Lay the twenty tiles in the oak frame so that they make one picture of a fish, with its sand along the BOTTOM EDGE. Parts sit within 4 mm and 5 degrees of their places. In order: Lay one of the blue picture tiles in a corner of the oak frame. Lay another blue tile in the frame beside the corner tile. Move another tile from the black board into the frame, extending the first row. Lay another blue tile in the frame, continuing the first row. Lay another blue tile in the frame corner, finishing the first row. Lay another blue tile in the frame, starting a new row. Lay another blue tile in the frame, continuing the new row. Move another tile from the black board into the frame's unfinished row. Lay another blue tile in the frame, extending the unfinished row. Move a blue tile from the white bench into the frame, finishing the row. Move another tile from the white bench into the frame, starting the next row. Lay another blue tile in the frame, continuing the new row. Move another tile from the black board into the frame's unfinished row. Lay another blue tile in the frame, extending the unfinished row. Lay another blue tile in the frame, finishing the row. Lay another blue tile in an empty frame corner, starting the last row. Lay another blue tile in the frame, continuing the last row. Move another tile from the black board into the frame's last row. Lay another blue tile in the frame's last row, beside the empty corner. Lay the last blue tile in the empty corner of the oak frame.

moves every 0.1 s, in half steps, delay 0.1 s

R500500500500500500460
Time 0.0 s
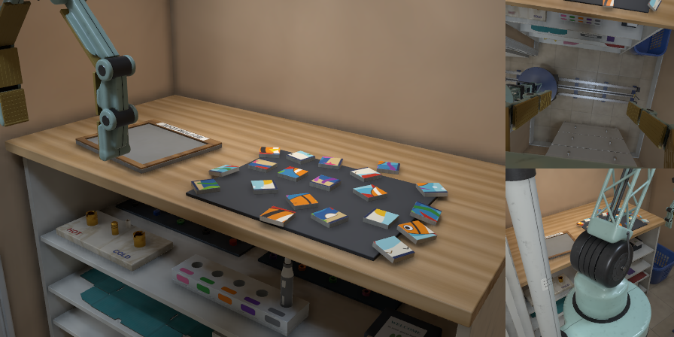C521 R445549399500600500580500440176e375373427

R501502504500498500460
R502504513500496500460
R508514534500492500460
R517526560500486500460
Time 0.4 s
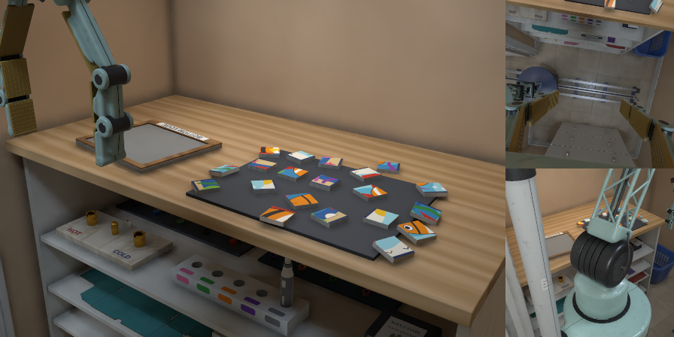C521 R445550401500600500582500442143e376374428

R523534581500480500460
R526538592500478500460
R527538594501476498460
R529540595503474499469
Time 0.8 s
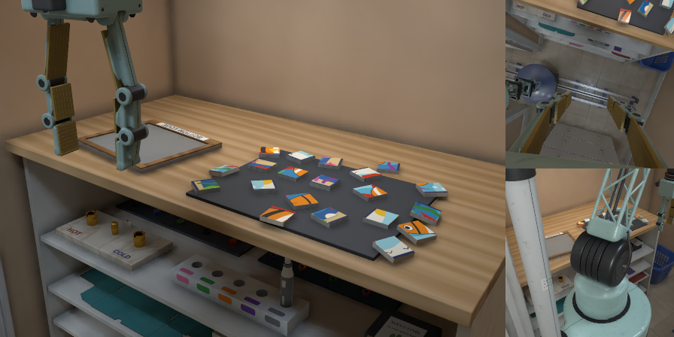C521 R451559421500600499590500457078e385377438

R526540596503476499500
R526540596503476499500
R526540598503476499500
R528540597504476499500
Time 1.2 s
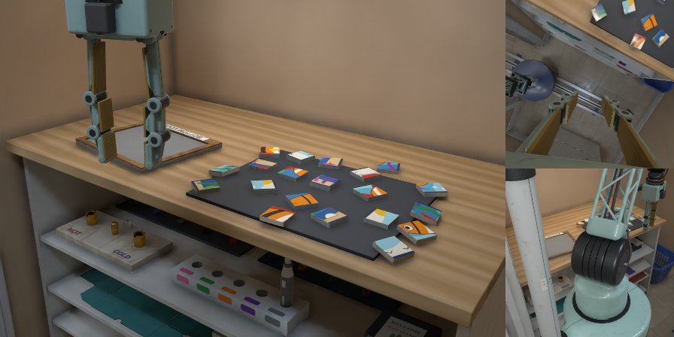C521 R456566440499600498596500473062e392382447

R528540597504476499500
R526540596505476497500
R526540596503474497500
R526540596503474499500
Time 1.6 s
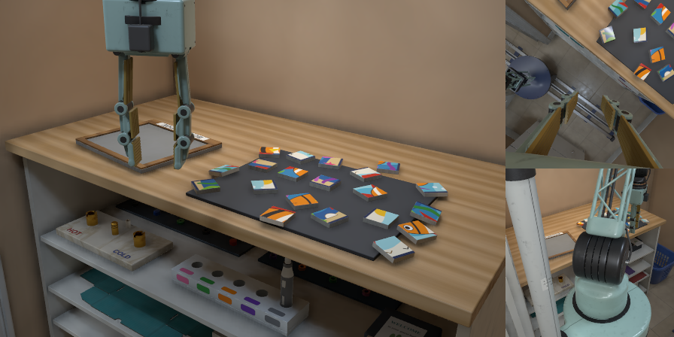C521 R463576463499600498600501493062e403390463

R528540597504476499500
R528540597505476497500
R526540596503476497500
R526540596503476497500
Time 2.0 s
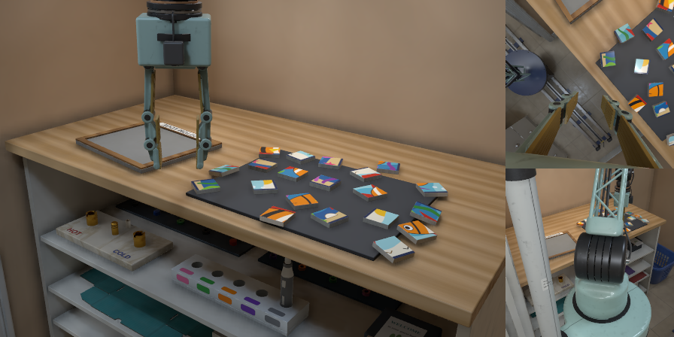C521 R469585485499600498599501512062e411398478

R529542595504476499500
R527542594504476499500
R524544585503480497500
R519542567503484497500
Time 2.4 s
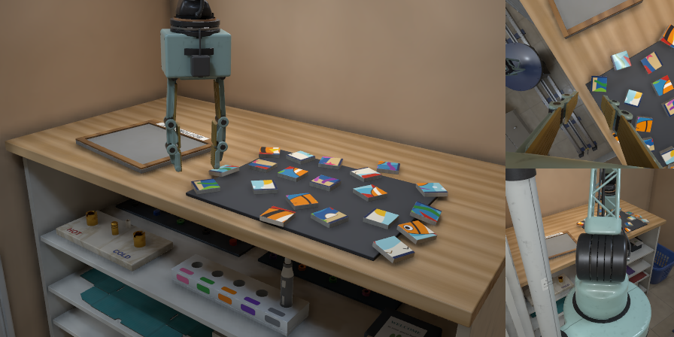C521 R474595505499600498596502529062e417408492

R514532542505488497500
R509524519
R503516505
R502512501
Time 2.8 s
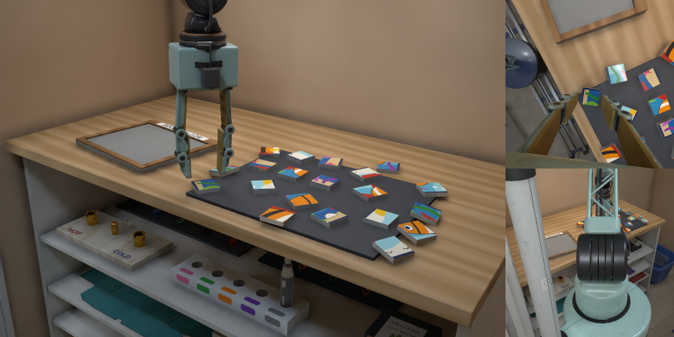C521 R476600511499600499594501534062e420413496

R500508500
hold
R500500500
hold
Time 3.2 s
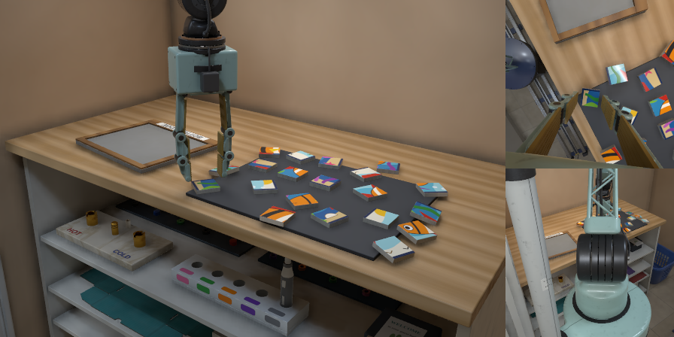C521 R476601511500600500594500534062e420414495

hold
R500502500
R500516500
R503530499
R503530499
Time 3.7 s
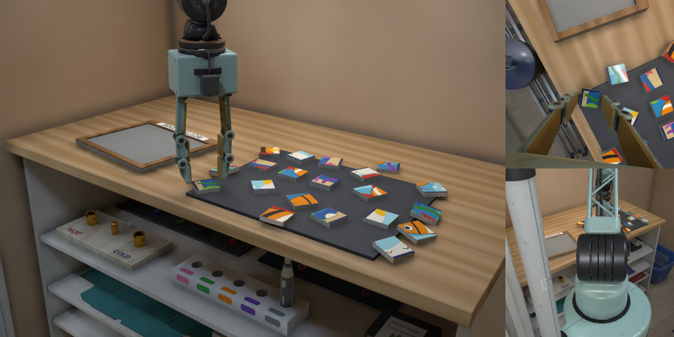C521 R476604511500600500594500534062e421415496

R500516500
hold
hold
hold
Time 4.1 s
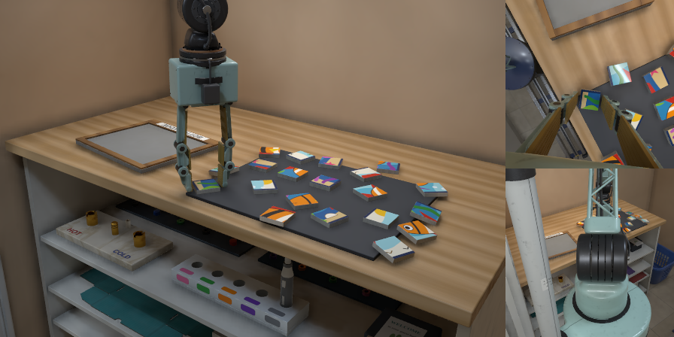C521 R476607511500600500594500534062e423418496

R500500500500500500483
hold
hold
hold
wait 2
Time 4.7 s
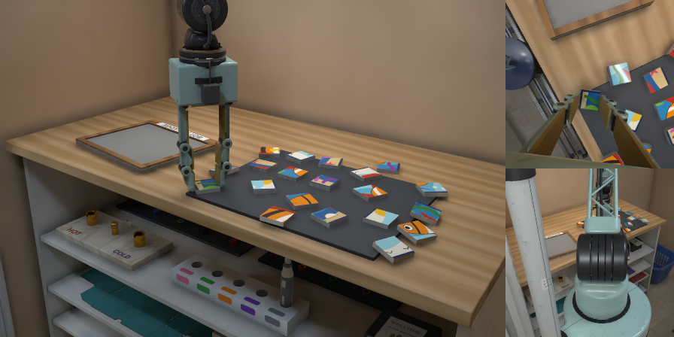C521 R476607511500600500594500534049e423418496

hold
R500500500500500500493
R500500500500500500504
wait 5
R500486500
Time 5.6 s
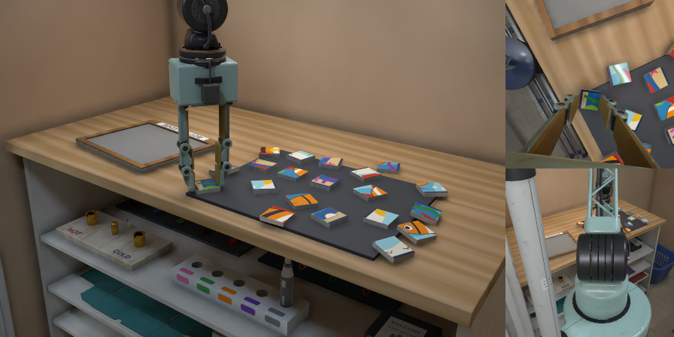C521 R476607511500600500594500534049e423418496

R499472502500502500500
R498458508500510500500
R497454518500520500500
R492464531499538502500
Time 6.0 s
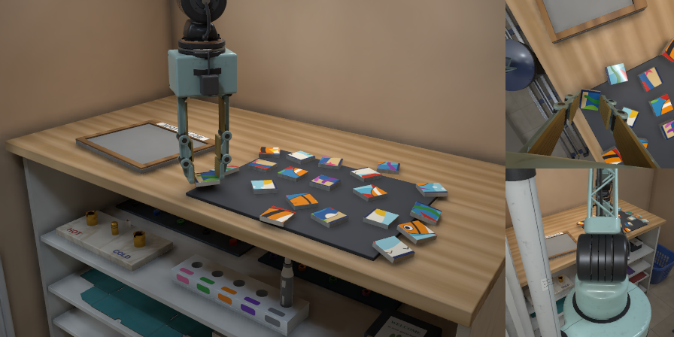C521 R476602511501600501595499531049e420414496

R490480545499554502500
R490494551499560502500
R490498553500562500500
R491500554500564500500
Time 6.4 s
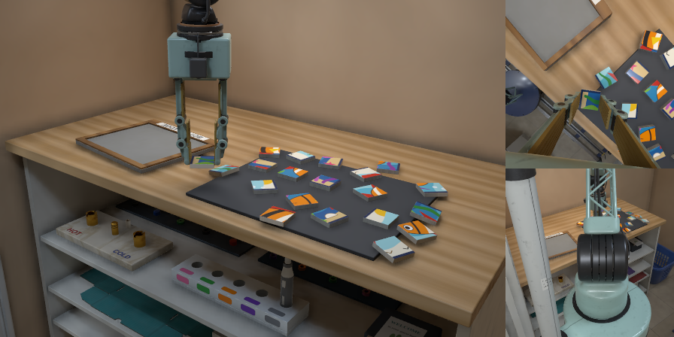C521 R474596522500600499599500488049e415411503

R490500553502564501500
R490498553502564501500
R490500553503562499500
R490502553500564500500
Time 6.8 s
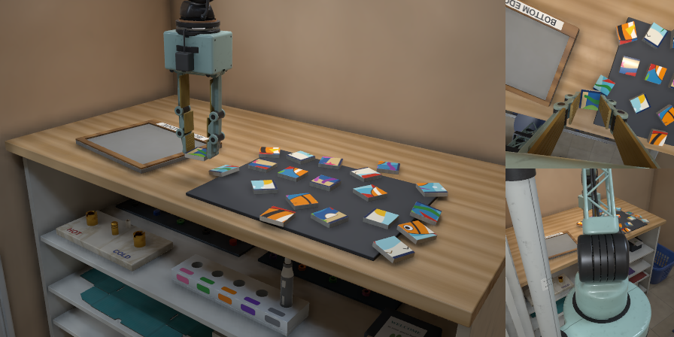C521 R472596533500600500582500443049e413412511

R488500553500564500500
R490500553502564501500
R490500553503564499500
R490500553503564499500
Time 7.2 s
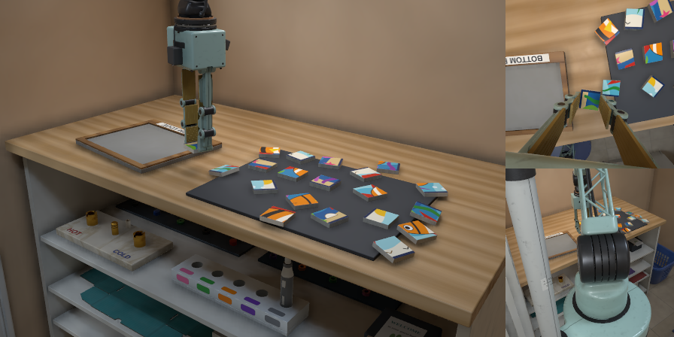C521 R469596545500600499545499411049e411413519

R488500553502562501500
R490500553502562501500
R490500553502564501500
R488500553500564500500
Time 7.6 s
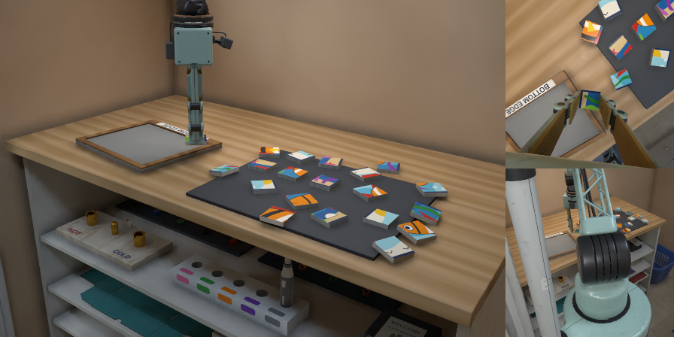C521 R467596555500600499504499400049e409414524

R490500553503564499500
R490502553503562499500
R491504550502560501500
R491510541502550501500
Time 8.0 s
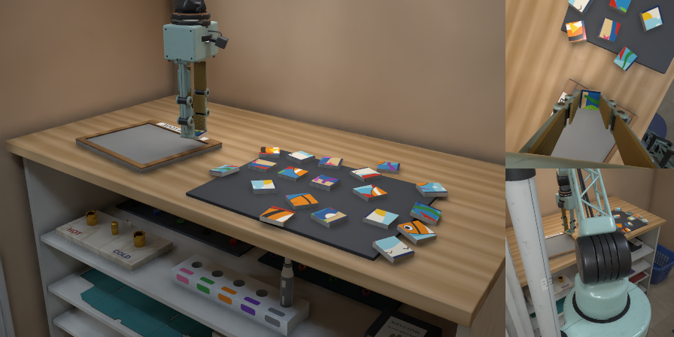C521 R464597568500600499451500413049e406417533

R494516532502538501500
R496516520503522499500
R497514510503510499500
R499510502
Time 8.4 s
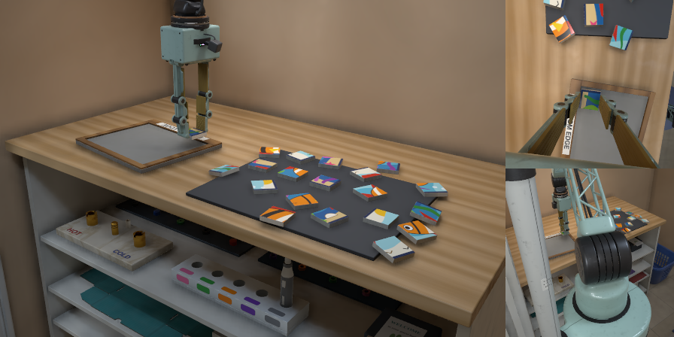C521 R463600574500600500432500427049e406419536

R501508498500500500500
hold
hold
R500500500
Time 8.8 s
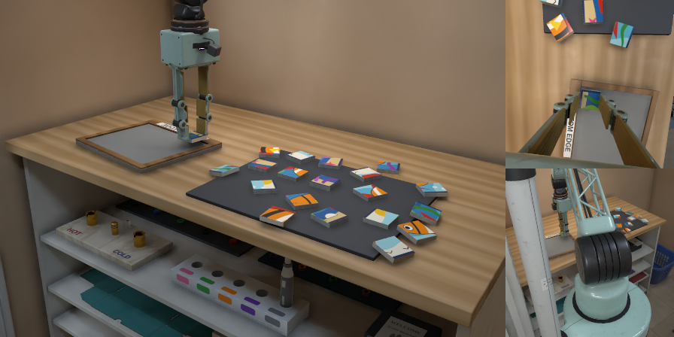C521 R463601575500600500431500428049e406420536

hold
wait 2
R499512502
R499522502
R500522500
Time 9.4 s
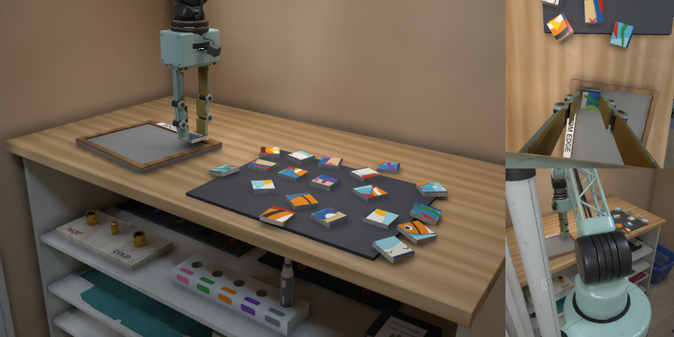C521 R463602575500600500431500428049e407421537

R500512500
R504504499
R508502500
hold
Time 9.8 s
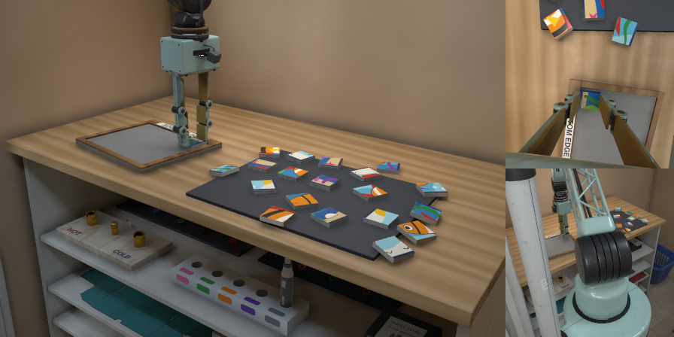C521 R464605575500600500431500427049e408424537

hold
R502502501
hold
R502502501500500500513
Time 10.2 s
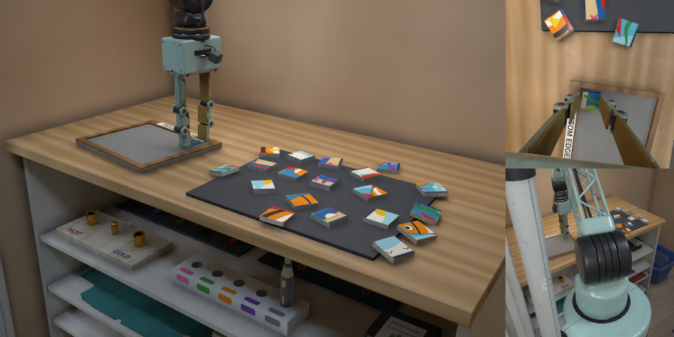C521 R464605575500600500431500427049e408424537

hold
hold
hold
hold
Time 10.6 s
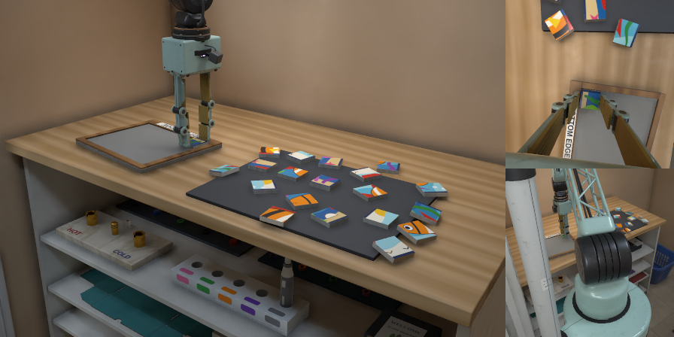C521 R464605575500600500431500427062e408424537

hold
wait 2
R500488500
R500476500
R500462500
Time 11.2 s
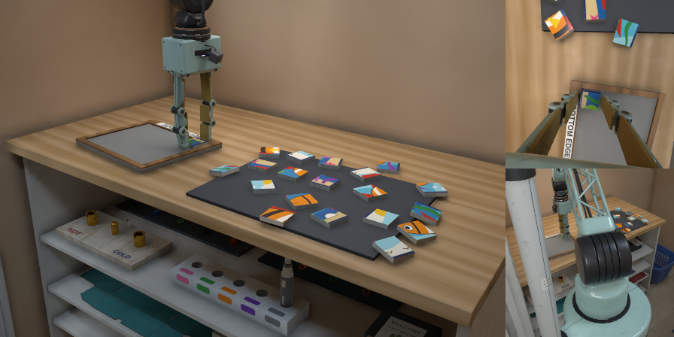C521 R464604575500600500431500427062e407422537

R500458500
R500464500
R500476500
R500492500
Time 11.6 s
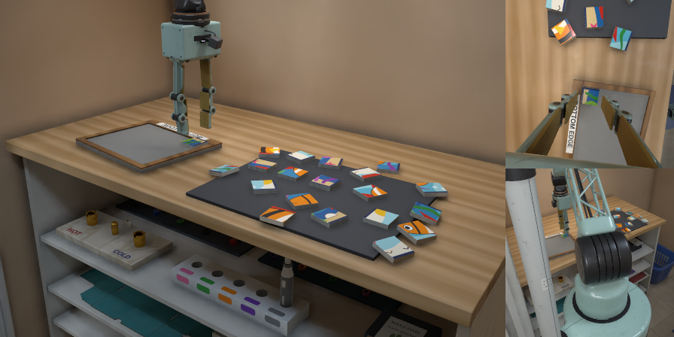C521 R464596575501600500431501427062e404417535

R500498500
hold
hold
hold
B500495500
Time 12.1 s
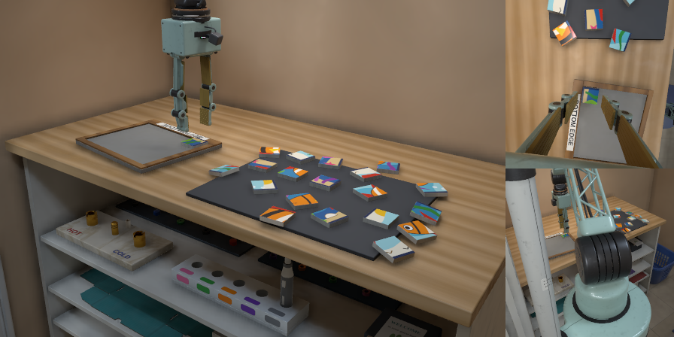C521 R464595575500600500431500427062e404417535

B500486500
B500476500
B500467500
B500459501
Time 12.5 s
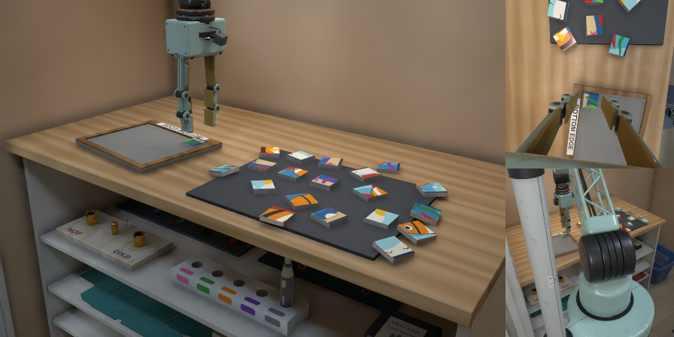C521 R469595572501600500431500427062e409417532

B500452501
B500446501
B500441501
B500438501
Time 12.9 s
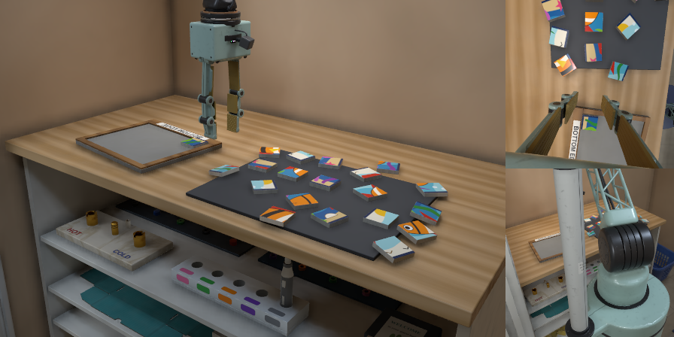C521 R485595560500600500431500427062e425417520

B500436501
B500436501
B500438501
B500441501
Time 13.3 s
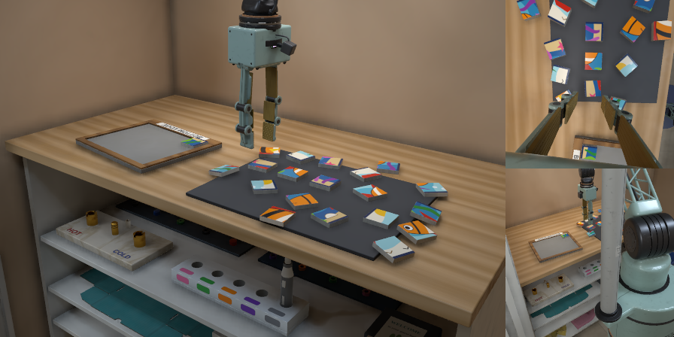C521 R510595542500600500432500427062e453417499

B500445501
B500451500
B500458500
B500465501
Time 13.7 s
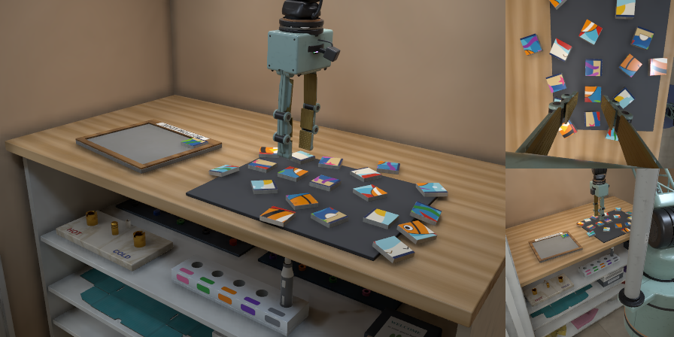C521 R526595530500600500432500427062e467417489

B500474501
B500484500
B500493500
hold
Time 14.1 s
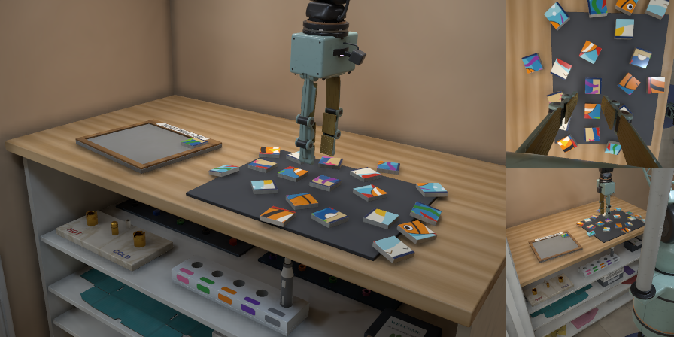C521 R536595523500600500432500427062e477417482

hold
hold
hold
R500502494
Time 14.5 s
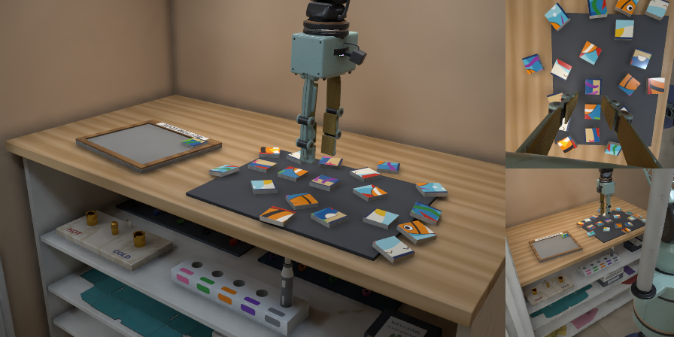C521 R536595523500600500432500427062e476417482

R500504481500502500500
R501506456500506500500
R501508435500508500500
R502506419500508500500
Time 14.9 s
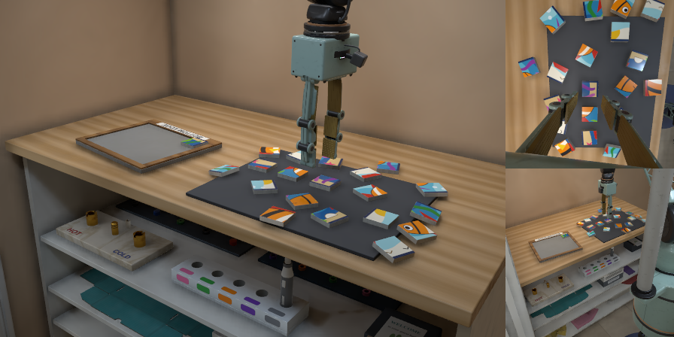C521 R536596516500600500430500429062e478415478

R501502410500510500500
R502500406499510502500
R502500406499510502500
R503504411497510501500
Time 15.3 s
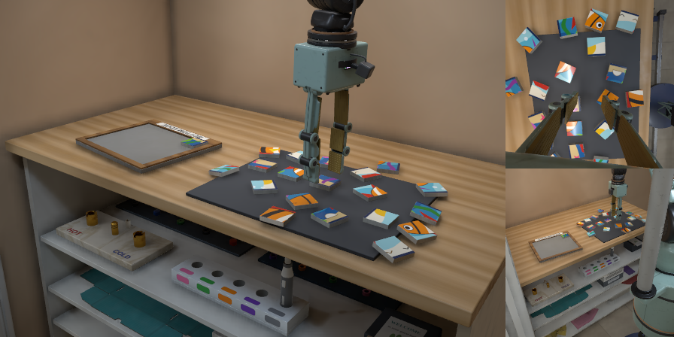C521 R537597497500600501425501434062e482411465

R502506415497510501500
R502510427497508501500
R501512444496506499500
R499512468
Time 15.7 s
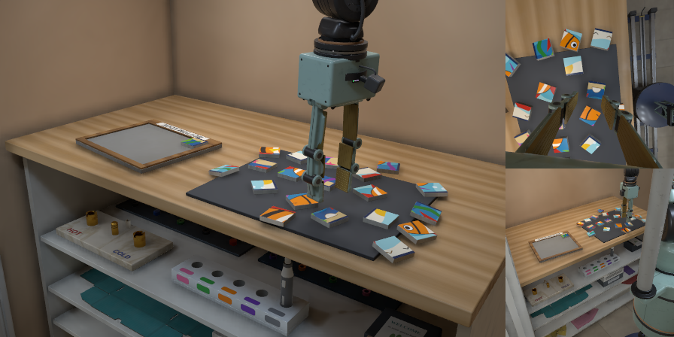C521 R537598481500600502421501439062e484410457

R500514487497502501500
R501512496
R500508500498500499500
R499504502
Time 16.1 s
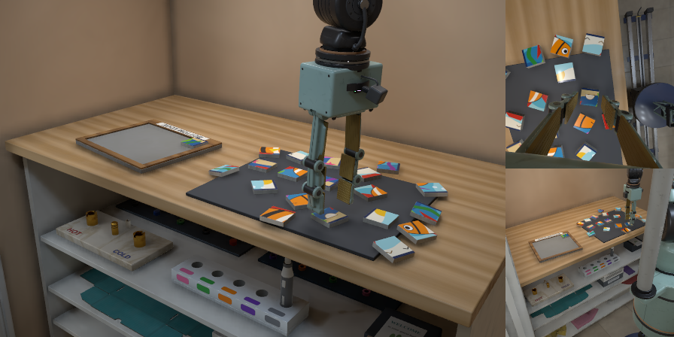C521 R537601476499600501420500440062e486412455

hold
hold
hold
R502516501
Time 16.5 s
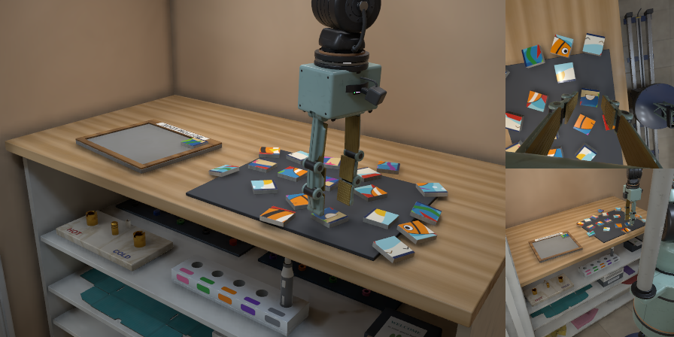C521 R537601476500600500420500440062e486412456

R502530501
R500530500
R500516500
R500504500
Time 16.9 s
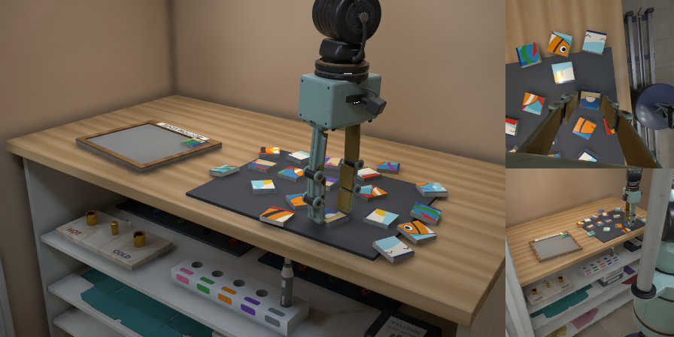C521 R537607476500600500420500440062e489416457

hold
hold
R500498500500500500483
hold
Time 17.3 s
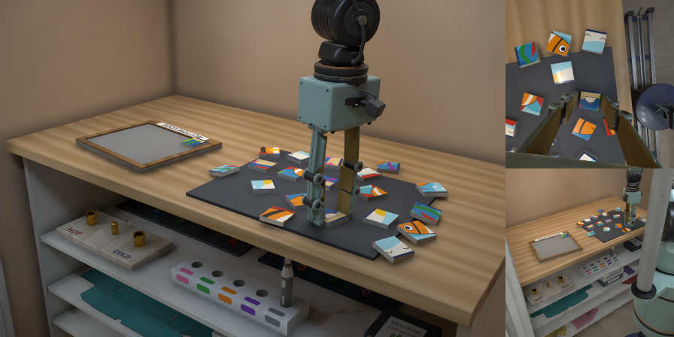C521 R537607476500600500420500440062e489416457

hold
hold
hold
hold
R500486500500500500493
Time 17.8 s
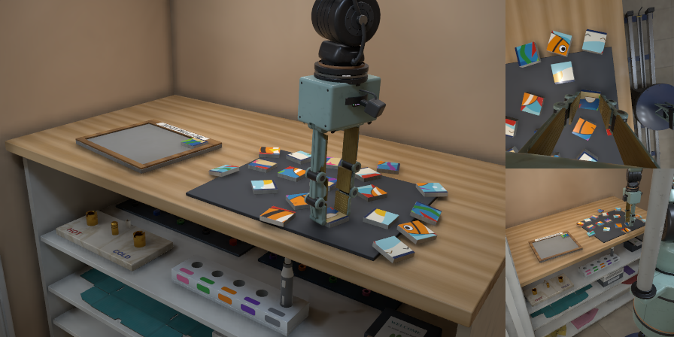C521 R537607476500600500420500440049e489416457

R499472504500498500504
R489458513500494500500
R479456527500488500500
R460466548498476499500
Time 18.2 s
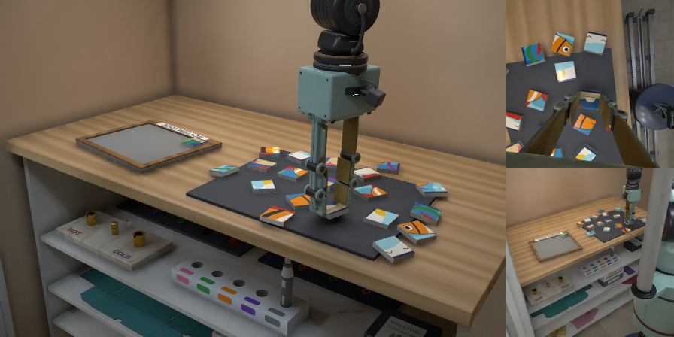C521 R536601478500600500421501439049e486412457

R445480569497468501500
R439494581497464501500
R438498583497462501500
R436500583500462500500
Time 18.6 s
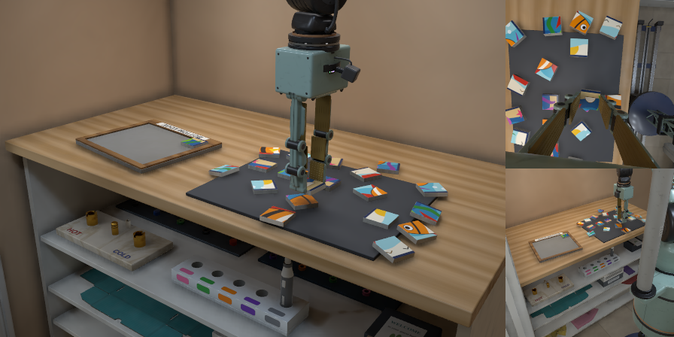C521 R526596491501600499436500423049e477407467

R434500582500462500500
R434498582499462502500
R436500585501462503500
R436502583501462503500
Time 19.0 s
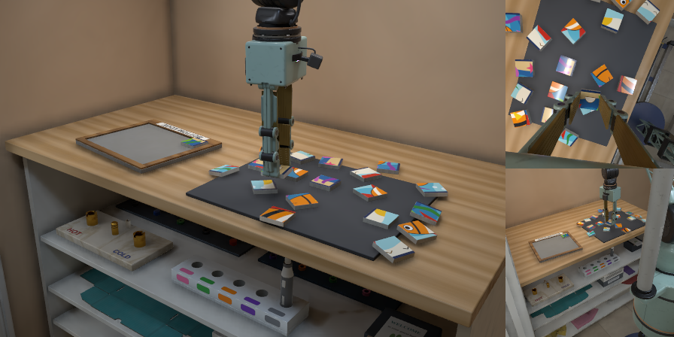C521 R511596509503600497462498408049e467406481

R436500583501462503500
R436500583499462502500
R436500583499462502500
R436500583499462502500
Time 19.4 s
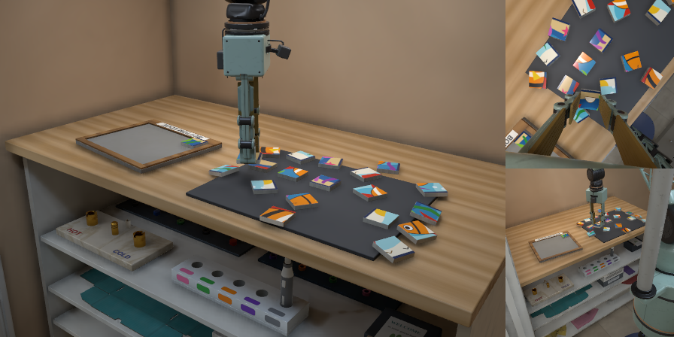C521 R496596530503600496494496400049e454406497

R436500583499462502500
R436500583499462502500
R436500583499462502500
R434500582501462503500
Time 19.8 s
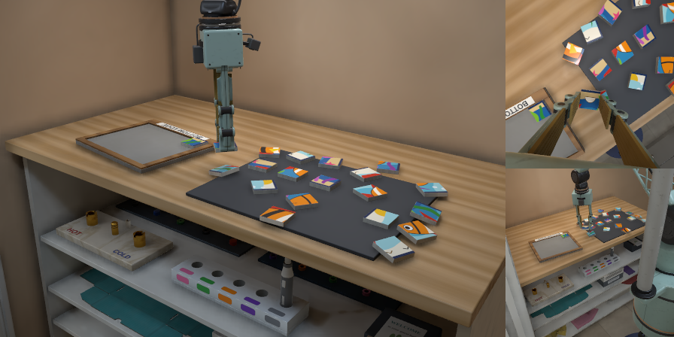C521 R482596548504600495523494403049e442408509

R436502583501462503500
R437504581499464502500
R436506583499464502500
R437508581499462502500
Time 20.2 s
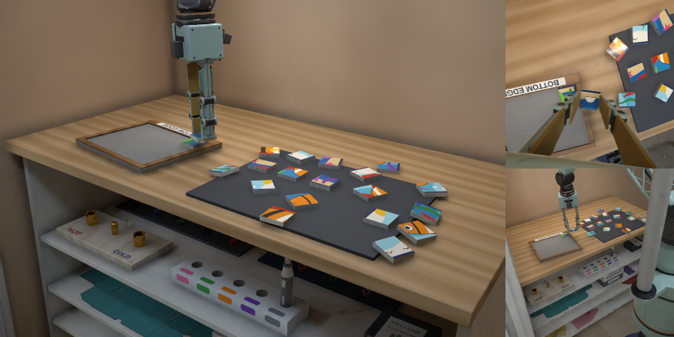C521 R467597566505600494550492414049e431412520

R441512576499464502500
R451516562499472502500
R465514546502480501500
R481508526504488501500
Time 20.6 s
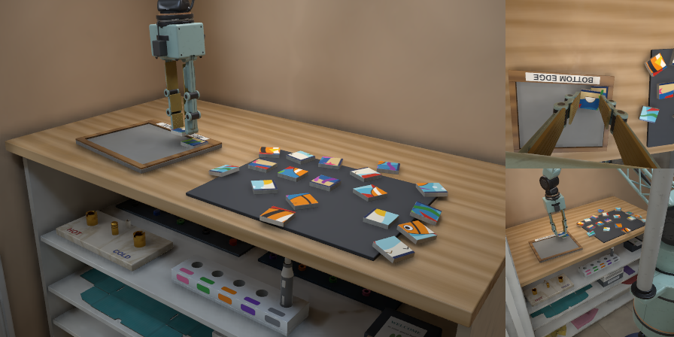C521 R456599580506600493568491427049e423416527

R493508510
hold
hold
hold
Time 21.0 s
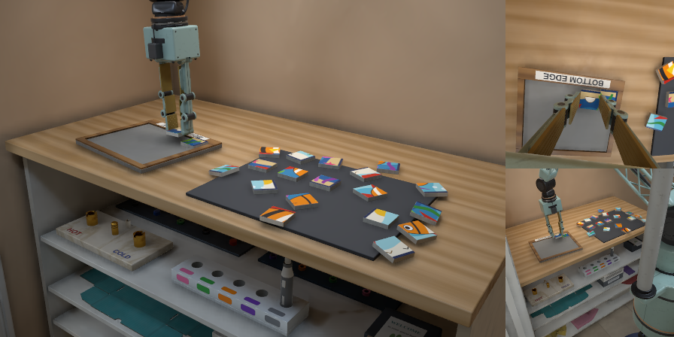C521 R454601584506600495572492431049e422418529

hold
R500512500
R500522500
R502522501
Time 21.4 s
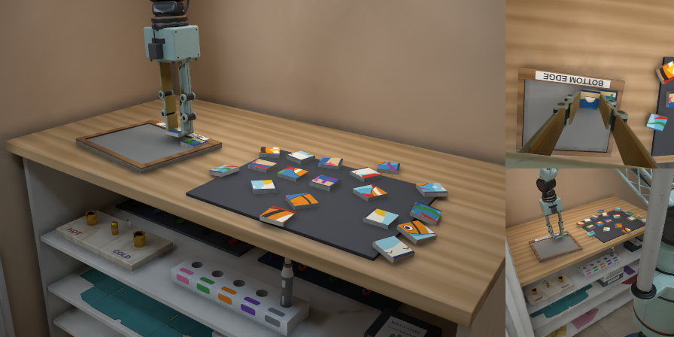C521 R454602584506600495572492431049e422420530

R502510501
R504504499
R507502498
R506500500
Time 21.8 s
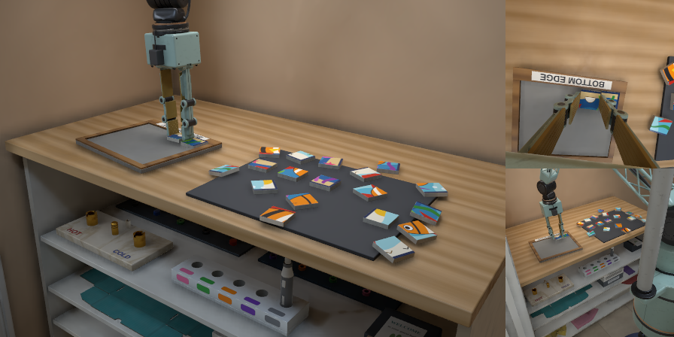C521 R454605584506600495572492431049e423421531

hold
R500502500
hold
R500502500500498500513
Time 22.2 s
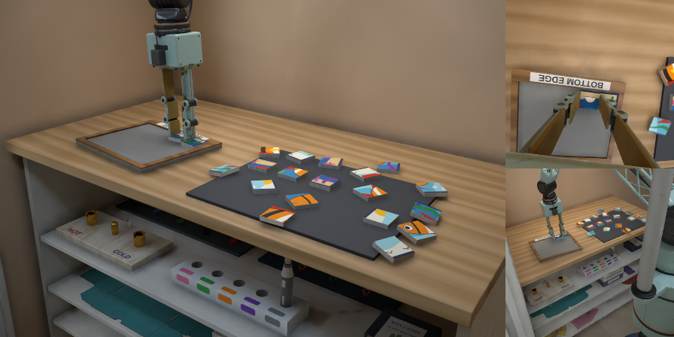C521 R455605584506600495572492431049e423421531

hold
R500502500
hold
hold
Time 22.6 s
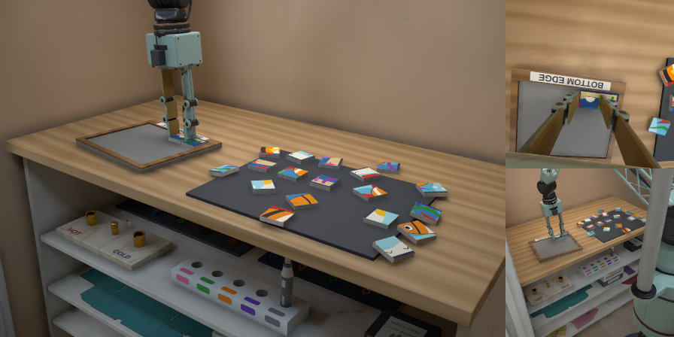C521 R455605584506600495572492432061e423421531

hold
hold
hold
R500488500
R503476497500502500500
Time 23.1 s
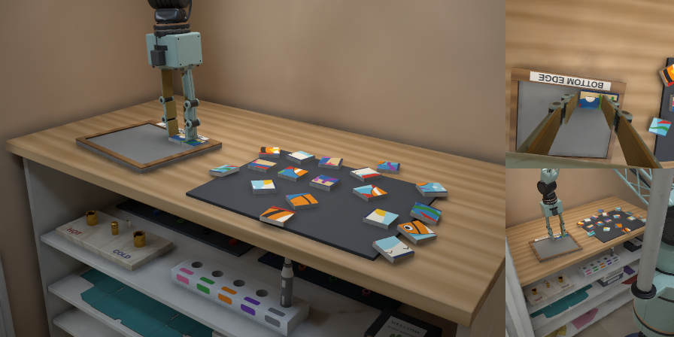C521 R455604584506600495572492432062e423420530

R512464489502512501500
R527462479502522501500
R551472459502538501500
R570486442504552501500
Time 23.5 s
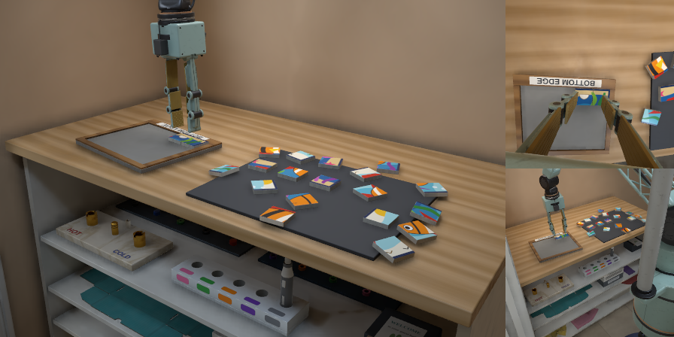C521 R461597579505600495559493420062e427414524

R581494435504558501500
R582496432504562501500
R582500432504562499500
R582502432503562499500
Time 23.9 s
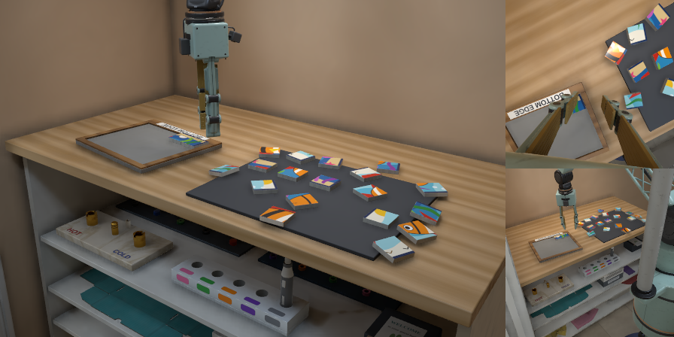C521 R479596564502600498517497402062e440412514

R582504432502564501500
R582508433502562501500
R582514433502560501500
R575518440502556501500
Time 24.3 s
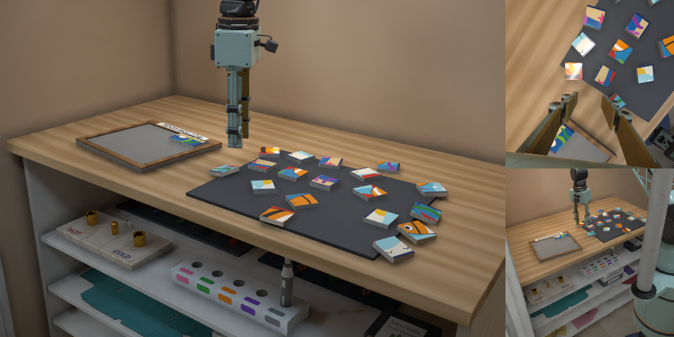C521 R495597551500600499475499403062e451412506

R559520452500544500500
R540518464499532497500
R522514484499516497500
R508510494499506497500
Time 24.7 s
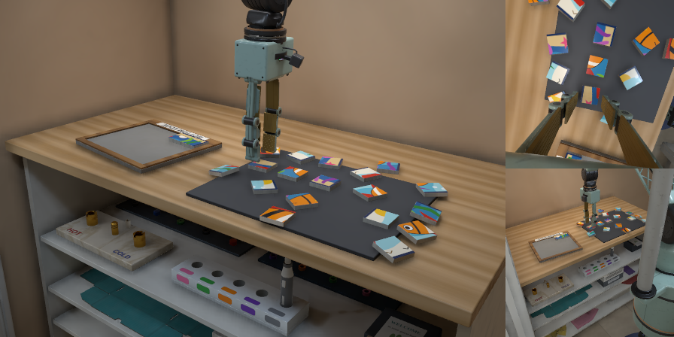C521 R507602541499600501446500416062e463416499

R500506500
hold
R500502500
hold
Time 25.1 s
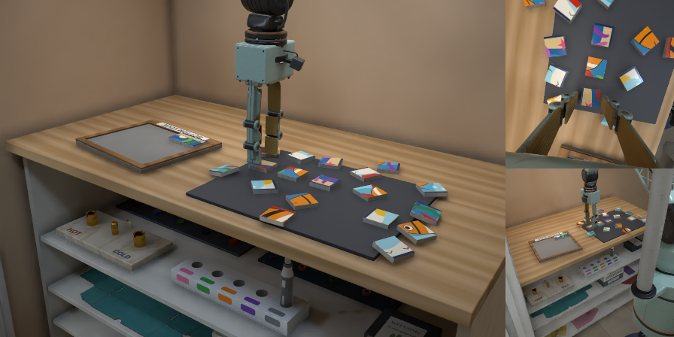C521 R507603541500600500446500416062e463417499

hold
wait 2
R500512500
R500524500
R500522500
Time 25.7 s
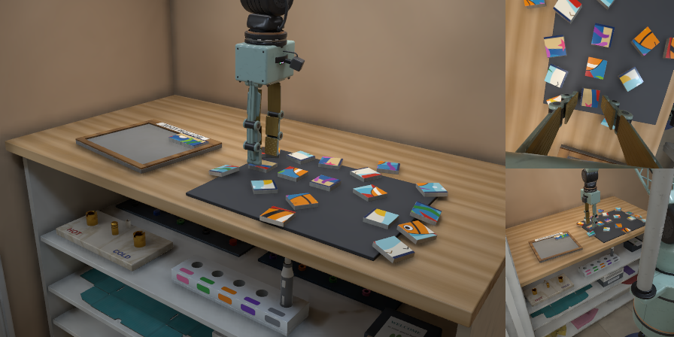C521 R507603541500600500446500416062e463418499

R500510500
hold
R500502500500500500483
hold
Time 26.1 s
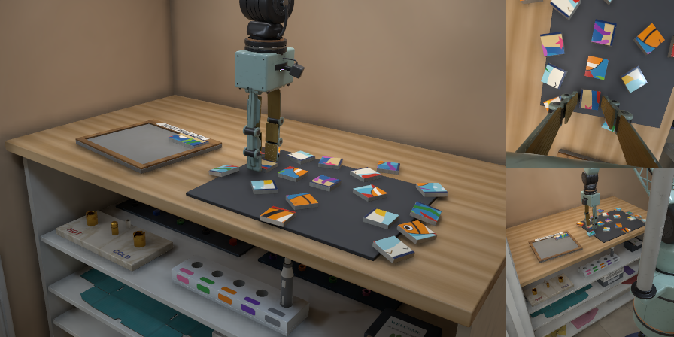C521 R507607541500600500446500416062e464420501

hold
hold
hold
hold
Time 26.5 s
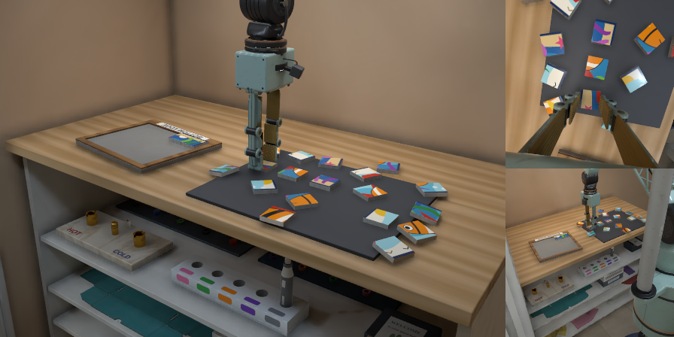C521 R507607541500600500446500416049e464420501

R500498500500500500493
R500498500500500500504
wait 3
R500500500
hold
hold
R500486500
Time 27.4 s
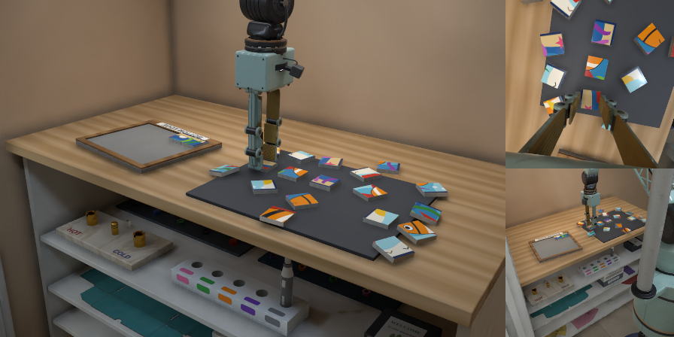C521 R507607541500600500446500416049e464420501

R497472501
R486458510
R472456523500502500500
R451466541500504500500
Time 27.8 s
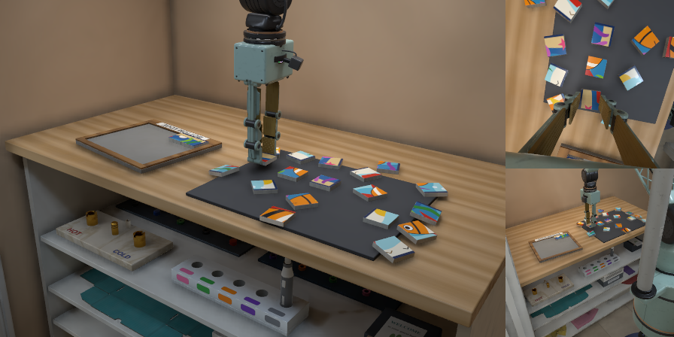C521 R505600543500600500445500416049e459414499

R431480558500506500500
R420494567497506501500
R416498568499506502500
R418500568501508503500
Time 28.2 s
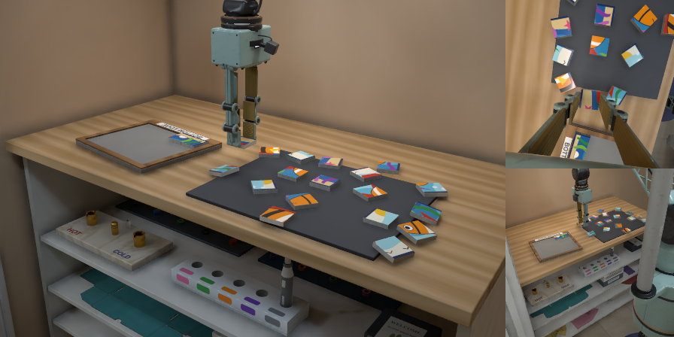C521 R490596555501600499442500419049e447412509

R418500567501508503500
R418500567501506503500
R418500568504506501500
R418504568504508501500
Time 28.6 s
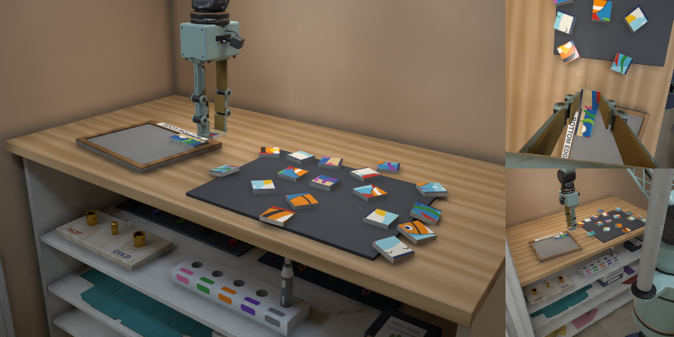C521 R474596568501600499438499422049e438412516

R418506567501508503500
R418510567501506503500
R423514564501506503500
R438514552504506501500
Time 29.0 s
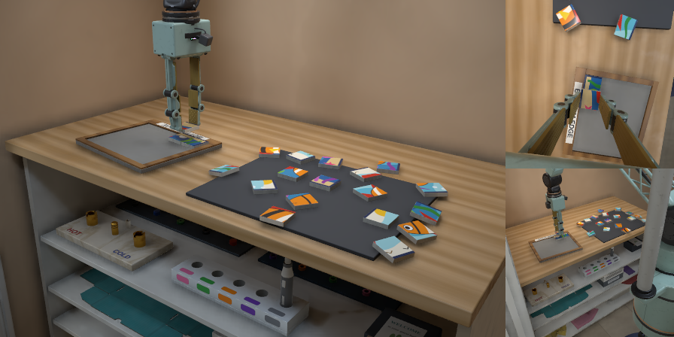C521 R454598585501600499433499426049e423416528

R454514538
R475510519503502503500
R491508508
R500504500
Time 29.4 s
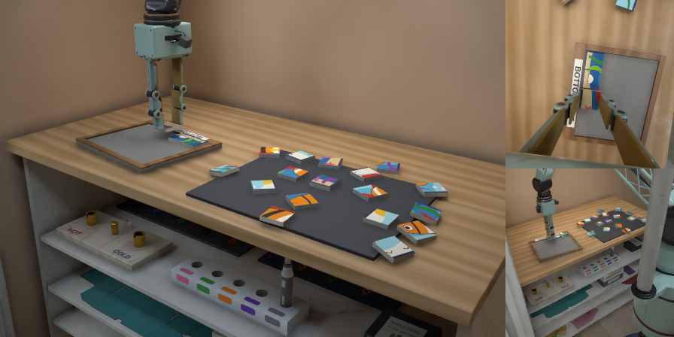C521 R445601592501600499431500428049e419419531

hold
hold
hold
R500512500
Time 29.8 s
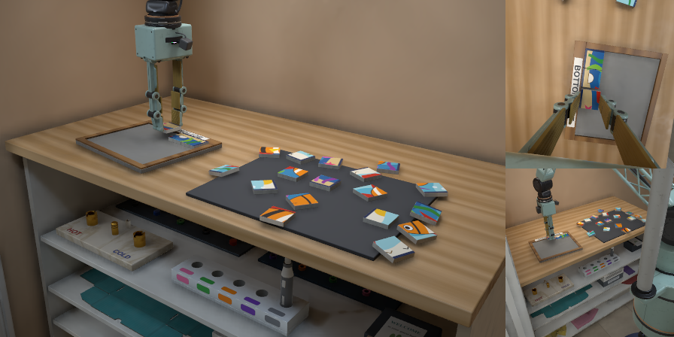C521 R445601592500600500431500428049e419419531

R500524500
R500524500
R500512500
R504504499
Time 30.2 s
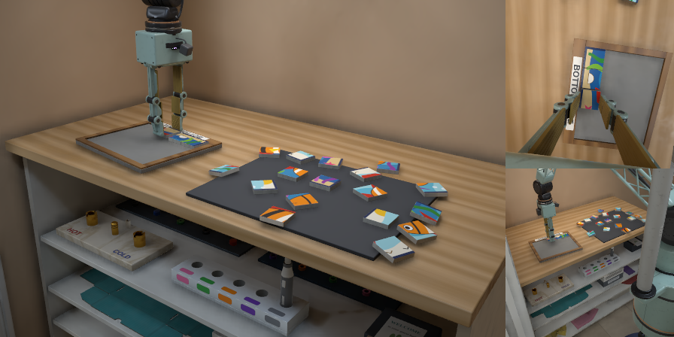C521 R445605592500600500431499428049e420422533

R508502500
R506500500
hold
hold
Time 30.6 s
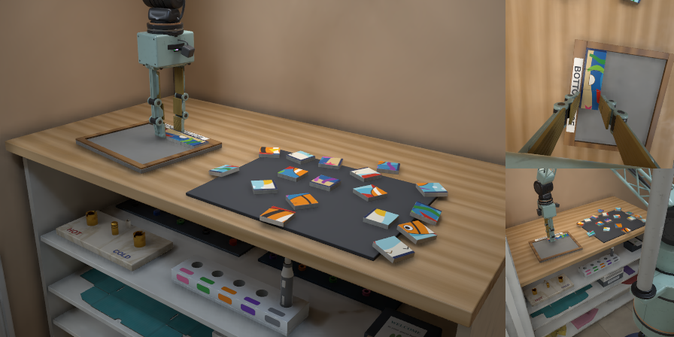C521 R446605592500600500431500428049e421422533

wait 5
R499500502500500500513
hold
hold
hold
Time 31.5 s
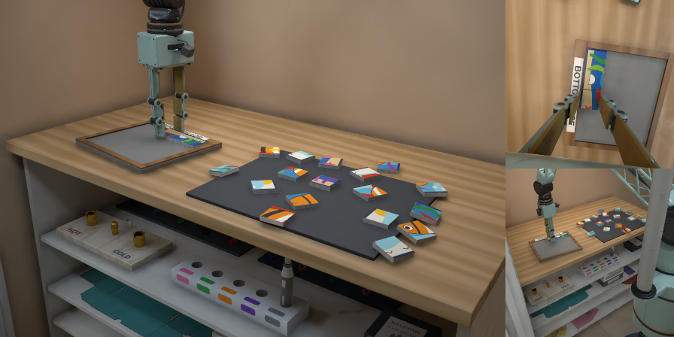C521 R446605592500600500431500428058e421422533

hold
hold
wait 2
R500488500
R503476499
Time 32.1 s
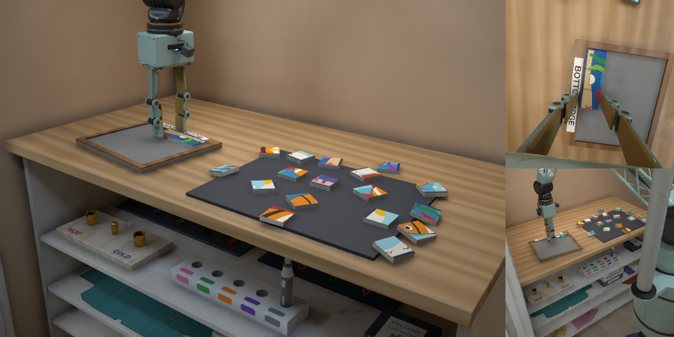C521 R446604592500600500431500428062e420421532

R513464492500504500500
R530462484500510500500
R557470472500518500500
R579484462500526500500
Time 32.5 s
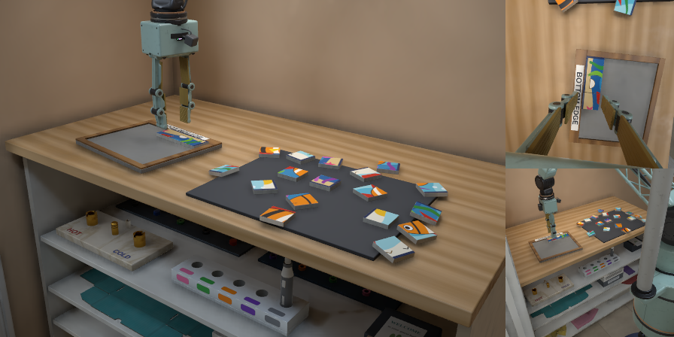C521 R453597589500600500426501433062e423416527

R591496457499530502500
R593496456500530500500
R595498457498530499500
R593500456498530499500
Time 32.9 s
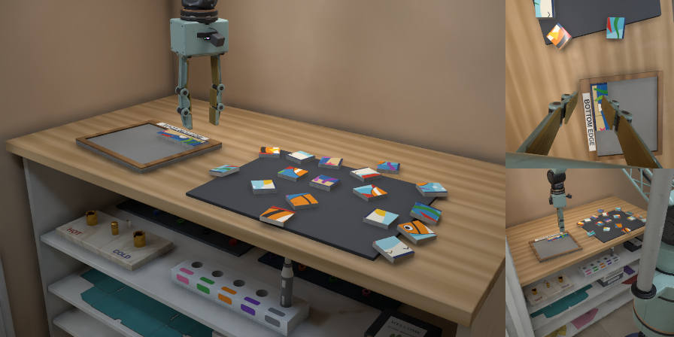C521 R473596579499600501412499452062e437416520

R593502456499530497500
R594500454499530497500
R594500454499528497500
R593502456499528497500
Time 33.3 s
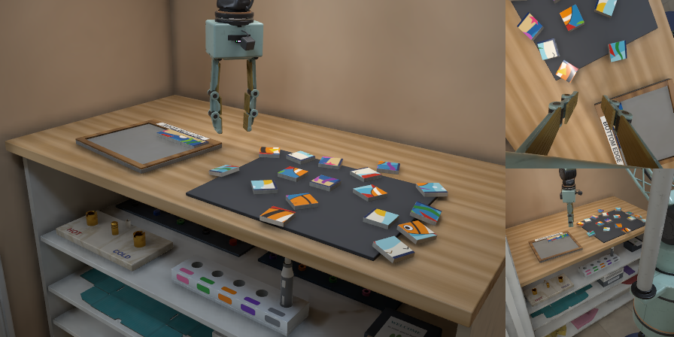C521 R491596571499600500405499470062e447418514

R593502456499530497500
R593500456499530496500
R593498456499530496500
R593500456499530497500
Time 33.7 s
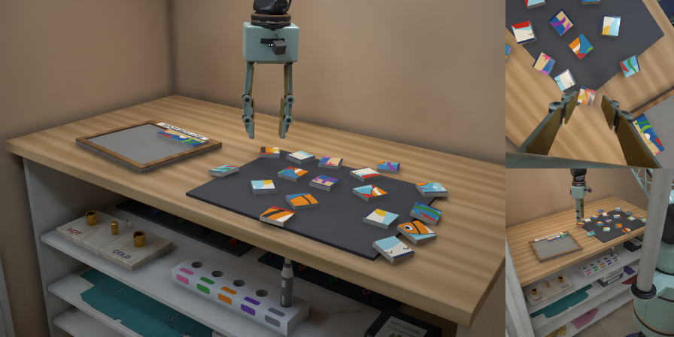C521 R514596559499600500400499496062e462421505

R594506454499530497500
R593510456499528497500
R591512457501528496500
R586518460501528496500
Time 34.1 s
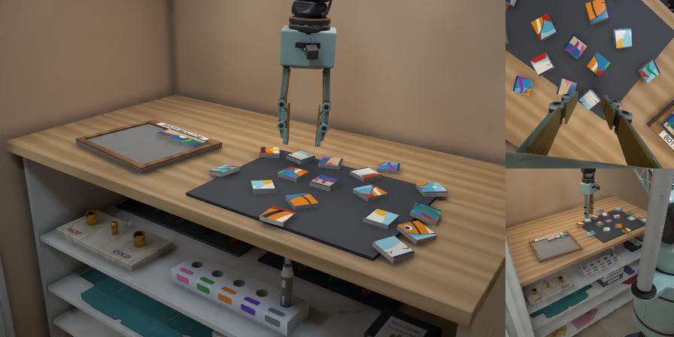C521 R532597551498600500401498515062e471426499

R567520467499522496500
R546518479499514497500
R524516491
R509512497499502496500
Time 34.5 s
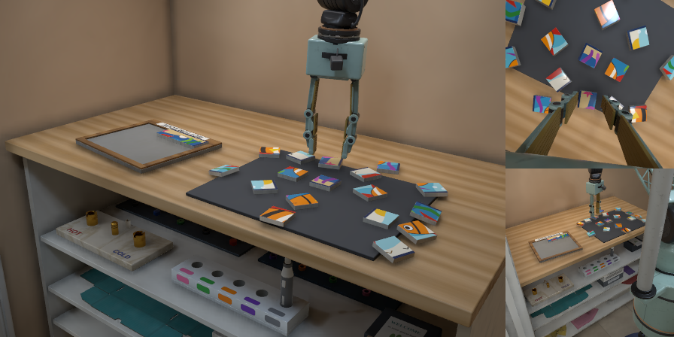C521 R546601544498600500405498530062e480433494

hold
hold
R498502499
hold
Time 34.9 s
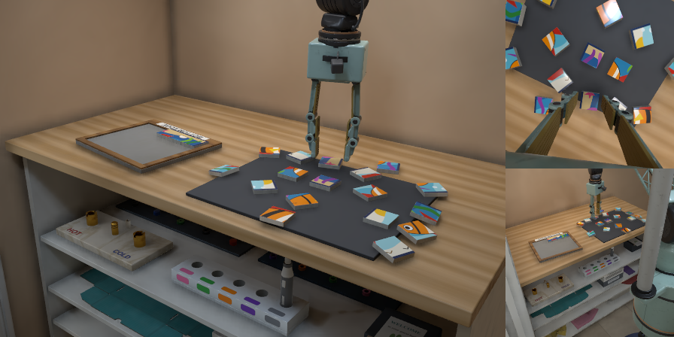C521 R546602544500600500405500530062e480434494

hold
hold
R499512502
R500522500
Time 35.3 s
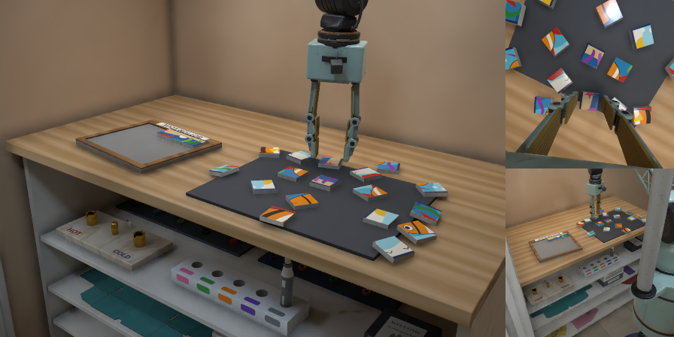C521 R546603544500600500405500530062e480434495

R500522500
R500512500
hold
hold
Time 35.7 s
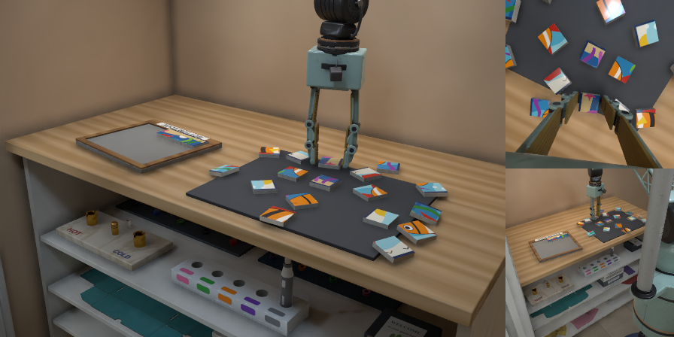C521 R546607544500600500405500530062e481436495

R498498499500502500483
hold
R500500500
hold
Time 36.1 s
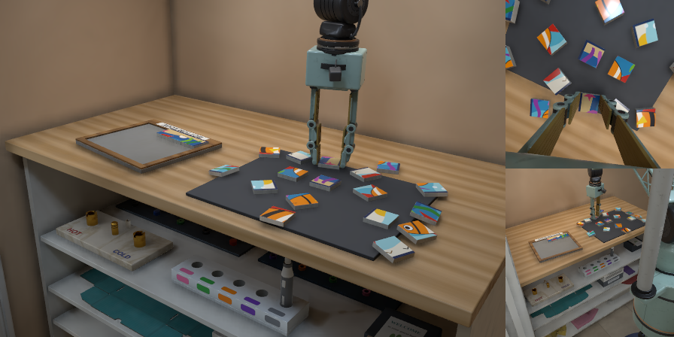C521 R546607544500600500405500531049e481436495

hold
hold
R500486500500498500493
R497472501500498500504
R486458506500496500500
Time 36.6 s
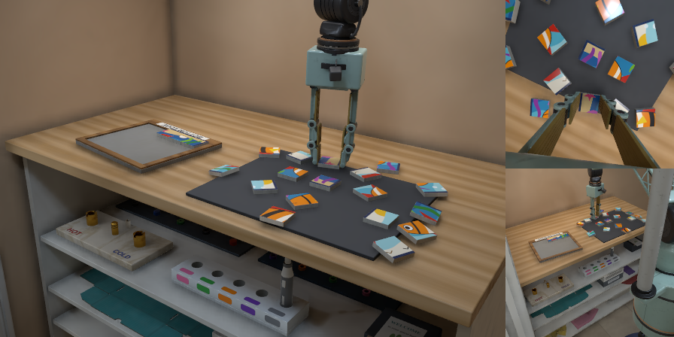C521 R546605544500600500405500530049e480434495

R470456516500492500500
R445464529500484500500
R423480537499478502500
R413494544499474502500
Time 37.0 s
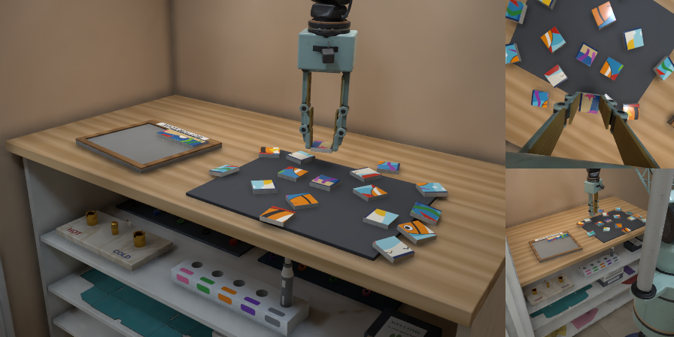C521 R537597549501600501402501522049e472425497

R410498547499474502500
R410498547499474502500
R408498545499472504500
R410500545499472504500
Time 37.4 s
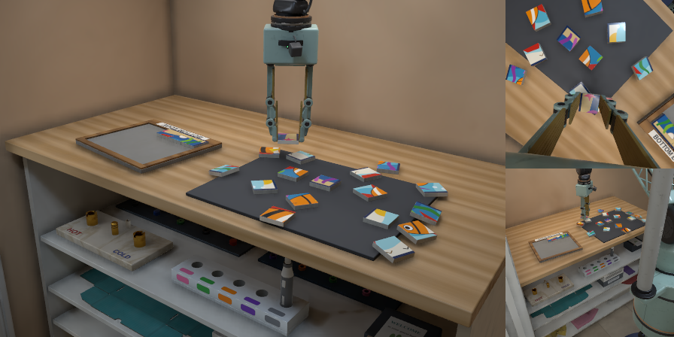C521 R517596559501600500400501501049e460421505

R410502545499474502500
R410500545501474503500
R408498545501474503500
R410498547501474503500
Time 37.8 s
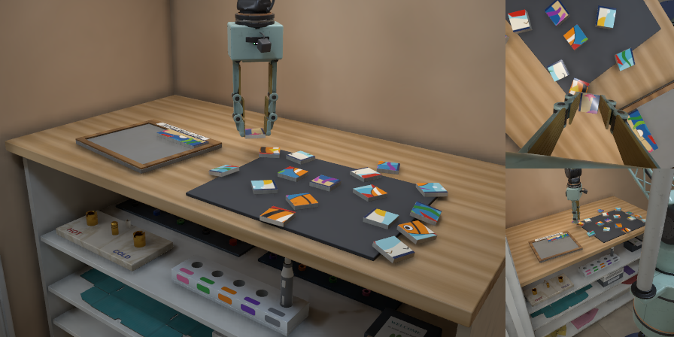C521 R497596569501600500402501481049e449418513

R408500547499472504500
R408500545499472504500
R410500545501474503500
R410500545501474503500
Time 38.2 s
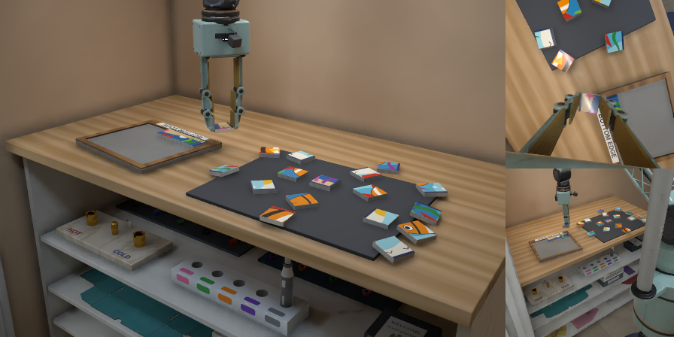C521 R477596579501600499408500460049e436417521

R408500545501474503500
R408504547501474503500
R408506547501472503500
R412510546501472503500
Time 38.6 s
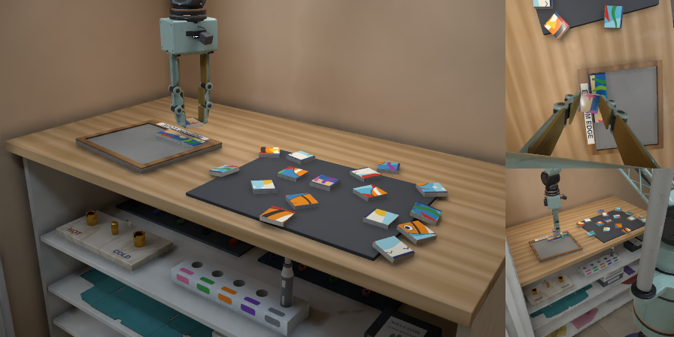C521 R459596588501600500416501445049e427417526

R417512543501476503500
R431514533501480503500
R450514524501486503500
R472510514501492503500
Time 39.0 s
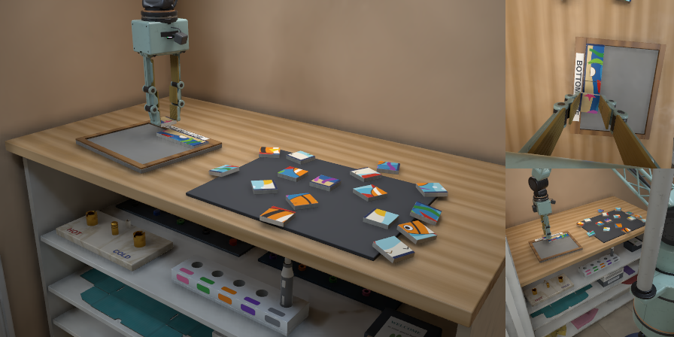C521 R440599598501600499429500429049e414420534

R490506505
R497504501
hold
hold
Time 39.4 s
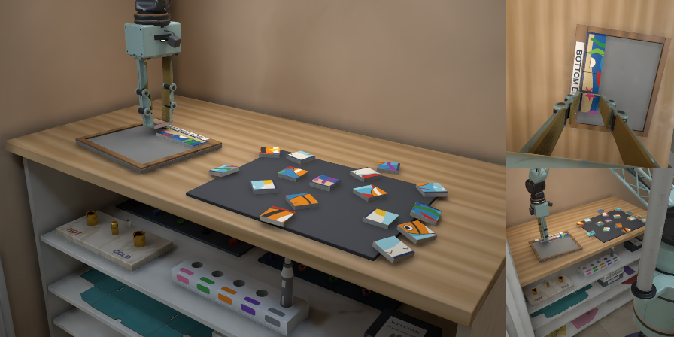C521 R438601599500600500431500428049e413420534

hold
R501512498
R501524498
R502524501
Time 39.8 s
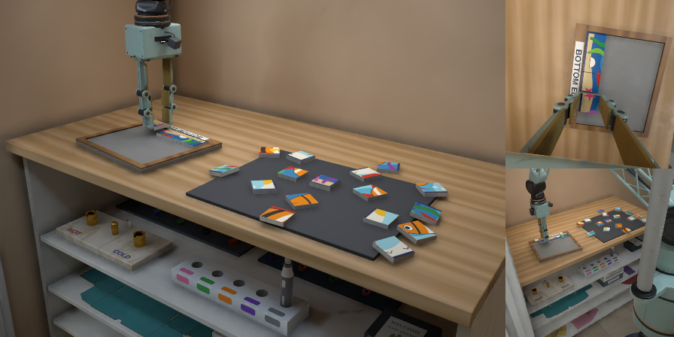C521 R438603599500600500431500428049e414422535

R502514501
R504504501
R508500500
R506500500
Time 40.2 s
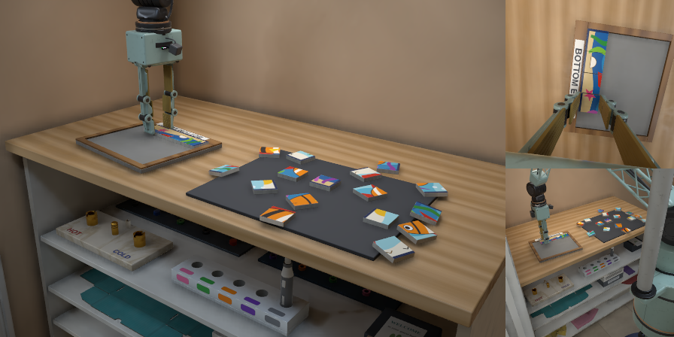C521 R439605599500600500431500428049e415423536

hold
hold
R500500500500500500513
hold
hold
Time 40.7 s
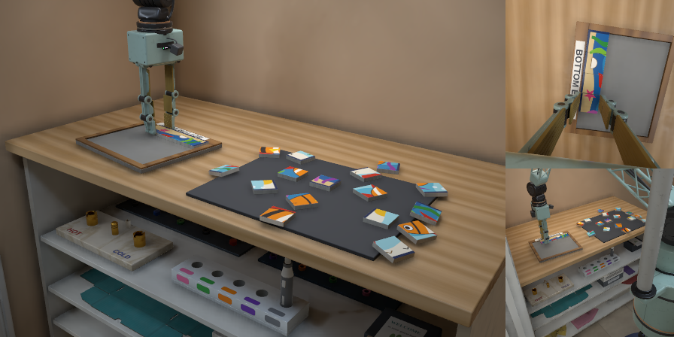C521 R439605599500600500431500428052e415424536

hold
hold
hold
R500488500
R503476499
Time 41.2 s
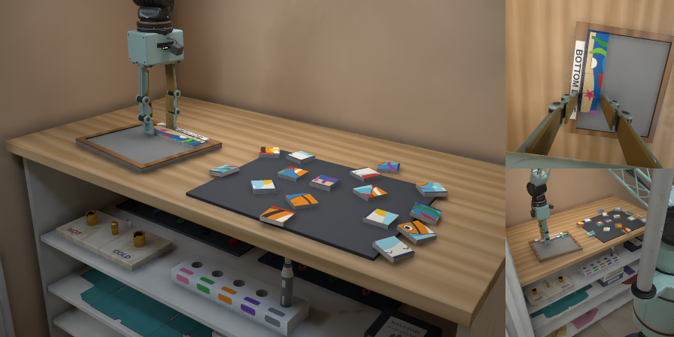C521 R439605599500600500431500428062e415423536

R514462490
R529462475500498500500
R552470455
R571482441499496502500
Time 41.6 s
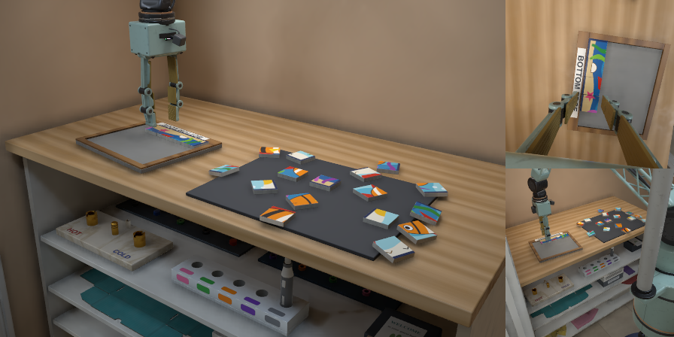C521 R442598596500600500431500427062e416418532

R584494434
R586500433498498499500
R584500432498496499500
R585500430
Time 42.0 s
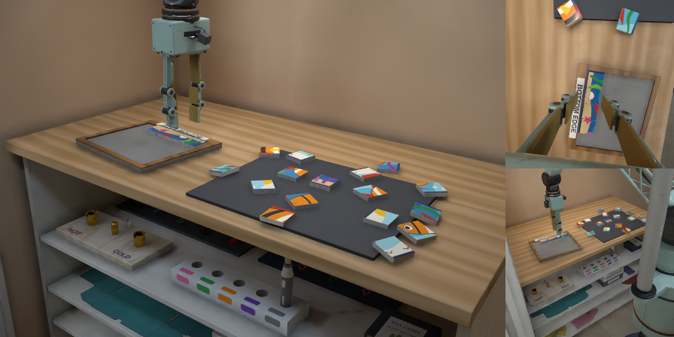C521 R461596581499600501433500426062e431414521

R587500429499498497500
R585500430499498497500
R585502430499496497500
R587500431
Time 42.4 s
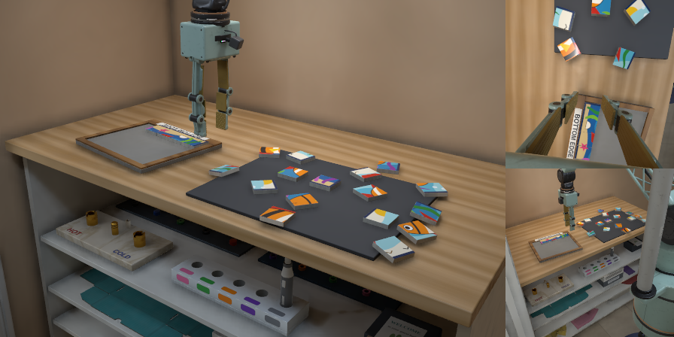C521 R480596565499600501435500424062e445412511

R585500430496496499500
R585500430
R587502431499498497500
R585500430499498497500
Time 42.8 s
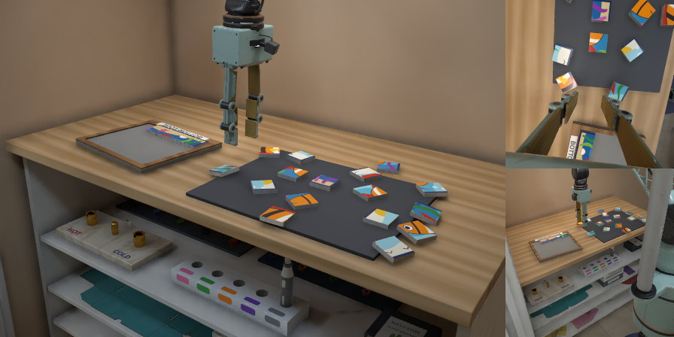C521 R497596552499600501437500422062e454413503

R585500430499496497500
R585502430
R585504430497498497500
R587508431497496497500
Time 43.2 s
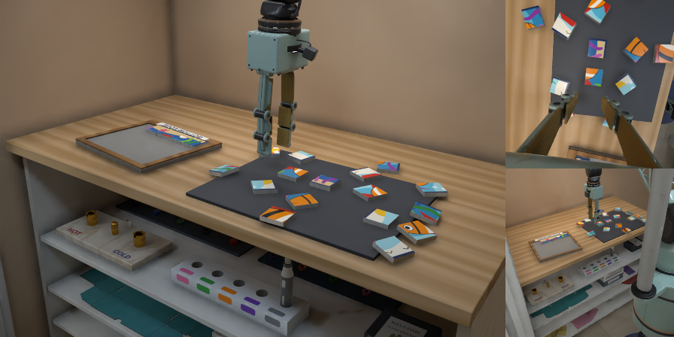C521 R518596534499600501439500421062e469415490

R584514434499496497500
R579516437
R560520450499498497500
R542518467
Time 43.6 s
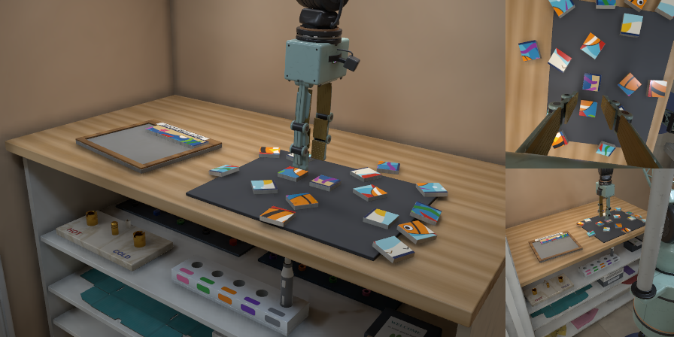C521 R535599520498600501441500420062e480420481

R522514482
R508510494
R502508501
R499504502
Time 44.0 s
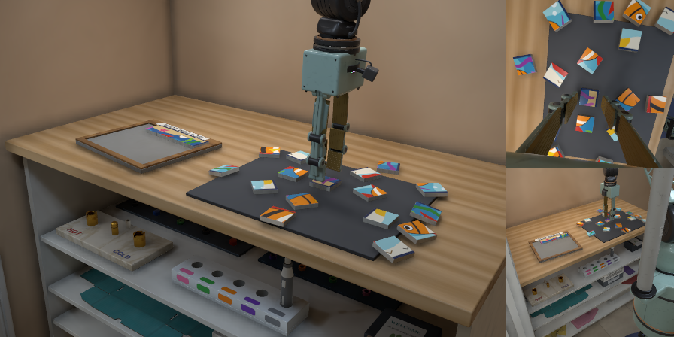C521 R540602516499600501441500419062e482422480

hold
hold
R499512502
R501524503
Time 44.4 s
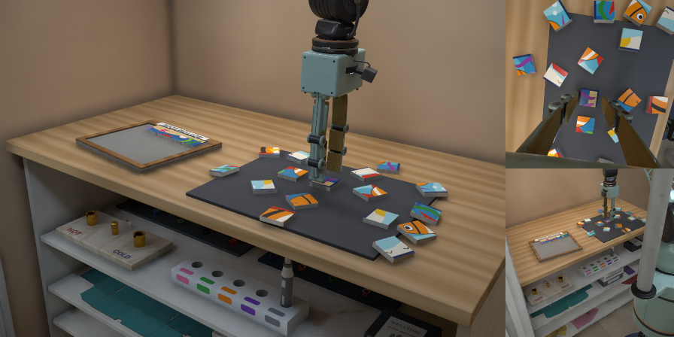C521 R540603517500600500441500419062e482422480

R501524503
R500512500
hold
hold
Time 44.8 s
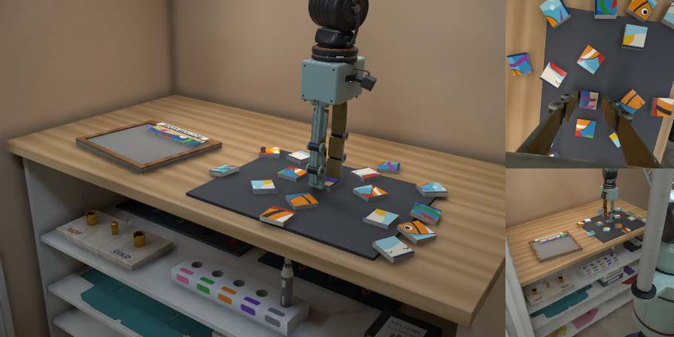C521 R540607517500600500441500419062e483425481

hold
R500498500500500500483
hold
hold
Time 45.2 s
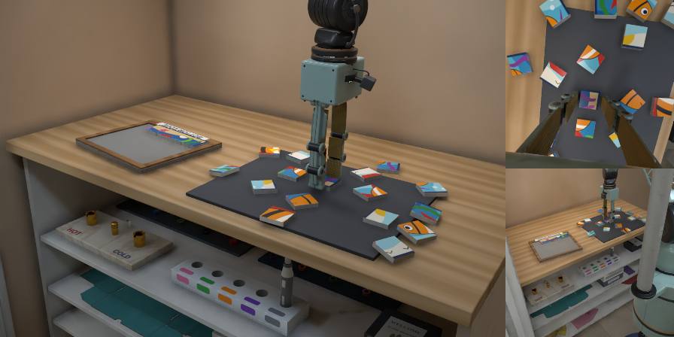C521 R540607517500600500441500419053e483425481

hold
hold
hold
R500500500500500500493
R500500500500500500504
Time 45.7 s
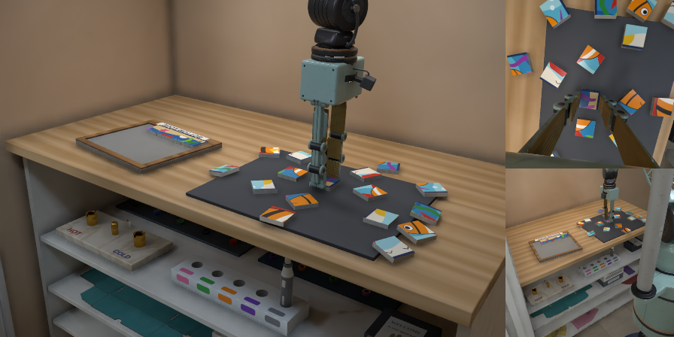C521 R540607517500600500441500419049e483425481

hold
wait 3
R500486500
R499472502500498500500
R488458511500490500500
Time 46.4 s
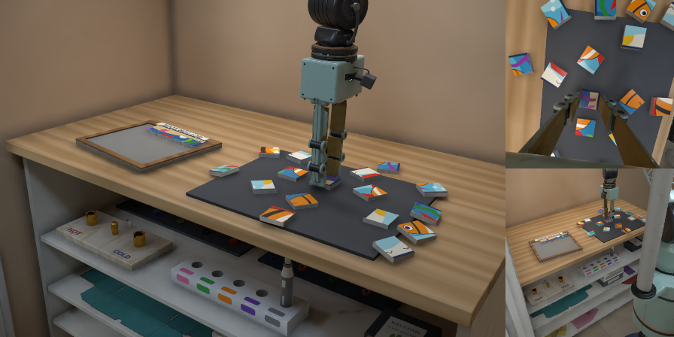C521 R540604517500600500442500419049e482422480

R474454523500480500500
R450466539498464499500
R433480554497450501500
R421494563499442502500
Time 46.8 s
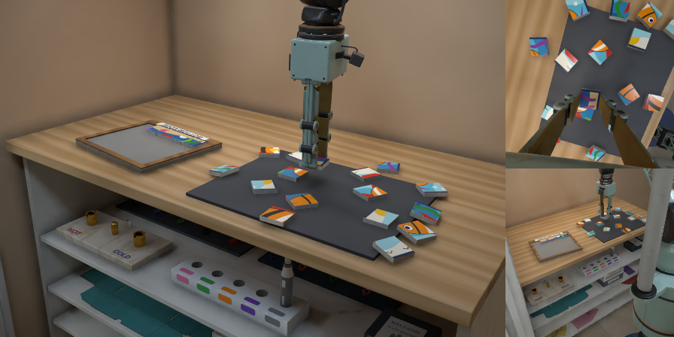C521 R530596525501600500465500406049e474416485

R419498565499438502500
R421498565501438503500
R420500567501440503500
R419500565501440503500
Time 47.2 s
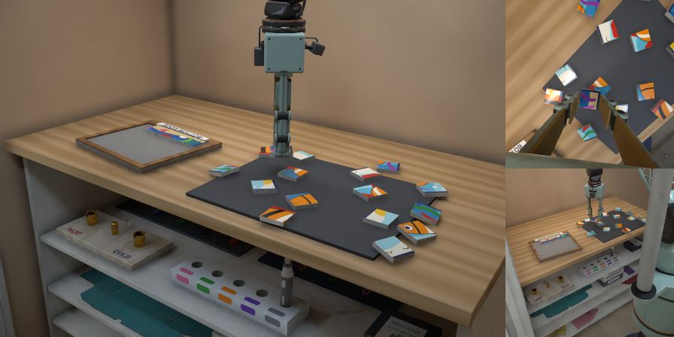C521 R514596538501600499505499400049e465414493

R419500565501440503500
R421500565501440503500
R421502565501440503500
R421500563501440503500
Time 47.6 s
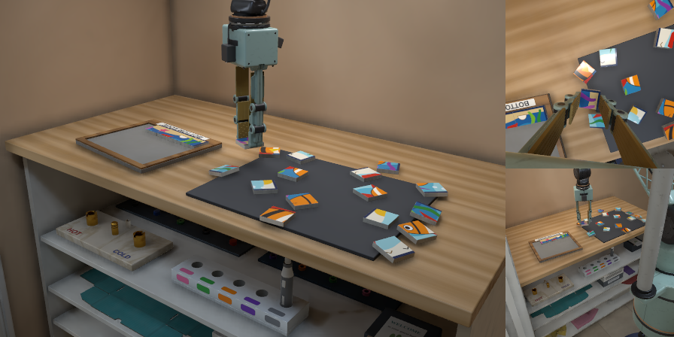C521 R497596552501600500550499413049e454412503

R419500565501440503500
R419500565501440503500
R421500565501440503500
R421500565501440503500
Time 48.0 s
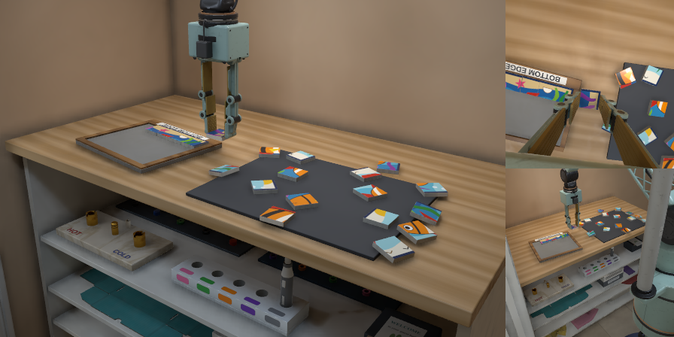C521 R477596568501600499587499450049e440413515

R421500565501438503500
R421500565501438503500
R421500565501440503500
R419500565501440503500
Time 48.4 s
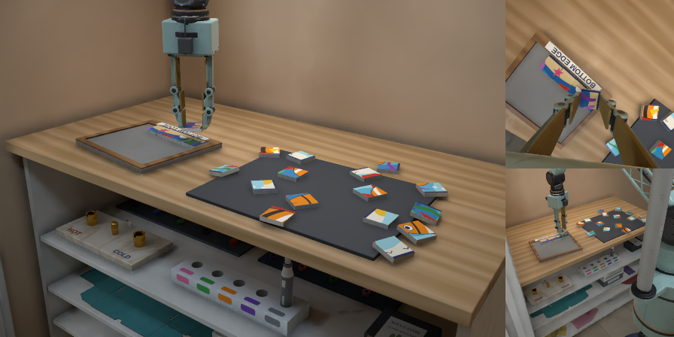C521 R459596583500600499600500495049e428415524

R418500567502440501500
R421502565502440501500
R421506565501440503500
R423510566503440503500
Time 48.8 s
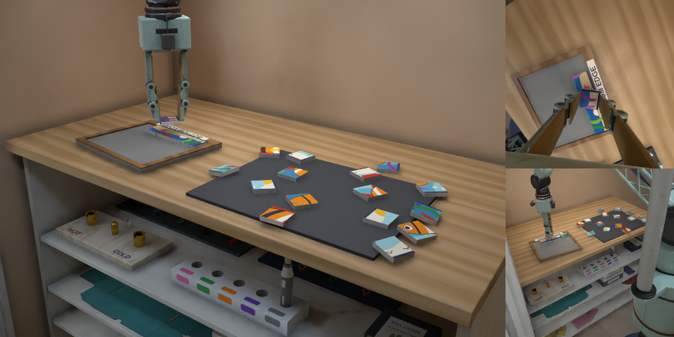C521 R442597597501600499591500541049e415418532

R425514560503444503500
R438514550504454501500
R457512537504466501500
R477510520501482503500
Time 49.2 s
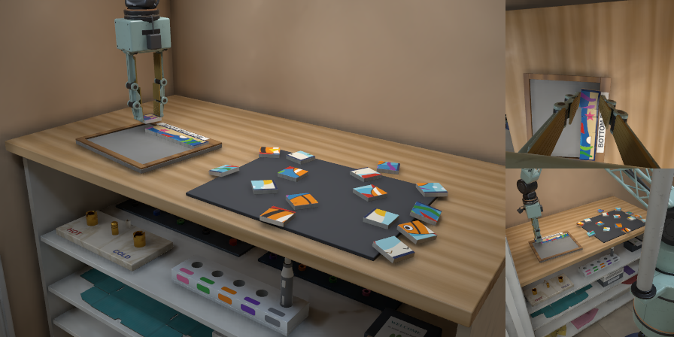C521 R428600608501600499571500570049e406423539

R491508508501494503500
R499506502
R501502498502500501500
hold
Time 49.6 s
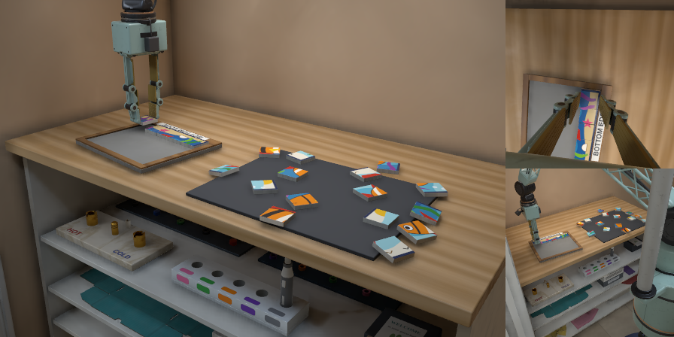C521 R427601609500600500569500572049e406424539

hold
R502508501
R502514501
R500514500
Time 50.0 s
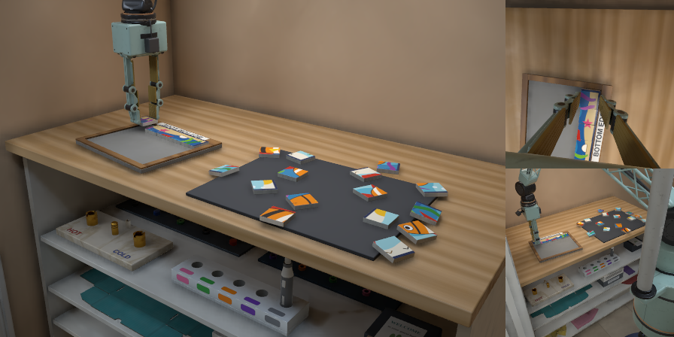C521 R427603609500600500569500572049e406425540

R500506500
R503502499
R504502495
R503508497
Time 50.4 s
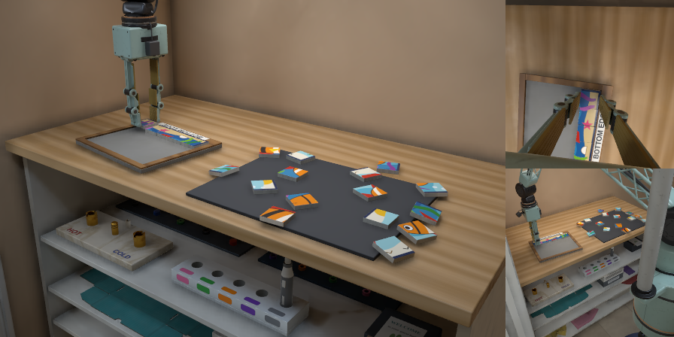C521 R427603609500600500569500572049e406425540

R503512499
R501510503
R503502503
R503500503
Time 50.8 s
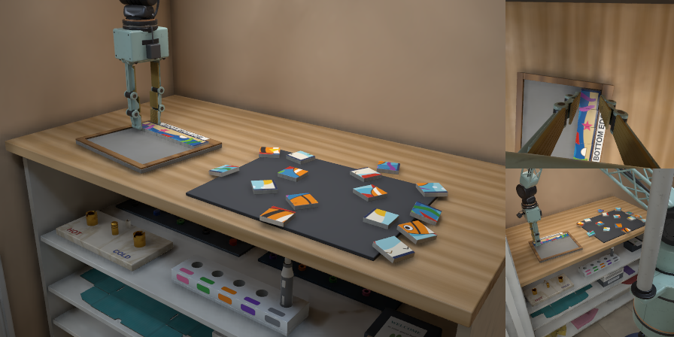C521 R428605609500600500569500572049e407427541

hold
hold
hold
R500500500500500500513
hold
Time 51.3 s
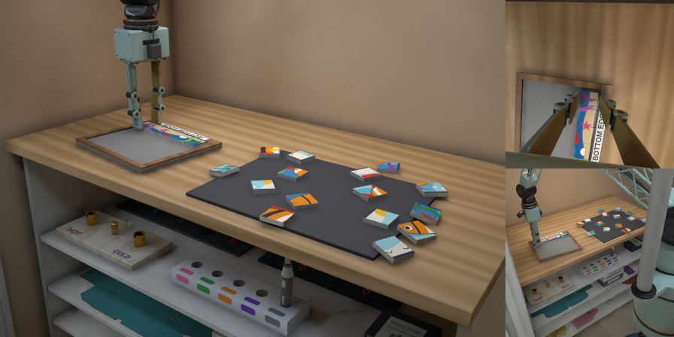C521 R428605609500600500569500572049e407427541

hold
hold
hold
hold
R500488500500500500495
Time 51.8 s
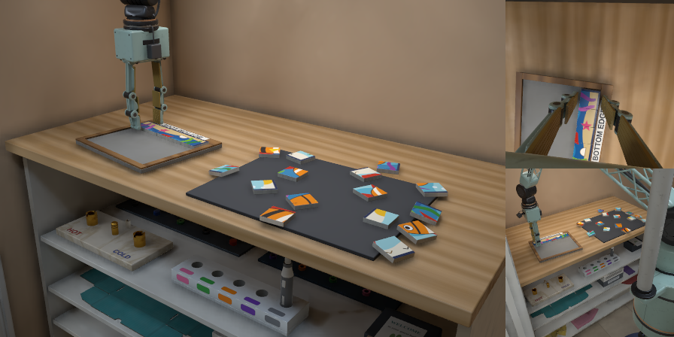C521 R428605609500600500569500572062e407427541

R503474499
R514462490
R529462475500498500500
R553470458501496503500
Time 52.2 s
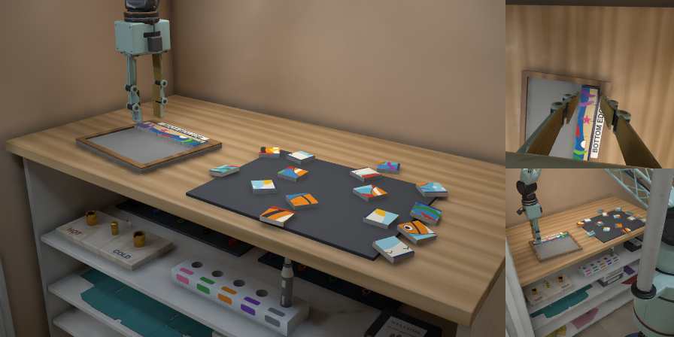C521 R430599608500600500569500573057e407423538

R570482442
R584494434501496504500
R585498430501496503500
R587500431501496503500
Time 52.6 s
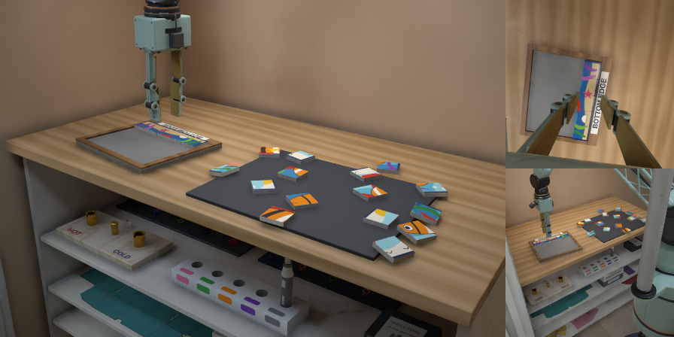C521 R448596593498600502566500575057e421416528

R586500433499496502500
R587500431499496502500
R585500430499496502500
R585500430500496500500
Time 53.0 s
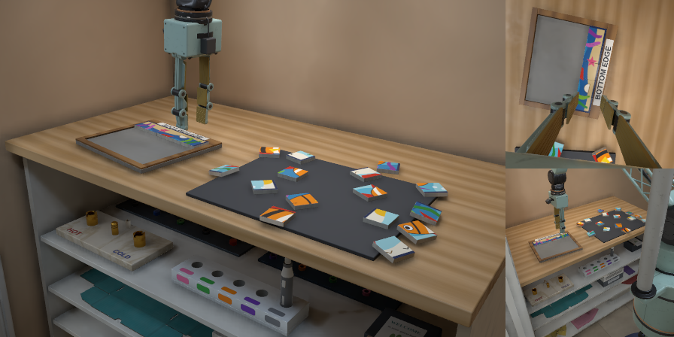C521 R467596578495600504564500577057e436414518

R587500431500496500500
R587500431500496500500
R587502431499496502500
R584502432501496503500
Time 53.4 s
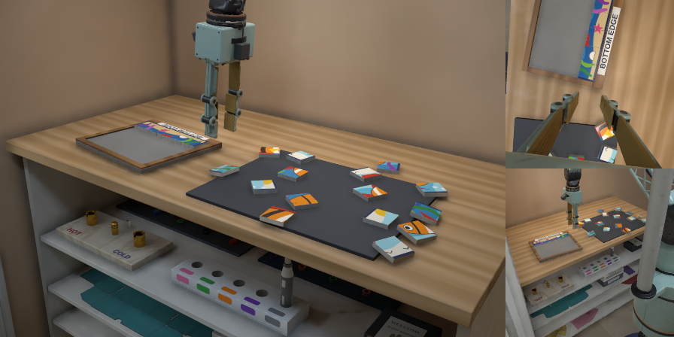C521 R486596562493600505561500579057e450413508

R584500432502496501500
R585500430500496500500
R587500431500496500500
R587502431500496500500
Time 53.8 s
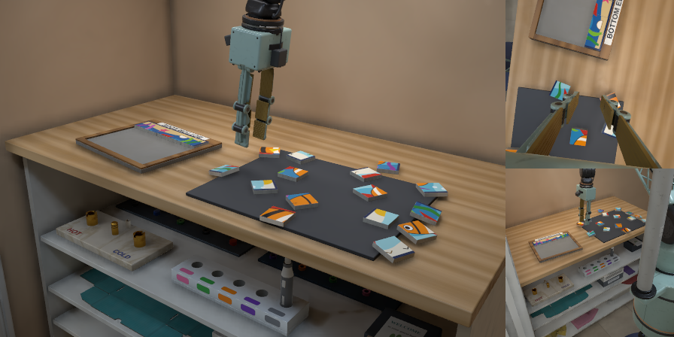C521 R505596547491599507558500581057e463415496

R585500430500496500500
R586498433500496500500
R586500433502496501500
R587500431502496501500
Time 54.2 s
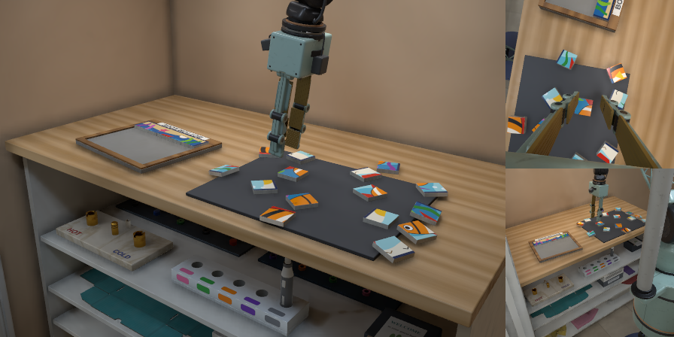C521 R524596532489599508556500583057e475418484

R585502430
R584502432500496500500
R584500432502496501500
R587500431503496499500
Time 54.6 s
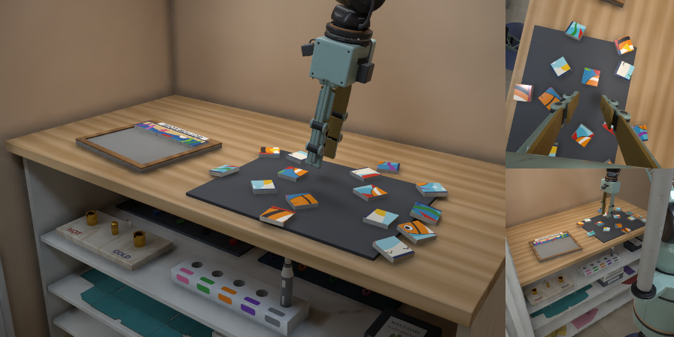C521 R543596517487599509553499585057e487422473

R585500430503496499500
R587500431500496500500
R587502431500496500500
R586506433502496501500
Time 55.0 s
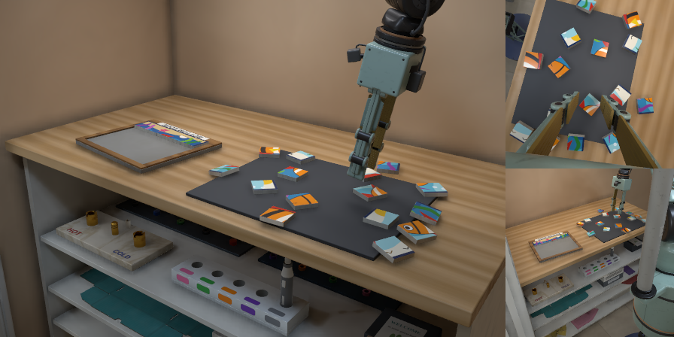C521 R562596501485598510550499586057e497430461

R584508432503496499500
R584516434503498499500
R578520439503498499500
R562520450501498498500
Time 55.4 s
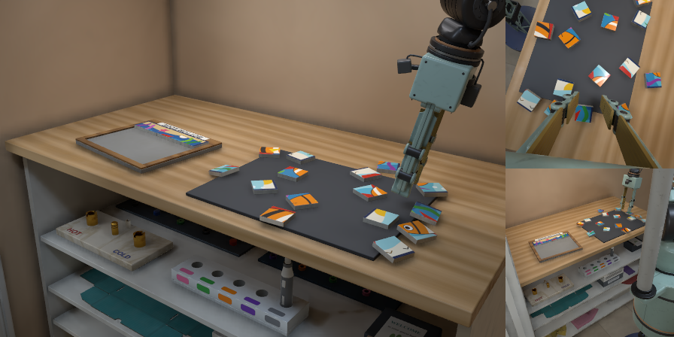C521 R580598487483598512548498588057e507441450

R542520467501498498500
R522516484
R508514494
hold
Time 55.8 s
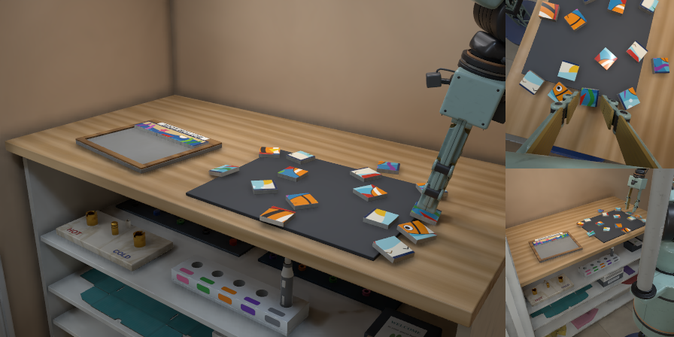C521 R586602482482598513547497588057e511447447

R500502500
hold
hold
hold
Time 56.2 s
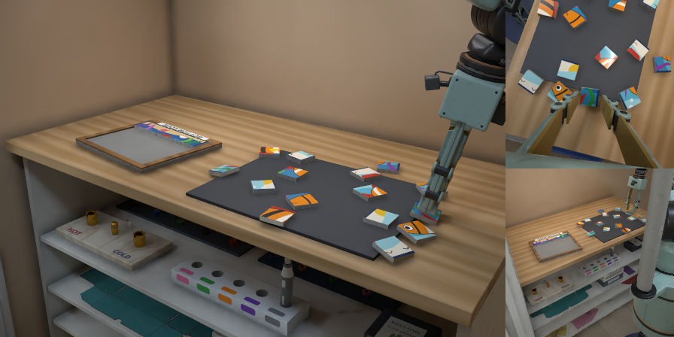C521 R586603482483598512547497588057e511447447

R497514503
R495528503
R495526503
R497514501
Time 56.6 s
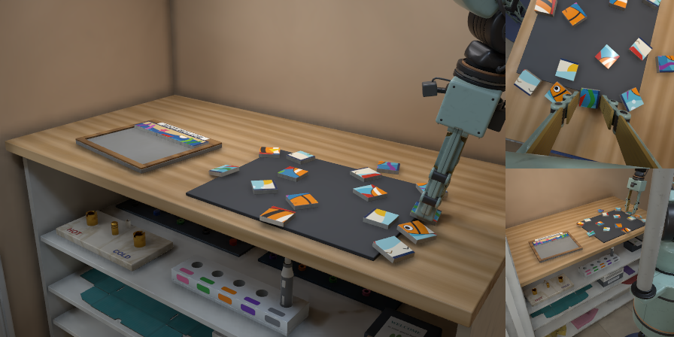C521 R585607482483598512547497588057e511449448

hold
hold
hold
R500498500500500500488
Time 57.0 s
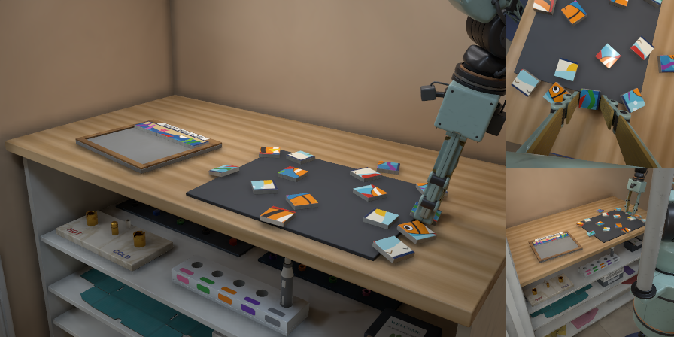C521 R585607482483598512547497588057e511449448

hold
hold
hold
hold
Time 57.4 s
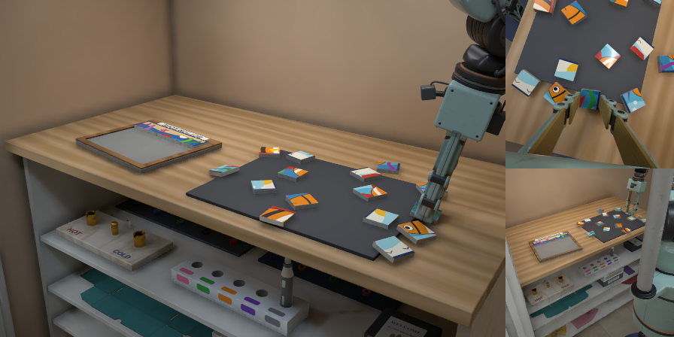C521 R585607482483598512547497588049e511449448

hold
R500500500500500500493
R500500500500500500504
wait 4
R500486500
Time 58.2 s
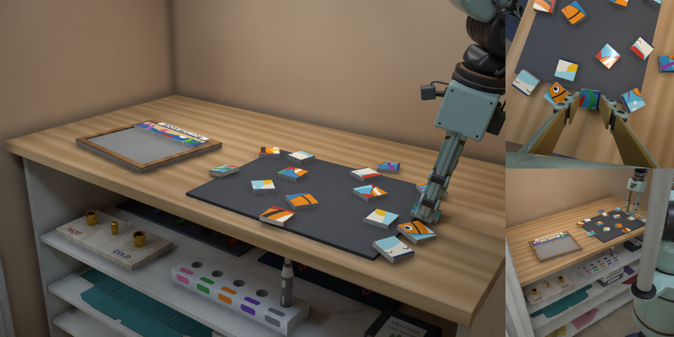C521 R585607482483598512547497588049e511449448

R497470501
R484454510498506499500
R468452521496512501500
R442462536493520502500
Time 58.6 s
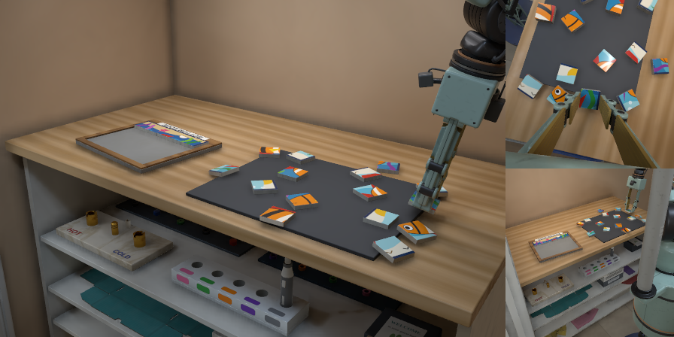C521 R583600484484598513550497586049e509444448

R424478549493530502500
R411492556491534501500
R408496559491536503500
R407498561492536504500
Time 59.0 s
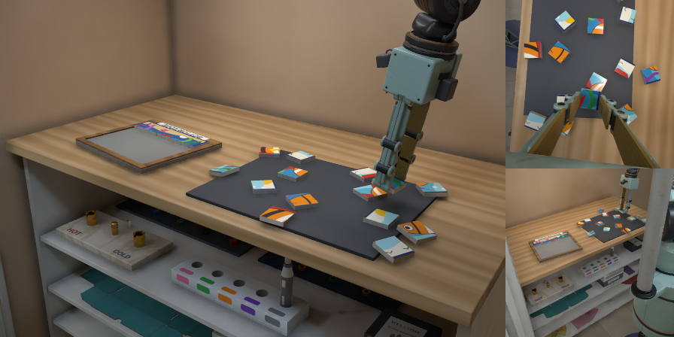C521 R563596496488599510571501570049e497428458

R408498559492536504500
R409498557492536504500
R408500559494536505500
R406500559495536503500
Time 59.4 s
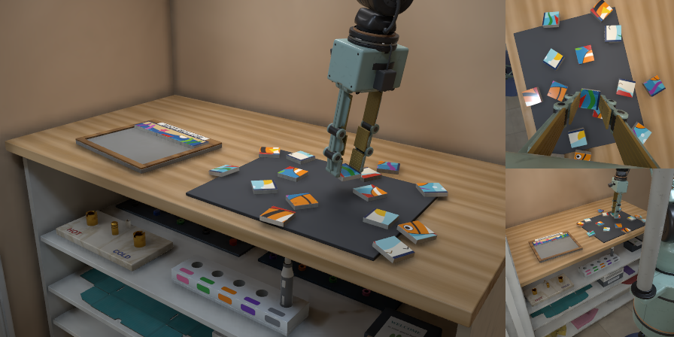C521 R546596508490599508586505550049e489421466

R408500559495536503500
R408500559495536503500
R408500559495536503500
R408498559495536503500
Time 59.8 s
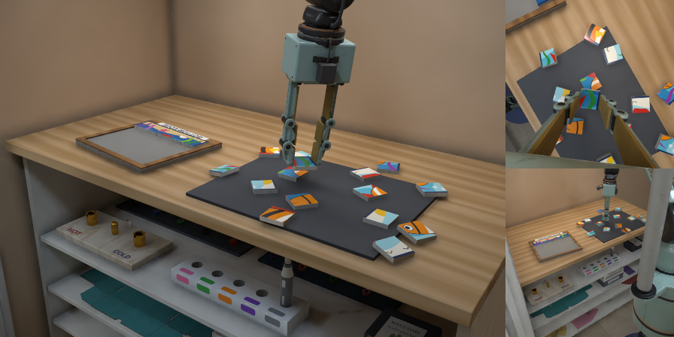C521 R523596522492600506598506520049e475414480

R408498559496538501500
R408500559496538501500
R408498559496536501500
R408500559496536501500
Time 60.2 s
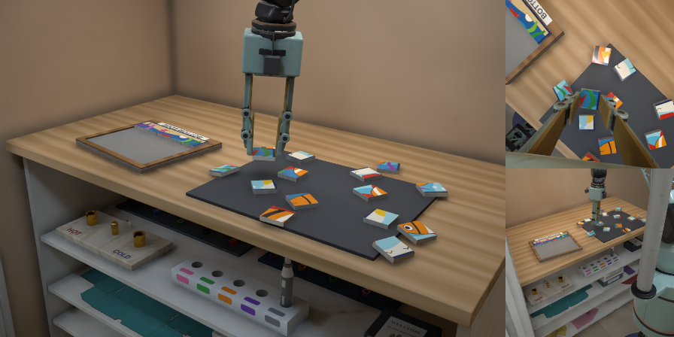C521 R502596535495600504599505491049e462409492

R408500559496536501500
R408500559497536501500
R408500559497538501500
R408502559497538501500
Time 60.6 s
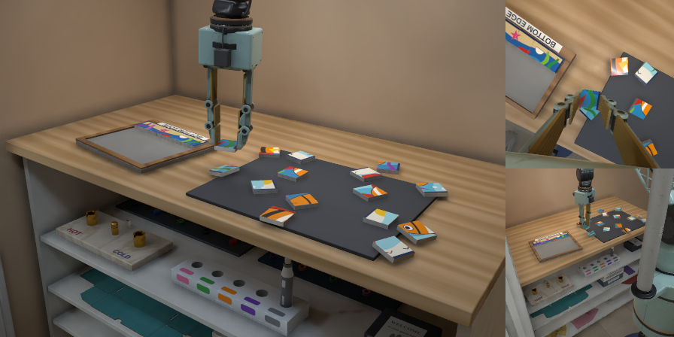C521 R485596547498600502594503467049e451408501

R407506557498536499500
R409510555498536499500
R414512555500536500500
R431512547500528500500
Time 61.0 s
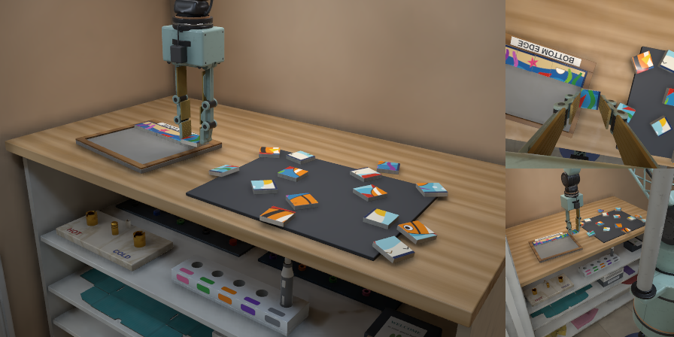C521 R462598561500600500579500439049e433408515

R450512533500520500500
R471512518501512503500
R489510507
hold
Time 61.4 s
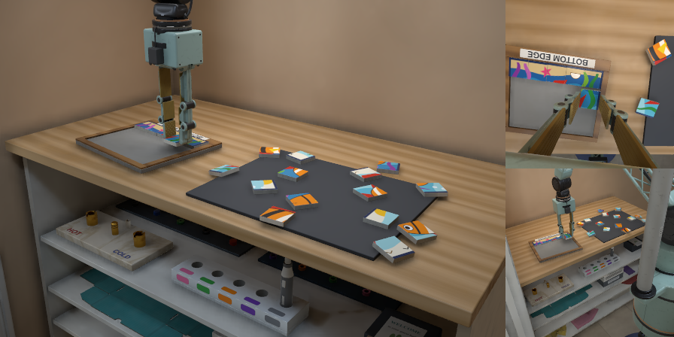C521 R455601566500600500573499431049e429411520

hold
R500500500
hold
hold
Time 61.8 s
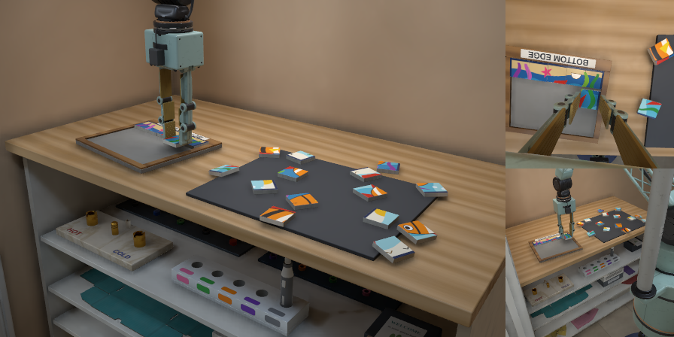C521 R455601566500600500573500431049e429411520

hold
R501510498
R499522497
R500522500
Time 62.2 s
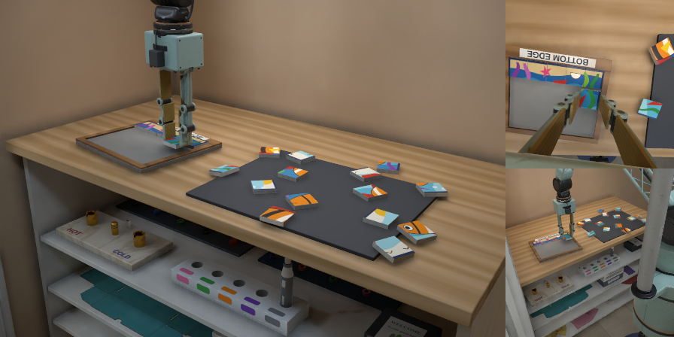C521 R455603565499600500573500431049e430412521

R500514500
R504506499
R508502500
hold
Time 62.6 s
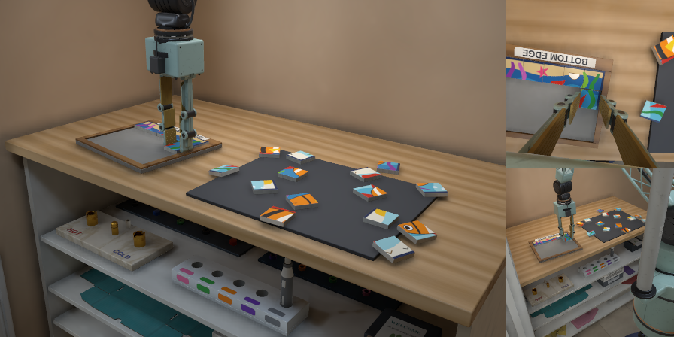C521 R455605566500600500573500431049e431414522

hold
hold
R500500500500500500513
hold
hold
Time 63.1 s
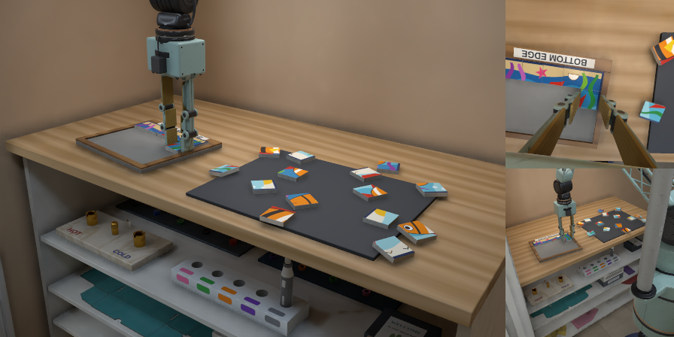C521 R456605566500600500573500431053e431414521

hold
hold
hold
R500488500
R503476499
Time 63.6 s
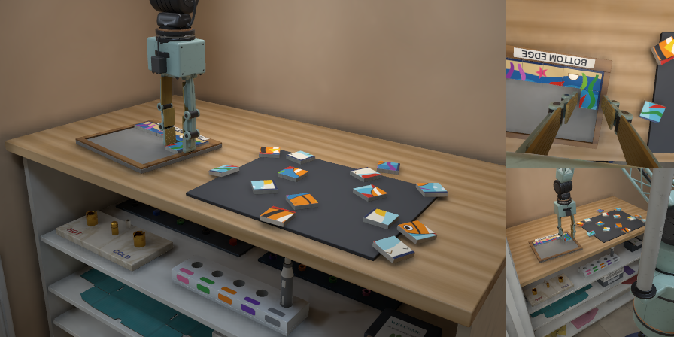C521 R456605566499600500573500431062e431414521

R515464492500490500500
R533462483500478500500
R556470469500460500500
R576482459500446500500
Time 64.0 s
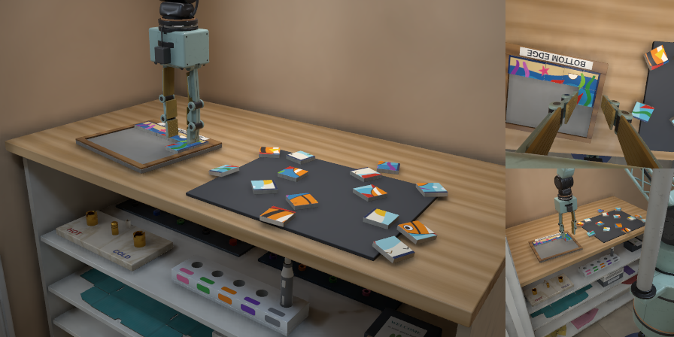C521 R459598564500600500578500437062e431409517

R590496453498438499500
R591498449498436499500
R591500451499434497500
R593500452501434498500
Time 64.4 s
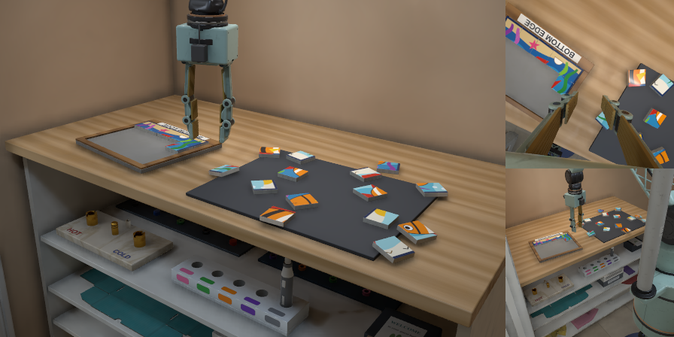C521 R480596552499600500599501484062e446408506

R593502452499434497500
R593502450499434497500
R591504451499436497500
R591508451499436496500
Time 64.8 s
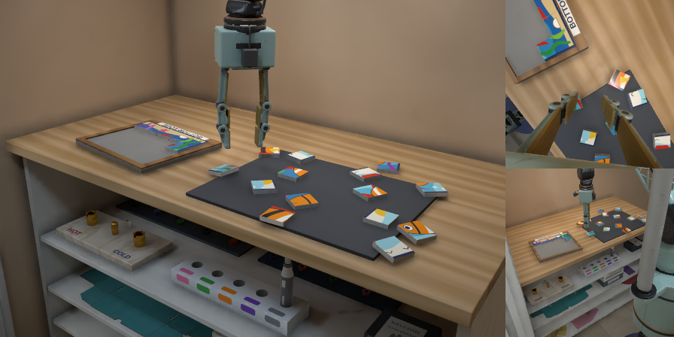C521 R500596542499600500594501534062e459411497

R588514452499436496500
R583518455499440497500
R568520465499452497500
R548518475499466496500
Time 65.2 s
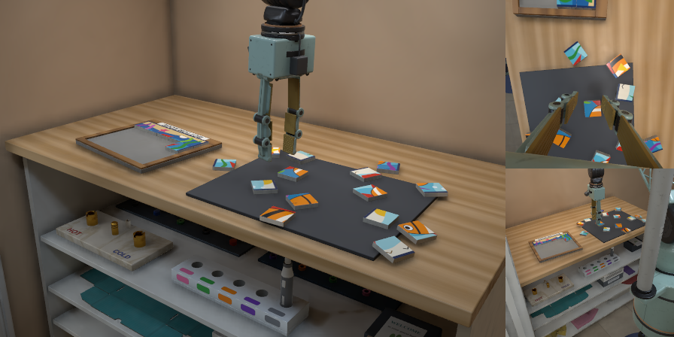C521 R519599531498600500569501572062e471417490

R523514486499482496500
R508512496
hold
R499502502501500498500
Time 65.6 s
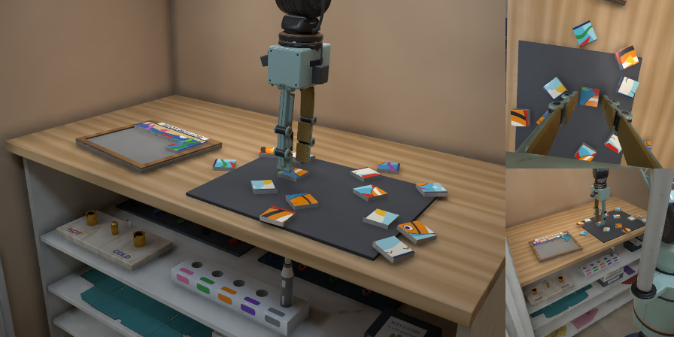C521 R524602529499600500560501580062e473419490

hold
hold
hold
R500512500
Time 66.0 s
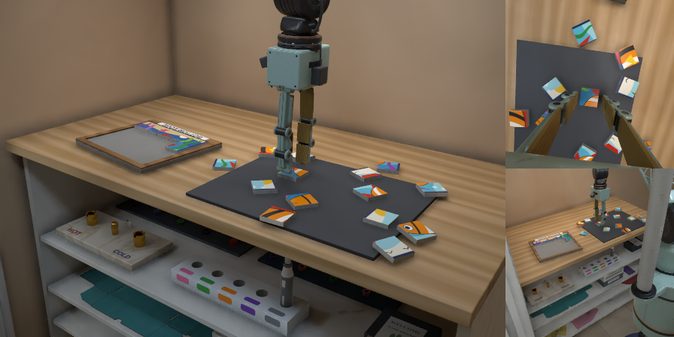C521 R524602529500600500560500580062e473419490

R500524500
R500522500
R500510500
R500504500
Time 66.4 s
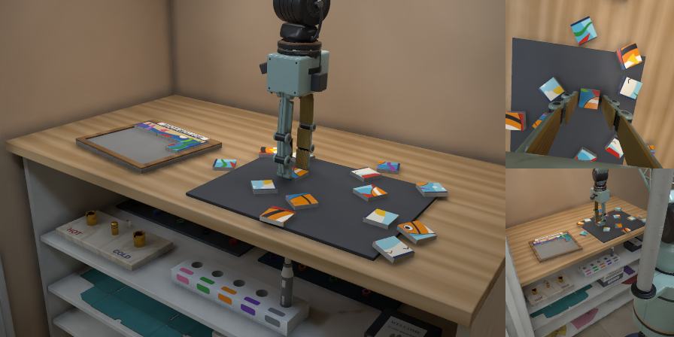C521 R524606529500600500560500580062e474422491

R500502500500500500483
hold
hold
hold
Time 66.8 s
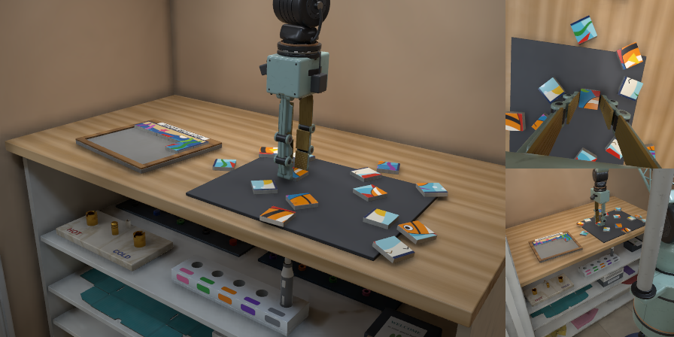C521 R524606529500600500560500580049e474422491

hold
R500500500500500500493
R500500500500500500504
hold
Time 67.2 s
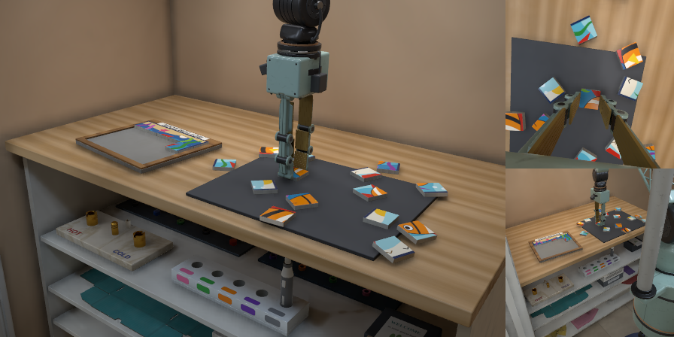C521 R524606529500600500560500580049e474422491

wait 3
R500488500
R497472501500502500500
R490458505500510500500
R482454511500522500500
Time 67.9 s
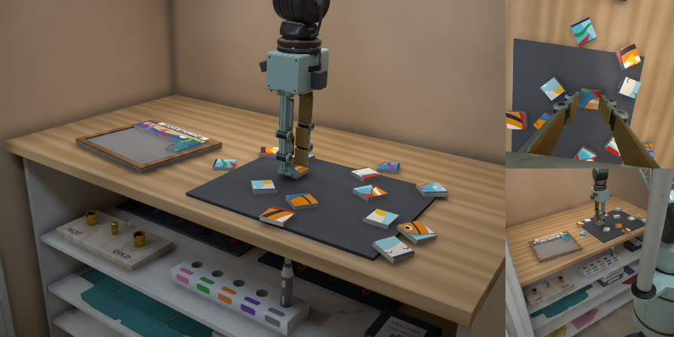C521 R523602529500600500561500579049e472418489

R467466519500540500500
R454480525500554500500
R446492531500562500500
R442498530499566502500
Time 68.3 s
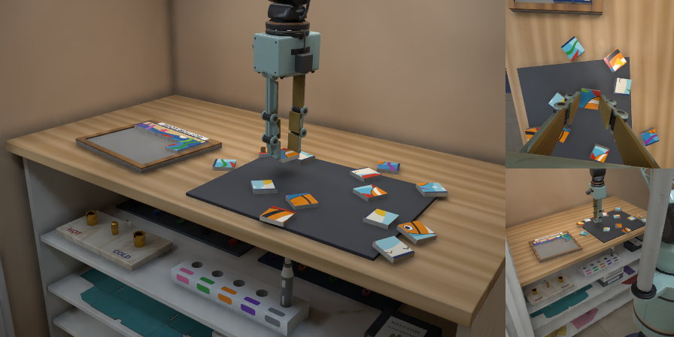C521 R515596534501600501584498555049e464412492

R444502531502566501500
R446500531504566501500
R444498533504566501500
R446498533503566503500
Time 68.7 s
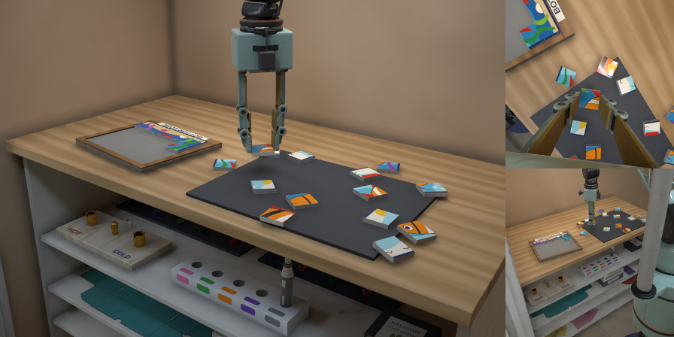C521 R504596540502600501599498513049e459410497

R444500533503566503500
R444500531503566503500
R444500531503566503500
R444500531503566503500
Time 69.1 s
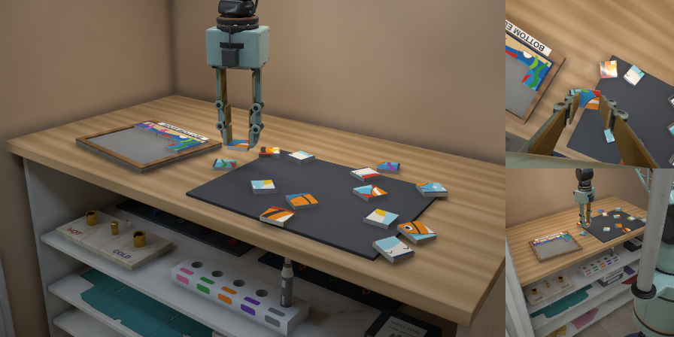C521 R491596548503600502590499457049e449408503

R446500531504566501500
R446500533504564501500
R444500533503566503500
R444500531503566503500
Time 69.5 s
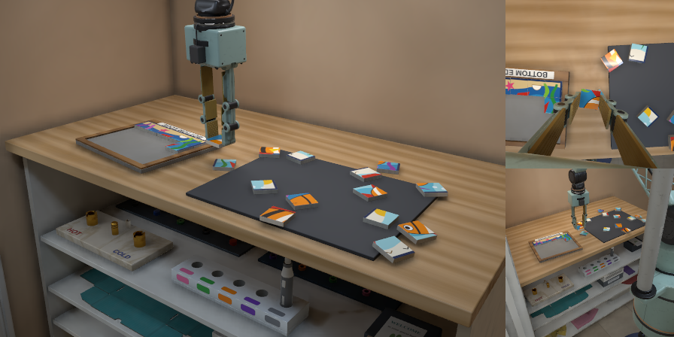C521 R480596554504600503563500422049e443407507

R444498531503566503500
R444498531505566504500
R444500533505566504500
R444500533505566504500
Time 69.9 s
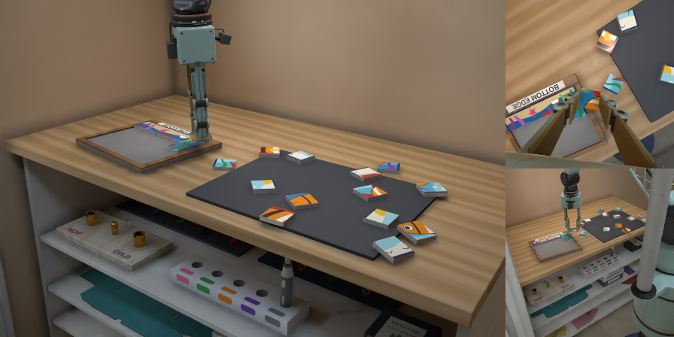C521 R466596562504600504511503401049e432406514

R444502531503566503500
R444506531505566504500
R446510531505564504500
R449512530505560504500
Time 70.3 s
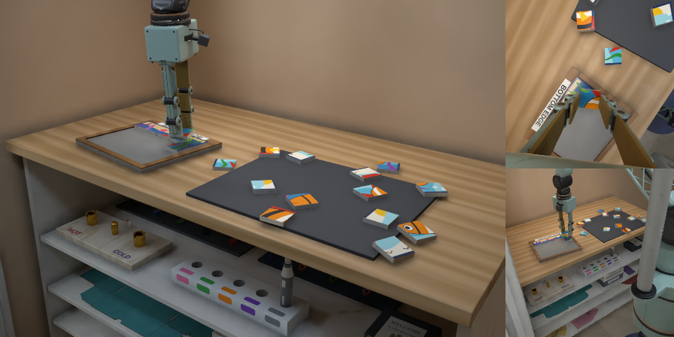C521 R454597569505600504461506408049e424407519

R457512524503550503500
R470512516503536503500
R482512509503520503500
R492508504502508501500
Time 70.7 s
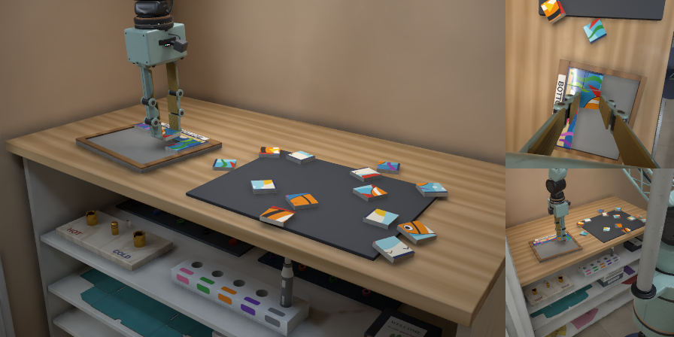C521 R446600574505600505433507426049e420409523

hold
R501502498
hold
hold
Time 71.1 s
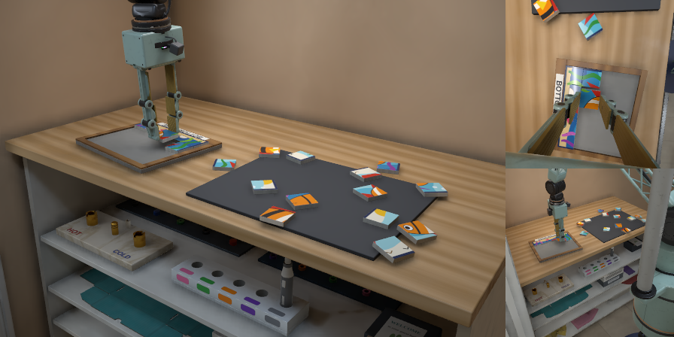C521 R445600574505600505431507428049e420409523

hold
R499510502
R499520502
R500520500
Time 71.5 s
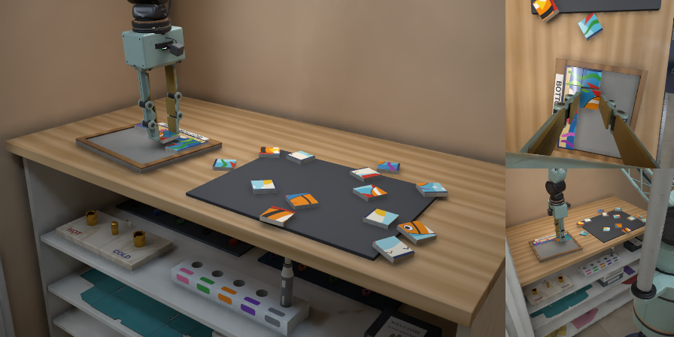C521 R445602574505600505431507428049e420411525

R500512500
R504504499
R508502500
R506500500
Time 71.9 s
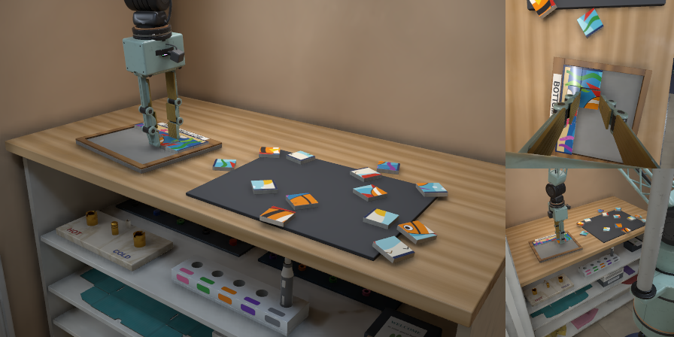C521 R446605574505600505431507428049e421413525

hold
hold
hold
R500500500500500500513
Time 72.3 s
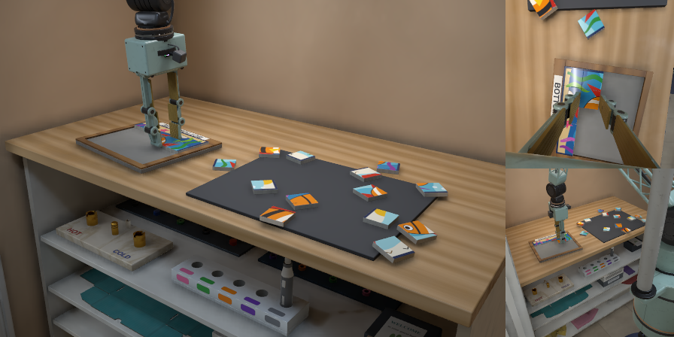C521 R446605574505600505431507428049e421413525

hold
hold
hold
hold
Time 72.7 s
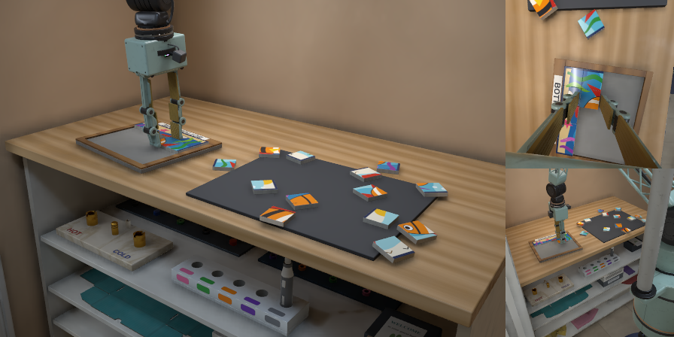C521 R446605574505600505431507428062e421413525

hold
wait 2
R500488500
R503476499500502500500
R513466498500506500500
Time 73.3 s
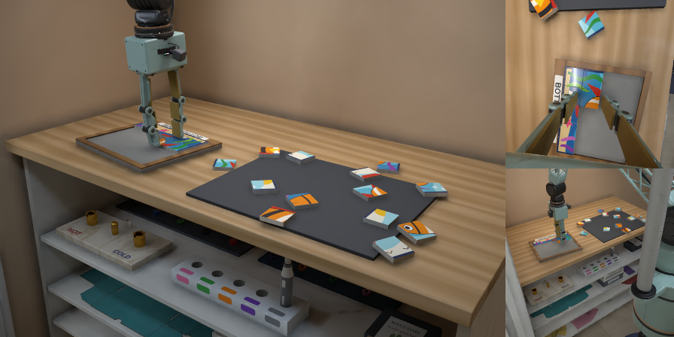C521 R446602574505600505431507428062e421411524

R530464497499512502500
R553472491499520504500
R573484487499528504500
R586496487501534504500
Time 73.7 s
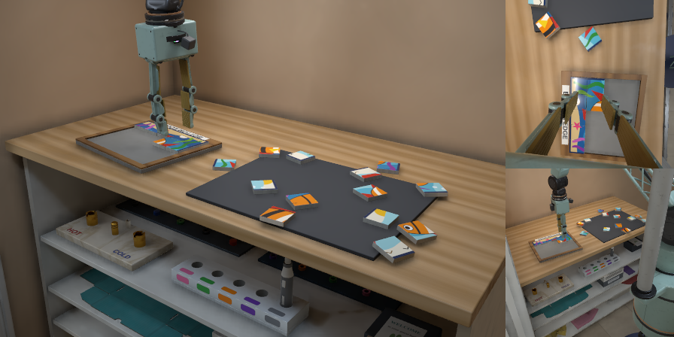C521 R457596572504600504421506439062e427408519

R588500486499534502500
R588500486499534502500
R590500486499534502500
R591500484498534499500
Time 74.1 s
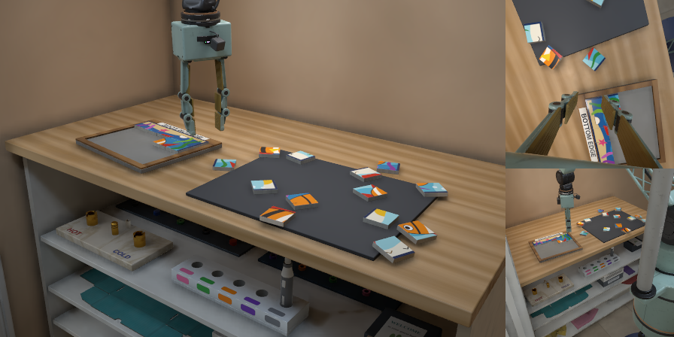C521 R477596569501600503408502462062e440412514

R588502486498536499500
R586506485498536499500
R588508486498534499500
R586512487500532500500
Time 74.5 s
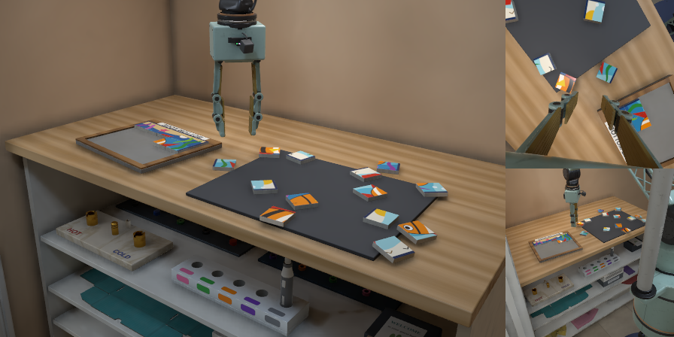C521 R494597566500600501401500485062e448416511

R579518487498530499500
R564520489499524497500
R544520493499518496500
R522514496501510496500
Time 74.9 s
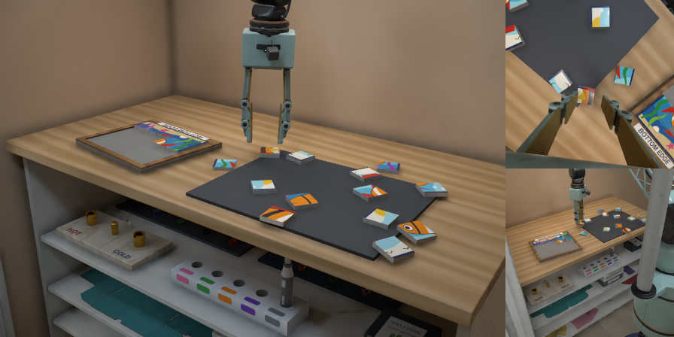C521 R510601563499600500400499507062e460425509

R508512500
hold
R500504500
hold
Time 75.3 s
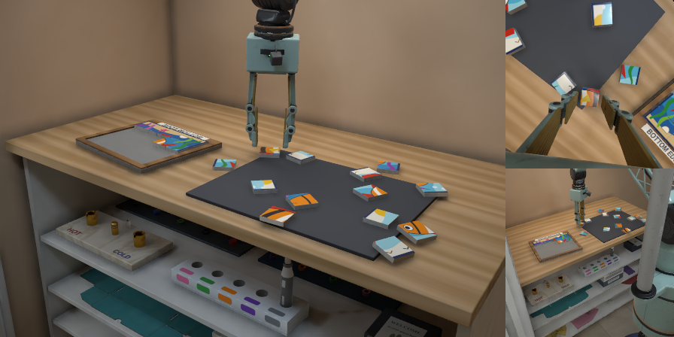C521 R512602563500600500400500508062e461426509

hold
hold
R498512499
R498522499
R500522500
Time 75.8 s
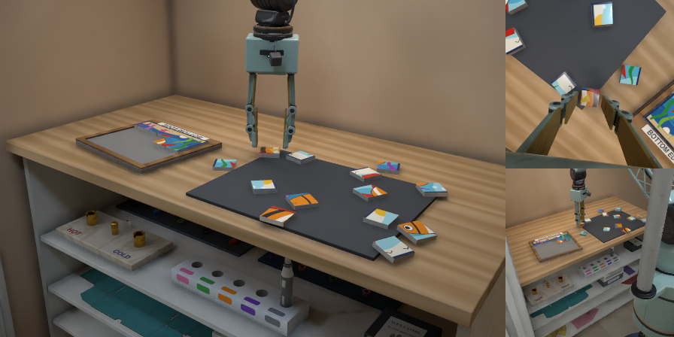C521 R511604563500600500400500508062e462427510

R500512500
hold
R500500500
hold
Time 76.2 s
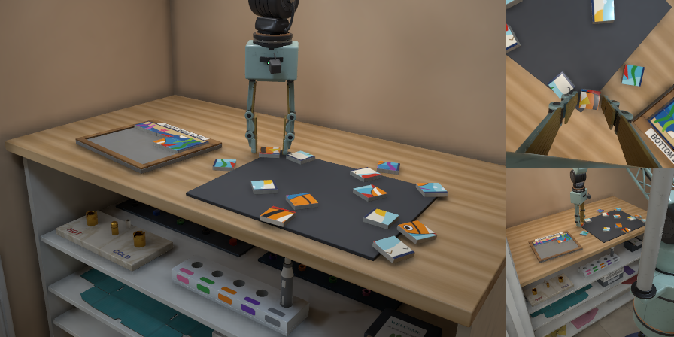C521 R511607563500600500400500508062e462429510

R500498500500500500483
R500500500
hold
hold
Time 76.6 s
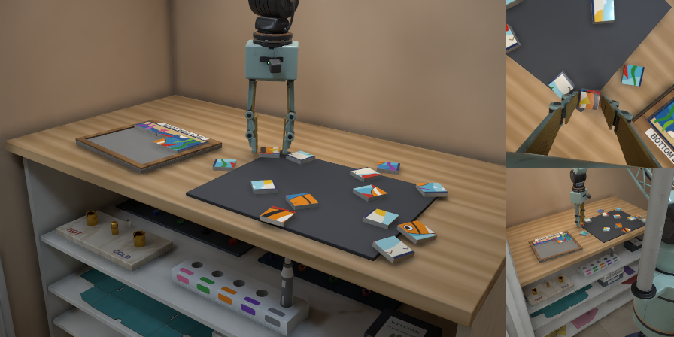C521 R511606563500600500400500508050e462428510

hold
hold
R500500500500500500493
R500500500500500500504
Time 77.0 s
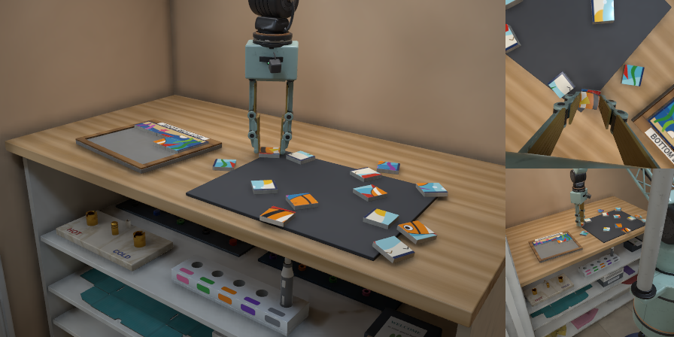C521 R511606563500600500400500508049e462428510

hold
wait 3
R500486500
R498472499500498500500
R489458503500490500500
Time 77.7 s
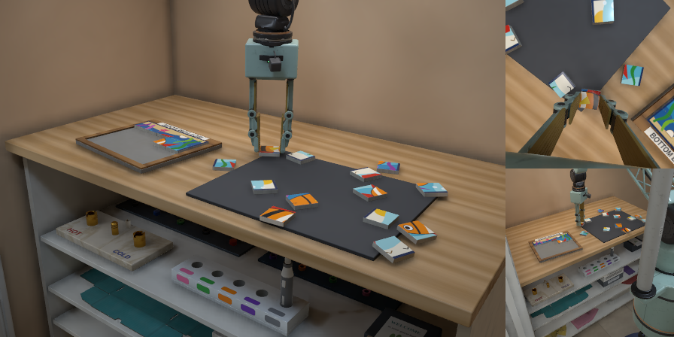C521 R511603563500600501400500508049e461426509

R477456507498478499500
R458466512496460499500
R443480516496446499500
R431494518497438501500
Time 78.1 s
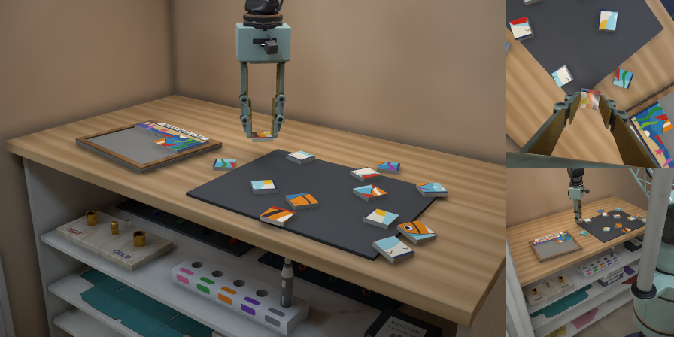C521 R503596566501600500402501479049e454419510

R429498518497436501500
R429498518497436501500
R431500520497436501500
R429500518495436503500
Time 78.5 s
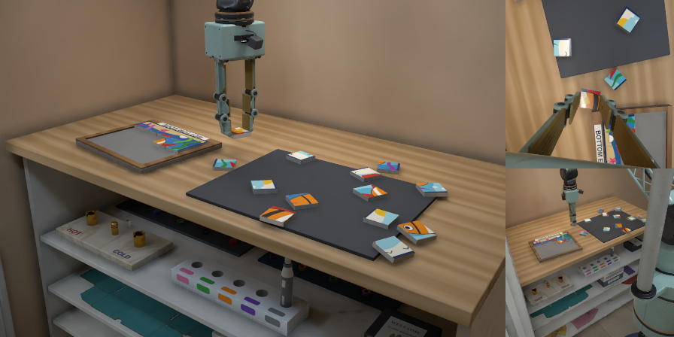C521 R487596570503600499424501435049e444416515

R429500518495436503500
R429500518497436501500
R431500518497436501500
R429500520497436503500
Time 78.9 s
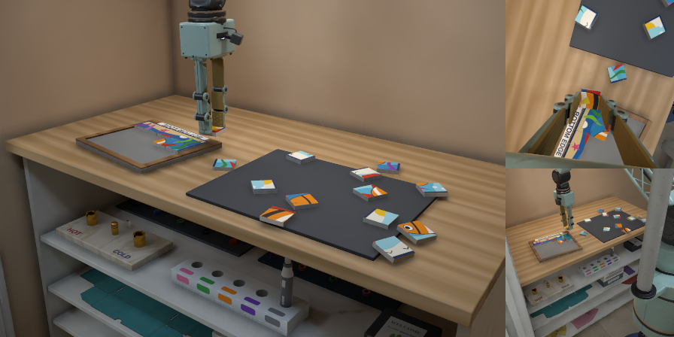C521 R472596574504600497465499407049e434414519

R429500518495436503500
R431498518495436503500
R429500518497436503500
R429504518495436503500
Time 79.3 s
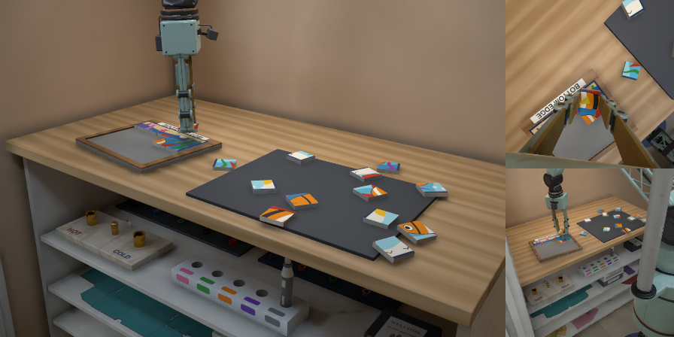C521 R456596578505600496514495401049e424412524

R429506518495434503500
R431508520495436503500
R436512518497440503500
R448514513497452503500
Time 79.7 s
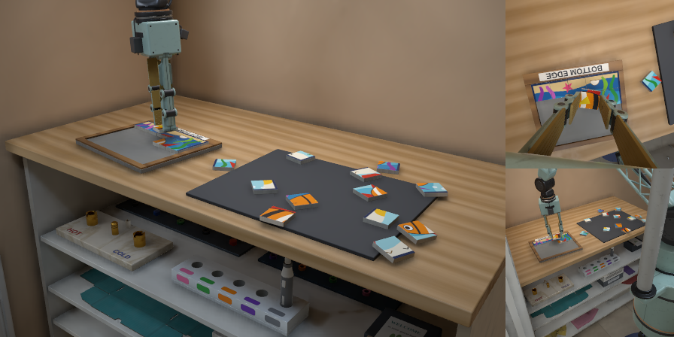C521 R441598582506600495559492419049e414413529

R462514509497466503500
R479510506499480504500
R491506503
R498504499501498503500
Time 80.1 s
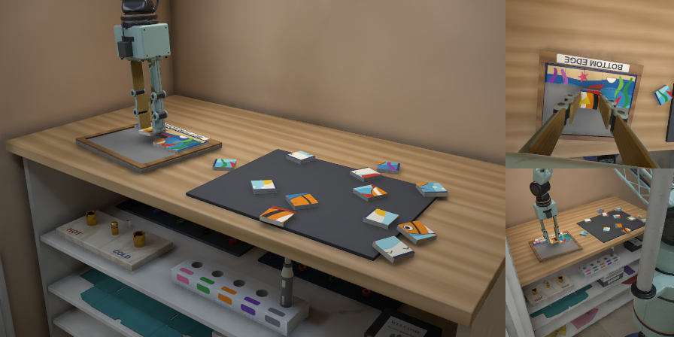C521 R436600583506600494572492431049e410414531

hold
hold
hold
hold
R500510500
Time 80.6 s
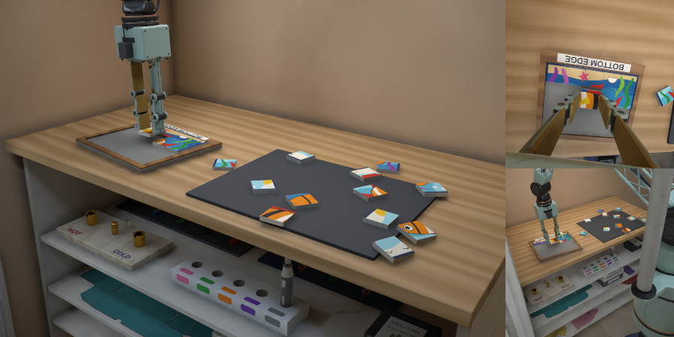C521 R436601583505600495572493431049e411414531

R499520502
R501522503
R502512501
R504506499
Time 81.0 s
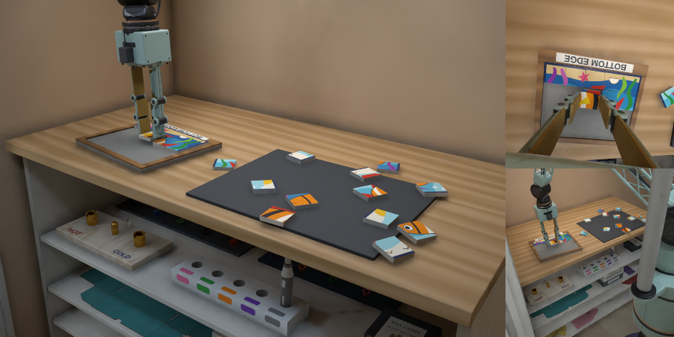C521 R436604583505600494572492431049e412417533

R507502498
R506500500
hold
hold
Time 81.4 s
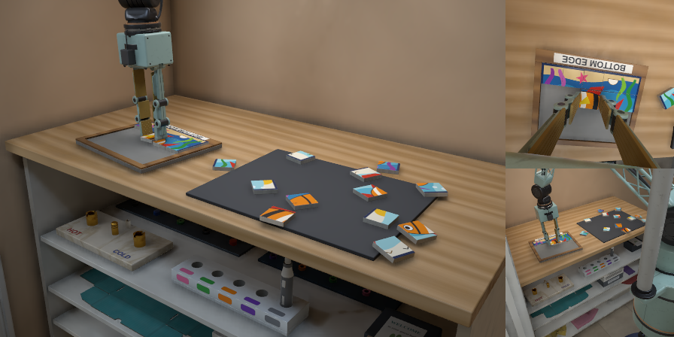C521 R437604583505600495572493431049e413418533

hold
R500500500500500500513
hold
hold
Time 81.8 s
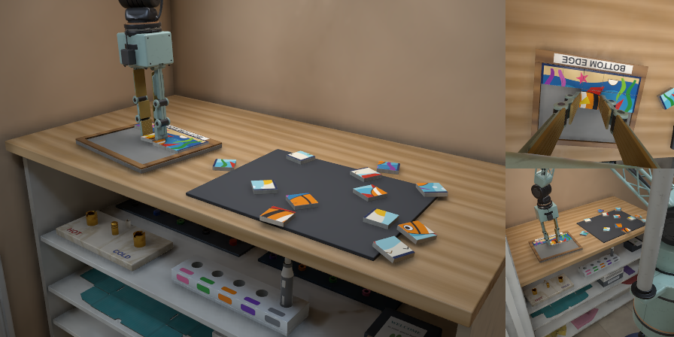C521 R437605583505600495572493431049e412418533

hold
hold
hold
R500488500
R501476496
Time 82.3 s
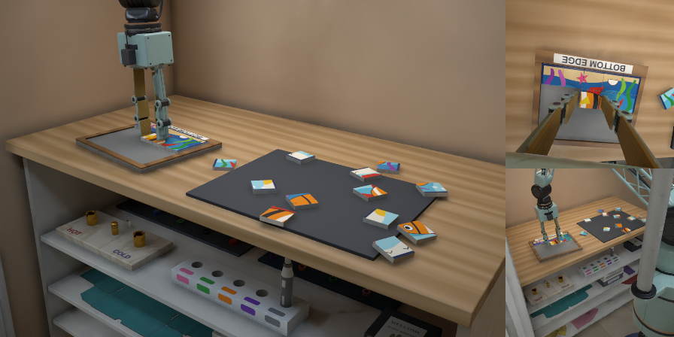C521 R437604583505600495572493431062e412417532

R511466487500502500500
R525464474500504500500
R546472454500508500500
R564484436502510501500
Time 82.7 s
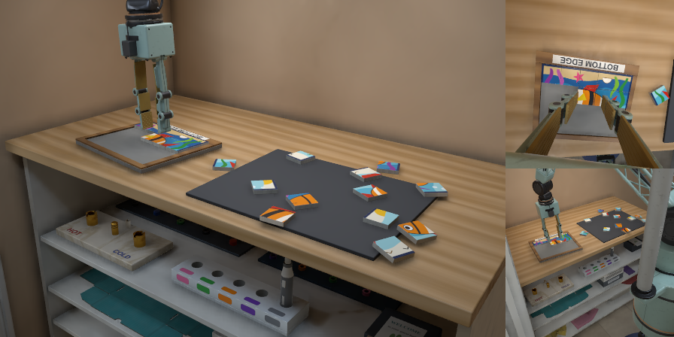C521 R441597579505600495571493430062e415411526

R573494429502512501500
R576498425500512500500
R574500425500512500500
R574500425499512502500
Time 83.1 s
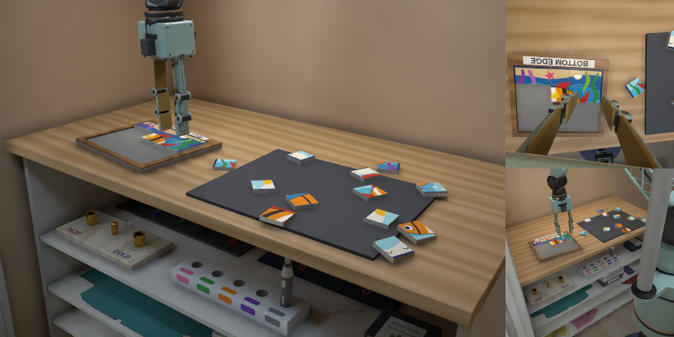C521 R457596563504600497564495424062e428407516

R576498423500514500500
R576500423498514499500
R574502425498512499500
R574500425500512500500
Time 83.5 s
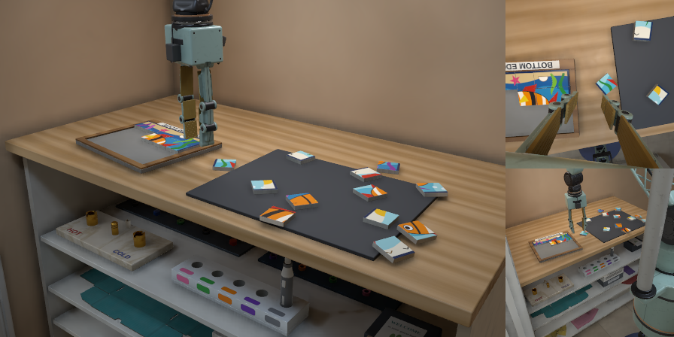C521 R473596547502600498556497417062e442405506

R575500423500512500500
R576500423499512497500
R576502425499512497500
R574500425498512499500
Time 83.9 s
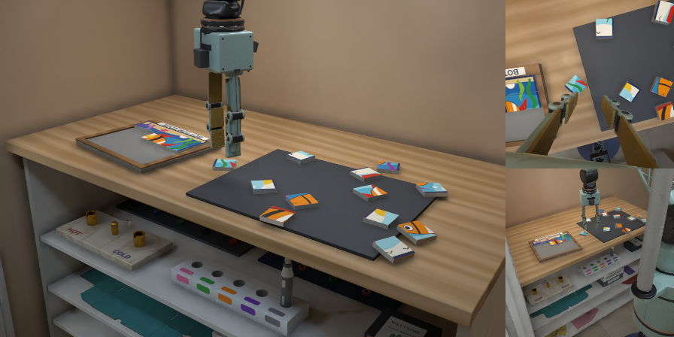C521 R490596530502600499549498413062e455404494

R574500425500512500500
R576500425500512500500
R576504425498512499500
R574508425499512497500
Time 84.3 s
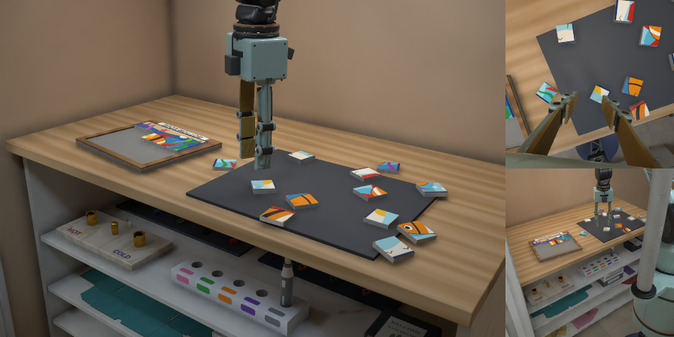C521 R506596513500600500540500409062e467405481

R571514426499512497500
R568518431498512499500
R555520446498510499500
R537518461499506497500
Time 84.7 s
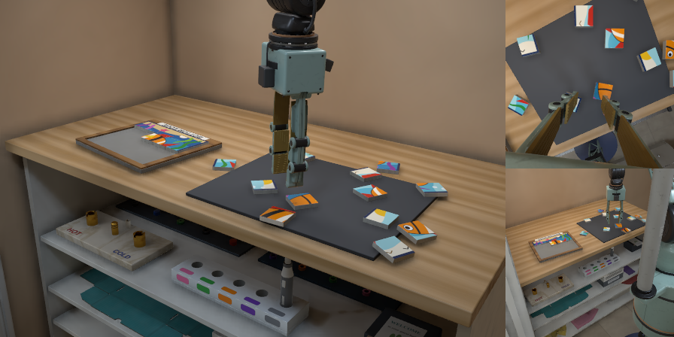C521 R521599498499600500532501405062e478410470

R521514481
R508510494499502497500
R500506500
hold
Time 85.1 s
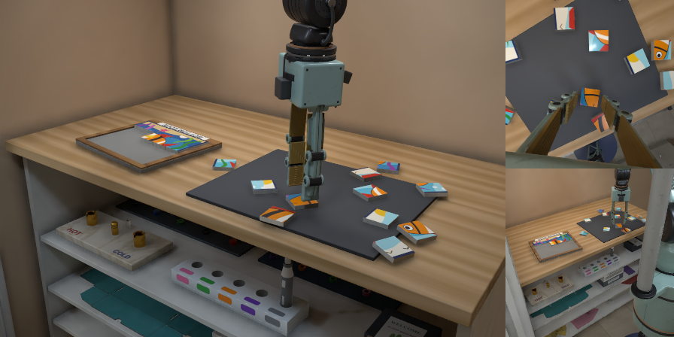C521 R525602494499600500529501404062e480412469

R499502502
hold
hold
hold
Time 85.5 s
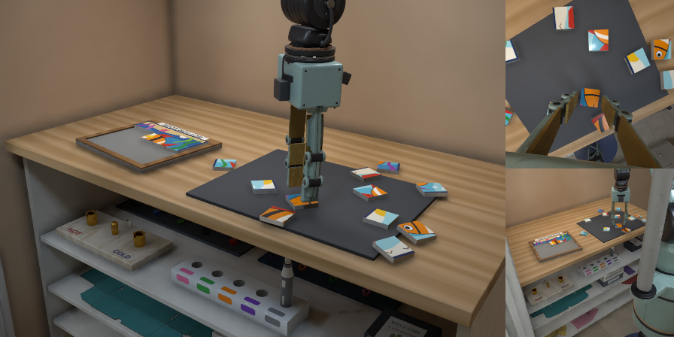C521 R525602494500600500530500404062e480412469

R500512500
R500524500
R500522500
R500512500
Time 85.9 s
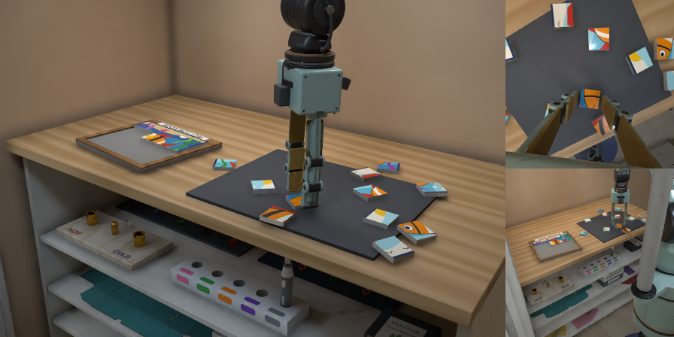C521 R525606494500600500530500404062e482414470

hold
hold
R498498499
R498498499500498500483
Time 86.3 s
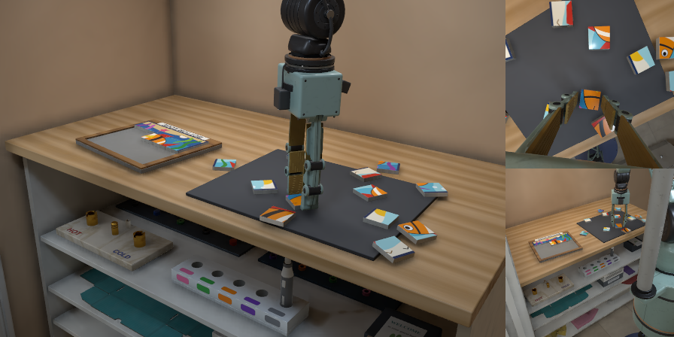C521 R525606494500600500530500404062e482415470

R500500500
R500500500500500500500
hold
hold
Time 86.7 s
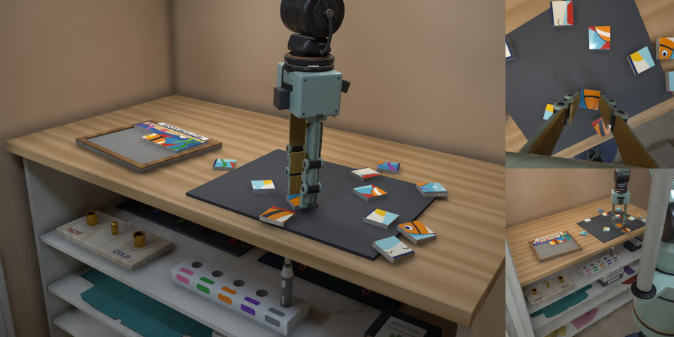C521 R525606494500600500530500405049e482415470

hold
R500500500500500500493
R500500500500500500504
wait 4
R500486500
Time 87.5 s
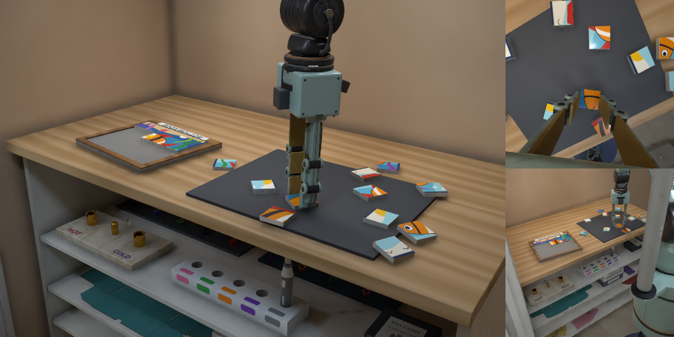C521 R525606494500600500530500405049e482415470

R499472502
R488458511500504500500
R475456526500508500500
R454464546500514500500
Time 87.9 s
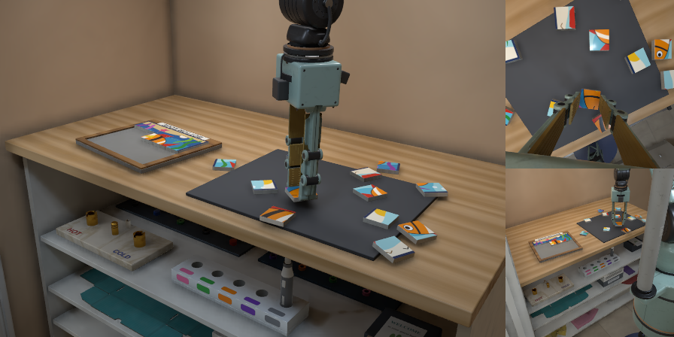C521 R524601495500600500529500404049e479410469

R436480564500520500500
R427494573500522500500
R424498575502522501500
R422500574504524501500
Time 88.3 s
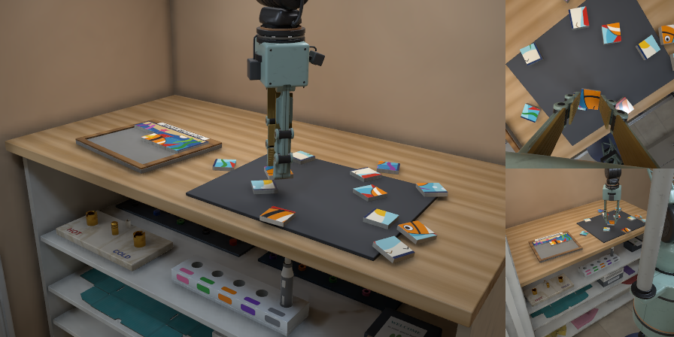C521 R510596509502600500513499401049e465404481

R424500575504524501500
R424500575504522501500
R424502575504522501500
R424500575504524501500
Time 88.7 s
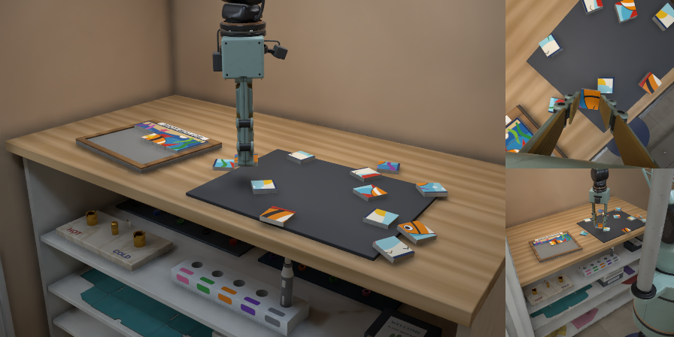C521 R493596526503600501495501400049e454404494

R424498577506524502500
R424500577506522502500
R424500575503522503500
R424500575503524503500
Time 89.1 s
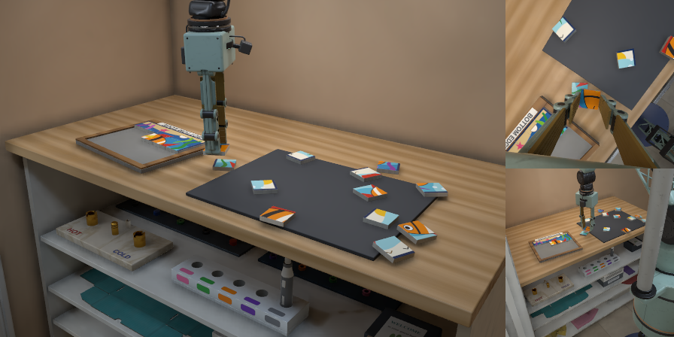C521 R476596542504600502478503403049e441404505

R424500577506524502500
R424500577506522502500
R424500575506522502500
R424500575504522501500
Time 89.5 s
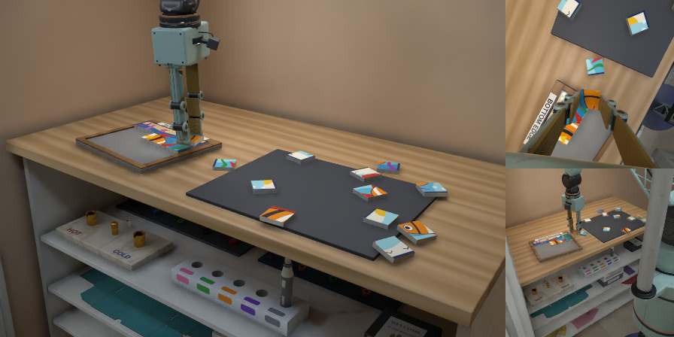C521 R459596559505600503460504408049e428405515

R424500575504522501500
R424504575506524502500
R426506575506524502500
R426510575506522502500
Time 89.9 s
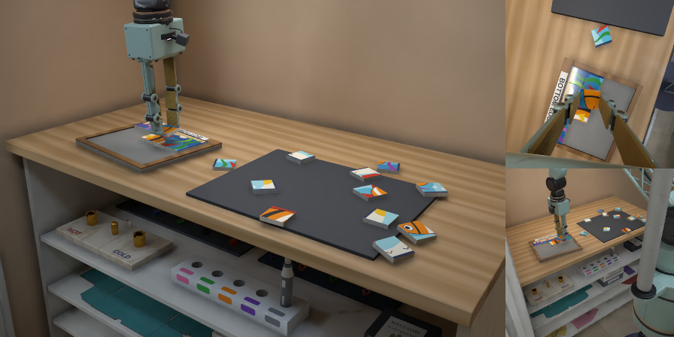C521 R443596575506600504444506417049e415407524

R429512572506520502500
R442514557504516501500
R458514541504512501500
R476512522505506504500
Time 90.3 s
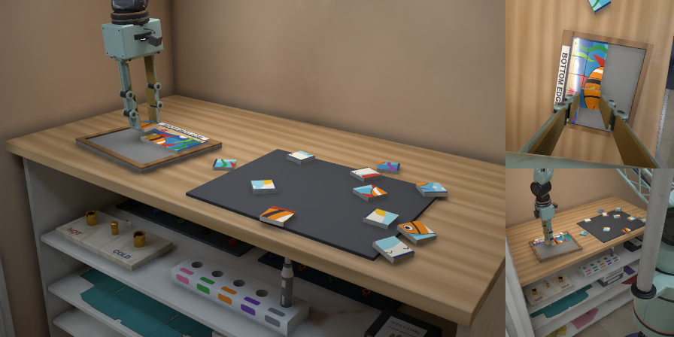C521 R430598588507600504434507425049e406411530

R491508508503502503500
hold
R502502501
hold
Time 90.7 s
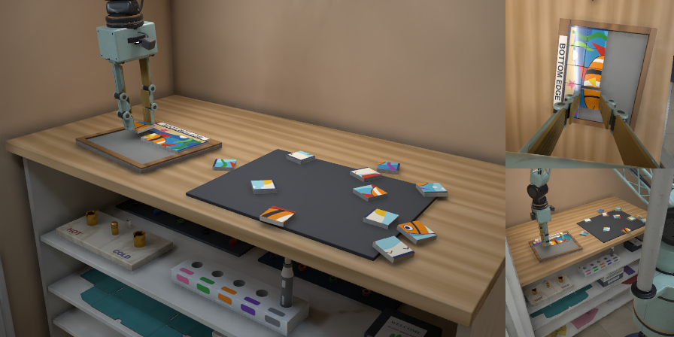C521 R426600592505600506431508428049e405413532

hold
hold
R501510498
R501520498
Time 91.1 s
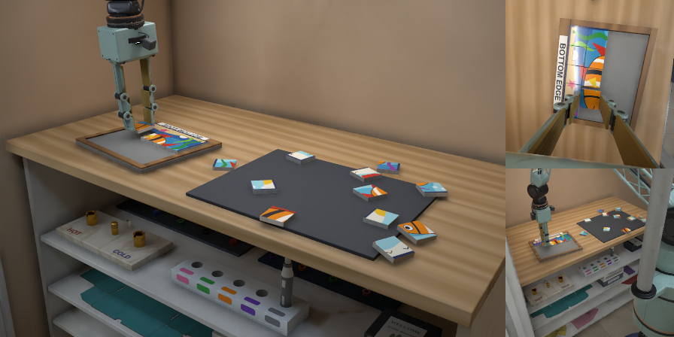C521 R427601591505600506431508428049e405414532

R501522498
R502512501
R506504502
R508502500
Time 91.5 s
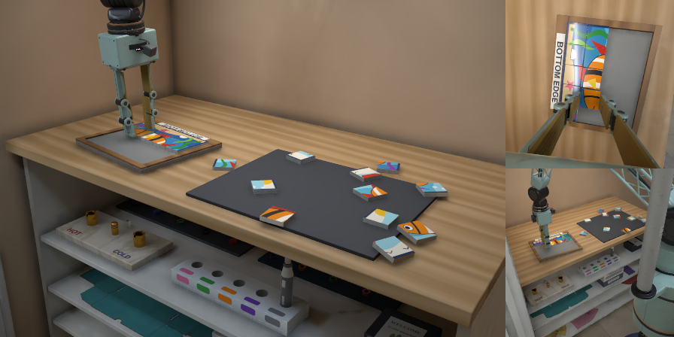C521 R427604591505600506431508428049e406416534

hold
hold
hold
R500500500500500500513
hold
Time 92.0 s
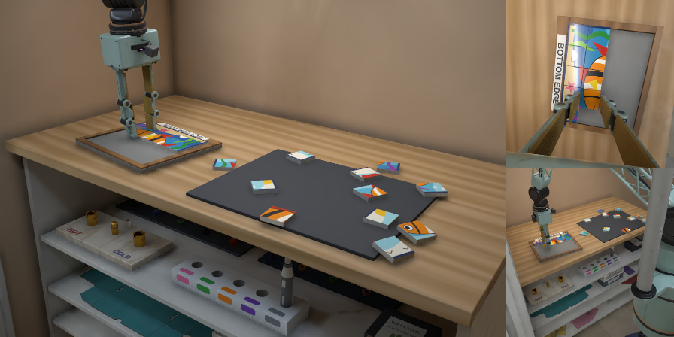C521 R428605591505600506431508428049e406416534

hold
hold
hold
hold
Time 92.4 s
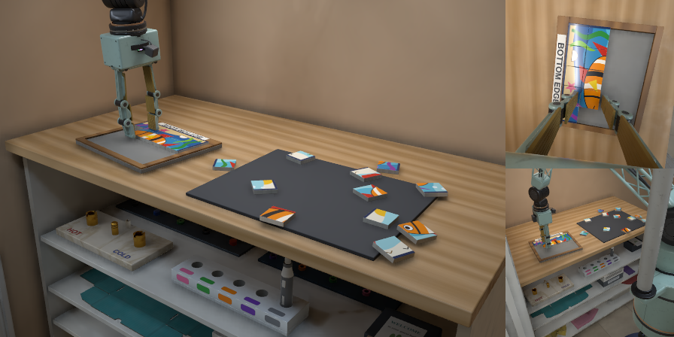C521 R428605591505600506431508428062e407416534

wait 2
R500488500
R503476499
R516466495500504500500
R535464490500508500500
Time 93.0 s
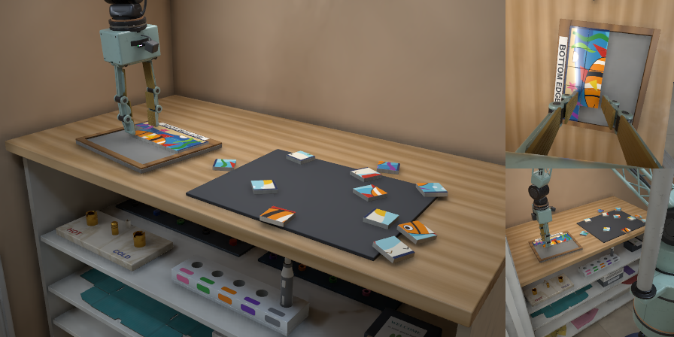C521 R429600591506600506431508429062e407413531

R562472482499514502500
R583484476499518502500
R599496472499520502500
R600498469499520502500
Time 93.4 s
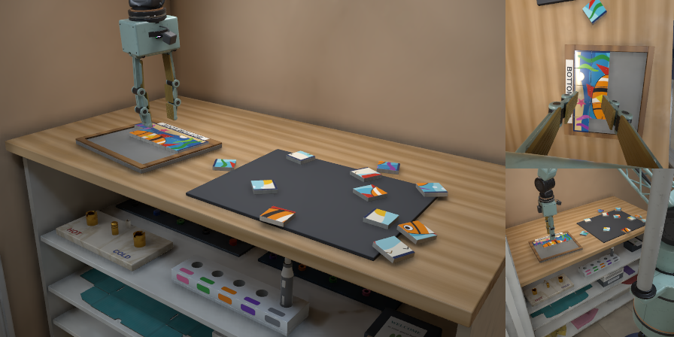C521 R443596587505600505423507436062e414410527

R602498469499520502500
R602500469500522500500
R602502469500522500500
R601500471500522500500
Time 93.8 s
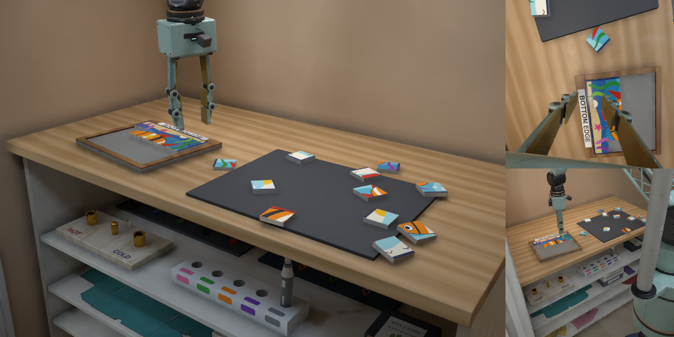C521 R468596579503600505413505451062e433413519

R602502469498522499500
R602502469499520497500
R602500469499520497500
R602498469501522498500
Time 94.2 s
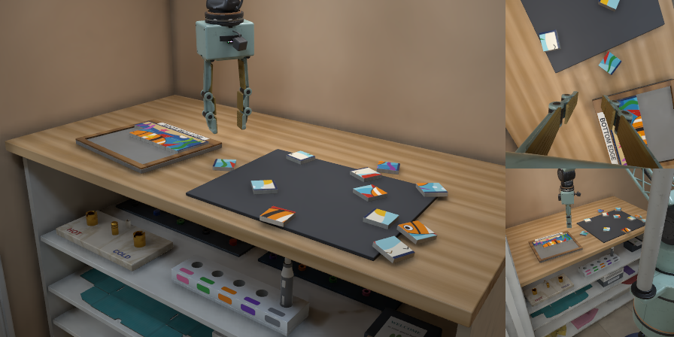C521 R491596572502600503406503466062e446417513

R601500471500522500500
R601502471498520499500
R601502471499520497500
R600500469499522497500
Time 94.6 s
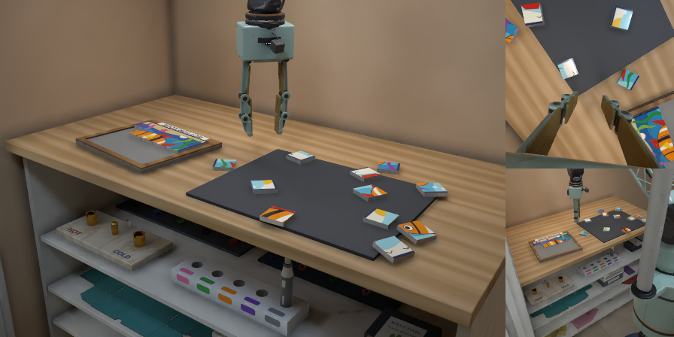C521 R510596567501600502402501479062e456421509

R600500469499522497500
R601502471501520498500
R602500469501520498500
R602500469499522497500
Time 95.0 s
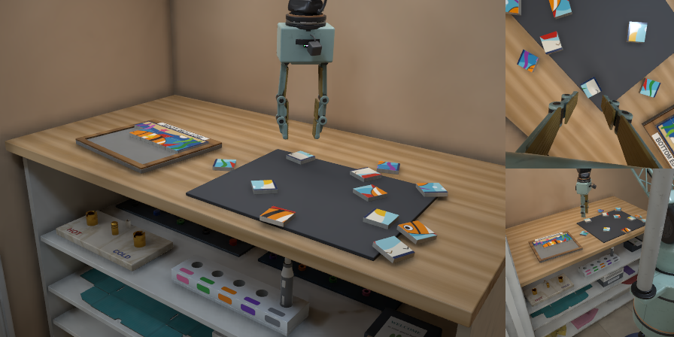C521 R535596559500600502400500497062e472429501

R601500471499522497500
R601502471499522497500
R602506469499522497500
R602510469501520498500
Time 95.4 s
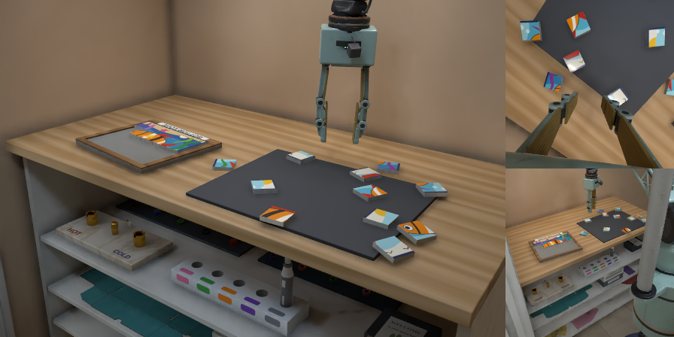C521 R557596552499600500401499515062e483440495

R599514472501520498500
R593518472499520497500
R574522479499514496500
R550522486499510496500
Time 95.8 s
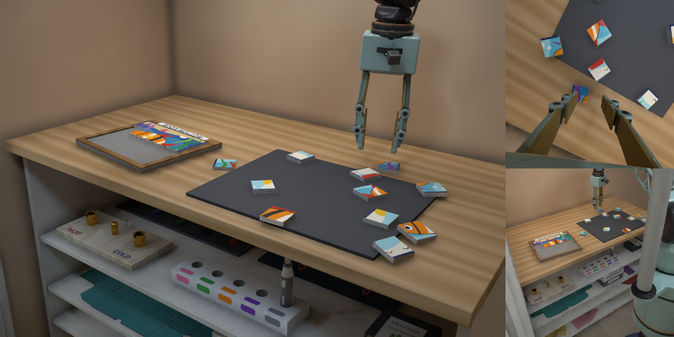C521 R577600546498600500404498528062e494454491

R527516494
R511512499501502496500
R500506500
R497504501
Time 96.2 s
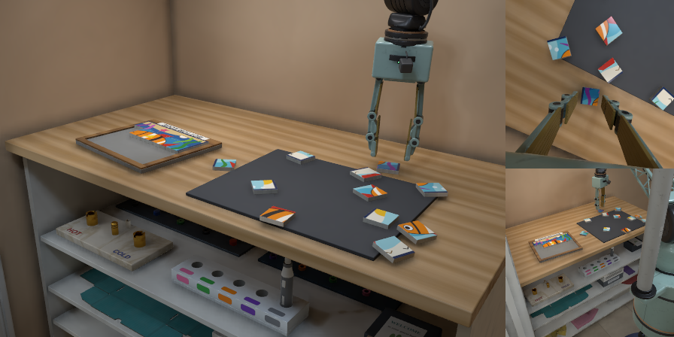C521 R581602545499600500405499531062e496458490

hold
hold
hold
R500518500
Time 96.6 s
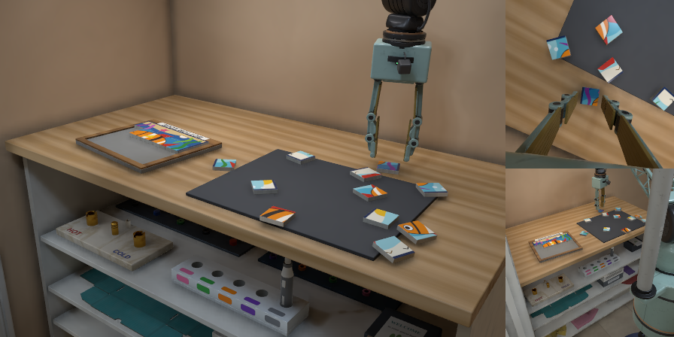C521 R581602545500600500405500530062e496457490

R500534500
R500536500
R500518500
hold
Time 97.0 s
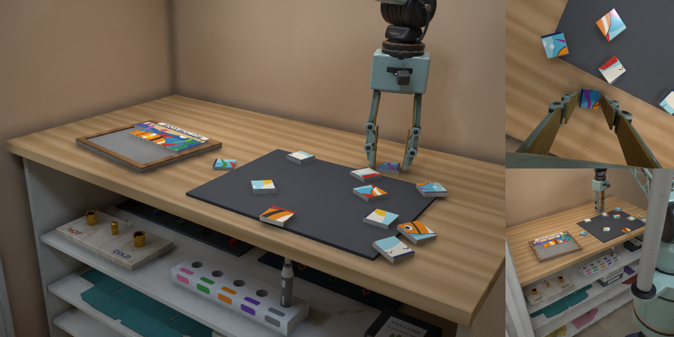C521 R580608545499600500405499530062e497461491

hold
hold
R499498502500500500483
hold
R500500500
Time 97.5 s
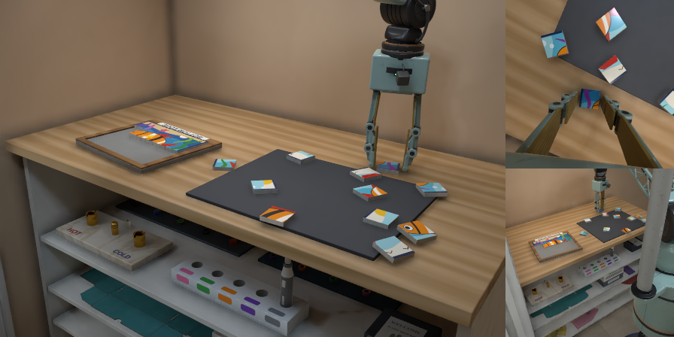C521 R580608546500600500405500530056e497461491

hold
hold
hold
R500500500500500500493
R500500500500500500504
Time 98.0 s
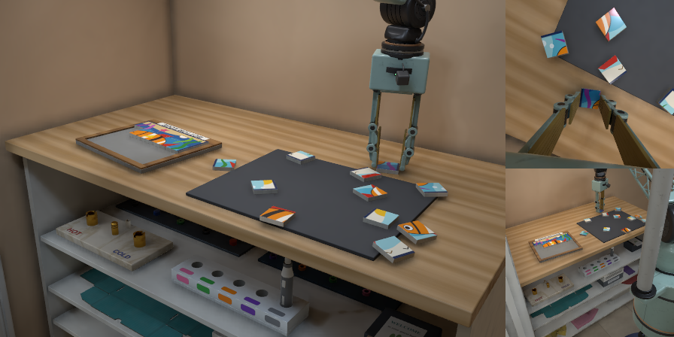C521 R580608545500600500405500530049e497461491

hold
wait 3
R500484500
R497468501
R484448505500492500500
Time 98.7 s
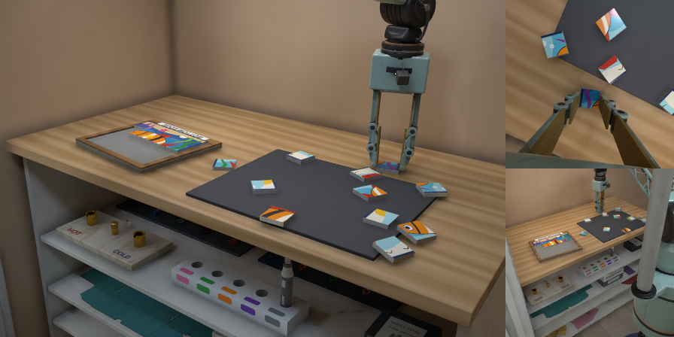C521 R580608545500600500405500530049e496460491

R465446510500484500500
R440458519498472499500
R416476528497460501500
R403492535497454501500
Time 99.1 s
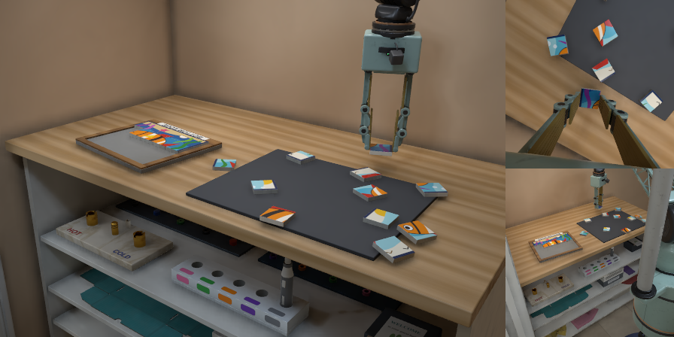C521 R571597549501600501401501514049e488444493

R399496533497454503500
R399498533499454504500
R401500534499454504500
R401500534499452504500
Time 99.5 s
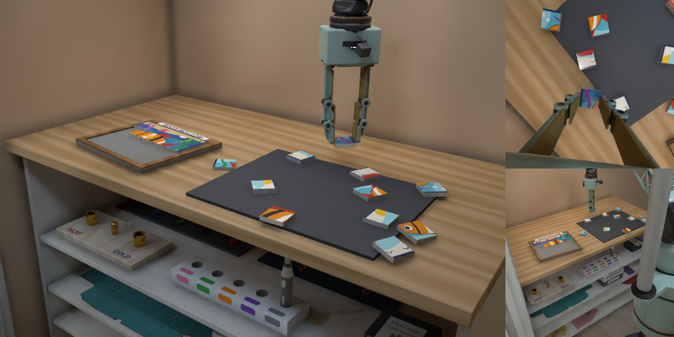C521 R551596555502600500401502483049e479436498

R399500533499452504500
R401500534499454504500
R402498532499454504500
R401500534499452504500
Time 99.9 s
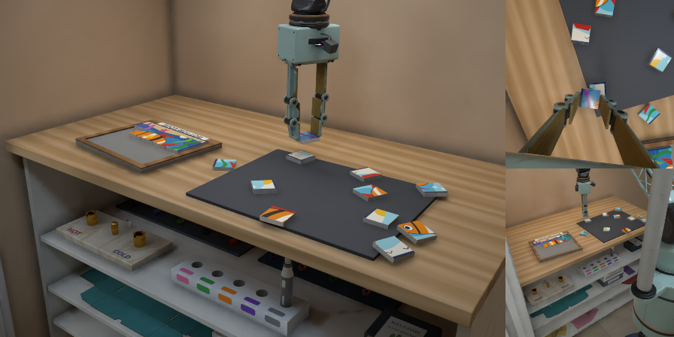C521 R527596564502600500416501445049e465427506

R399500533499452504500
R399500533499454504500
R401500534501454504500
R401498534501454504500
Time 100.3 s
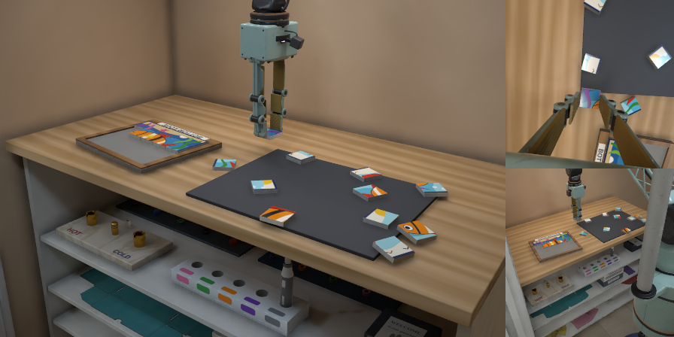C521 R505596571501600500441500419049e453421513

R401500534499454502500
R399500533499454502500
R399500533499452502500
R401498534499452504500
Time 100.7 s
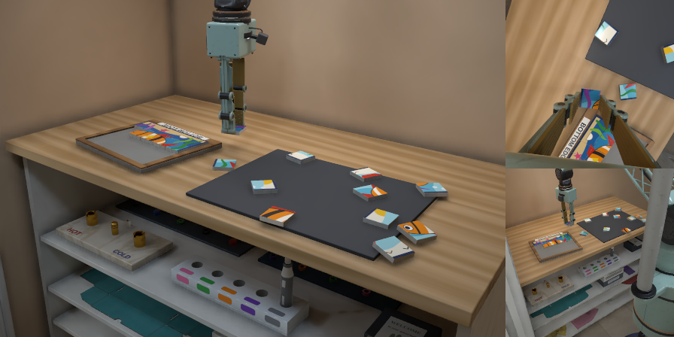C521 R483596578501600500474500403049e440418519

R401500534499454504500
R401500534501454504500
R399500533501454503500
R401500534501454503500
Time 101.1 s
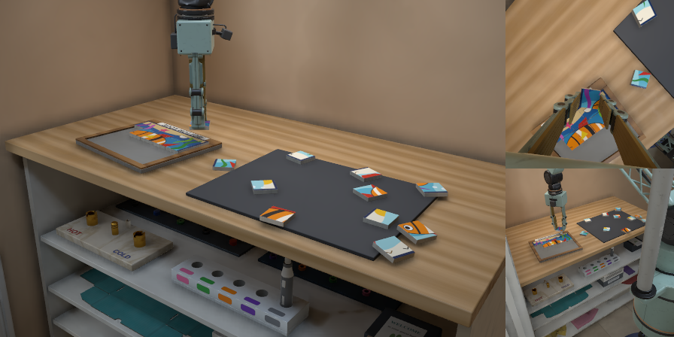C521 R461596586501600500510500401049e426416525

R401500534499454502500
R401502534499454502500
R399506533501454503500
R402510532501454503500
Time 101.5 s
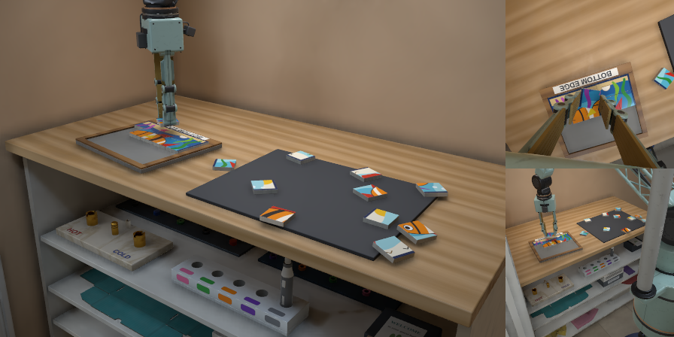C521 R439596593501600499544499410049e412415531

R408512532501456504500
R425512525499464504500
R446512519501474503500
R469512511501486503500
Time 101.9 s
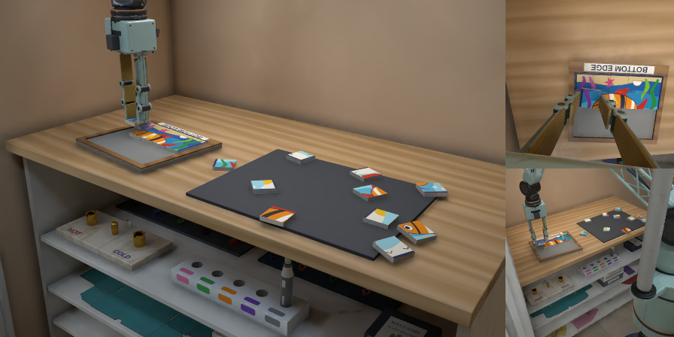C521 R421599599501600499569499428049e401417536

R489510503
R500506500501500503500
hold
hold
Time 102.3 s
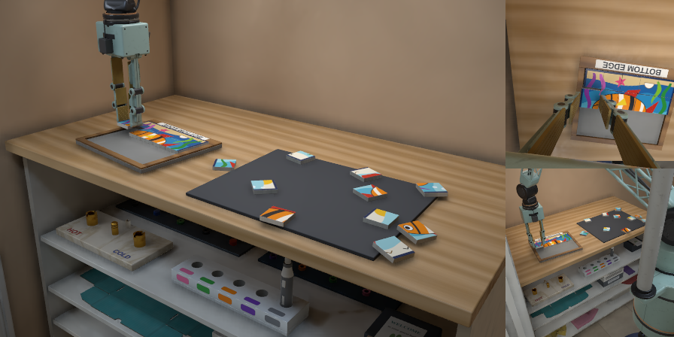C521 R418601600500600500572500431049e401418537

hold
R498508499
R498514499
R498514499
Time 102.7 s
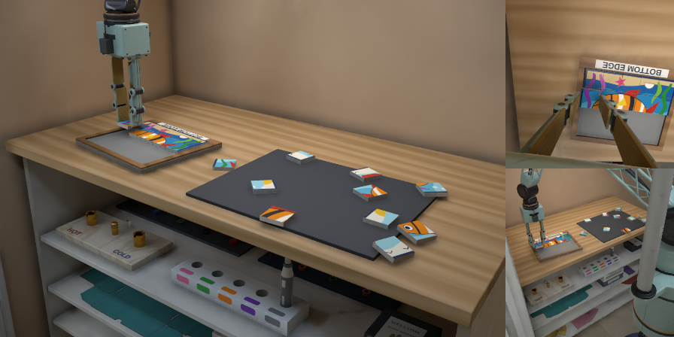C521 R418601600500600500572500431049e401418537

R500506500
R504502499
R508502500
R504504501495500496500
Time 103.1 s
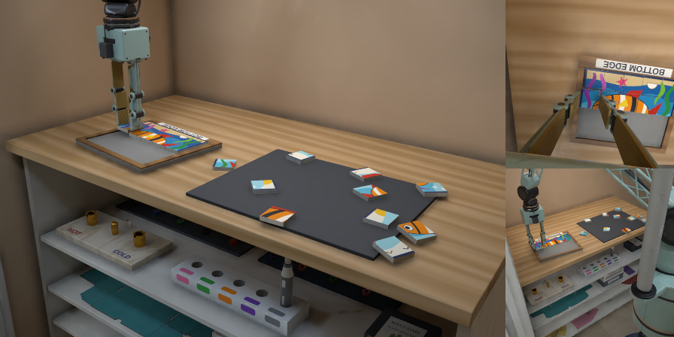C521 R419603600500600500572500431049e402420538

R499508502490500491500
R499506502493500489500
R499502502
hold
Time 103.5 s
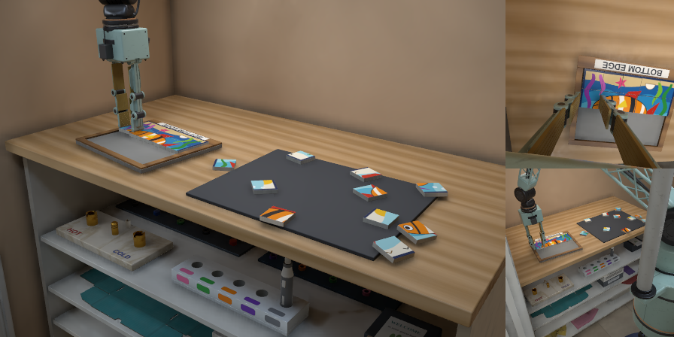C521 R419604600505600495572493431049e399422540

hold
R501500498497500501513
R500500500
R500502500500500500500
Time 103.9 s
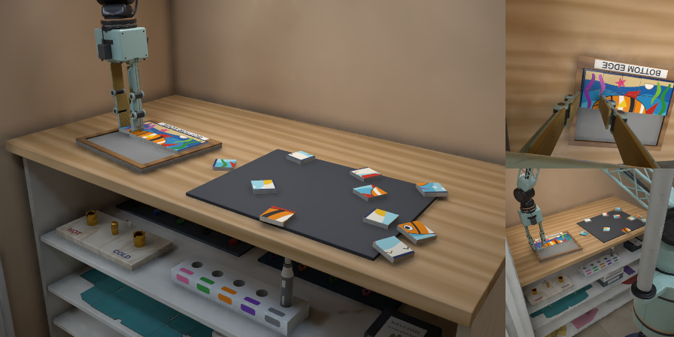C521 R419604600505600495572493431049e399422540

R500500500
hold
hold
hold
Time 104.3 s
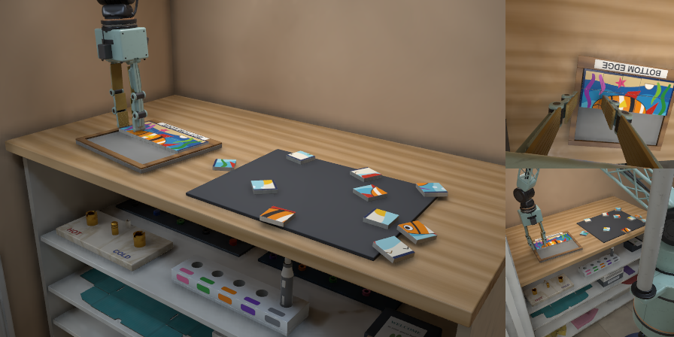C521 R419605600505600495572493431062e399422540

hold
R500490500
R503476499
R512466489500504500500
R526464479500510500500
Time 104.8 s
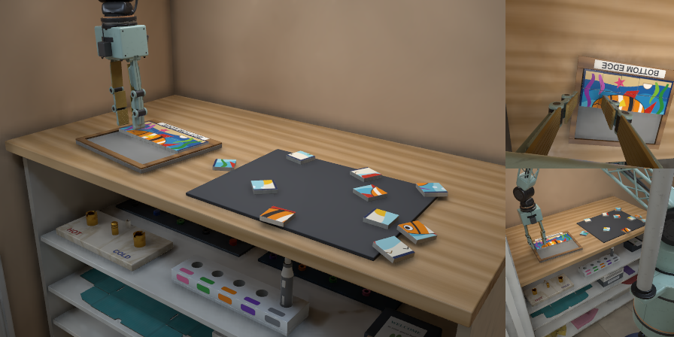C521 R419601600505600495572493431062e399419538

R547472462502518501500
R563484446502526501500
R574494439502530501500
R577498436502530501500
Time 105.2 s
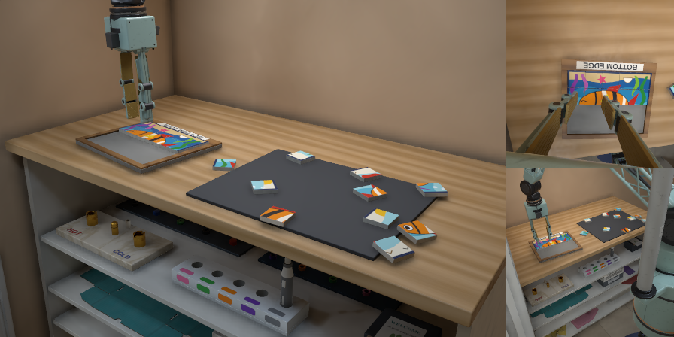C521 R430596591504600497560495420062e408413531

R577500436502530501500
R576500438500530500500
R575498435500530500500
R576500438500530500500
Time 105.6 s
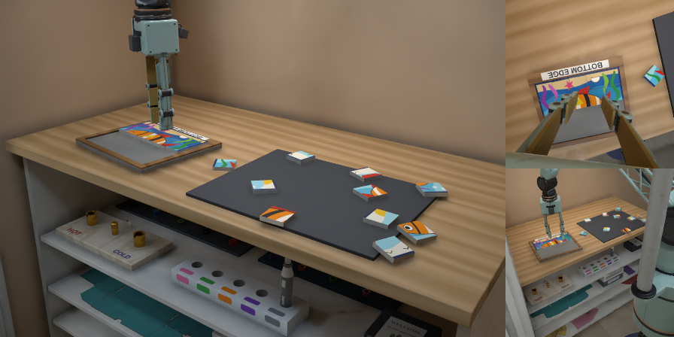C521 R447596577502600498540497408062e421409522

R577502436500530500500
R577502436500530500500
R577504436500530500500
R576506438500530500500
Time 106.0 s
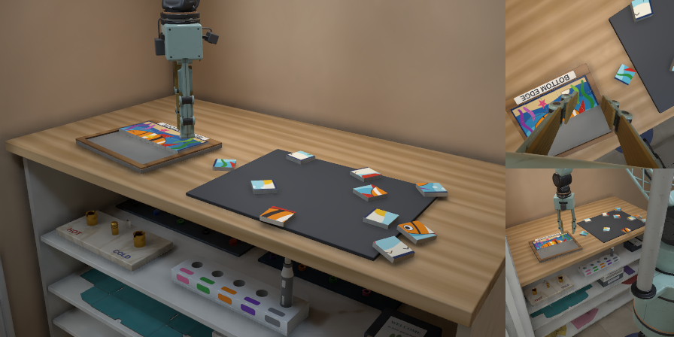C521 R464596563501600499518499402062e435408514

R574514439500528500500
R569518442500526500500
R554520454499522497500
R537518468499516497500
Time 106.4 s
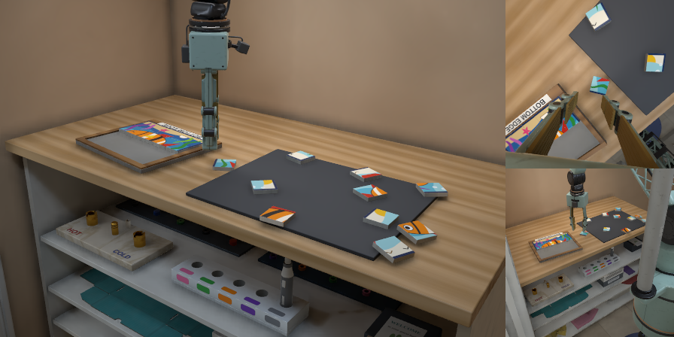C521 R480599550499600501497501400062e447410507

R517514485
R508510494
R500506500
hold
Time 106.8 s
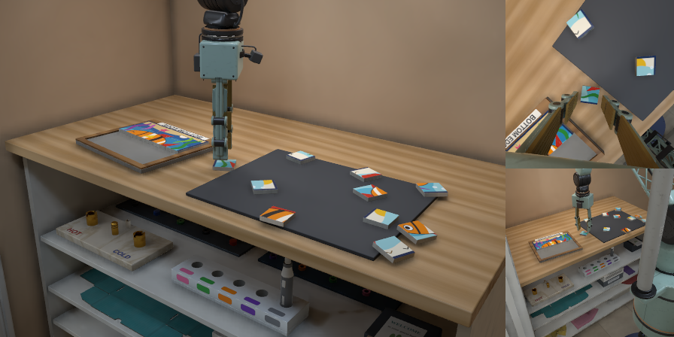C521 R483602546499600500492500400062e450412506

hold
hold
R500520500500502500500
R500536500
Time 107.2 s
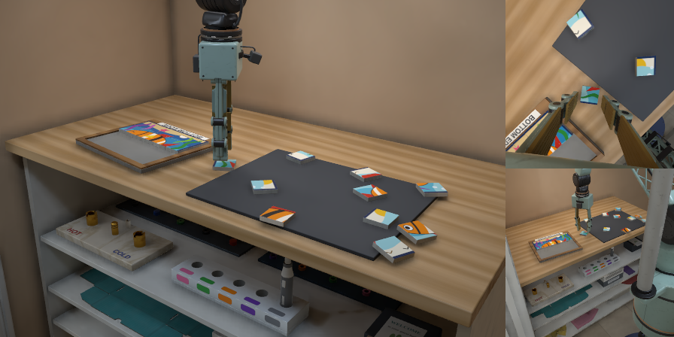C521 R483602546500600500492500400062e450412507

R500534500500500500500
R500516500
R500504500
hold
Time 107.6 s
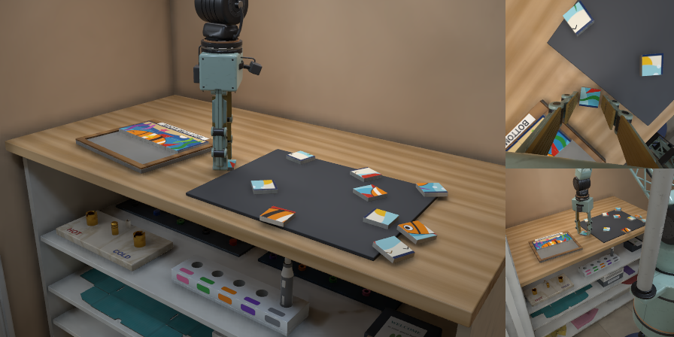C521 R483608546500600500491500400062e452417509

hold
R500498500500500500483
hold
hold
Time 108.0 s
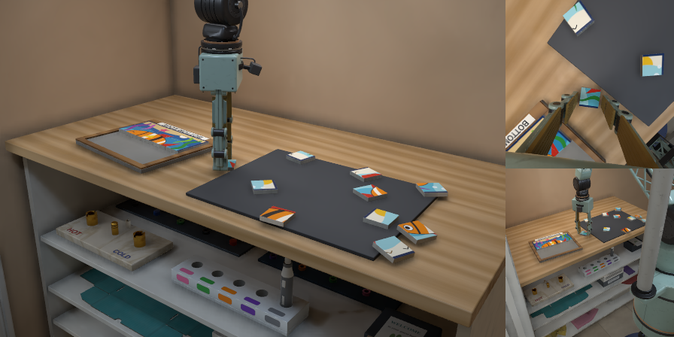C521 R483608547500600500491500400061e452416509

hold
hold
hold
R500500500500500500493
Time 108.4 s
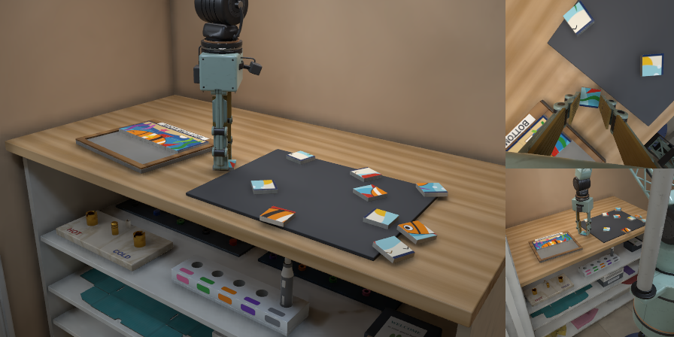C521 R483608546500600500491500400049e452416509

R500500500500500500504
hold
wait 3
R500486500
R498472499500498500500
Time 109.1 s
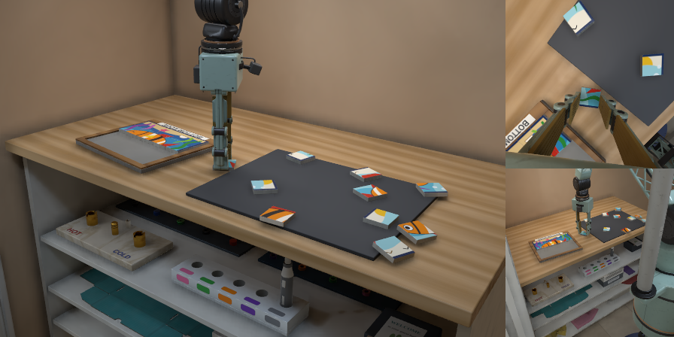C521 R484607547500600500491500400049e451416509

R494456500500490500500
R489452503500478500500
R479462506500460500500
R472480508500446500500
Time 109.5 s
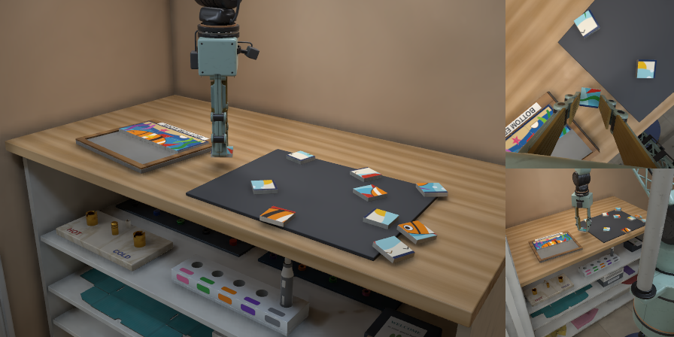C521 R481598547501600501509501400049e447408505

R468494509500440500500
R466498508501436498500
R464498508501434498500
R466500508501436498500
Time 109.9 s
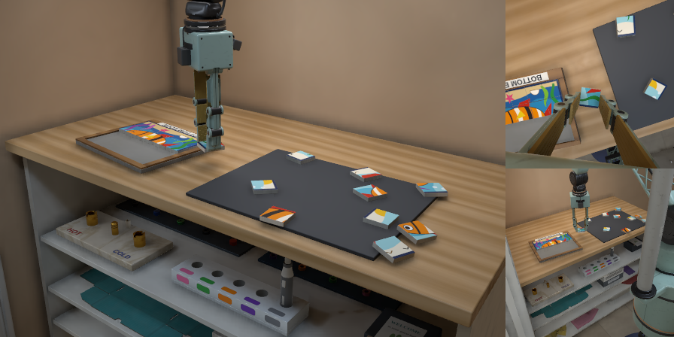C521 R473597549502600501555500416049e441406507

R466500508500436500500
R466500508500436500500
R466500508501436498500
R467500506501436498500
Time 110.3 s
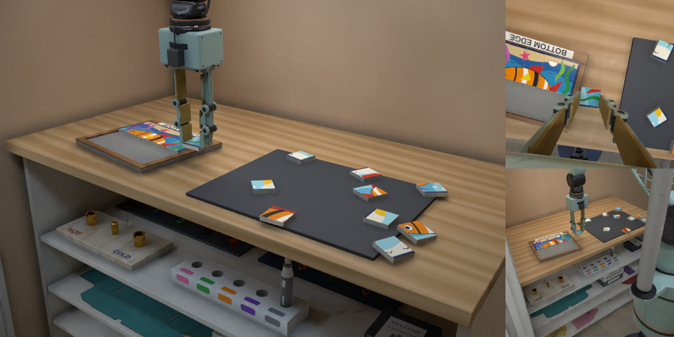C521 R466597551502600503588499453049e437405509

R464500508501436498500
R466500508499434497500
R466500508499434497500
R466500508499436497500
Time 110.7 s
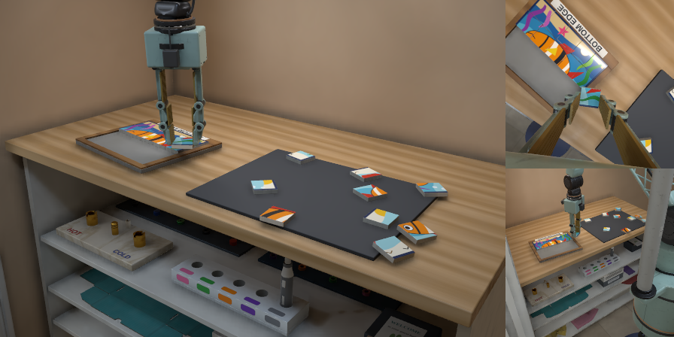C521 R458598552503600503600497501049e432404512

R466500508499436497500
R466502508499436497500
R466506508499438497500
R468508507499440496500
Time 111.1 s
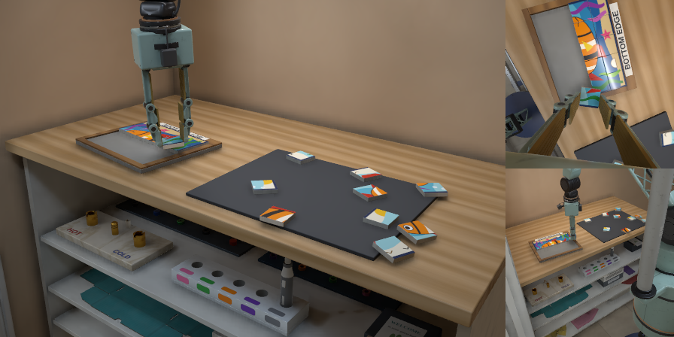C521 R451598554504600504587494548049e427403514

R473510506501450498500
R480508504501464498500
R491508501500480500500
R496506501
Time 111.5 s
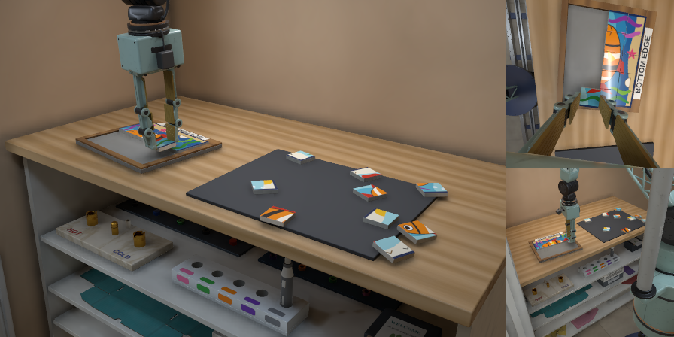C521 R447600555505600505570493571049e424404516

R500504500500498500500
hold
hold
hold
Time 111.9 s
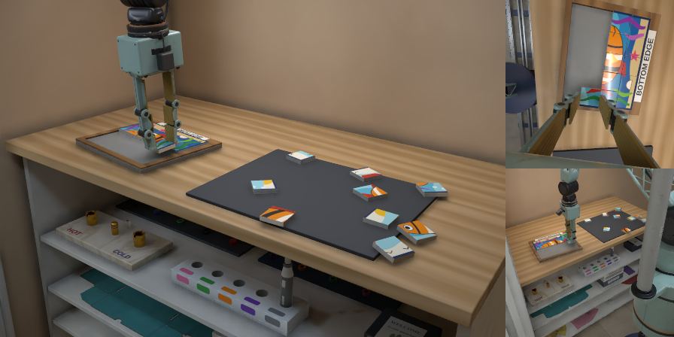C521 R446601555505600506569493572049e424405517

R498510499
R500520500
R499520502
R500512500
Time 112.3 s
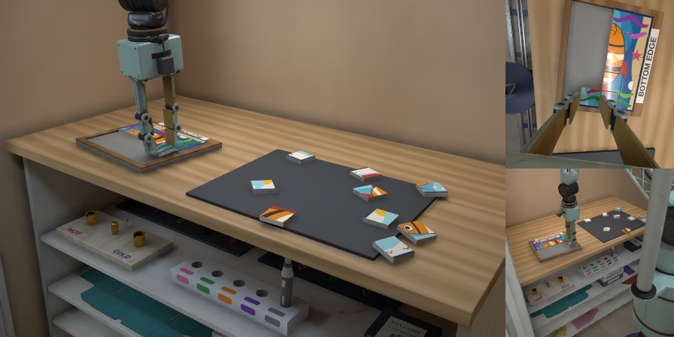C521 R446604555505600505569493572049e425407519

R504504499
R508502500
R506500500
hold
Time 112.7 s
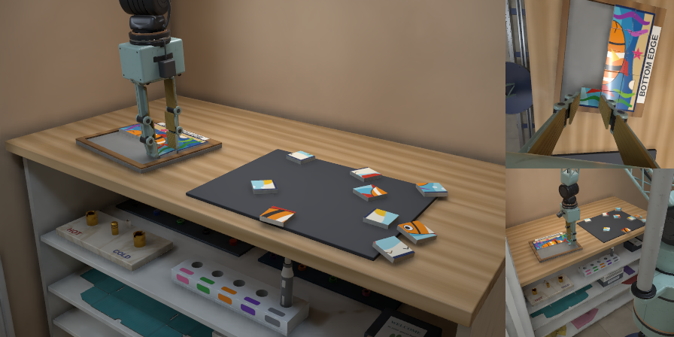C521 R447605555505600505569493572049e426408519

hold
hold
R500500500500500500513
hold
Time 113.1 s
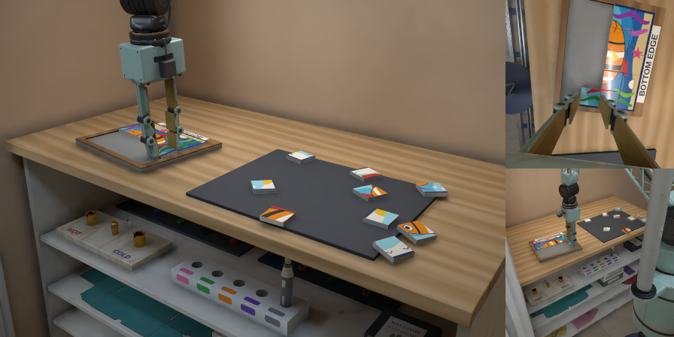C521 R447605555505600506569493572050e426408519

hold
hold
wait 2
R500488500
R503476499
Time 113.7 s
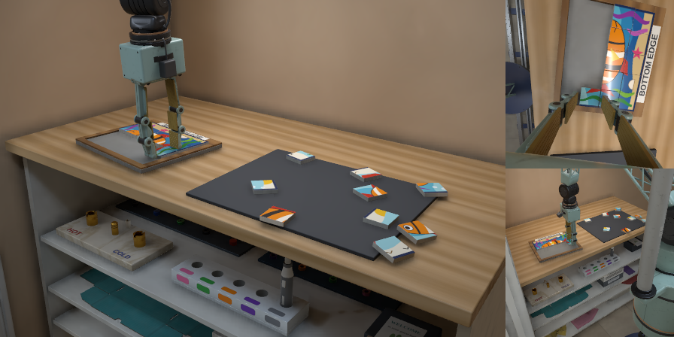C521 R447604555505600505569493572062e426407518

R515466492500506500500
R534464485499516502500
R558474474499528502500
R580484464501538503500
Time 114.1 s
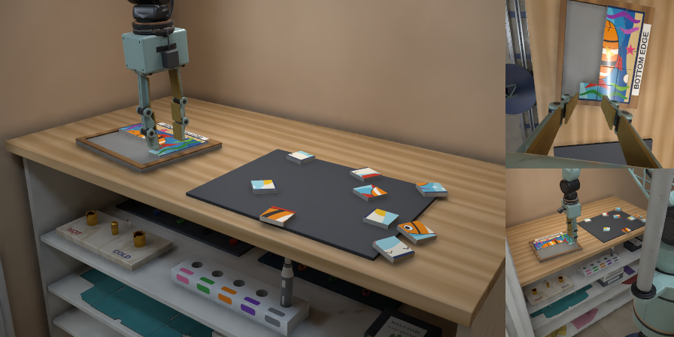C521 R451598554505600505573493568062e427403514

R594496460501544504500
R597498457499548504500
R597500457499546502500
R597500457500546500500
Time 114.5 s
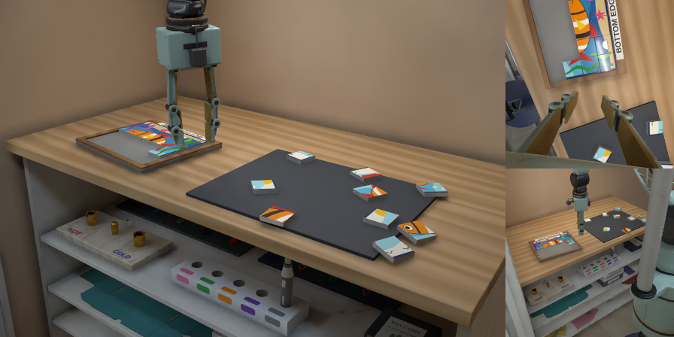C521 R473596544503600504593496537062e443403503

R597500457500546500500
R597502457498546499500
R597500457498546499500
R597500457498546499500
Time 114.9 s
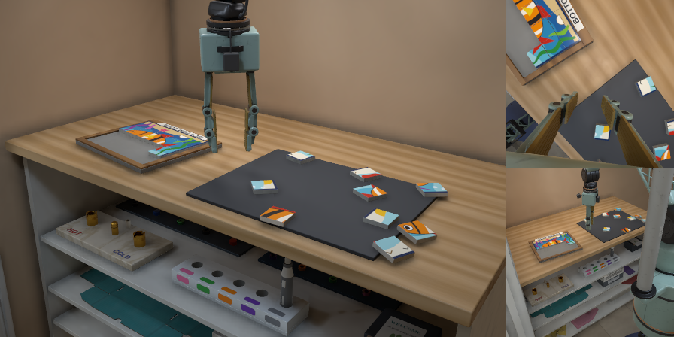C521 R494596535502600503600498503062e457406494

R597500457498546499500
R597500457498546499500
R597502457498546499500
R595502457499546497500
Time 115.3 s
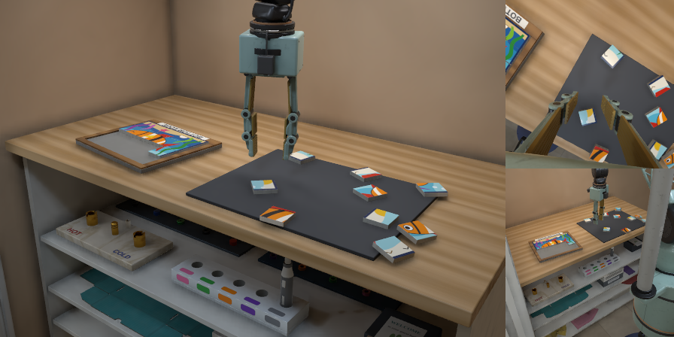C521 R515596525500600502595500467062e469411485

R595500457499546497500
R597500457499546497500
R597506457498546499500
R597510459498546499500
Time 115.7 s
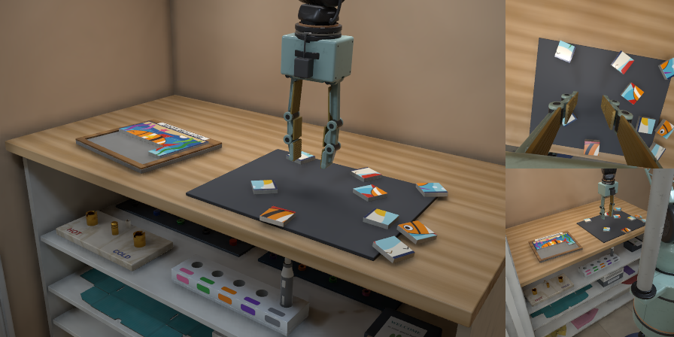C521 R537596516500600501577501436062e480417477

R594514460499544497500
R588518461497542497500
R568520469497532497500
R548520480499522496500
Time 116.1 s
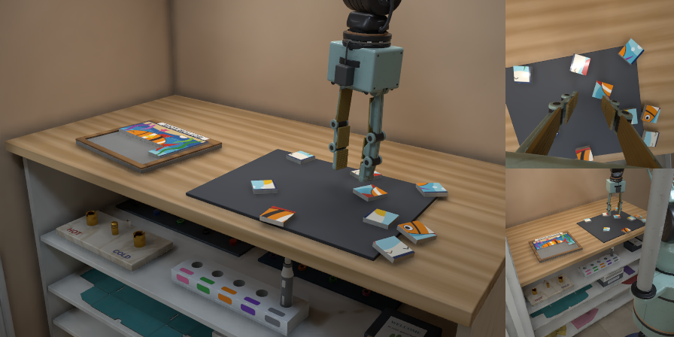C521 R555599508498600500555501416062e488424472

R526516489499512496500
R509512497499504496500
hold
R499502502
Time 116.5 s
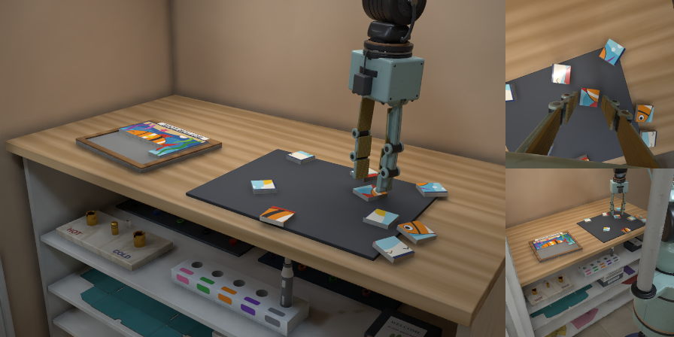C521 R562602504499600500545501411062e493429470

hold
hold
R498500499
hold
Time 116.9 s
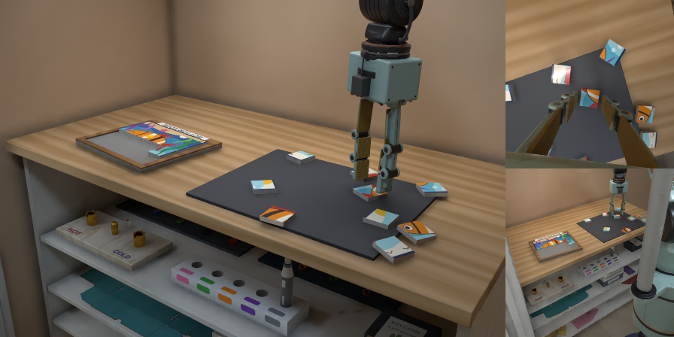C521 R562602505500600500545500411062e492429470

R500502500
R500512500
R498524499
R498522499
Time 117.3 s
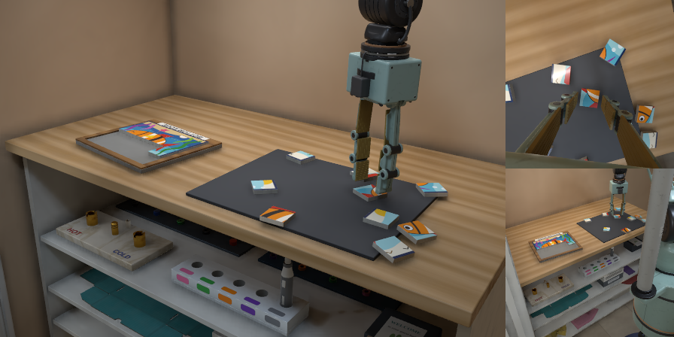C521 R561604505500600500545500411062e493430471

R500512500
hold
hold
R500500500500500500483
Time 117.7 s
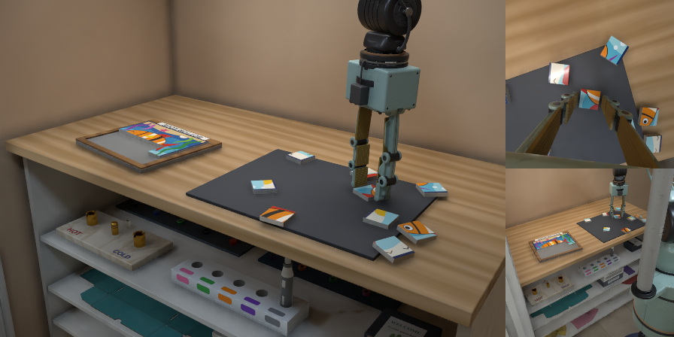C521 R561607505500600500545500411062e494431471

hold
hold
hold
hold
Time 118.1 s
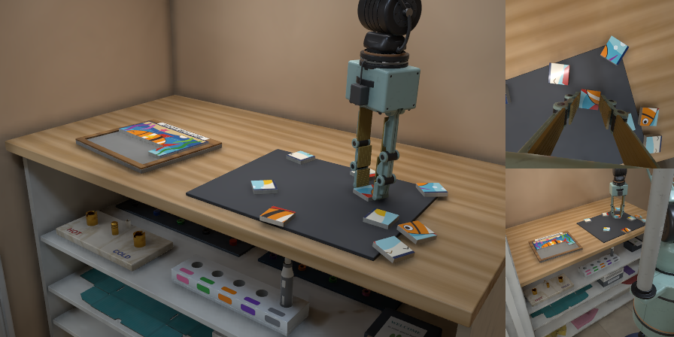C521 R561607505500600500545500411049e494431471

hold
R500500500500500500493
R500500500500500500504
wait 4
R500486500
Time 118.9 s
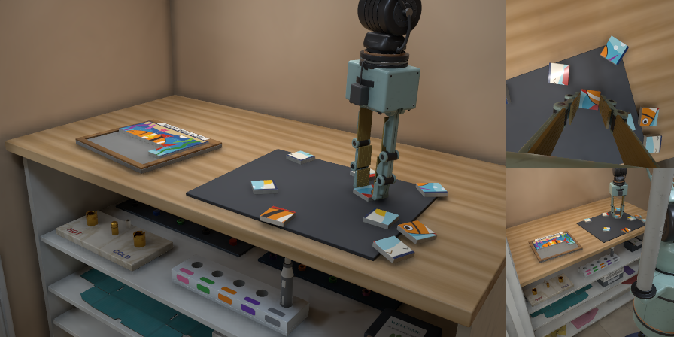C521 R561607505500600500545500411049e494431471

R497472501500498500500
R483456507500494500500
R467454517500486500500
R442464530500474500500
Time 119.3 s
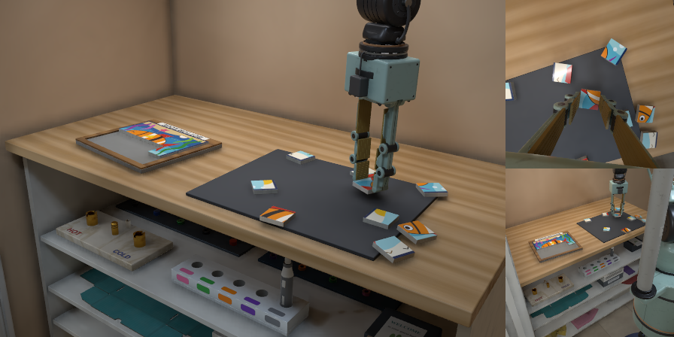C521 R559600506501600500548500412049e489424471

R419482537500466500500
R407494544500460500500
R404496545500458500500
R406498546501458503500
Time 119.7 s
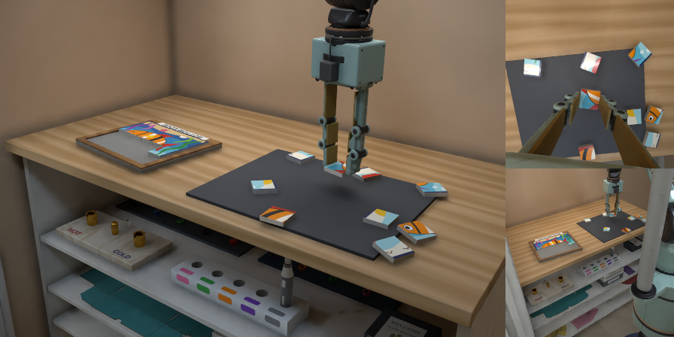C521 R541596514503600501570499429049e478415478

R404500545501458503500
R404498545501458503500
R404500545499458502500
R404500545499458502500
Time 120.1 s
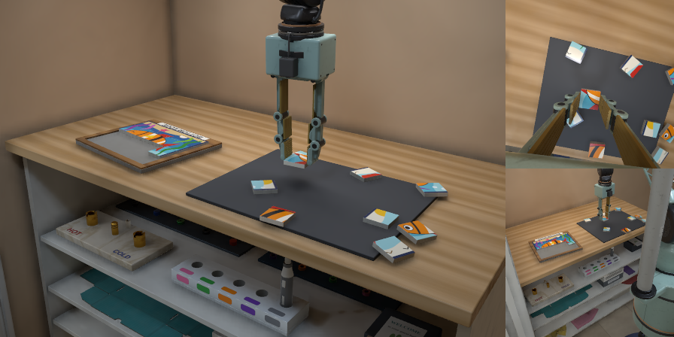C521 R523596523503600502587498451049e470411484

R403500547500458500500
R403500547502458501500
R403500547502460501500
R404500545500460500500
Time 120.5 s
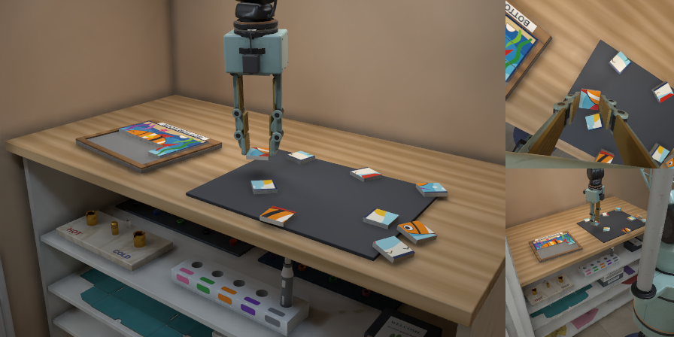C521 R502596533505600503598496482049e458407493

R404500545500458500500
R404500545500458500500
R404500545500458500500
R403500547500458500500
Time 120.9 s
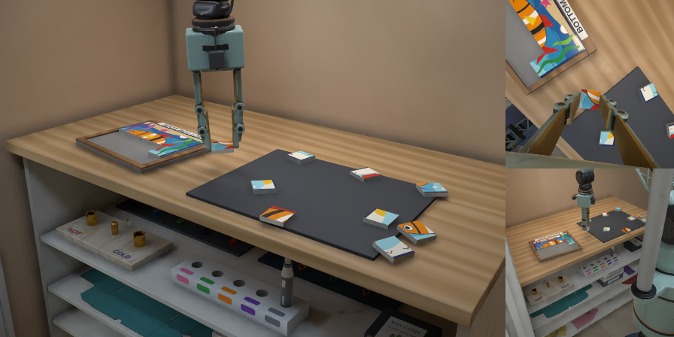C521 R478596545506600504598493517049e441404505

R403500547500458500500
R404502545500458500500
R406506546500460500500
R406510546500460500500
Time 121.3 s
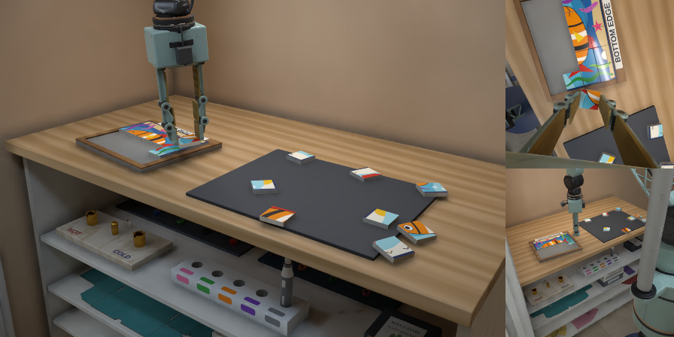C521 R457596555507600505587492548049e427403514

R409512543500462500500
R426514535501468498500
R446514525500476500500
R471512514501486503500
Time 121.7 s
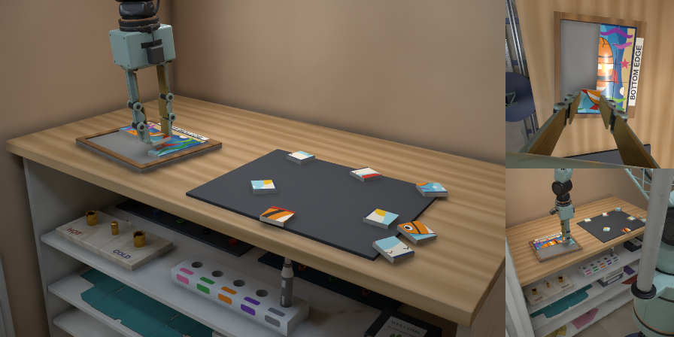C521 R440599563508600506573490568049e417404520

R488508505
R498506499
hold
R500502500500500500500
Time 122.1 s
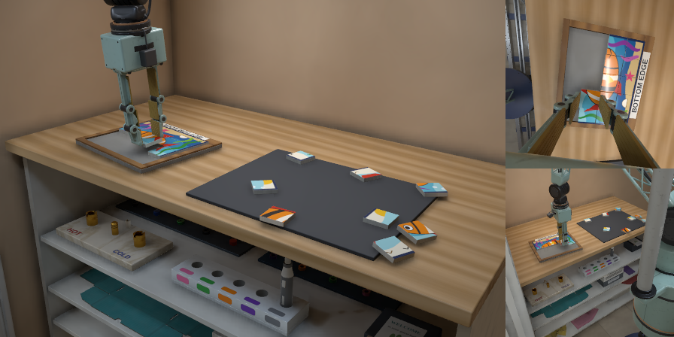C521 R436601565506600507569491572049e415405522

R500500500
hold
hold
R500510500
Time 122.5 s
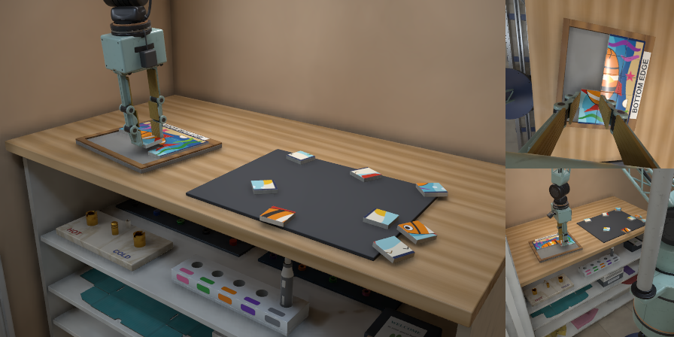C521 R436601565506600507569491572049e415406522

R500520500
R500520500
R500510500
R504504499
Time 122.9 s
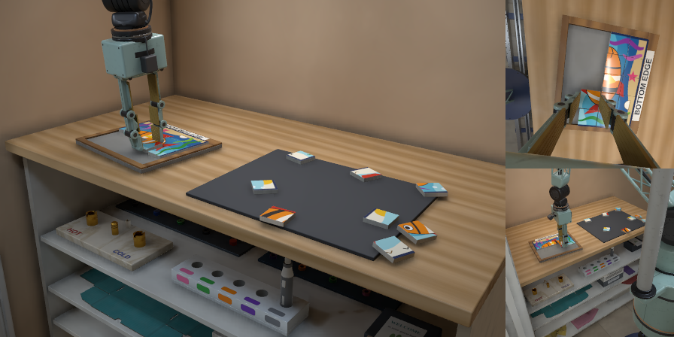C521 R436604565506600507569491572049e416408524

R508502500
R506500500
hold
hold
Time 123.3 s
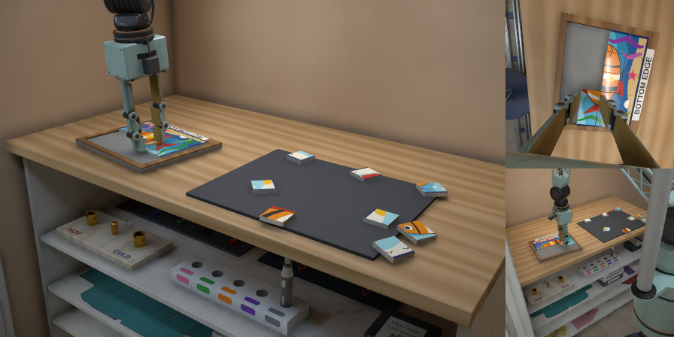C521 R438605565506600507569491572049e417409524

R500500500500500500513
hold
hold
hold
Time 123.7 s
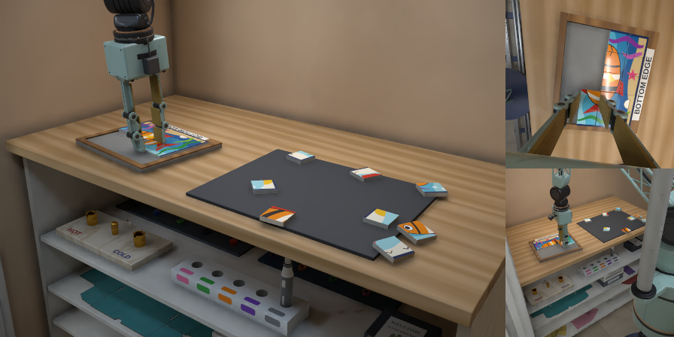C521 R438605565506600507569491572051e417409524

hold
hold
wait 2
R500490500
R503476499500502500500
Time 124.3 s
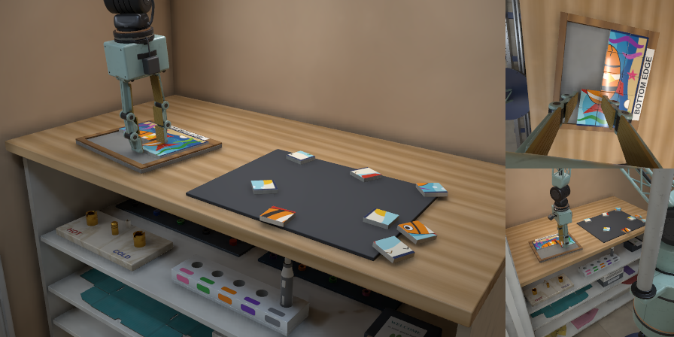C521 R438605565506600507569491572062e417409524

R510464488500510500500
R520462477499522502500
R536472459501538504500
R549486444503554505500
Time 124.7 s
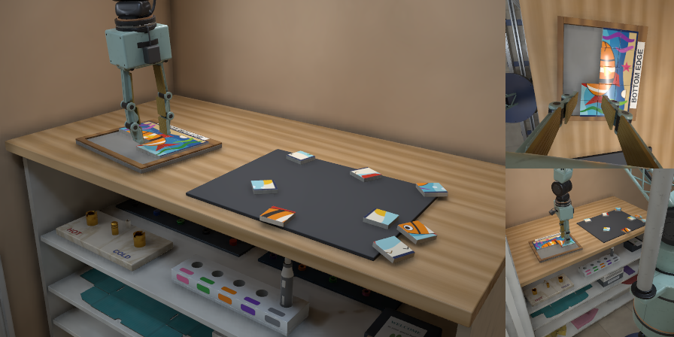C521 R441597561506600506577491563062e417403519

R556496436503562505500
R557498432501564504500
R559500433501564504500
R560500431501564504500
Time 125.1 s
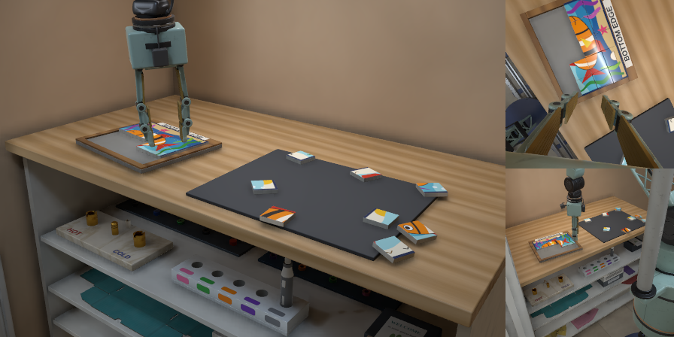C521 R454596545505600506599494515062e430400508

R561500433499564504500
R559500433499564504500
R559500433499566504500
R559498433499564504500
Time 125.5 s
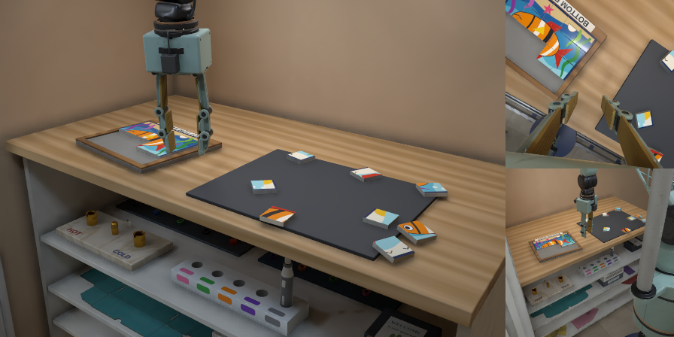C521 R466596532504600505596498472062e439399501

R561498433499564504500
R560500431497564503500
R560500431497564501500
R559500433497564501500
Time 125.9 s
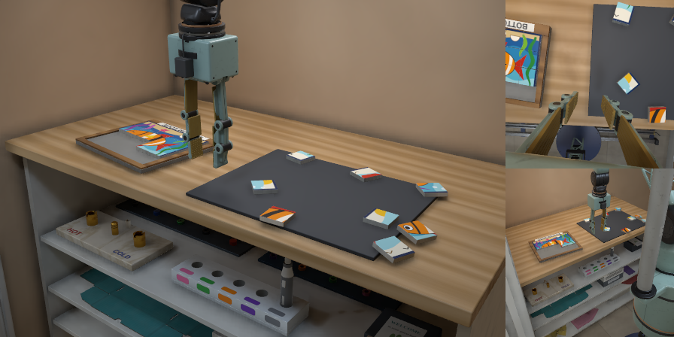C521 R480596515502600504566501425062e453399488

R559500433497564501500
R559502433497564501500
R559500433497564501500
R560500431497564501500
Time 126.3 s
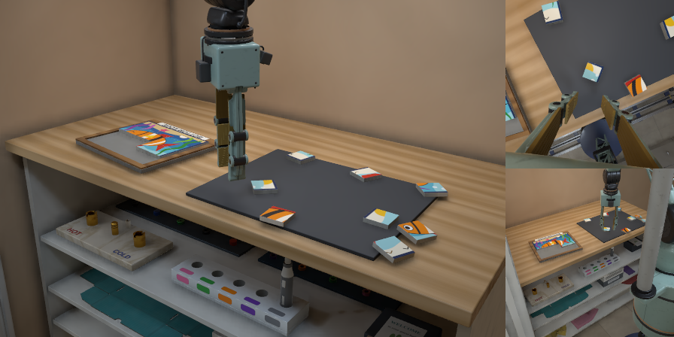C521 R493596500501600503522502402062e463399477

R559504433497564501500
R557510432496564501500
R556514434496562501500
R553518439496558499500
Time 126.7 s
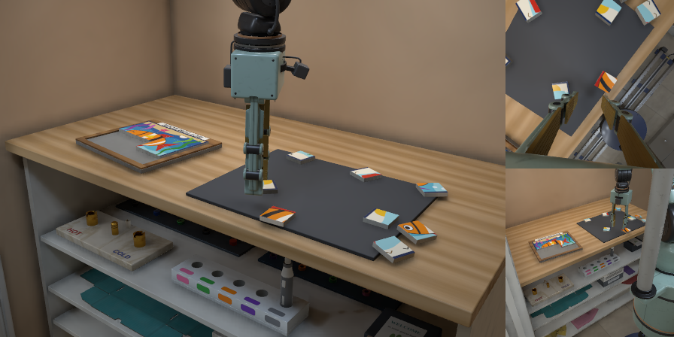C521 R506598485499600502473501404062e472401465

R543520451496546499500
R530518465496532499500
R514514481497518497500
R504512493499506497500
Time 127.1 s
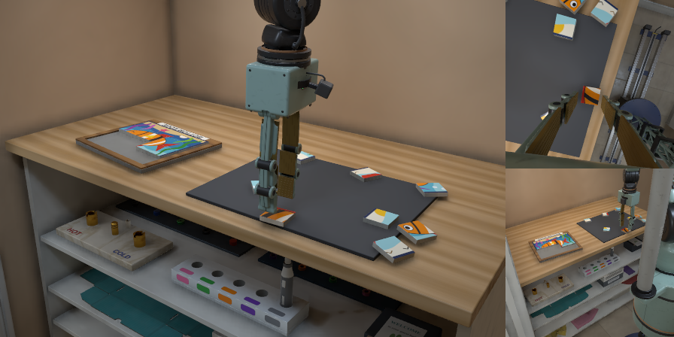C521 R513601477499600501448500414062e479405460

hold
R500504500
hold
hold
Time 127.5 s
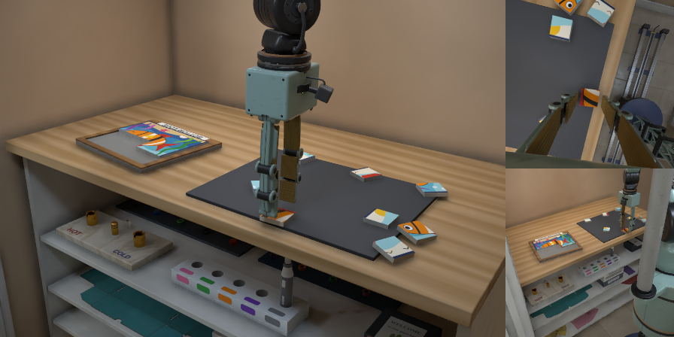C521 R513603477500600500448500415062e479406461

hold
R499512502
R499524502
R500522500
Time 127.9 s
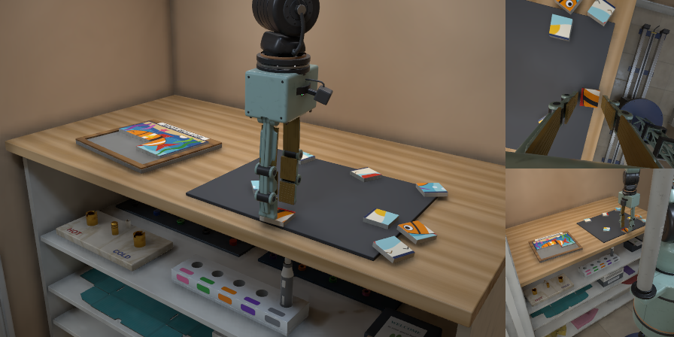C521 R513604477500600500448500414062e480407461

R500510500
hold
hold
R501500498500500500483
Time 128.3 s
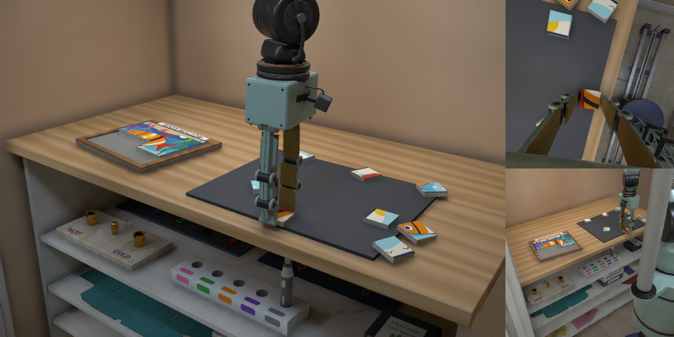C521 R513606477500600500448500414062e481409462

hold
R500500500
hold
hold
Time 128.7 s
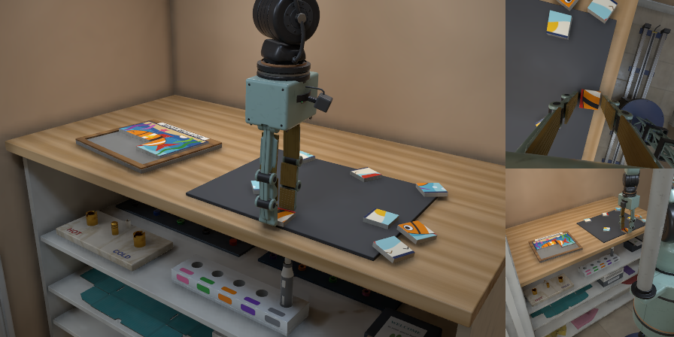C521 R513606477500600500448500414062e481409462

hold
hold
hold
hold
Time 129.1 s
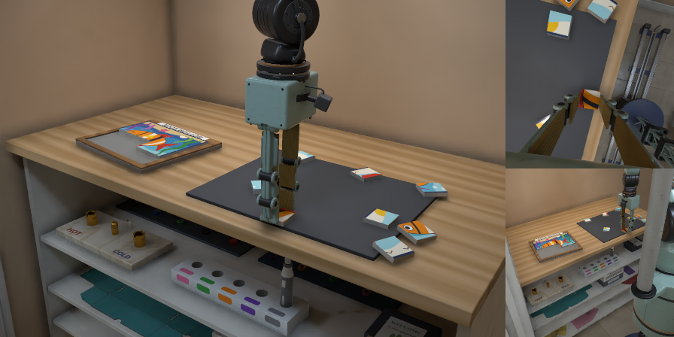C521 R513606477500600500448500414049e481409462

hold
R500500500500500500493
R500500500500500500504
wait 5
R500486500
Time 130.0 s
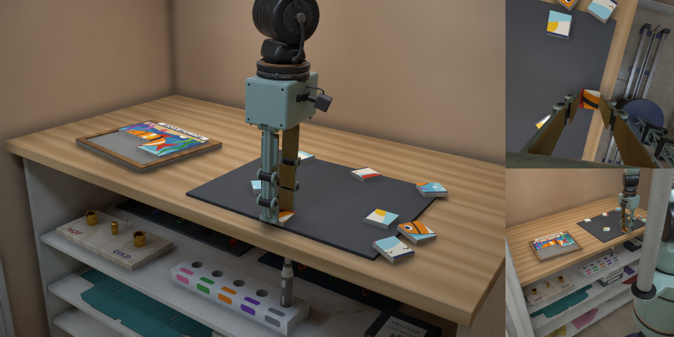C521 R513606477500600500448500414049e481409462

R497472501500498500500
R488458511500490500500
R480456525500478500500
R460466546500462500500
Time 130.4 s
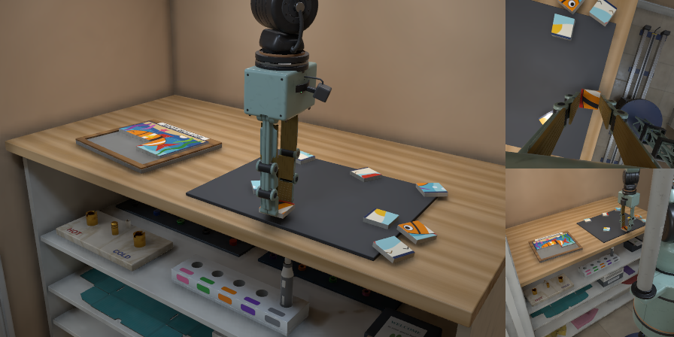C521 R511600479500600501453501412049e475403462

R447480563500446500500
R437492573500438500500
R433498573500438500500
R433500573503436499500
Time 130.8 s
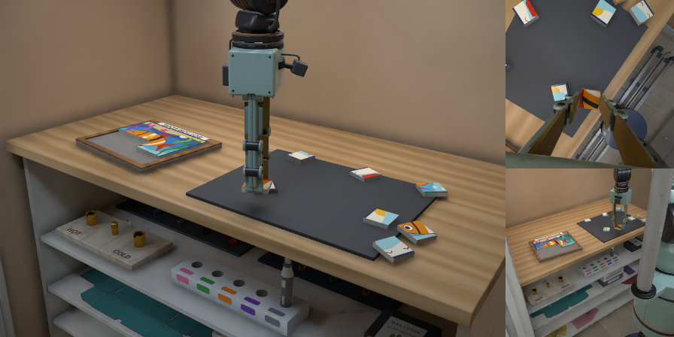C521 R501596491501600500487500401049e467400470

R435500574502436501500
R435500574502436501500
R435500574502436501500
R433500573502436501500
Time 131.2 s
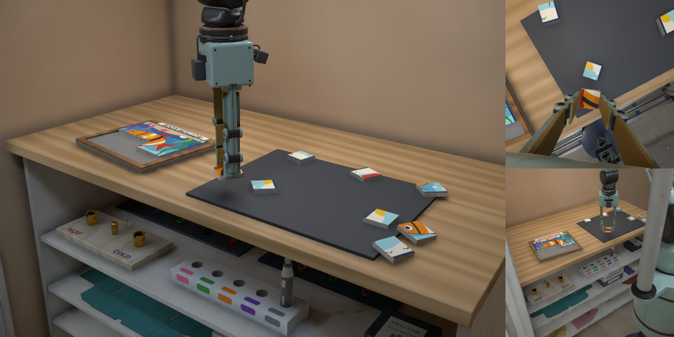C521 R485596509503600500541499409049e454399487

R433500573502436501500
R434500576502436501500
R434500576503436499500
R434500576503436499500
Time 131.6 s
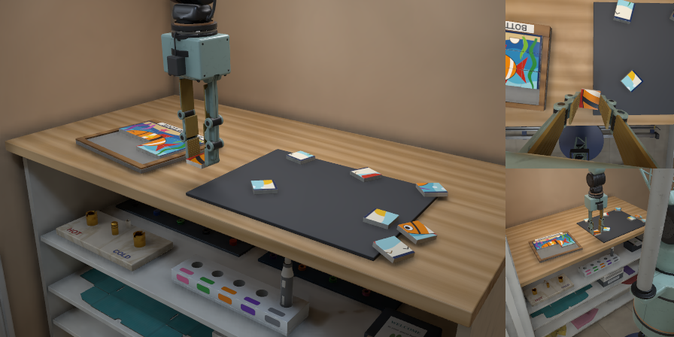C521 R470596525504600502580498439049e442399498

R435500574503438499500
R435500574500438500500
R432500575500436500500
R432500577501436498500
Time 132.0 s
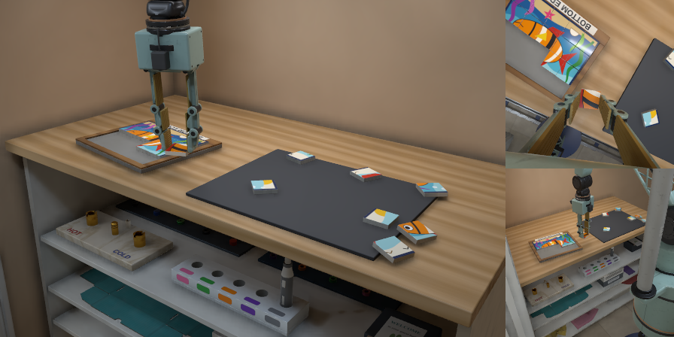C521 R458596539505600503597496478049e433399506

R432500575503436499500
R435502574503436499500
R435506574501436498500
R434510571501438498500
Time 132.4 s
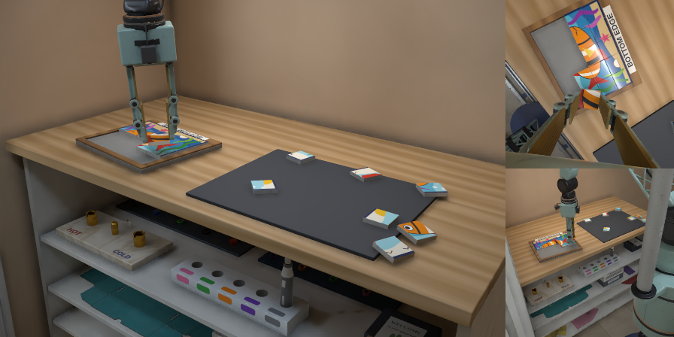C521 R442596558505600504594494533049e417402518

R438514571501440498500
R450514558501450498500
R464514541503464499500
R479512521502480501500
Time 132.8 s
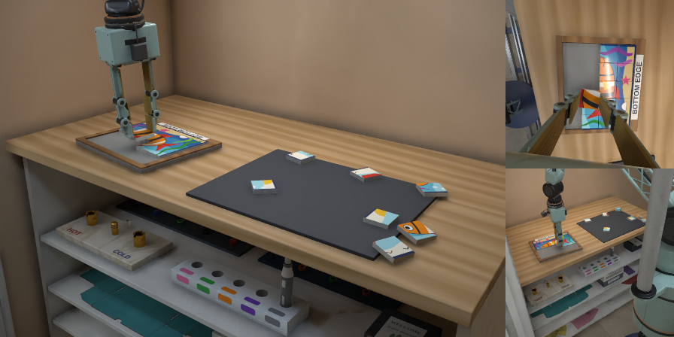C521 R429599572506600504573493568049e408406525

R491508508
R499504502502500501500
R502502501502500501500
hold
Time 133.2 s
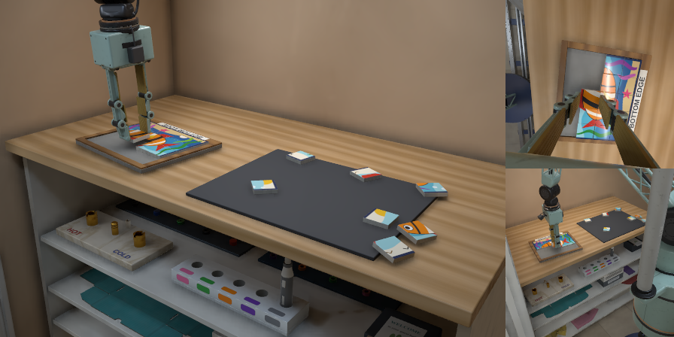C521 R427601574506600506569492572049e408407526

hold
R501510498
R501518498
R500520500
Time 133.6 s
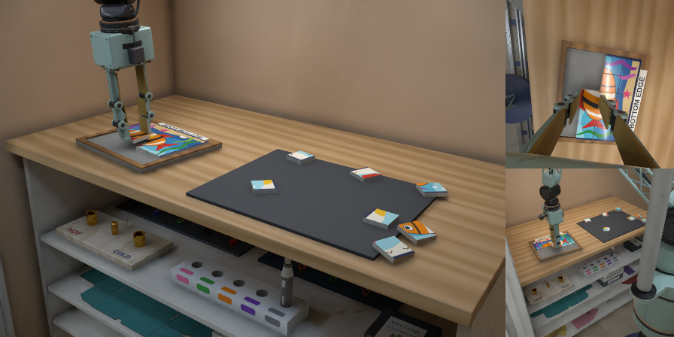C521 R427602573506600506569492572049e408409527

R500512500
R506506500
R508502500
R506500500
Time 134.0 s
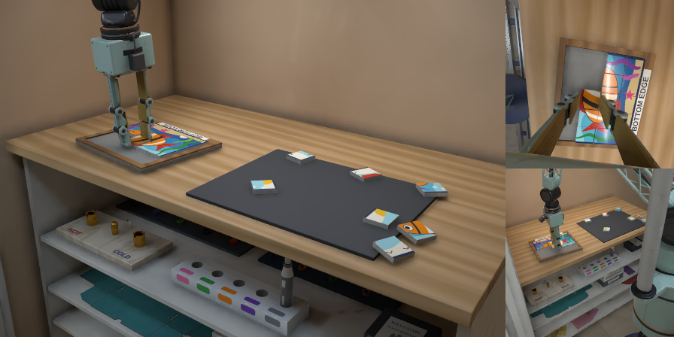C521 R428605573506600506569492572049e409410528

hold
hold
R500500500500500500513
hold
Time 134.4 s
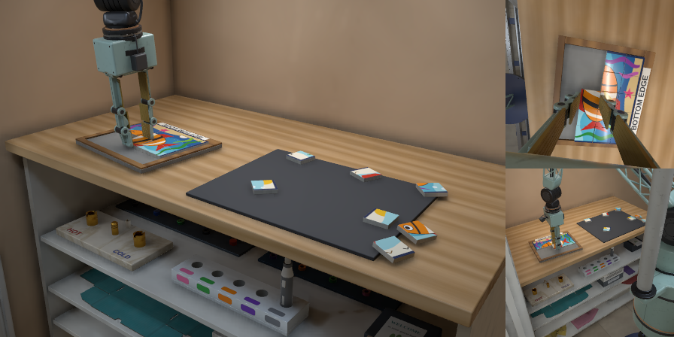C521 R429605573506600506569492572049e410410528

hold
hold
hold
hold
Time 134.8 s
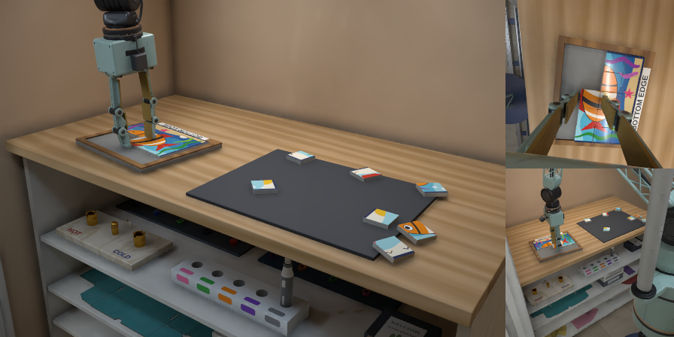C521 R429605573505600506569492572062e410410528

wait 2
R500488500
R503476499
R514466490
R527464479500502500500
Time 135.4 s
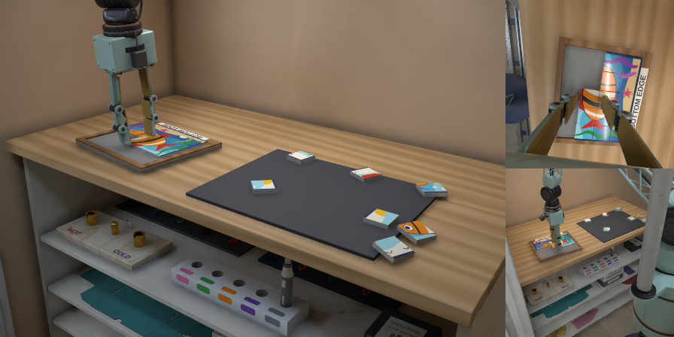C521 R429602573506600506569492572062e409408527

R552472462501504503500
R571484447
R584496438499504504500
R585498437499506504500
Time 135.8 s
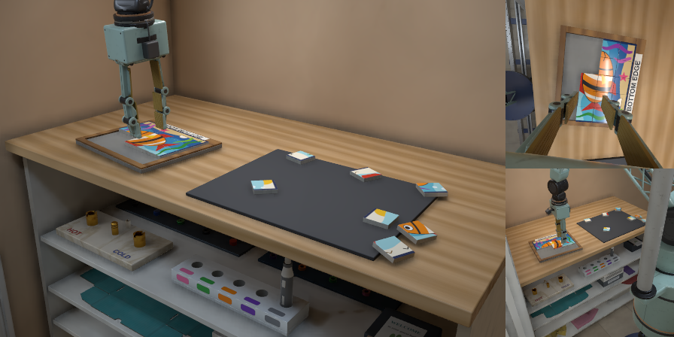C521 R442596564504600507570492571062e421402516

R585500437499506502500
R585502437499506502500
R585500437499506502500
R586500435499504502500
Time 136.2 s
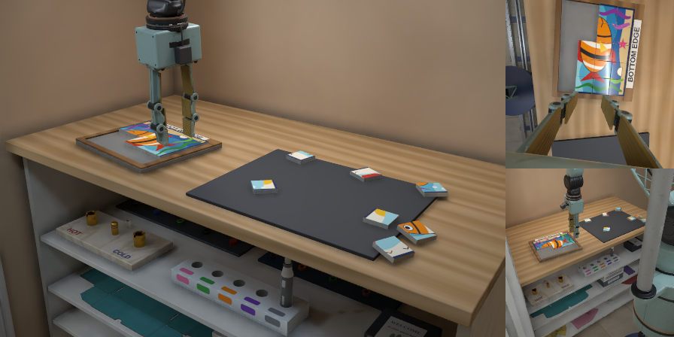C521 R460596550501600507574494567062e436402506

R586500435497504501500
R585500437497506501500
R585502437497506501500
R585502437500506500500
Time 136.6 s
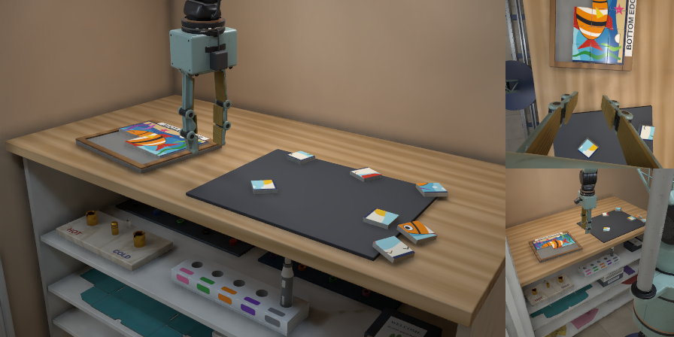C521 R479596536499600507576496565062e451403495

R587500437500506500500
R585500437
R585500437497504501500
R585500437497506501500
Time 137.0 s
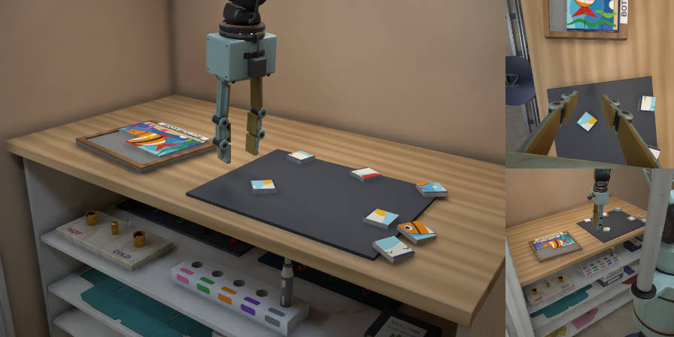C521 R498596522497600508578497562062e464404483

R586502435497506501500
R585502437498506499500
R585502437500506500500
R585500437500506500500
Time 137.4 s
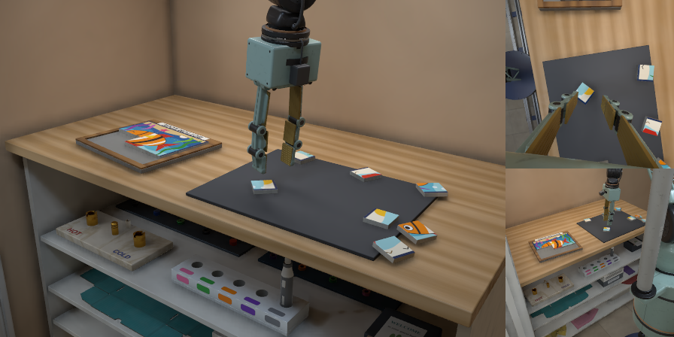C521 R517596508495600508581500558062e475408471

R585500437498504499500
R585500437497504501500
R585500437497506501500
R587500437498506499500
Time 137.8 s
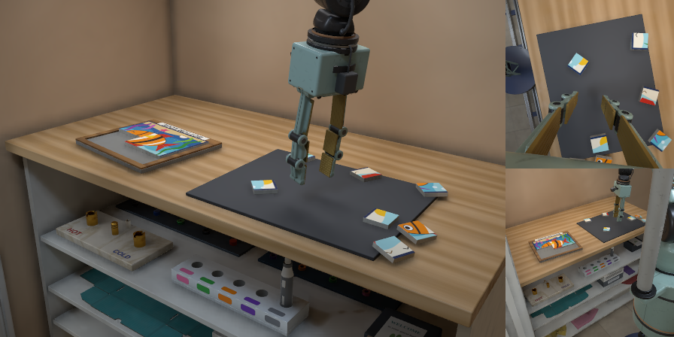C521 R535596494492599508583502556062e486413459

R584502438500506500500
R584504438500504500500
R587504437498504499500
R584508438498506499500
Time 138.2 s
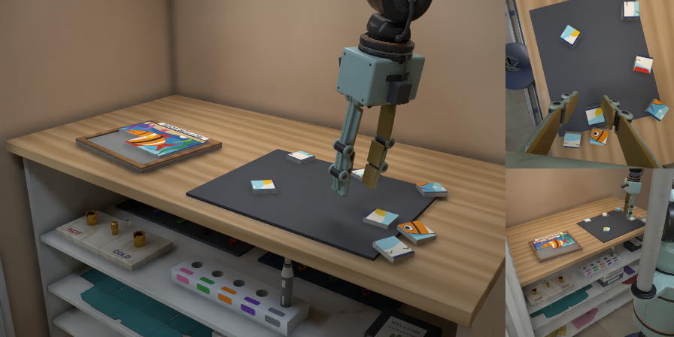C521 R554596480490599509585504553062e495420448

R584514440498506499500
R577520442500504500500
R560520456500504500500
R543520470
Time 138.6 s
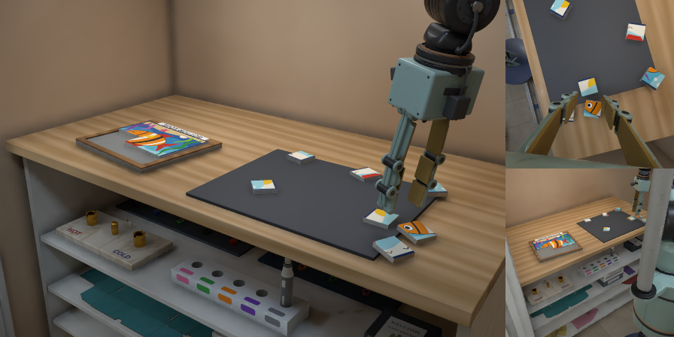C521 R571599467488599509587506549062e504430440

R524516484
R508512494
R500506500
hold
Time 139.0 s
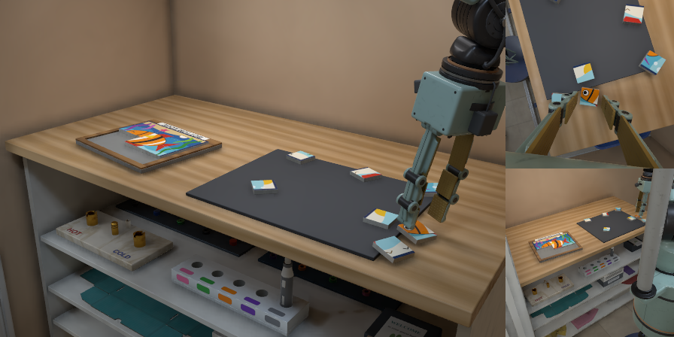C521 R576602464488599509587506549062e506433438

R499502502
hold
hold
hold
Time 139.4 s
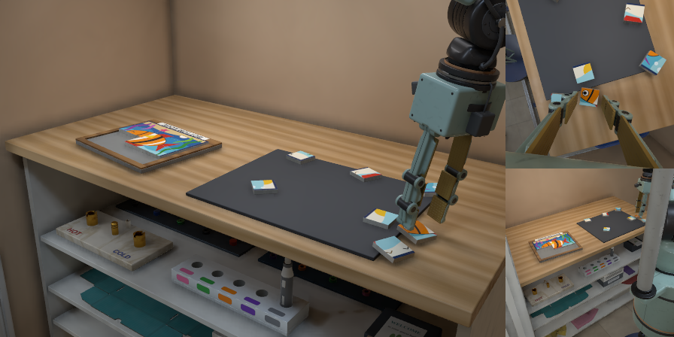C521 R576603464489599509587505549062e506433439

R499514502
R497528503
R497528503
R497516501
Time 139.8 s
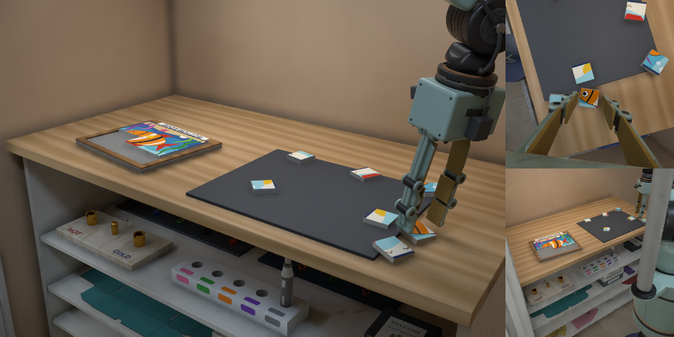C521 R575606464489599509587506549062e507436439

hold
hold
hold
R500498500500500500483
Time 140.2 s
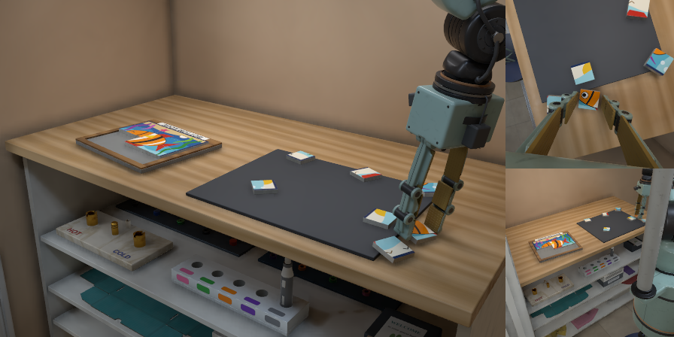C521 R575608464489599509587505549062e507436439

hold
hold
hold
hold
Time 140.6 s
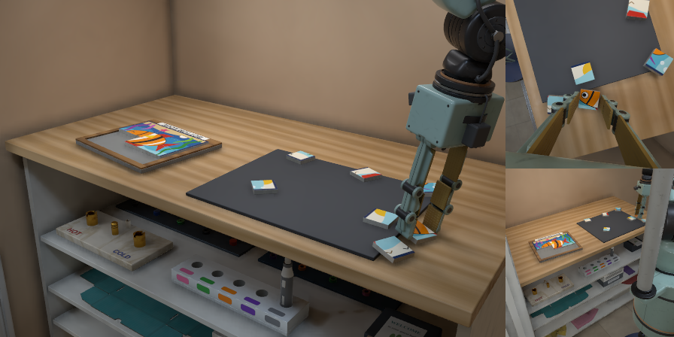C521 R575607464489599509587505549049e507436439

hold
R500500500500500500493
R500500500500500500504
hold
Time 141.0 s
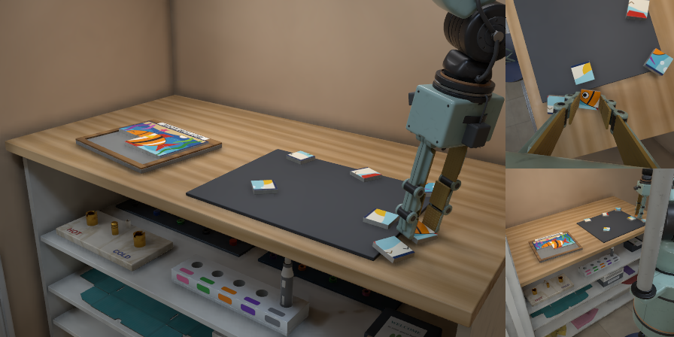C521 R575607464489599509587505549049e507436439

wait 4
R500486500
R497470501500502500500
R486454510498504499500
R470450522498506499500
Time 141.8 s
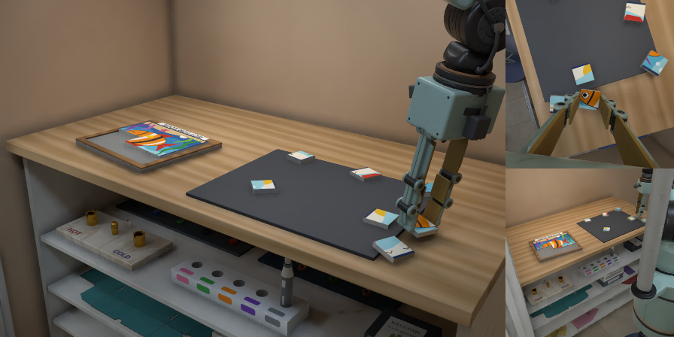C521 R574602465490599509588505547049e505431439

R448460538496510501500
R429478553496516501500
R417494564495518503500
R414496565495518503500
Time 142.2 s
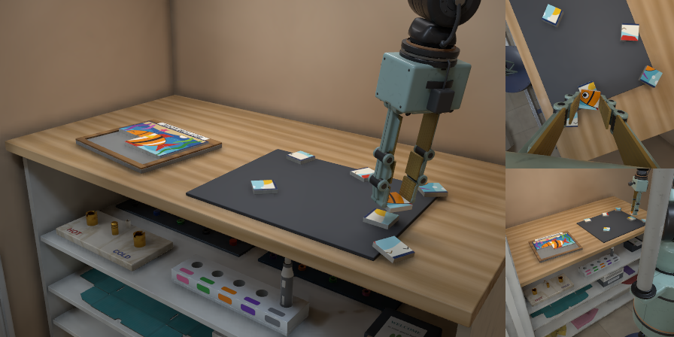C521 R562596474492599508592505539049e498422445

R415498563497518501500
R415500563497520501500
R415500563497520501500
R417500564497518503500
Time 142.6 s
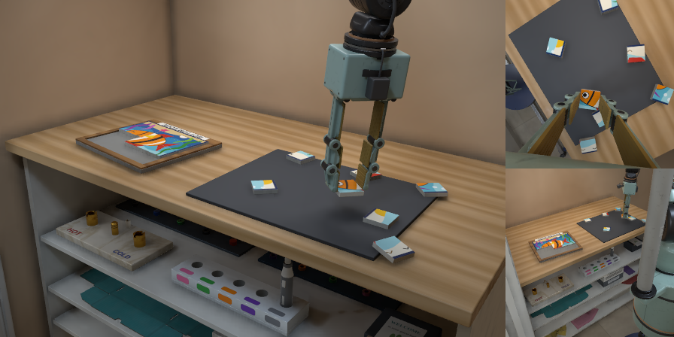C521 R541596490495600505597504522049e486413459

R415498563497518503500
R414500565497520501500
R414500565497520501500
R415498563497518501500
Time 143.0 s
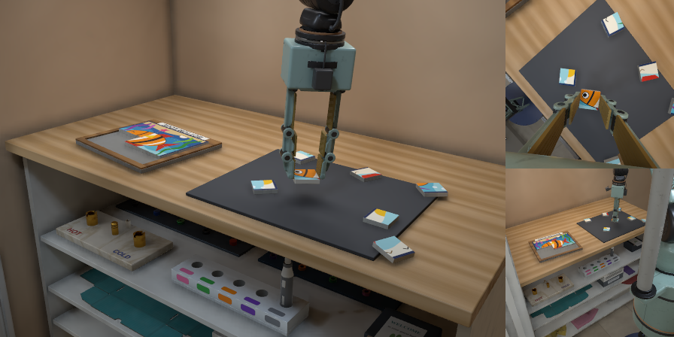C521 R523596504496600503600504507049e476409472

R415500563497518501500
R415500563498518499500
R417500564500518500500
R415498563500520500500
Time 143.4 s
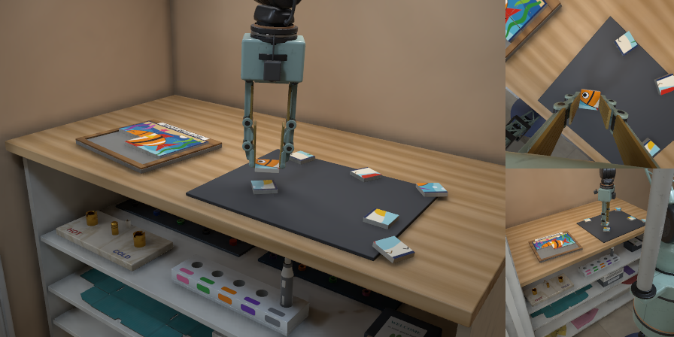C521 R504596518498600502600502493049e464406484

R414500565497520501500
R414500565497518501500
R417500564500518500500
R415500563500520500500
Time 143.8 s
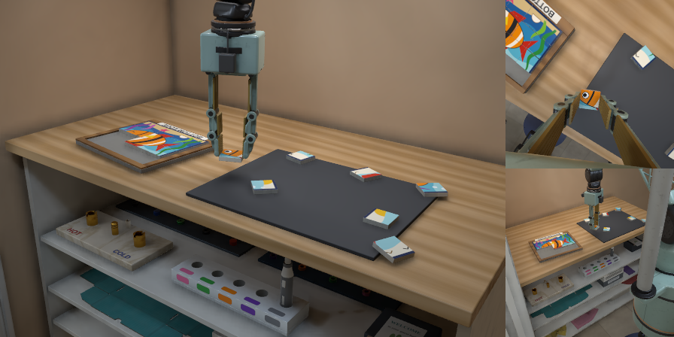C521 R485596533500600500598500478049e451404497

R415500563500520500500
R415500563498518499500
R415498563498518499500
R415500563500520500500
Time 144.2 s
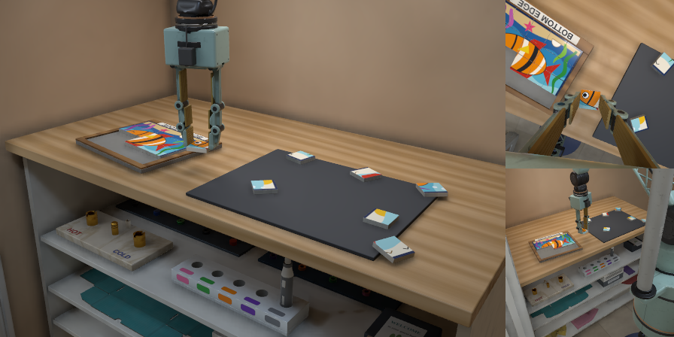C521 R467596547502600498593497464049e437404508

R415500563500520500500
R415500563500518500500
R414500565500518500500
R414502565501520498500
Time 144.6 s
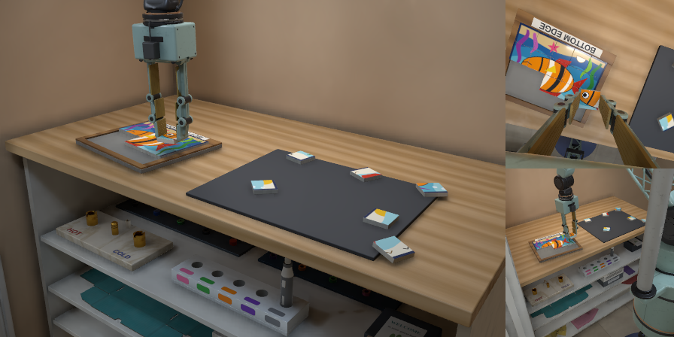C521 R448596561504600496587495450049e422405518

R415502563501520498500
R417506564501518498500
R418510562500518500500
R421512559502518501500
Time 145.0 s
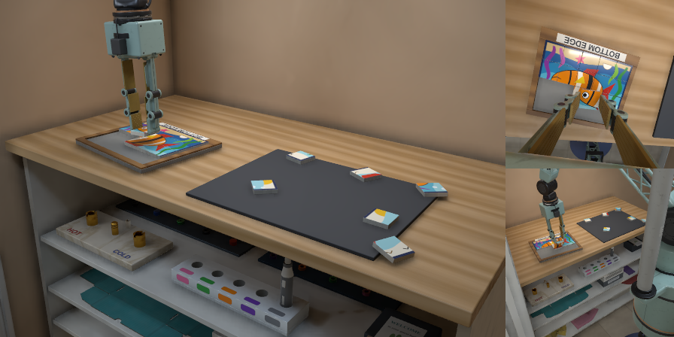C521 R429597575506600494578492438049e407408528

R436514549503514499500
R455514536503510499500
R475510519
R489506507501502503500
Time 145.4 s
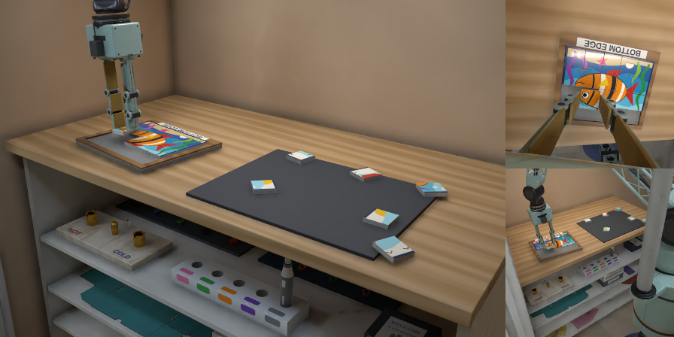C521 R419600583507600493572490432049e398412533

hold
R502504501
hold
hold
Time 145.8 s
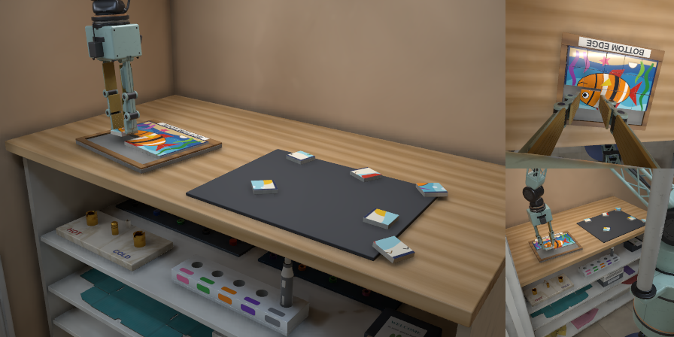C521 R418601583506600494572491431049e399413534

hold
R500510500
R500520500
R500520500
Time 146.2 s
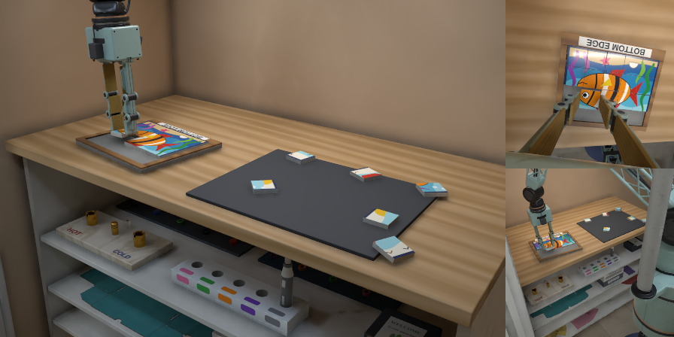C521 R418603583506600493572491431049e399415535

R500512500
R504504499
R508502500
R506500500
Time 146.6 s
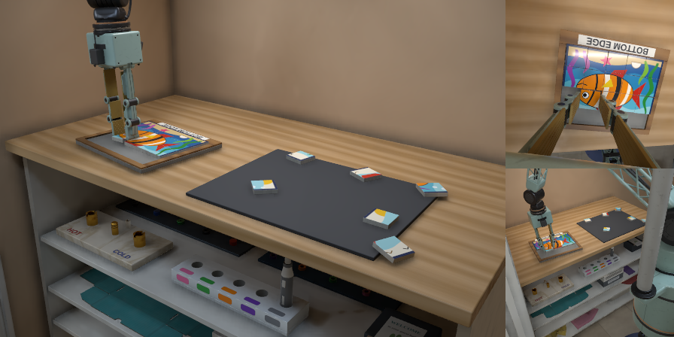C521 R419605583506600494572491431049e400416536

hold
hold
R500500500500500500513
hold
hold
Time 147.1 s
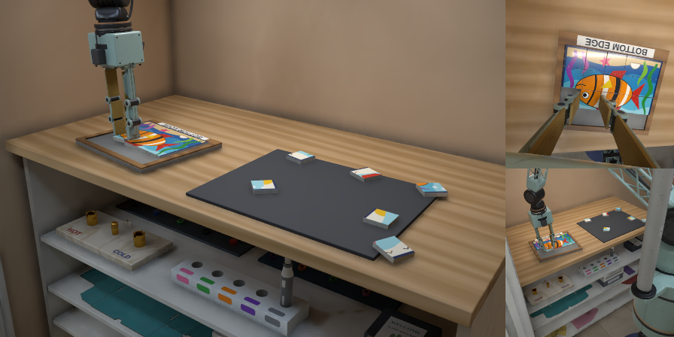C521 R420605583506600494572492431052e400416535

hold
hold
hold
R500488500
R503476499
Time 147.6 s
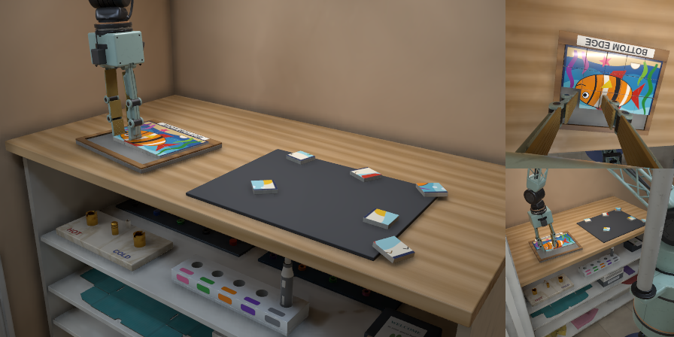C521 R420605583506600494572492431062e400416535

R517466493500498500500
R536464486500496500500
R563472474499492502500
R585484464499488502500
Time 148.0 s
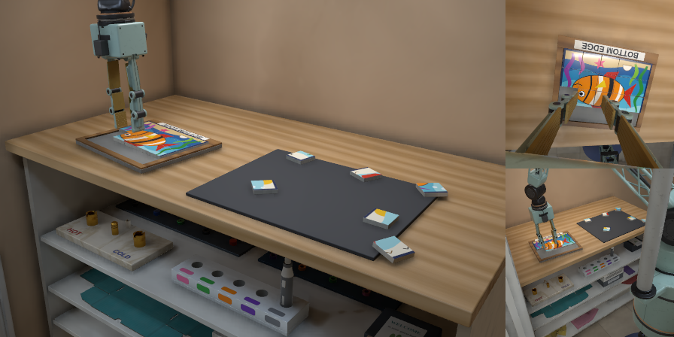C521 R425597581506600494574492433062e405410529

R599496460499488502500
R599500458499488502500
R602500456500486500500
R602500456500486500500
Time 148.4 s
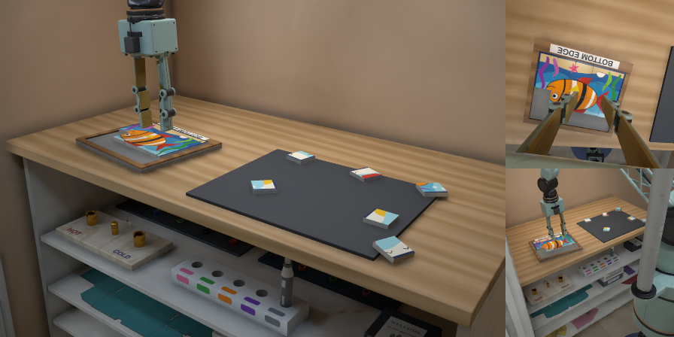C521 R443596573504600495579494440062e417409524

R601500458500486500500
R601500458499486497500
R602500456499486497500
R601500458501486498500
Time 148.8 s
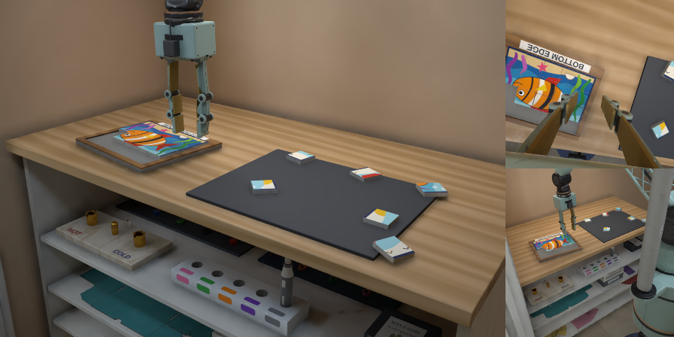C521 R468596563503600496586495450062e436410515

R603500459501488498500
R601500458499488497500
R601500458499486497500
R601500458501486498500
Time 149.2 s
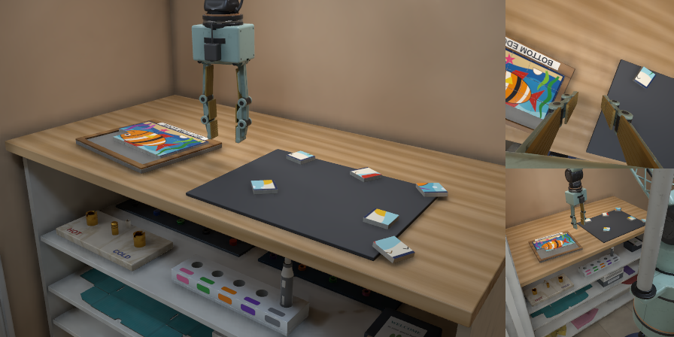C521 R491596553503600497591496459062e450412506

R602500456501486498500
R602500456500486500500
R601500458501488498500
R601500458501488498500
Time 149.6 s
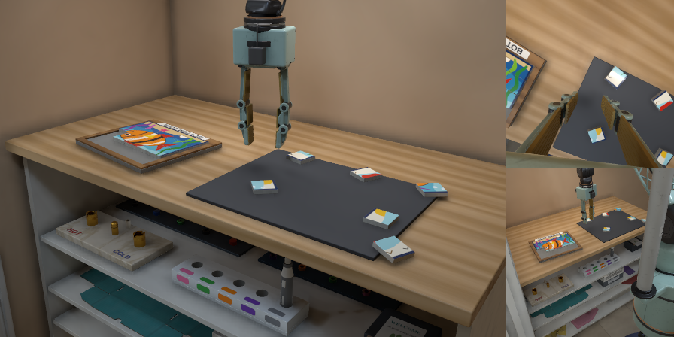C521 R510596545501600498595498468062e460415500

R601500458499486497500
R604502457499486497500
R601502458501486498500
R599498458501486498500
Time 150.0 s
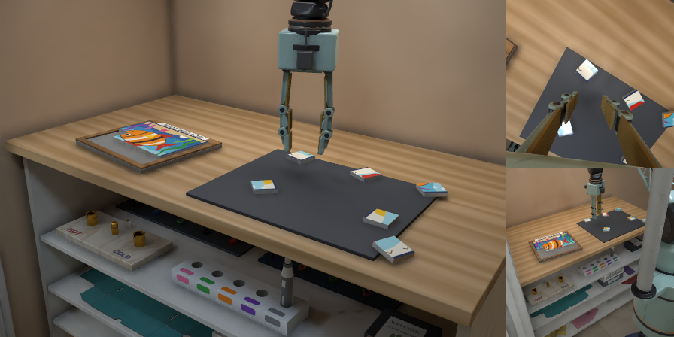C521 R533596536501600498598499478062e473421491

R601500458501488498500
R601500458501488496500
R602500456501486496500
R603502459501486496500
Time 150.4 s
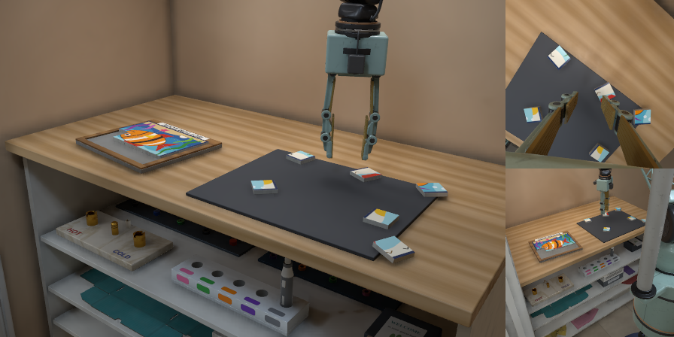C521 R558596525500600499599500490062e487430480

R601506458501486498500
R601510458501486498500
R599516460501488496500
R592518462501490496500
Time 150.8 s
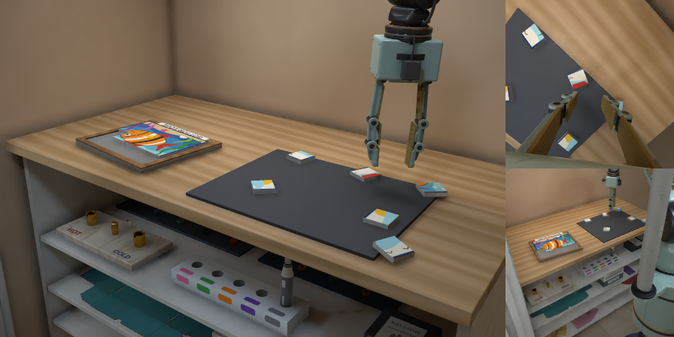C521 R577597517499600499600501500062e496439475

R572520470501490496500
R550520480501492496500
R526516491
R511512499
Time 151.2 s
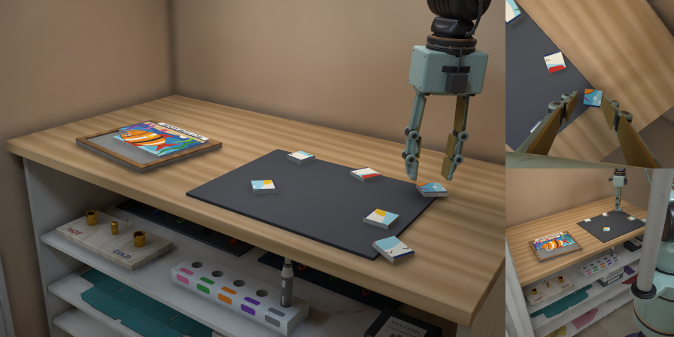C521 R594601510498600500600502507062e505453469

R502508501
hold
hold
hold
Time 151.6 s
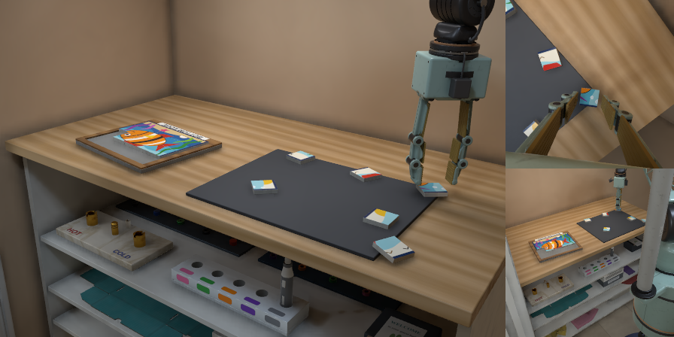C521 R595602509500600500600500507062e505453469

hold
R500512500
R500524500
R500524500
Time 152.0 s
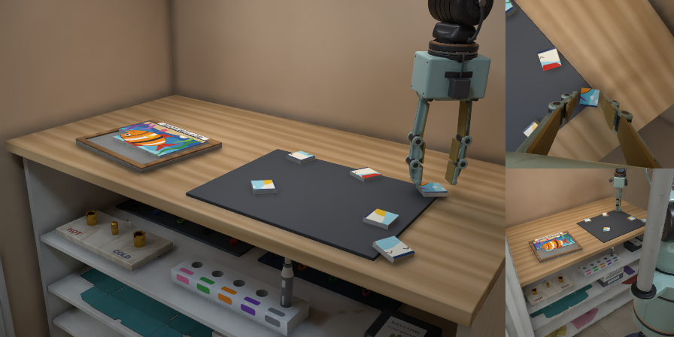C521 R595604509500600500600500507062e506454470

R498512499
hold
R500500500
hold
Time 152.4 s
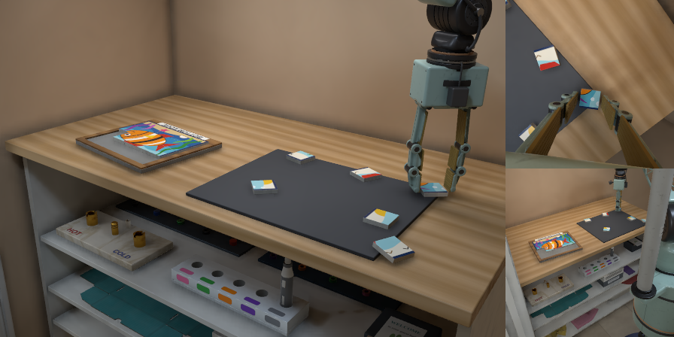C521 R595606509500600500600500507062e506455470

R500500500500500500483
R500500500
hold
hold
hold
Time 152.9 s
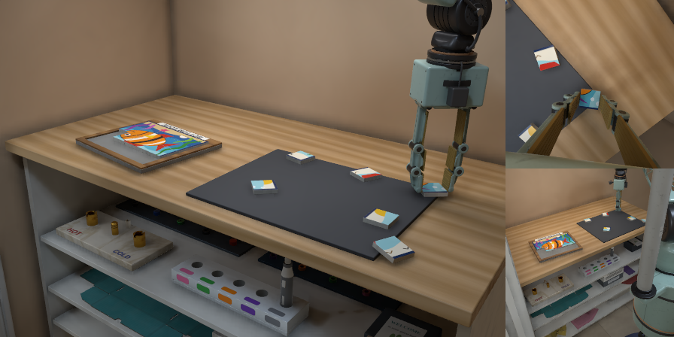C521 R595606509500600500600500507049e506455470

hold
R500500500500500500493
R500500500500500500504
hold
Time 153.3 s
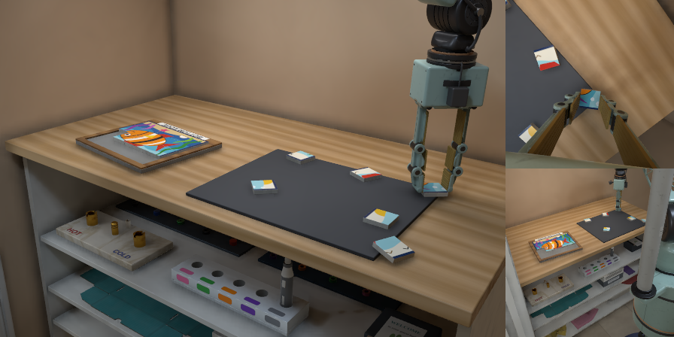C521 R595606509500600500600500507049e506455470

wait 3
R500486500
R497472501
R483456507500506500500
R466454515500512500500
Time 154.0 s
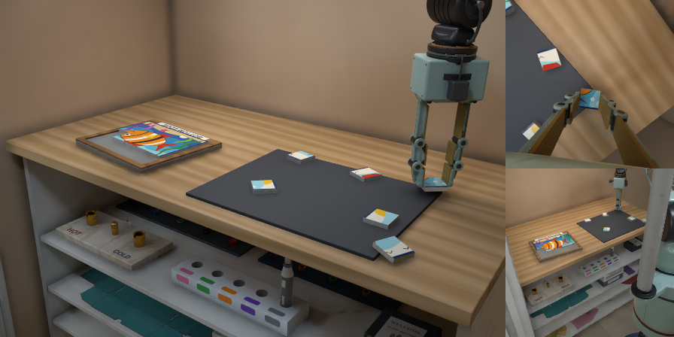C521 R593601510500600501600499505049e504450469

R439464527499522502500
R417480537499530502500
R403494543497536503500
R398494544499538504500
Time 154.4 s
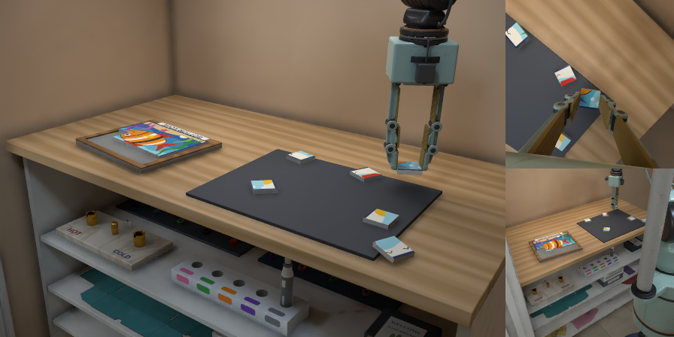C521 R577596517502600500599499484049e495436475

R400500544499536504500
R398500544499536504500
R400500546501536504500
R400500544501536504500
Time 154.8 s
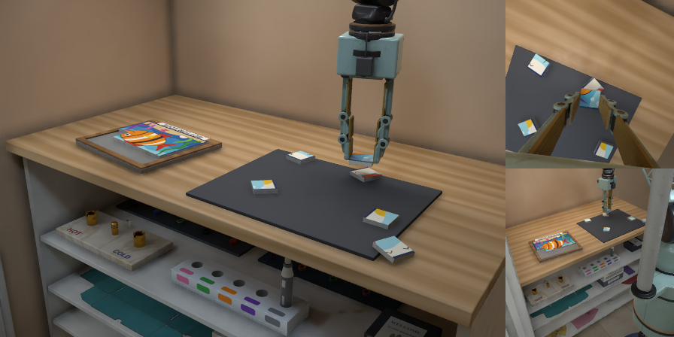C521 R554596527502600500590498457049e484427483

R400500544501538504500
R400500544499538504500
R400498544499536504500
R400500544501536504500
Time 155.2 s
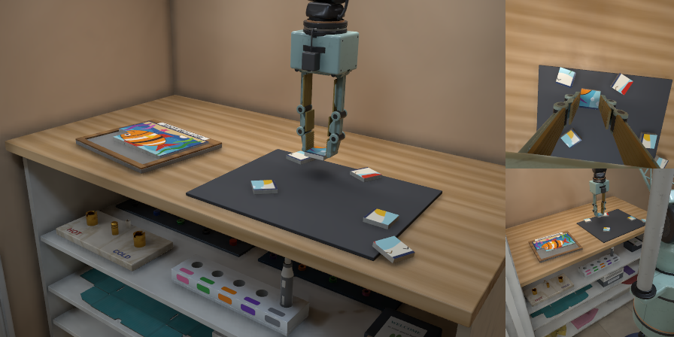C521 R532596537501600500574499433049e472420491

R400500544501536503500
R400500546501536504500
R400500546501536504500
R402500545501536504500
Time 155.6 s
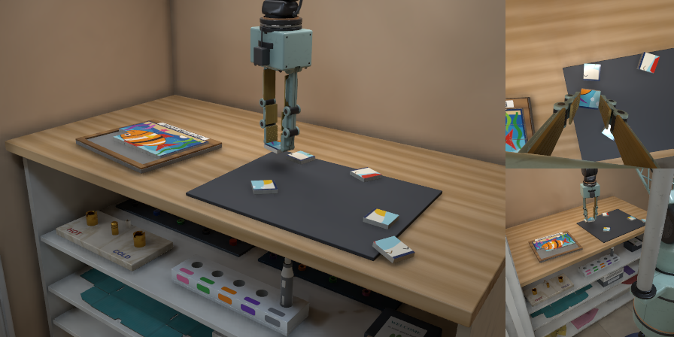C521 R510596547501600500552499415049e461415499

R400498544501538503500
R400498544499538502500
R400500544499536502500
R400500544501536504500
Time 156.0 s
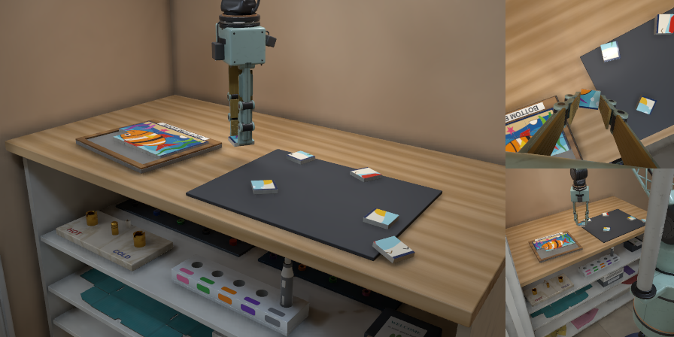C521 R488596556502600499526499403049e447411508

R400500544501536504500
R400500544501536503500
R400500546501536503500
R400500544501536503500
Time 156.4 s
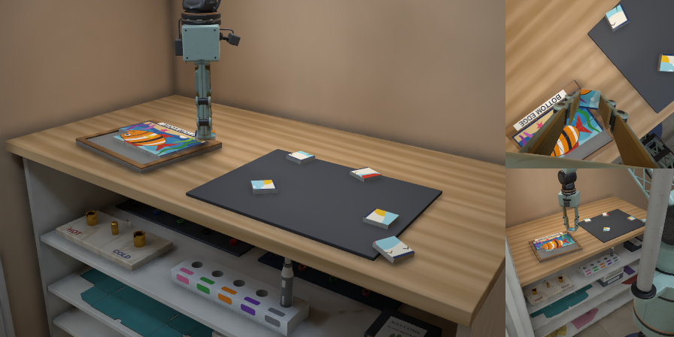C521 R466596566501600499498499400049e434409516

R400500544501538503500
R400500544501538504500
R400500544501536504500
R400500544501536503500
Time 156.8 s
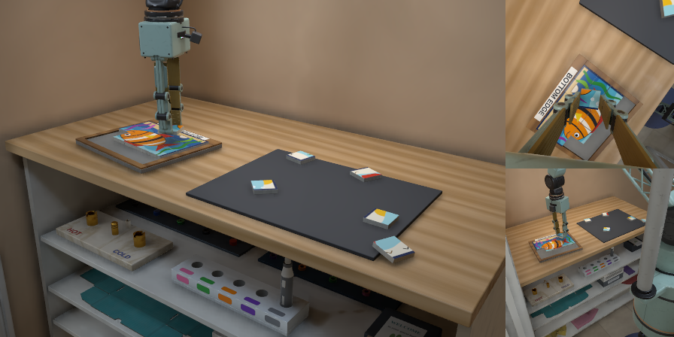C521 R447596575501600499472500404049e423409521

R400502544501536503500
R400506544501536503500
R403512543501536503500
R407514542501534503500
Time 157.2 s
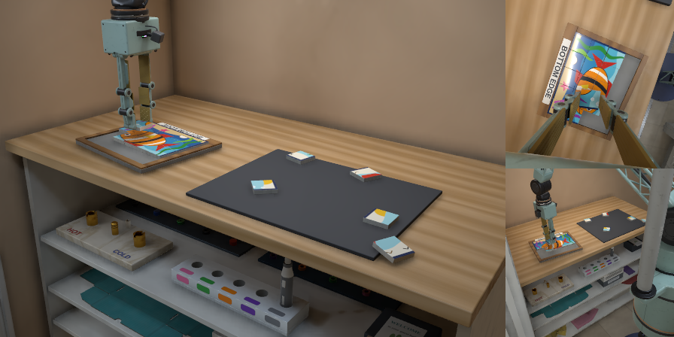C521 R422597585501600499444500417049e404410530

R424514535503528503500
R446512525503520503500
R469510513503510503500
R488508505501504503500
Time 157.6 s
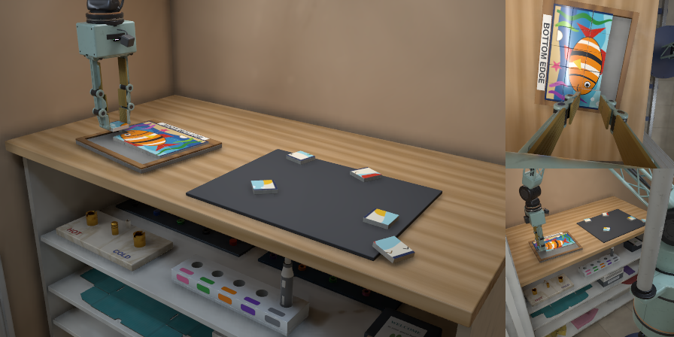C521 R410600591501600500431500427049e396413534

R500506500
hold
hold
R500500500
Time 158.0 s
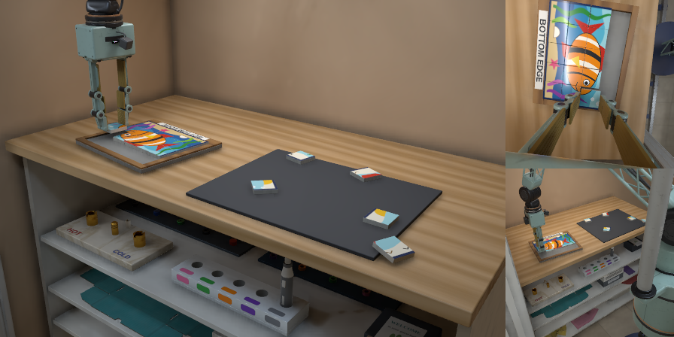C521 R409601591500600500431500428049e396413535

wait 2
R500508500
R500514500
R500514500
R500506500
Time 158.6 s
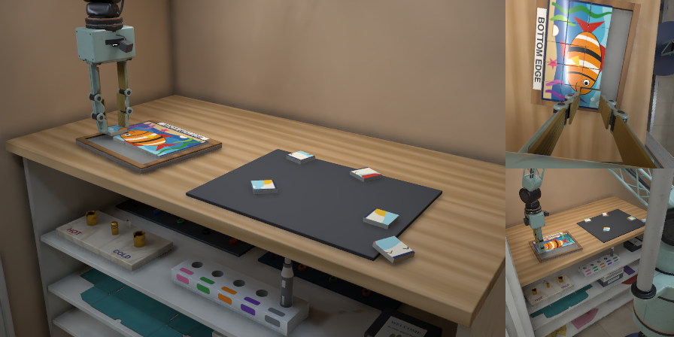C521 R409603591500600500431500428049e396415536

R504502501
R508502500
R507504498506500494500
R501506496512500487500
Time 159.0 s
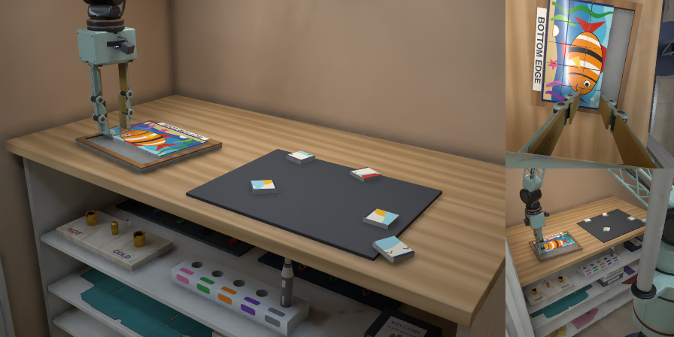C521 R411604591501600501431502428049e397415536

R495504496512500489500
hold
hold
hold
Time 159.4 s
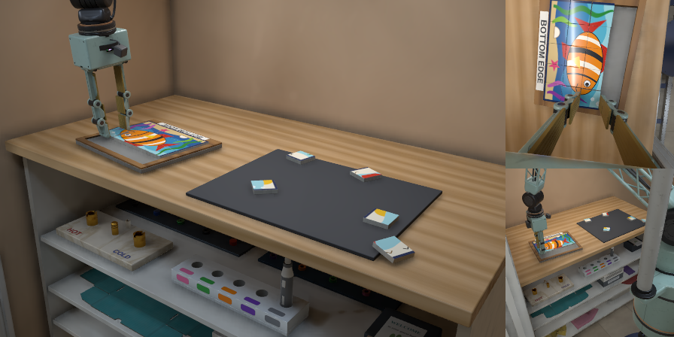C521 R410605591506600507431509428049e394414535

R500500500500500500513
R500500500500500500500
hold
hold
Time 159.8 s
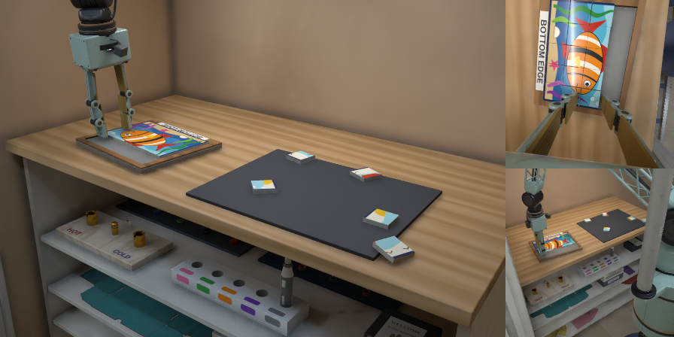C521 R410605591506600506431509428062e394414536

hold
hold
R500490500
R503478499
R516466495500494500500
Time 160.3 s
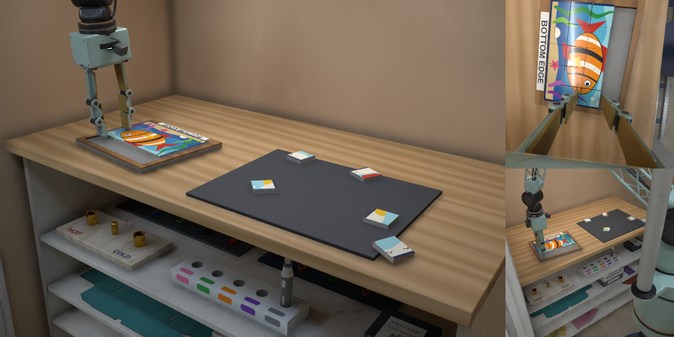C521 R410602591506600506431509428062e394412534

R535462490498488499500
R562470482497478501500
R584484474496470501500
R599496472496466501500
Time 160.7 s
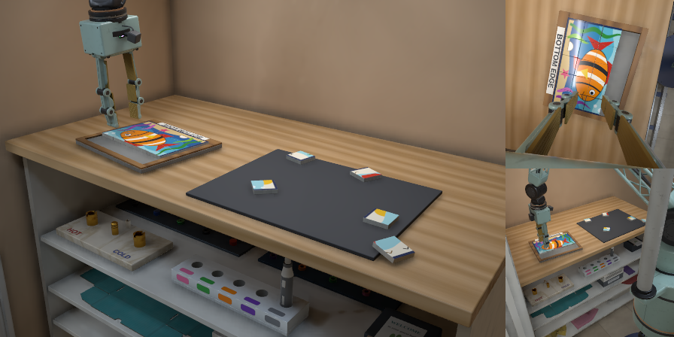C521 R423596587505600506444508418062e402408528

R601498471496466499500
R604500470497466497500
R604502470497464497500
R601500471496464499500
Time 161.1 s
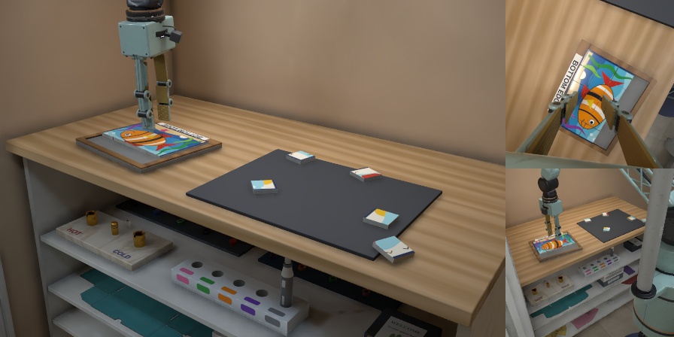C521 R445596580503600505468506406062e418409523

R602500469496464499500
R602502469497464497500
R602500469497466497500
R599500470497466497500
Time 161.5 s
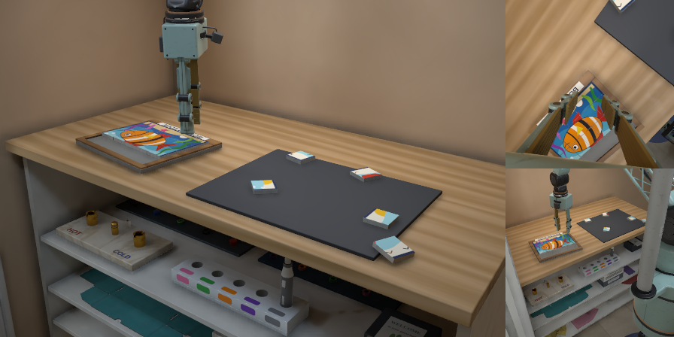C521 R467596574502600503494503400062e434411518

R601500471497464497500
R602500469497464497500
R602500469499464497500
R602500469499466497500
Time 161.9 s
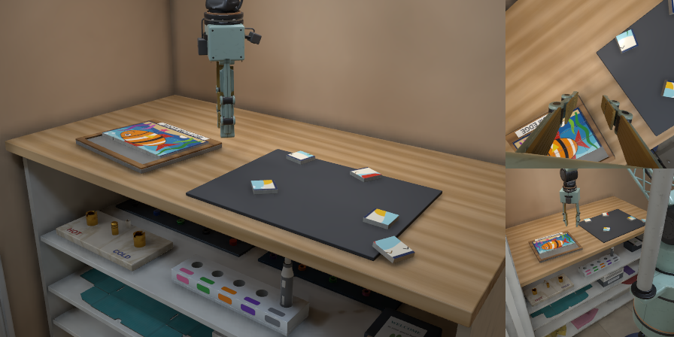C521 R490596567501600502522502403062e447415511

R601502471497466497500
R601504471497466497500
R602510469499464497500
R599514470499466497500
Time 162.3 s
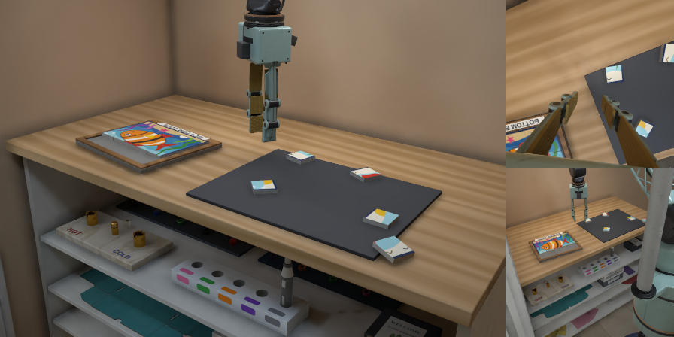C521 R512597560500600501548501412062e460421505

R593518472499468497500
R572520478499474497500
R551518485499484497500
R525516493499492496500
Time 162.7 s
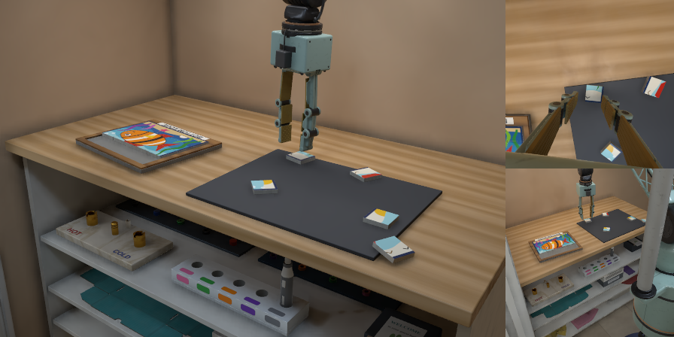C521 R529601555498600500564501423062e471429502

R509512499
R500506500501500498500
R497504501
R498502499
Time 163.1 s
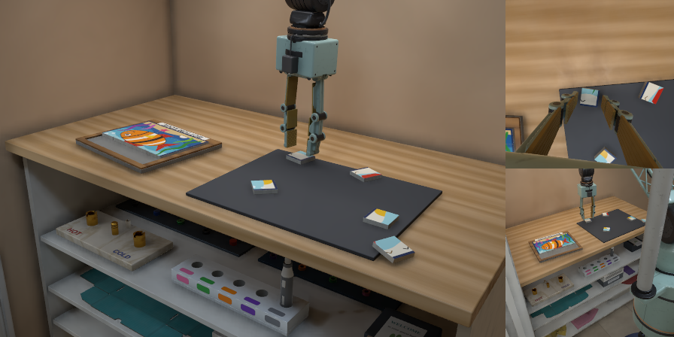C521 R530602555499600500565500424062e471430502

hold
hold
R500512500
R500524500
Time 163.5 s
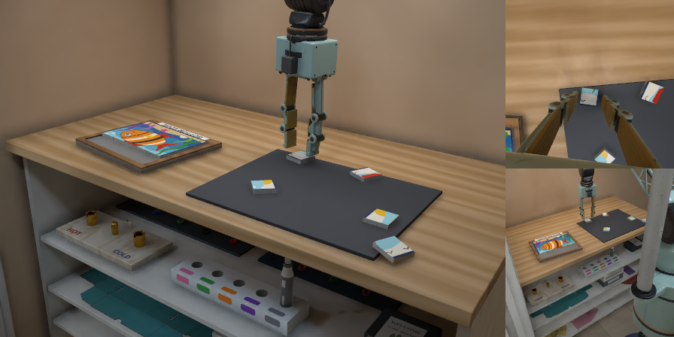C521 R530603555500600500565500424062e472431502

R500524500
R500512500
hold
R500500500501500498483
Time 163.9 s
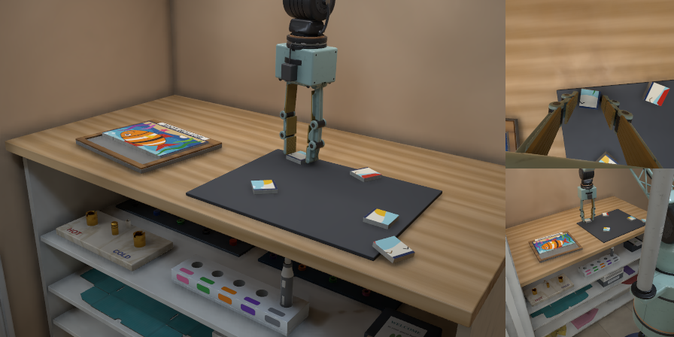C521 R530607555500600500565500424062e472433503

hold
hold
hold
hold
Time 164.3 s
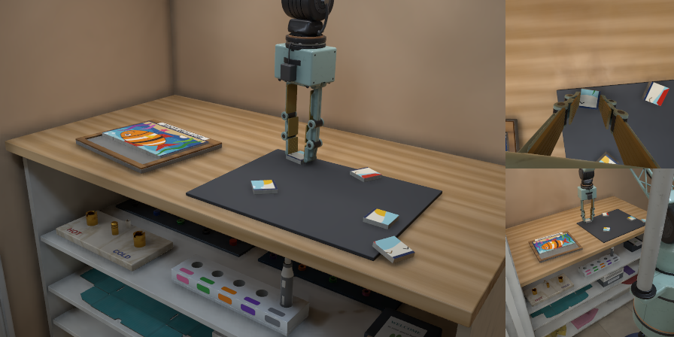C521 R530607555500600500565500424049e472432503

hold
R500500500500500500493
R500500500500500500504
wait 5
R500486500
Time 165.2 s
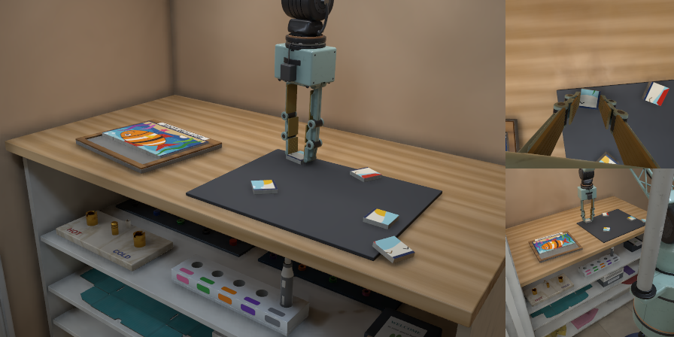C521 R530607555500600500565500424049e472432503

R497472501
R484456499
R463456497499498502500
R433464494
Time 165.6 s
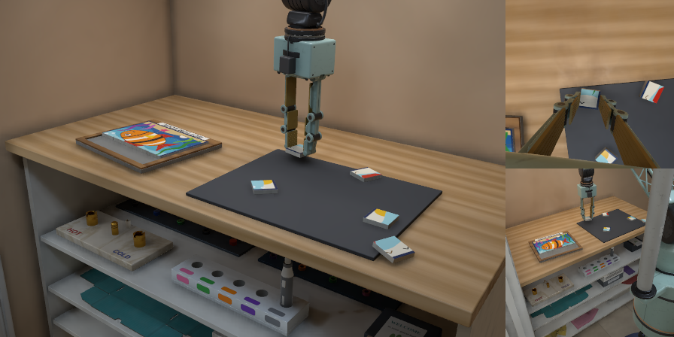C521 R527600555501600501565500424049e468425501

R410480493497498501500
R397492493497496501500
R392498491
R392500491499496504500
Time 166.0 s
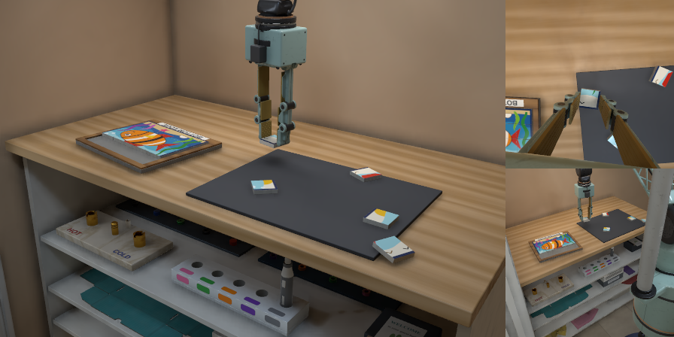C521 R510596553502600501566499425049e459417502

R392500491499496504500
R392500489497496503500
R394500490
R394500492498496506500
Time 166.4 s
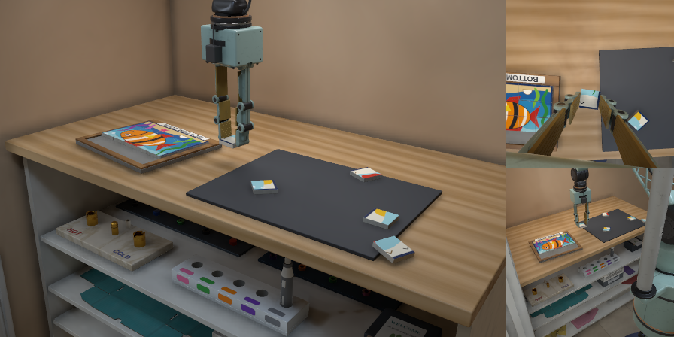C521 R484596551502600501569499427049e444407506

R392500491
R392504491499496504500
R392508491
R394510492499496504500
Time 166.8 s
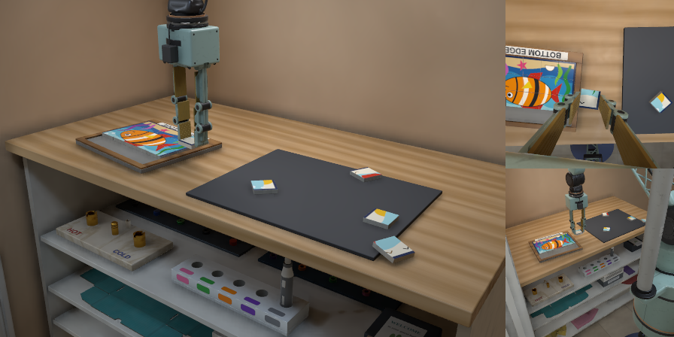C521 R460596549502600501571499429049e432403511

R400512492
R420514494499498504500
R440516496499498504500
R468512496
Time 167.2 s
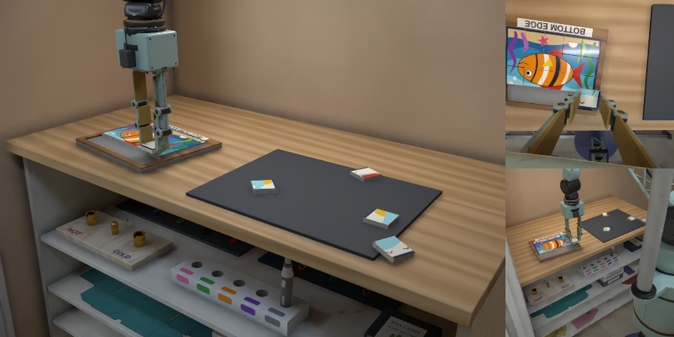C521 R440599548502600500572499430049e422402516

R487508500
R497506501
hold
hold
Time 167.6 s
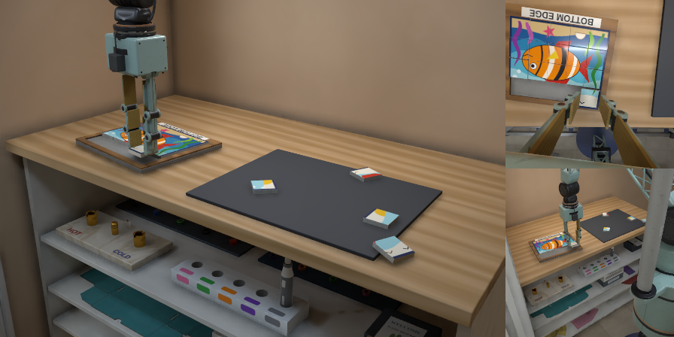C521 R437601547500600500572500431049e422403517

hold
hold
R501508498
R501514498
R500514500
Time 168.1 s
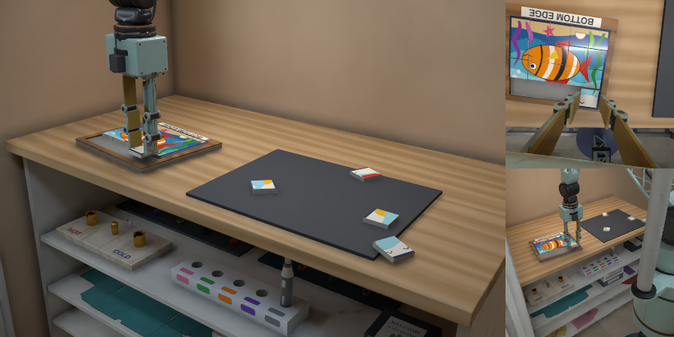C521 R437602547500600500572500431049e422405518

R500506500
R501502503
R503502503
R503508503
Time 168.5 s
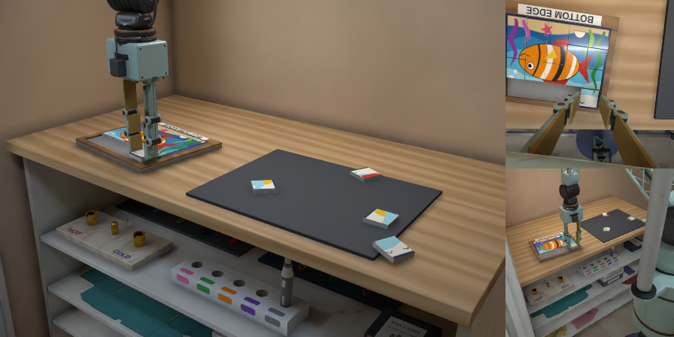C521 R438603548500600500572500431049e423406518

R502512501
R503508499
R504502495
hold
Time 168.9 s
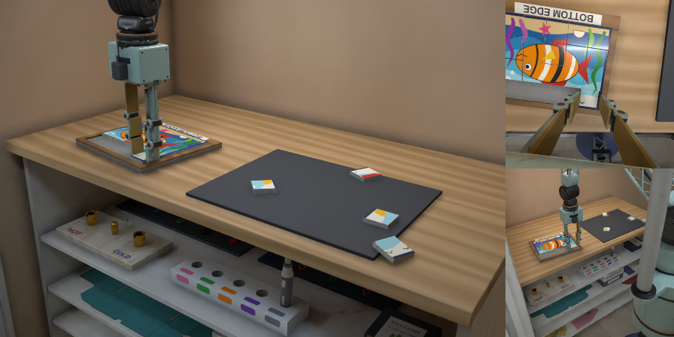C521 R438605548500600500572500431049e424407519

hold
hold
R500500500500500500513
hold
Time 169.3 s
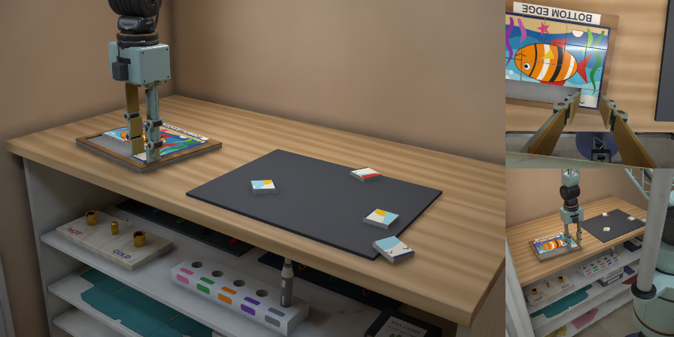C521 R438605547500600500572500431049e424407519

hold
hold
hold
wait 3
R500488500
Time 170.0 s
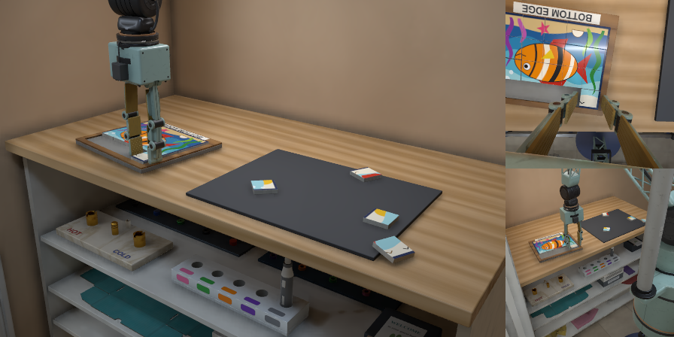C521 R438605547500600500572500431062e424407519

R503474499
R512462489
R528462477
R550470461501502503500
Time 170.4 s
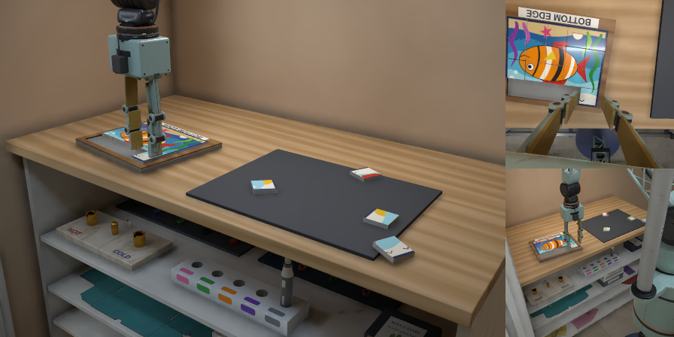C521 R440599546500600500572500431062e424401513

R570484444501504503500
R580494437501506503500
R582498433501506503500
R582500433499506502500
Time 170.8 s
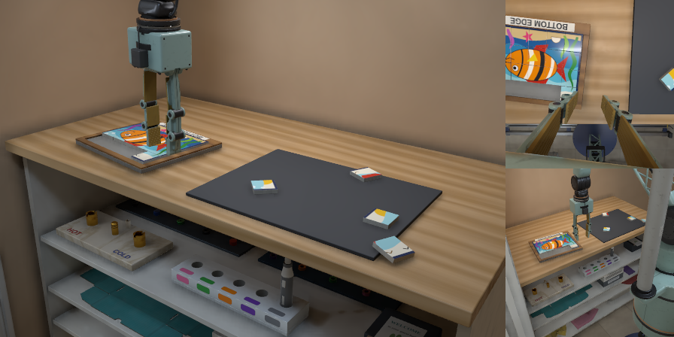C521 R455596534498600502570503429062e438399501

R582502433499504502500
R582502433499504502500
R582500432500506500500
R582500433500506500500
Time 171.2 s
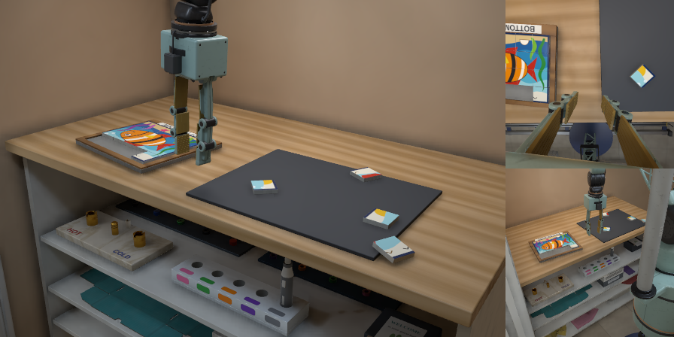C521 R473596519495600504567506426062e453399489

R582500433500504500500
R582502433500504500500
R582502433498504499500
R580502433498506499500
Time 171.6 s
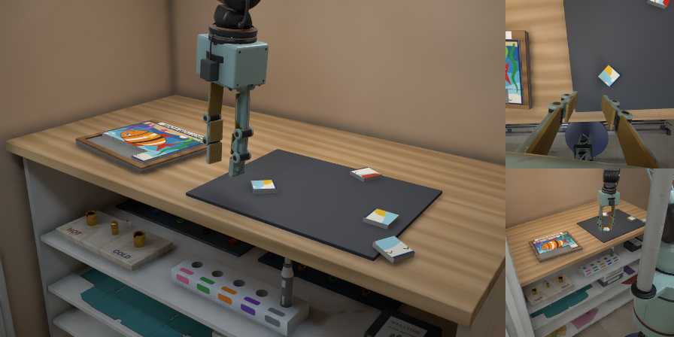C521 R491596505493600506564509424062e466401475

R582502433500506500500
R582502433499504502500
R583500436498504499500
R583500436498506499500
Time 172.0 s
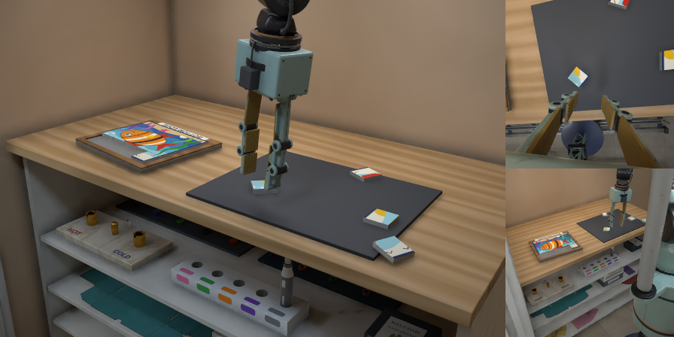C521 R507596492491599507562511422062e474403465

R582500433500506500500
R582502433500504500500
R581502435500504500500
R581500435500504500500
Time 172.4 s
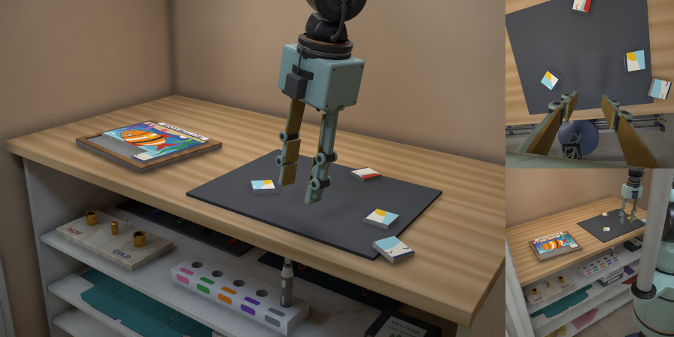C521 R527596476489599508558513420062e486408449

R582502433500506500500
R581506435500506500500
R581508435498504499500
R580514437498504499500
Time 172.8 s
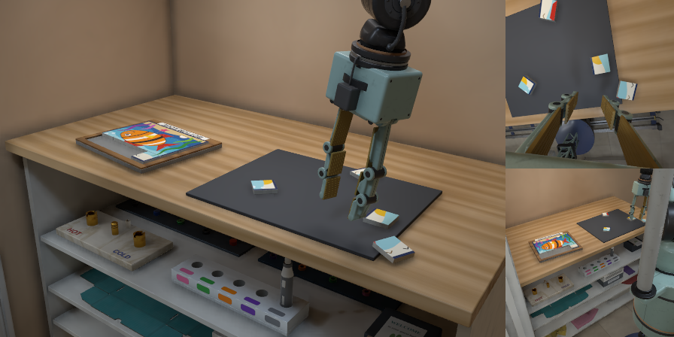C521 R545596461487599510555515418062e495415437

R575520442500504500500
R559520453500504500500
R540520466
R520516483
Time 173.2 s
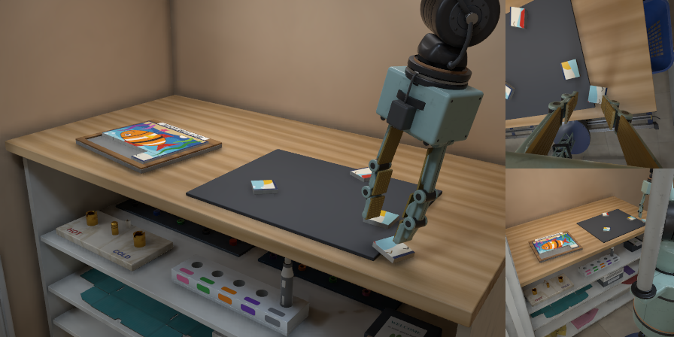C521 R560600449485598511552517416062e502424428

R508512496
R501506503
hold
hold
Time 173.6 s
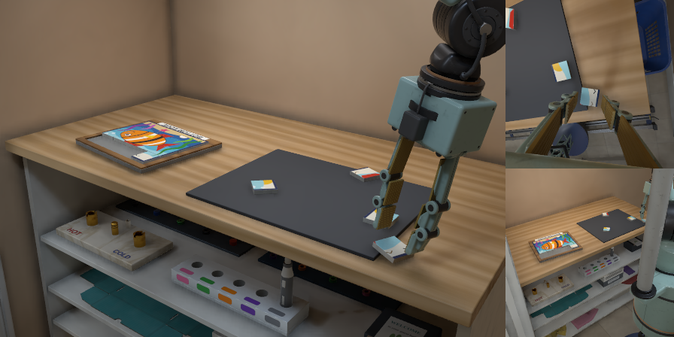C521 R562602448486599510552516416062e503425429

hold
R497516501
R497528503
R497528503
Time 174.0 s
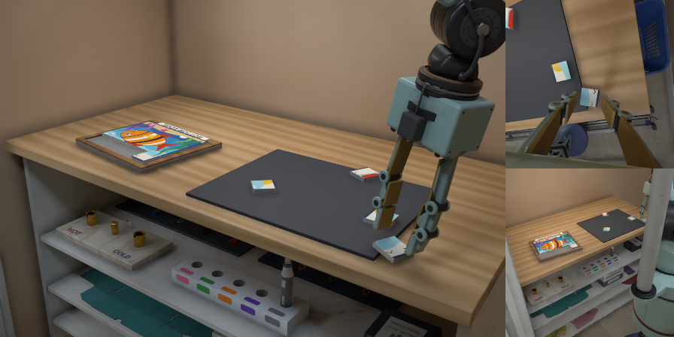C521 R561603448487599510552516416062e503425429

R497514501
hold
hold
hold
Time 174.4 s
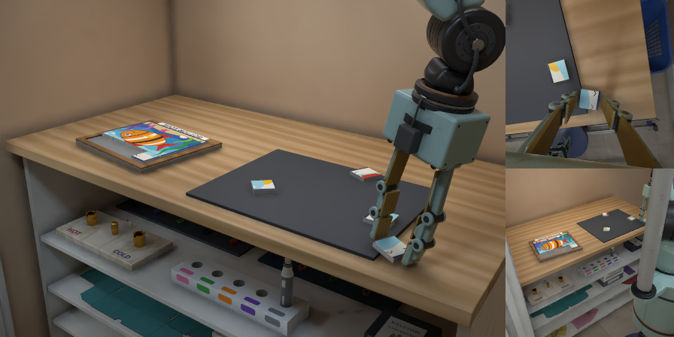C521 R561607448487599510552515416062e505428429

R500500500500500500483
hold
hold
hold
hold
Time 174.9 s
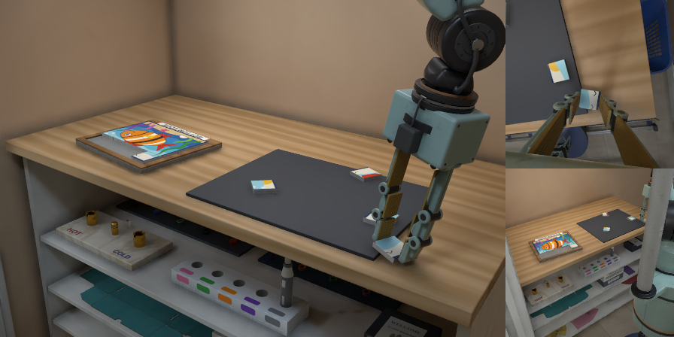C521 R561607448486599510552516416049e505428429

hold
R500498500500500500493
R500498500500500500504
R500500500
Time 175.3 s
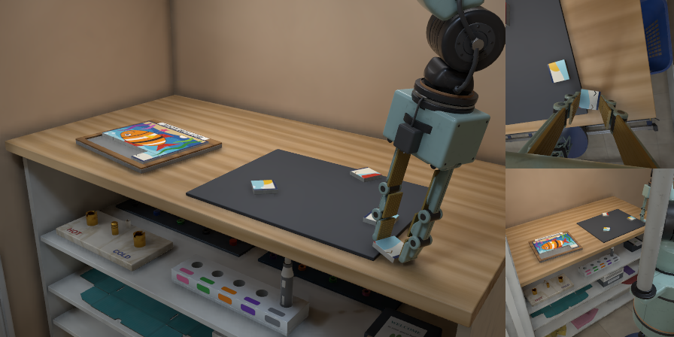C521 R561607448487599510552516416049e505428429

hold
hold
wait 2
R500484500
R497468503500502500500
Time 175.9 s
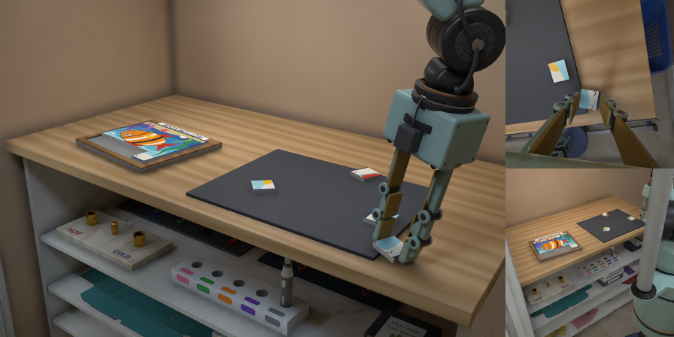C521 R561607448486599510552516416049e504427429

R486454510500504500500
R472452523497508501500
R450462539496514501500
R433480554496518501500
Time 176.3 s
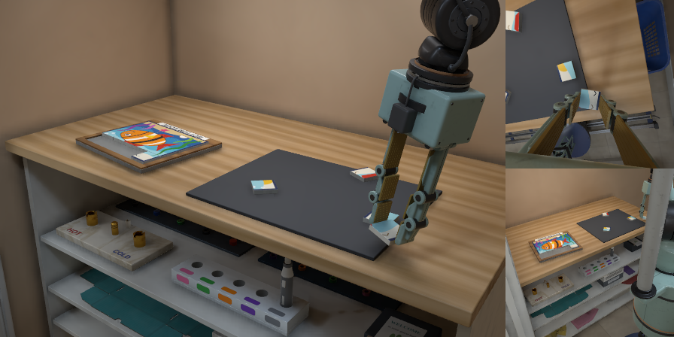C521 R557597452488599510548514414049e497417432

R423494566495520503500
R420496567495522503500
R419498565497522503500
R419500565497522503500
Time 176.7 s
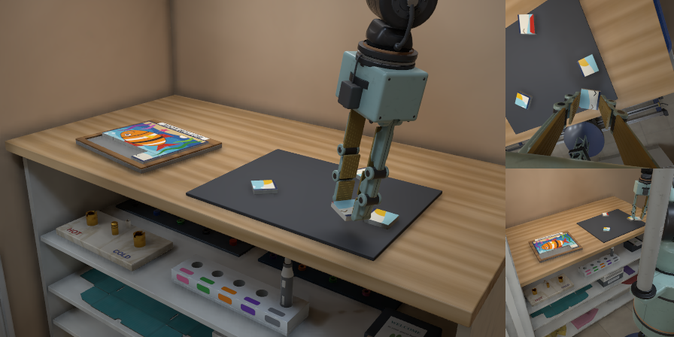C521 R539596466490599507533510406049e489410444

R418500567497524501500
R416500566497524501500
R417498564497522501500
R420500567499522504500
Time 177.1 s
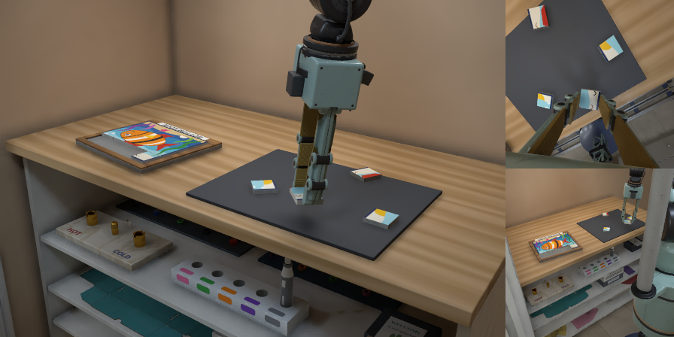C521 R521596480492600506516507402049e480405457

R420500567499522504500
R418500567499522502500
R418498567497522501500
R419500565497522501500
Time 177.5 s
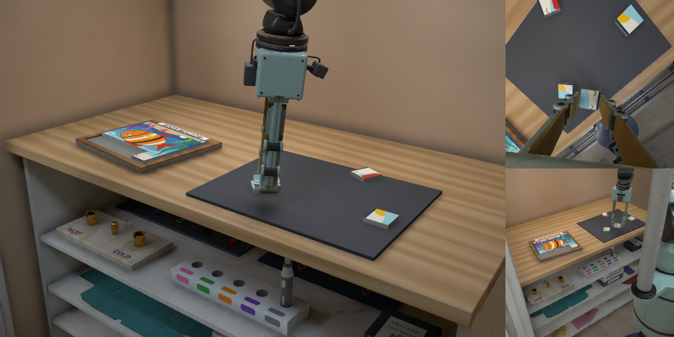C521 R503596495494600505499505400049e470402470

R419500565497522501500
R418500567499524502500
R418498567499524502500
R418498567499522502500
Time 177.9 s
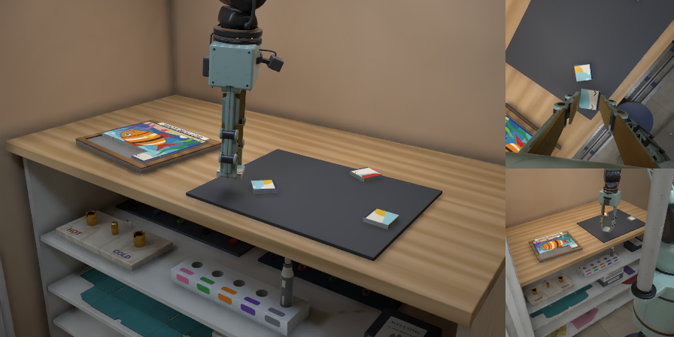C521 R485596509495600503481502402049e458400484

R420498567499522502500
R420500567500522500500
R421500565500522500500
R418498567500522500500
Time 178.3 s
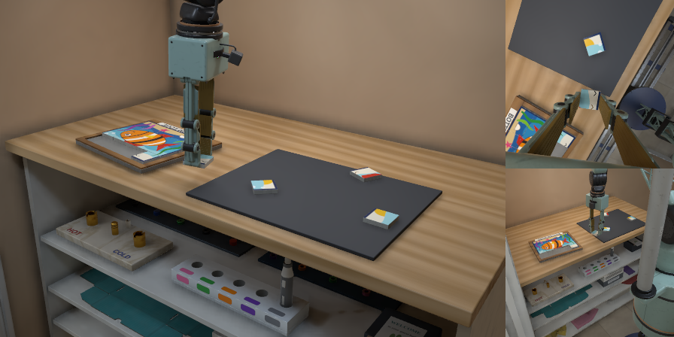C521 R468596524497600502464501407049e444399497

R418498567499522502500
R418500567499524502500
R420502567500524500500
R420504567500522500500
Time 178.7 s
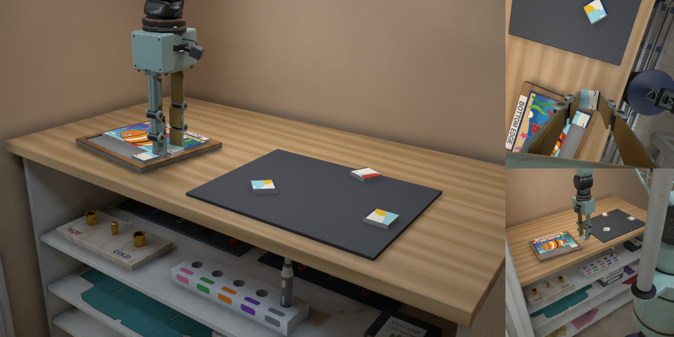C521 R450596538499600501448500415049e429399509

R420508567500522500500
R424514562500520500500
R438516552499516502500
R455514536501512503500
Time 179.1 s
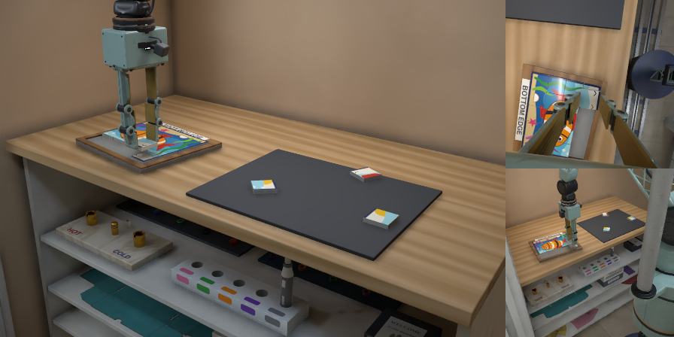C521 R433598552501600499435500424049e415403519

R477510520503508503500
R491508508
R499506502
R502502501500500500500
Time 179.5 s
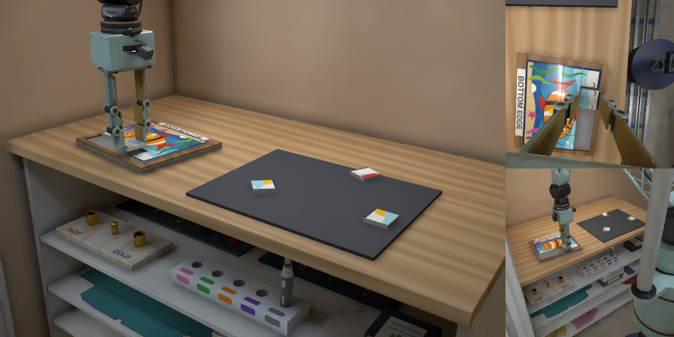C521 R428601556500600500431500428049e414404521

hold
R500500500
hold
hold
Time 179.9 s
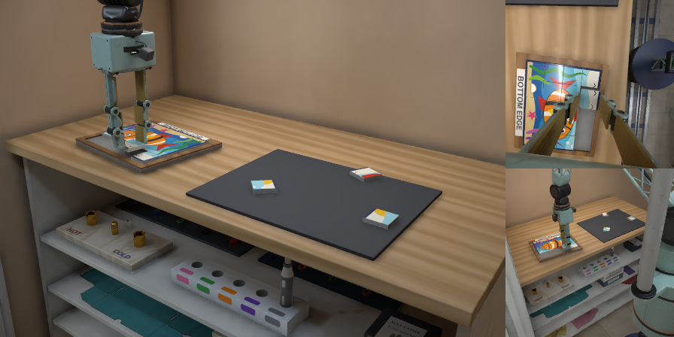C521 R428601556500600500431500428049e414404522

R500508500
R500514500
R502514501
R503506499
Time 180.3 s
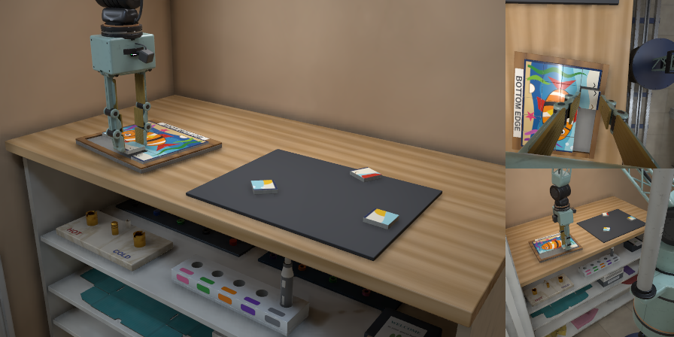C521 R428603556500600500431500428049e414406523

R504502499
R509502499503500499500
R509504497506500494500
R501506498509500490500
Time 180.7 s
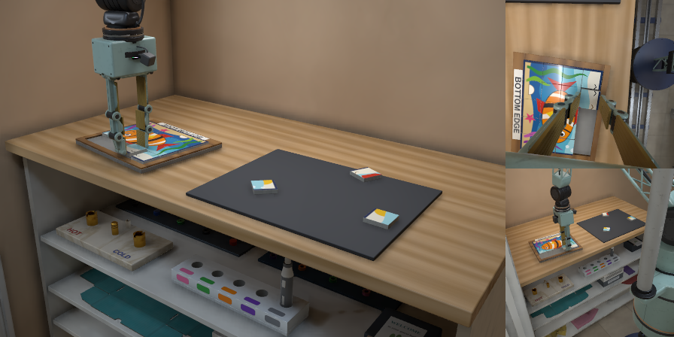C521 R429604556501600501431501428049e415406523

R494502498507500492500
hold
hold
hold
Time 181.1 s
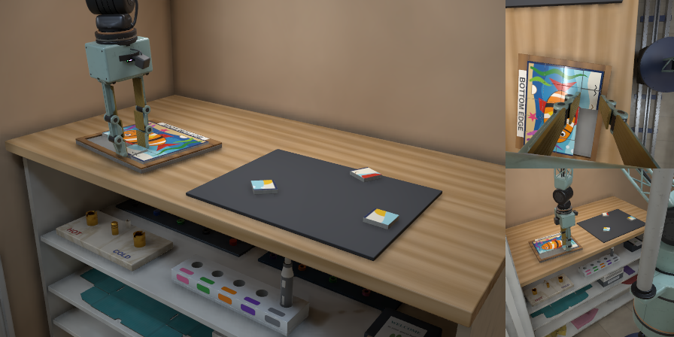C521 R429604556505600505431507428049e413406523

R500502500500500500513
R500500500
hold
hold
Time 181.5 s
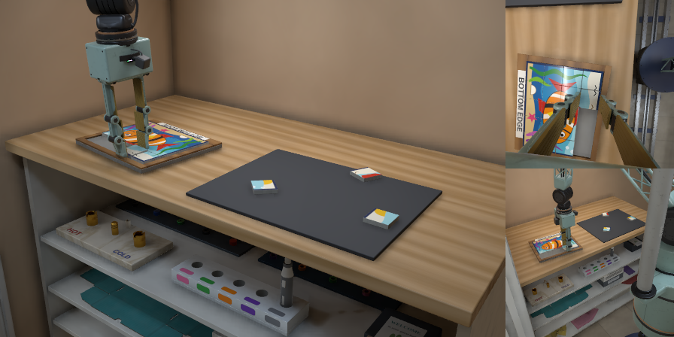C521 R429605556505600505431507428059e413406523

hold
hold
R500490500
R503478499
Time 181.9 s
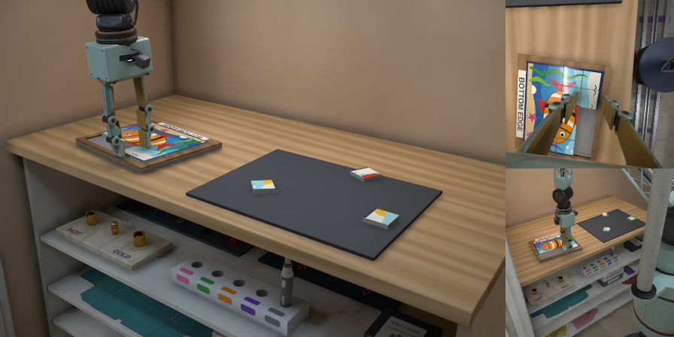C521 R429604556505600505431507428062e413405523

R516466497499502502500
R536464492
R564472489499504502500
R587484483499506502500
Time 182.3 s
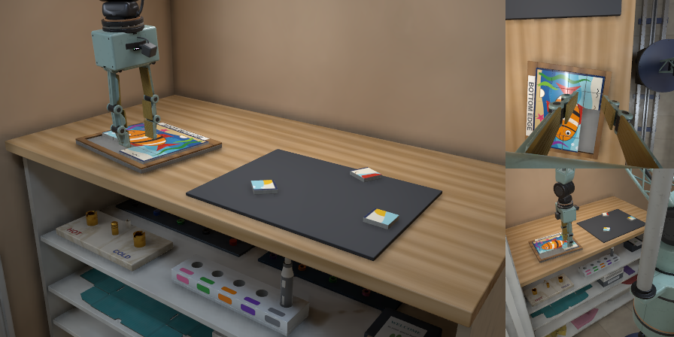C521 R434597555504600505430506429062e415401518

R602496482499508502500
R605500479498508499500
R607500479498506499500
R607500479498506499500
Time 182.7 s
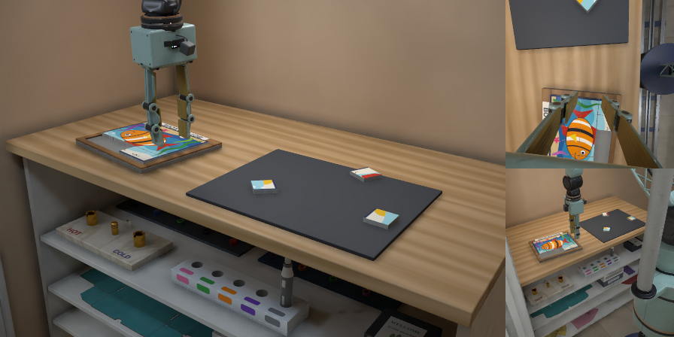C521 R459596550502600504426504433062e433402509

R605500479499508497500
R605500480499508497500
R605500480499508497500
R605500479499508497500
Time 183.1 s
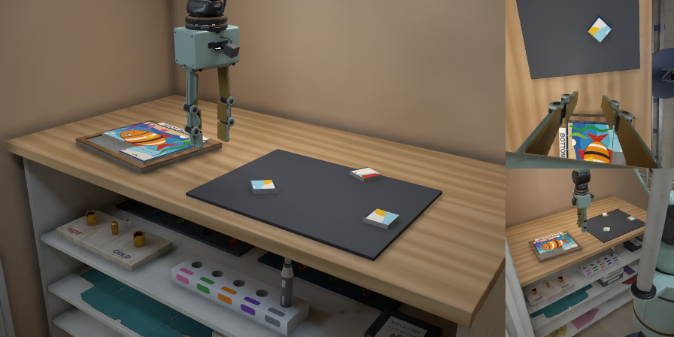C521 R479596546501600503423503436062e444405504

R605500480499506497500
R607500481499506497500
R607502479499508496500
R605502479499508496500
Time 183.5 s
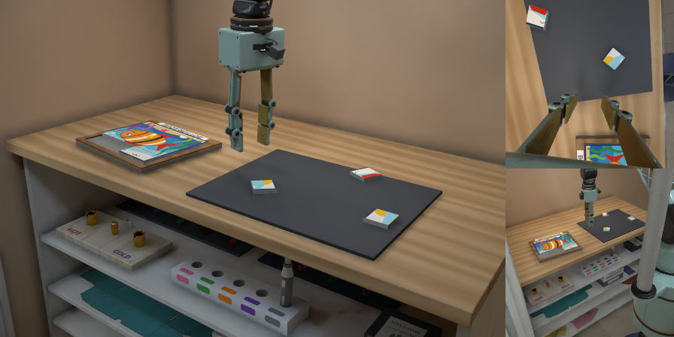C521 R505596541500600502419501441062e460411496

R605500480499508497500
R605500480499506497500
R605502480499506497500
R605502480499508496500
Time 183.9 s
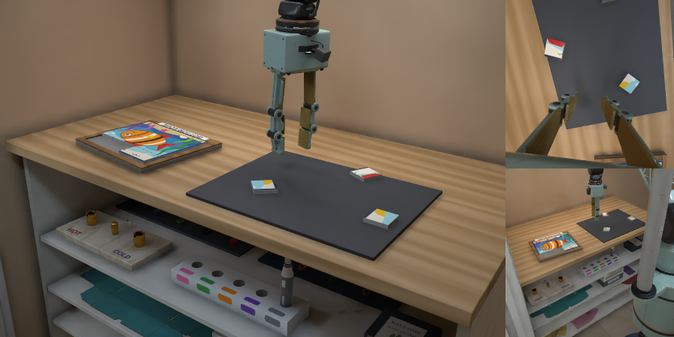C521 R528596536499600501416500445062e472418490

R605506480499508496500
R605508480499506497500
R602514482499506497500
R596520482501506496500
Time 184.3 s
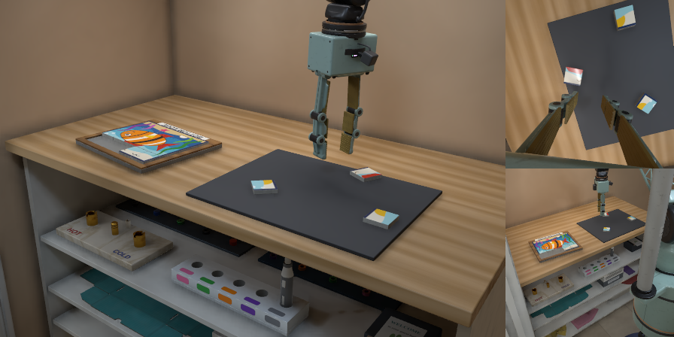C521 R549597533498600500414499449062e480426487

R576520486501506496500
R554520490
R528516498499502496500
R508512500
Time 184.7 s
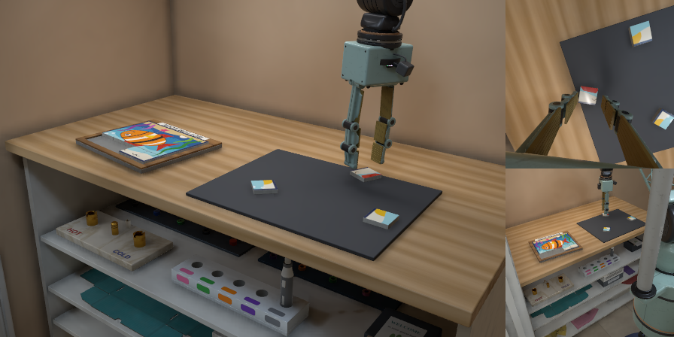C521 R564602530498600500412498453062e490438484

R500506500
R500504500
hold
hold
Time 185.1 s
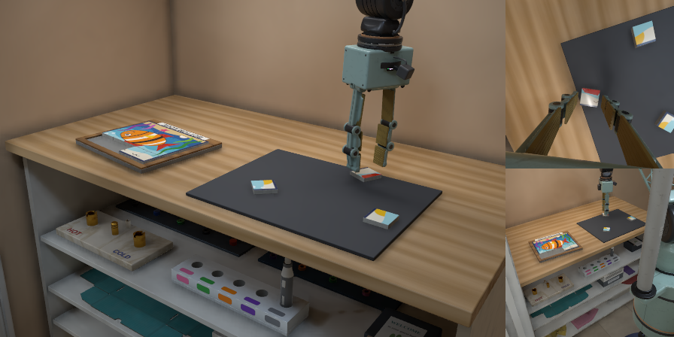C521 R564602530499600500412499453062e490438484

R500512500
R500524500
R500524500
R500512500
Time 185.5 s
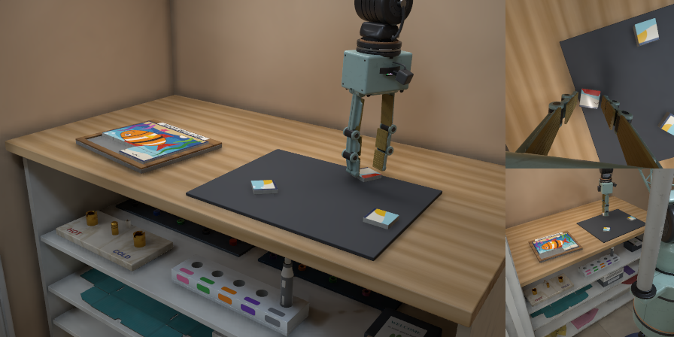C521 R564606529499600500412499453062e491441485

hold
hold
R500500500500500500483
hold
R500500500
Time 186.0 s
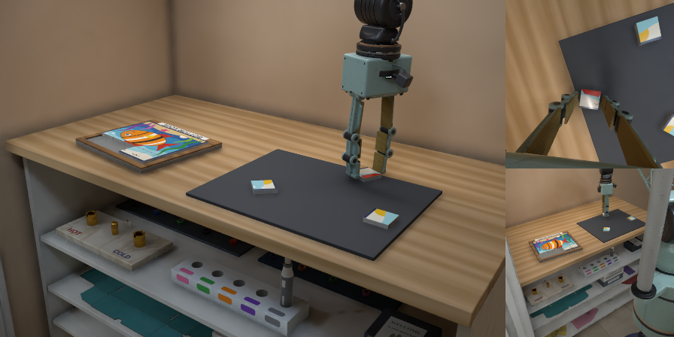C521 R564607530500600500412500453058e491441485

hold
hold
hold
R500498500500500500493
R500500500500500500504
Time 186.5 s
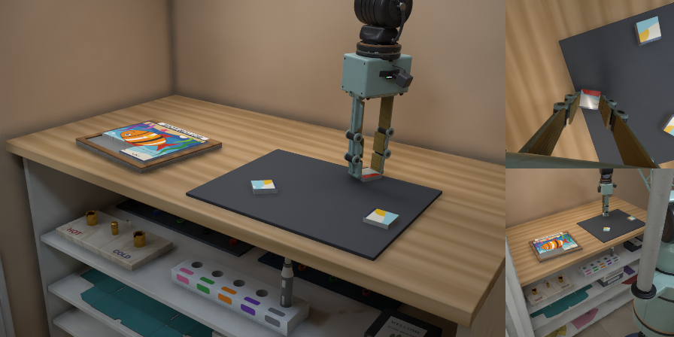C521 R564606529500600500412500453049e491441485

R500500500
hold
hold
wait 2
R500486500
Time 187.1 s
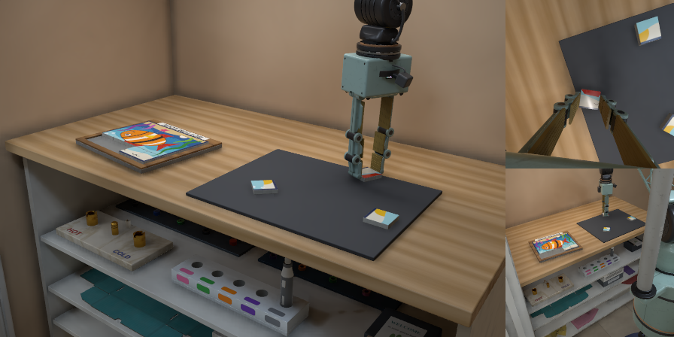C521 R564607530500600500412500453049e491441485

R497472501
R482456503500494500500
R466454508500486500500
R436464516500478500500
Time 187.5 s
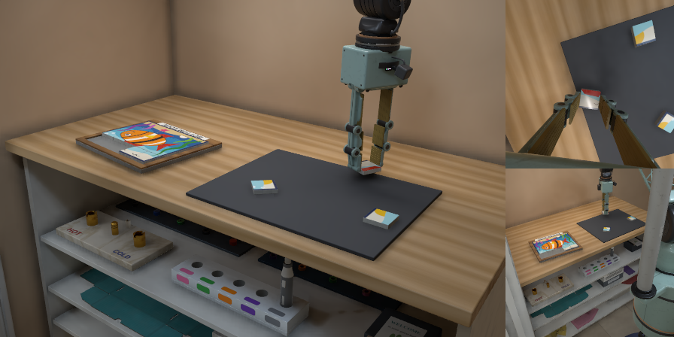C521 R562600530500600500414501450049e487433484

R414480521497468501500
R402494524497464501500
R397496526499462504500
R396500524499462504500
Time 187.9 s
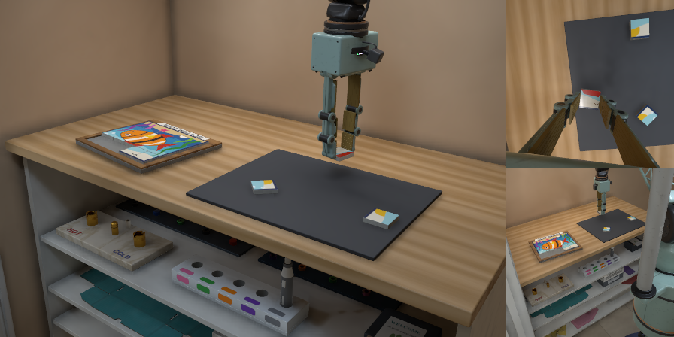C521 R543596535502600500428501431049e476422489

R396500524499462504500
R398500525499462504500
R398500525499462504500
R396500524499462504500
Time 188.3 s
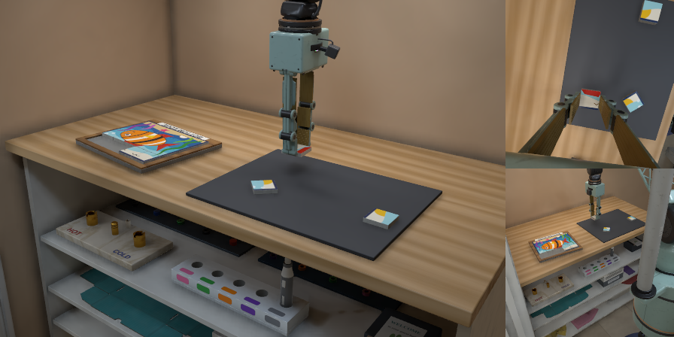C521 R520596540502600500451501413049e465415495

R397500526499462504500
R397498526499462504500
R398500525499462504500
R396500524499462504500
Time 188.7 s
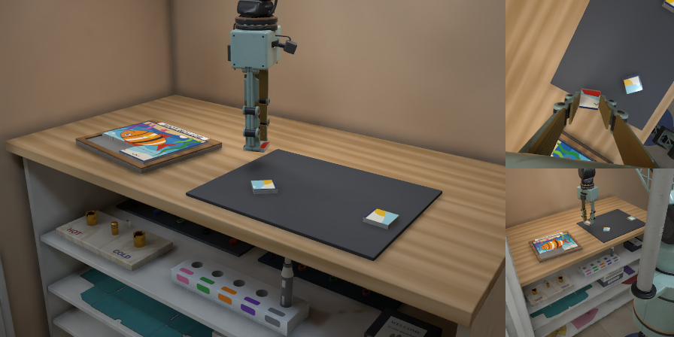C521 R500596545502600500475500403049e456411500

R396500524499462504500
R397500526501462504500
R397500526501462504500
R397500526499462504500
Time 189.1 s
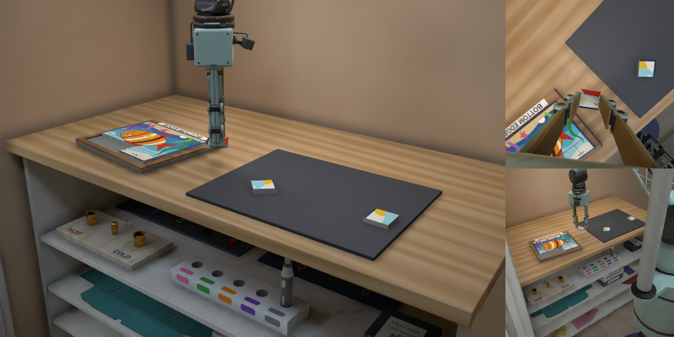C521 R477596550502600500504500400049e443407507

R398500525499462504500
R397500526501462504500
R395502526501462504500
R397504526499462504500
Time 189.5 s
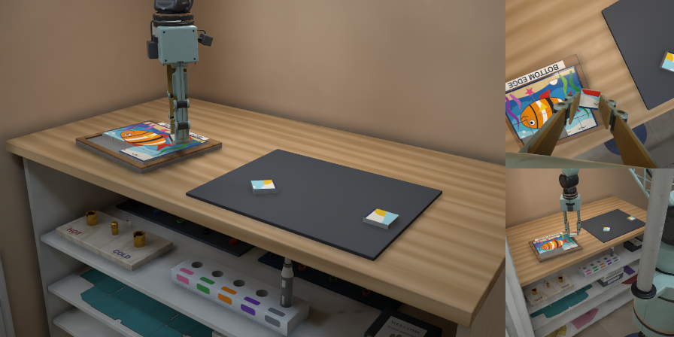C521 R452596557501600500537500407049e425404515

R397506526499462502500
R400510525501462503500
R403512522501464504500
R423514520501470504500
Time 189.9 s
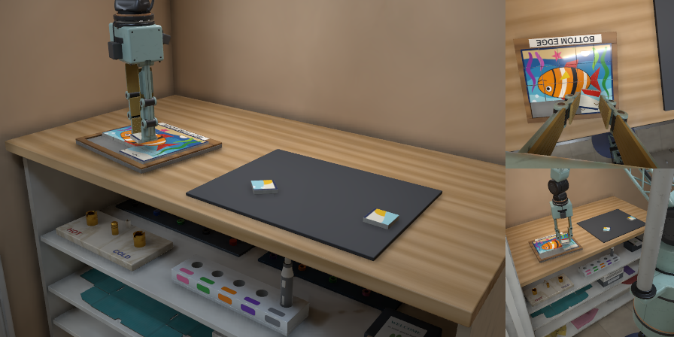C521 R430598562502600500562499422049e410404522

R443514516501478504500
R468512509
R489508503501496503500
R500506500
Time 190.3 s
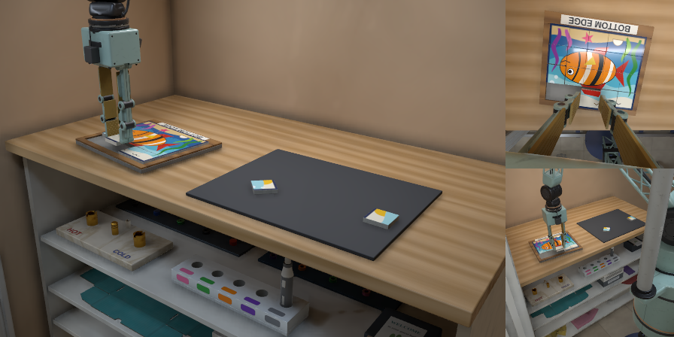C521 R419600565501600500572499431049e405405525

hold
hold
hold
R499508502
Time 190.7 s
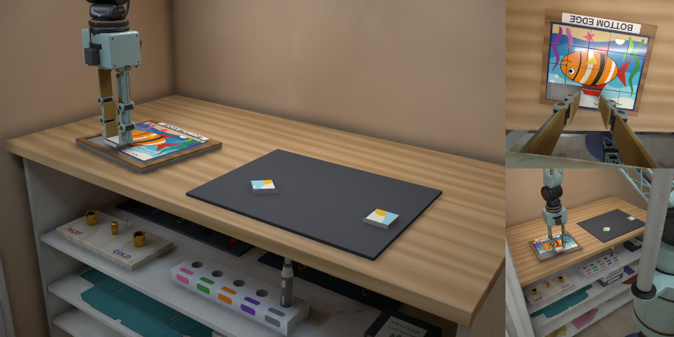C521 R419601565500600500572500431049e406406525

R499514502
R500514500
hold
R504502499
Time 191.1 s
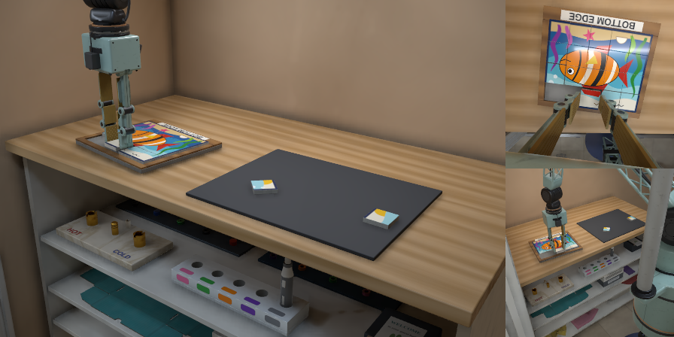C521 R419603565500600500572500431049e406407527

R508502500498500499500
R504504501494500494500
R499508504487500488500
R498506506489500488500
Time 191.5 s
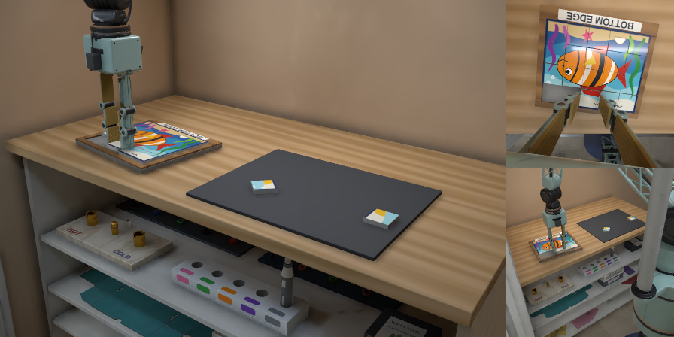C521 R420604565503600496572495431049e404409529

R501502503496500492500
R500498500
hold
R500502500500500500513
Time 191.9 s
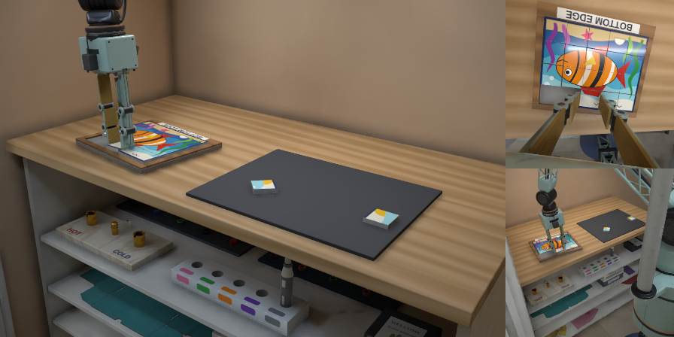C521 R420605565507600494572491431049e402410530

hold
R500500500
hold
hold
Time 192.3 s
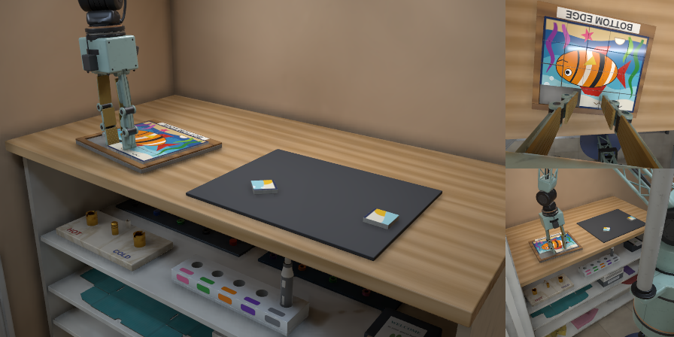C521 R420605565507600494572491431062e402410530

hold
R500488500
R503476499
R514466490
R531464480
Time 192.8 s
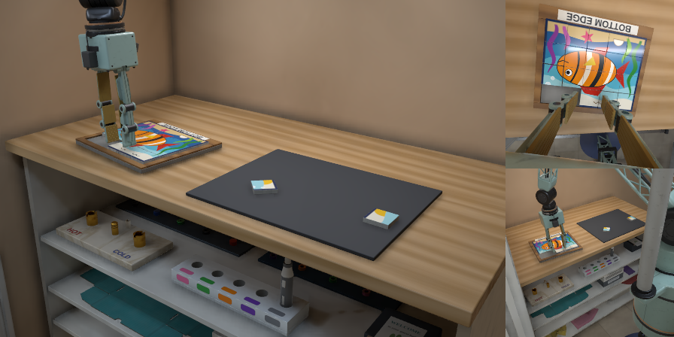C521 R420601565507600494572491431062e402406527

R558472464499498502500
R579484449
R591496445501498503500
R594498441
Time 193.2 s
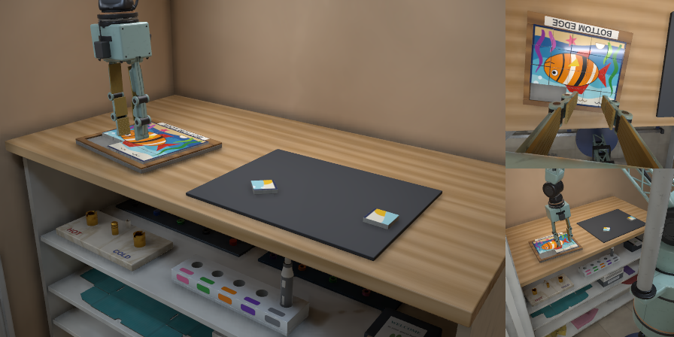C521 R431596558506600494573492432062e410402521

R594500440500498500500
R594500441
R594500441498498499500
R594500441498498499500
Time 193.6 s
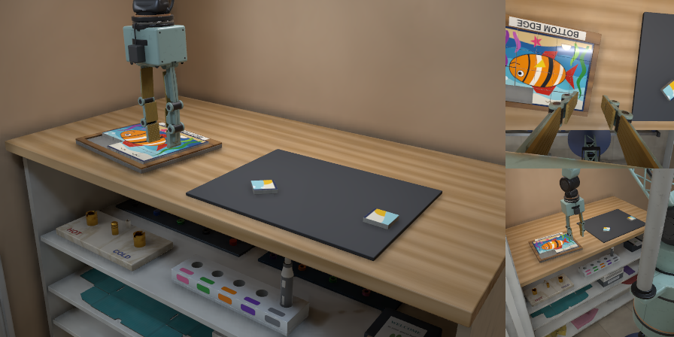C521 R454596543504600496574495433062e431401509

R594500440501498498500
R594500440501498498500
R594500441499498497500
R596500442499498497500
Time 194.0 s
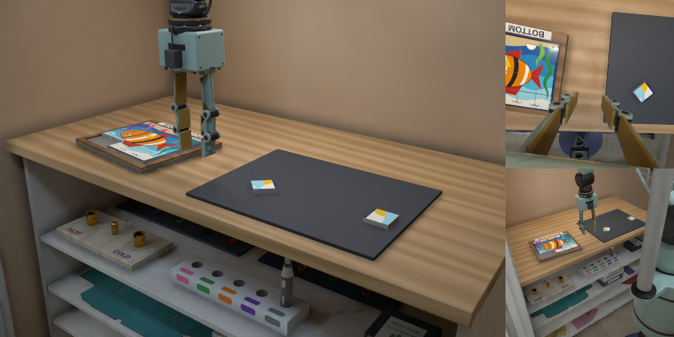C521 R475596530503600497575496434062e446402498

R596500442499498497500
R594500440499498497500
R594500441499498497500
R594500440501498498500
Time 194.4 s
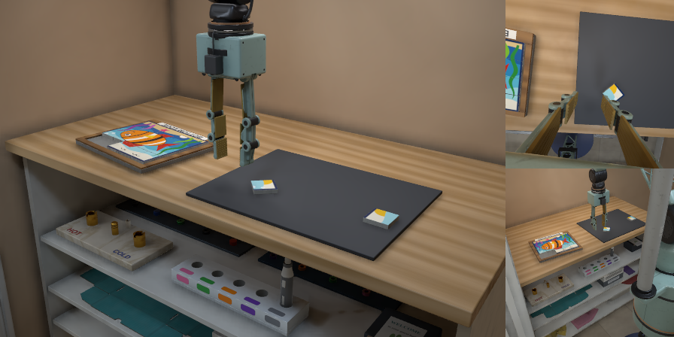C521 R496596517502600498577497436062e460403486

R596500442501498498500
R596500442498498499500
R594500441499498497500
R594502440499498497500
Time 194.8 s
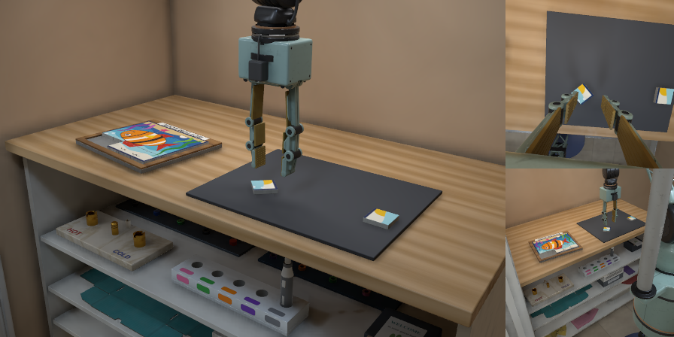C521 R514596506501600499578499437062e469406477

R594500440501498498500
R594500441501498498500
R594504440499498497500
R594510441499498497500
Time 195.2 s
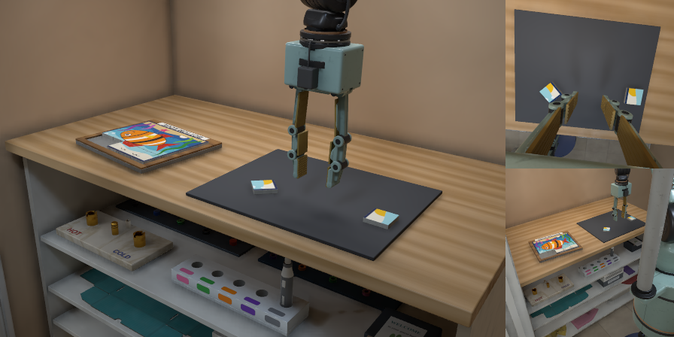C521 R537596491499600500579500439062e483411463

R593514443499498497500
R586518447501498498500
R568520458
R547520471499498496500
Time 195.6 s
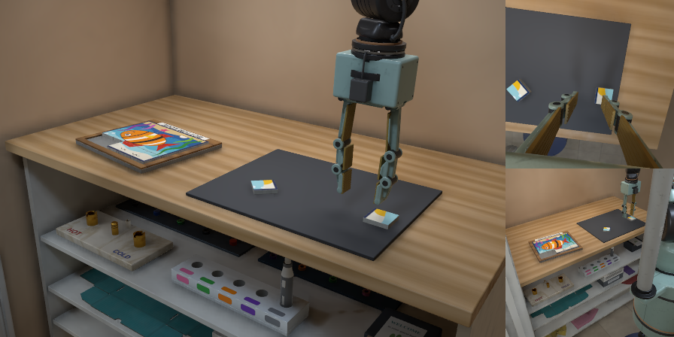C521 R554598480498600500580502440062e491418455

R526516485
R509512497
hold
R499504502
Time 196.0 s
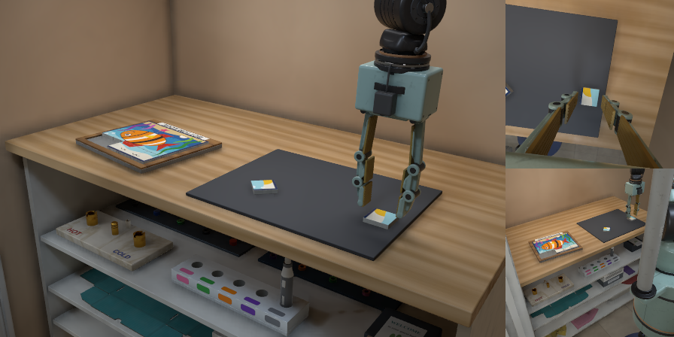C521 R561602476499600500580501440062e496422452

hold
hold
hold
hold
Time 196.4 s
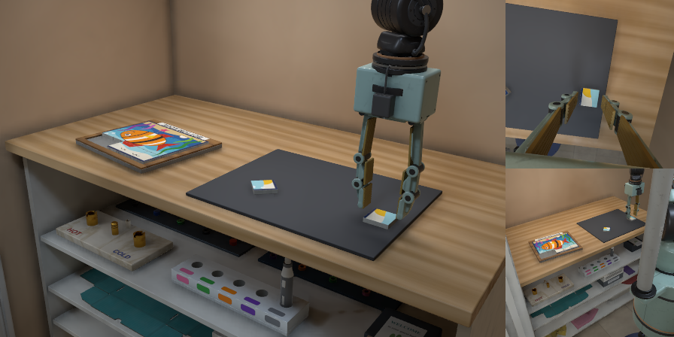C521 R561603476500600500580500440062e495422453

R500512500
R500522500
R500522500
R500510500
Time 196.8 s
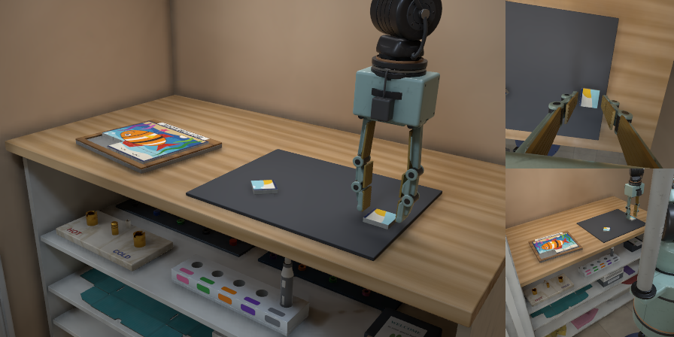C521 R561605476500600500580500440062e496424453

hold
R500502500
R500500500500500500483
hold
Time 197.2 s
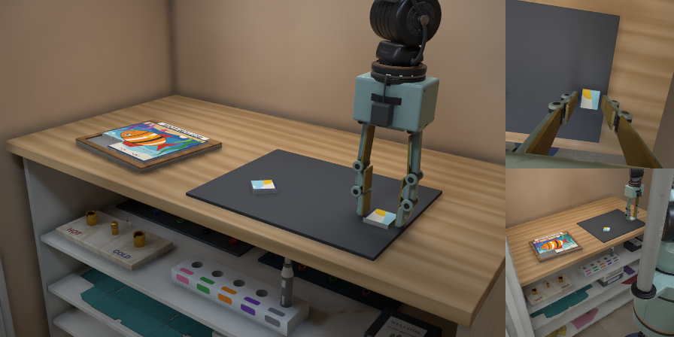C521 R561606476500600500580500440062e497425453

hold
hold
hold
hold
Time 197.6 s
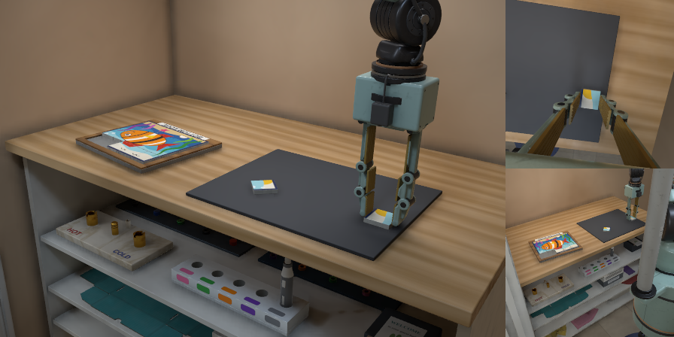C521 R561606476500600500580500440049e497425453

hold
R500500500500500500493
R500500500500500500504
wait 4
R497488501
R497472503
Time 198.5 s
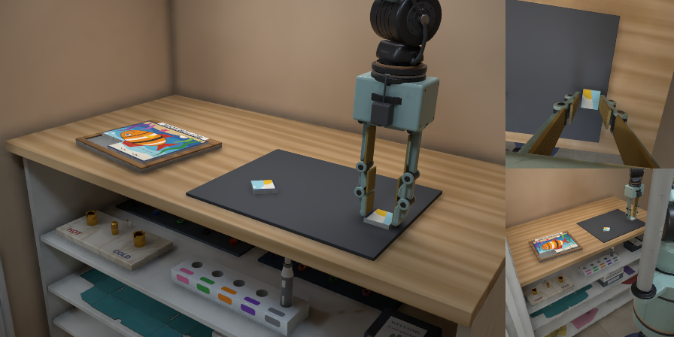C521 R561606476500600500580500440049e497425453

R484458510500496500500
R469454520500492500500
R445466535499484502500
R424480549499478502500
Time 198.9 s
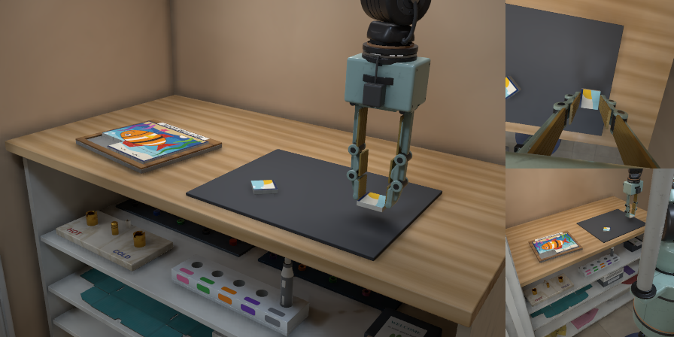C521 R554597480501600500584499446049e490416455

R412494558499476502500
R406496560499476502500
R406498559499474504500
R408500559501474504500
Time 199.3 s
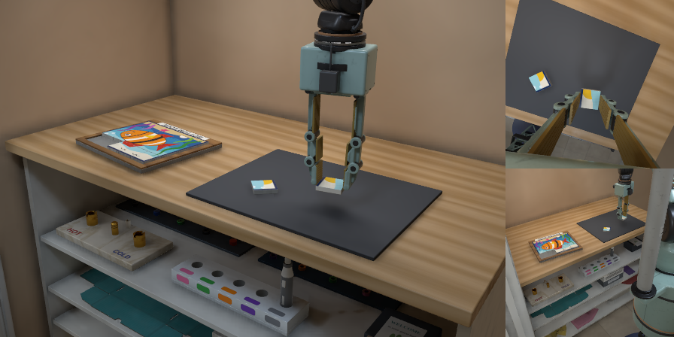C521 R534596493502600499593498463049e479409466

R408500559501474504500
R406502560501476504500
R406500560501476504500
R408500559501474504500
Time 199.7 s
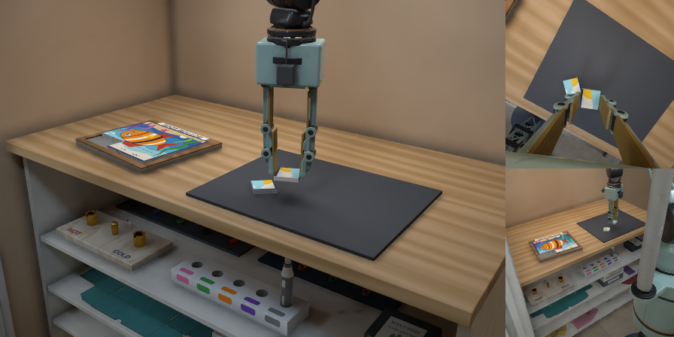C521 R513596506501600499598499481049e469405478

R408500559501474503500
R406500560501474503500
R407500561501474504500
R408500559501476504500
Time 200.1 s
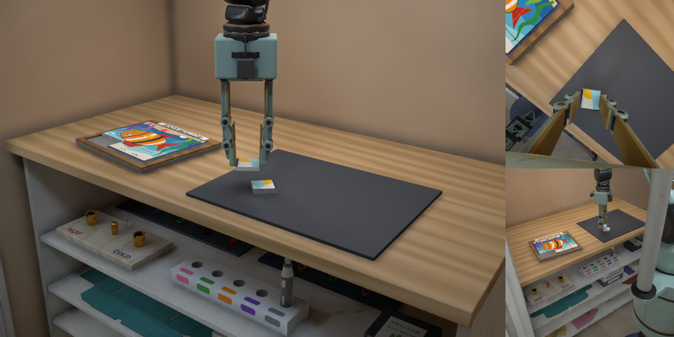C521 R493596520502600499600498502049e457403489

R408500559501476504500
R407498561503474503500
R407500561503474503500
R408502559501476504500
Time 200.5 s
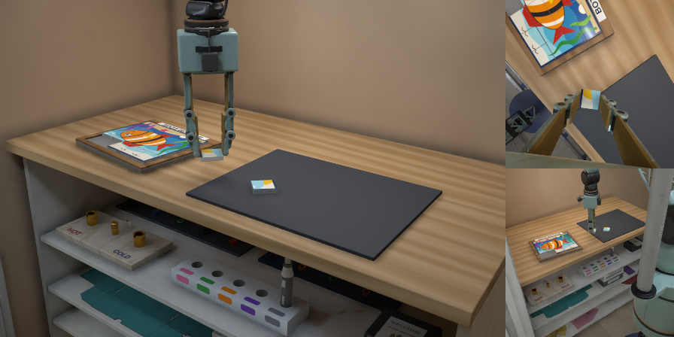C521 R473596533502600500598499521049e444401500

R407500561501476504500
R407500561501474503500
R406500560501474503500
R406500560501474503500
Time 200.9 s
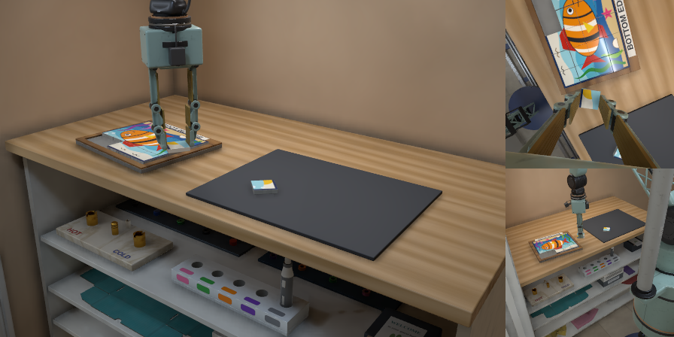C521 R452596546502600499592499539049e429401510

R407500561501474504500
R407502561503476505500
R407504561503476505500
R407506561501474503500
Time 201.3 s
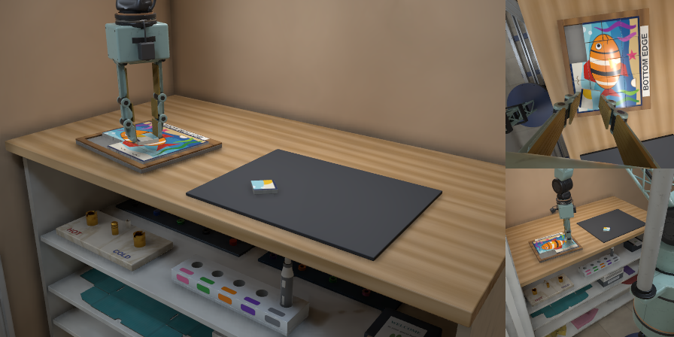C521 R432596559501600499583500556049e414402519

R409510562501474503500
R414514559503476503500
R431514547503482503500
R448512532503486503500
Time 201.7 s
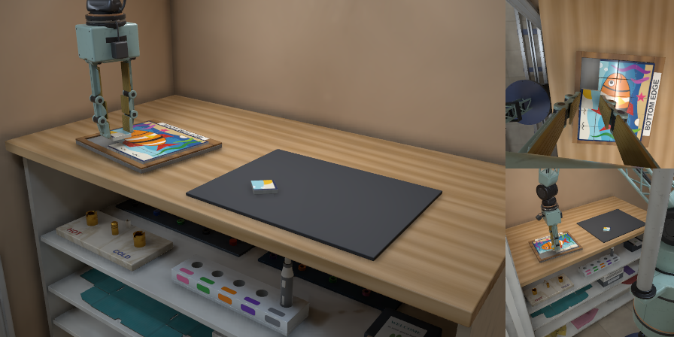C521 R414599571502600499572500570049e400405527

R471512520
R489508509501498503500
R499504504
R502502501
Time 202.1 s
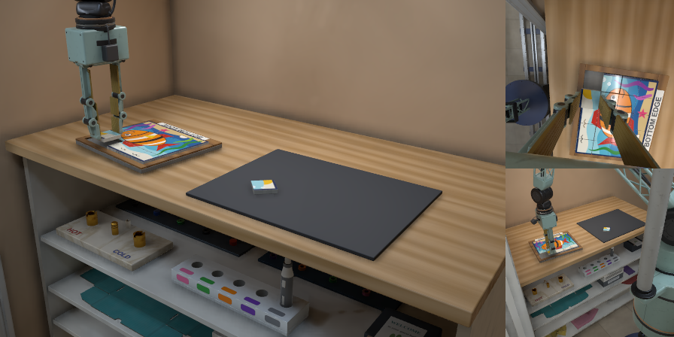C521 R410600573500600500569500572049e398407529

hold
hold
hold
R500506500
R500514500
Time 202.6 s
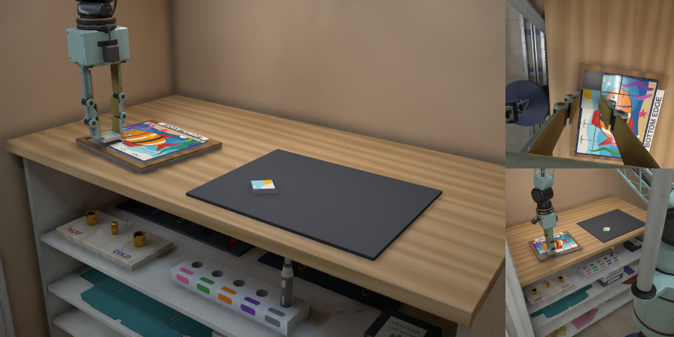C521 R410601573500600500569500572049e398408530

R499514502
R500508500
R504502499
R509502499
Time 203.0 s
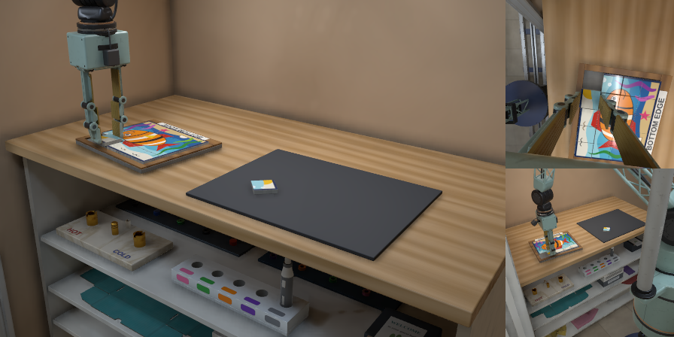C521 R410603573500600500569500572049e399409531

R509506497506500495500
R501508498509500490500
R494504498509500492500
hold
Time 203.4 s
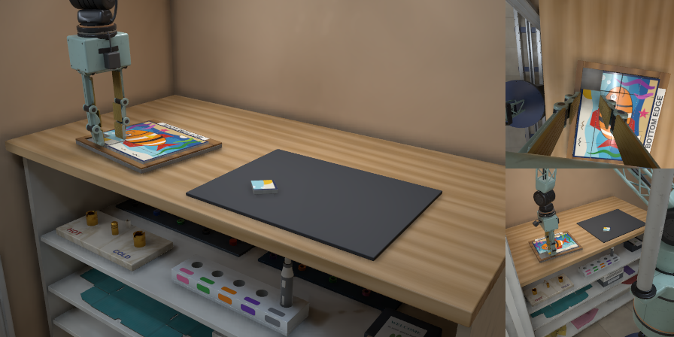C521 R411604573504600505569494572049e397409531

hold
hold
R500500500500500500513
hold
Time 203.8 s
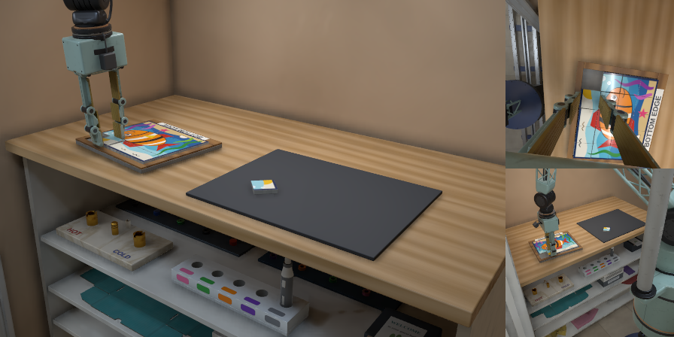C521 R411604573505600505569493572049e397409531

R500500500
hold
hold
hold
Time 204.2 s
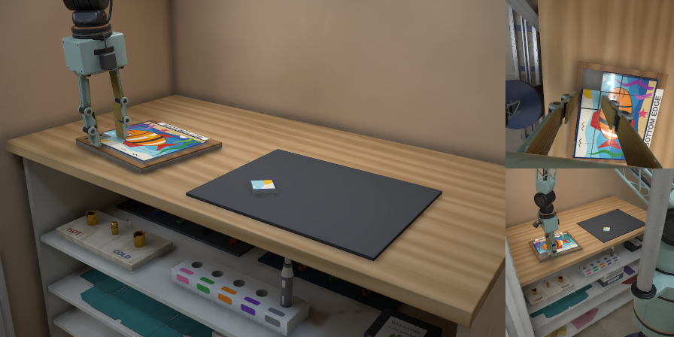C521 R411604573505600505569493572062e397409531

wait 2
R500490500
R503478499
R514466490500502500500
R531462480499506502500
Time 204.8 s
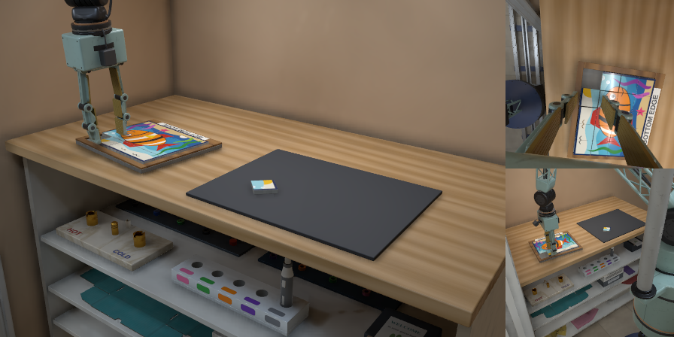C521 R412600572505600505569493572062e397405528

R555472465499512502500
R576486452497516501500
R586496445497516501500
R589498442497518501500
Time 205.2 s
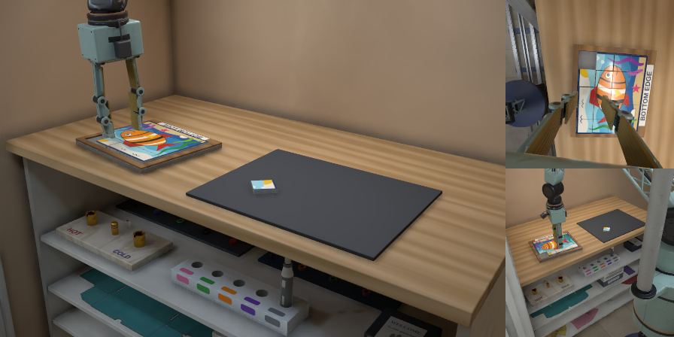C521 R424596564504600505576494565062e405401522

R590500440499518502500
R592500441497518501500
R592500441498518499500
R589500442498518499500
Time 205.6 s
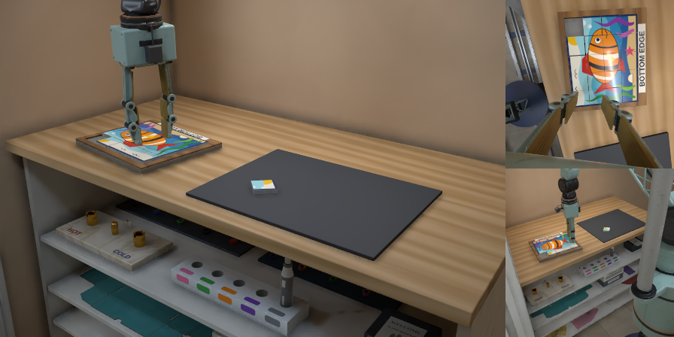C521 R444596551502600504584496554062e421400514

R589500442496518499500
R591500443496520499500
R592500441496520499500
R592500441498518499500
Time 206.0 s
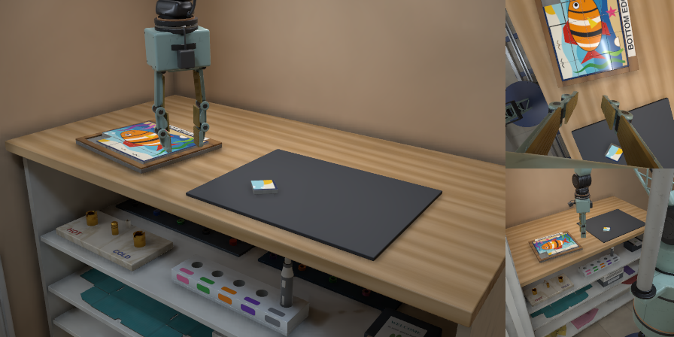C521 R466596537501600503592498540062e440401502

R591500443498518499500
R590500440496518499500
R590504440496518499500
R589510442496518499500
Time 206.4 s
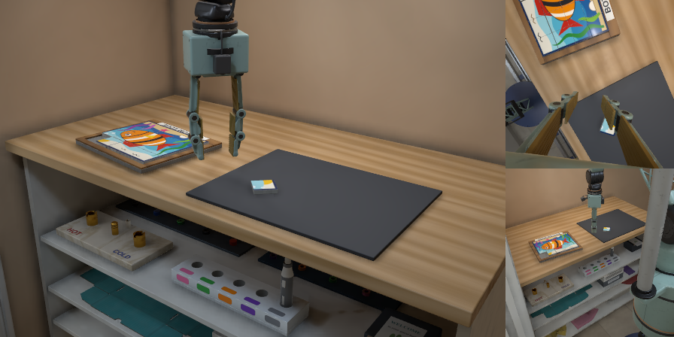C521 R484596525500600502596500529062e451402494

R587514443496518499500
R583516449497516497500
R566520458497514497500
R547520471497510497500
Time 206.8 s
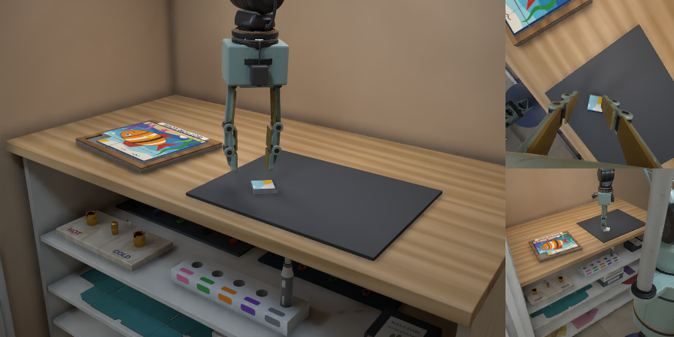C521 R504600512498600501599502515062e467407483

R524516484
R508510494
R500508500
R499504502
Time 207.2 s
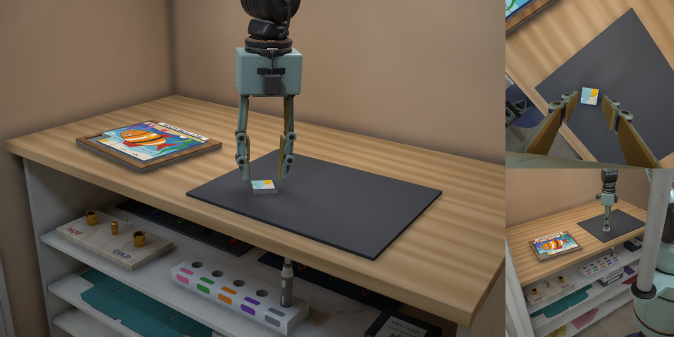C521 R507602510499600500599501513062e469409483

hold
hold
R499512502
R499524502
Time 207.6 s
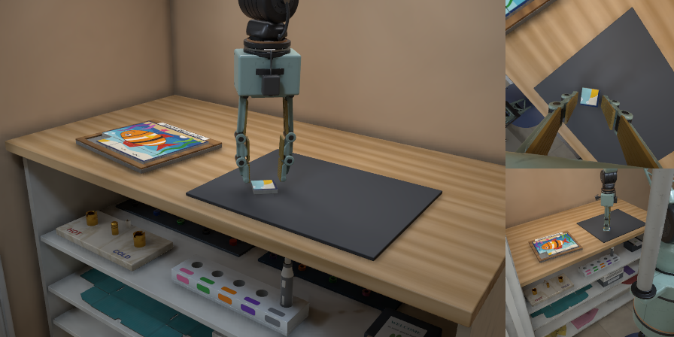C521 R507603510500600500599500513062e469409483

R502522501
R500510500
R500502500
R500502500
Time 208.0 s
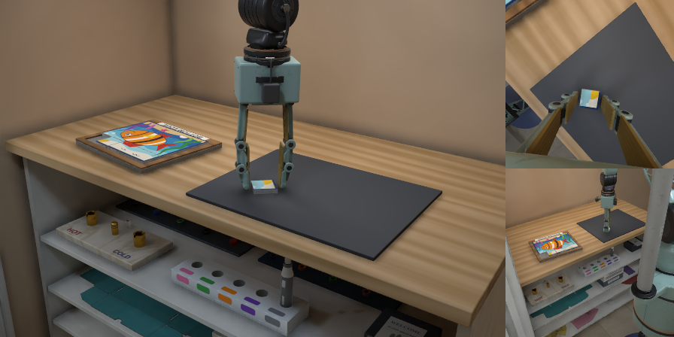C521 R507606511500600500599500513062e471412484

hold
R500500500500500500483
hold
hold
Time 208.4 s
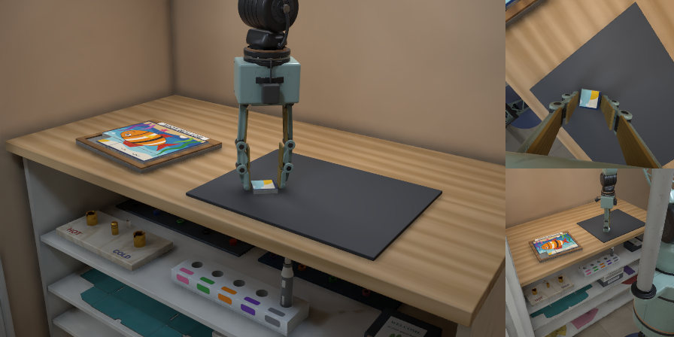C521 R507606511500600500599500513049e471413484

hold
hold
R500500500500500500493
R500500500500500500504
hold
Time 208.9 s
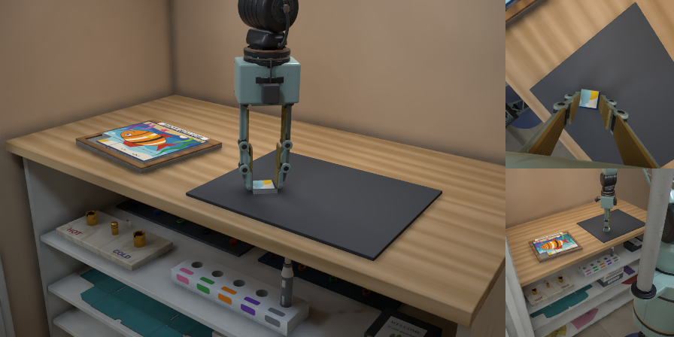C521 R507606511500600500599500513049e471413484

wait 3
R500486500
R497472501500502500500
R485458508500510500500
R471454520500520500500
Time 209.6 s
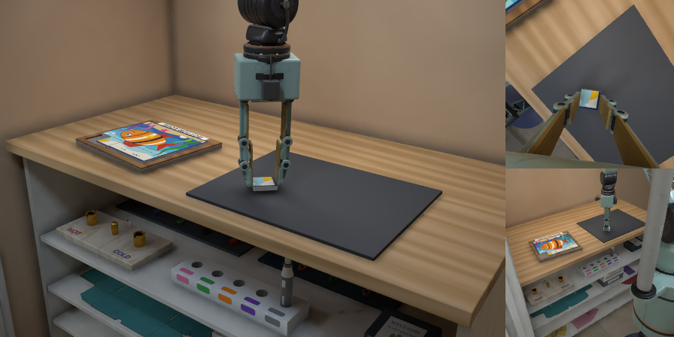C521 R506602511500600500599500512049e468408483

R444464537500536500500
R425480552499548502500
R414494559499556502500
R412498560499558502500
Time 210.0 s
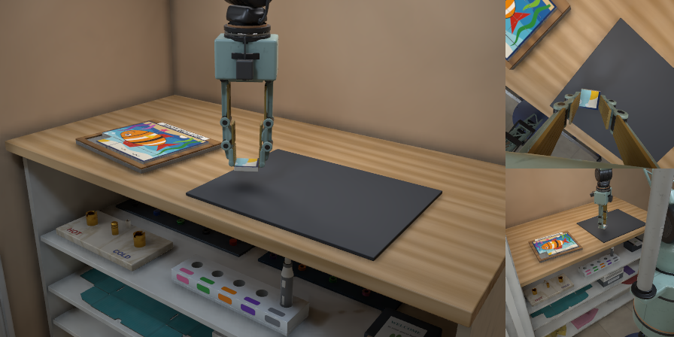C521 R493596520501600500598499482049e456403490

R410500560501560503500
R410500560501560503500
R410500560503558503500
R410500560503558503500
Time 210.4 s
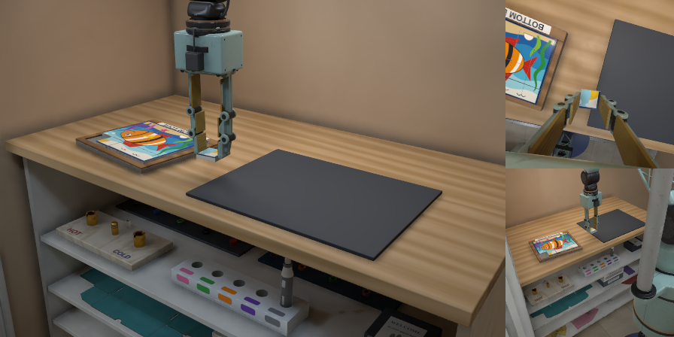C521 R476596531502600499583498445049e446402499

R410500560501560503500
R410500560501560504500
R410500560503560503500
R412502560503560503500
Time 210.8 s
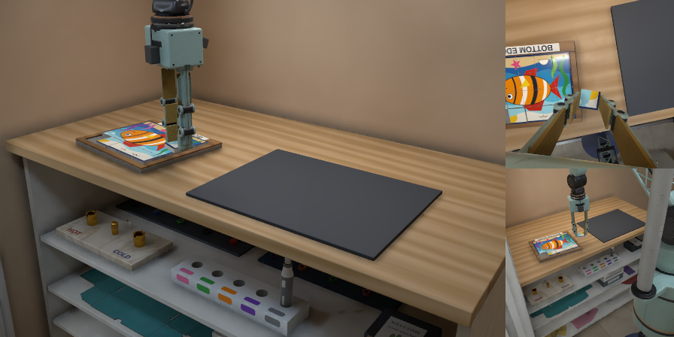C521 R454596546501600499546498411049e428401511

R409500562503560503500
R409500562501558503500
R410500560501558503500
R412502560503560503500
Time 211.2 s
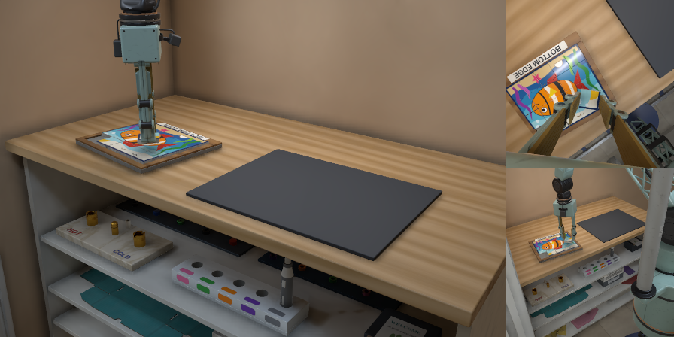C521 R437596558502600499507499400049e417402518

R411504562503560503500
R409506562503560503500
R412510560503558503500
R417512556503554503500
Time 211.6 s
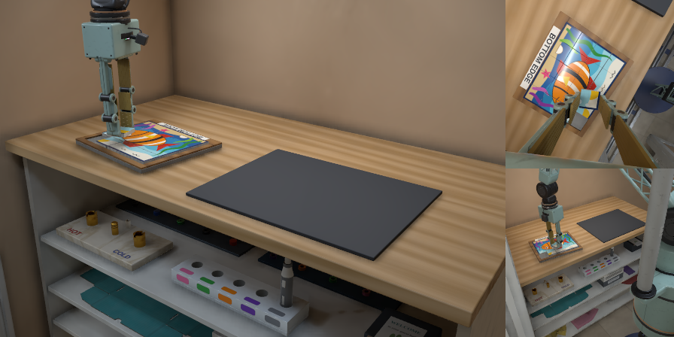C521 R415597573501600499457500410049e398405527

R433516546503544503500
R451514535503532503500
R473512521503520503500
R489508507
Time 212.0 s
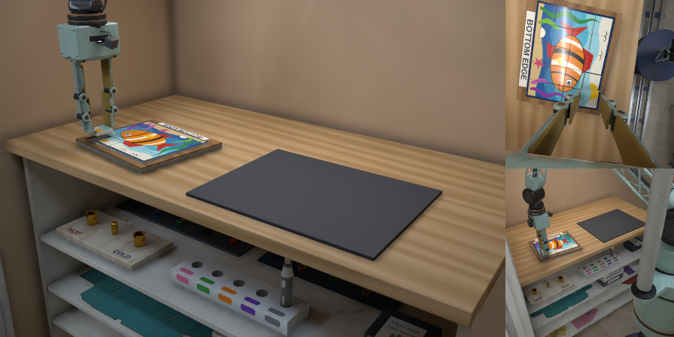C521 R402600581501600499434500425049e391408532

R499506502
hold
hold
hold
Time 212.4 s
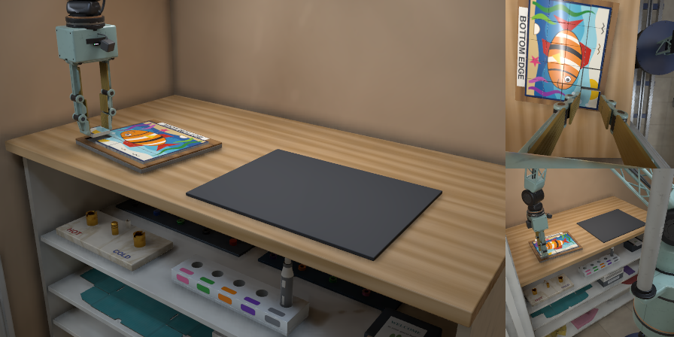C521 R401601582500600500431500427049e391409533

R500508500
R500516500
R500514500
R501506498
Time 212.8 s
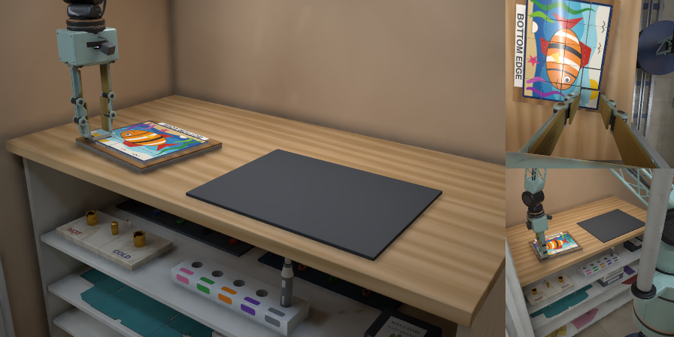C521 R401603582500600500431500427049e391411534

R504502499
R508502500
R509504499504502495500
R501506498509502490500
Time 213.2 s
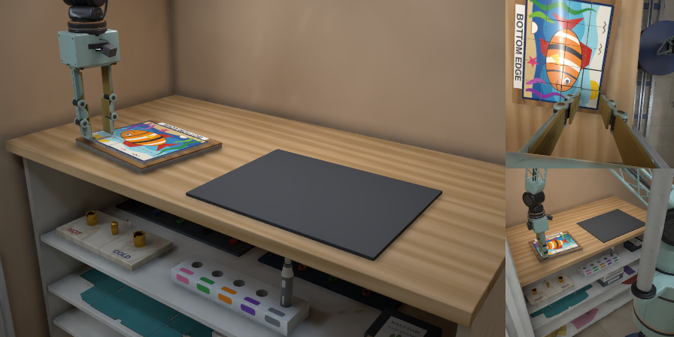C521 R402604582501600501431501428049e392411534

R496504499509500492500
hold
hold
R500500500500500500513
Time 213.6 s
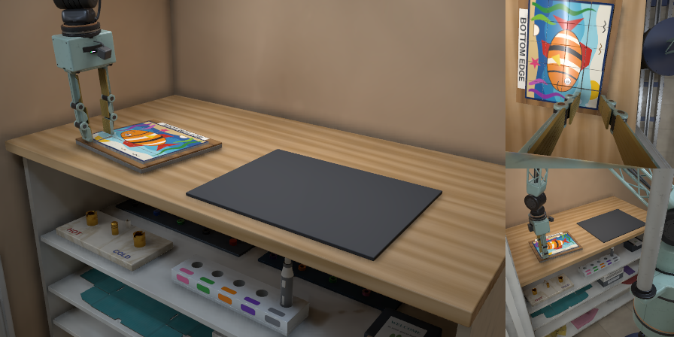C521 R402605582504600505431506428049e390411534

hold
hold
hold
hold
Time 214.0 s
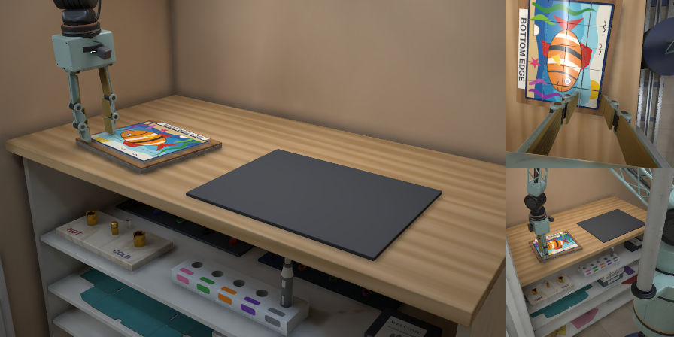C521 R402605582505600505431507428062e390411534

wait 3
R500494500
R499484497
R497470489
R495458475497500501500
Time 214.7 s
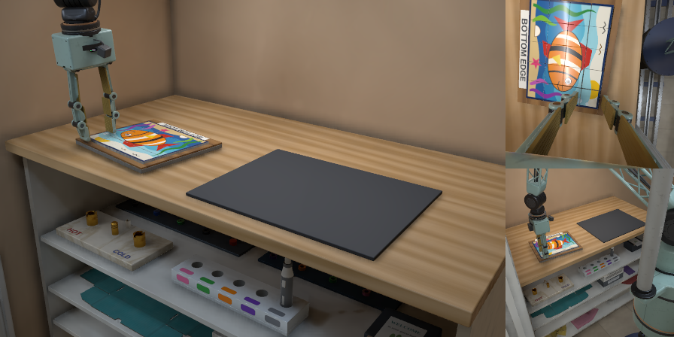C521 R402602581505600505431507428062e389408532

R491450455
R488448439497500503500
R484448430494500505500
R485450428492500504500
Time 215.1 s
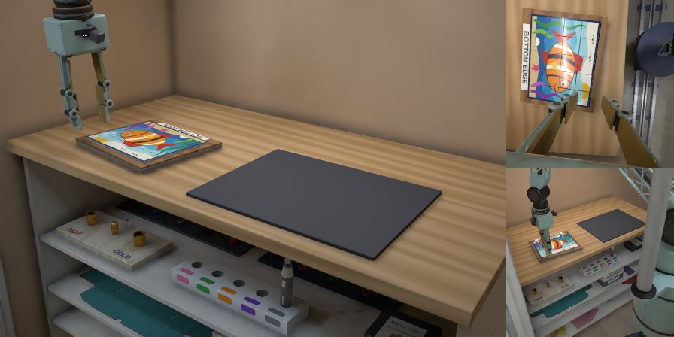C521 R399591571503600505431506428062e388396521

R482450429492500504500
R483450434492500504500
R489450448
R492450464495500503500
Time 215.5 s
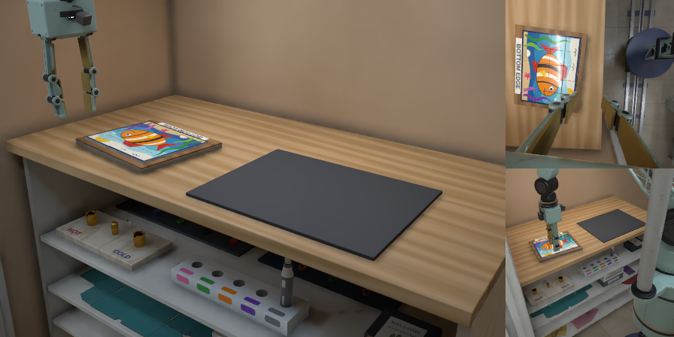C521 R396580556501600502431502428062e386385509

R496456480
R499466491
R500478500
R499490502
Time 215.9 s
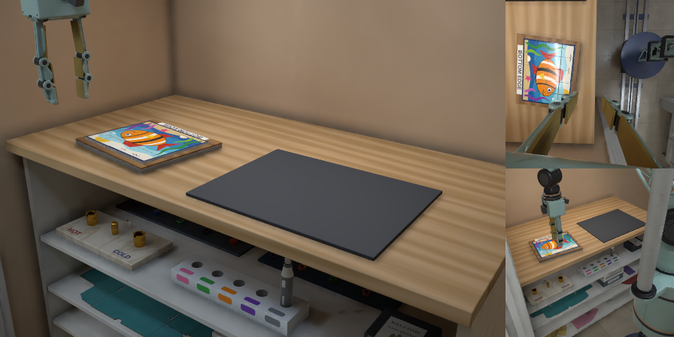C521 R395571552500600501431501428062e385379502

hold
R500500500
hold
hold
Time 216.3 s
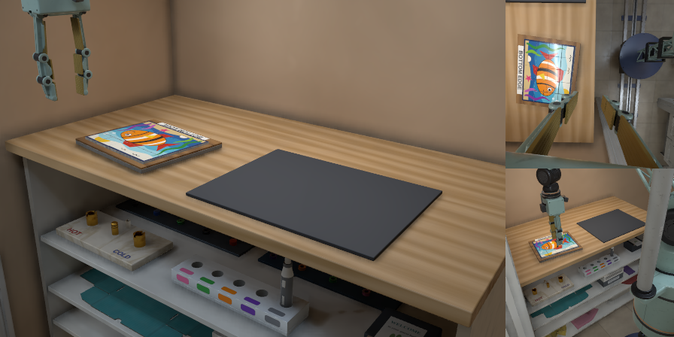C521 R395570552500600500431500428062e385379502

hold
hold
hold
hold
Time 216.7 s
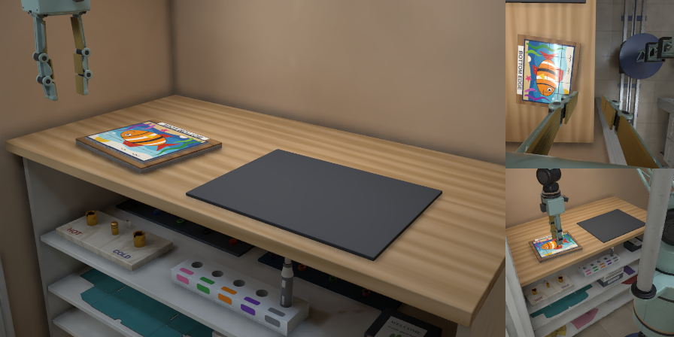C521 R395570552500600500431500428062e385379502

hold
hold
hold
hold
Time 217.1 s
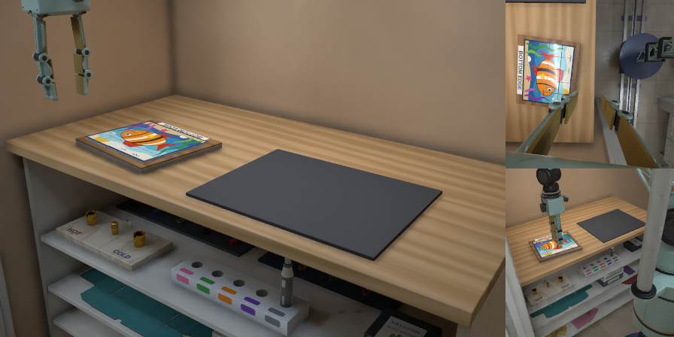C521 R395570552500600500431500428062e385379502

done
